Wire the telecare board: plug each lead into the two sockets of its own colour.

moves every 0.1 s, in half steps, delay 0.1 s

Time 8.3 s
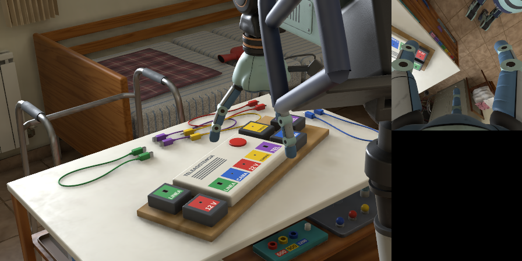C525 R526618501500600501449501414142t500418647i571541647m429541647e562566423

hold
R500496500
R500486500e502486500
R500474500e504472501
R500462500e504462501
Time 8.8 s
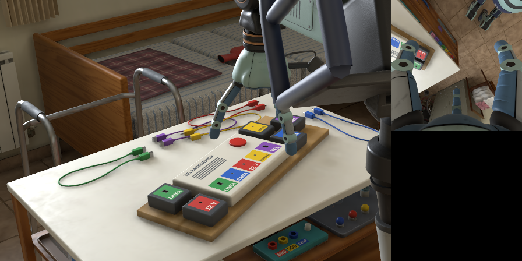C525 R526615501500600501449501414142t500418647i571541647m429541647e562566423

R500452500e502460502
R500448500e502460502
R500454502e502460502
R500456502e502460502
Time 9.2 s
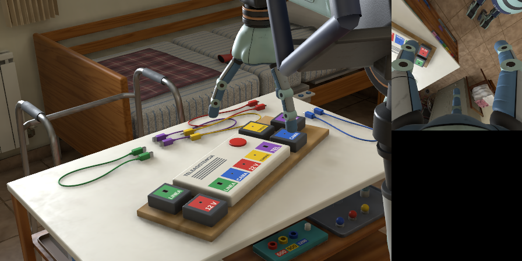C525 R526605501500600501449501414142t500418647i571541647m429541647e563557423

R498456500e502460500
R498460500e502460498
R500462500e502458498
R500458500e502456498
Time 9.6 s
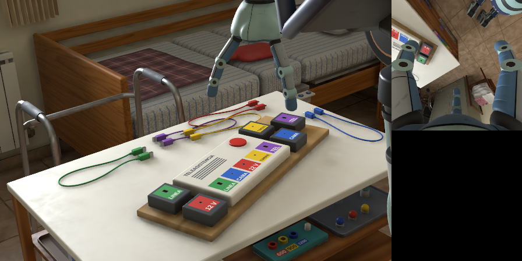C525 R526596501500600501449501414142t500418647i571541647m429541647e563548424

R500454500e502454498
R498458500e502454498
R498460500e502454498
R500460502e504452499
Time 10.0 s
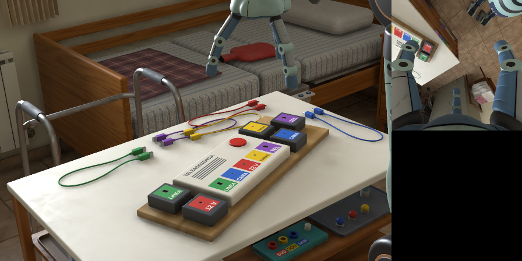C525 R525586501500600501449501414142t500418647i571541647m429541647e564538424

R500470502e504452499
R500484500e504462499
R500498500
R502502498
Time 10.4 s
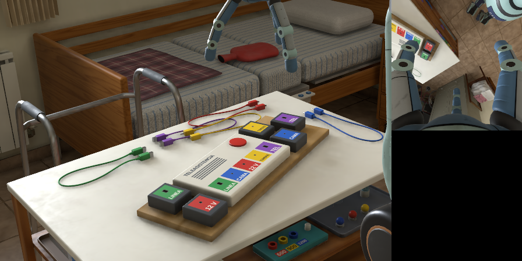C525 R525581502500600501449501414142t500418647i571541647m429541647e564529424

hold
hold
R498498502
hold
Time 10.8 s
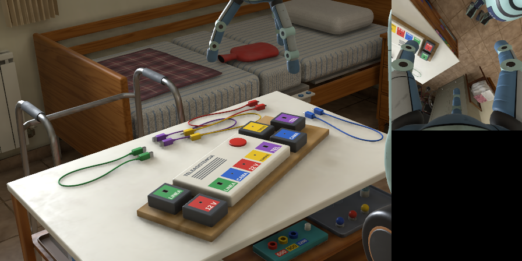C525 R526581501500600501449501414142t500418647i571541647m429541647e564529423

B503497496
B507492491
B512486485
B517481480
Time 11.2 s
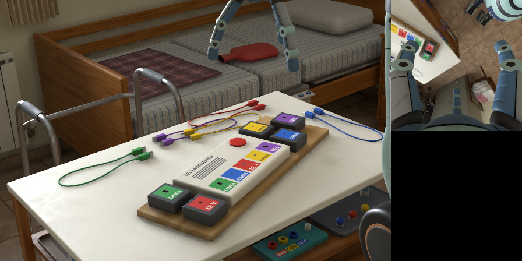C525 R527581504500600501448501415142t500418647i571541647m429541647e564529425

B520476476
B523472471
B526469467
B528466464
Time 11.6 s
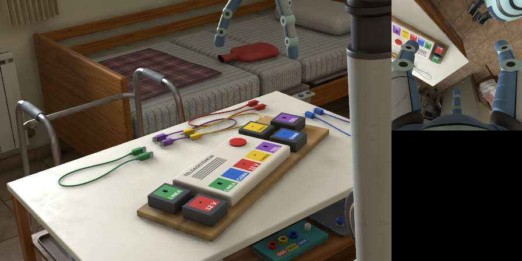C525 R531581521500600501441501419142t500418647i571541647m429541647e562529438

B530464462
B531463461
B531463461
B530463461
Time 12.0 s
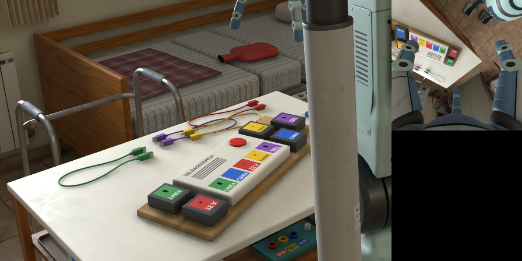C525 R539581546500600501432501427142t500418647i571541647m429541647e561529459

B530463461
B528465463
B527468466
B524471470
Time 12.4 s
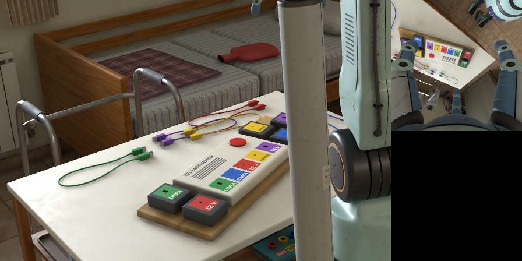C525 R551581569500600501424500435142t500418647i571541647m429541647e562529480

B521475474
B518480478
B514484483
B509489488
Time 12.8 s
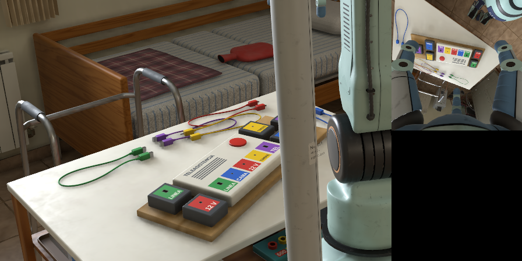C525 R559581583500600500419500441142t500418647i571541647m429541647e564529495

B505494493
hold
hold
hold
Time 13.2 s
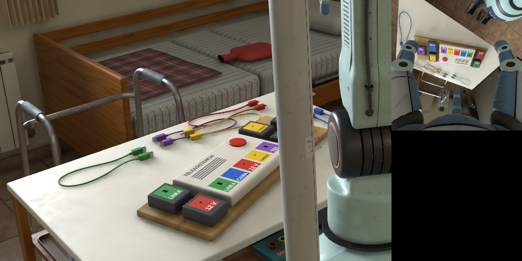C525 R562581586500600501418501442142t500418647i571541647m429541647e565529499

hold
hold
R482516509499500498500t500512500i490494500m510494500
R458534519498498494500
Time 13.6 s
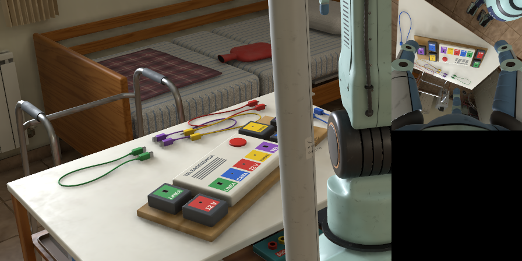C525 R561581586500600501418501442142t500418647i571541647m429541647e565529499

R435550527497494490500t500511500i491495500m509495500
R422560533498492486500t500507499i491495499m509495499
R413570538499492484500t500506500i491495500m509495500
R407574540500492485500t500505500i491495500m509495500
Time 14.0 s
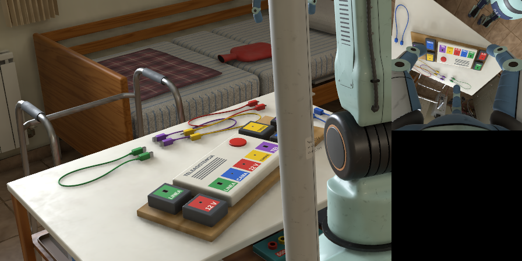C525 R547593592510600499421507439117t500433647i557533647m443533647e564529507

R407572540502490485500t500506500i490494500m510494500
R408574542504490484500t500507500i490494500m510494500
R408574542505490488500t500508500i490494500m510494500
R407576540505490488500t500508500i490494500m510494500
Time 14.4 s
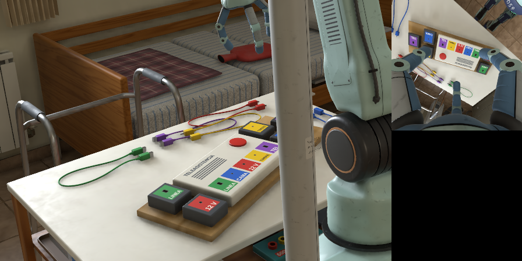C525 R529607600521598501426516434097t500439647i547527647m453527647e555533523

R409574539507490489500t500508500i490494500m510494500
R407574540509490489500t500508500i490494500m510494500
R409572539512490490500t500508500i489494500m511494500
R407574540512488492500t500511500i489494500m511494500
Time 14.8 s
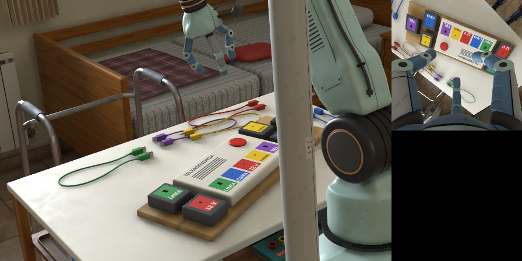C525 R509623609530595507433526430073t500449647i536520647m464520647e541543536

R408574542512488492500t500512500i494496500m506497500
R410574541514488492500t500512500i495497500m505497500
R410576541517488493500t500512500i496498500m504498500
R411576539519488494500t500504499i493496498m507496498
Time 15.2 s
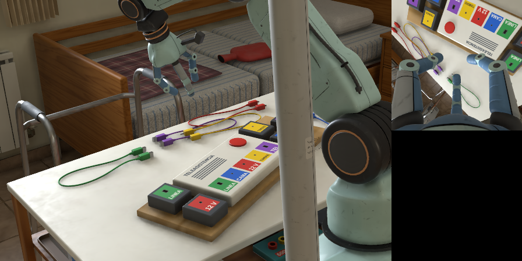C525 R487642619536591520443538427048t500464647i526515647m474515647e524557546

R413578538521488494500t500517494i477487489m523487489
R415582538522488496500t500505499i494497498m506497498
R423590535524486495500t500517494i483491491m517490491
R429596534526486495500t500496503i512507505m488507505
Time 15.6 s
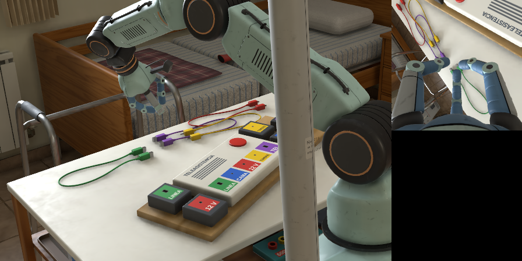C525 R468659627538585536451551429018t500476644i512507642m488507642e509577551

R440598528526486496500
R454596522524488497500
R469582515520490498500
R483564511515492500500
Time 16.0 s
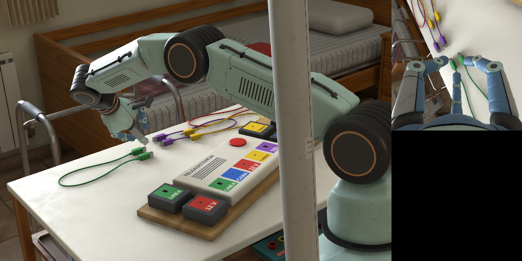C525 R456680633537576553460565435035t500473646i522513646m478513646e498598551

R493534506508496500500
R499512502
hold
hold
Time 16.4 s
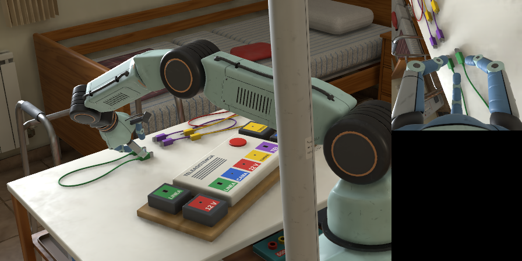C525 R454686634536573558462568438038t500473647i523513646m477513646e496605551

R506510515501496502500t500501500
R512524526501494502500t500505498i495497498m505497498
R514536525500492500500t500501500i501500500m500500501
R510538520500492500500t500505498i493496498m507496498
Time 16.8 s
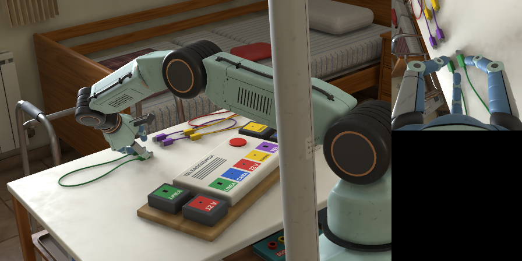C525 R456690638534573559463568437033t500475646i521512645m479512646e497606552

R508532512t500498501i502501501m498501501
R503520503t500505498i494497498m506496497
R500508500t500498501i503502501m497502501
Ri502502502
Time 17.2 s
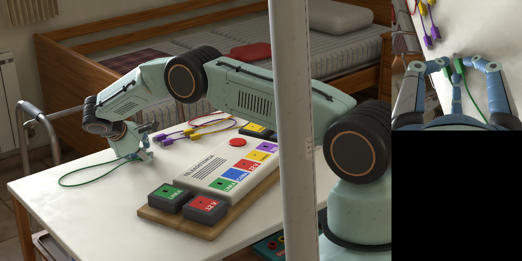C525 R457695640532573560465568436027t500477645i519510645m482510645e497610554

Ri504503503
Rt500503501i499500502m501500502
Ri498499501
Rt500504500i497499501m502499501
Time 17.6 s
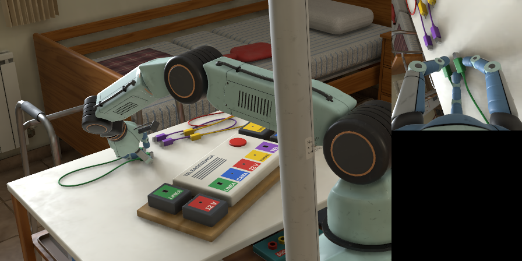C525 R457695640532573560465568436028t500477647i519510646m481510646e497610554

Rt500505500i496499500m504499500
Rt500505500i496499500m504499500
Rt500505500i496499500m504499500
Rt500505500i496499500m504499500
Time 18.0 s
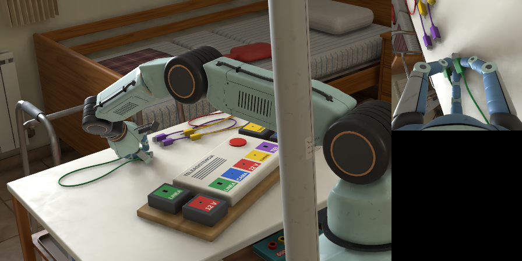C525 R457695640532573560465568436020t500482647i516508646m484508646e497610554

Rt500505500i500501500m500501500
Rt500505500
Rt500503500
Rt500505497i491496496m508496496
Rm509496496
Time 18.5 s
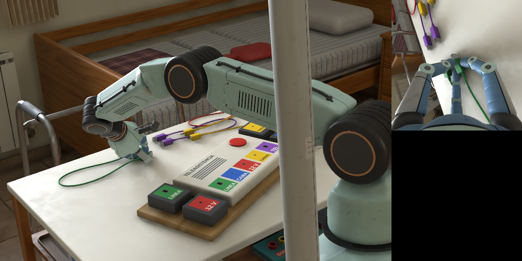C525 R457695640532573560465568436015t500488647i515508647m484508646e497610554

hold
R500494500t500505498i491496497m508497497
R500484500t500506498i490496496m509496497
R498466501t500505498i489496495m510496496
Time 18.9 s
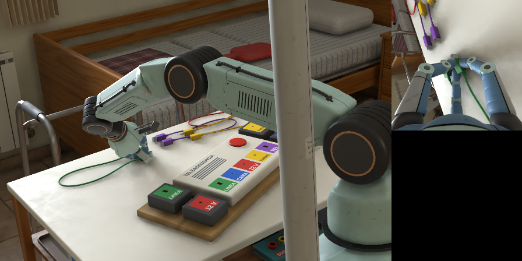C525 R457695640532573560465568436012t500489646i514507646m486507645e497609554

R498456501t500504498i487495493m511496495
R500472500t500504497i486495492m512495494
R502490499t500505497i485494492m513495493
Rt500505497i484494491m514495492
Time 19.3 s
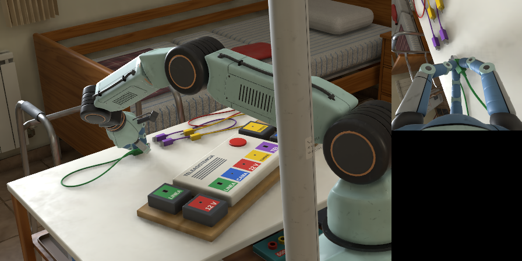C525 R457688640532573560465568436008t500492645i513506646m487505646e498604553

Rt500506497i483494491m516495492
Ri482493490m516495492
R500496500t500507497i480493489m517494491
R498468501t500507496i479492488m518494490
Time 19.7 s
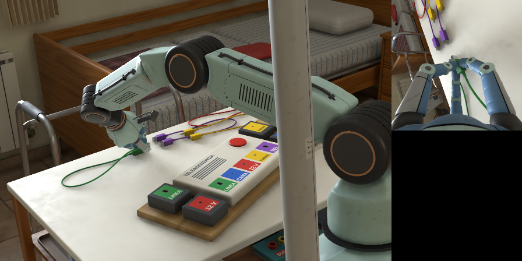C525 R457688640532573560465568436007t500492644i513506646m488505645e498604553

R498438501m519494490
R500422500t500507496m519494489
R502428499i479493487
R500456500
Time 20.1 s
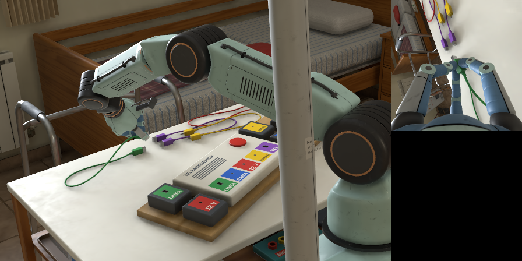C525 R457677640532573560465568436007t500493644i512506646m488505645e500597552

hold
Rt500506497i478493487m520495489
hold
hold
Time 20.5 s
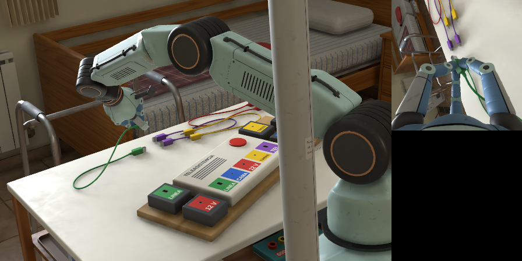C525 R457671640532573560465568436007t500493644i512506646m488505645e500594552

B500497500
B500491500
R502500501i477493486 B499485500
Rt500505497 B499479500
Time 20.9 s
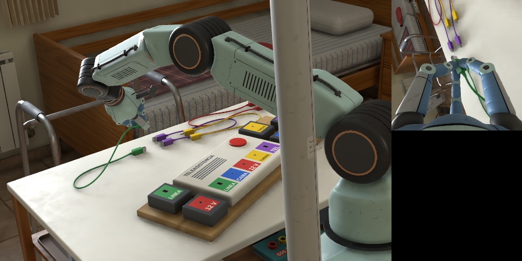C525 R458671641532573560465568436007t500493644i512506646m488505645e501594553

B500473500
Ri478494487 B500469500
Rt500505498 B500467500
Ri477494486m521496489 B499466501
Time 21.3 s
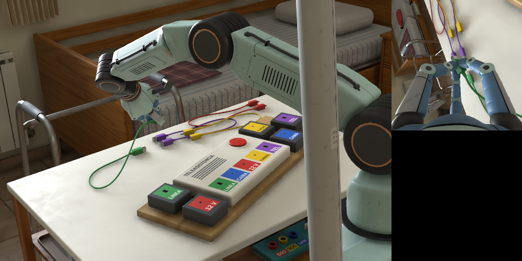C525 R469671648532573560465568436007t500493644i512506646m488505645e511594559

Rt500504498 B499466501
B500467500
Rm520496489 B500469500
B500472500
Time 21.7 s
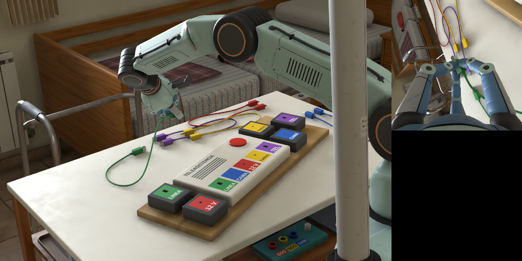C525 R479671655532573560465568436007t500493644i512506646m488506645e523594567

B499476500
Rt500503498 B499481500
B500487500
Rt500503499m521496489 B500494500
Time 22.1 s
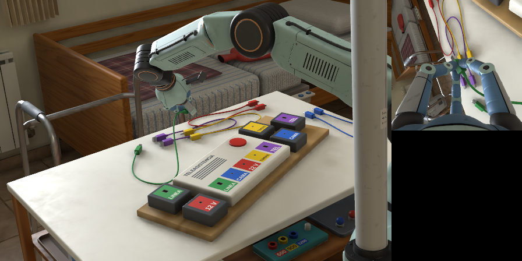C525 R489671662532573560465568436007t500493644i512506646m488505645e532594574

hold
Ri476494485
hold
Rm521497489
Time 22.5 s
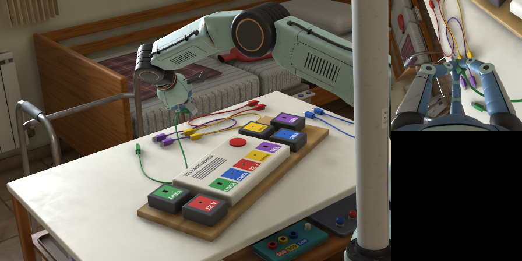C525 R489671662532573560465568436007t500493644i512506646m488505645e533594574

Rt500502499
hold
hold
R500478485501506510500t500505497i472491480m526494484
R497456468502514522500t500508496i469490477m529492481
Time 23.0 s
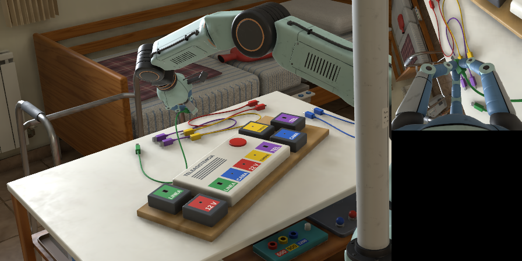C525 R489671662532573560465568436007t500493644i512506646m488506645e533594574

R496458443504522534500i469489476m529491480
R495478424504526543500
R492490415503530545500i470490478m528492482
R491496411501532546500m528493482
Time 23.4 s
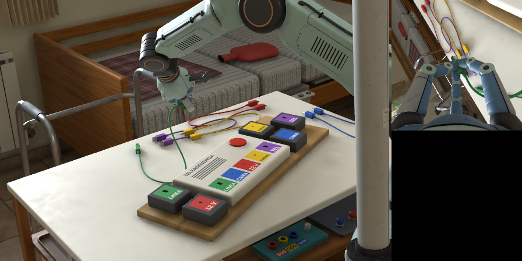C525 R488664651522578559441559445006t500494644i512506646m488505645e537577568

R491498413499532546500t500506497
R493498412498532544500
R494500414496532543500
R492500415494532543500i469491478
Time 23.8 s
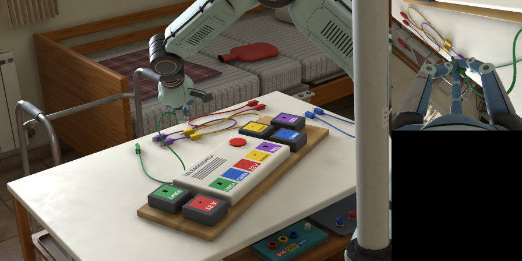C525 R485664632508583556414534462006t500494644i512506646m488505645e542563559

R491500413492532544500i469491477
R492500415491532542500t500505497
R492500415490534543500
R492500415488534543500
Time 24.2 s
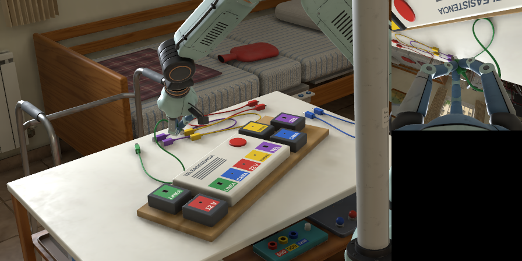C525 R483664613493585552401502484006t500494644i512506646m488505645e547554551

R492500415485534542500m529494482
R492502415485532542500t500505498
R491504413483532542500
R493508419482532539500t500504498m528494482
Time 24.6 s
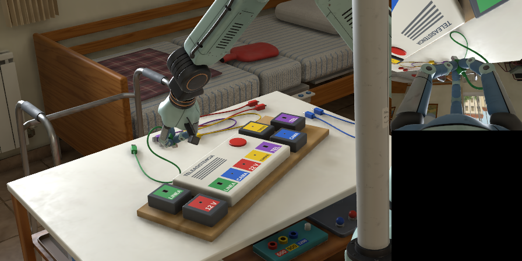C525 R480664594478585548405470509006t500493644i512506646m488505645e551548544

R494518429483530534500
R495528441484526532500
R495536456485520525500m529494482
R497538470487516520500
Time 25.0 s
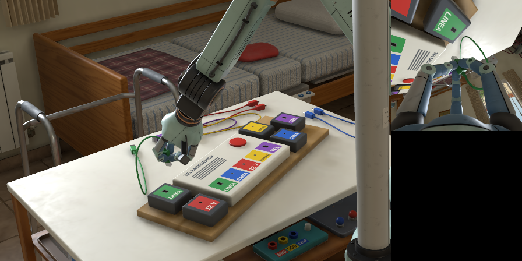C525 R478667577465583544421449533006t500493644i512506646m488505645e552546539

R499538482492512515500
R499534488495506510500
R498520494m529495482
R499506498
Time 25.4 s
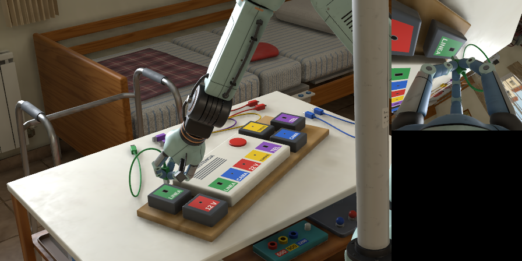C525 R478675572459581542430443543006t500493644i512506646m488505645e547550539

hold
Rt500503499
R500500500498502501500
R498504501
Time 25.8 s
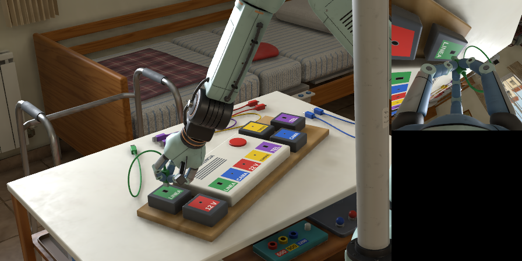C525 R478676572459581541431443544006t500493644i512506646m488506645e547550539

R498508501
R498512501
R498512499498502501500
R498510499
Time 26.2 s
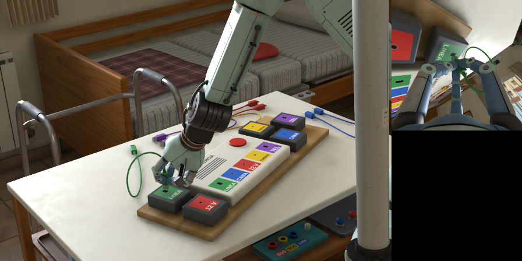C525 R477678572459581541431443544006t500493644i512506646m488506645e545551539

R498510501
R498510501
R500512500
R500514500
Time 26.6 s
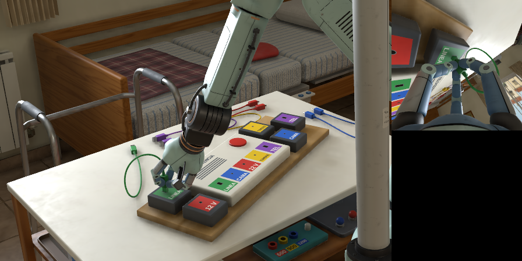C525 R477680572459581541432443546006t500494644i512506646m488506645e544552539

R501516502
R501516502
R498510501i468489476m529494481
hold
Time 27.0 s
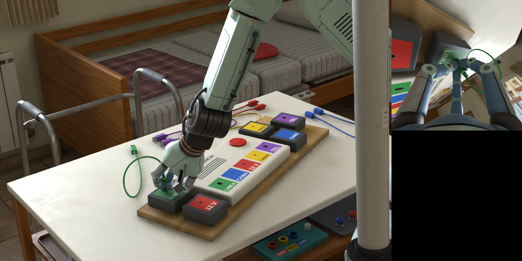C525 R477682572459581541432443545006t500494644i512507646m488507645e543553540

hold
hold
R500504500i472490480m526494484
R500502500t500501500i487496494m511497495
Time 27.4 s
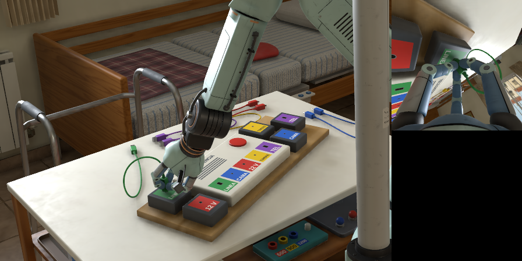C525 R477682572459581541432443545006t500494644i512507646m488507645e543554540

Rt500499500i501500500m499500500
Rt500497500i502502500m498502500
Rt500495500i504502500m497502500
Ri503502500m497502500
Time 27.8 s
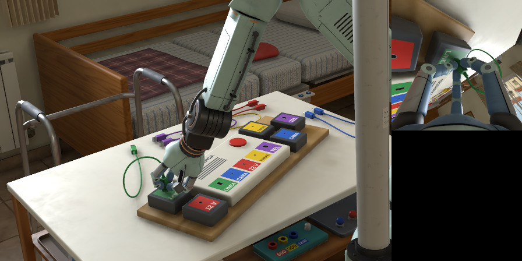C525 R477682572459582541432443546011t500493644i514508646m486508645e543553540

Rt500497500
Rt500495501i499500500m499501500
R500498500t500494502i499500500m500500501
Rt500490502i503502500m497502501
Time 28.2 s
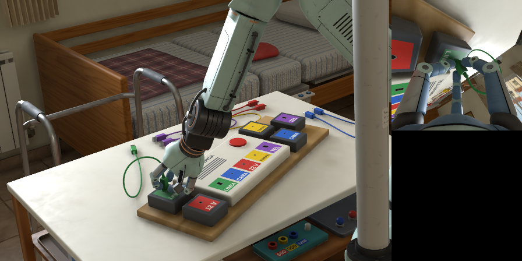C525 R477682572459582541432443546017t500488644i517510646m484509645e542554540

R499494502494500493500
R499488502488500489500t500494501
R499486502488500487500
R499488502488500489500
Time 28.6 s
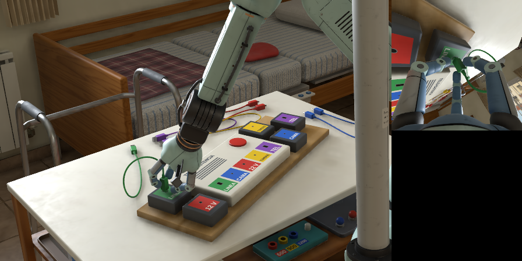C525 R477680572464586536429449548028t500478647i519511646m481511646e544552540

R496490501491500490500
R496490501491500490500
R497490503490500488500
R497490505488500487500
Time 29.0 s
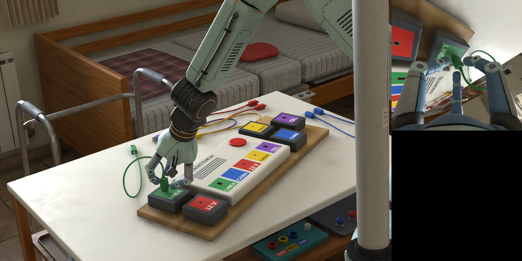C525 R476678573469590531426457551029t500478647i519511646m481511646e546551541

R497490503483500484500
R494488502477500480500
R490488503471500473500
R488492503470498469500
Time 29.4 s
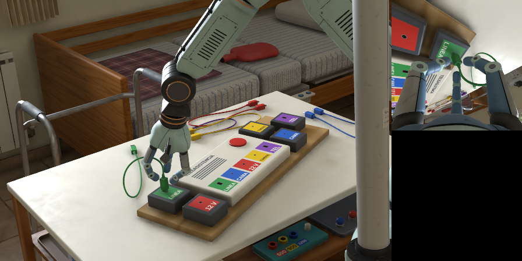C525 R476676573481596520422473556029t500478647i519512646m481511646e545552543

R492496500480498481500
hold
R502500499498500499500
hold
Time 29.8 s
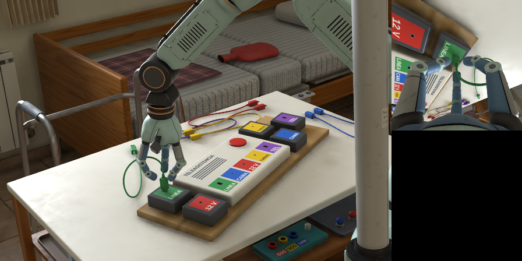C525 R475675573495600505419493558029t500477647i519512646m481511646e542557547

hold
hold
hold
R499502502t500502499i498499499m502499499
Rt500507497i492495496m508495496
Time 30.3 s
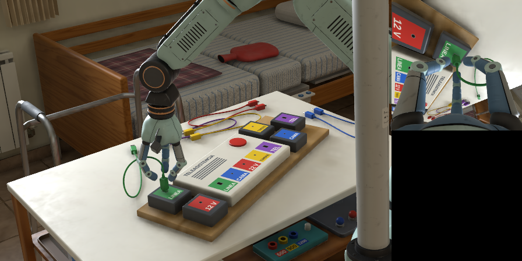C525 R475675573495600504419493558029t500478647i519511646m481511646e541557547

Rt500505500i497498500m504498500
hold
Rt500501501i500500502m500500502
Rt500504500i498499501m502498501
Rm503498500
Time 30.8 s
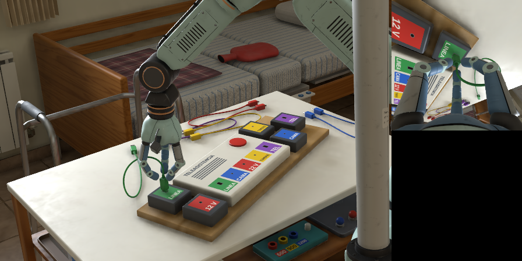C525 R475675574495600505419493558020t500483646i516509646m485509646e541558547

Rt500504500i497498500m504498500
Rt500504500i496498500m504498500
Rt500504500i496498500m504498500
Rt500504500i496498500m504497500
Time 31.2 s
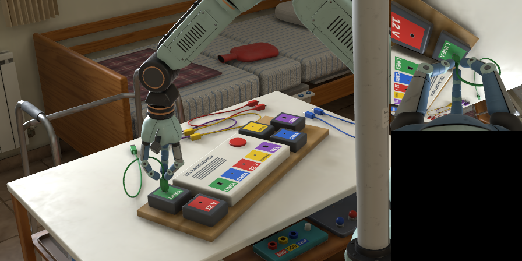C525 R475675574495600505419493558011t500488646i513508646m488507646e541558547

Rt500504500i496497500m504497500
Rt500504500i496497500m504497500
Rt500499500i496497500m500500499
Rt500503498i496498498m505497497
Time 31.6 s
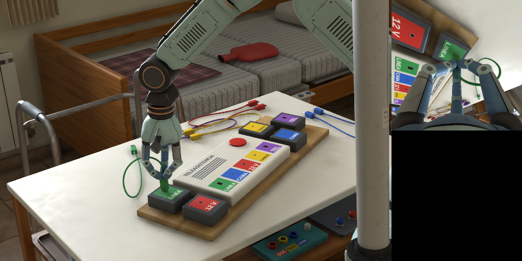C525 R475675574495600505419493558004t500491647i509505647m491505647e541558547

Rt500511495i487493492m514492492
Rt500515492i483491488m519489488
Rt500514493i484491489
R500506500
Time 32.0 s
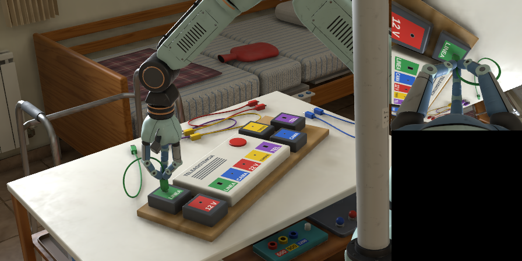C525 R475675574495600505419493558001t500492647i507504647m492505647e541558547

R502512499
R504518499t500514492i483490488m519489487
R502522499t500516491i481489487m521487486
R502526499t500517490i479488485m523486484
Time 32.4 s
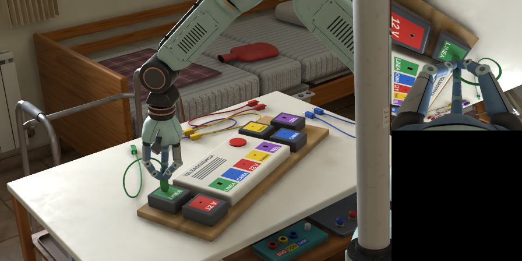C525 R475675574495600505419493558001t500493646i507504646m492505647e541558547

R500524500i478488484m524485483
R500526500
R500524500t500518490
R500514500
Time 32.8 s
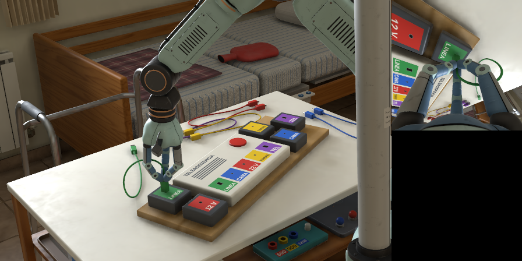C525 R475677574494600505419492558000t500493646i507503646m492505646e540558548

R500504500
R500502500
R500502500500500500500
hold
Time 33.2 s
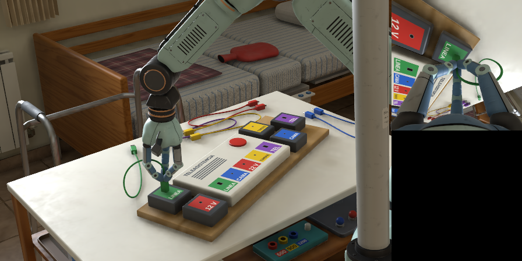C525 R475676574495600505419493558000t500493646i507503646m492505647e541558548

hold
Rt500515491i481490486m521487485
Rt500502496i494497494m507495493
Rt500487500i509506500m491504499
Rt500482500i515510501m486508500
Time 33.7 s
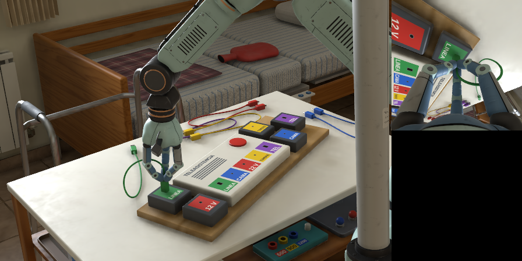C525 R475676574495600505419493558002t500491646i508503645m492505646e541558547

Rt500481501i517511502m484509501
Rt500490500i511507501m490506501
Rt500497500i504502500
Rt500501500
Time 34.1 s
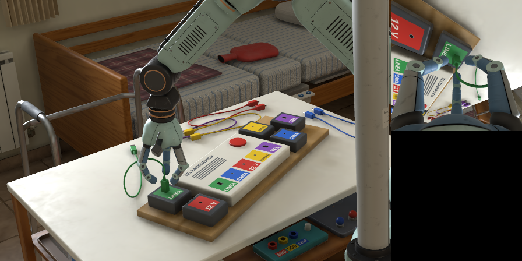C525 R475677574495600505419493558037t500473646i523513646m478513646e541558548

Rt500503500i495497499m504498499
Rt500499500i499500500m501500500
R500486500t500499500m499500500
R500462500500502500500i502501500
R496438509504512501500i502501500
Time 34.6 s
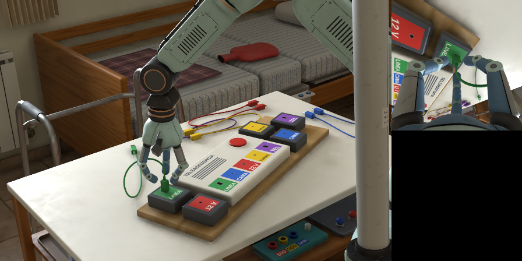C525 R475676574495600505419493558035t500473646i521512646m479513646e541558547

R491426526509528504500m499501500
R482432547512540507500
R475450566515546508500
R473472577515550510500
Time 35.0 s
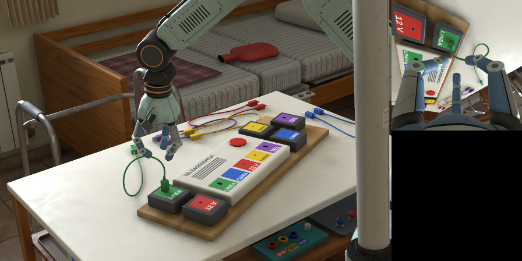C525 R473661579494599512431487571038t500473646i523513646m477513646e546553546

R470486582516552512500
R468494584517550514500
R469500586517550516500
R469504586518550518500
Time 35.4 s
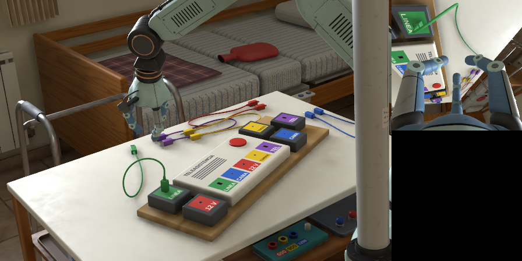C525 R467656595493597524460475588038t500473646i523513646m477514646e543557550

R469506586516550520500
R468512584517548522500
R470520582517546524500
R471532579516546527500
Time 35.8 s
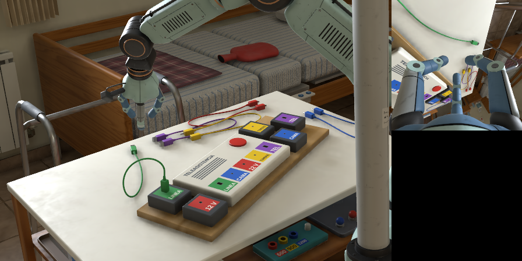C525 R460657616491591540504461592038t500473646i523513646m477514646e537566555

R473542577517546528500
R475552570517544530500
R478564561515542531500
R481574547513540532500
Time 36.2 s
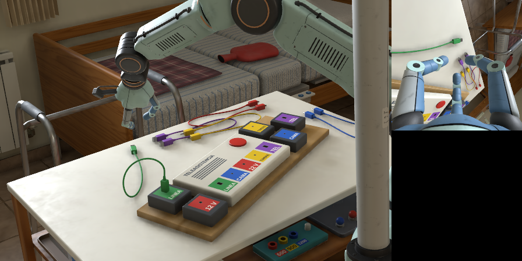C525 R455664632490585552538456581038t500473646i523513646m477514646e531579561

R485580536513538532500
R489576526513534530500
R492566517511524524500
R495544510506514515500
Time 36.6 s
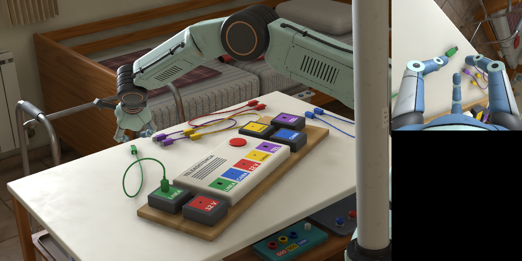C525 R451681643488576564572463558038t500473646i523513646m477514646e526594564

R497520505504506507500
R500506500
R501502498500500500500
hold
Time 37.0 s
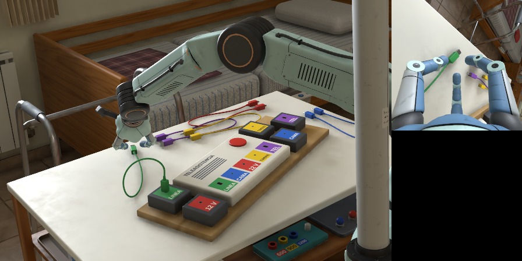C525 R450687644487573567579466552038t500473646i523513646m477514646e525599565

hold
R498512513t500504500i497498500m504498500
R495524526
R494532531500502500500i497498500
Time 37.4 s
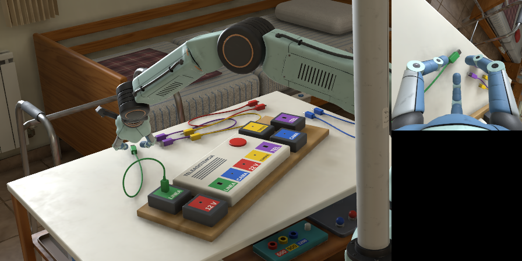C525 R450687644487573567578466552038t500473646i523513646m477514646e524600565

R495534524i497499499m502498499
R496528514t500506498i491495497m508495497
R497518505t500502499i497498499m503498499
R498510501t500507497i491495496m509495496
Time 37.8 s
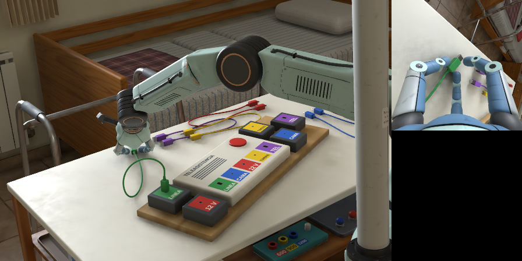C525 R449694650488573567579466551027t500478646i518511645m481511645e524610568

Rt500497502i504502502m497502502
Rt500495503
R502502499t500493503i501501503m495502503
Rt500494502
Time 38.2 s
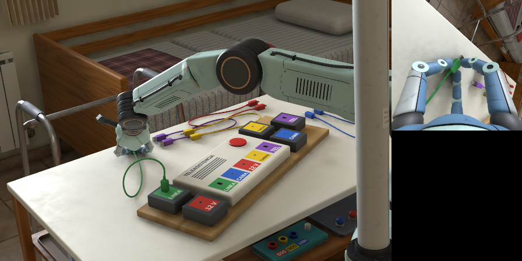C525 R449695650488573567579466551019t500483644i515509644m485509645e524611568

hold
Ri496497500
Ri496497500
Ri496497500
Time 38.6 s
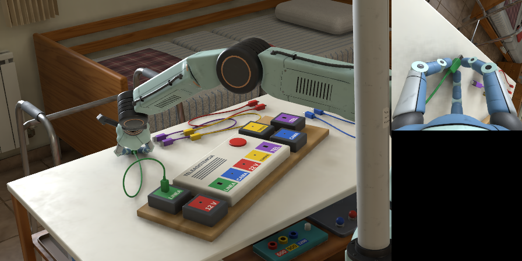C525 R449695650488573567579466551022t500481645i515509647m483510646e524611568

Ri495497500
Ri495498500
Ri495497500
Ri495497500
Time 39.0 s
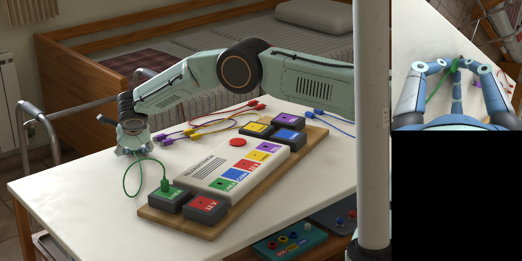C525 R449695650488573567579466551017t500481645i509505647m483510646e524611568

Rt500499501i496498498m502498499
Rt500503499i493496495m507496497
hold
R500498500m505497498
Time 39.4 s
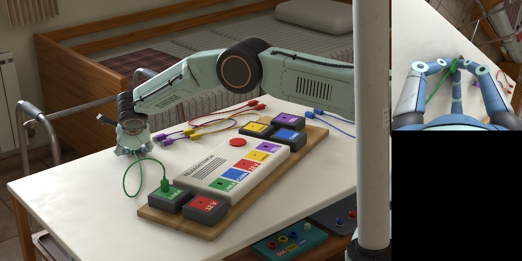C525 R449695650488573567579466551014t500481645i507505647m485509645e524611568

R500488500t500501500
R500470500t500502500
R500458500t500503499m504497498
R499470498t500505499i498499500m505497498
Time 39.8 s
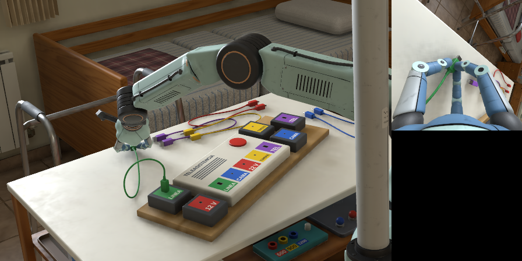C525 R449691650488573567579466551009t500482645i502502643m487508645e524608568

Rt500505498i498498499m506496497
R500500500t500507497i496497498m507494496
Rt500507497i495497497
Rt500509496i493496496m509492494
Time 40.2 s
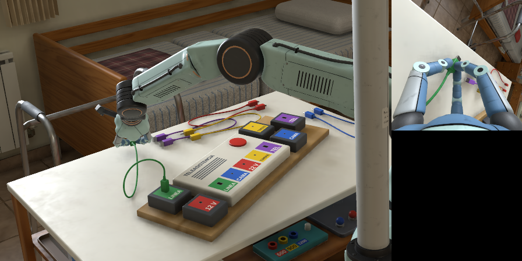C525 R449688650488573567579466551007t500483645i502501644m488508645e524606567

Ri494496497m509492495
R500494500498500501500t500510496i493495496m511490493
R507470494493502504500t500511495i492495495m512490492
R513442486485506506500t500512494i492495494m513489491
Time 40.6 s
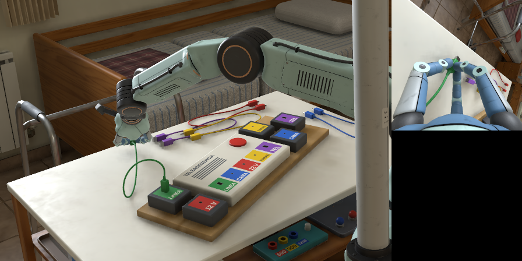C525 R449688650488573567579466551005t500483645i501501644m488507645e524605567

R526414474474510512500i491494493m514488490
R537404464465514515500t500513493i490494493m515488490
R550406450459518516500t500514493m516487489
R560424434459518516500t500515492i489493492m517486488
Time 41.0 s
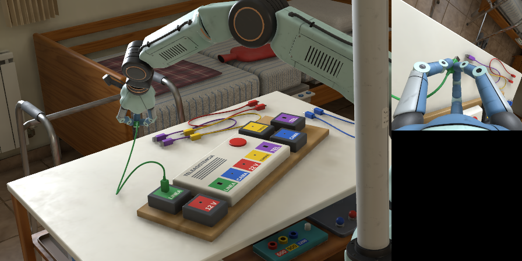C525 R454671645486583554585482550005t500484645i500500643m488507645e531586567

R570440425458518514500t499516492i488493491m518486487
R576458419457518510500t499517491m518485486
R579474414457520510500t499517490i487492489m519484485
R581484414457520509500t499518490i486492489m520484484
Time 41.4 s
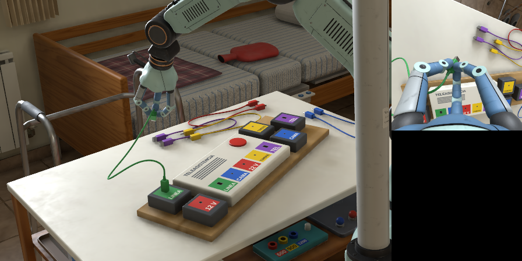C525 R470658626481594527592508538004t500484645i500500643m488507645e545564563

R580492412456520507500
R580498412456520505500
R581504414456520505500t499518489m520483483
R581510414455520503500
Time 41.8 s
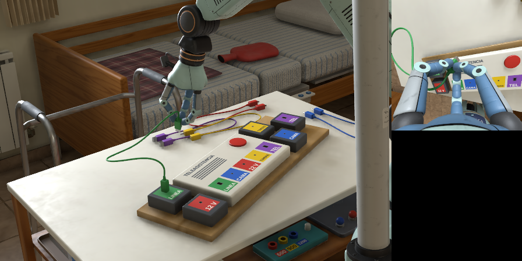C525 R488656606477597500595523519004t500484645i500500643m488507644e557551559

R579524414454518501500
R573540420456518500500
R559558437460518499500t499519489i487492490m521482483
R543570456466514497500
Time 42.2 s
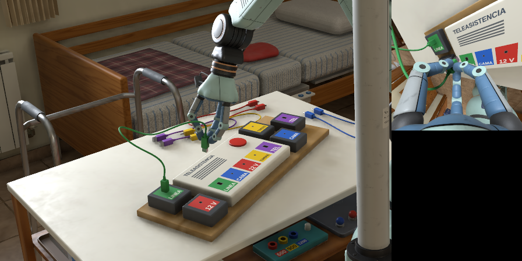C525 R502661590474594477596527500004t500484644i500500643m488507644e565546558

R526566474476508497500t499516491i491494494m518483486
R514550485487504498500t499513493i496497497m514485489
R506528492494502500500t499513493
Rt499514493i496498498
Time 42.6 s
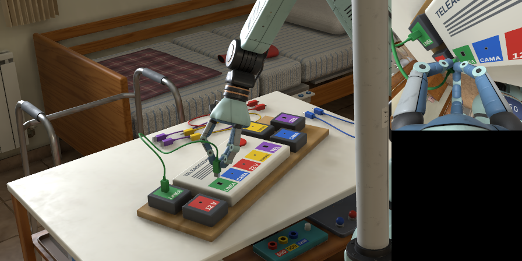C525 R508675582472588462596525488004t500484644i500500644m488507645e562551565

Rt499514493
hold
hold
hold
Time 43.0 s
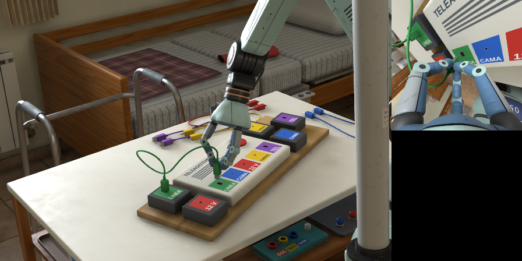C525 R508675582472588461596525488005t500484645i500500644m488507645e562552566

Rt499514492i497498498m514484488
Rt499515492
hold
hold
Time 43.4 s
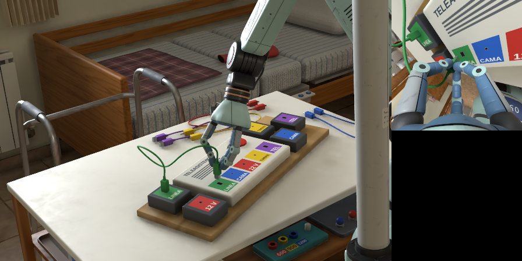C525 R508675582472588461596525488005t500484645i500500644m488507645e562552566

hold
hold
R502502501502500499500t499515492i498499499
R502506501503498497500
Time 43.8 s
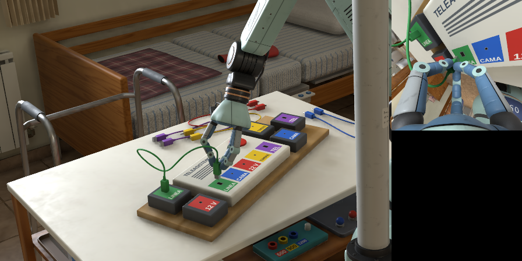C525 R508675582472588461596525488005t500484645i500500644m488507645e562552566

R502510501503498497500
R503510503503498497500
R503510503505498496500
R502510501
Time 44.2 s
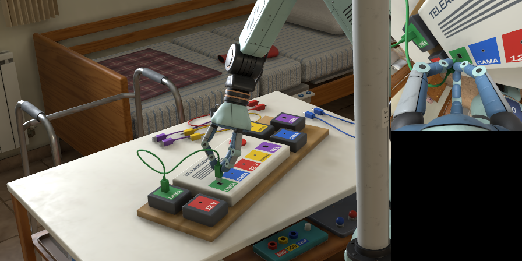C525 R509677583474589463597523489005t500484645i501500644m488507645e561553566

R502512499
R500512500
R500510500
R500510500
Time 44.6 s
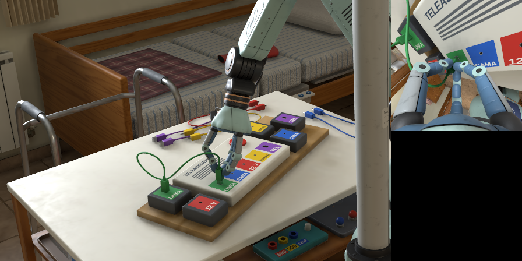C525 R509680583475590465597523490005t500484645i501500644m488507644e560554566

R499512498t499517491i496498498m517482486
R499512498t499519489i494496496m519481483
Rt499521488i491495494m521480481
Rt499521488
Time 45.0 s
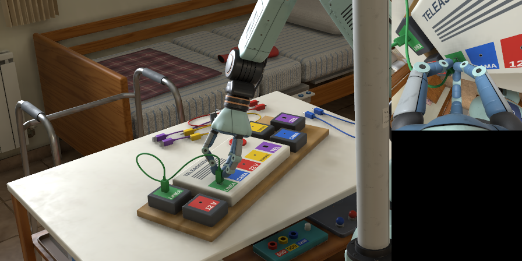C525 R509681583475590465597523490004t500484644i500500644m488507644e560554567

Rt499519489i492496495m519481483
Rt499519489
Rt499515492i494497496m517486487
R499504498t500506497i498499499m506493496
R499502498t500499500i501500500m499500500
Rt500497500i502501500m498501500
R499502498i502501500
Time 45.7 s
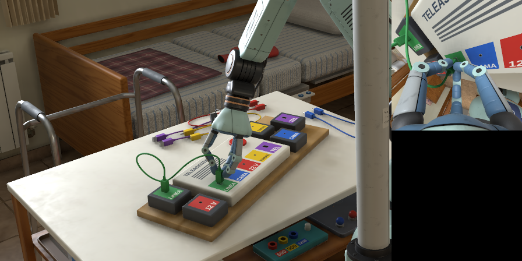C525 R510681583475590465597523490006t500483644i501500644m487507645e560554567

hold
R499498498502500499500t500497500i505503500m497502500
R499490496510500493500t500494501i515509502m494503501
R496482493521500486500t500493502i516509502m495503502
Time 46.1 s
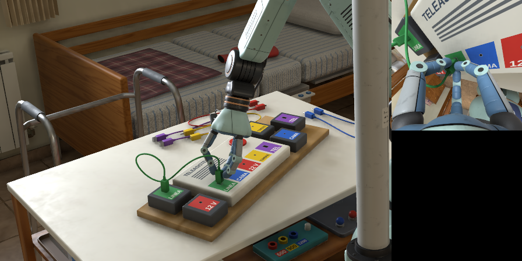C525 R509681583476590465597522490011t500480644i503502644m485508644e560554567

R493476490526500482500t500497502
R492476488527498479500t500502501i507504501
R490482488527498479500
R490490488526500482500t500502500i502501501
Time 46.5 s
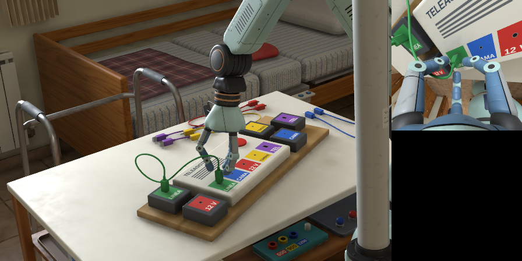C525 R509677581488597481599511494029t500475647i518510646m480511646e560549558

R493496492518500489500
R497498497507500496500
hold
R501500502
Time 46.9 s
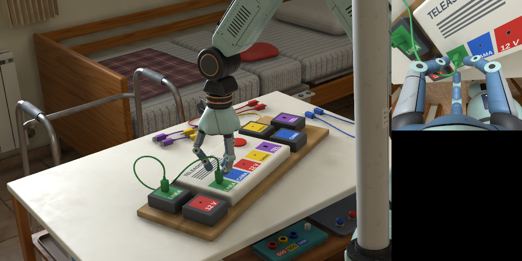C525 R507675580496600494600504495030t500477646i520511647m480511646e558547552

Rt500504500i497498500m503498500
R498500501t500504499i494497498m505497498
R496500501t500503500i497498500m502499500
R496500501t500504500i496498500m503498500
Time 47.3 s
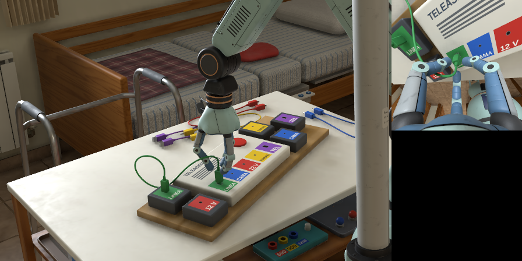C525 R507675580496600494600504495023t500481646i516509646m483510646e558547553

Ri497498501m502499501
Rt500504500i496498500
Rt500504500i496497500m504498500
Rt500504500i495497500m504498500
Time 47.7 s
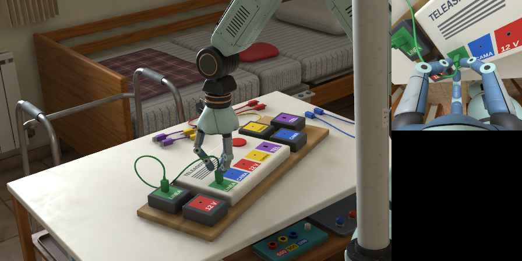C525 R507675580496600494600504495016t500484646i513508647m485509646e558547553

Rt500504500m504498500
Rt500504500i495498500m504498500
Rt500504500i495497500m504498500
Rt500504500i495497500m504497500
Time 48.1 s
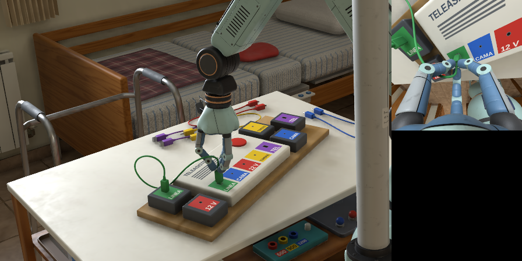C525 R507675580496600494600504495006t500489646i509505647m489506647e558547553

Rt500499500i494497499m500500499
Rt500503499i495497497m504497498
Rt500511495i486492491m514492492
Rt500518491i480488485m521488487
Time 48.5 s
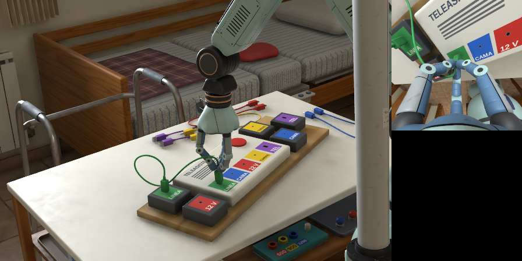C525 R507675580496600494600504495003t500490647i506503647m490505647e558547553

Rt500519488i476486481m524487483
R500506500
R502514499t500518489
R502518499
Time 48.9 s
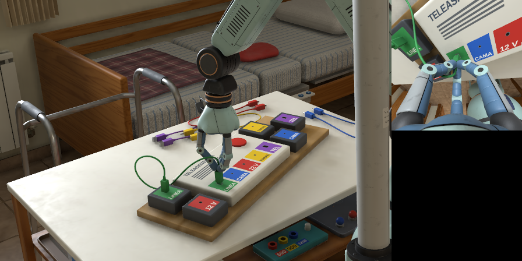C525 R507675581496600494600504495000t500492646i506504647m492505646e558547553

R500522500i477486482
R499528498
R499526498
R499526498
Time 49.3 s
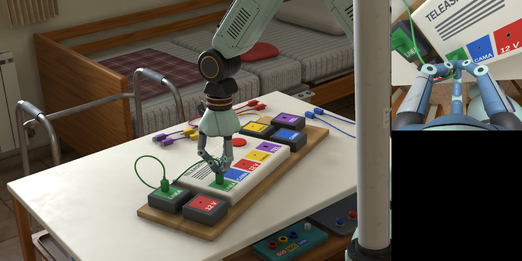C525 R507677581496600495600504495000t500492646i505504647m492506646e557548553

hold
R499516498
R499504498
R499502498
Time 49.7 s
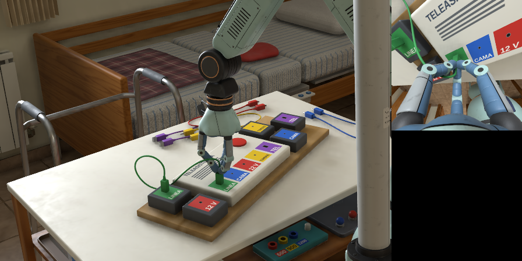C525 R507677581496600495600504495000t500492646i505503647m492506646e557548553

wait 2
Rt500515491i479488484m519487486
Rt500504496i492495492m507494494
Rt500489500i509505499m492503500
Rt500483501i517510500m486507501
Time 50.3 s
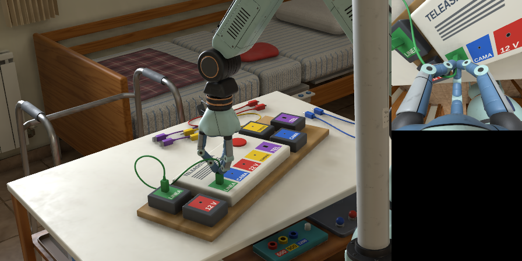C525 R507677581496600494600504495001t500491646i506503646m492506645e557548553

Rt500482501i519511501m484508501
Rt500490500i512507501m489506501
Rt500497500m495503500
Rm499500500
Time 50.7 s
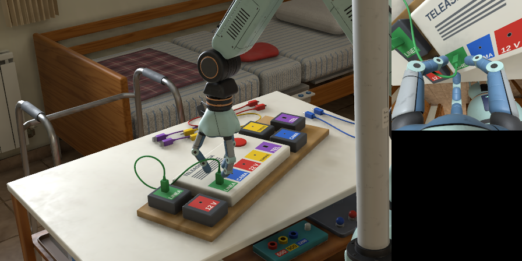C525 R507677581496600494600504495035t500474646i522513646m478512646e557548553

hold
hold
R500488500t500499500m499501500
R500464500
R499440511501500504500
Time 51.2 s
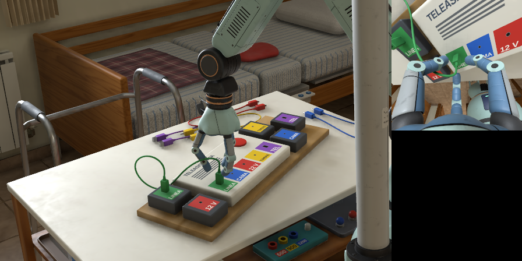C525 R507675581496600494600504495037t500473647i523513646m477513646e558548553

R497424532501500510500
R495426562501498516500
R493446592500498521500
R491470611500498523500
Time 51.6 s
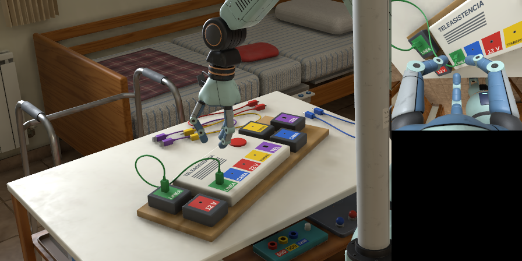C525 R506659590487599495599513496038t500473647i523513646m476514646e566542551

R489488618500498523500
R489498620500496523500
R490502622503498524500
R490504622503498524500
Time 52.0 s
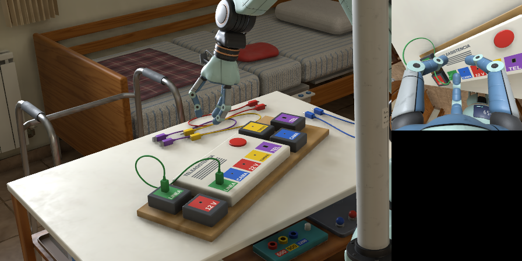C525 R504657616471595494596529498038t500473647i523513646m476514646e567547562

R490508622503498524500
R489518620503498524500
R491530617503498526500
R491544611503500526500
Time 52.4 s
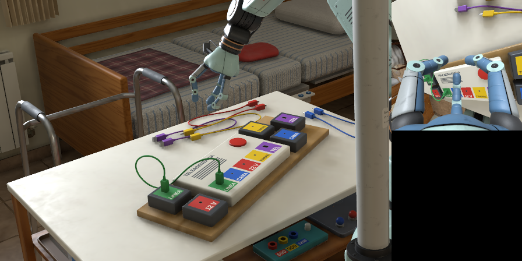C525 R501659642454589495589546500038t500473647i523513646m476514646e567558577

R491560603503500524500
R492576588505498524500
R492590567505498524500
R495590545504500520500
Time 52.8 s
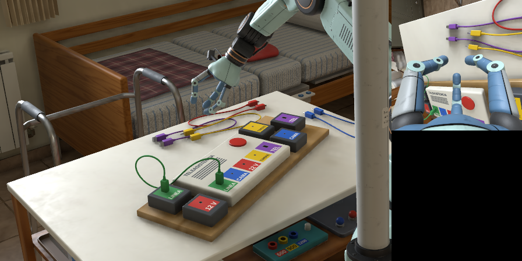C525 R500673663440580496579561503038t500473647i523513646m476514646e567579594

R498578530503502516500
R498556515501502510500
R497526505
R498506501
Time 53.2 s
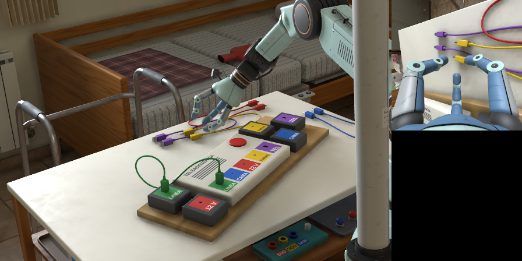C525 R499687669432573496573568503038t500473647i523513646m476514646e568595601

hold
hold
hold
R489514499t500502500i499500500m502499500
R479528498t500504499i496498499m504498499
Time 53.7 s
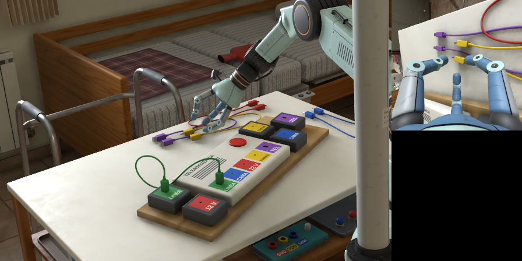C525 R499687669432573497573568503038t500473647i523513646m476514646e568596602

R475536499t500501500i499500500m502499500
R479536500t500505498i493496498m506496498
R489530499t500499501i501500501m499500501
R498520501
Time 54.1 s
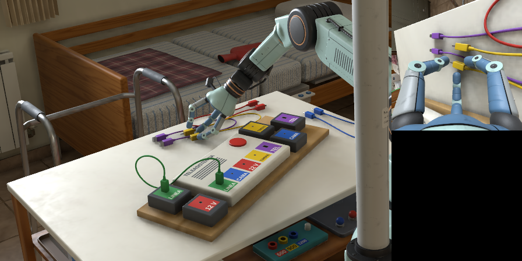C525 R495693669432573496573568503033t500475646i521512646m479512646e565603602

R498512501i504504502
R498510499t500499500i505506503
R498508499500500500500t500506500i499502503m503500502
Ri499502502m503500501
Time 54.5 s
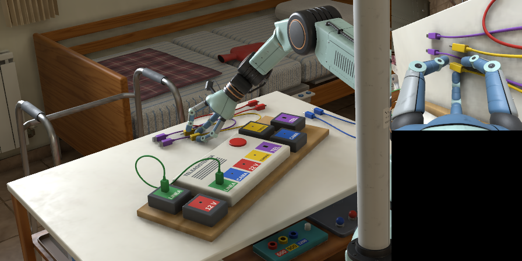C525 R494695669432573497573568503029t500475647i518507644m480510645e565604603

Ri498502502
Rt500506500i497502502m505499501
Rt500506500i497502502m505500501
Rt500506500i497502502m505500501
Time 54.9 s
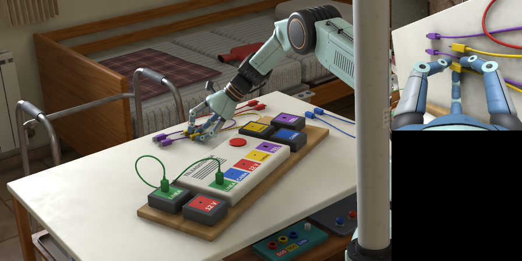C525 R494696669432573497573568504020t500481647i516506645m483508646e565604603

Rt500506500i500504501m502501500
Rt500506500
Rt500504498i494500498m508498497
Rt500506496i491498497m511496495
R498504499
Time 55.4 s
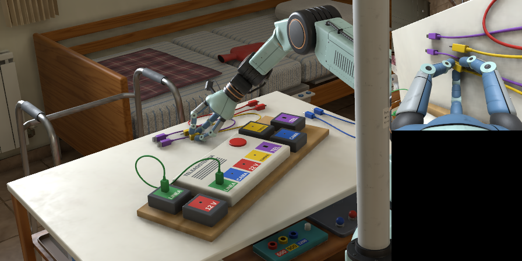C525 R494695669432573497573568504014t500488648i515505646m485507647e565604603

R498496499t500507497i491498497m510495496
R499480498t500507497i490498496m511495495
R500462500t500506497i489497495m512494494
R500462500t500505497i489497495m513494493
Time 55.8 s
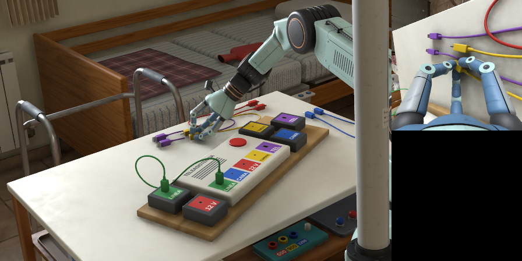C525 R494694669432573497573568504008t500492645i513504646m487506647e565603602

R500480500t500505497i488496494m514494492
Rt500506497i487495494m515493492
Rt500506497i486495493m516493491
Rt500507496i485495492m517492490
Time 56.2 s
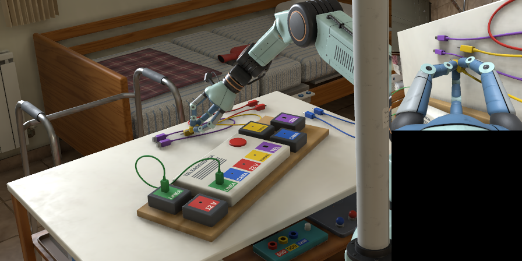C525 R494689669432573497573568504007t500493644i513504645m487506647e565599601

R504486499505500494500i484494491m518492490
R509460495512498484500t500508496i483494491m519491489
R512434490518494470500t500509495i482493490m520490488
R516418489524490455500i481493489m521490487
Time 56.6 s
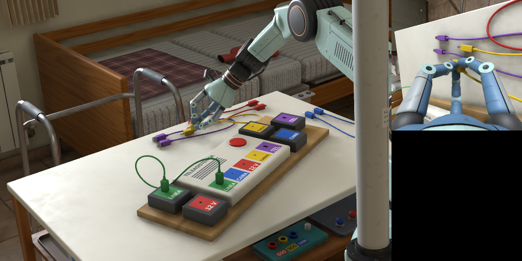C525 R495685669436577500577564507006t500494644i512504645m487505647e565594600

R522414489527488448500t500510494i480492488m522490486
R528412488528488446500i479492487m523489485
R539422482526488447500t500511493i478491486m524489484
R552434478525488445500t500512493i477491485m525488483
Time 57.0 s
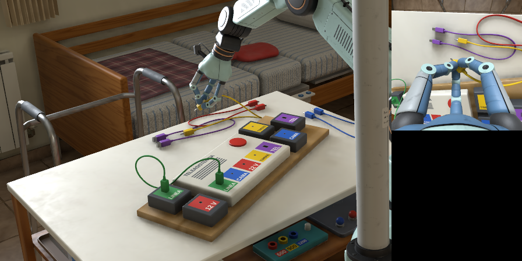C525 R499670667461591510591537521005t500494644i512504645m487505646e561576589

R566456476523488443500i476490485m526488483
R574480474520488442500t500513493i475490484m527487482
R575510472520488442500t500513492i475489483m528487481
R571536473518488441500
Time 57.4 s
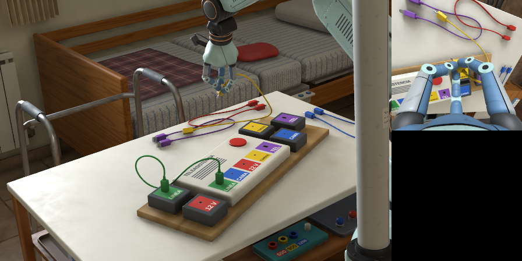C525 R514658662502596527594489533005t500495643i512503645m488505647e560565579

R558554479515490444500
R544564485513490446500
R528564488512492457500
R518558491508496471500
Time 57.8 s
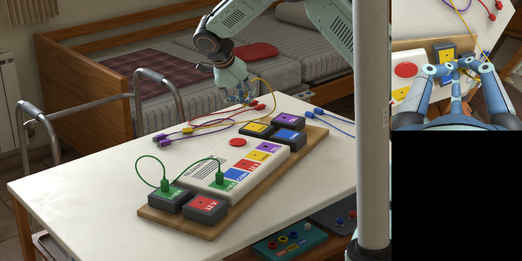C525 R528667658537584540578449537004t500495644i512503645m488505647e553568577

R511542495504498484500i474490483m528487480
R506520498
hold
hold
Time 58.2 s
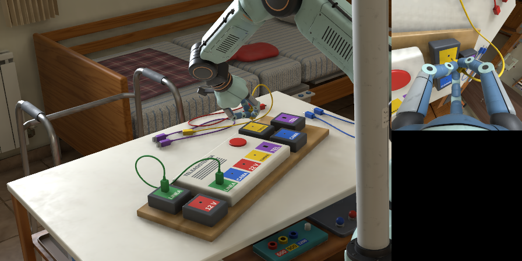C525 R531676657547577544569437536004t500495644i512503645m488505647e548575578

hold
hold
R500502500498500501500
R499506502492500502500
R499510504491498505500
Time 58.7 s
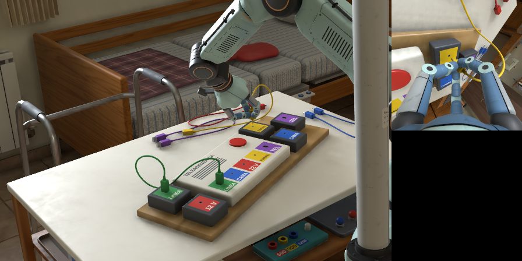C525 R531676657547577543569438537004t500495644i512503645m488505647e548575579

R501512504
R500510500499500502500
R500510500
R500510500i473491482m529488479
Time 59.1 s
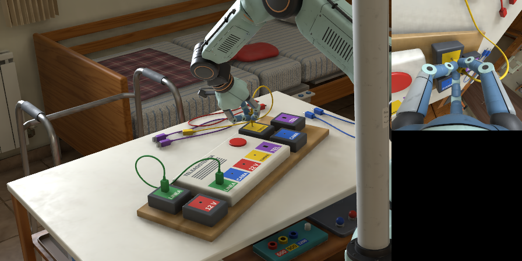C525 R531679657545580540570441539004t500495644i512503645m488505647e549576580

R500512500
R500512500
R501512502
hold
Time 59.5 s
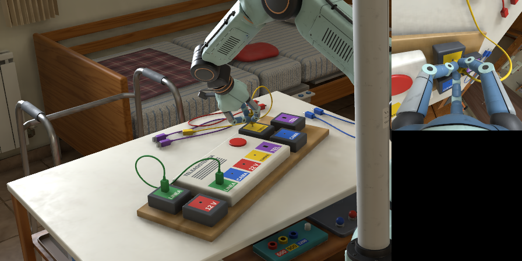C525 R531680657544580541570441539004t500496643i512504645m488506647e549577580

R502510501t500511494m528486480
hold
hold
hold
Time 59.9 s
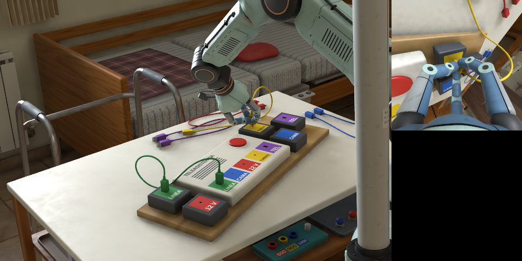C525 R531681657544580540570441539004t500496643i512504645m488506647e549577580

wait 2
R501504502t500506496i484494491m517492490
R501502502t500501500i498499500m502499500
Rt500498500i502501500m499501500
Rt500496500i503502500m497502500
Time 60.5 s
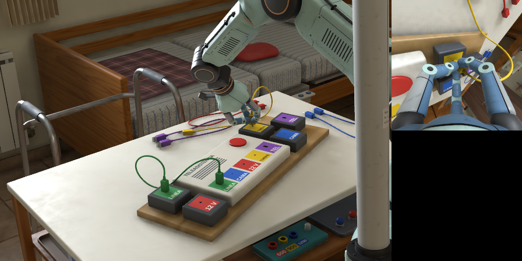C525 R531681657544580540571441539005t500495643i512504646m487507647e549577580

Rt500490501i505504500m495503499
Rt500487502i506506500
Rt500490502i503505500
R502498499496500501500t500494502i501503501m499501500
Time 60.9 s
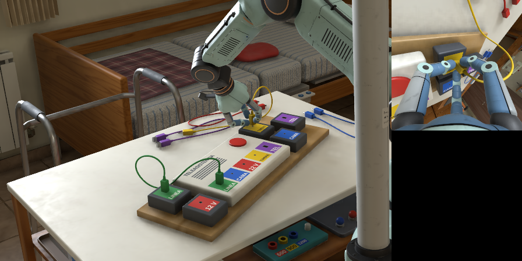C525 R531681657544580540571441539018t500487645i517507646m483509647e549577580

R504486501486500515500t500497501
R507474504474500531500
R510470507467500537500
R511474509465500537500
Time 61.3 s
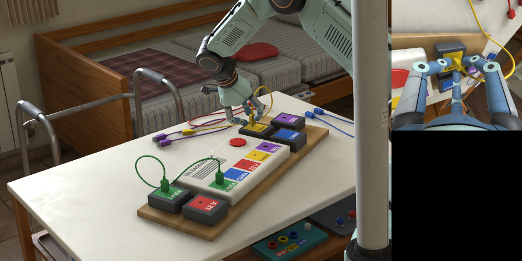C525 R532678657535588532576453545025t500480646i518510647m482510647e553573581

R510482512464500540500
R512488513467500537500t500504500i495498500m504497500
R509494510480500523500
Rt500504500i495497500m505497500
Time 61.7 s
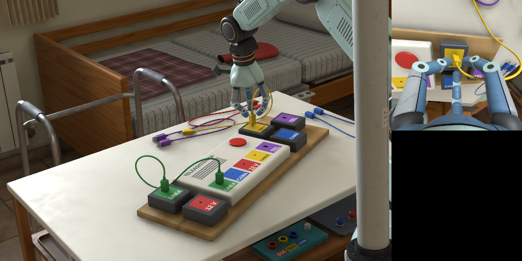C525 R533675659509599508584488552024t500481646i518510647m483510647e564570587

Rt500504501i495497500m505498500
Rt500504501i495497500m505498500
R500500500t500505500i495497500m505497500
Rt500506500i495497500m505497500
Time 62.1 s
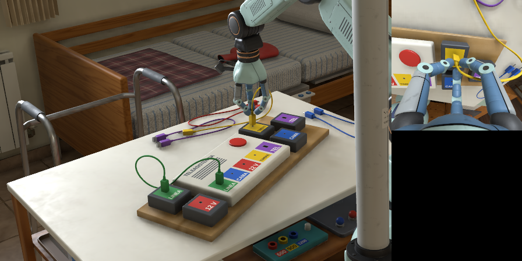C525 R534674659506600505585493553011t500486647i511507647m488507647e565571588

Rt500506500i495497500m505497500
Rt500506500i495497500m505497500
Rt500505498i494496497m506497497
Rt500513493i484490490m515491490
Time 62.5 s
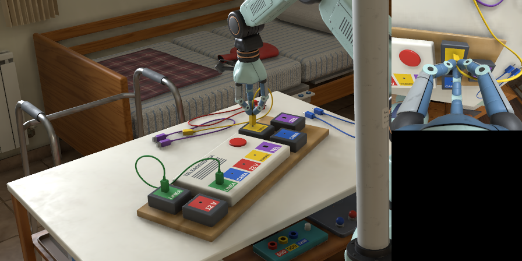C525 R534674659506600505585493553003t500490648i508505648m492505648e565571588

Rt500520488i476486482m524486483
Rt500522487i474484480m526485481
R499506498
R497510497
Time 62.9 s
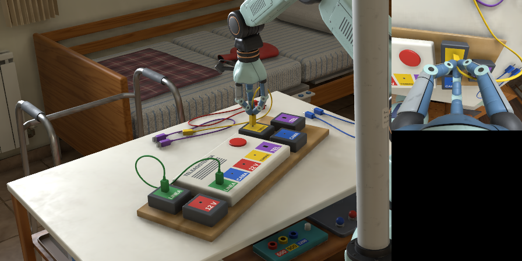C525 R534674659506600505585493553001t500492647i507505648m493504648e565571588

R497514497
R499518498
R500522500
R500526500
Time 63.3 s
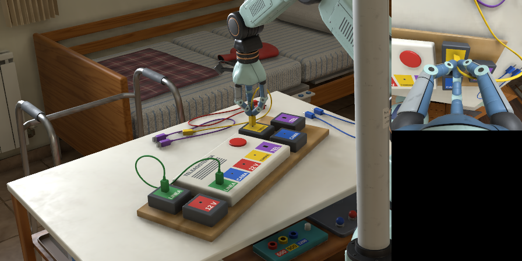C525 R533675659505600505585493553000t500492647i507505648m493505647e565571588

R499528498
R499532498498500501500
hold
hold
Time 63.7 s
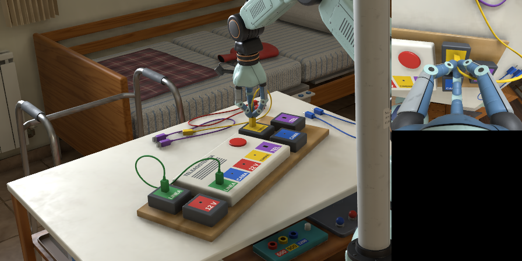C525 R533676659505600505585493553000t500493647i507505648m493505647e565572588

R498512501
R498502501
R498500501
hold
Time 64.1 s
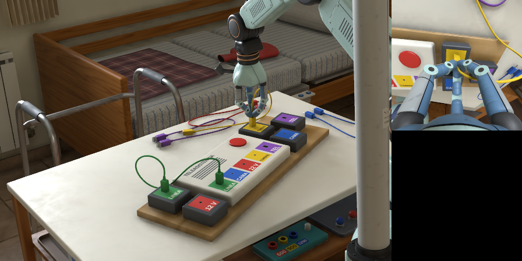C525 R533676659505600504585493553000t500492647i507505648m493505647e565572588

hold
Rt500517490i478486483m522487484
Rt500503495i492494492m508495492
Rt500488499i509504498m491504498
Rt500482500i515508499m485508500
Rt500481501i518509500m484509501
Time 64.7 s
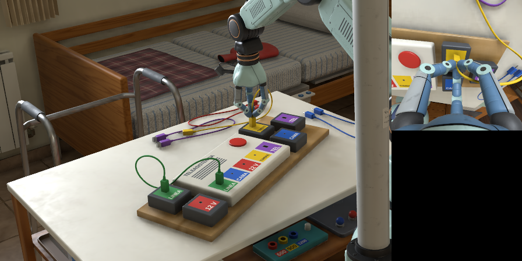C525 R533676659505600504585493553007t500487645i509506645m490506645e565572588

Rt500490501i512506501m489506501
Rt500498500i505502500m496502500
hold
Rt500501500
hold
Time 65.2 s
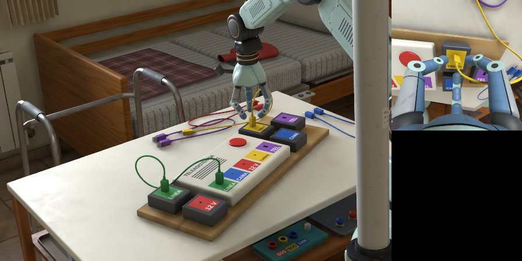C525 R533676659505600505585493553036t500474647i523513646m477513646e565572588

R500488500t500499500i501501500m499501500
R500464500
R491438505500506508500
R476418511500516521500
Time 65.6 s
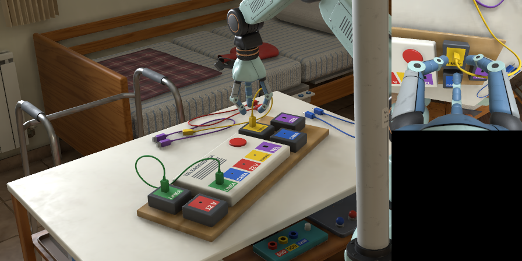C525 R533672659505600505585493553038t500473647i524513646m477513646e565570587

R453426524499524532500
R425452537499530538500
R407484546495532541500
R401516548492532544500
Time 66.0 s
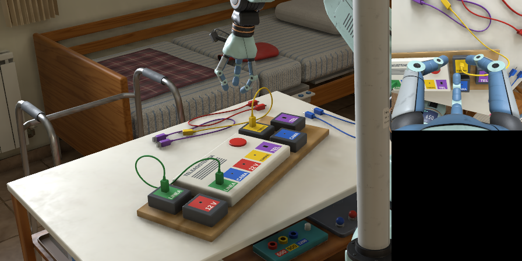C525 R520657665481598505592516535039t500473647i524514646m476514647e568567586

R409546545490532545500
R424574539488530545500
R442592530488528545500
R458600521488528543500
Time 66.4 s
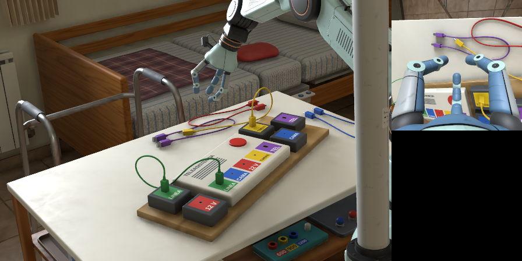C525 R501668673452588505588547512039t500473647i524514646m476514646e565582595

R473594514486524537500
R482580511488516529500
R490554507493510519500
R496526501
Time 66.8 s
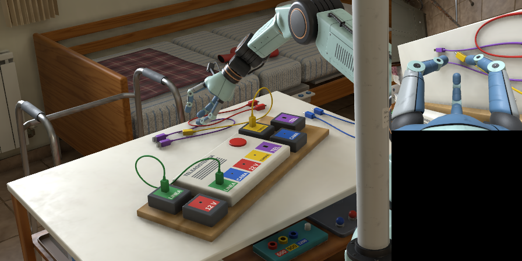C525 R494685677433574506574567494039t500473647i524514646m476514647e566597601

hold
hold
hold
R488514503500504500500t500502499i498499499m502499499
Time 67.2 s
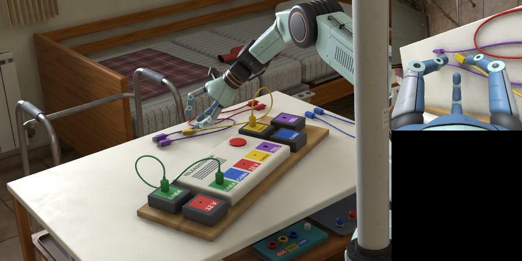C525 R494687676432573506573568493039t500473647i524514646m476514647e566600602

R476526505500506500500t500507498i492496497m508495497
R473536502500508500500t500502499i498499499m502498499
R478538502502508499500t500506498i492496497m508495497
R488530501t500499501i501501501m499500501
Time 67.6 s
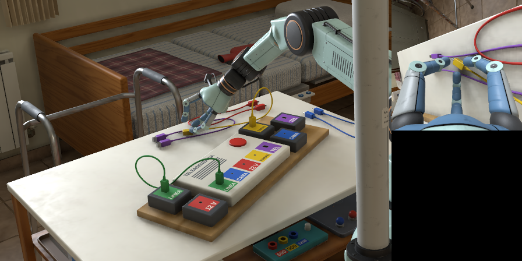C525 R490692677432573509572568490029t500477645i519511644m481511645e564604602

R496520501t500505498i494496498m507497498
Rt500499501i502501502m499501502
Rt500505498i494497499m507497498
Rt500505498i494497498m507497497
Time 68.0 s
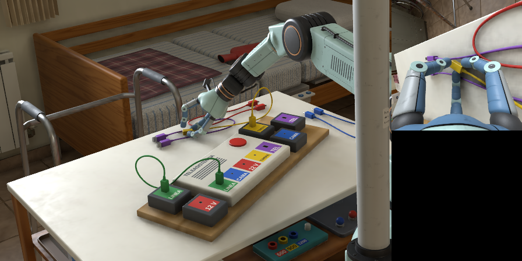C525 R489696678433573511572568490022t500480645i516509644m483508644e562607602

R498506501t500511496i488494495m513494494
Rt500510496i487494493m514494493
hold
Rt500505499i487495494m514496494
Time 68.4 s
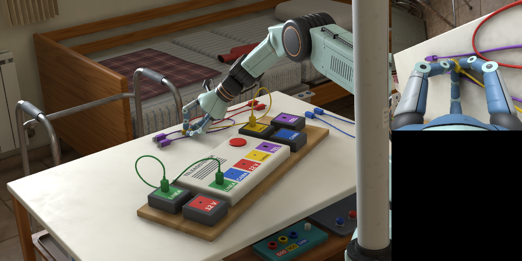C525 R489696678433573511572568490011t500489641i514505643m486503643e562608602

hold
R500500500i486495494
R500494500t500506498m515496493
R500484500i485495493m516495492
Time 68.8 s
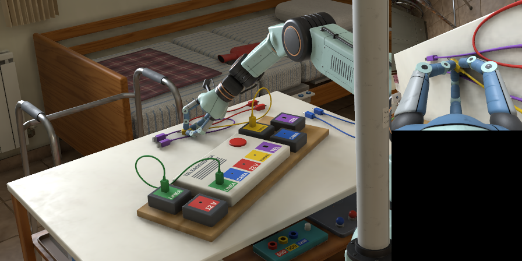C525 R489696678433573511572568490010t500490642i514505643m486503644e562608602

R500468500
R500458500
R500470500
hold
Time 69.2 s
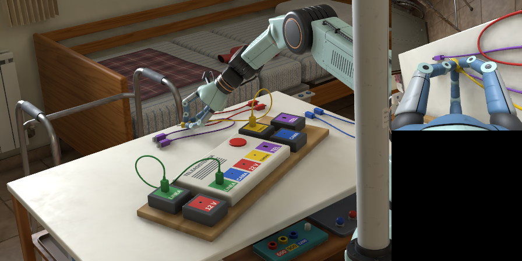C525 R489689677433573511572568490009t500491642i514505644m486503644e563603601

hold
hold
R504470493501500489500t500507496i482493490m519494489
R509438483502498479500t500510494i479491487m522492486
R514410469506496463500i478491487m523492486
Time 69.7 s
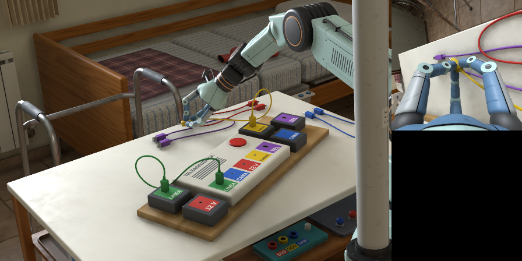C525 R489687677435575511574566490009t500491642i513505644m486503644e562600600

R521400456507494452500
R531402443507494446500m523491485
R542416429506496444500i478491486m524491485
R549438417506494444500
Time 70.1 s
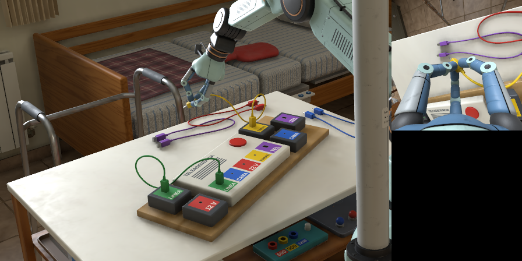C525 R494667668461591513592540495007t500493641i513504644m486503644e560579590

R554456407505494444500m524492485
R557474402504494443500
R560486399504494443500
R560498399502494443500
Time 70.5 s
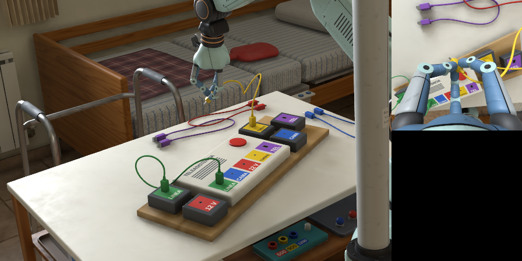C525 R505658652494598516600507499007t500493641i513504644m486503644e558563575

R560508399500494444500t500508496
R559524402500494442500
R555540409500496444500m524492484
R543560427499496448500t500507496
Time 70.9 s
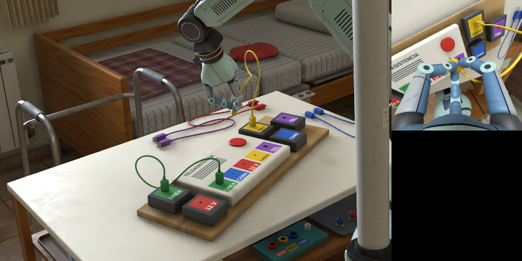C525 R521659628537591519592462504007t500493641i513504644m486503644e553558565

R530570447497496455500
R519566465497498470500
R511550482499500484500
R506528492
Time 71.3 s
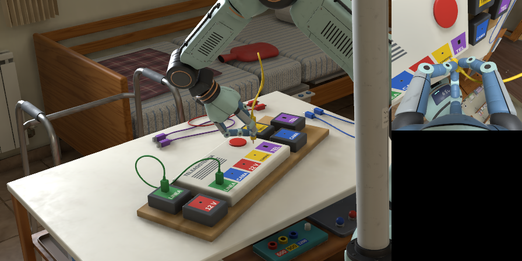C525 R528672615563575520576435506007t500493642i513504644m486503644e543567565

R501510498i478492486m525492484
hold
hold
hold
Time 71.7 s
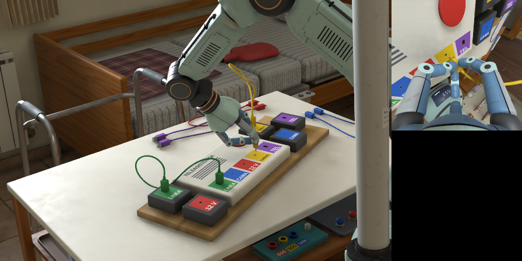C525 R529676614565573520574433506007t500493642i513504644m486503644e541570566

hold
hold
Ri477492486m525493484
hold
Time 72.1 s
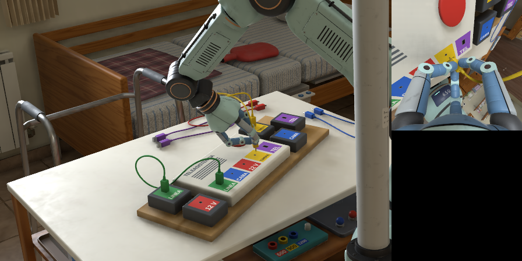C525 R529676614565573519574433506007t500493642i513504644m486503644e541570566

hold
hold
hold
R500504500497500503500
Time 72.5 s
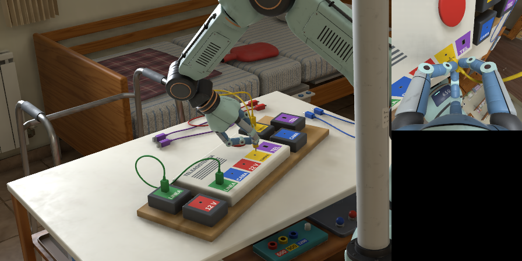C525 R529676614565573519574433506007t500493641i513504644m486503644e541570566

R502508499496500507500
R502510501496500509500t500506496m526493483
R501512502
R500512500499500502500
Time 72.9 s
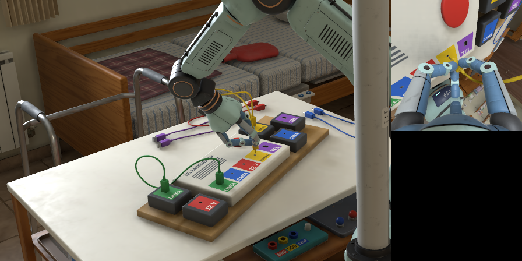C525 R529677615562577518577436508007t500493641i513504644m487503644e542569566

R500512500498500501500t500506497
R502512499
R502512499
R502512499
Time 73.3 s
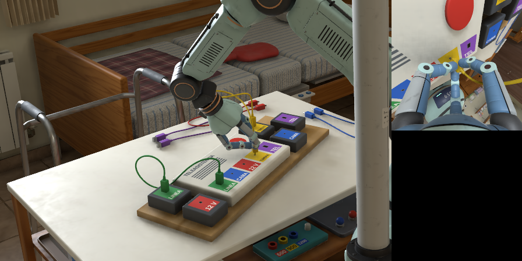C525 R529679615561577517577437508007t500493641i513505644m487503644e541570567

R502514499
hold
Ri477492485
R504506501t500504498
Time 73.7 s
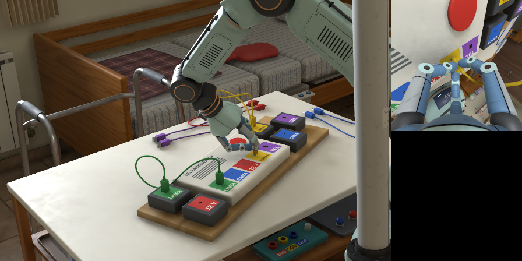C525 R529680614561577517577437508007t500494641i513505644m487504644e541571567

hold
Rt500502499i486495493m515495492
R504502501t500501500i498499500m502499500
Rt500498500i501501500m499501500
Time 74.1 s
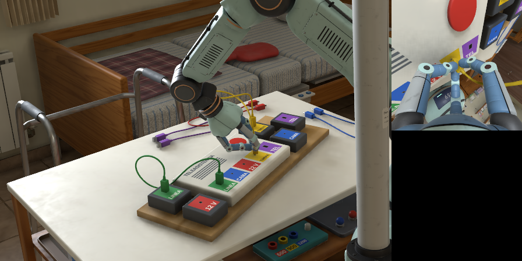C525 R529680614561577517577437508007t500494641i513505644m487504644e541571567

R502502499
R502498499498500507500m500500499
R504488501494500523500t500498500i500500499m500500499
R507482502490500536500
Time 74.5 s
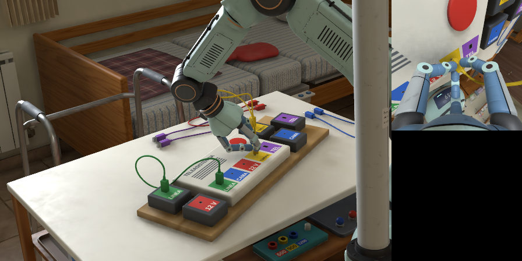C525 R529681614561578517578438509011t500492641i515506644m485505645e542570567

R509480502488500539500m500501500
R507480502488500539500
R507480502489502541500i499500500
R509484502489502541500t500497502i500501501m499501501
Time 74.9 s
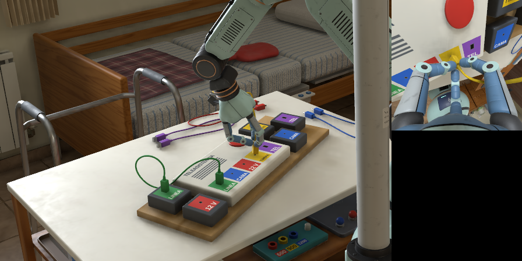C525 R530677615536593510592463513012t500491641i515506643m485505644e554558566

R513492502488500539500t500493504i501502502m499503501
R511498503491500532500t500495505i500502503m503502502
R505500503494500516500t500497504
R501500502t500501502i498500501
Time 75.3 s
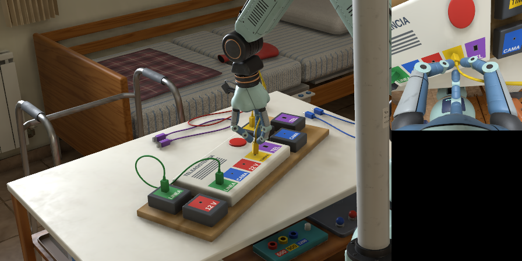C525 R532675615509600503599491514017t500485644i516508645m484507646e565550566

R498500501500500500500t500503501i496498500m504498500
R500500500t500505500i496498500m505497500
Rt500505500i496498500
Rt500505500i496498500m505497500
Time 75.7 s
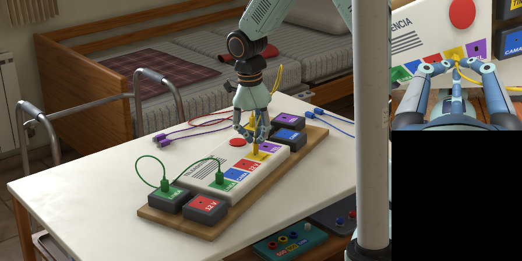C525 R532675615507600502599493515011t500488647i513507646m489506647e566550566

Rt500505500i496498500m505497500
Rt500500499i496498500m503498500
Rt500499499i495497500m500500499
Rt500508496i492496495m509494494
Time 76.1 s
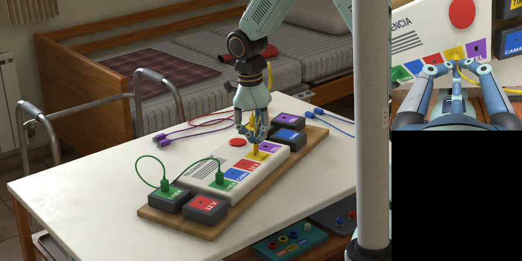C525 R532675615507600502599493515003t500491647i509505647m492505648e566550566

Rt500515493i484491489m518490488
Rt500517492i483491487m520489487
Rt500514493i484491489m519489488
R500502500
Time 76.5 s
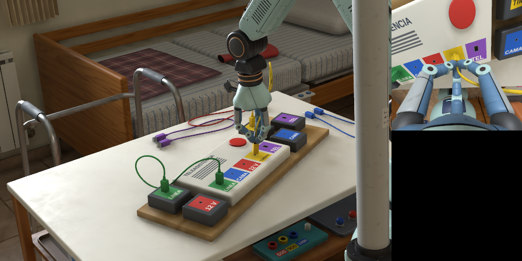C525 R532675615507600502599493515001t500493646i508505647m492505647e566550566

R498506499
R496510499t500514492i483490488m519488487
R498516499t500516491i481489486m521487485
R498520501t500518490i479487485m523486483
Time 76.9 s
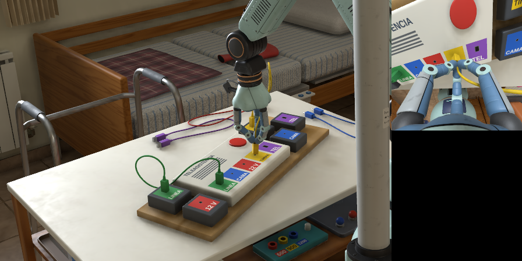C525 R531675615507600502599493515001t500493646i508505646m493505647e565550566

R498522501t500518489i478487484m524485482
R499526502
R499526502
R501524502
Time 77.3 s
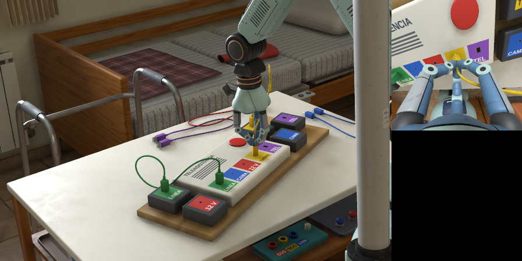C525 R531676615507600502599493515001t500493646i508505646m493505646e564551567

hold
R501518502
R501508502
R501500502
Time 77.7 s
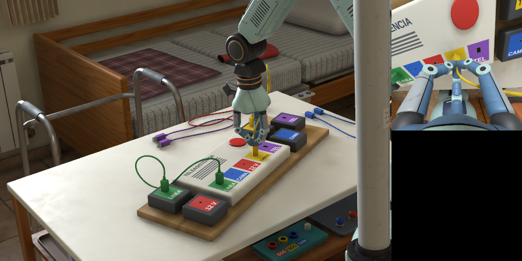C525 R531677615507600502599493515000t500492647i508504646m493504646e564551567

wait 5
Rt500517490i481490486m521488485
Rt500505495i492496493m509495493
Rt500489499i508505499m492505499
Rt500483500i514509501m485509500
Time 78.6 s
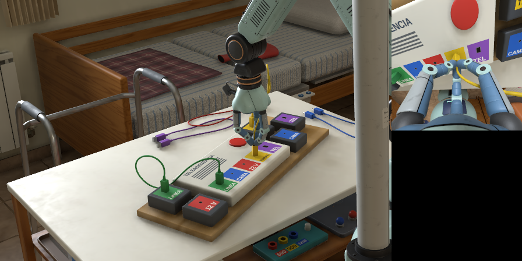C525 R531676615507600502599493515001t500492647i508504646m493504646e565551566

Rt500481501i516510502m483510501
Rt500489501i511507502m488507502
Rt500497501i504503501m496503501
Rt500501500
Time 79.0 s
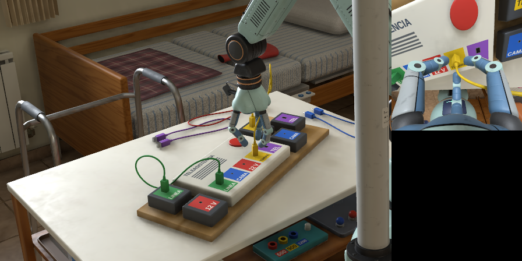C525 R531677615507600502599493515036t500473646i522513646m478513646e565551567

Rt500501500
hold
R500488500t500499500i501500500m499500500
R500464500
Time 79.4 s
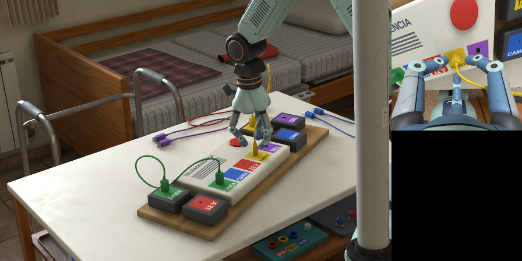C525 R531676615507600502599493515036t500474647i523513647m478514647e565551567

R492442507499500504500
R477426521498500513500
R457426540494498523500
R438446558493498527500
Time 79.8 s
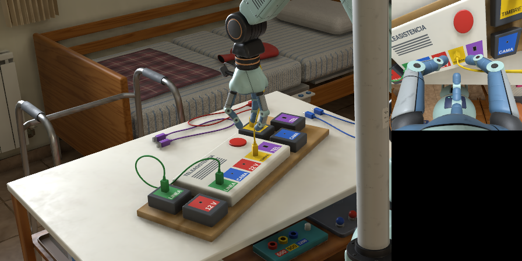C525 R529665617502600501599497515038t500473647i524513647m477514647e568547563

R421468573494498529500
R415488579494498529500
R415500579494498531500
R415508579495498533500
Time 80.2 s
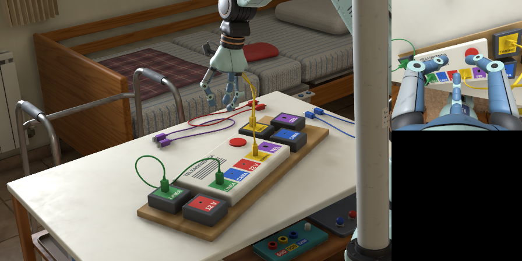C525 R513656631482598496597518516038t500473647i524513647m477514647e567553570

R415518579495500533500
R416530577495500533500
R421548573495498533500
R428568567495498533500
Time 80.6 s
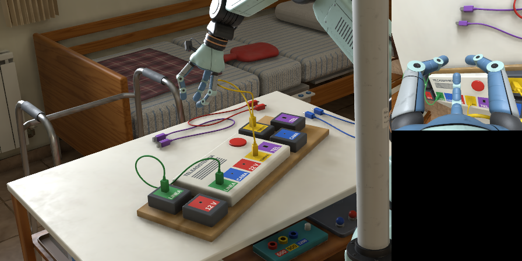C525 R491661650458590491589543516038t500473647i524513647m477514647e561570584

R441584555495500533500
R456596542496500530500
R469592530498500528500
R478578519498502521500
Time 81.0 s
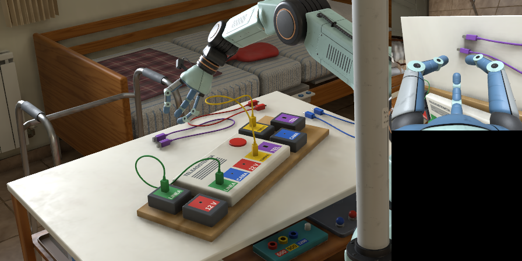C525 R480678660440579487577562516038t500473647i524513647m477514647e557596596

R489556512498502513500
R497528505
R500508500
hold
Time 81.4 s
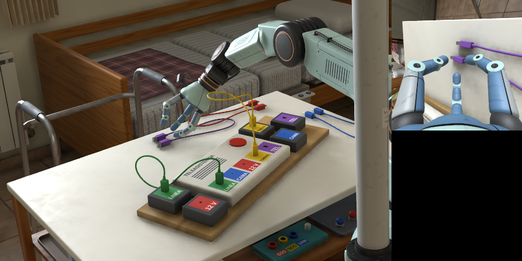C525 R477687663433573486572568514038t500473647i524513647m477514647e557610600

hold
hold
hold
hold
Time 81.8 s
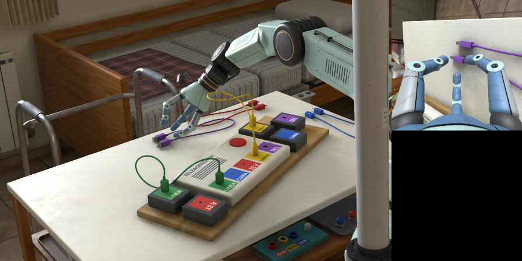C525 R477687662433573486572568514038t500473647i524513647m477514647e557609600

hold
R487514498t500501500i498499500m501499500
R476526495501502502500t500505499i493496498m506496498
R473536493t500501499i498499499m502499499
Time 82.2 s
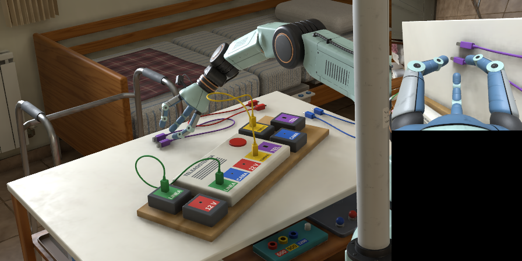C525 R475689662433573487572568514037t500474647i523513647m477513647e557611600

R477536494502502499500t500501500m501500500
R489532497t500498501i502502501m498501501
R496520499500502500500t500499501
R500512500m499502501
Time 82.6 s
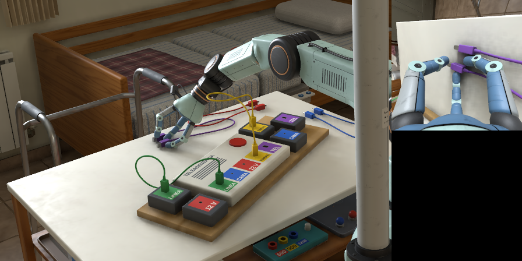C525 R472695661433573488572568514032t500475647i520511646m479510646e554617599

Rt500505500i497500501m504500501
hold
Rt500506500i497501501m504501501
Rt500506500i497501501m504501501
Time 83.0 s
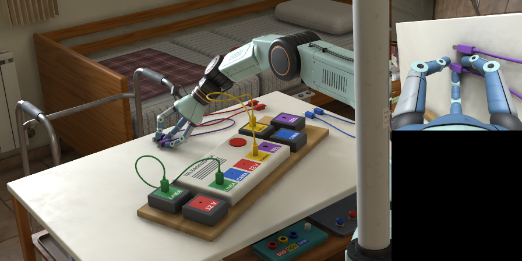C525 R472696661433573488572568513024t500479647i518507645m482507646e554618599

Rt500505500i497501501m504501501
Rt500506500i497501501m504501501
Rt500506500i496501501m505501501
Rt500502499i499502500m502502500
Rt500506496i492498496m509498496
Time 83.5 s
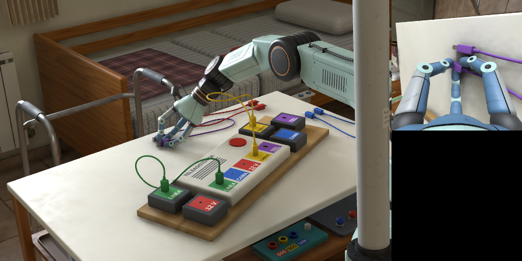C525 R472696661433573488572568513015t500485648i515506646m485506647e554618599

Rt500511493i485494492m515494491
Rt500515492i482492489m519492488
R501496502t500513493m518492489
R501488502t500512494
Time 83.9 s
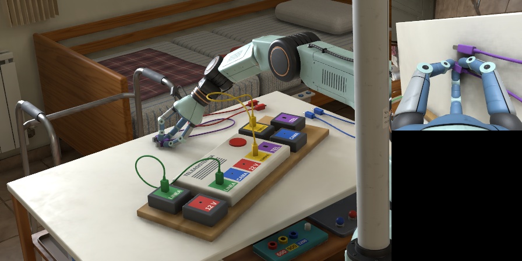C525 R471696661433573488572568513011t500488645i513504645m487505645e554618599

R501470502t500509496i484495492m519492489
R500458500t500506497
R502470499m520491488
R500490500
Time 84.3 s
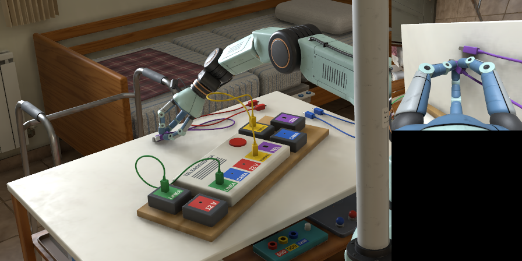C525 R471690661433573488572568513008t500491644i512504644m487505645e555613599

Ri484496491
Rm520492488
R502494499502498501500t500508496i481495489m523490485
R508472500509492502500t500511494i478493486m526488482
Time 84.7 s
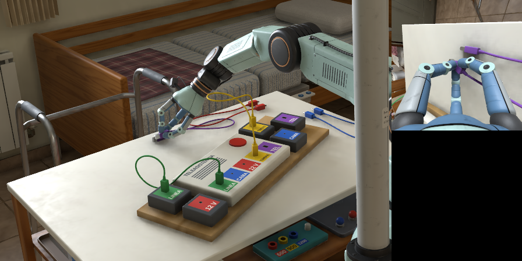C525 R471689661433573488572568513008t500491644i512504644m487505645e555612598

R517448501520484503500i477493485m527488481
R526432503530474504500
R532424503539466505500
R542428502543464504500m528488480
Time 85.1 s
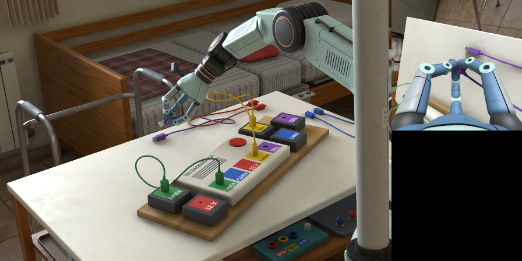C525 R476677662432573491566566536007t500492643i511504644m487505645e557600597

R551434504543464504500
R562444505542464502500i477493486
R568454505542464502500
R574462505542464500500
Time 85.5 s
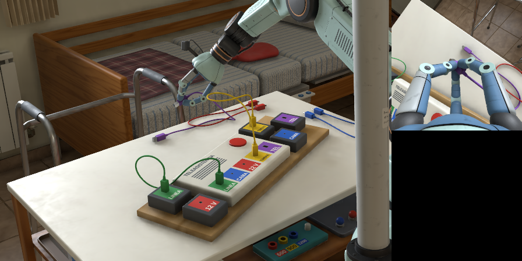C525 R488664663432573497550549571006t500492643i511504644m487505645e563583594

R579470506543464498500
R581478507543464498500t499509495i476494485m529489479
R584486509543464498500
R584492509543464496500
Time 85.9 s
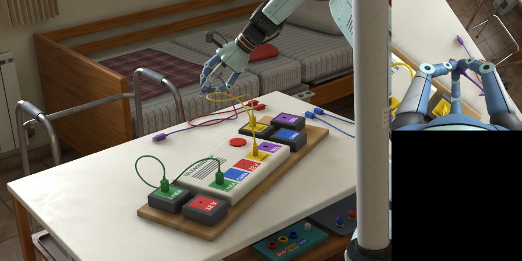C525 R505658664433574503528522593006t500492643i511505644m487505645e572571591

R583496507542464494500t499509495
R583498507541464492500
R584500509541464492500t499508496
R584502509541462492500t499508496
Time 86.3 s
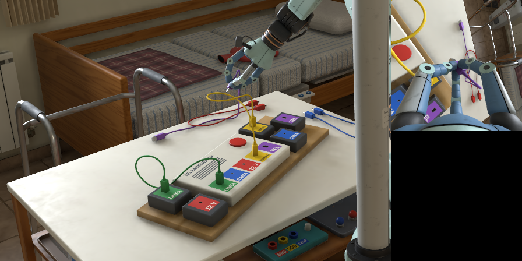C525 R524657666434575509502490599006t500492643i511505644m487505645e581564589

R584504509541462490500t499508496m530490478
R584512509542464488500t499508496
R581520507542464488500t499507496i476494485
R577530507540464488500t499507496
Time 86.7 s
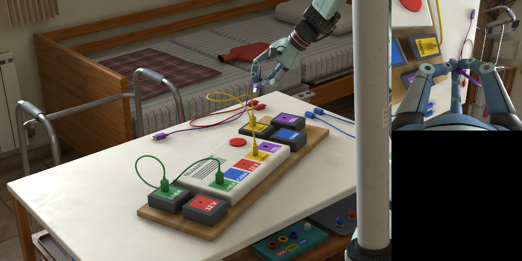C525 R542659668437576515474461588006t500492643i511505644m487505645e589561588

R569542507538464487500t499507496
R556556505535466485500t499507496
R541560505532470487500t499507496
R526556503522478489500t499506497
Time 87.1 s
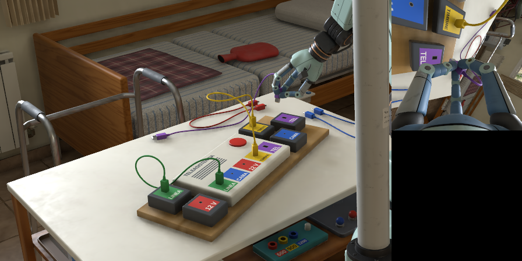C525 R556669669439577520449443564006t500492643i511505644m487505645e595563591

R517548501514486492500t499506497
R508526500507494496500t499506497m531490478
R502508499502498499500t499506497m531490477
Rt499506497
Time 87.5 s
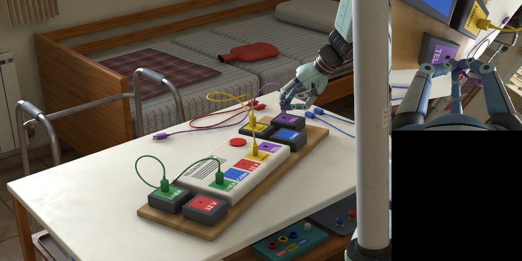C525 R559677670441578522441440554007t500492644i511505644m487505645e596567594

Rt499506497
Rt499506497
R499504498503500495500t499505497m531491477
R501508496505500490500t499505497
R500510494507500488500t499505498
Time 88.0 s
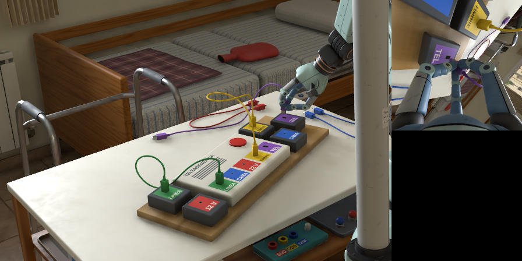C525 R559677670441578522441440554007t500492644i511505644m487505645e596567594

R501510496504500491500t499505498i475495485
R500510500t499505498
R500512500t499505498
R500512500t499505498
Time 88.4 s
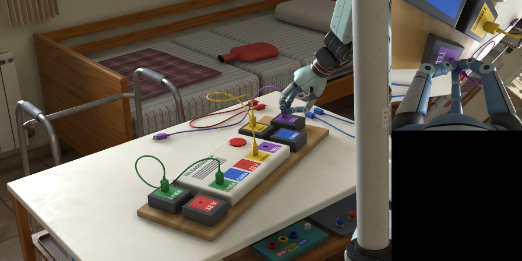C525 R560679669447581524437443552007t500492644i511505644m487505645e594566593

R499510498t499504498
R498510499t499504498
R498510501500500500500t499504498
Rt499503498
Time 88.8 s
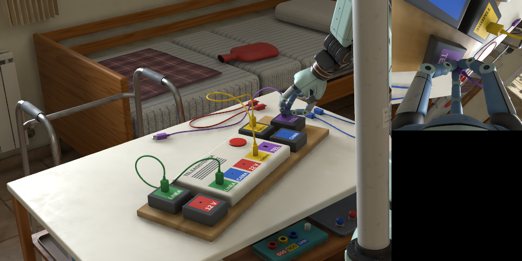C525 R560681669447581524437443552007t500492644i511505644m487506645e594567594

Rt499503499
Rt499503499
Rt499503499
Rt499502499i485495492m520492488
R498502501t500500499i497499499m504499499
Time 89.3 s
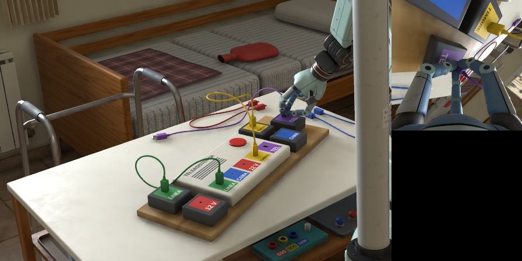C525 R560682669447581525437442552007t500492644i511505644m487506645e594567594

Rt500498500i501501500m499501500
R498502501t500496500i503502500m497502500
hold
hold
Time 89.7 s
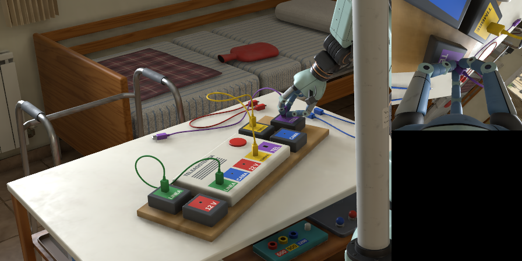C525 R559682669447581525436443552011t500490644i513506644m485507646e594567594

R498494501496500493500t500493501i504503501m496503500
R494480502489498476500t500491502i504503502m496504501
R490468503482498461500t500492502i504504502m497503501
R491468505481500456500t500495502
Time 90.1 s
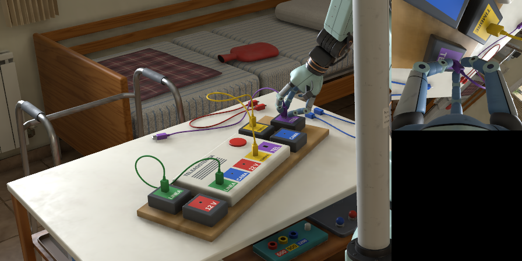C525 R559679669456588519430453554023t500482645i517509645m481510646e592566593

R492478509480500454500t500497501i502502501
R493486510480500454500m500501500
R494492508482502459500
R497496503491502478500
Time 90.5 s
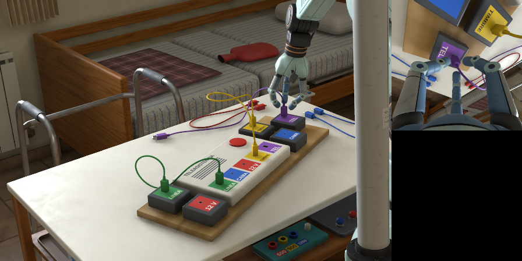C525 R558675670487599505420486559029t500478647i519511646m480511646e583568593

R500500500498500492500
R502500499
hold
Rt500501500i499499500m501499500
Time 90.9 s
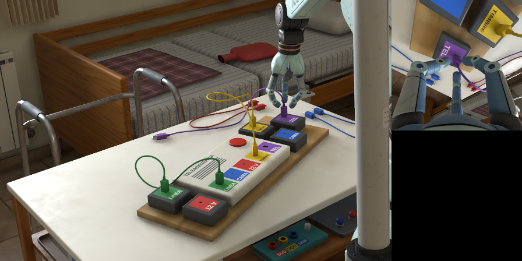C525 R558675671494600503420493559029t500478647i519511646m480511646e580571594

R496502501t500506498i492496497m508495497
Rt500505500i496498500m504498500
Ri497498500m503498500
Rt500503501i498499501m502499501
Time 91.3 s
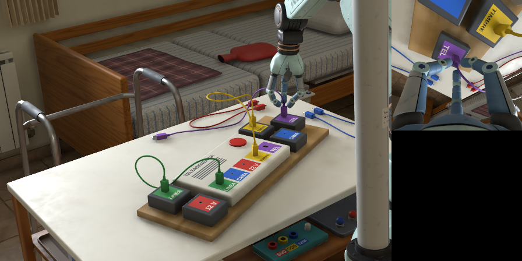C525 R557675671494600503420493559019t500482646i515509645m485509645e580572594

Rt500504501i497498501m503498501
Rt500505500m503498500
R499500502t500505500i496498500m504498500
Rt500506500i495497500m504498500
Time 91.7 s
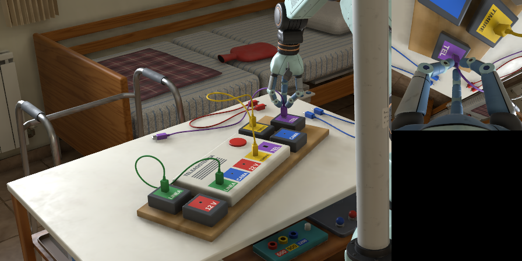C525 R557675671494600503420493559012t500487647i512507647m487507647e580572594

R500500500t500505500i495497500m504498500
Rt500505500i495497500m504498500
Rt500500499i499499500m504497500
Rt500501499i498499499m501499500
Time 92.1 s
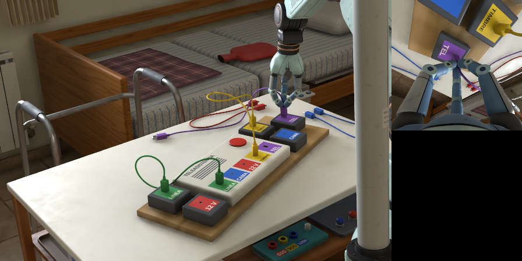C525 R557675671494600503420493559004t500491647i509505647m491505647e580572594

Rt500509496i489494494m509495495
Rt500515493i482490489m516491489
Rt500515493i481490488m517491489
R500504500t500514492i482489488
R502508499
R503514497t500514492i481488487m517490488
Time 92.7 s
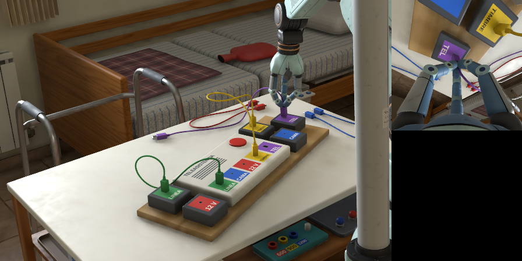C525 R557675671494600503420493559001t500493647i508505647m492505647e580572594

R504520499t500516491i479487485m519489486
R502524499t500518489i477486483m521487484
R500524500i476485482m522487483
R500526500
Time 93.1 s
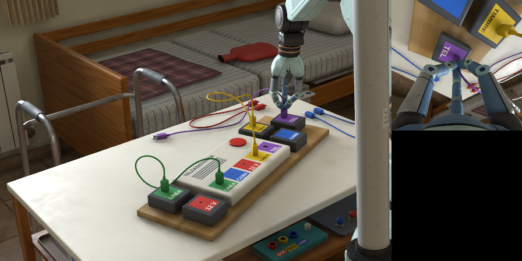C525 R558676671494600503420493559001t500493646i508505647m492505646e580572595

Rt500518489
R500520500
R501508502
R501500502
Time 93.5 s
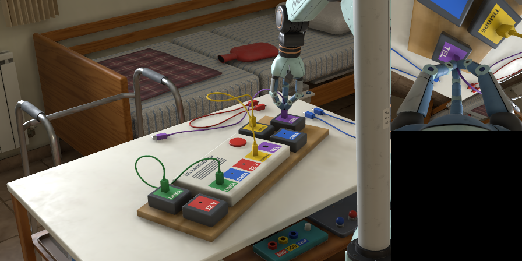C525 R558677671493600503420492559000t500493646i507504646m492504646e580572595

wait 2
Rt500517490i479488485m520490486
Rt500515492i482489488m517491489
R500500500t500509494i487493491m512494492
Rt500496498i501500497m499502498
Rt500484500i512507500m488508501
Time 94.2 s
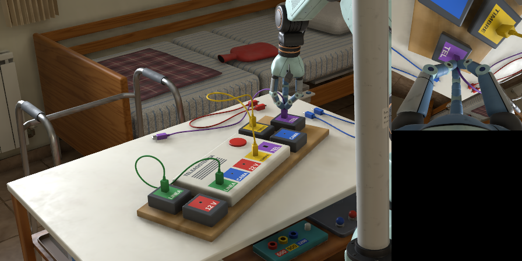C525 R558676671494600503420493559001t500492647i507504646m492503646e580572595

Rt500482500i515509500m486509501
Rt500485501i515509501m486509501
Rt500494501i508505501m493504501
Rt500499500
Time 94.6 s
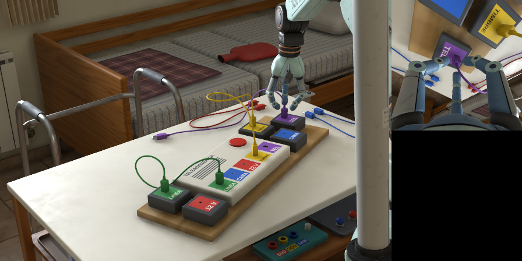C525 R558676671494600503420493559034t500474646i522512646m479512646e580572595

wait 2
R500498500t500498500m499501500
R498478501
R496452501501500502500
R477430500500506508500
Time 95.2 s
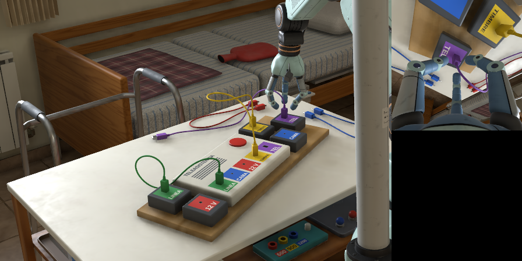C525 R558674671494600503420493559038t500473646i523514647m476513647e580571594

R450418500500510515500
R416434499498514521500
R390460501497516526500
R377484501498518528500
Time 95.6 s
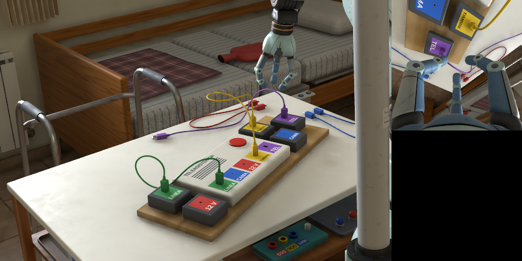C525 R547659671484599504425485564039t500472646i523514647m476514647e579566590

R373496500498518528500
R371502500498518528500
R371508502496518528500
R374520504494518529500
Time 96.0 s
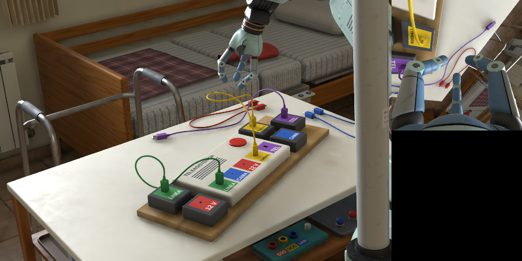C525 R519657671465594505438473574039t500472646i523514647m476514647e571571591

R376532503494518529500
R382550501493518527500
R390568501491518528500
R413588503491518528500
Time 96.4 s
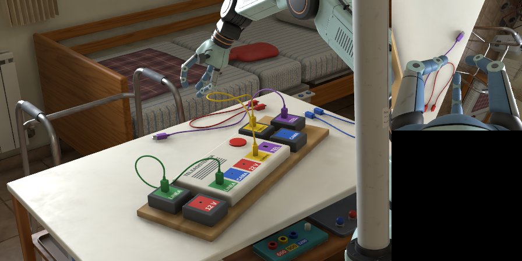C525 R492663671448585507455466583039t500472646i523514647m476514647e562583594

R436600502491518526500
R457594502494514521500
R473578502496510516500
R487548500496506509500
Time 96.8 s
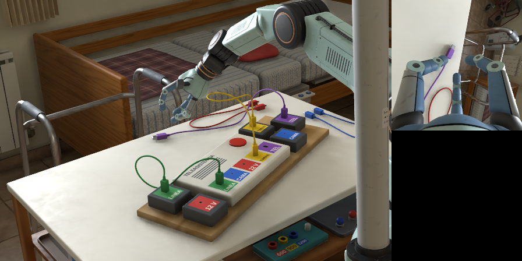C525 R476681672435576508471466589039t500472646i523514647m476514647e556600597

hold
hold
R490514503502502499500t500502500i499499500m502499500
R476526505502506499500t500503499i496497498m505497498
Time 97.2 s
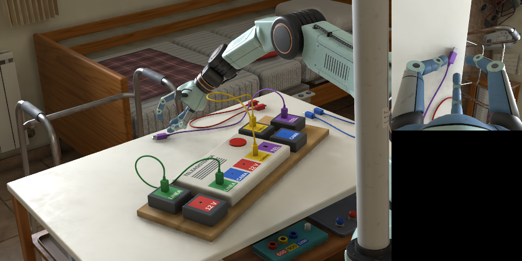C525 R474687672432573509475466591039t500472646i523514647m476514647e556604598

R472536504500508500500t500501500i499500500m501499500
R478536502500508500500t500505498i493496497m508496497
R488530501t500499501i501501501m499500501
R496518501t500500501
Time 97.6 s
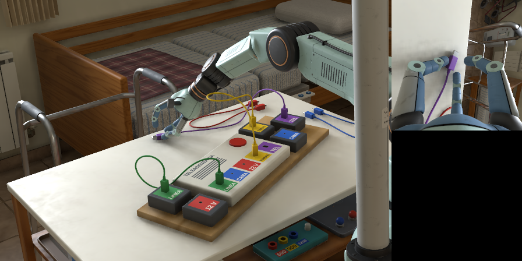C525 R469694672433573512479466592033t500475646i521512646m479512646e553612597

R500512500t500497502
Rt500496502m497501501
Rt500501501i496498500m503498500
hold
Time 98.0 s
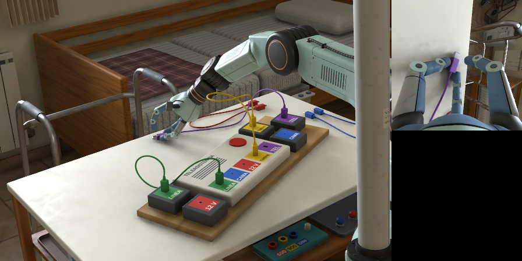C525 R469695672433573512480466592031t500478645i522513647m481512646e553614597

Rt500502501i496497500
Rt500501502i496497500m503497501
Rt500501502i496497500
Rt500496501i496498500m499500500
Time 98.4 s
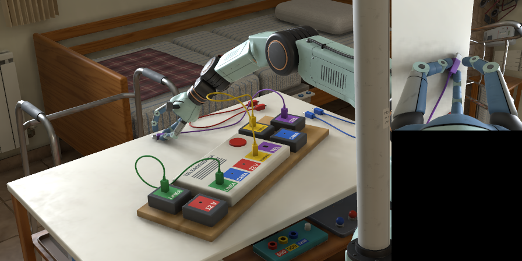C525 R469695672433573512480466592021t500483645i517510647m484510646e553614597

Rt500496501i496498500m498500500
Ri496498500
Ri496498500
Ri495497500
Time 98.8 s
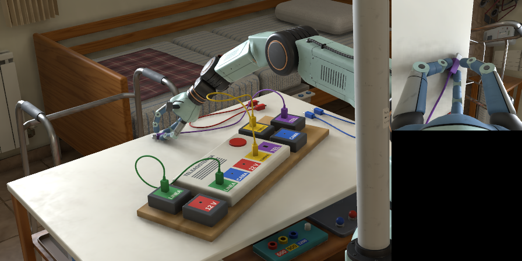C525 R469695672433573512480466592018t500482645i513507647m484510646e553614597

Ri495497500
Ri495497500
Ri497498500
Rt500502499i492496495m506495497
R500506500t500503499m507495497
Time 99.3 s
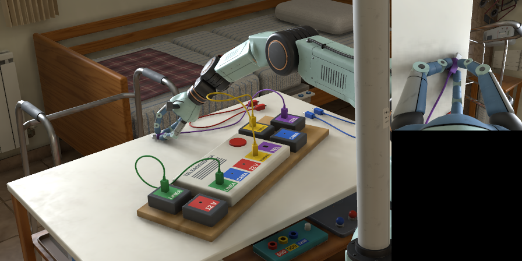C525 R469695673433573513480466592016t500482645i509505648m484510646e553614597

R500498500
R502482499
R502464499t500504499
R501462502t500506498i498498499m506496497
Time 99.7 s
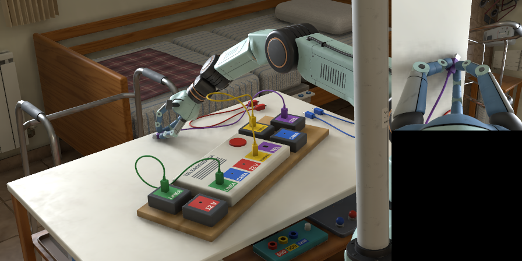C525 R469693673433573513480466592009t500482646i503502644m487508645e553612597

R500480500t500507497m507495496
Rt500508497i497497499m508493496
R500500500t500508496i496496498m509492495
Rt500509496i495496497m509491494
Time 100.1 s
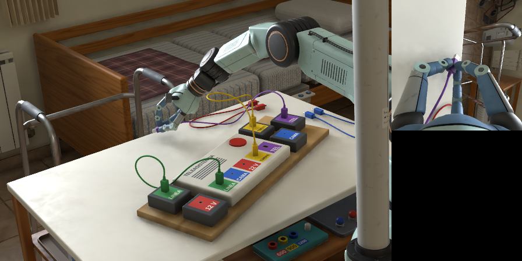C525 R469689673433573513480466592008t500483646i503502644m488508645e553608597

Rt500510496
Rm509491494
R504484499496504499500t500512494i493495495m512489492
R513454494487510498500t500513493m513488491
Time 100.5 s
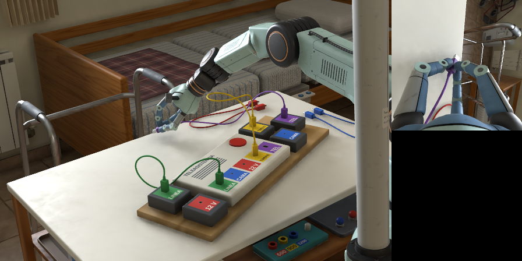C525 R469689673433573512480466592007t500483646i503501644m488508645e553608597

R519422488474516495500i492494494
R525398484462524492500t500514493i491494494m514487490
R530390481455532490500t500515492i491493493m515486488
R534388480453534489500t499516491i490493493m516485487
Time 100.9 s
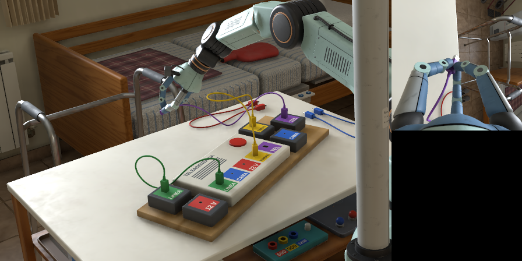C525 R473671670437578506494487599006t500484645i502501643m488507645e555597595

R541394476454534486500t499517491m517485487
R548400471456536486500t499518490i489492492m518484486
R559406466456536484500m519484485
R569420459457536481500t499519489i488491491m520483485
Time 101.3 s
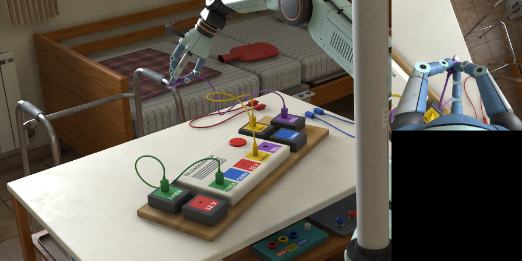C525 R483648664445583495521519596005t500484645i501500643m488507645e559584592

R578434452459538481500t499520488i488491490m520483483
R585448448460538478500
R590464444460538478500
R592478444462538476500t499520488i489492491m520482483
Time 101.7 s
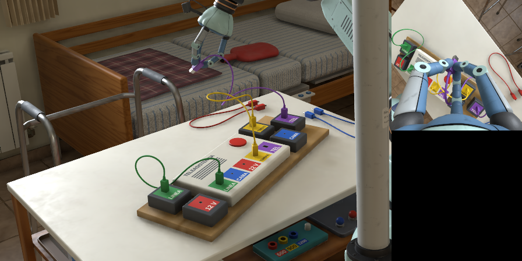C525 R501635653454587484550540576005t500484645i501500643m488507645e567569587

R592492444464538475500
R594504443463538473500t499521488i490492492
R592520446465538473500t500518490i481489483m522487484
R589534449466538470500
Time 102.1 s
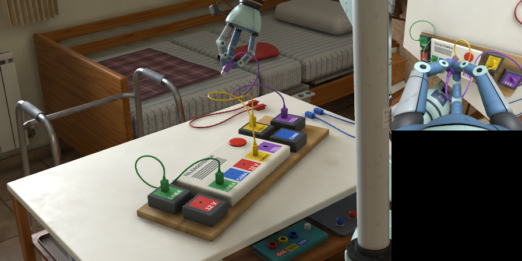C525 R521634641463589473576546546005t500484645i501500643m488507645e575558580

R578552454468538470500
R567572459470538467500i487493489m519486486
R551586468471538465500t500510495i499499501m511490491
R532592480473538466500t500493506i518510519m489501509
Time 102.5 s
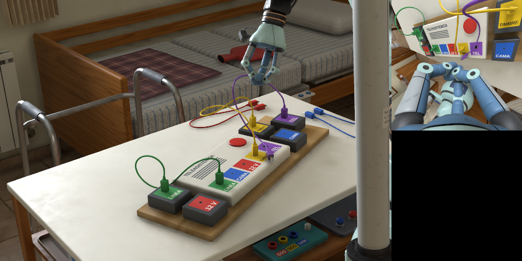C525 R537647631473588462594533511005t500493641i483490628m501504638e579555579

R514562492484522480500t500495505i520512518m490501508
R505524496493508492500t500503504m492500507
Rt500507501m500497502
Rt500508500m503494500
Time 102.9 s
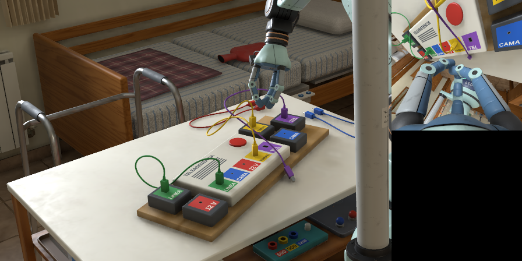C525 R540658629479587456598521494005t500489647i492497639m492509647e578560585

Rm501495499
Ri511503506m502494497
Rt500506497i509502505m503493496
Rt500507497i508501505m505491496
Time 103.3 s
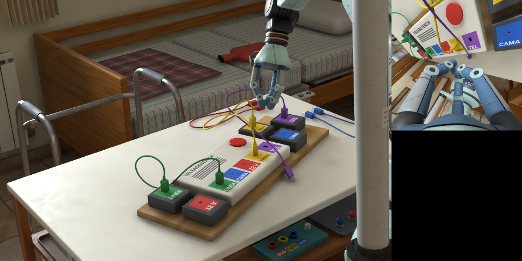C525 R540658629479587456598521494004t500491649i493499640m492511649e578560584

Rt500508496i507500504m506491496
hold
Rm506492495
Rt500504497i510502505m504494496
Rt500494499i520508507m496498498
Rt500485499i528513507m489503499
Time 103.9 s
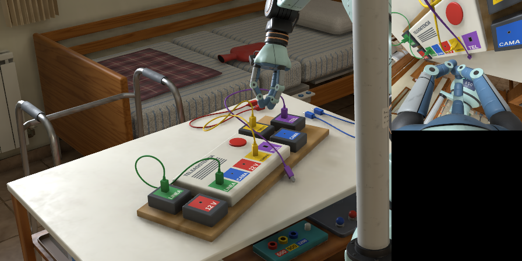C525 R540658629479587456598521494004t500491648i492499640m491511648e577560584

Rt500484499i529514507m487503499
Rt500488499m489503500
Rm494501500
hold
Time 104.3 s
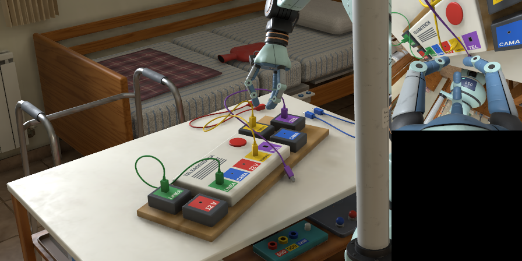C525 R540658629479587456598521494033t500475647i520512647m479513647e577560584

Rm499500500
Ri501500500
Rt500499500i502500500m498501500
R507498490501496502500
R516494477504488505500t500499500
R521492471506476513500
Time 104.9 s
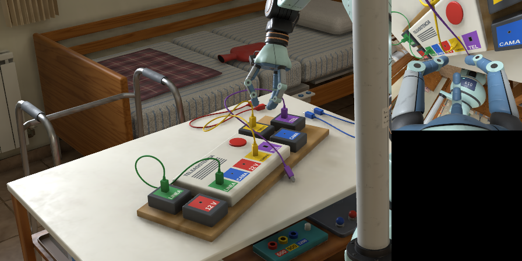C525 R541658628479587456598521495037t500474647i523513647m477514647e578560584

R519496473509464518500
R518500476513458521500
R520500475513454523500
R520502475511452524500
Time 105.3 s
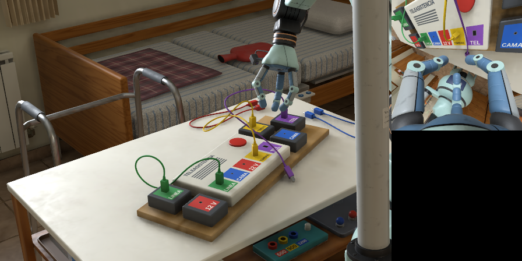C525 R545657622479588457592533521039t500473647i524513647m476514647e580554579

R520506475511452524500
R518510476513452521500
R516514477513452521500
R513520480513452523500
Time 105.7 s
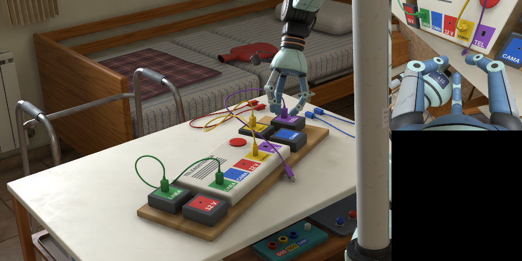C525 R549658617479588457572543554039t500473647i524513647m476514647e582551576

R512522484513452523500
R511524486513452523500
R509528487513452523500
R509530487513450521500
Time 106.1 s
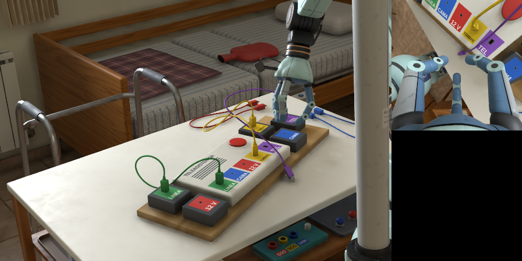C525 R552662613479589458544547577039t500473647i524513647m476514647e583550575

R506528492513452521500
R504530493513452521500
R504530493513452521500
R505532494513452523500
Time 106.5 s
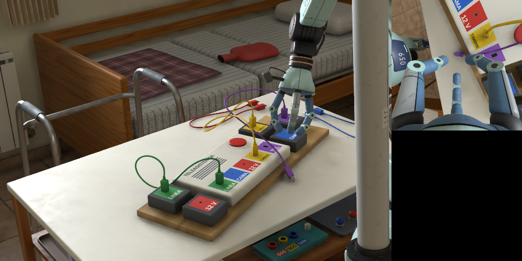C525 R553669611480589459500541591039t500473647i524513647m476514647e582552577

R505532494513452523500
R505530494513450521500
R503530495513450521500
R503530495512454519500
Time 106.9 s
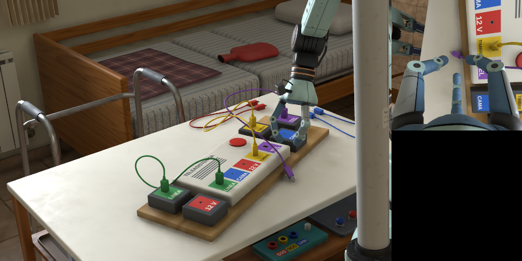C525 R554676610480589460460529587039t500473647i524513647m476514647e582554579

R503530497512456519500
R503526497509462516500
R503522497508470512500
R501514498505482509500
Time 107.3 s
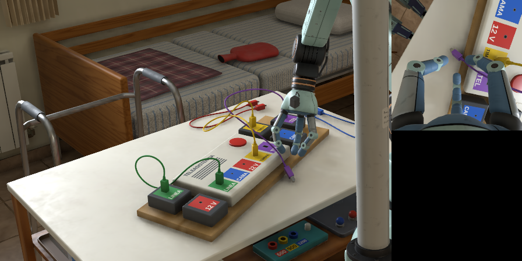C525 R555682609480590461431515570039t500473647i524513647m476514647e581557582

hold
R500500500500498500500
hold
Rt500502500i497499500m503498500
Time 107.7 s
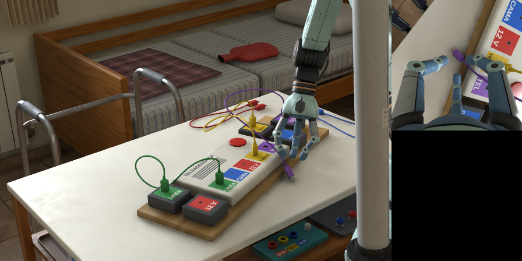C525 R555684609480590461424511565039t500473647i524513647m476514647e581558583

R499502498t500505500i495498500m505497500
R496506495502502499500
R495508491504502499500t500503499i495497498m505497498
R495506491t500501500i498499500m502499500
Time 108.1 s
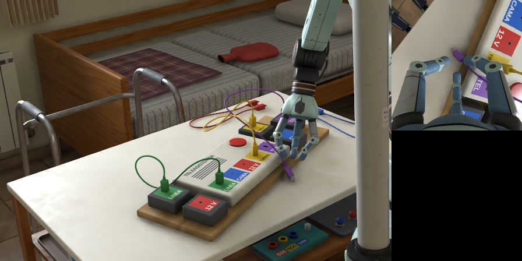C525 R555685608480590462425511565031t500477647i520512647m480512647e580558583

R496506493504500499500t500505498i493496497m507496497
R496508493503500497500t500511495i486492493m514492493
R496508493503500497500t500500501i501500501m499500501
R496508493t500496502
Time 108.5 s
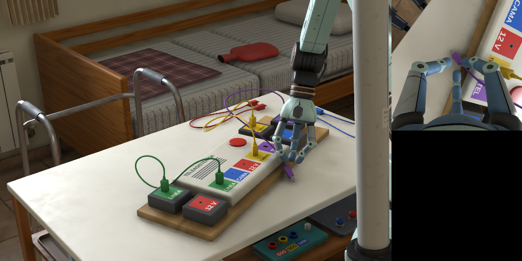C525 R554686606481591464425510565016t500482644i513508644m487508644e579557582

R496510495502502499500i509505504
R497510497504502499500
R498510494
R498510494502500499500m499501500
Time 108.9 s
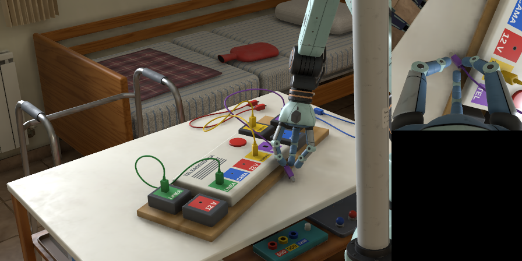C525 R553689605482592466426510566025t500479646i518510646m482510647e578557582

R496510495502500499500
R497510497504500499500
R499510496
R499510498
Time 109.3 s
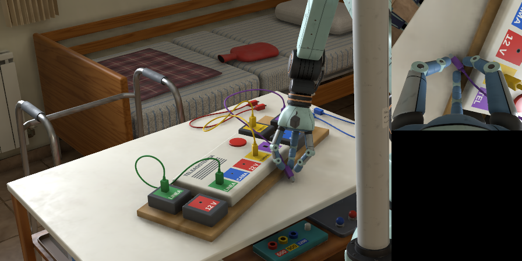C525 R553691604482593468426509566027t500479646i519511647m482511647e577558582

R500510500
R498508501
hold
hold
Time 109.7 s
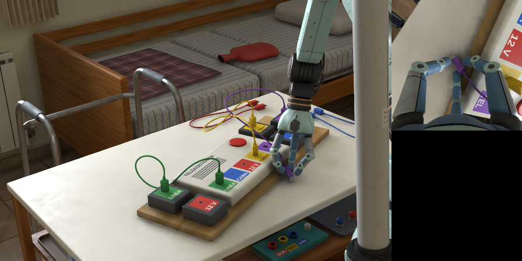C525 R552693604482593468426509566027t500479646i519511647m482510647e577559583

hold
hold
hold
Rt500501500i499500500m501500500
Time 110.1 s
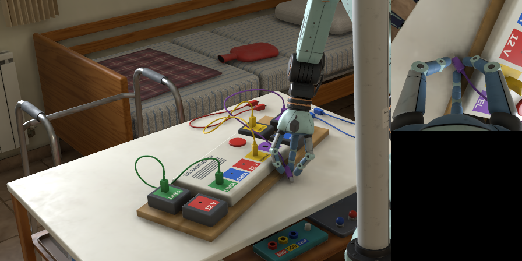C525 R552693604482593468426509567027t500479646i519511647m482510647e577559583

Rt500505500i496498500m504498500
R500500500
Rt500505500i496497500m505497500
Rt500505500i499500500m501500500
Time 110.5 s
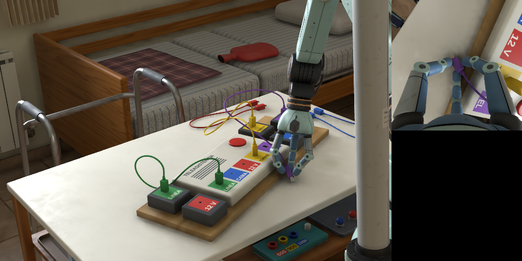C525 R552693604482593468426509566021t500482647i517510647m484509647e577559583

Rt500503500
Rt500505498i491495496m509496496
Rt500509495i483490491m517491491
Rt500513492i479487487m521488487
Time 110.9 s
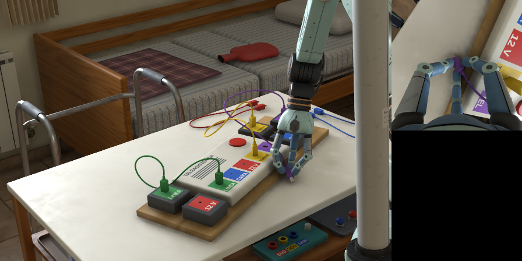C525 R552693604482593468426509566019t500485647i516510647m485509647e577559583

R500496500m519491489
R500488500t500510494i479489487m518494490
R500474500t500507496m517497491
R500460500
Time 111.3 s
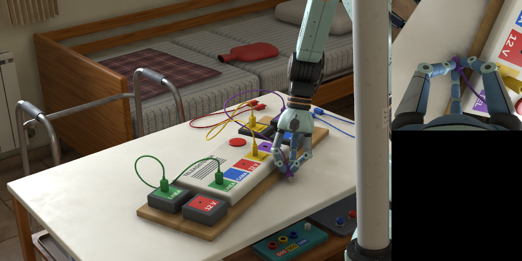C525 R552691604482593468426509566010t500490644i515507646m488504645e577558582

R501466498m518497491
R501484498t500507497m518497491
Rm518498491
Ri479491487
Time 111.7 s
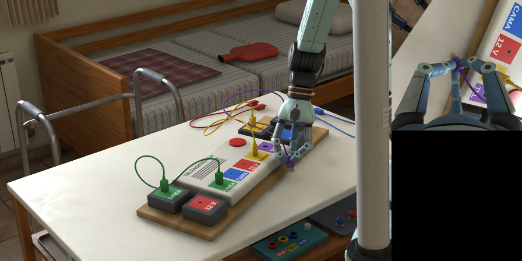C525 R553685604482593468426509567010t500490643i515507646m488504645e578554578

hold
R499492502501494502500t500511494i473488482m524495486
R496478507503482510500t500512493i472487481m525494485
R495468510505468517500i472487480
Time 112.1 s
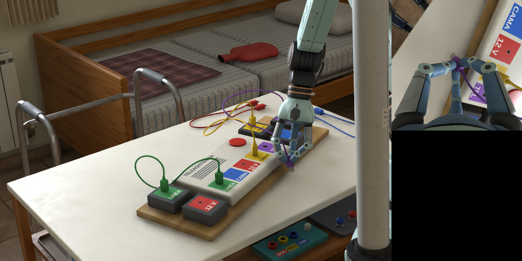C525 R552685604482593468425509566010t500490644i515507646m488504645e578554578

R495466512506460521500m526494485
R496466514507454523500t500510494i471487479m526495484
R494466514507452525500
R491468517509454524500
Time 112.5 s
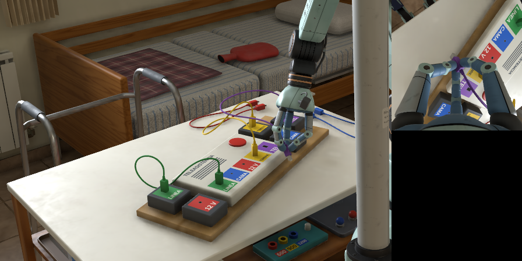C525 R551677607478592467409493541009t500491643i514507646m488505645e581551576

R488470522510454526500
R488474524510454526500t500509495i470486478
R487480527510454526500m527495484
R484486532512456526500
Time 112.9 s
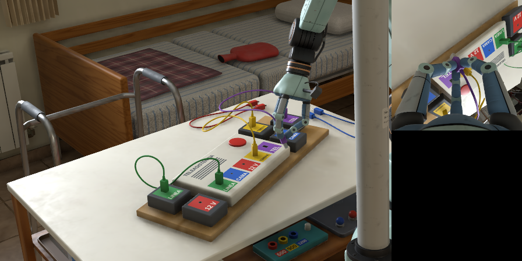C525 R549671611473590464404474506009t500491643i514507646m488505645e582551576

R482492532512456526500
R483494534512454528500i470487478
R483500534514456527500t500508496m527496484
R483504534514458527500
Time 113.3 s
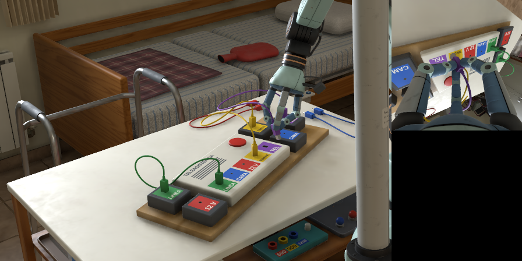C525 R545668618469587462415456471009t500491643i514507646m488505645e582554580

R482508532515458529500
R484512530516460527500
R487518527516462525500
R491524519512472519500
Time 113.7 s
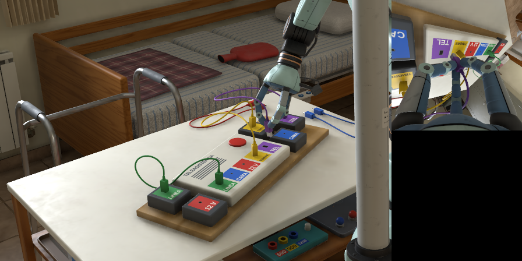C525 R542669624464585461436447445009t500491643i514507646m488505645e581560585

R494528514508482512500t501507496m528497484
R496522509504490507500
R497512503
Rt500514492i474486483m524488484
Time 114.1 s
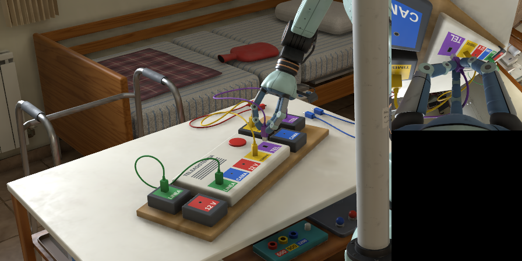C525 R540675628461583460455445430009t500491643i514507646m489505645e580566590

hold
Ri474486482
R502502499i473486482m524489484
R502506499501502498500
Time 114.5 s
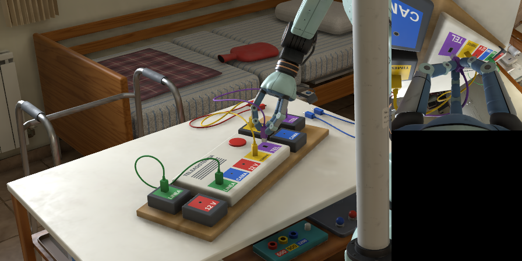C525 R540675628461583460455445430009t500491643i514507646m488504645e580566590

R504510499501504498500
R503510497499504498500
R503510497499502496500
R500512500
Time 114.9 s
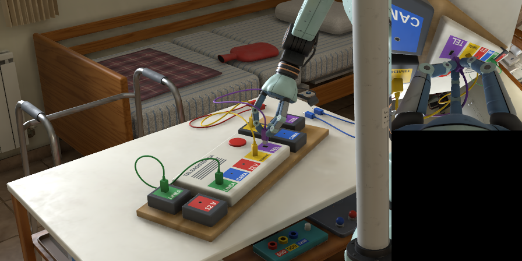C525 R540677628461583461453446431009t500491644i514507646m488503645e580566590

R500512500
R500512500
R500512500
R499512498
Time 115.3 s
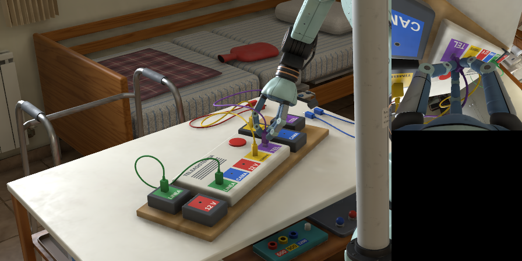C525 R540679628462584461452446431008t500492643i514507646m488503645e579567591

R499512498
hold
hold
R499504498
R499502498t500509494i478488485m521492487
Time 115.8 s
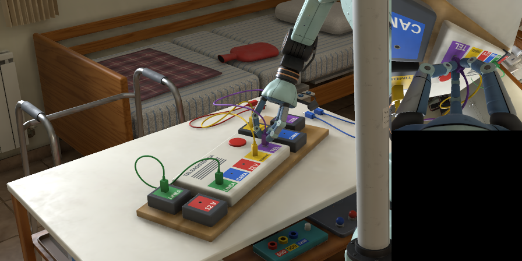C525 R540680628462584461452446431008t500493643i514507646m488503645e579568591

Rt500500499i489494494m510498495
Rt500491503i500501500m498505501
Rt500489504i503503501m495507502
Rt500488504m495507502
Rt500494501i503502500m496506501
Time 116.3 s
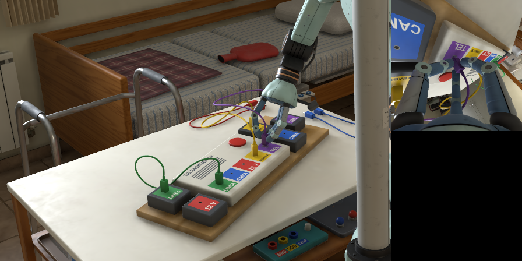C525 R540681628462584461452446431019t500484646i516509647m485508646e579568591

R498498501502500499500t500495500i504503500m496504501
R498488499513500488500i503502500m497502500
R496478495526500476500t500498500i502501500m498500500
R495474491533500470500
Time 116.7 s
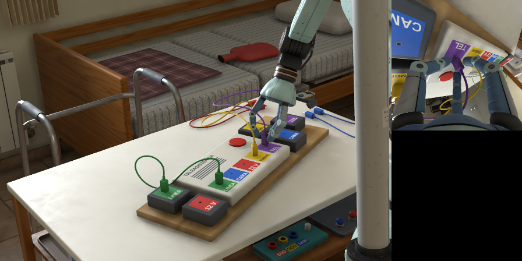C525 R540680628465587464450451429029t500478646i519511647m481512647e579566589

R495476489532500468500
R495484491532500468500
R494490493531500470500
R494494495520500482500
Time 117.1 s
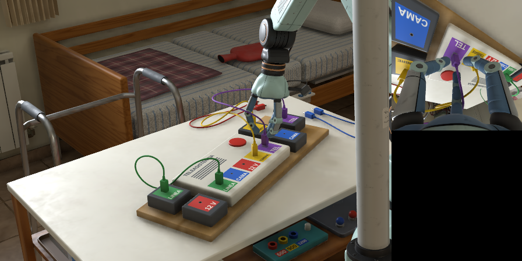C525 R540675627487598487442482421030t500477647i520511647m480511647e574554577

hold
hold
Rm501500500
hold
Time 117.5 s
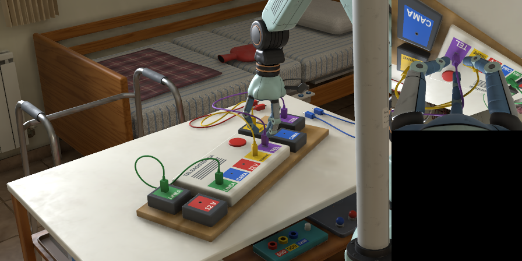C525 R539675626495600495441493420030t500477647i520511647m480511647e572552573

hold
hold
hold
hold
R500502500t500504500i497498500m503499500
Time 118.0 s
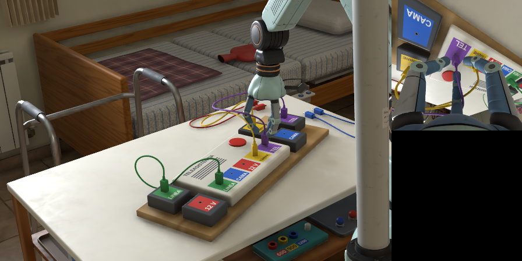C525 R539675626495600495441493420029t500477647i520511647m481511647e572552573

R499502502t500504499i495497498m505497498
Rt500504500i496498500m504498500
Rt500504500i496498500m504498500
Rm503498501
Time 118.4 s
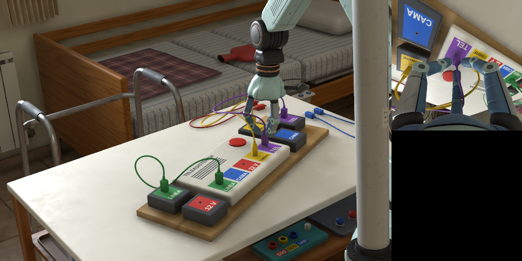C525 R539675627495600495441493420021t500481646i516509646m484509646e572553573

Rt500504500i496498500m504498500
Rt500504500i496498500m504497500
Rt500504500i496498500m504497500
Rt500504500i496497500m504497500
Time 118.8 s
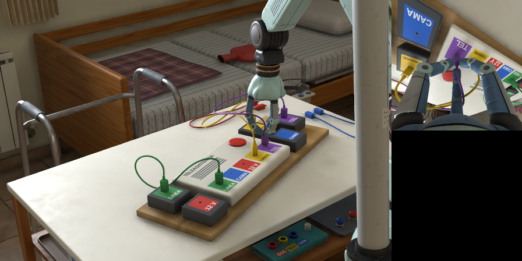C525 R539675627495600495441493420012t500486646i512507647m488507647e572553573

Rt500504500i496497500m505498500
Rt500504500i498499500m505498500
Rt500504500i500500499m501500499
Rt500501499i497498498m503499498
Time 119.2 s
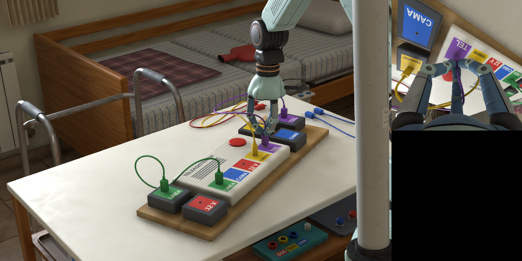C525 R539675627495600495441493420005t500490647i510506647m492505648e572553573

R500502500t500508496i487493493m512493493
Rt500512493i482489489m518489489
hold
R502506499
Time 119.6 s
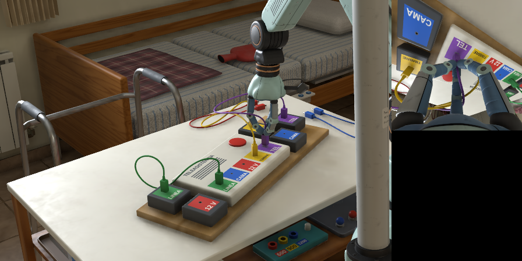C525 R539675627495600495441493420002t500491646i509505646m493504646e572553573

R502510499m517491489
R502514499t500513493i482490489m518490488
R502518499t500515492i480489487m520489486
R502522499t500516490i478488485m522488484
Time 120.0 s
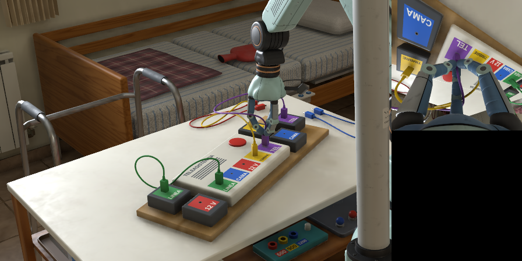C525 R539675627495600496441493420001t500491646i509504646m493503646e572553574

R501526498t500517490i477488484m523488483
R501526498
R501526498
R502526499
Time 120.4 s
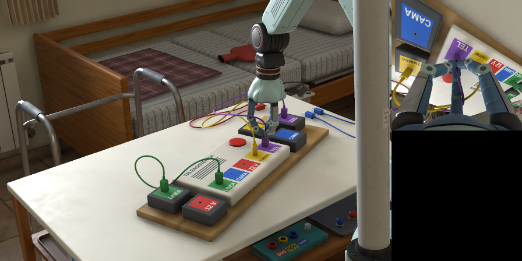C525 R539677627494600496441493420000t500492646i509503645m494503646e571553574

hold
R502514499
R502504499
R502502499
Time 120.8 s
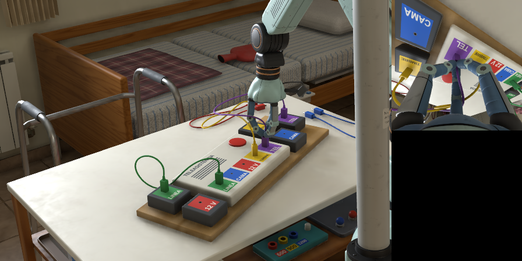C525 R539677626494600496441493419000t500492646i508503645m494503646e571553574

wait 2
Rt500514491i480490487m519490486
Rt500502496i493497494m506498494
Rt500488500i508506500m490507500
Rt500483501i514509501m485510501
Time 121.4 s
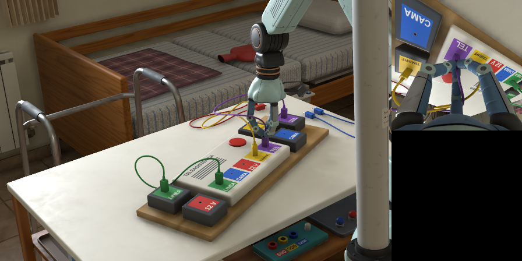C525 R539677626495600495441493420002t500490645i509504645m493503645e571553574

Rt500482502i516510502m483511502
Rt500491501i510506501m486509501
R500500500t500498500m494504500
Ri500501500
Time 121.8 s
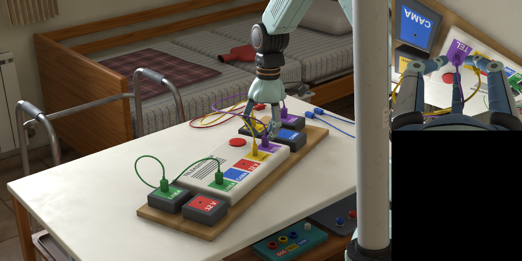C525 R539677626495600495441493420038t500473647i523513646m476514646e571553574

hold
Rm501499500
R500486500t500499500i501500500m500500501
R500458500499500498500
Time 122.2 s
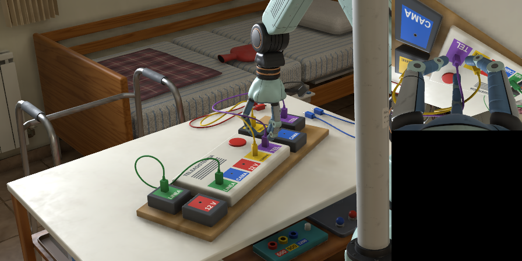C525 R539677626495600495441493420038t500474646i523513646m476514646e571553574

R500428506498498494500
R499404517499494490500m501500500
R498400544500494485500
R498410578501492481500
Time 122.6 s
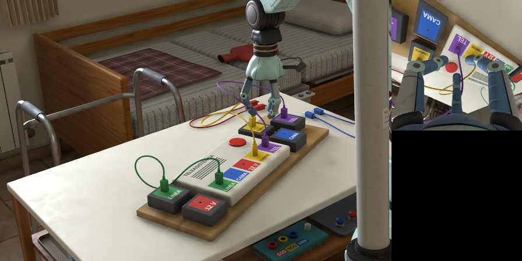C525 R539659629500600495443496418039t500473646i524513646m476514647e574549569

R498432607505492480500
R499458623507492481500
R500480629512492484500
R501496631516492485500
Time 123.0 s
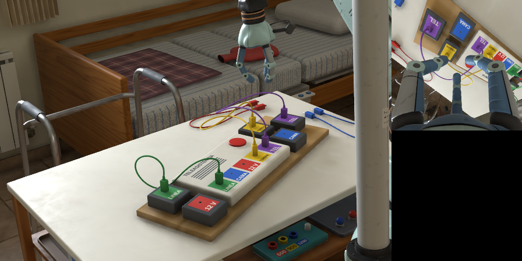C525 R540646652514599499447507415039t500473646i524513646m476514647e570557577

R501508633519490486500
R501524631521490487500
R503544624528490490500
R505566615535488490500
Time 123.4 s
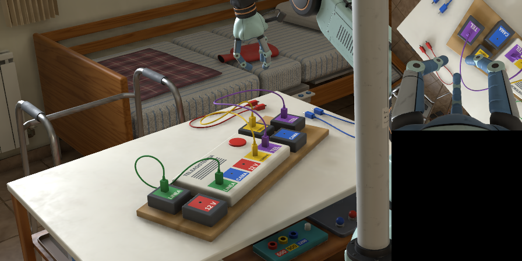C525 R541648681524596514454523414039t500473646i524513646m476514647e565579593

R503582603536488489500
R498598594539488491500
R496610580540488493500
R497614559542488494500
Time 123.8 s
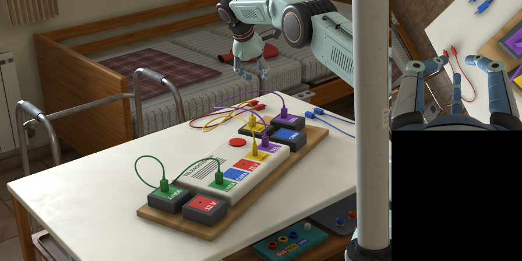C525 R542666703528587540464548420039t500473646i524513646m476514647e562599600

R497606538539488497500
R495588524529488498500
R496560516518492499500
R498530507
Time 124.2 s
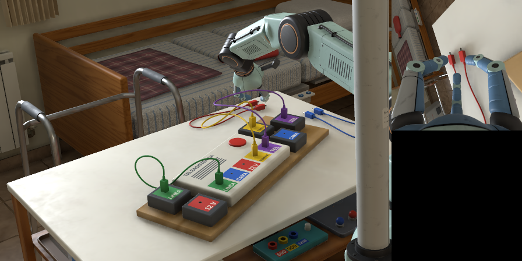C525 R541683711527575560471566430039t500473646i524513646m476514647e560606601

hold
hold
hold
R507514510i499500500m501499499
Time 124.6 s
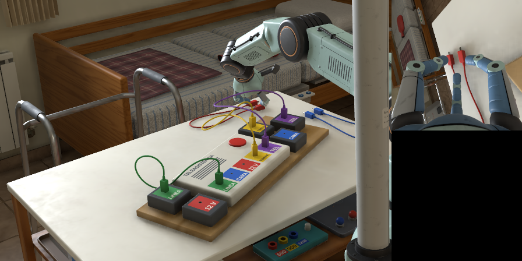C525 R541687712527573563472568433039t500473646i524513646m476514647e560607601

R514526521
R515536523m501499500
R511536518
R507530508500498500500
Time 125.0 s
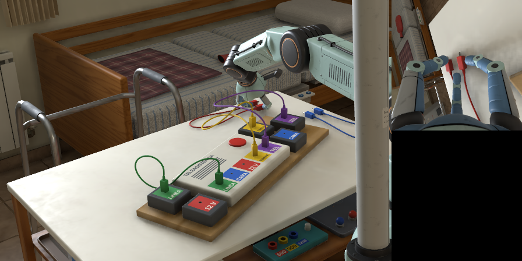C525 R543693716527573563472568432037t500473646i523513646m477513646e561614602

R501520504
R501514502
R502512501500500500500m498503501
R502510501t500505500i497501501m503501501
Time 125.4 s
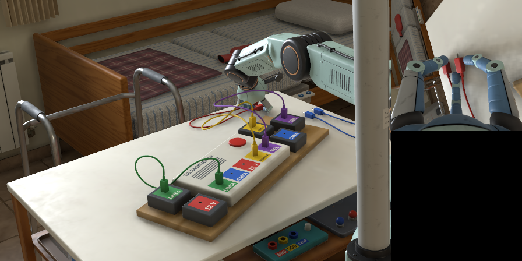C525 R544695716526573563472568432034t500473646i522510645m479510646e562619603

hold
Ri497501501m503501501
Rt500505500i497501501m504501501
Rt500505500i497501501m504501501
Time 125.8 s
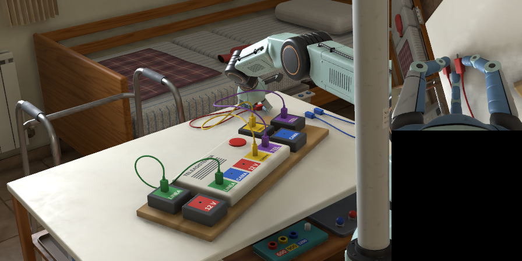C525 R544695716526573563472568432026t500478646i519508645m481508646e562619603

Ri497501501m504501501
Rt500505500i496501501m504500501
Rt500505500i496501501m505500500
Ri496501501m505500500
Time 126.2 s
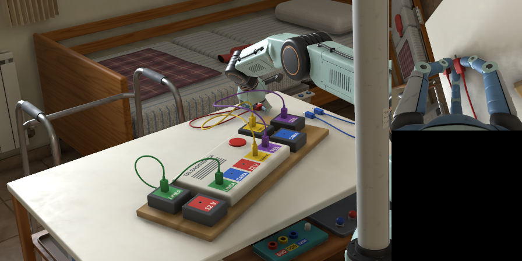C525 R544695716526573563472568432017t500484646i516507646m485506646e562619603

Rt500501500i499502500m502502500
Rt500505497i493499497m508498496
Rt500511494i486495492m515494491
Rt500515492i481492489m519491488
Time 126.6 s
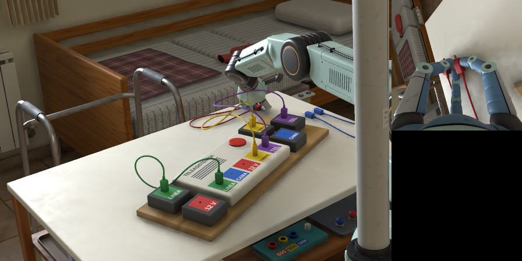C525 R544696717526573563472568433014t500486646i515506646m487505646e562619603

Rt500513493
R499500498i481492490m516493491
R499494498i481492489m515495491
R498478501t500510495m515495492
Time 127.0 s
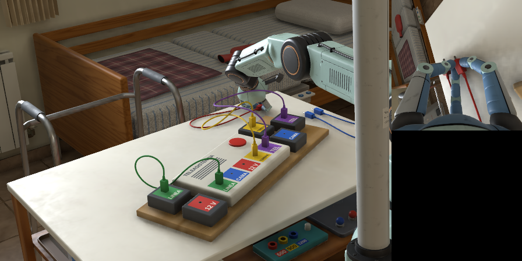C525 R544696717526573563472568433009t500489644i515506645m489503644e562619603

R500460500t500503499i486494493m510499496
R500462500m511500496
R499482498t500502499m511500495
R500496500
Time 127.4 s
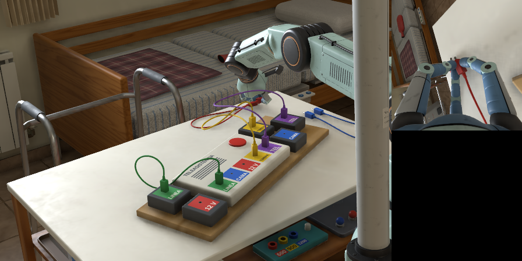C525 R544689716526573563472568432008t500491644i515506646m489503645e562614603

Ri485493492m512499494
Ri484493491
R498484494500504500500t500507496i479490487m517496490
R496452487498510501500t500508496i478489486m519496489
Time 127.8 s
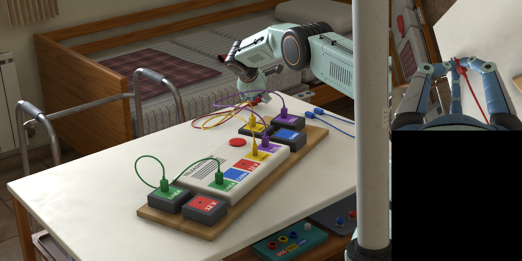C525 R544688716526573563472568432008t500491644i515506646m490503645e562613603

R491420476497520503500i477489485m520496489
R484394465495530504500t500509496i475489484m521495488
R475386451495536504500t501510495i473488481m523494486
R468390434497538505500t501510494i472487480m523493485
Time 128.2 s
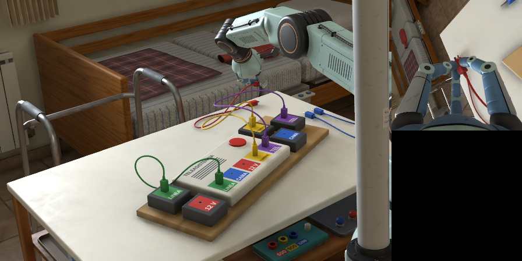C525 R542670710535575556459566437006t500492643i515505645m490503644e560605600

R458406421501540504500t501510494
R449418411503540503500t501510494m524494485
R438438403505540503500t501509495
R432456395506540505500t501509495i471488479
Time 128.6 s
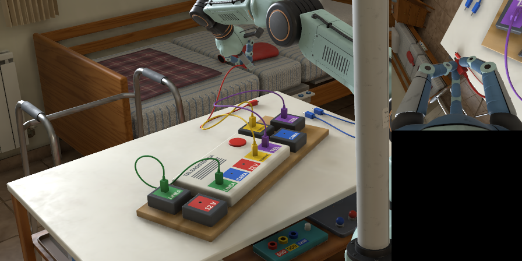C525 R534652695545576547442565450006t500493643i515505645m490504644e553595593

R427474392507538504500t501509495
R424486391509538504500t501509495
R424496391512538505500t501509495m524494485
R426500388514538506500t501508495i470488478
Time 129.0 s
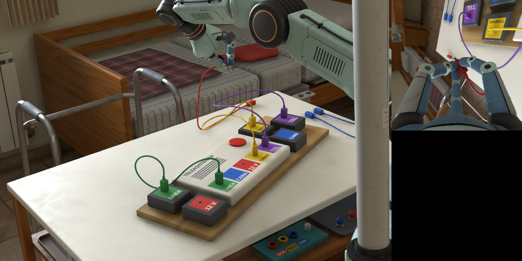C525 R516645670555575537428565476006t500493643i515505645m491504644e543593584

R429502387516536506500t501508495
R429502387519536507500t501508496
R431502387521536506500t501508496m524495485
R433502386521536508500t501507496
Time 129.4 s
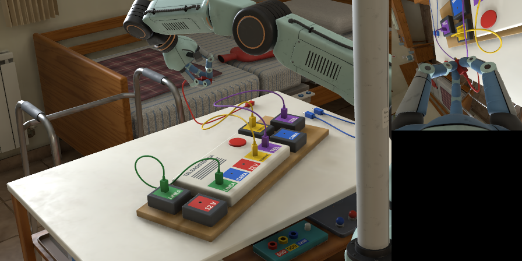C525 R501645645560574532422562505006t500493643i514505645m491504644e533592574

R435502384522536510500t501507496
R437500385524536512500t501507496
R437500383527536513500t501507496
R439500384529534514500t501507496i469488477
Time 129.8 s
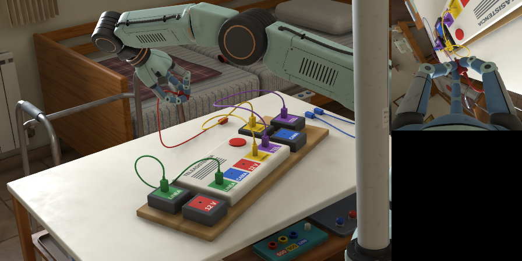C525 R487645620562573529423552536006t500493643i515505645m491504644e525594563

R441500384530534518500t501507496
R445500383531534520500t501506496
R445498383533534521500t501506497i469489477
R447500382534534523500t501506497
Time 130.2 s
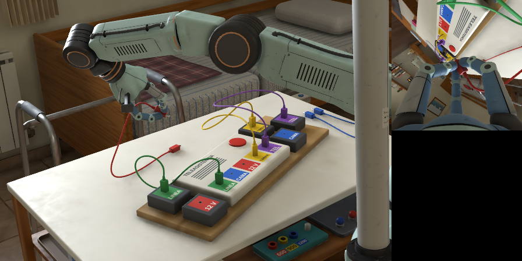C525 R475645598560574530429533562006t500493643i514505645m491504644e519593550

R452500400535534527500t501506497
R461500430536534529500t501506497m524496485
R486500460531530528500t501506497
R523500479523522522500t501505497
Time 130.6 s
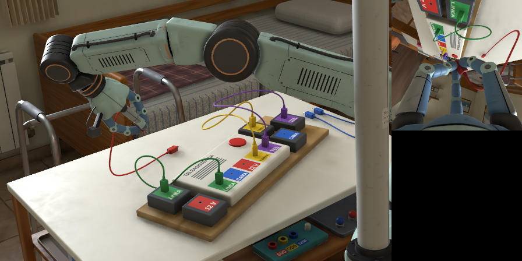C525 R464646576553576537446496584006t500493643i514505645m491504644e516592537

R556502484518518520500t501505497
R573506481518516520500t502505498
R586514475519518523500t502505498
R597528469522520527500t502505498
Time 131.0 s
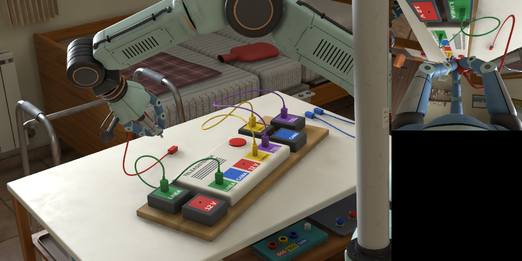C525 R476647572546578543460475588006t500492643i514505645m490504644e526571534

R598550463525522530500t502505497i469489476
R589576455527524534500t502505498
R562594457527524534500t502504498
R531600462522520531500t502504498i469490477
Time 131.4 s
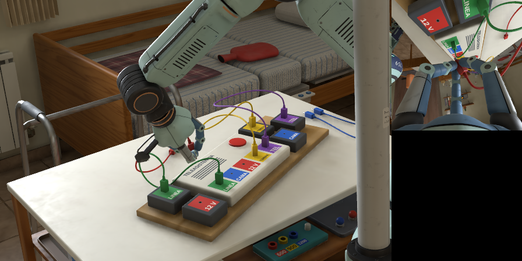C525 R494660563534578552484451585006t500492643i514505645m490504644e539554530

R508588471516516525500t502504498m525497485
R500570477511510516500t502504498
R498542486505504509500t502504499
R498518494501502504500t502504499
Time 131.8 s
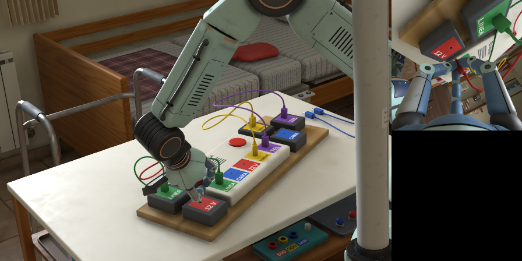C525 R496677558528577558500440580006t500492643i514505645m490504644e533560525

R500502500t502504499
Rt502503498
Rt502503498
Rt502503498
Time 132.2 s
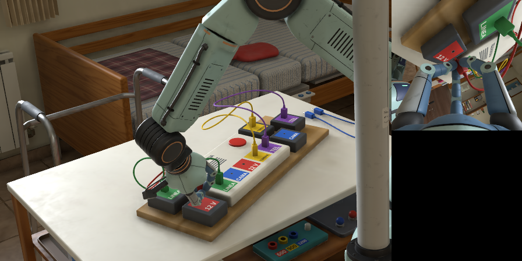C525 R496678557527577557501440580006t500492644i514506645m490504644e532561525

Rt502503499
R500502500501500502500t502503499
R498506499501500504500t502503499m525498486
R497510497504500505500t502503499
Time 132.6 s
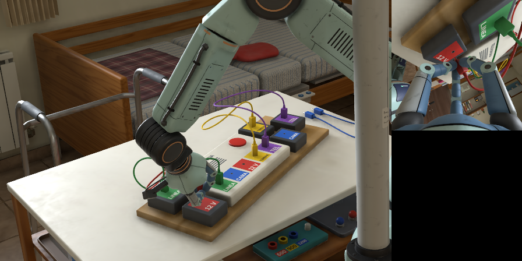C525 R496678557527577558502440580006t500492644i514506645m490504644e532561525

R497512497504500505500t502503499
R497510497502500506500t502503498m525498485
R498510499t502503498
R498512501t502503498
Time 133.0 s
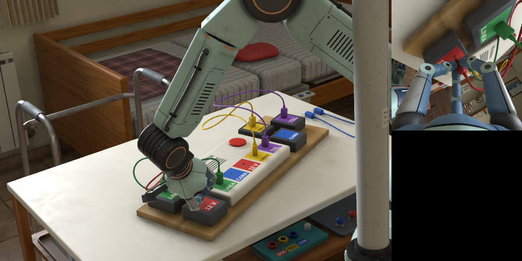C525 R495680557523577559504439579006t500492644i514506645m490504644e531562524

R498512501t502503499
R500508500t502503499
R501508502t502503499
R501510502500500500500t502502499
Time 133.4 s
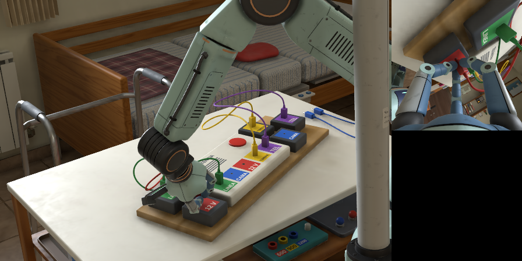C525 R495682557523577559504438579006t500493643i514506645m490505644e530563524

Rt502502499m526497485
Rt502502499
Rt502502499
Rt502502499
Rt502502499i471487478m525495485
R501504502t501501500i485494492m512497495
R501502502t500499500i500500501m500500501
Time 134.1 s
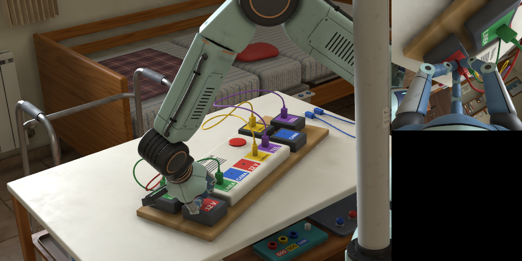C525 R495682557523577560504438578006t500493643i514507645m490505644e530563524

R501502502t500498500i502501500m498501500
R501502502t500496500i502502500m497502500
hold
hold
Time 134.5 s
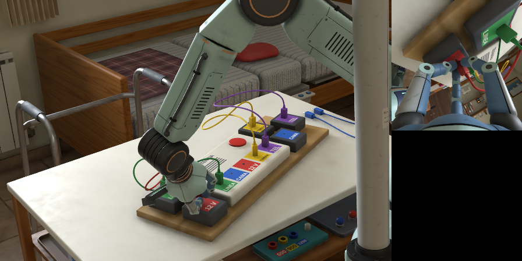C525 R495683557523577559504438579011t500491643i516508646m488506645e530563524

hold
Ri501500500
R501490502491500505500t500489502i507504500m494504501
R501474504474500510500t500488503m493505501
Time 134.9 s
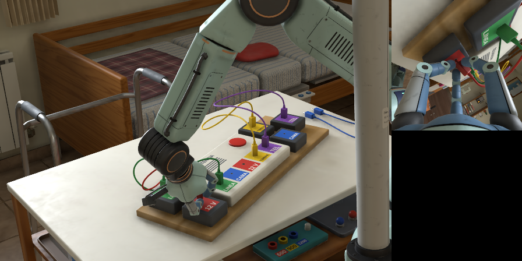C525 R495683557523577559504438579015t500489643i517509646m486507645e530563524

R502468508464502513500t500488502i504503500m493505501
R503474510461502516500i501502501
R501480510461500516500t500497501
R501482510463500515500
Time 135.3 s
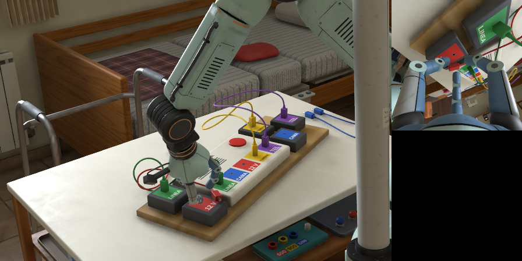C525 R495678558517589543509455589032t500477646i523512646m480511646e540553531

R501486510461500516500t500499501m499501500
R501492510460500514500
R498496509472500510500
R497500505487500506500
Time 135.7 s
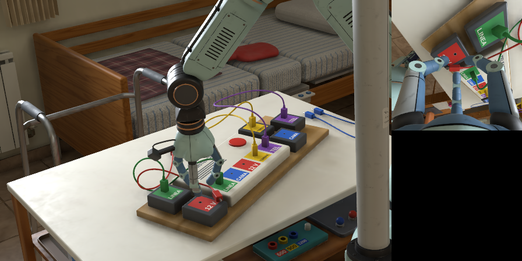C525 R495675559506599516512484598035t500475647i522513647m478512646e549548539

hold
hold
Rt500502500i499499500
R504500501t500506500i496497500m504498500
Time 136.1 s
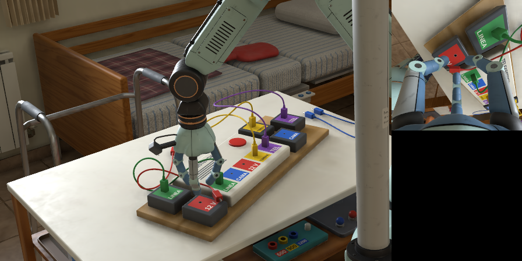C525 R495675560502600506513493599035t500475647i522513647m478513646e550548541

R506502500
R504500501t500506500i495497500
Rt500506500i495497500m504498500
Rt500506500i495497500m504498500
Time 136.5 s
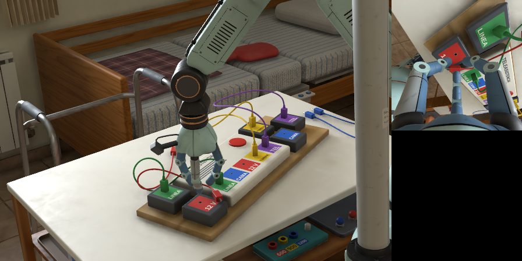C525 R496675560502600506513493599025t500481647i518510647m481511646e550548541

Rt500506500i495497500m504498500
Rt500506500i495497500m504498500
Rt500506500i495497500m504497500
Rt500506499i495497499m504497500
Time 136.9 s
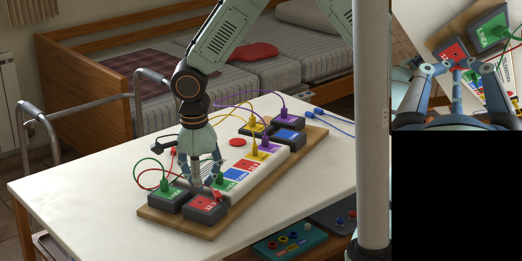C525 R496675560503600506513493599012t500489647i512507647m486509646e550548541

Rt500506500i495497500m504497500
Ri495497500m504498500
Rt500503500i495497500m504498500
Ri495497499m504498500
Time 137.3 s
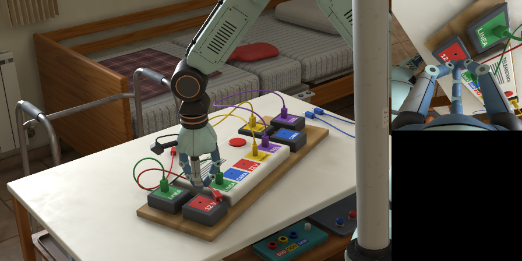C525 R496675560503600506513493599002t500494647i508505648m490506647e550548541

R500502500m505497500
R498502499m505497499
R495504497t500504498i494496497m503498498
R497506497t500506498i492495496m505497497
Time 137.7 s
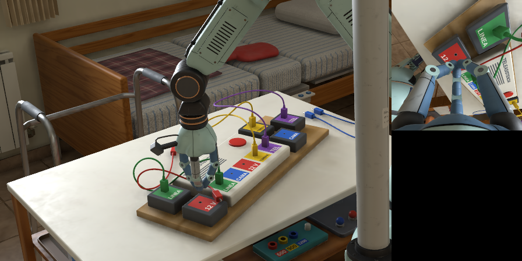C525 R495675560503600506513493599000t500494648i507504648m492504648e550548541

R500506500t500506497
R500508500m505497497
R500510500t500505497i493496496m504497497
R500512500t500504497m505497497
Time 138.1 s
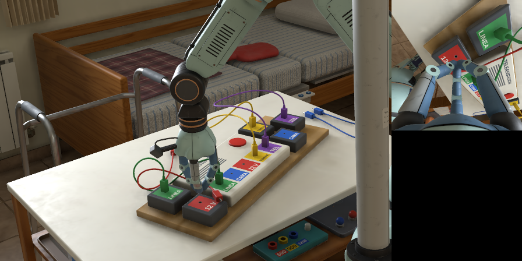C525 R495677560502600506513493599000t500494648i506504648m492504647e549548541

R500512500
R500512500
R500510500
R500506500
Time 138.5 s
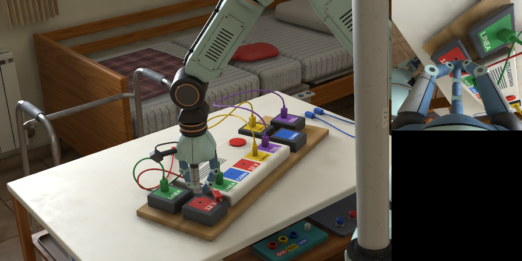C525 R495679560503600506513493599000t500494647i506504648m492504647e548550541

R500500500
R500488500i494497496
R500480500
R500484500
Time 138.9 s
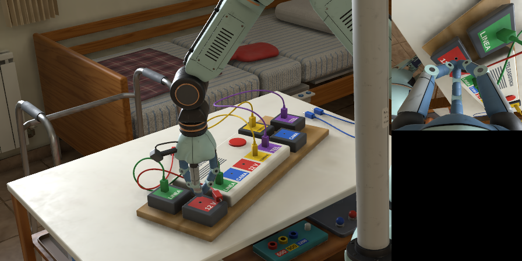C525 R495678560503600506513493599000t500494647i506504648m492504647e548550541

Rt500504498
hold
Ri494497497
hold
R500504500t500503498
R500510500
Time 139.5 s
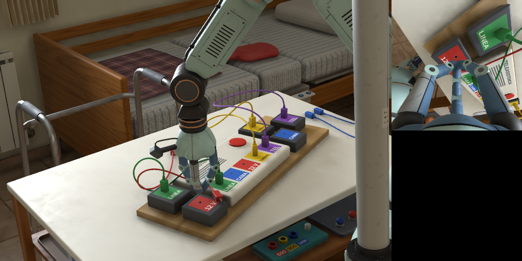C525 R495677560502600506513493599000t500494647i506504648m493504647e549549541

R500514500
R500514500i494498497
R500512500
R500510500
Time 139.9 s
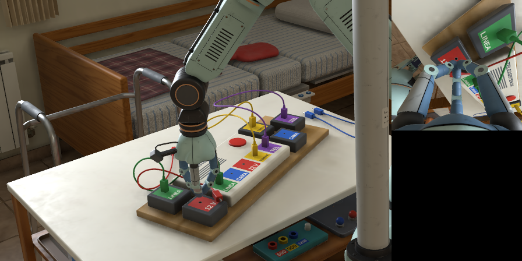C525 R495679560503600506513493599000t500493647i506504648m493504647e547550541

R500506500
R500500500
R500486500i495498497
R500472500t500503498
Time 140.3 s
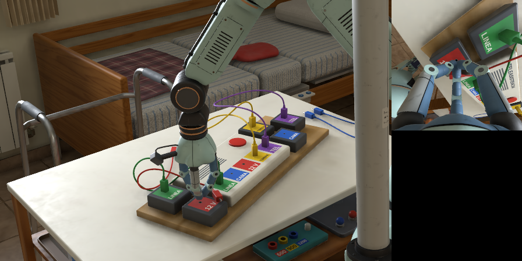C525 R495681560503600506513493599000t500493647i506505647m493504647e547551541

R500478500
hold
R500500500
hold
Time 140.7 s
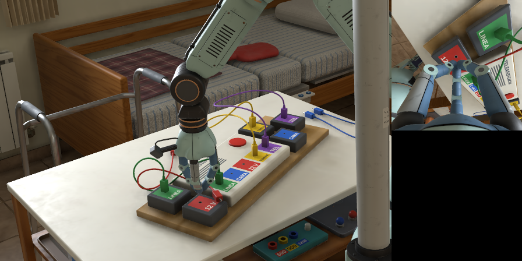C525 R495677560502600506513493599000t500493646i506505647m493504647e549549541

hold
R500504500
R500510500
R500512500
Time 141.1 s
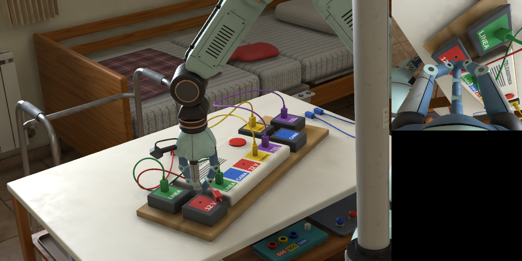C525 R495677560502600506513493599000t500493646i506505647m493504647e549549541

R500510500
R500510500
R500510500
R500510500
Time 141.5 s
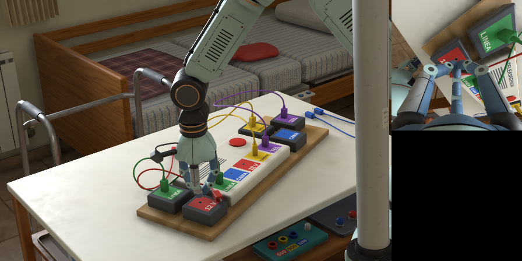C525 R495679560503600506513493599000t500493646i506505647m493504647e547550541

R500510500
hold
R500500500
R500482500
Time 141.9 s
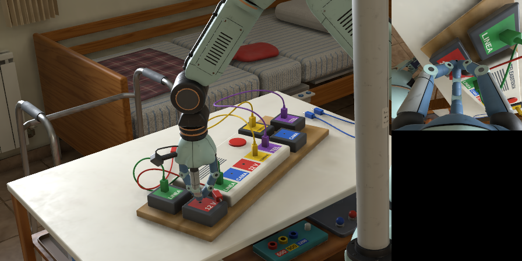C525 R495681560503600506513493599000t500493646i506505647m493504647e546551542

R500468500
R500476500
R500492500
hold
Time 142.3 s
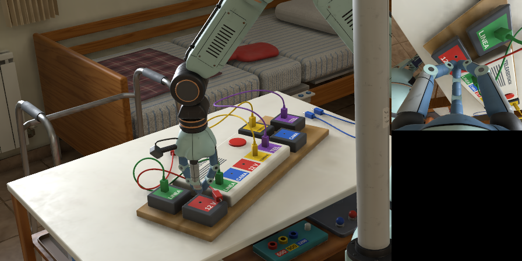C525 R495677560502600507513493599000t500493646i506505647m493504647e549549541

hold
R499504498
R498508499
R498510499
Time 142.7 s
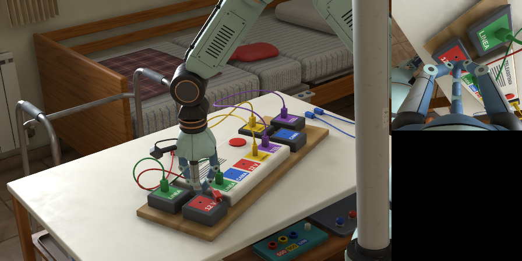C525 R495677559503600506513493599000t500493646i506505647m493504647e549549541

R498512501
R500512500
R500510500
R500510500
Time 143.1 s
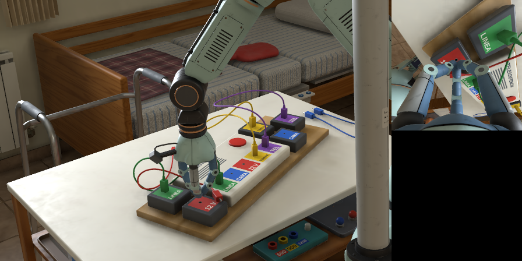C525 R495680559503600506513493599000t500493646i506505647m493504647e547550541

R500510500
hold
R500500500
R500482500
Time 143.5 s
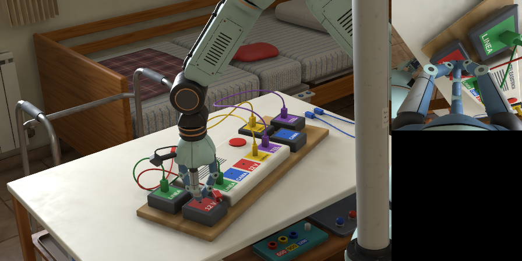C525 R495681559503600506513493599000t500493646i506505647m493504647e546551541

R500468500
R502476499
hold
R500500500
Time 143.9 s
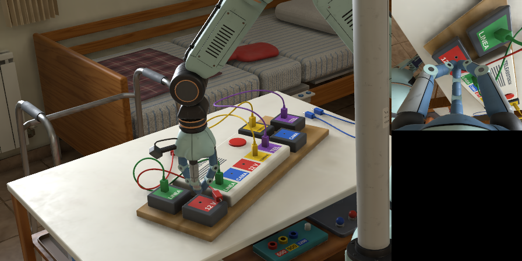C525 R495677559502600507513493599000t500493646i506505647m493504647e549549541

hold
Rt500503498
Rt500497499i501501499m500500499
Rt500486500i511507500m491505500
Rt500479500i517511500m486509500
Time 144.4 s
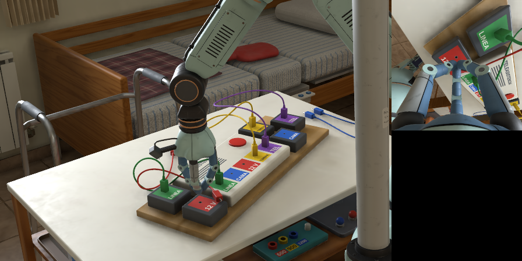C525 R495677559502600506513493599000t500492646i507505647m493504647e549549541

Rm486508500
Rt500491500i510506500
Ri504502500
Ri501500500
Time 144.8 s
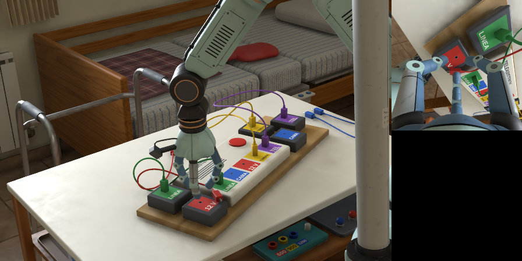C525 R495677559503600506513493599037t500472646i523515647m479512646e549549541

Ri499498499m501500500
Rt500505499i493495497m507496498
R500498500498500501500t500499500i500499500m500501500
R501482504492500502500
R505468509483498505500t500498501m495503501
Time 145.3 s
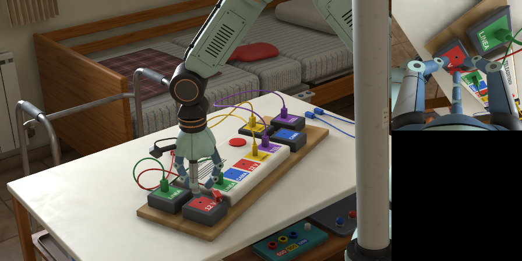C525 R495676559502600505513495599032t500474646i520512646m481511645e549549541

R507468510467496508500
R507474510453496512500i502501500
R503476512446494514500
R506474515442492515500i501500500
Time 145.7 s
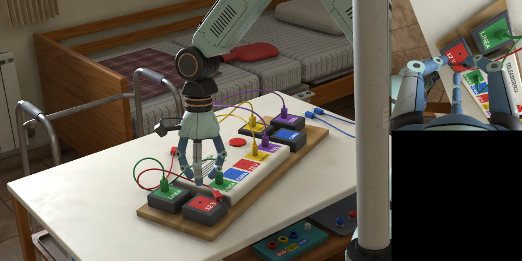C525 R496669561496598479510522597038t500473647i523514647m477513646e554547546

R513476521442492515500
R517484530443490512500
R524512539447484505500
R527540542458480498500
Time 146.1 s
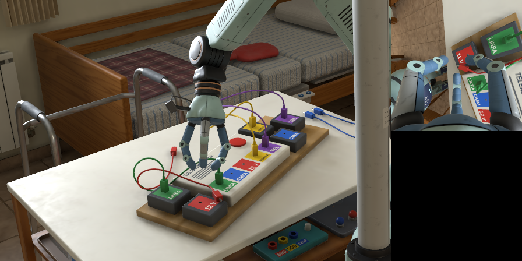C525 R499665565490580440499560580039t500473647i524514647m477514646e555553560

R522550531480480489500
R511544516502482485500
R504526501509488489500
hold
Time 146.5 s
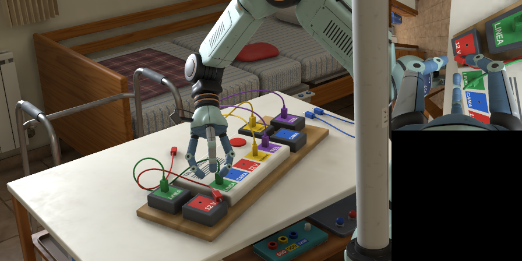C525 R503674570505572431494569572039t500473647i524514647m477514646e548568572

hold
R501500502
R499502498t500503500i497498500m503498500
R500512487500498500500t500504499i495497499m504497499
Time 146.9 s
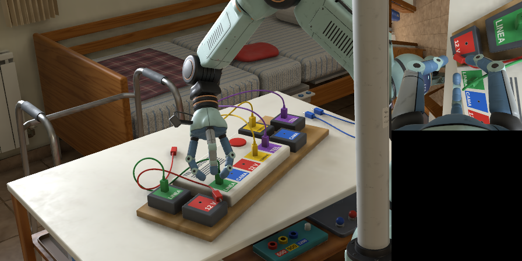C525 R504675570506573432494568573038t500473647i524513647m477514646e547568571

R503522476t500503500i497499500m502499500
R505532474500496500500t500505498i494497497m506497498
R504534478t500499500i500501500m499501500
R502528487500498500500t500499501i501500501m499500501
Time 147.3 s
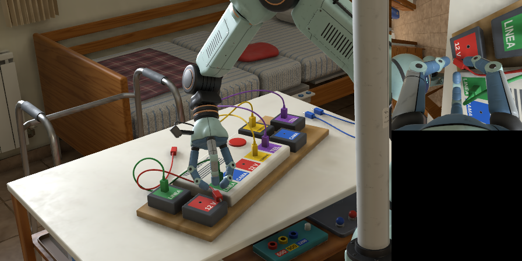C525 R504680566507573432492568573028t500478646i519511645m481511645e545569570

R501518496t500498501
R500510500
hold
Ri501502501m500502501
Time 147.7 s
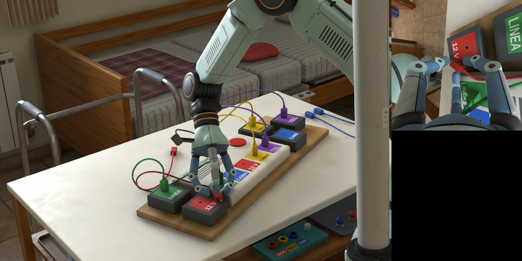C525 R504683565508573432492568573030t500476647i520510646m479510646e544572571

Rt500505500i496500501m504500501
hold
Rt500505500i500502500m505499500
Rt500505500m505498500
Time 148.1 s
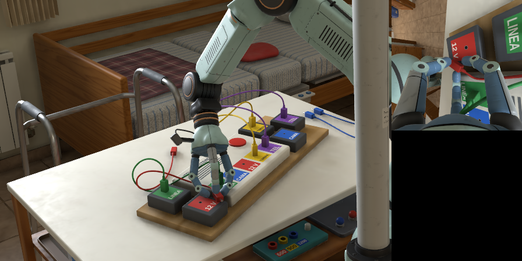C525 R504683565508573432492568573025t500480647i518509647m482510647e544572571

Rt500505500m505497500
Rt500505500m505497500
Rt500505500m505497500
Rt500505500m505497499
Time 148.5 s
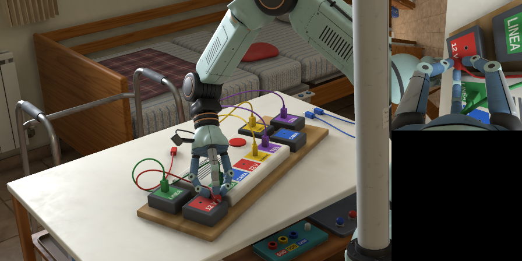C525 R504683565508573432492568573018t500485647i519509646m487508647e544572571

Rt500505500m506497499
Rt500505500m501500499
Rt500503498i496500499m506497497
Rt500506497i492497498m510494495
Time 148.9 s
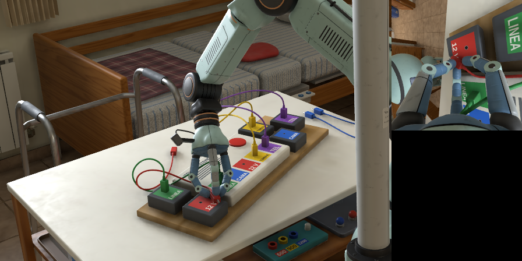C525 R504683565508573432492568573013t500490647i519509646m490506648e544572571

R499500498
R499494498t500505497i491497497m510495495
R500484500t500506497i490497496m510495494
R500468500t500506497i489496496m512494494
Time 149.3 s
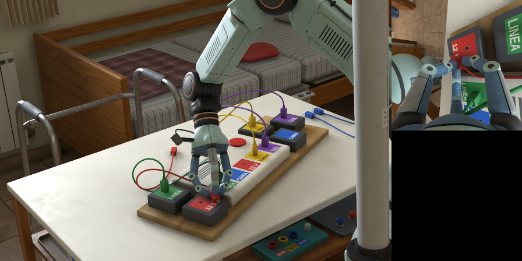C525 R504682565508573432492568573009t500493645i519509646m491505647e544571571

R500458500t500506497i488495495m513493493
R500470500t500507497i487495495m514493492
Rt500507496i486494494m515493491
Rt500508496i485494493m516492490
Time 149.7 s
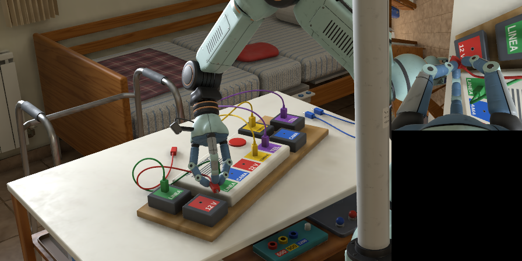C525 R504676565508573432492568573008t500494645i518509646m491504647e546567569

Rt500508495i484493492m517492489
R500496500501502502500t500509495i483492491m518491488
R499480496506510507500i482492490m519491487
R498460492514518513500t500509495i481491490m520490487
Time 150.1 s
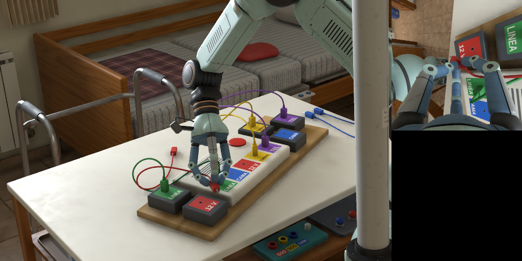C525 R504675565506574433492567573007t500495644i518508646m491504647e546567569

R495450489529524514500t500510494i480491489m521490485
R494454485543524512500t500511494i479491489m522489485
R488466481552522506500t500512493i478491488m522489484
R485482477554520501500
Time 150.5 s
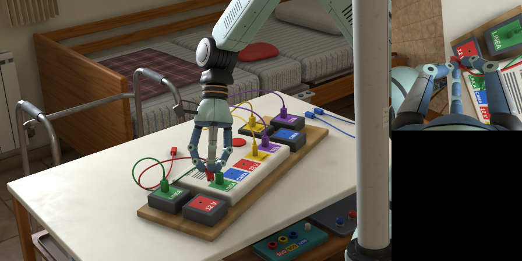C525 R502666563489588454500546589006t500496644i518508646m492504647e557550558

R483496476556516498500
R484504480556514498500
R487510485551514497500
R492514488547512497500
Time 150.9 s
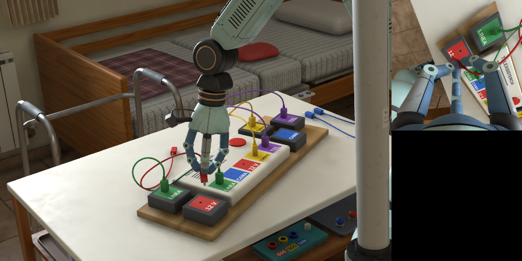C525 R499665559486598489511512599006t500496644i518508646m492504647e563541542

R493514492543510498500
R494514493541510498500
R498516492545510497500
R496518495551512496500
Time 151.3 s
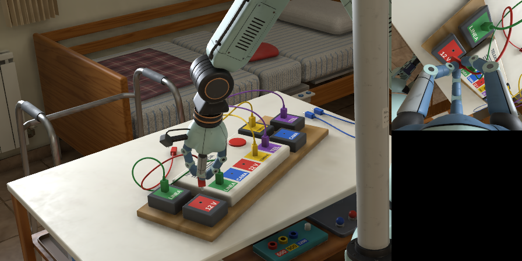C525 R497669558489596527519476595006t500496644i518508646m492504647e559541534

R494516495551512497500
R495516497548508499500
R495522497535506500500t500510494i477492488m523489484
R494526495523504500500
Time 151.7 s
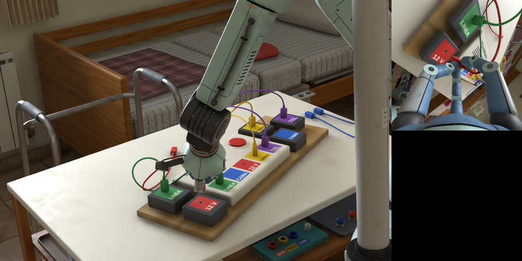C525 R497672557494581559524444579006t500496644i518508646m492504647e548547526

R497518497512502499500
hold
hold
hold
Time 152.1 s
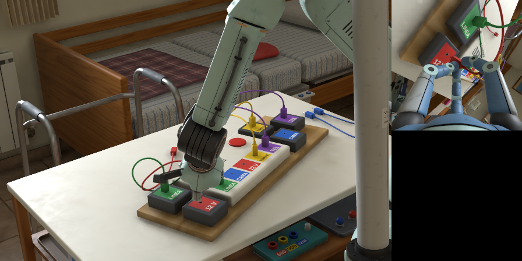C525 R496675557496576565525438574006t500496644i518508646m492504647e541552523

R500502500501500502500
R499506498502500501500
R501510496504498501500
R501512496504498501500
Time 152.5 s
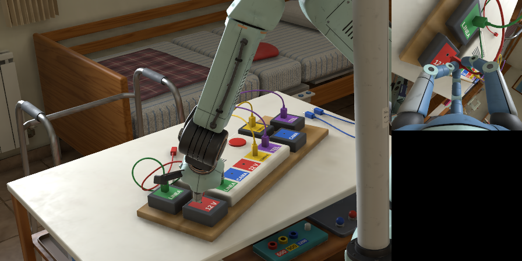C525 R496676557495575566526437574006t500496644i518508646m492504647e541552523

R499512498
R500512500
R500510500i477493487m523489483
R500508500
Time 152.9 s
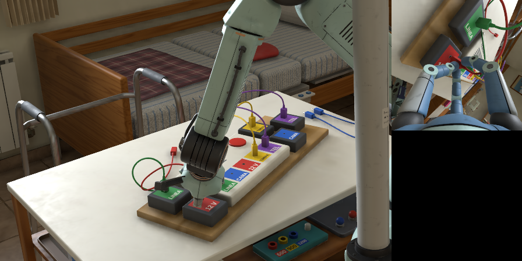C525 R496678556494574567525436573006t500496644i518508646m492504647e538554522

R501508502
R501510502t500509495i476491487m524488483
Rt500509494i475490485m525487481
R499508502i473489484m526486480
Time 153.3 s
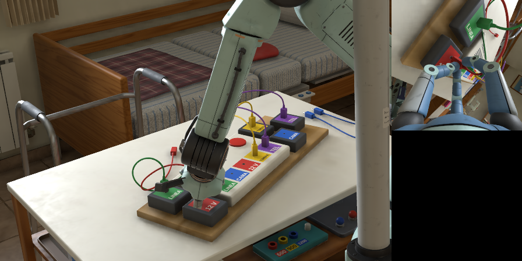C525 R496679556494574567526436573006t500498643i518510646m492505647e538555522

Rt500510494m526486479
Rt500510493m527485478
Rt500511493i472489483m528485477
Rt500506496i483494492m517491489
R501504504t500501500i498499500m502499500
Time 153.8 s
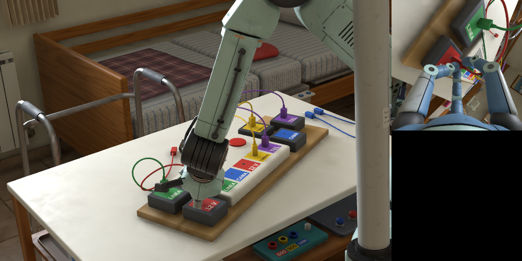C525 R496679556494574567526436573005t500498643i518509646m492505647e538555522

R501502504t500498500i502501500m498501500
R501502502t500495501i503502500m497502500
Rt500487501i505503499m492504499
Rt500486503i505503500m491504499
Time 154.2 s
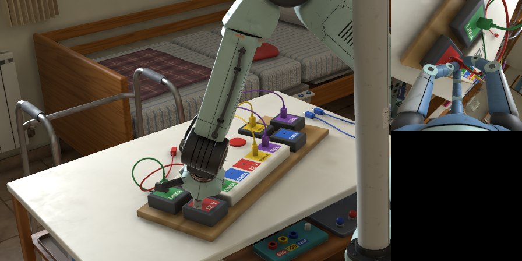C525 R496679556494574567525436573010t500496643i521511646m490507647e538555522

Rt500489502i504503500m493503499
Ri500501501m497501500
R501498502495492497500t500491501i503502500m495503500
R501492504485478492500i500500501
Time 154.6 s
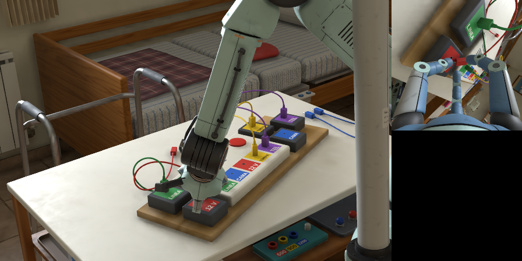C525 R496679556494574567525436573028t500483646i525514646m483510646e538555522

R501488504478470488500i497499500
R500488506473466485500
R500490506473464485500
R498490507473464485500i499499500
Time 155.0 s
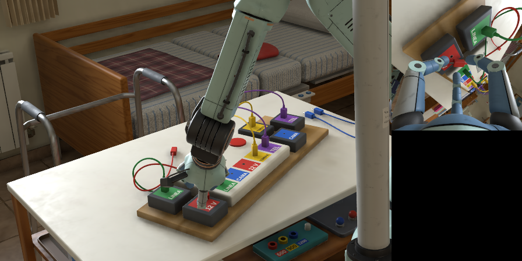C525 R496678557489584553504447585036t500475646i523514647m478513646e545549527

R498490507473466485500
R498488507473466485500
R496488509473464485500
R496492509473462485500
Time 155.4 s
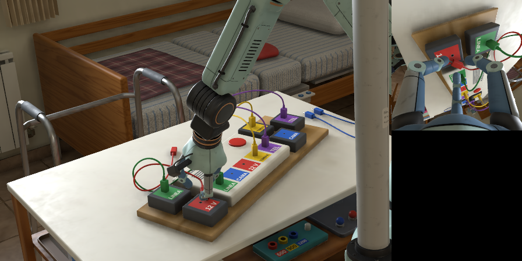C525 R496676558487594532476466591035t500475646i522513647m478513646e552545533

R496494509473464485500
R498498509473464485500
R497500505478470488500
R496500501488484493500
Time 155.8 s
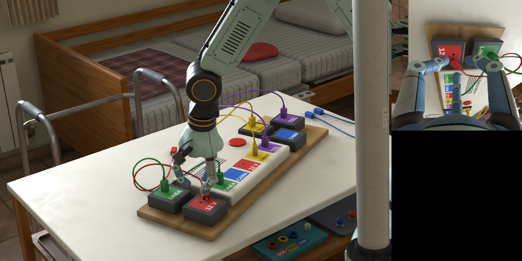C525 R495674560492599510450488585035t500474646i522513647m478513646e554545539

hold
hold
hold
R500486506505500496500t500498500i501501500m498501500
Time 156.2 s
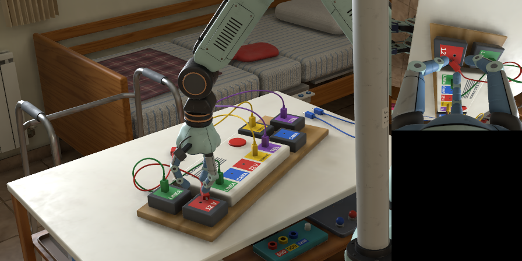C525 R495674560495600504443494582035t500475646i522513647m478513646e553546541

R499472511509498489500
R496472509514498475500
R493482510518498463500
R491490519514498456500
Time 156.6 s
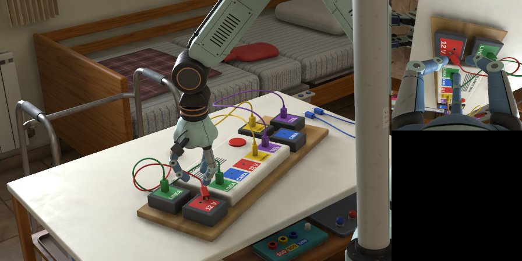C525 R495670562504599510442494581038t500473647i523514647m477514646e552546540

R491494526503498453500
R493502531484498459500
R494512529466502468500
R495516524456504479500
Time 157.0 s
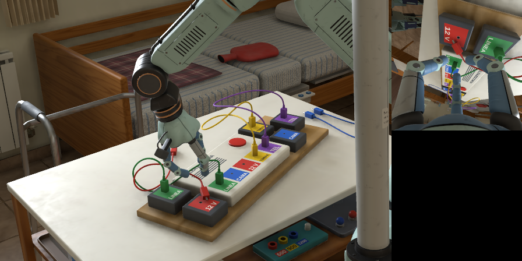C525 R494668567535593511441512580039t500473647i523514647m476514646e539557542

R497518518451506489500
R500518513451508496500
R499516511456508498500
R498512509463506501500
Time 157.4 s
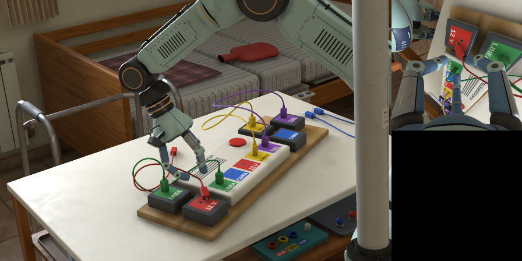C525 R494672570544587478447545572039t500473647i523514647m476514646e533570554

R499510504471506500500
R501506502485504500500
hold
hold
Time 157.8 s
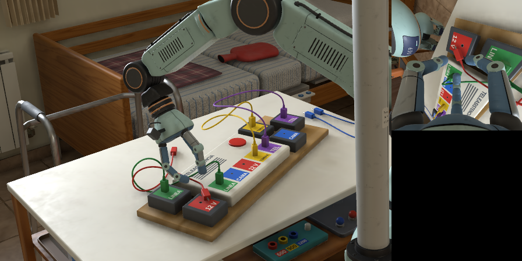C525 R494674571543580458450559563039t500473647i523514647m476514646e532578561

hold
R512512490493500498500i499499500
R521526479484498496500t500504499i494496498m505497499
R523536479482498497500t500502500i499499500m502499500
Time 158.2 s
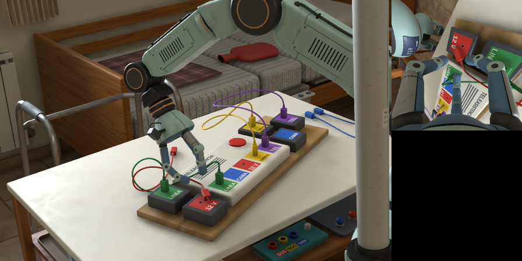C525 R495675570543579457450561562039t500473647i523514647m476514646e532578561

R520540484484500496500t500506498i493496497m506496498
R514532490t500500501i502501501m499501501
R505522496
R499512498m497504502
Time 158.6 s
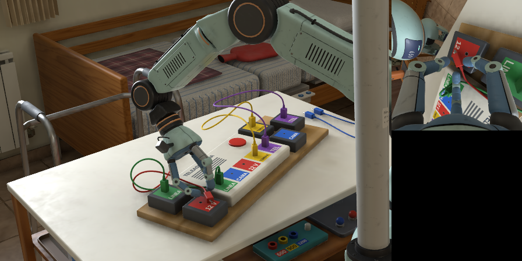C525 R499682566545573449452568555028t500477645i519511645m480510645e530583564

Rt500499500
Rm499504501
Rt500506500i497500501m504501501
Rt500505500i497499501m505500500
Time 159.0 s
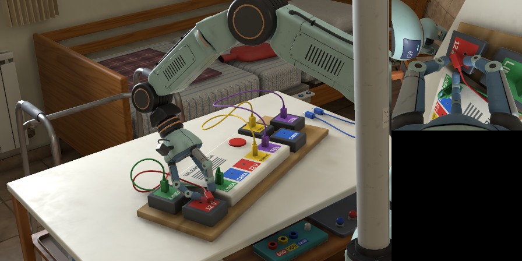C525 R499683566545573449451568555033t500475647i520511646m478511646e530584564

Rt500505500i497499501m505499500
Rt500506500i496499501m506499500
Ri495499500m505499500
Rt500505500i495498500m505499500
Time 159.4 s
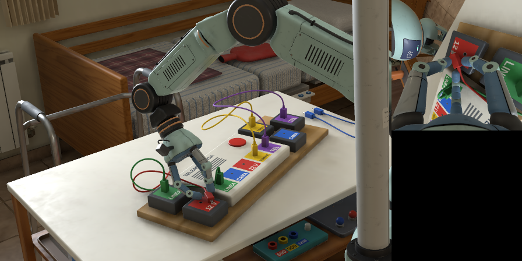C525 R499683566545573449451568555023t500481647i517509647m482508647e530584564

Rt500505500i495498500m506499500
Rt500505500i495498500m506499500
Rt500505500i495497500m506499500
Rt500506500i499500500m501502500
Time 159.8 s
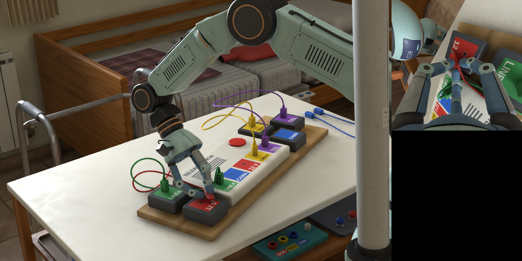C525 R499683566545573449451568555012t500488647i512507647m486506647e530584564

Rt500505500m501502499
Rt500504498i493497497m508498497
R500500500t500506496i489494494m512495495
R500494500i489494495
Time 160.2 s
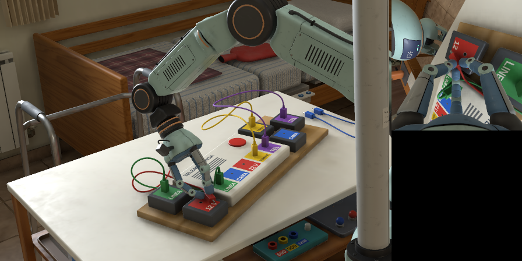C525 R499683566545573449451568555009t500491648i512507648m486506647e530584564

R500484500i489494495
R502468499i490496495
R502458499i491496495
R500472500t500503499i493497496m508497496
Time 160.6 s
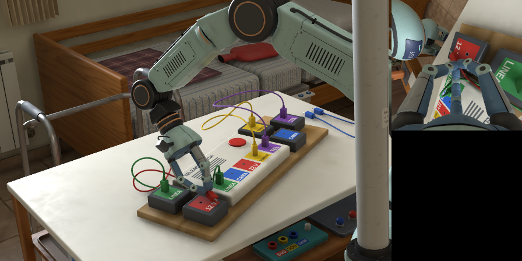C525 R499679566545573449451568555000t500495645i507503646m492504646e531581563

Rt500504498i492496495m509496495
Rt500502502i497499501m503499501
R500500500
Rm504499500
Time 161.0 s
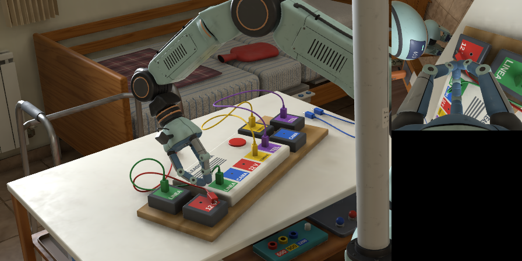C525 R499676566545573449451568555000t500494646i507504646m492504646e532579563

Rt500490500i506503499m495504499
Rt500480499i515508498m486509498
hold
hold
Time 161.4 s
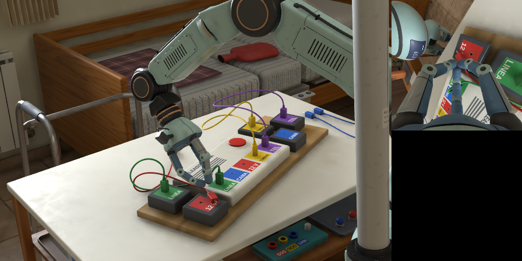C525 R499676566545573449451568555011t500486647i511507647m488507647e532579563

Ri505503500m494503501
Rm496502501
Rt500499500m496501501
Rm496501501
R500496500502500499500t500498500i501501500m495502501
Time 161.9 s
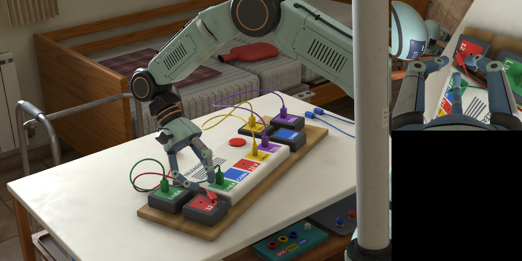C525 R499676566545573449451568555036t500474647i522513646m478513646e532579563

R502482501508502498500
R504472501517504495500t500499500m496501500
R504474499531508491500
R504482499541514490500
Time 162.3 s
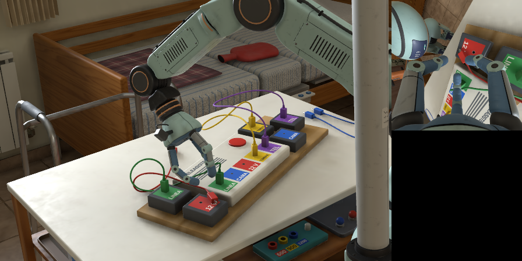C525 R499672566546576455454564562039t500473647i523514647m476515647e533576561

R508486500542522494500m498499500
R511490503537532498500m502499500
R512502505521540506500
R510514507502546514500m503499500
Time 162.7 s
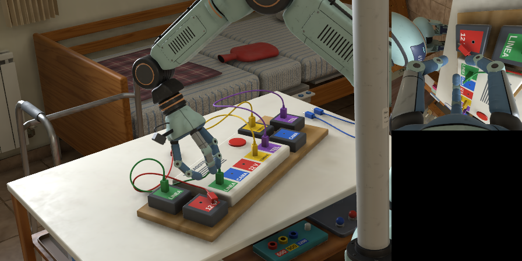C525 R501670566544584469468547582040t500473647i523514647m474514647e537566555

R508518506485544519500
R506516505475540520500
R504514505468536520500
R504512505468530518500
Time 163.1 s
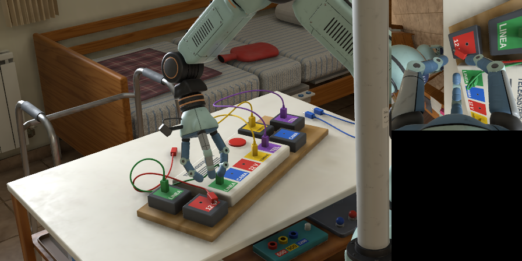C525 R502673567517584448492553584038t500473647i523514647m476513647e544563561

R501510504472522512500
R502508501478514509500
R500504500489508505500
hold
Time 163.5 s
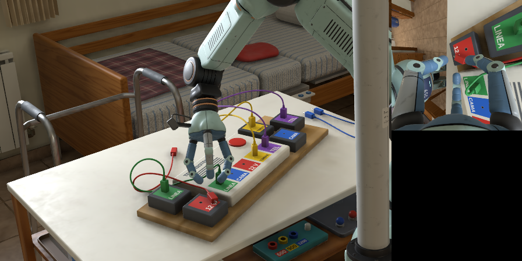C525 R502675567501573432499568573038t500473647i523514647m476513647e547567569

R500500500500500500500
hold
R501504496t500501500i499499500m502499500
R502514485500498500500t500506498i493496497m507496497
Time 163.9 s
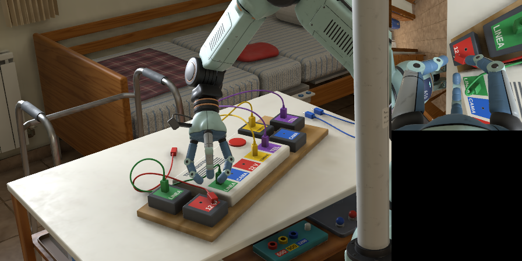C525 R502675567501573432499568573038t500473647i523514647m476513647e547567570

R501526475t500501500i499499500m502499500
R501534475500496500500t500507498i492495497m508496497
R501534481t500500501i501500501m500500501
R500526492t500506498i493496497m507496497
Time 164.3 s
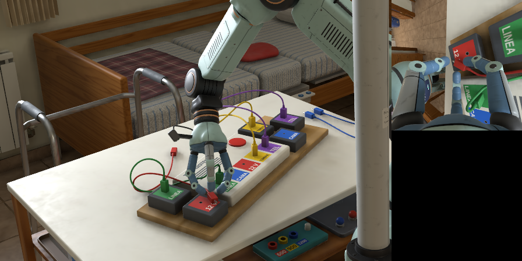C525 R502681562502573432498568573027t500478646i518510645m482510645e545569569

R501516498t500498501i503502502m496502502
R500508500t500498501
Ri505505503m494505503
Rt500504501i500502503m500502503
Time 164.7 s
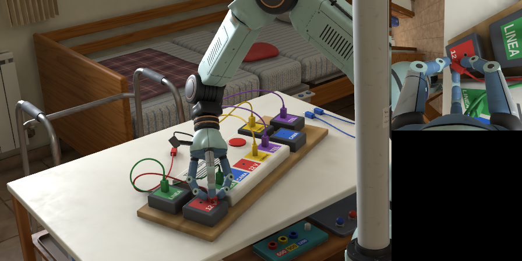C525 R502684562502573432497568573023t500477646i516508644m484507644e544571570

Rm501502502
Rt500505500i499501502m502501502
Rt500506499i497501501m503501501
Rt500506500i501503501m499503501
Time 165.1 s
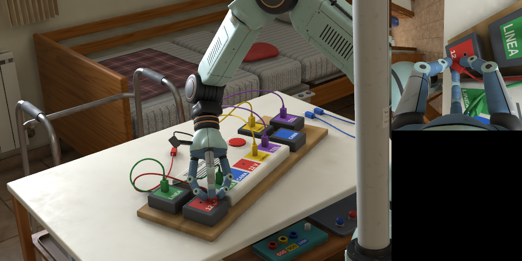C525 R502684562502573432497568573019t500482647i516506646m484506646e544571570

Rt500505500
Rt500505500
Rt500501499i499502500m501502500
Rt500506497i492498497m509498497
Rt500511494i485494493m516494493
R501500498t500514492i482492490m519492490
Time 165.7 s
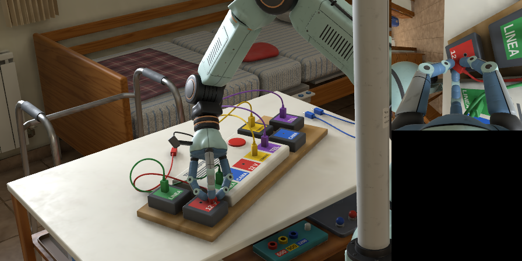C525 R502684562502573432497568573015t500487647i515506645m485506645e544571570

R500492500
R500482500t500511494
R500466500t500507496i482493490m518493489
R500460500t500506497m519493489
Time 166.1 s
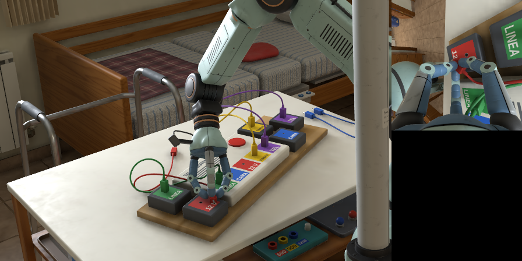C525 R502682562502573432497568573008t500493643i513505645m486505645e544569569

R500476500
Ri482494490
R500500500
Rm520494489
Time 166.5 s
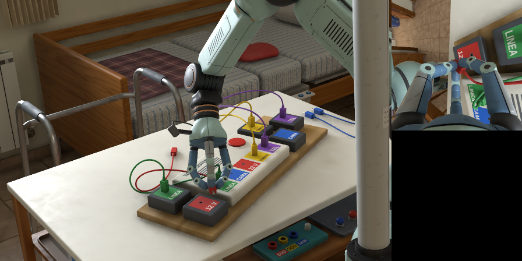C525 R502677562502573432497568573008t500493643i513505645m486505645e546566568

R500496500502500499500t500509495i477492486m524491485
R499488498516498499500t500511494i475490484m526490482
R498482494532496501500i475490483m527490482
R498480492546494501500
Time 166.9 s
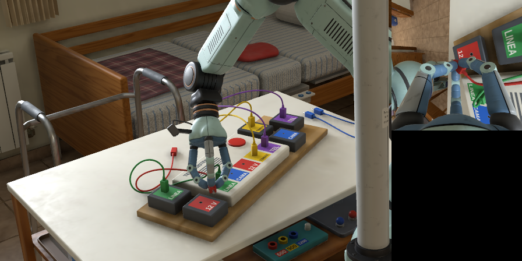C525 R502676562503576436497564576007t500494643i513505644m487505645e547564566

R498482494554492499500i474491483m527490481
R498482494558492500500t500509495
R500482494559490502500m528491481
R500480492559490502500
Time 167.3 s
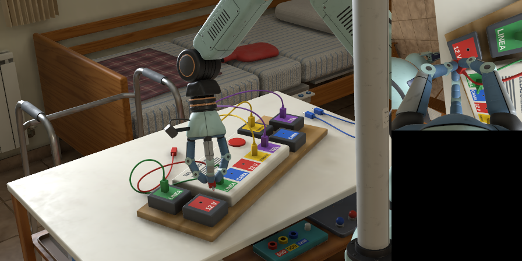C525 R502673561505593464493537593007t500494643i513505644m487505645e552551552

R497480490557490502500
R495482491557490504500i474491483
R491486490558490506500
R485494486557488508500
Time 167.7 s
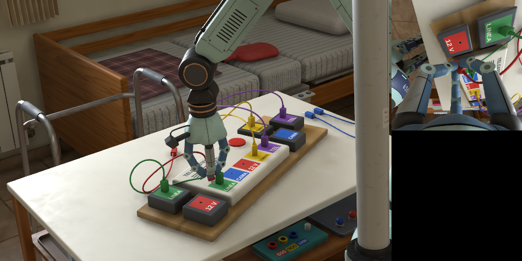C525 R501668561504599512485489598007t500494643i513505644m487505645e557543538

R483504484556488513500i473492482m529491480
R488518487553486518500t500508496
R491528492546482522500
R494532495535482525500m529492480
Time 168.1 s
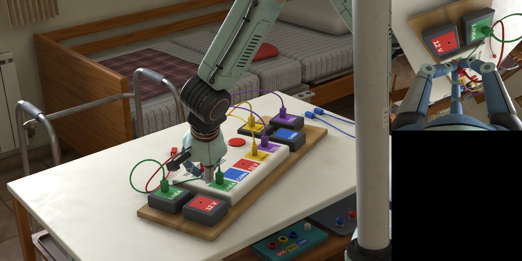C525 R498669558493586550480450584007t500494643i513505644m487505645e553544528

R497532497522484525500t500507496
R497534497511488518500
R497530497505492511500
R498518499i472492482
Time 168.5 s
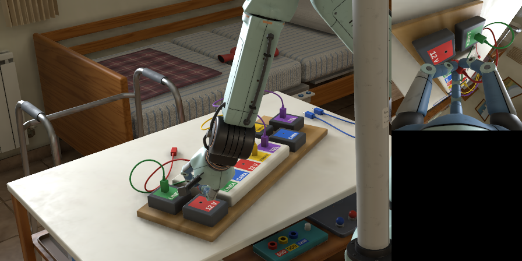C525 R496675558475574562480433571007t500494643i513505644m487505645e545549524

Rt500506497m530492480
hold
hold
hold
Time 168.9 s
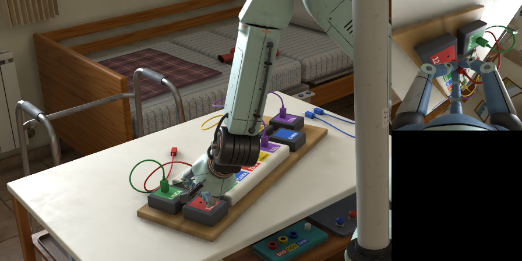C525 R496678557471572563480431570007t500494644i512506644m487505645e542551524

hold
R500502500496498499500m530493480
R498506501491498496500t500505497
R498508499488498495500t500505498
R499510498493498496500
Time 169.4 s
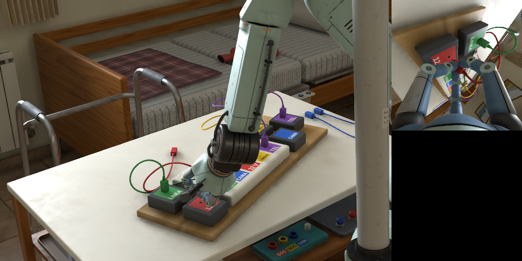C525 R496679557471574560479434572007t500494643i513506644m487505645e543550525

R499512498t500504498
R500512500m530493479
R500508500
R501508502i473493482
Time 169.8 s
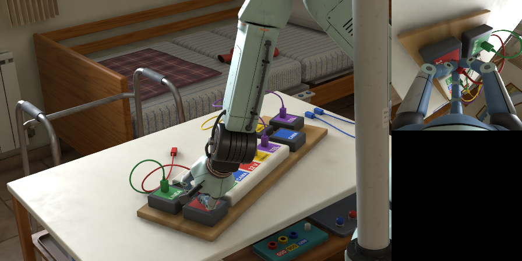C525 R496681557472577558477436574007t500494644i513506644m487506645e542551526

R499508502
R499510502t500503499i472493482
Rt500502499
hold
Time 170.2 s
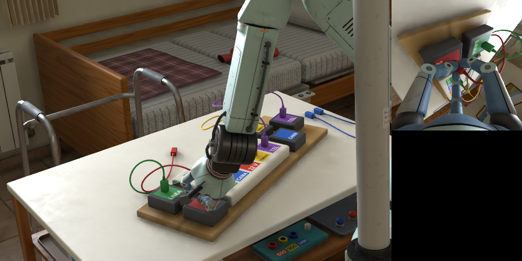C525 R496681557472577558478436574007t500495643i513506644m487507645e542551526

hold
R499506502495500497500t500500501i475495485m526493483
R501502502488500495500t500499501i478497488m523494486
R501500502481500493500t500498501i480497490m521495488
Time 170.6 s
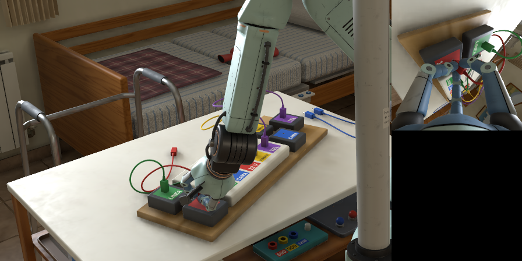C525 R496681557472577557477437574007t500494643i513506644m487507645e542551526

R500500500479498492500i482497491m519496490
R500502500479498492500i483497492m518496491
R500502500479498492500t500505497i488494494m512494494
R499502502477500492500t500505497i489494495
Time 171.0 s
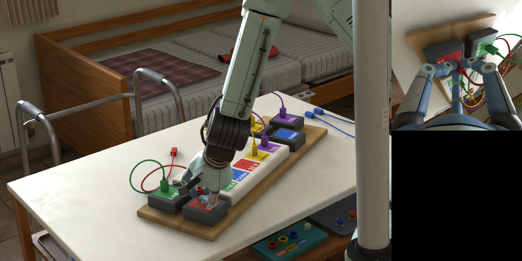C525 R496681557476586546473449582009t500493644i513507645m487507645e547548530

R499500502477500492500t500503498i489495495
R498502501479498492500
R498502501479498492500i489497495
R501502502479500492500i489498495m511496495
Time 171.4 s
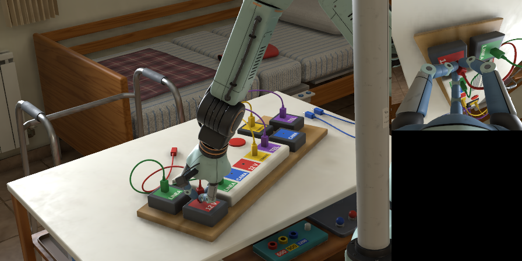C525 R496681557481593531470464589007t500495643i513505645m486505645e550547534

R499504502479500494500
R498504501479498492500m511497495
R498502501477498492500t500501500
R500504500477498492500
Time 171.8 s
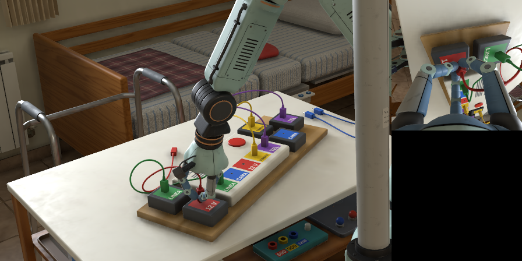C525 R496681557486598517468480593007t500495643i513505644m486505645e551547538

R500504500479498492500
R498504501483500492500t500501499i489499496
R500504500491500496500
hold
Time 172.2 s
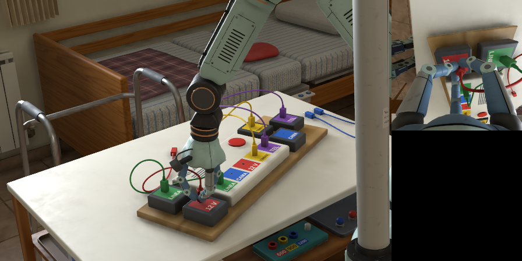C525 R496681557492600502467495594007t500495643i513505644m486505645e550548542

hold
R501504502m511499495
R499504504t500509495i479493488m521493488
R499508502t500519486i468486474m533486475
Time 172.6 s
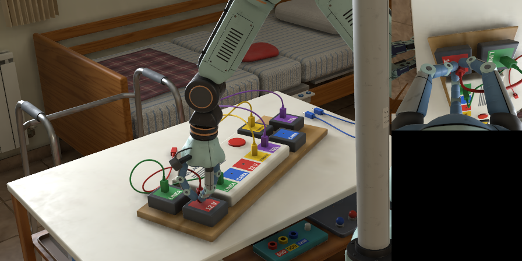C525 R496681557491600501466496594007t500495643i513505645m486504644e550548542

R500514500t500522482i463483467m537484468
R500518500t500521484m538484468
R499522498t500520485i465484470m538485468
R498524499
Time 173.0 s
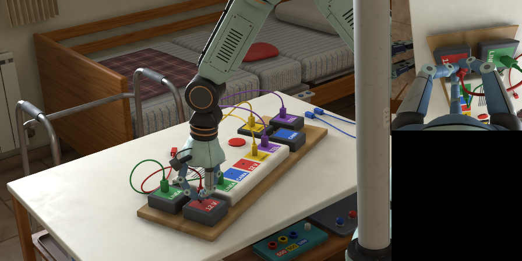C525 R496682557492600501467496594003t500498641i512504643m486503644e550549543

R498524499t500520484i466483470m537484468
R498524499
R498516499
R501502504t500518486i468484472m532491473
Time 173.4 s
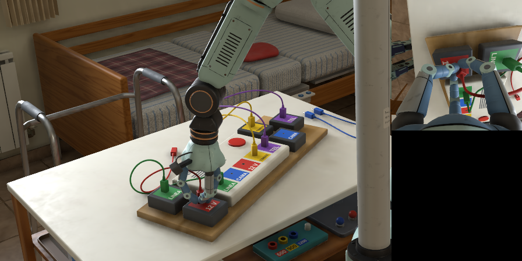C525 R496684557491600501466496594000t500499639i510503642m490496641e548550543

R502486506t500517487
R502486506t500486508i502505505m500509506
R501492504i501505505
Ri500505504m501509505
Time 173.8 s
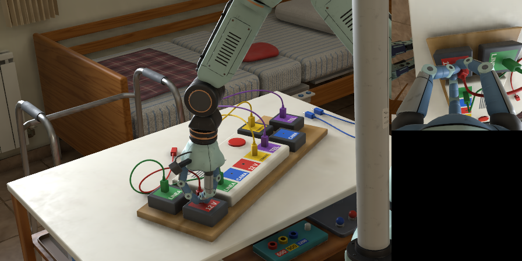C525 R496683557492600501466496594000t500499640i510501643m490497642e549549543

Ri496503502m506506502
Ri499504500m506504501
Rm507503501
Rt500507497i488497494m512501495
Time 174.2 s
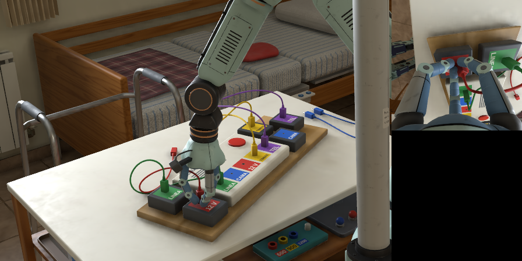C525 R496683557492600501466496594009t500486647i513503647m490499647e549549543

Rt500520489i472488482m527492481
Rt500530479i460482465m537486464
Ri464485468m536486465
Rt500521486i473489478m529489475
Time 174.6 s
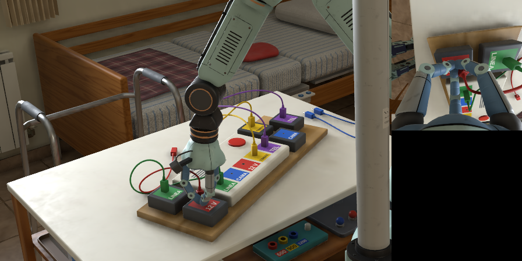C525 R496683557492600501466497594000t500491645i506499643m493498645e549549543

Rt500499502i500505503m502505502
Rt500498502m502506502
Ri499505503m502506502
R499502502t500502500
Rt500503499
R499502502t500504499
Rt500504499
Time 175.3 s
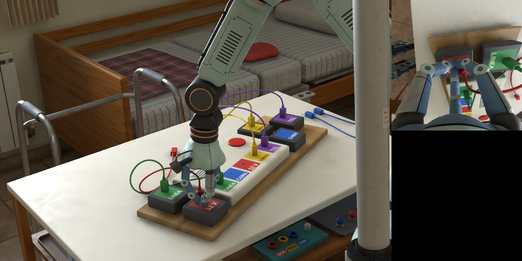C525 R496683556492600501466496594002t500489647i507500647m492499647e549549542

Rt500492499i510511500m490511500
Rt500483499i520517499m481518499
Ri522519499m478519499
Rt500491500i518516499m482518499
Ri504503500m495505500
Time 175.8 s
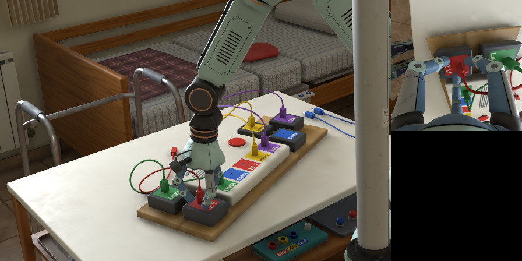C525 R496683557492600501466496594040t500474646i524516646m475515646e549549543

Ri497497501m503498501
Ri494495501m506495501
Ri496496501m505496501
Rt500501500m503497500
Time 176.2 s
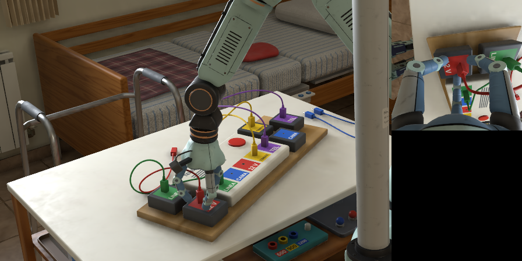C525 R496683557492600501466496594040t500473646i524515646m475515646e549549543

Ri499498500
Rt500503500i497498499m503498499
Rt500500501i500499500m501500500
R500490500t500498500i501501500m499501500
R499466502500496500500
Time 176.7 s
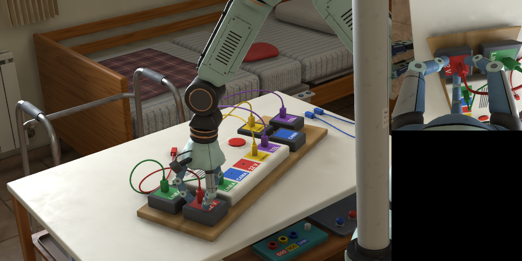C525 R496683557492600501466496594034t500475646i522513646m478513646e549549543

R499442504502488499500
R498424509508472498500
R494420516511458495500
R491428528513450494500
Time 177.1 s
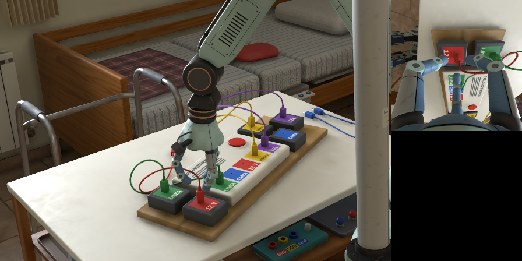C525 R496669558492600504453493588039t500472646i523514646m476514646e556544540

R489440541512446492500
R486450552514446490500
R483460561514446490500
R481472564514446490500
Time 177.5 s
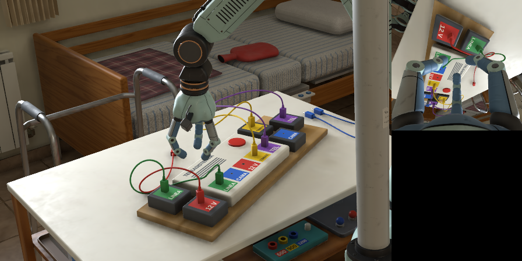C525 R493657568496599511422490562039t500472646i524514646m476514646e561541539

R482480568516446489500
R483486570515446487500
R482490572514446485500
R482494572514448485500
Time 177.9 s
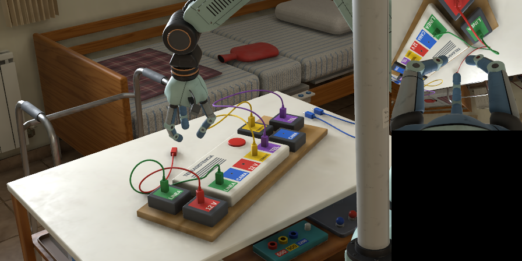C525 R490652583499598520403494524039t500472646i524514646m476514646e559543542

R482498572516448485500
R482502572516448485500
R482506572516448483500
R482510572515448481500
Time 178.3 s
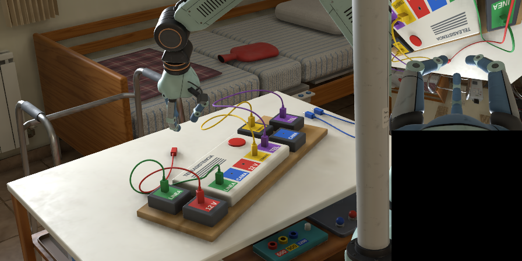C525 R486652600500595531401505484039t500472646i524514646m476514646e554547547

R482516572517450478500
R481522570517450478500
R482528568517452478500
R484534565516452477500
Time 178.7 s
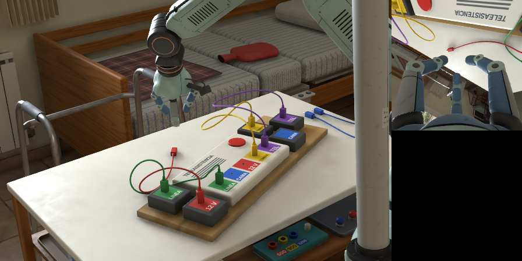C525 R482656616502591542417525451039t500472646i524514646m476514646e548554553

R484542561517452474500
R485550556517452474500
R487558548517454472500
R489564541516454470500
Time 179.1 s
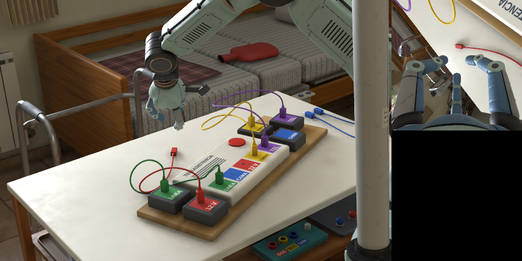C525 R479665629503585553446546430039t500472646i524514646m476514646e541564558

R491570534518456470500
R493572525518458470500
R493568519515464473500
R494560514512470478500
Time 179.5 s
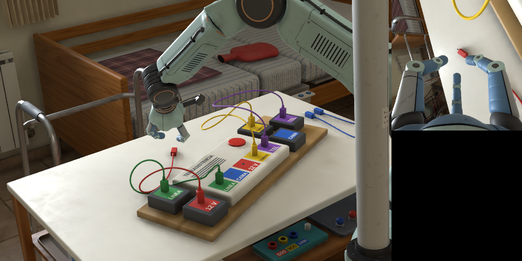C525 R477680637503577564482563425039t500472646i524514646m476514646e535575562

R497546511510480485500
R499522504
hold
R500500500500500500500
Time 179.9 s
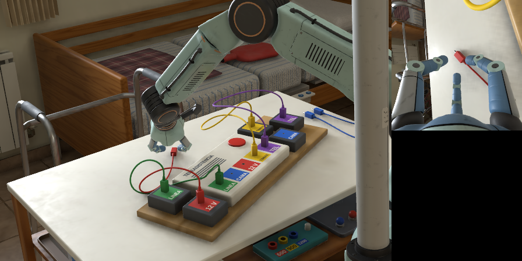C525 R477687639503573568497568427039t500472646i524514646m476514646e531583564

R500500500
hold
R501504504t500504500i496497500m504497500
R503514516500504500500
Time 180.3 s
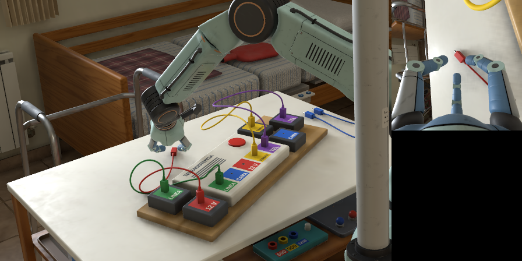C525 R477687639503573568497568427039t500472646i524514646m476514646e531583564

R503526526500506500500t500504500
R503534526500506500500i497498499m503498499
R502534520501506502500t500502500i499500500m501500500
R501526510t500504499i494497498m506497498
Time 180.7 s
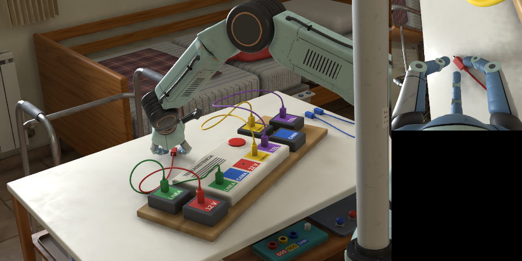C525 R477693644506573568494568427029t500477646i519511646m481511646e530588567

R501516502t500501500i500500501m500500501
R500508500
Ri503503502m497503502
Rt500502501i499502502m501502502
Rt500504500i497500501m502500501
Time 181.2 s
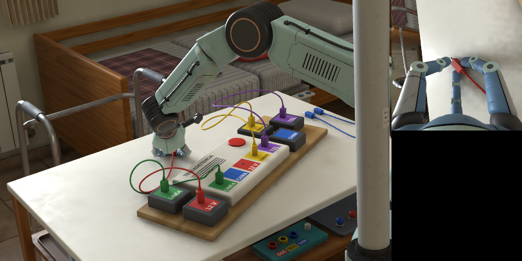C525 R477696644506573568493568427023t500478646i517508645m483508645e529592568

Rt500505500m503500501
Rt500505500i496500501m504500501
Rt500505500i500502501m500502501
Rt500505500
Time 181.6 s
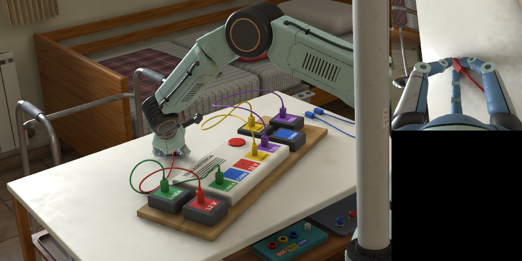C525 R477696644506573568493568427017t500483647i515506646m485506646e529592568

Rt500505500m499503500
Rt500505500
Rt500501500i498501500m502501500
Rt500506497i490497496m510497496
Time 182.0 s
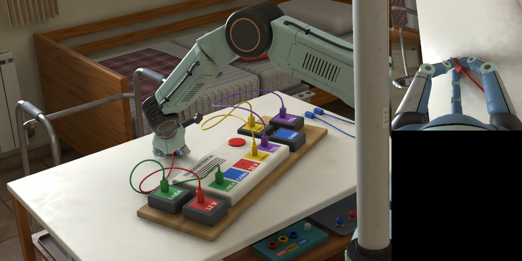C525 R477696644506573568493568427013t500488647i515506646m485506646e529592568

Rt500511493i484493491m517492491
Rt500514491i480491488m520491488
Rt500513492m519491489
R500498500t500511494
R500490500m519492489
R499472498t500509495
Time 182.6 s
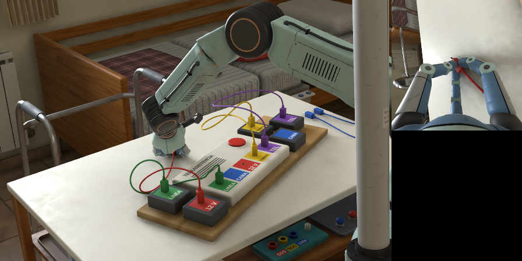C525 R477696645506573568493569428008t500492644i513505645m487505645e529592568

R499458498t500508496
R500468500
R500486500
Rt500507496i480493488m520493488
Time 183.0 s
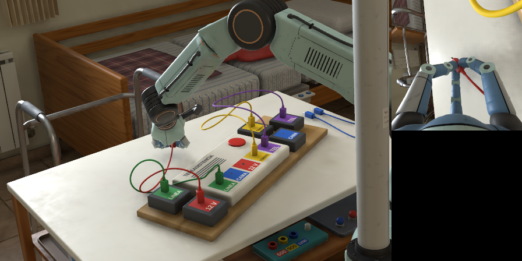C525 R477689644505573568493568427007t500493644i513505645m487505645e530587567

R500500500
R500498500t500508495i478492487m522493487
R505474496492504502500t500512493i474490482m526490482
R510442493486510508500i473489482m527489482
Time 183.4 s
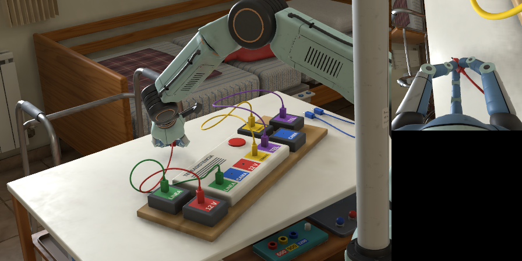C525 R478688644506574567493568427007t500494644i513505645m487505645e531587567

R516410489475520516500i473489481
R521390486466528520500i472490481
R523376485463530523500m527490481
R522376483461532524500m528490481
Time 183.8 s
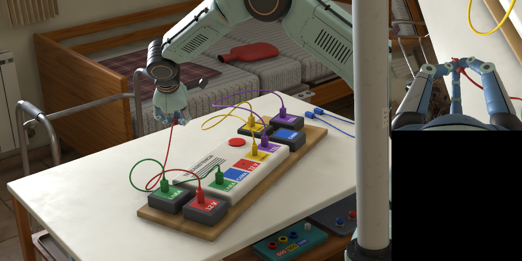C525 R481668641505586551473550418006t500494643i513505645m487505645e538573566

R523376481464534525500
R525380472464534525500
R529406443466534525500
R535440415467534524500
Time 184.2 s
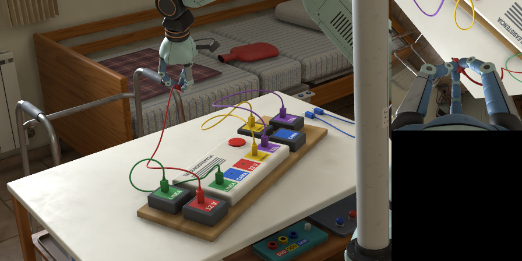C525 R486642635497596527445521419006t500495643i513505645m487505645e551559564

R556470406467534524500t500510495i471490481m528490481
R583488415467536524500
R605502432467536524500
R613510444470534525500t500509495i471490480m529491481
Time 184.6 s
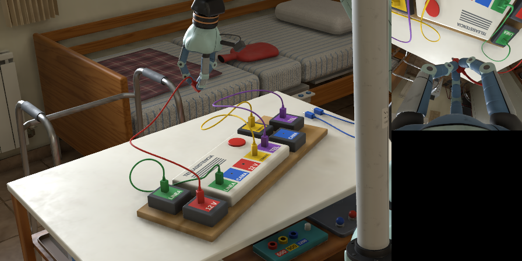C525 R497637617484598509427495432006t500495644i513505645m487506645e566544555

R607536454471534527500
R594568460469534528500
R567596474469534528500
R542614486471534529500
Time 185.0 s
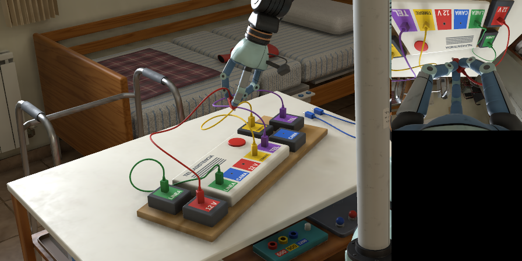C525 R521647605461592493417462460006t500495644i513506645m487506645e581537550

R523616493474530526500t500508495i470491479m529491480
R512606497480524523500
R504584499488516516500
R500562500494508508500t500507496i471491480m529491481
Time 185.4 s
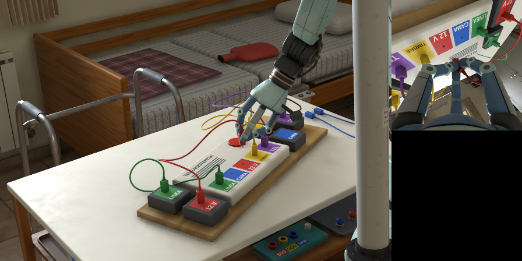C525 R525671604443581487420442485006t500495643i513506645m487506645e579545566

R500534500
hold
R500500500t500506496i470491479m529491480
hold
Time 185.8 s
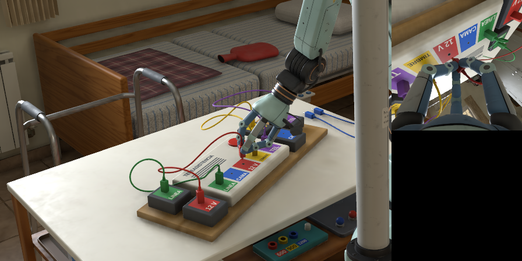C525 R525677604441580487421440487006t500495644i513506645m487506645e577550573

Rt500506497
Ri470492480m529492480
hold
Rt500506497
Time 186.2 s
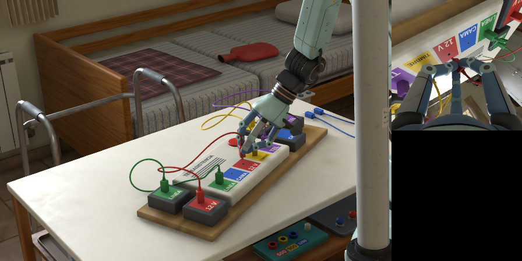C525 R525677604441580487421440487006t500494644i513506645m487506645e577550573

Rt500505497
hold
R502504499t500505498m530492480
R502508499501500502500
R502510499i470492479
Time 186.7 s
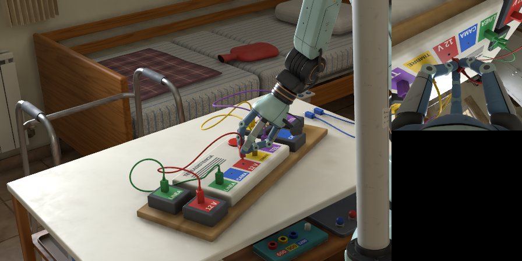C525 R525677604441580487421440487007t500494644i513506645m487506645e577550573

R504512499502500501500
R504512499t500504498
R502512499
R500510500
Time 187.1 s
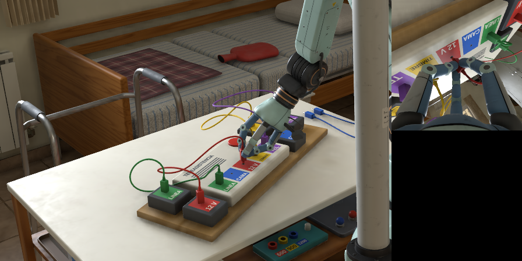C525 R525679604440579488422439486007t500494644i513506645m487506645e577552575

R498508501
R498508501t500503498i469492479
R498510501t500503499m530492479
Rt500502499
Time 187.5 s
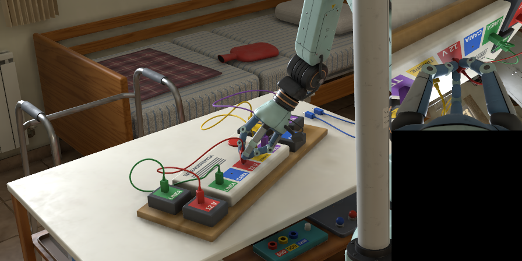C525 R525681604440579488422439486006t500495644i513506645m487506645e576553576

R498508499
Ri469492479
Rm531492479
hold
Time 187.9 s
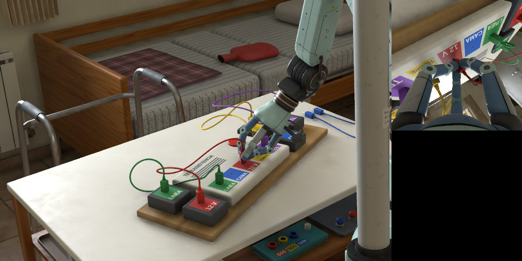C525 R525681604440579488422439486007t500495643i512507645m487507645e576553576

R498504501t500501500i484494491m516494491
R498502501t500499500i499500500m500499500
Rt500498500i501501500m498501500
R500502500t500496500i503502500m497502500
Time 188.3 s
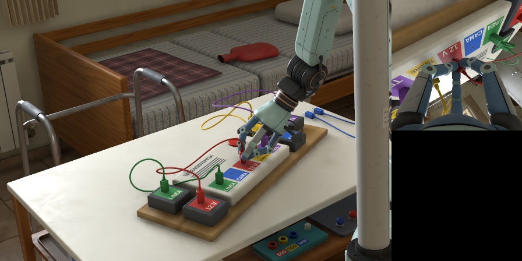C525 R525681604440579488422439486008t500495644i513507646m486507645e576553576

Rt500495500m497502499
Ri502501500
Rt500497500m499501500
Rt500494502i500501500m501500501
R498492499501500489500t500487502i505504500m496503501
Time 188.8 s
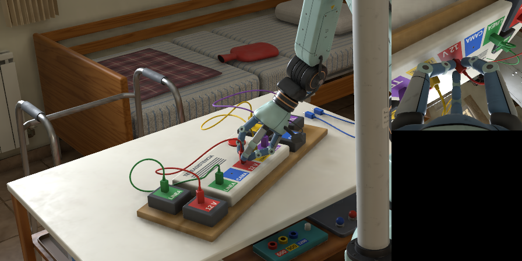C525 R525681604440579488422439486017t500489643i516509646m483509645e576553576

R494480495506498469500t500487502m495503501
R491474496509498460500t500491502i505503501m495503501
R491480498508500464500t500496501
R494488500506500471500
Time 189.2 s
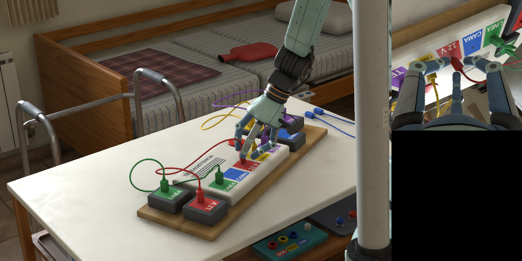C525 R525678603456589491412455484032t500476646i521512646m479512646e574548568

R494490502505500474500t500499500
R493490498506500469500
R491492496507500458500
R491494498508502462500
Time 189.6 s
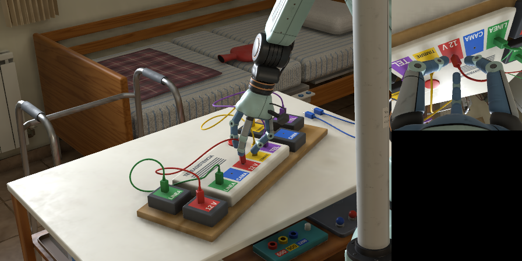C525 R524676603476597495405476482035t500475646i522513647m478512647e570546563

R494498502506502479500
R501500502
hold
hold
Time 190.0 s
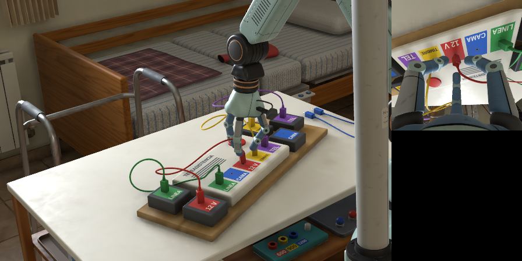C525 R523675603493600499402493482035t500474646i522513647m478512647e566547561

hold
R494500500t500505500i495497500m505498500
R491502498
R494502500t500505500m505498500
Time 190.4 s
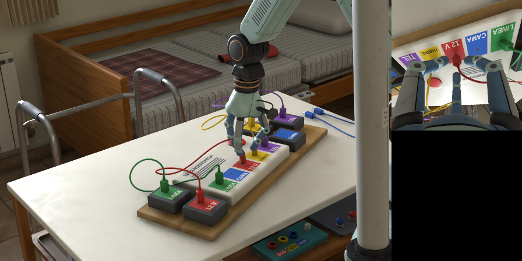C525 R523675603493600499402493482035t500474646i522513647m478512647e566547561

Rt500505500i495497500m505497500
Rt500505500i495497500m504497500
Rt500505500i495497500m505497500
Rt500505500i495497500m505497500
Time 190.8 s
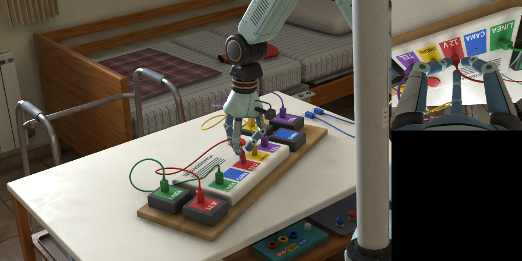C525 R522675603493600499402493482020t500482647i515509647m484509647e565548561

Rt500505500i495497500m505497500
Rt500505500i495497500m505497500
Rt500505500i495497499m505497499
Rt500505500i495497499m505497499
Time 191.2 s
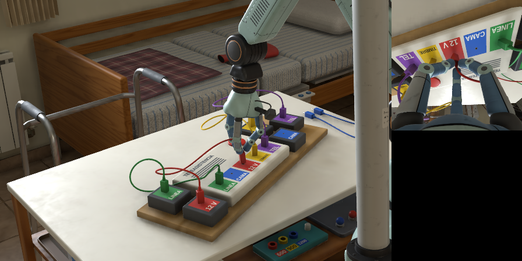C525 R522675603493600499402493482007t500488647i510506647m490506647e565548561

Rt500501500i498499499m501499499
Rt500507496i489493494m510494494
Rt500514492i480488487m519489488
Rt500517491i478487485m521488486
Rt500513493i482490488m518490489
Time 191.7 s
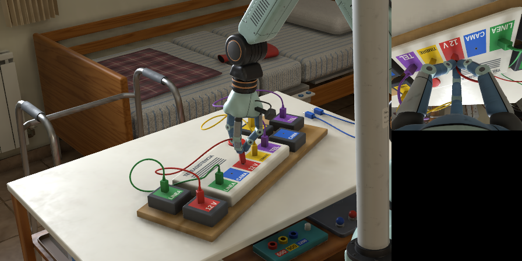C525 R522675603493600499402493482002t500491646i507504647m492504647e565548561

R504502501
R506506500
R506510500t500514492i481489487m519490487
R504514501t500516491i479488485m521488485
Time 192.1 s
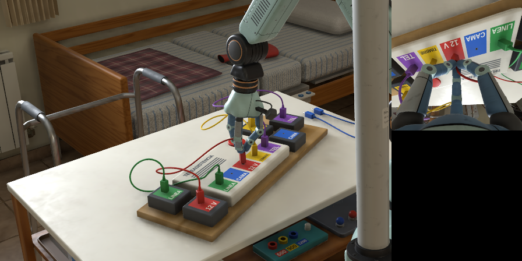C525 R522675603493600499402493482001t500491647i507504647m492504647e566547561

R502520501t500518489i477487483m523487483
R501524502i477486482
R501528502
R500526500
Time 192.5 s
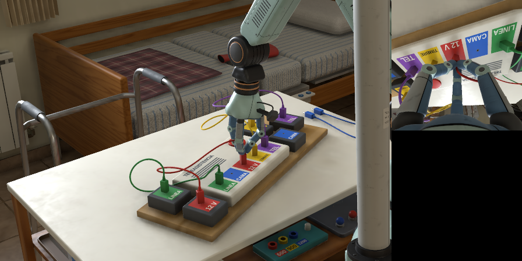C525 R523677603493600499402493482000t500491646i507504646m494505646e565548562

hold
R500524500
R500514500
R502504499
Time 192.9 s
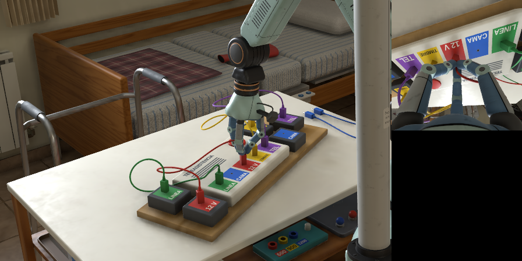C525 R523677603492600499402492482000t500491646i507504646m494504646e565548562

R502502499
hold
R500502500
hold
Ri477487484
Rt500510493i486492490m513491490
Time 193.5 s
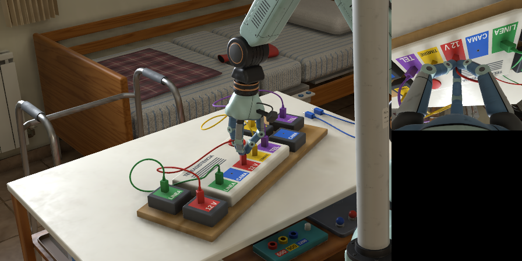C525 R523677603493600499402493482000t500491646i507504646m494504646e565548562

Rt500495499i502502498m497501498
Rt500485500i514509500m485508500
Rt500483501i517510501m483509501
Ri515509502m485508502
Rt500495500i507504501m493504501
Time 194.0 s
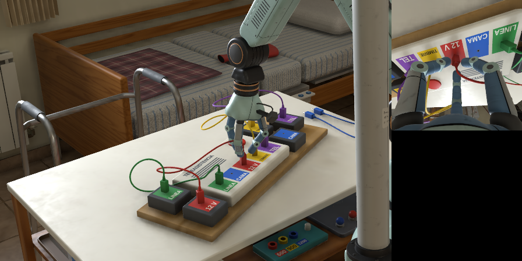C525 R523677603493600499402493482029t500476646i519511646m481511646e565548562

hold
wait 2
R500494500t500499500i501500500m499500500
R500472500500502500500
R503444503501506502500
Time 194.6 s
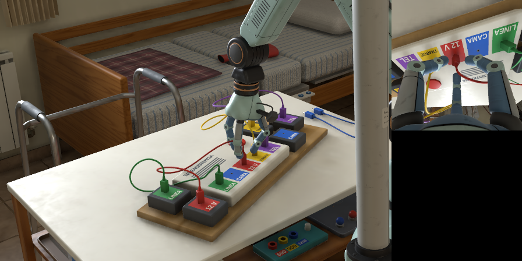C525 R523676603493600499402493482037t500474646i523513647m477513646e565548562

R510418512503518503500
R522402527506534507500
R541408555509546510500
R558430577508552512500
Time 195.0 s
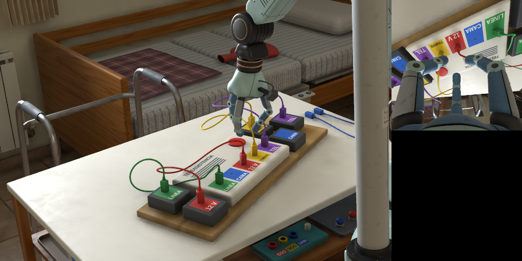C525 R525660606490599503401490496038t500473646i524513647m476513646e574540554

R569454594506554515500
R575476601507554517500
R577490607507554517500
R579498606506554519500
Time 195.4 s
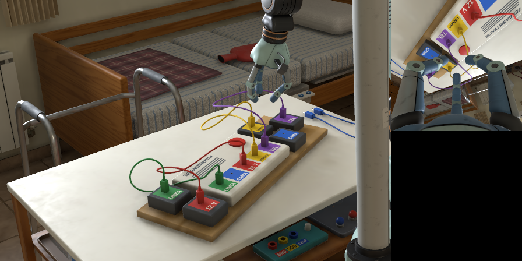C525 R539648626482597513409478534038t500473646i524513647m476513646e583537554

R578500604504554522500
R578502604502552522500
R577504605502552522500
R577506605503552524500
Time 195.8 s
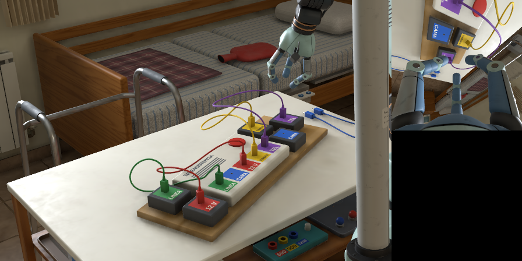C525 R557648649474593524434465566038t500473646i524513647m476513646e589541563

R578512604502550527500
R578524602500550529500
R573542599498550530500
R569558594497548532500
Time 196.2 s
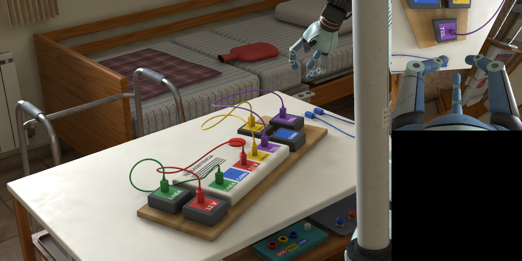C525 R574650672467588535472455585038t500473646i524513647m476513646e596549576

R560578583497546532500
R551594568496546535500
R538606551496542535500
R528610540495538533500
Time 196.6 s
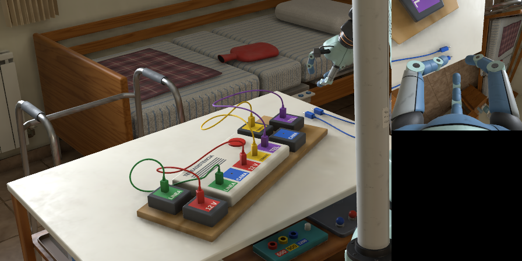C525 R586663689462581544509456589038t500473646i524513647m476513646e604564592

R518594526497530524500
R511572516499520517500
R502538508500510508500
hold
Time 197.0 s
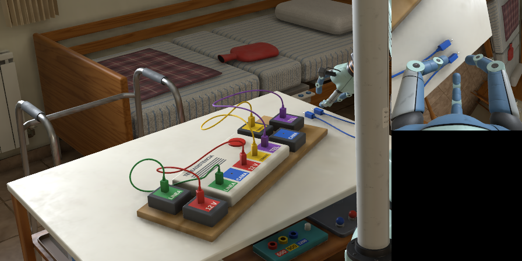C525 R593686697457574552542465584038t500473646i524513647m476513646e609580602

R498502499
R498500499500500500500
R498502501t500504500i496498500m504498500
R493512510500502500500
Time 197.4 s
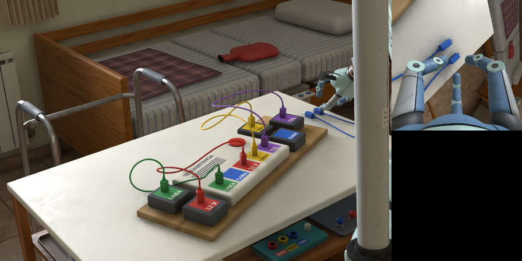C525 R593687697457573553543466583038t500473646i524513647m476513646e609581603

R485524519t500504500i496498500m504498500
R483532522500504500500i496498499m503498499
R489536518t500507498i490495496m509495496
R495528510500502500500t500503499i496498498m504498498
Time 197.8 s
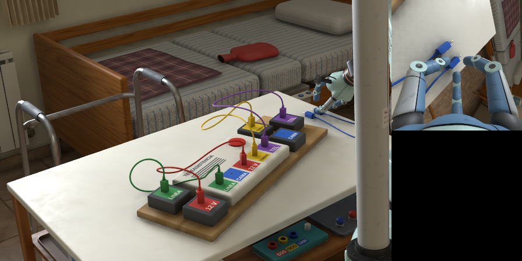C525 R590691700457573553544466583030t500477646i520511647m480511646e607586605

R497518503t500507497i491495496m509495496
Rt500497502i505503503m496503503
Rt500495503i505503503
Rt500493504m493503504
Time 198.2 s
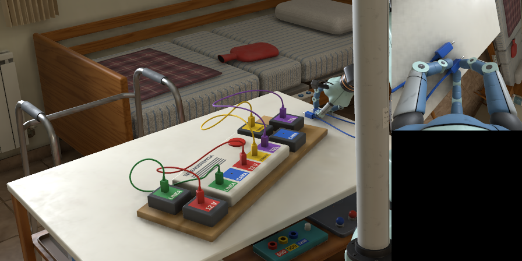C525 R589696702458573554546466582015t500484644i512507644m487508644e607589606

Rt500494502i497498501m497501501
Rt500495502
hold
Ri495497500
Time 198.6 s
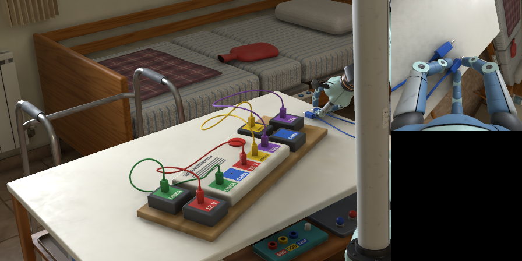C525 R589695702458573554546466582021t500482645i516510647m484510646e607589606

Ri495497500
Ri495497500
Rt500499501i496498498m501499500
Rt500503500i492495495m506496498
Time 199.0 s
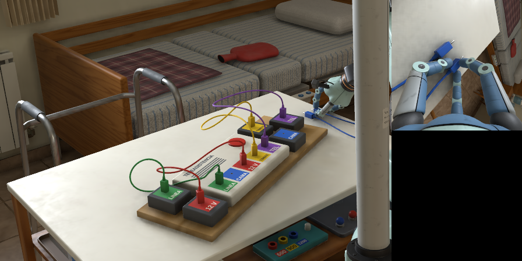C525 R589695702458573554546466582018t500482645i512507648m483510646e607589606

R498502501t500503499i491495494m507495497
R500494500t500505498i490494494m508495496
R500480500t500505498
R499462498t500506498i492495496m507496497
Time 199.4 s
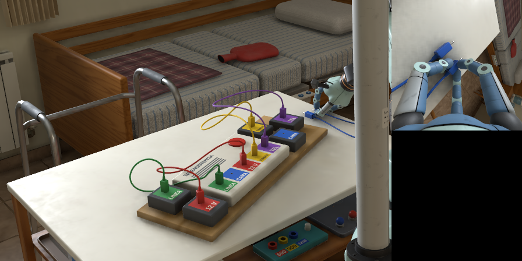C525 R589695702458573554546466582012t500484645i509505646m487508645e607589606

R499462498t500507497m507495496
R500480500t500507497i493496496m508494496
hold
hold
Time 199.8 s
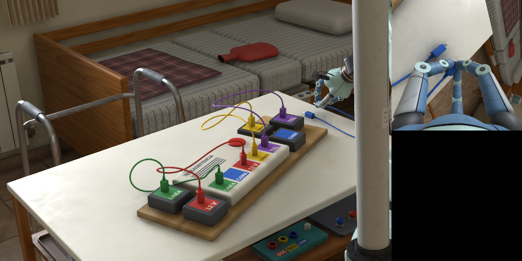C525 R589689702458573554546466582008t500485645i505503645m488508644e607584604

Rm507493496
Rm506493496
hold
hold
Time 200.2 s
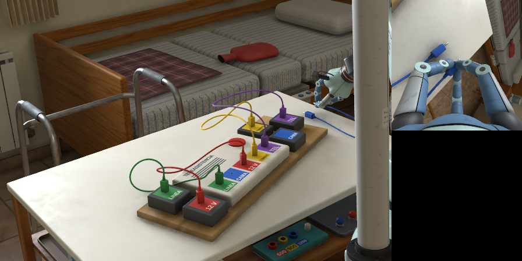C525 R589689702458573554546466582008t500485645i505503645m488507644e607584604

hold
hold
R496474493499492490500t500511494i490494493m510490493
R492446488500482479500t500512494i489493493m511490493
R487428483501474468500t500513493i488492491m512489491
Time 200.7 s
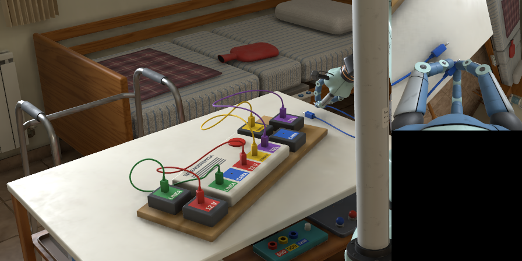C525 R589688702458574553545466583007t500485645i505503645m488507644e606582604

R485426477501466462500
R484424475503462460500t500515492i486491489m515487489
R481424472503460460500t500516491i484490488m517486488
R477426465503460460500t500517490i483489486m518485487
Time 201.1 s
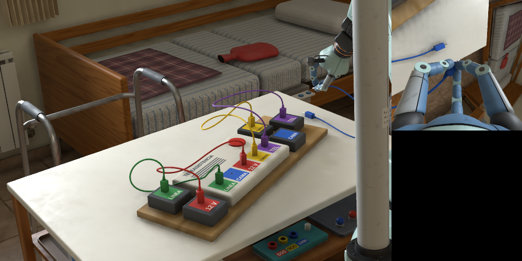C525 R586671697468583546512456589006t500485644i505503644m489507644e601570596

R474432460503458462500m517485487
R469438453503458462500
R465446446504458463500
R462456440504458463500
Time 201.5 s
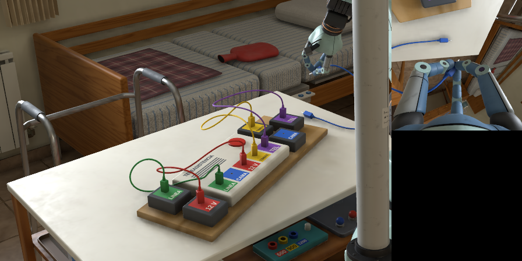C525 R581656688481589540471455585006t500486644i504503644m489507644e595558587

R460466435504456463500
R456480429504456463500
R456490428506456465500
R456502428506456465500t500515492i487491490m514485490
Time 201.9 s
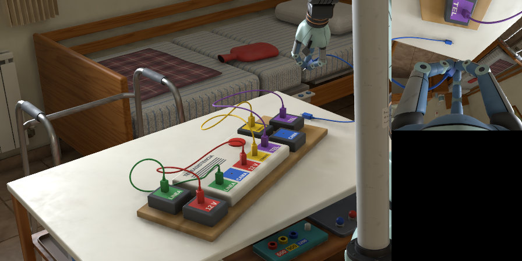C525 R572649674493591540435465567006t500486644i504503644m489507644e589548574

R456510428506456465500t500512494i492493494m509487493
R459520431508458464500
R462530434508460464500m510487492
R464542440508460464500i492494494
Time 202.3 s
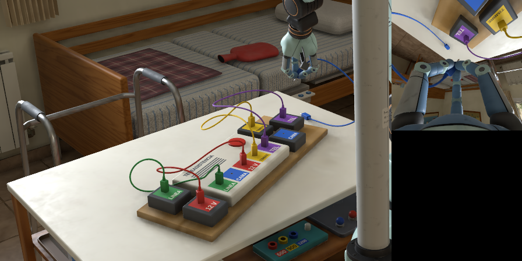C525 R563650659503589545410483540006t500485644i505503645m488507644e584543564

R468550447508460464500
R475558457509462466500
R479564464511464466500
R483566472511466466500
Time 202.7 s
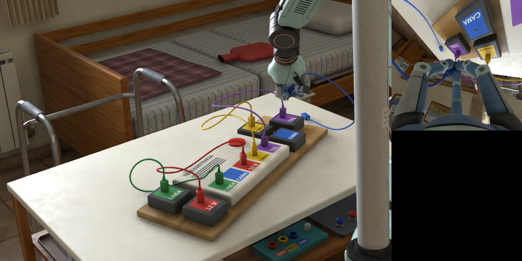C525 R556661647512584553401507512006t500485644i505503645m488507644e577544563

R485564477512470469500
R489558484510478476500t499513493i493494495
R492546488506486486500
R496526493502492493500
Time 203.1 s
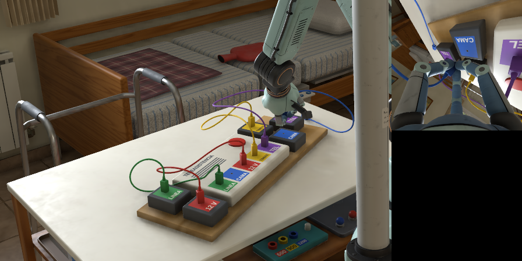C525 R553675642518576562405529492006t500485644i505503645m488507644e567551568

hold
hold
hold
Rt499514492i494495495m510486492
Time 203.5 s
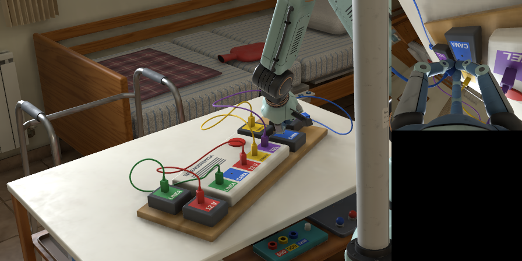C525 R552678641518575564406532489006t500485644i505503645m488507644e565553570

hold
R500502500
R500508500501504502500
R498512501503506503500
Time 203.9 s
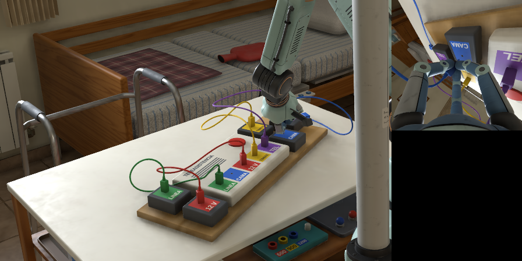C525 R552678641518575564406532489007t500486644i505503644m488507644e565553570

R498512501503506503500t499514492i495495496m511486491
R500510500501504502500
R500510500
R500512500
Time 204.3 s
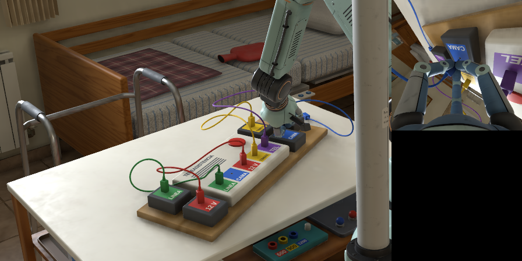C525 R552681641519575564405530493007t500486644i505503644m488507644e563555571

R500512500
R500512500
R500512500t499516491i493494495m513484489
R501512502t499518490i491493494m516483487
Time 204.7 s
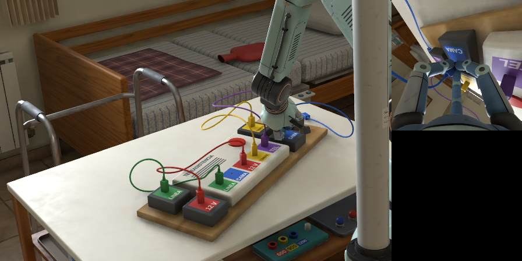C525 R552683641519575564405530493006t500486644i505502644m488506644e562557572

Rt499520488i489492492m518482485
Rt499520488
Rt499519488
Rt499519489
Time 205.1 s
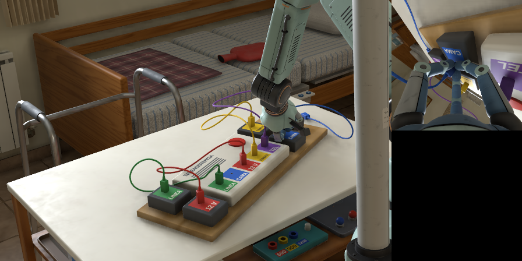C525 R552684641519575564405530493006t500486644i504502644m488506644e562557573

hold
Rt499513493i493495495m514488490
R501502502t500504498i498498499m504496498
Rt500499500i501501500m499500500
Rt500498500i502501500m498500500
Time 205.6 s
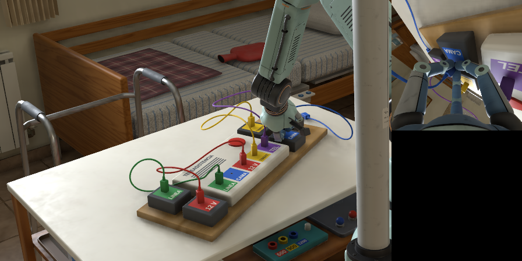C525 R552683641519575564405530493007t500485644i504502644m487507644e562557573

Rm499500500
R501500502
R502496501496500501500t500500499i503501501m499500500
R505482503481502506500i503502501
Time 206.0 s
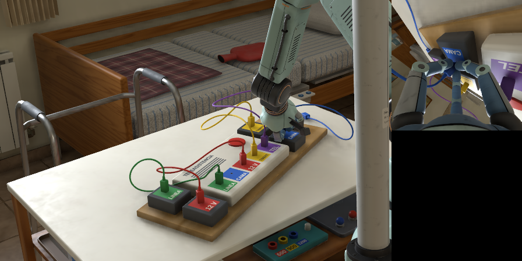C525 R552683642519575563405530493010t500483644i504503644m486508645e562557573

R504470505467502510500
R502472508467500510500i501500500
R500482506475498507500t500501500
R498488507479498506500
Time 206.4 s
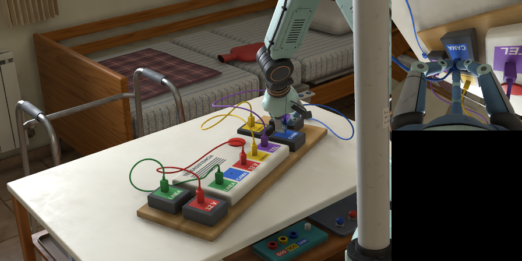C525 R553679642515586549403523489012t500483643i507504645m484508645e569552571

R499492504479500506500m502499500
R501492504479500506500
R501492504481500506500
R502492506479500506500t500502501i501501500
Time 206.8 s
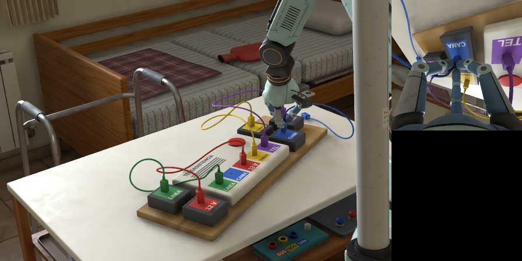C525 R553677643510594533402516485011t500484643i507503644m486507645e572551572

R502492508475500507500
R504494513467500510500t500501501i503502501m500501500
R502496514465500510500t500499503i499500502m501500502
R500498508478498509500t500500502i499500502
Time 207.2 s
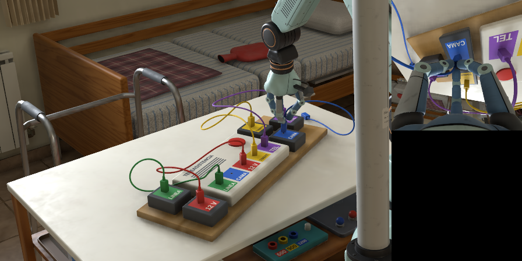C525 R554675645505599513402507483010t500486644i509505645m486507645e575554576

Rt500501502i498499501
R500500500t500504500i502501500m504498500
Rt500504500i502501500m504498500
Rt500505500m504498500
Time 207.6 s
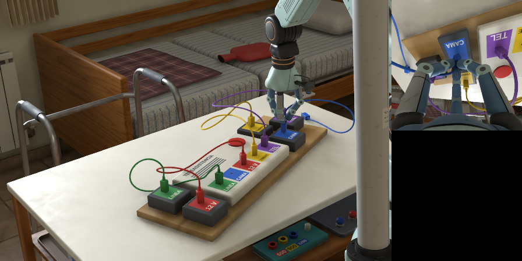C525 R553675645502600507402503482008t500487646i508505646m488506646e576556579

Rt500505500m504498500
Rt500505500m504498500
Rt500501499i498499499m502499499
Rt500508495i489494494m511493493
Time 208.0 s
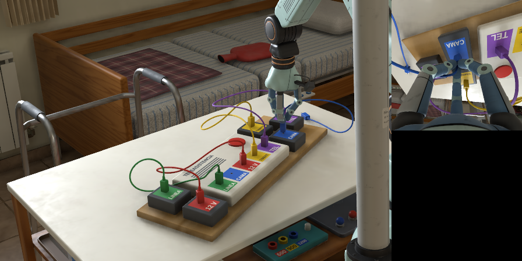C525 R554675645502600507402503482004t500491647i510505646m491506647e576556579

Rt500515491i480489487m519488486
Rt500516491i479488487m520488486
R500502500t500513493i483490489m517490489
R499508498t500513493i482489488m518489488
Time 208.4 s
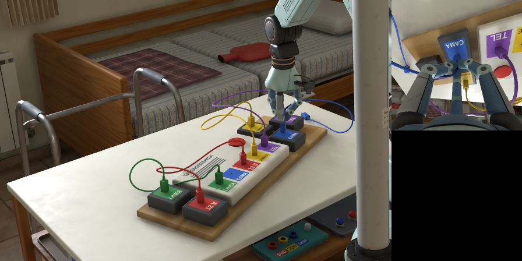C525 R553675645502600507402503482002t500492646i508505647m492505646e576556579

R499514496t500515491i480488486m520488486
R499518498t500517490i478487484m522487484
R499524498t500517490i477487483m523486483
R502528499
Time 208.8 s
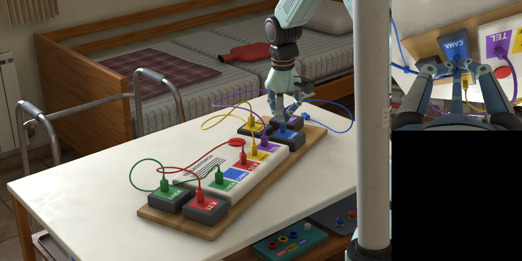C525 R553675645502600507402503482002t500493645i509505647m492505646e576556579

R502532499
hold
R499522498
R498512499
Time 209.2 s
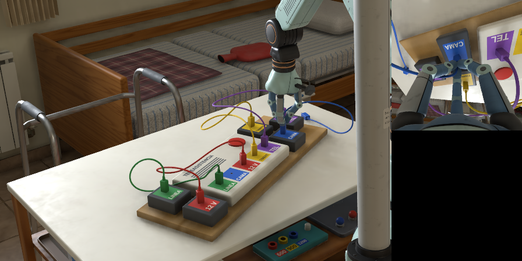C525 R553677645501600507402502482002t500493646i508505646m492505646e576556580

R498502499
R498500499
hold
hold
Ri478487484m522487484
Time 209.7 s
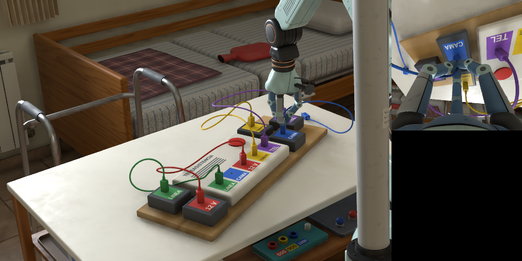C525 R553676644502600507402503482002t500493646i508505646m492505646e576556579

Rt500508494i487493490m513492490
Rt500492499i503502497m497501497
Rt500483501i513508500m487507500
R500500500t500482501i515509501m485509501
hold
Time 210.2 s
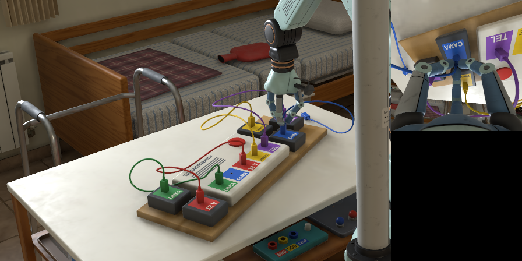C525 R553677644502600507402503482017t500482646i514508645m487508645e576556579

Rt500495500i506504501m494504501
Ri502501500
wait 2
R500494500t500499500i501501500m499500500
R500472500500502500500
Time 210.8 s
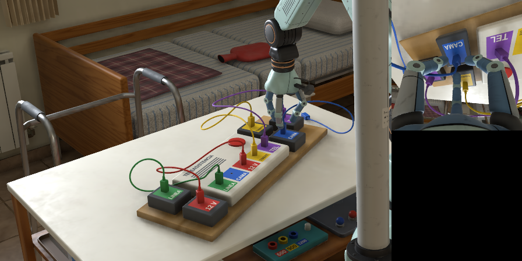C525 R553677644502600507402503482037t500473646i523513646m478513646e576556579

R501446502501508502500
R503426503504522507500
R507418508508536512500
R514422519511546518500
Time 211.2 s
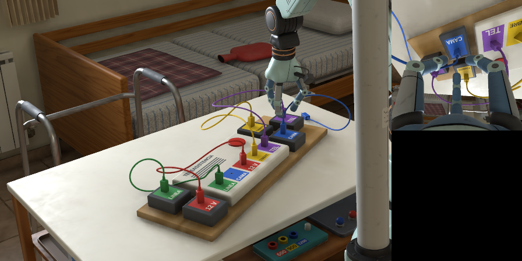C525 R553668645501600507401502487038t500473646i523514646m477513646e578551575

R521432529510552520500
R526446540508552521500
R532458553506550521500
R539472562505550524500
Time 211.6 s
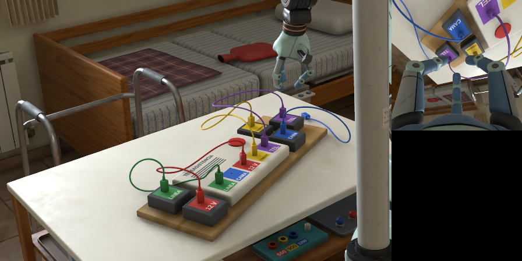C525 R557651651491598517404486526038t500473646i524514646m477513646e584545568

R542488565505550526500
R541500567503550526500
R540512565502550527500
R539526563502550529500
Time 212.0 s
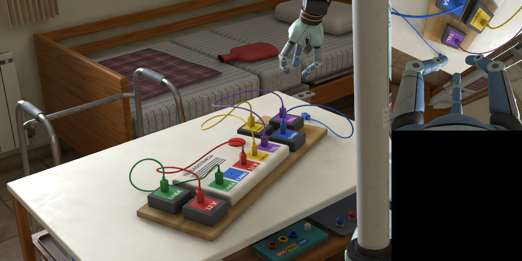C525 R566647665481595526425469558038t500473646i524514646m477513646e590547573

R538538558502548529500
R534548551500548529500
R528556546499546532500
R524564539497544534500
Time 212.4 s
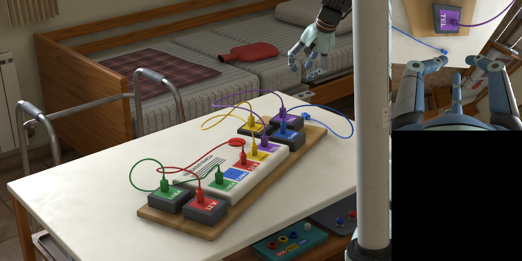C525 R574655678472589535460456580038t500473646i524514646m477513646e594553582

R522570533496544535500
R518574526494544535500
R514574521494542535500
R513572517493540533500
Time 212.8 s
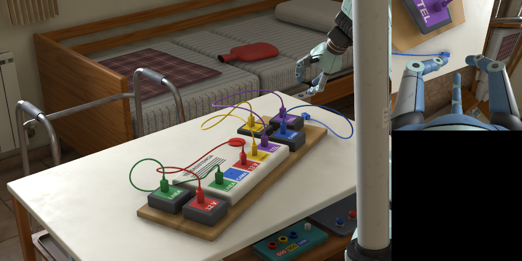C525 R578669686462582543500454589038t500473646i524514646m477513646e599563591

R511570518493538533500
R508560514494530529500
R507548510495520520500
R504526505499510511500
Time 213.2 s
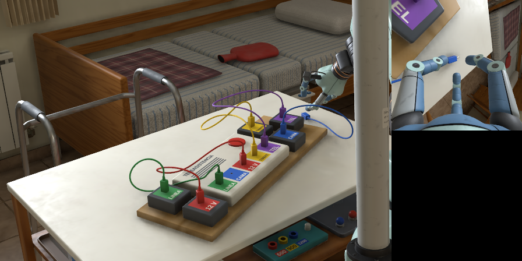C525 R580684690456575549534463586039t500473646i524514646m477513646e602574599

hold
R500498500500500500500
hold
hold
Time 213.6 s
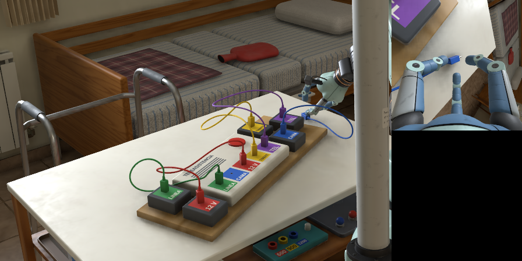C525 R581687690454573551540466585039t500473646i524514646m477513646e603577601

R492512509500508500500t500501500i499499500
R484524517500514500500t500504499i495497498m505497498
R483532520500516500500t500504500i497498500m503499500
R486536517500516500500t500504499i494497498m506497498
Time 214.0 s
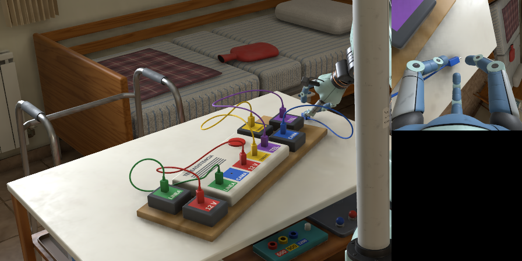C525 R579690692457573553544466583036t500474646i522513646m477513646e601579602

R493530510500510500500t500501501i500500501m500500501
R497518503500504500500t500504499i495497498m505497498
R500510500t500508497i489493495m511493495
Rt500497502i502501501m498501501
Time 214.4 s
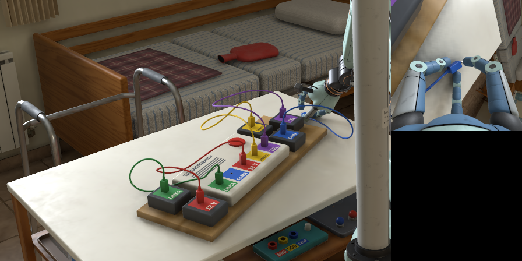C525 R577695695461573556551466579027t500479645i519511646m481511645e599583604

Rt500493503
Ri502501504
Rt500494503m497501502
hold
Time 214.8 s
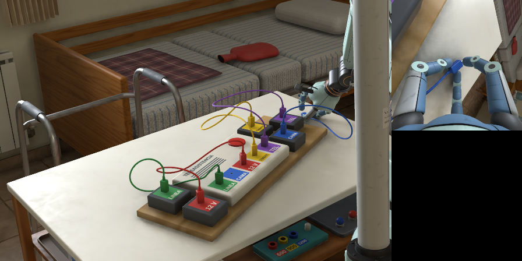C525 R578695695461573556551466579024t500482644i518511646m483511645e599583604

Ri495497499
Ri495497500m497501501
Ri495497500
Ri496498500
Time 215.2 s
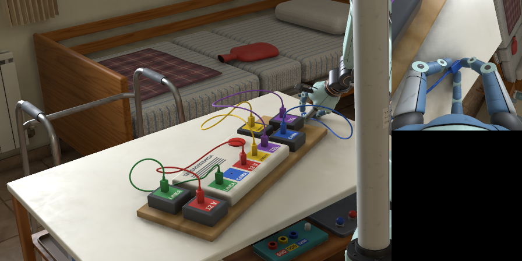C525 R578695695461573556551466579020t500481645i513508647m483511646e599583604

Ri495497500
Ri495497500
Ri495497500
Rt500500501i495497496m503498499
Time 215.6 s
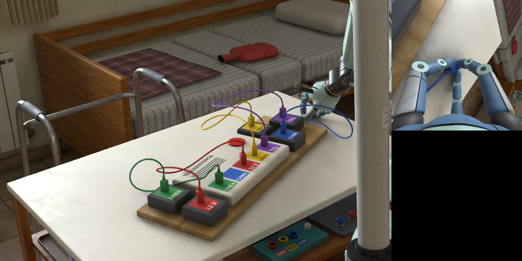C525 R578695695461573556551466579017t500481645i509505647m483511646e599583604

R498508501t500503500i492496495m506496498
R498506501t500503499
R500500500i493496496
R500490500
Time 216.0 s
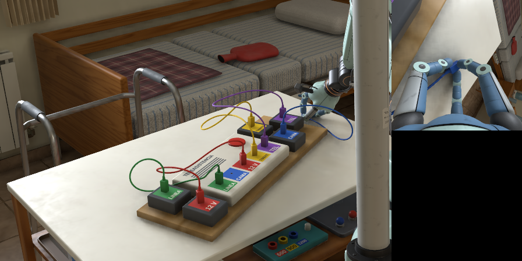C525 R578695695461573556551466579014t500483645i508505646m485509645e599583604

R500472500
R500458500t500503499i496498498m505497498
R499470498t500505498m505496497
Rt500506498i497498499m506495497
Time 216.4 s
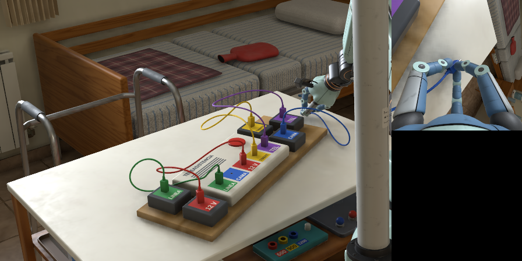C525 R578690695461573556551466579009t500482645i503502644m486509645e599579602

Rt500506498i496498498m507494496
Rt500507497i495497497m508493495
Rt500508497i494496497m509492495
hold
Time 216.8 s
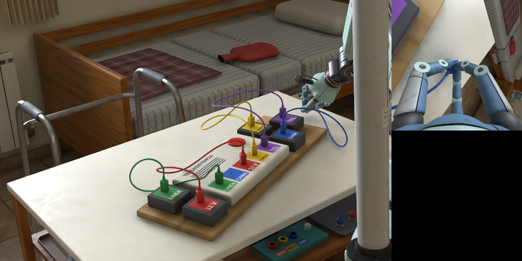C525 R578689695461573556551466579007t500484645i502501644m486508645e599578601

R500500500
Rt500508496
R499494498499498498500t500510495i493496495m512490493
R495468491502492491500t500512494i490494493m514489491
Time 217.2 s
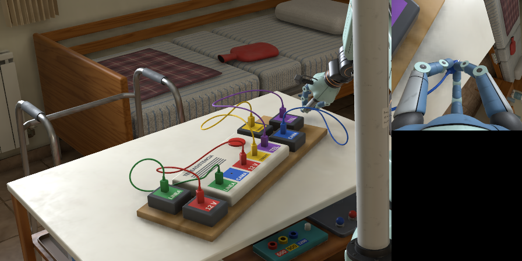C525 R578689695461573556551466579006t500484645i502501644m486508645e599578601

R489438484501482483500m514488490
R485410477502470472500
R483400472504462463500t500514492i488493491m517487488
R480396466503456462500t499513493i490494493m516487489
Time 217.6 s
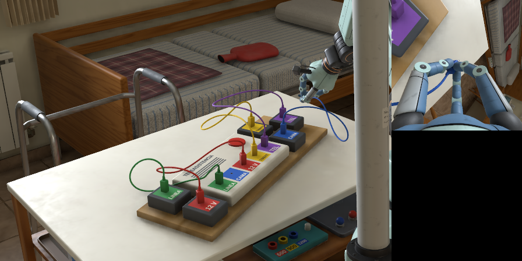C525 R576679692463576553539461583006t500484645i501500644m487508645e597568595

R476398461503454462500t499515492i488493491m518486487
R473406452504454463500t499516491i486492489m520485485
R467412439504452465500t499517491m520484485
R462424428503450466500t499518490i485491488m521483484
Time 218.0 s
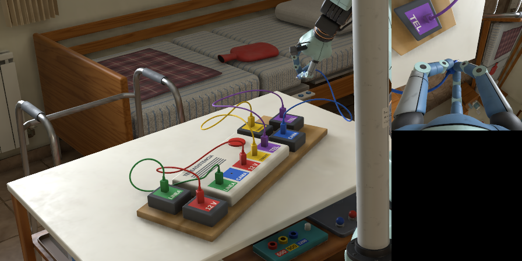C525 R571655683471585544493452587005t500485645i501500644m487508645e593554582

R458436421503450468500t499518490
R453450412504450470500
R449462404504448470500
R448476401506446471500t499518490i486492489m521483483
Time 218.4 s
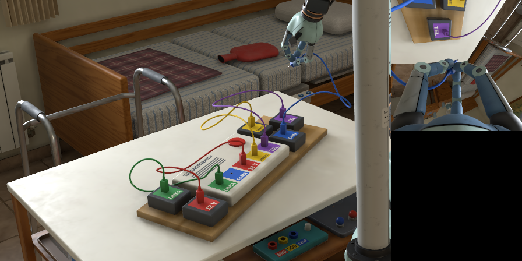C525 R562641666477590538451456575005t500485645i500500643m487507645e590543567

R447488399505446474500
R445494397505446474500
R447498399507448475500t499518490i487493490
R447500397507448475500
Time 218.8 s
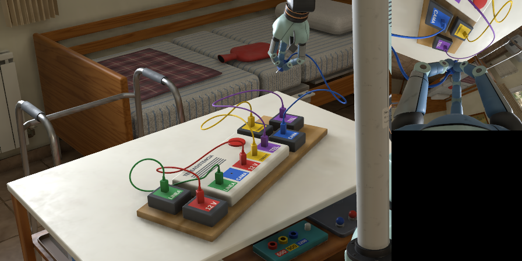C525 R550637644482592534418467547005t500485645i500500643m487507645e588536551

R447500397505446476500t499518489m522482482
R447500399508446477500
R447500399508446479500t499519489i488493491
R445500399510448478500t499518490
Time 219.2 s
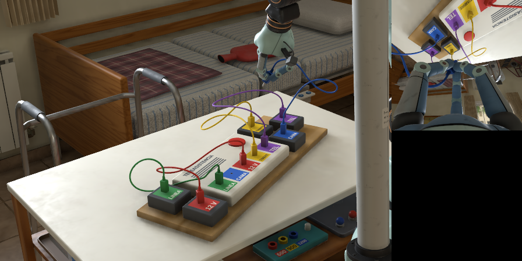C525 R539637621486593534402482508004t500485644i500500643m487507645e589532539

R440502401510448478500t499518490
R436506408510448478500t499518489i489493492
R435516415512446478500t499519489m522481481
R447548432514446477500t499519489i489494492
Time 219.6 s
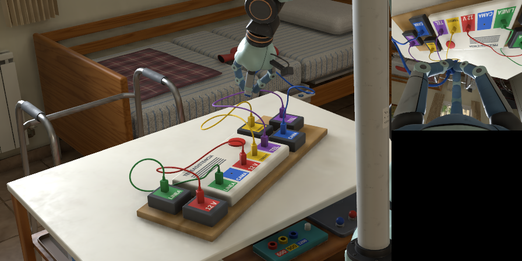C525 R525637600488592537405500468004t500485644i500500643m487507645e590530532

R461580453514448477500t499516491i493496495m520482484
R479600477517452478500t499518490i491495494m522481482
R493608492517452478500t499519489i490494493m523481481
R499602496513460482500t499519489
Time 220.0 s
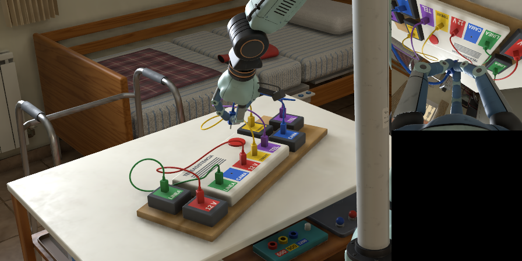C525 R517649590488590543423519439005t500485644i500500644m487507645e578533536

R501590498511470486500t499519489m523481480
R502572499508480491500t498519489i491494494
R500554500505488496500t498519489m523480480
R500528500t498517490i494496496m520481482
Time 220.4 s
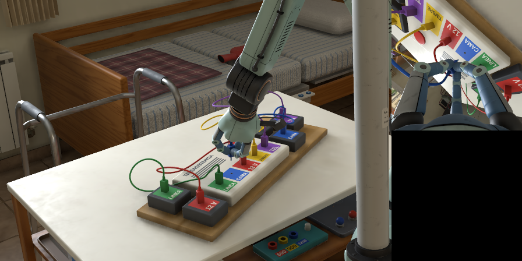C525 R516672589488587548446535423005t500485644i501500644m487508645e562541543

Rt499513493i499499499m516483486
R501498502500500500500t499513493
Rt499514493i498499499
R500500500t499514493
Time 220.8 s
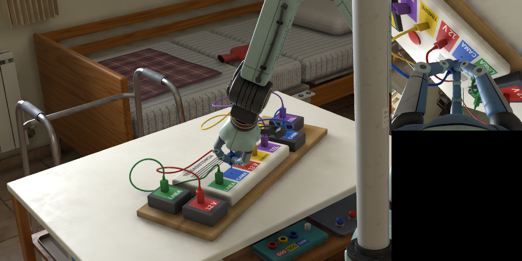C525 R516676589487586549448536423005t500485644i501501644m487507645e559543544

Rt499514493
Rt499514493
Rt499514493
Rt499514493
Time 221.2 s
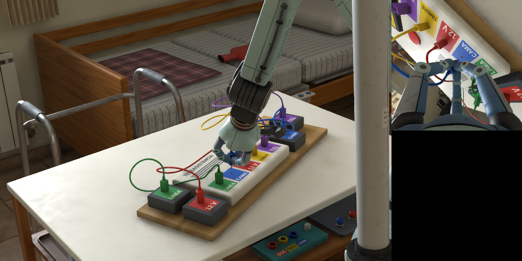C525 R516676589487586549448536423005t500485645i501501644m487507645e559543544

Rt499514493
R500504500496502499500t499514493
R501508502492502500500t499514493
R499512502492502500500t499514493
R498512501494502500500t499514493
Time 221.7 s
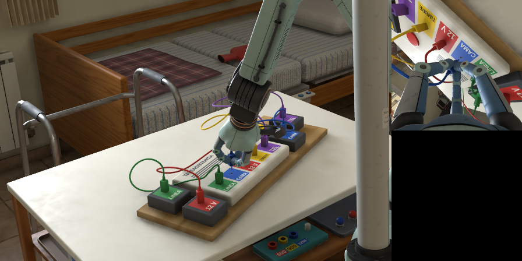C525 R516677589487588546447533422006t500485645i501501644m487507645e559543545

R498512499t499514493
R500510500t499514493
R500510500t499514493
R500510500t499514492m516484487
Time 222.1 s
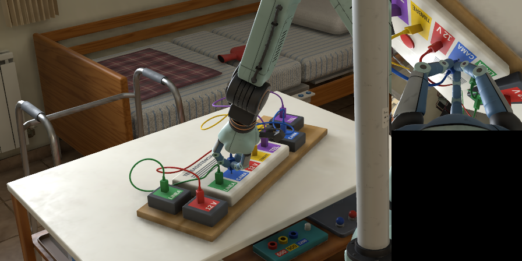C525 R516679589488589544446531422005t500485645i501501644m487507645e558545547

R501512502t499516491i496498498m518482485
R501512502t499518489i494496496m521481482
R499512502t499520488i491495494m523480480
Rt498520488i492495495
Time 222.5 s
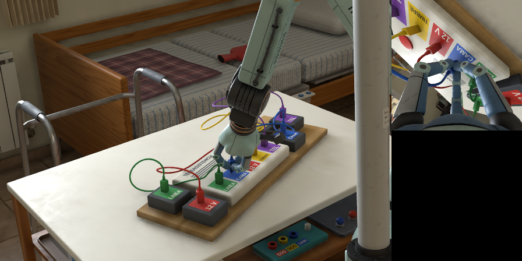C525 R516681589487589544446531422005t500485644i501500644m487507644e557546547

Rt498519489m521481481
Rt498518490m521481482
Rt498518490
Rt499513493i495497497m516487488
R499502502t500504498i498499499m505496497
R499500502t500499500i501501500m499501500
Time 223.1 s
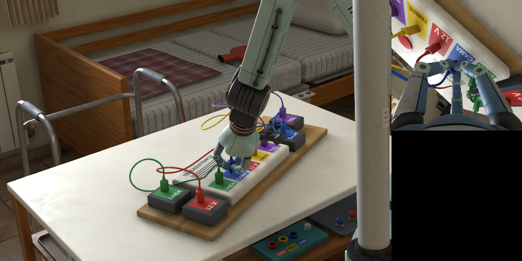C525 R516681589487589544446531422005t500485644i501500644m487507644e557546547

Rt500498500i502501500m498501500
hold
hold
R501500502498500499500t500499500i502501500m499500500
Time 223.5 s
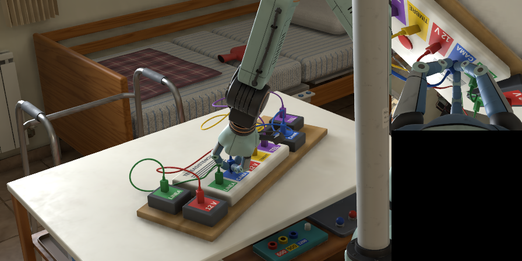C525 R516681589488589544446531422009t500482645i502501644m485509645e557546547

R501494504491500496500m498500500
R499488504484500496500t500499500
R499488504484500496500m499500500
R497488505484500496500t500503500i502501501
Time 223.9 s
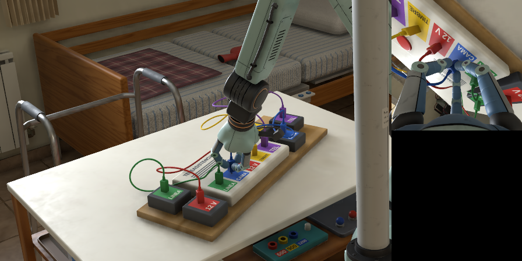C525 R516680590490592538447527420012t500481645i504502644m483509645e559545548

R497488505484500494500t500503500i504502501m502499500
R495488504484500496500t500502500
R495488504482500495500
R496488507479500494500
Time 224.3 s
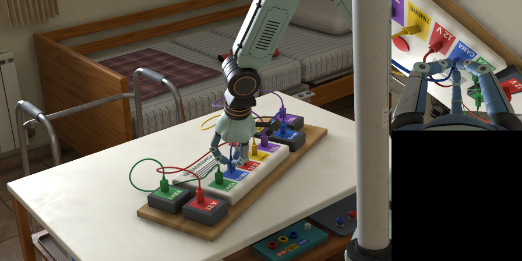C525 R516677590492596527447519417012t500484645i507504644m484508645e561544549

R495490512475500493500t500498501i508505501m499501501
R491494513473498493500t500497501i509505501
R492496509480498495500t500497502i508505502m498502502
Rt500497501
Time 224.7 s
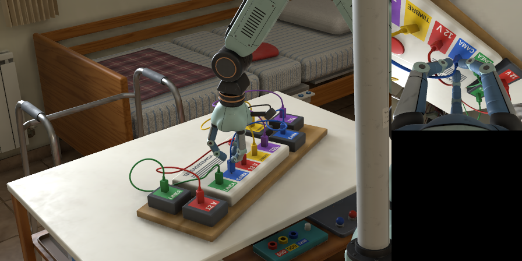C525 R515675592497599510448507415018t500482645i513507645m484509645e561546553

Rt500498501i502502501
Rt500504500i496498500m504498500
hold
Rt500505500m505497500
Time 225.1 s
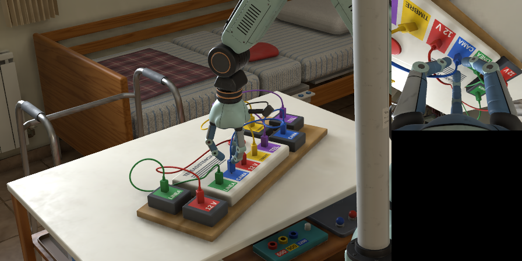C525 R514675592498600507449505414023t500480646i516509647m483510647e561546554

Rt500504500i496498500m505497500
Rt500504500i496498500m504497500
Rt500505500i496498500m505497500
Rt500505500i496497500m505497500
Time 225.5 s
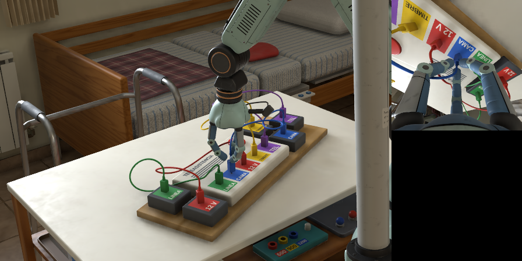C525 R514675592498600507449505414010t500486646i511507647m489506647e561546554

Rt500505500i496497500m505497500
Rt500499500i500499500m505497500
Ri500500499
Rt500509496i489494494m510494494
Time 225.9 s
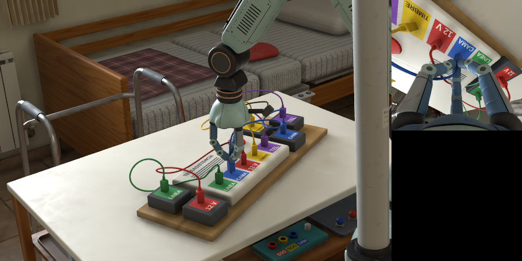C525 R514675593498600507449505414003t500490647i509505648m493504648e561546554

Rt500517492i481489488m518490487
R502504499t500521488i475486482m523488481
R501508498t500517491i480488486m519489485
R503512495t500514492i483489488m517490487
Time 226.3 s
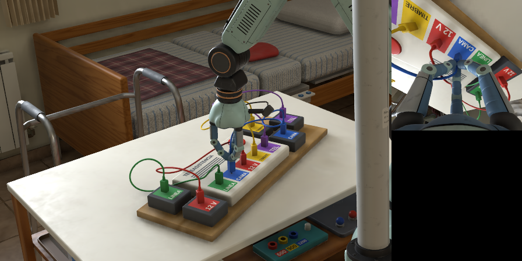C525 R514675592498600507449505414000t500491647i508505646m495503647e561546554

R501516496t500516492i481487487m518489486
R502518499t500517490i479486485m520488484
R501522502t500518489i479485484m521488483
R501526502
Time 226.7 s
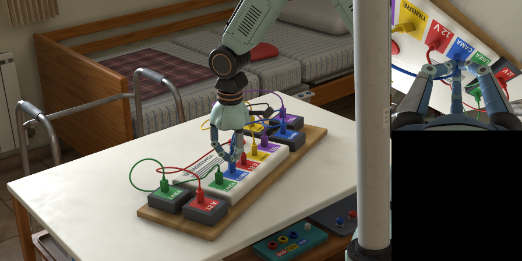C525 R514675592498600507449505414000t500492646i506506646m496502646e561546554

R500526500
R502526499
hold
R502524501
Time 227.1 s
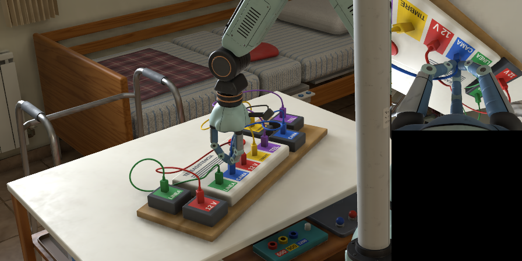C525 R514677592498600507449505414000t500492646i506506645m496502646e560547555

R502514501
R502504501
R502502501
hold
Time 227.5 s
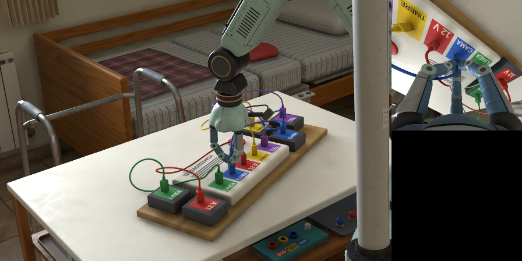C525 R514677592498600506449505414000t500491646i506506646m496502646e560547555

hold
R500500500
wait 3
Rt500518490m520489484
Rt500511493i486489489m513493489
Rt500496498i502498497m496502497
Rt500485501i515505501m483510501
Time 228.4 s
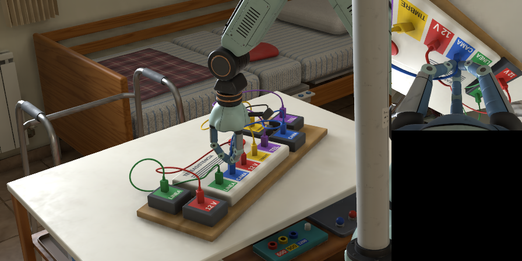C525 R514676592498600506449505414000t500491646i506507646m496502645e560547555

Rt500483501i518506501m481511502
Rt500483501i517507502m483510503
Rt500489500i508504501m492505501
Rt500493500i502502500
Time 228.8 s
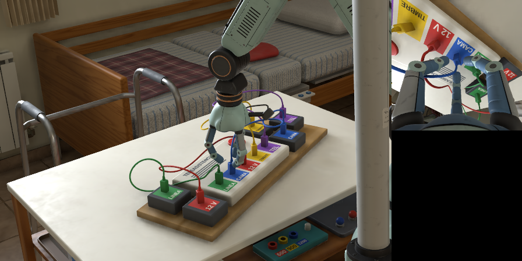C525 R514676592498600507449505414035t500473646i522512646m479512646e560547555

Rt500497500i499500500m501500500
Rt500507498i492496497m508495497
Rt500504500i499500500m500500501
Rt500503501i501501501m498501501
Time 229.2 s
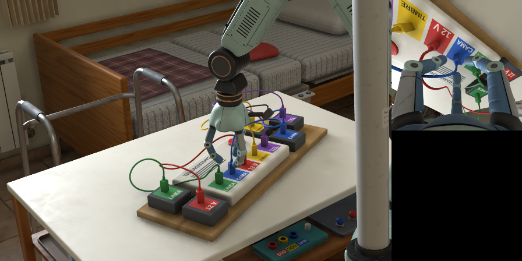C525 R514676592498600507449505414032t500473645i520511645m481511645e560547555

R500498500t500499500i499499500m502499500
R502478499i499499500m502499499
R502452499t500497500i502501500m498501500
R502424499t500485501i516509501m483510501
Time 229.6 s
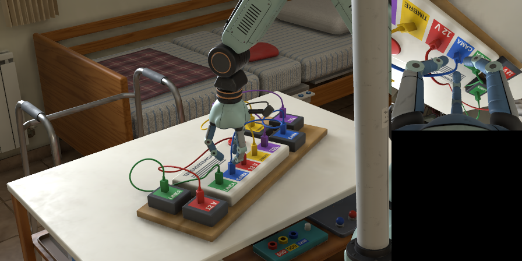C525 R514673592498600507449505414032t500473645i520511646m481511646e561546554

R501402498t500479501i522513501m477513501
R503388495
R506384492t500490500
R507392490
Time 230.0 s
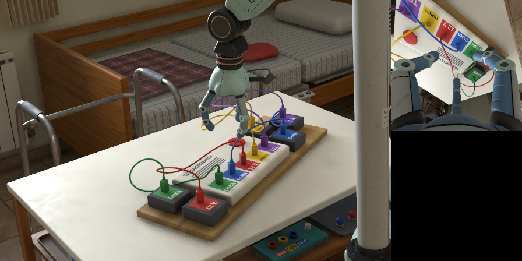C525 R515651591498600507449505414076t500453647i539523647m460523647e571538546

R509402487
R509424487
R507446490
R505472494
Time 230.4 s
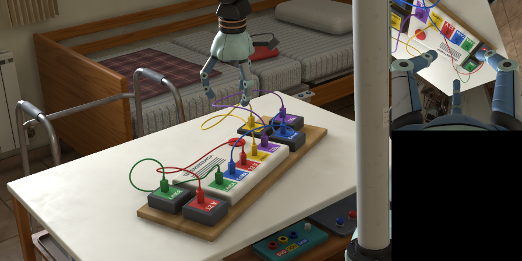C525 R517631588498600507448505414081t500451647i542524647m458524647e582533538

hold
R500500500
hold
hold
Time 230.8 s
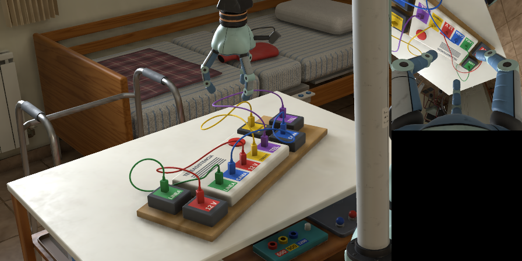C525 R517629588498600507449505414081t500451647i542524647m458524647e583532536

hold
hold
hold
hold
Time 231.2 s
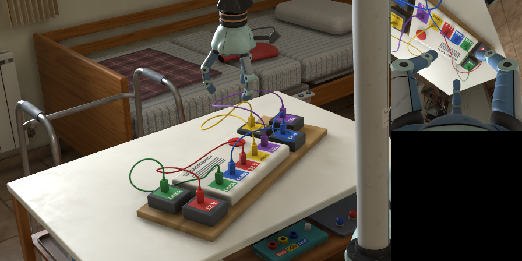C525 R517629588498600507449505414081t500451647i542524647m458524647e583532536

hold
hold
hold
hold
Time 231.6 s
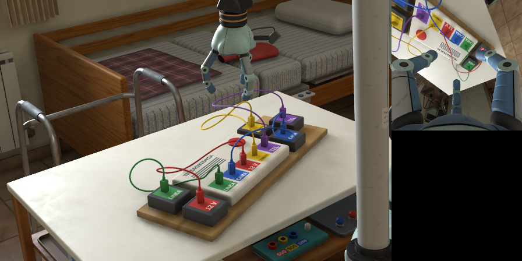C525 R517629588498600507449505414081t500451647i542524647m458524647e583532536

hold
hold
hold
hold
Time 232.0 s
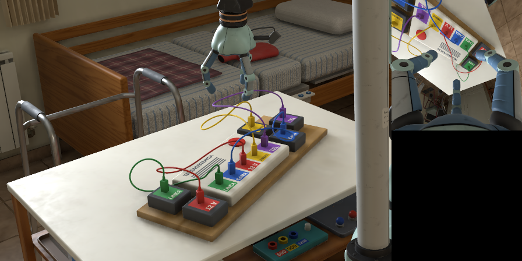C525 R517629588498600507449505414081t500451647i542524647m458524647e583532536

done
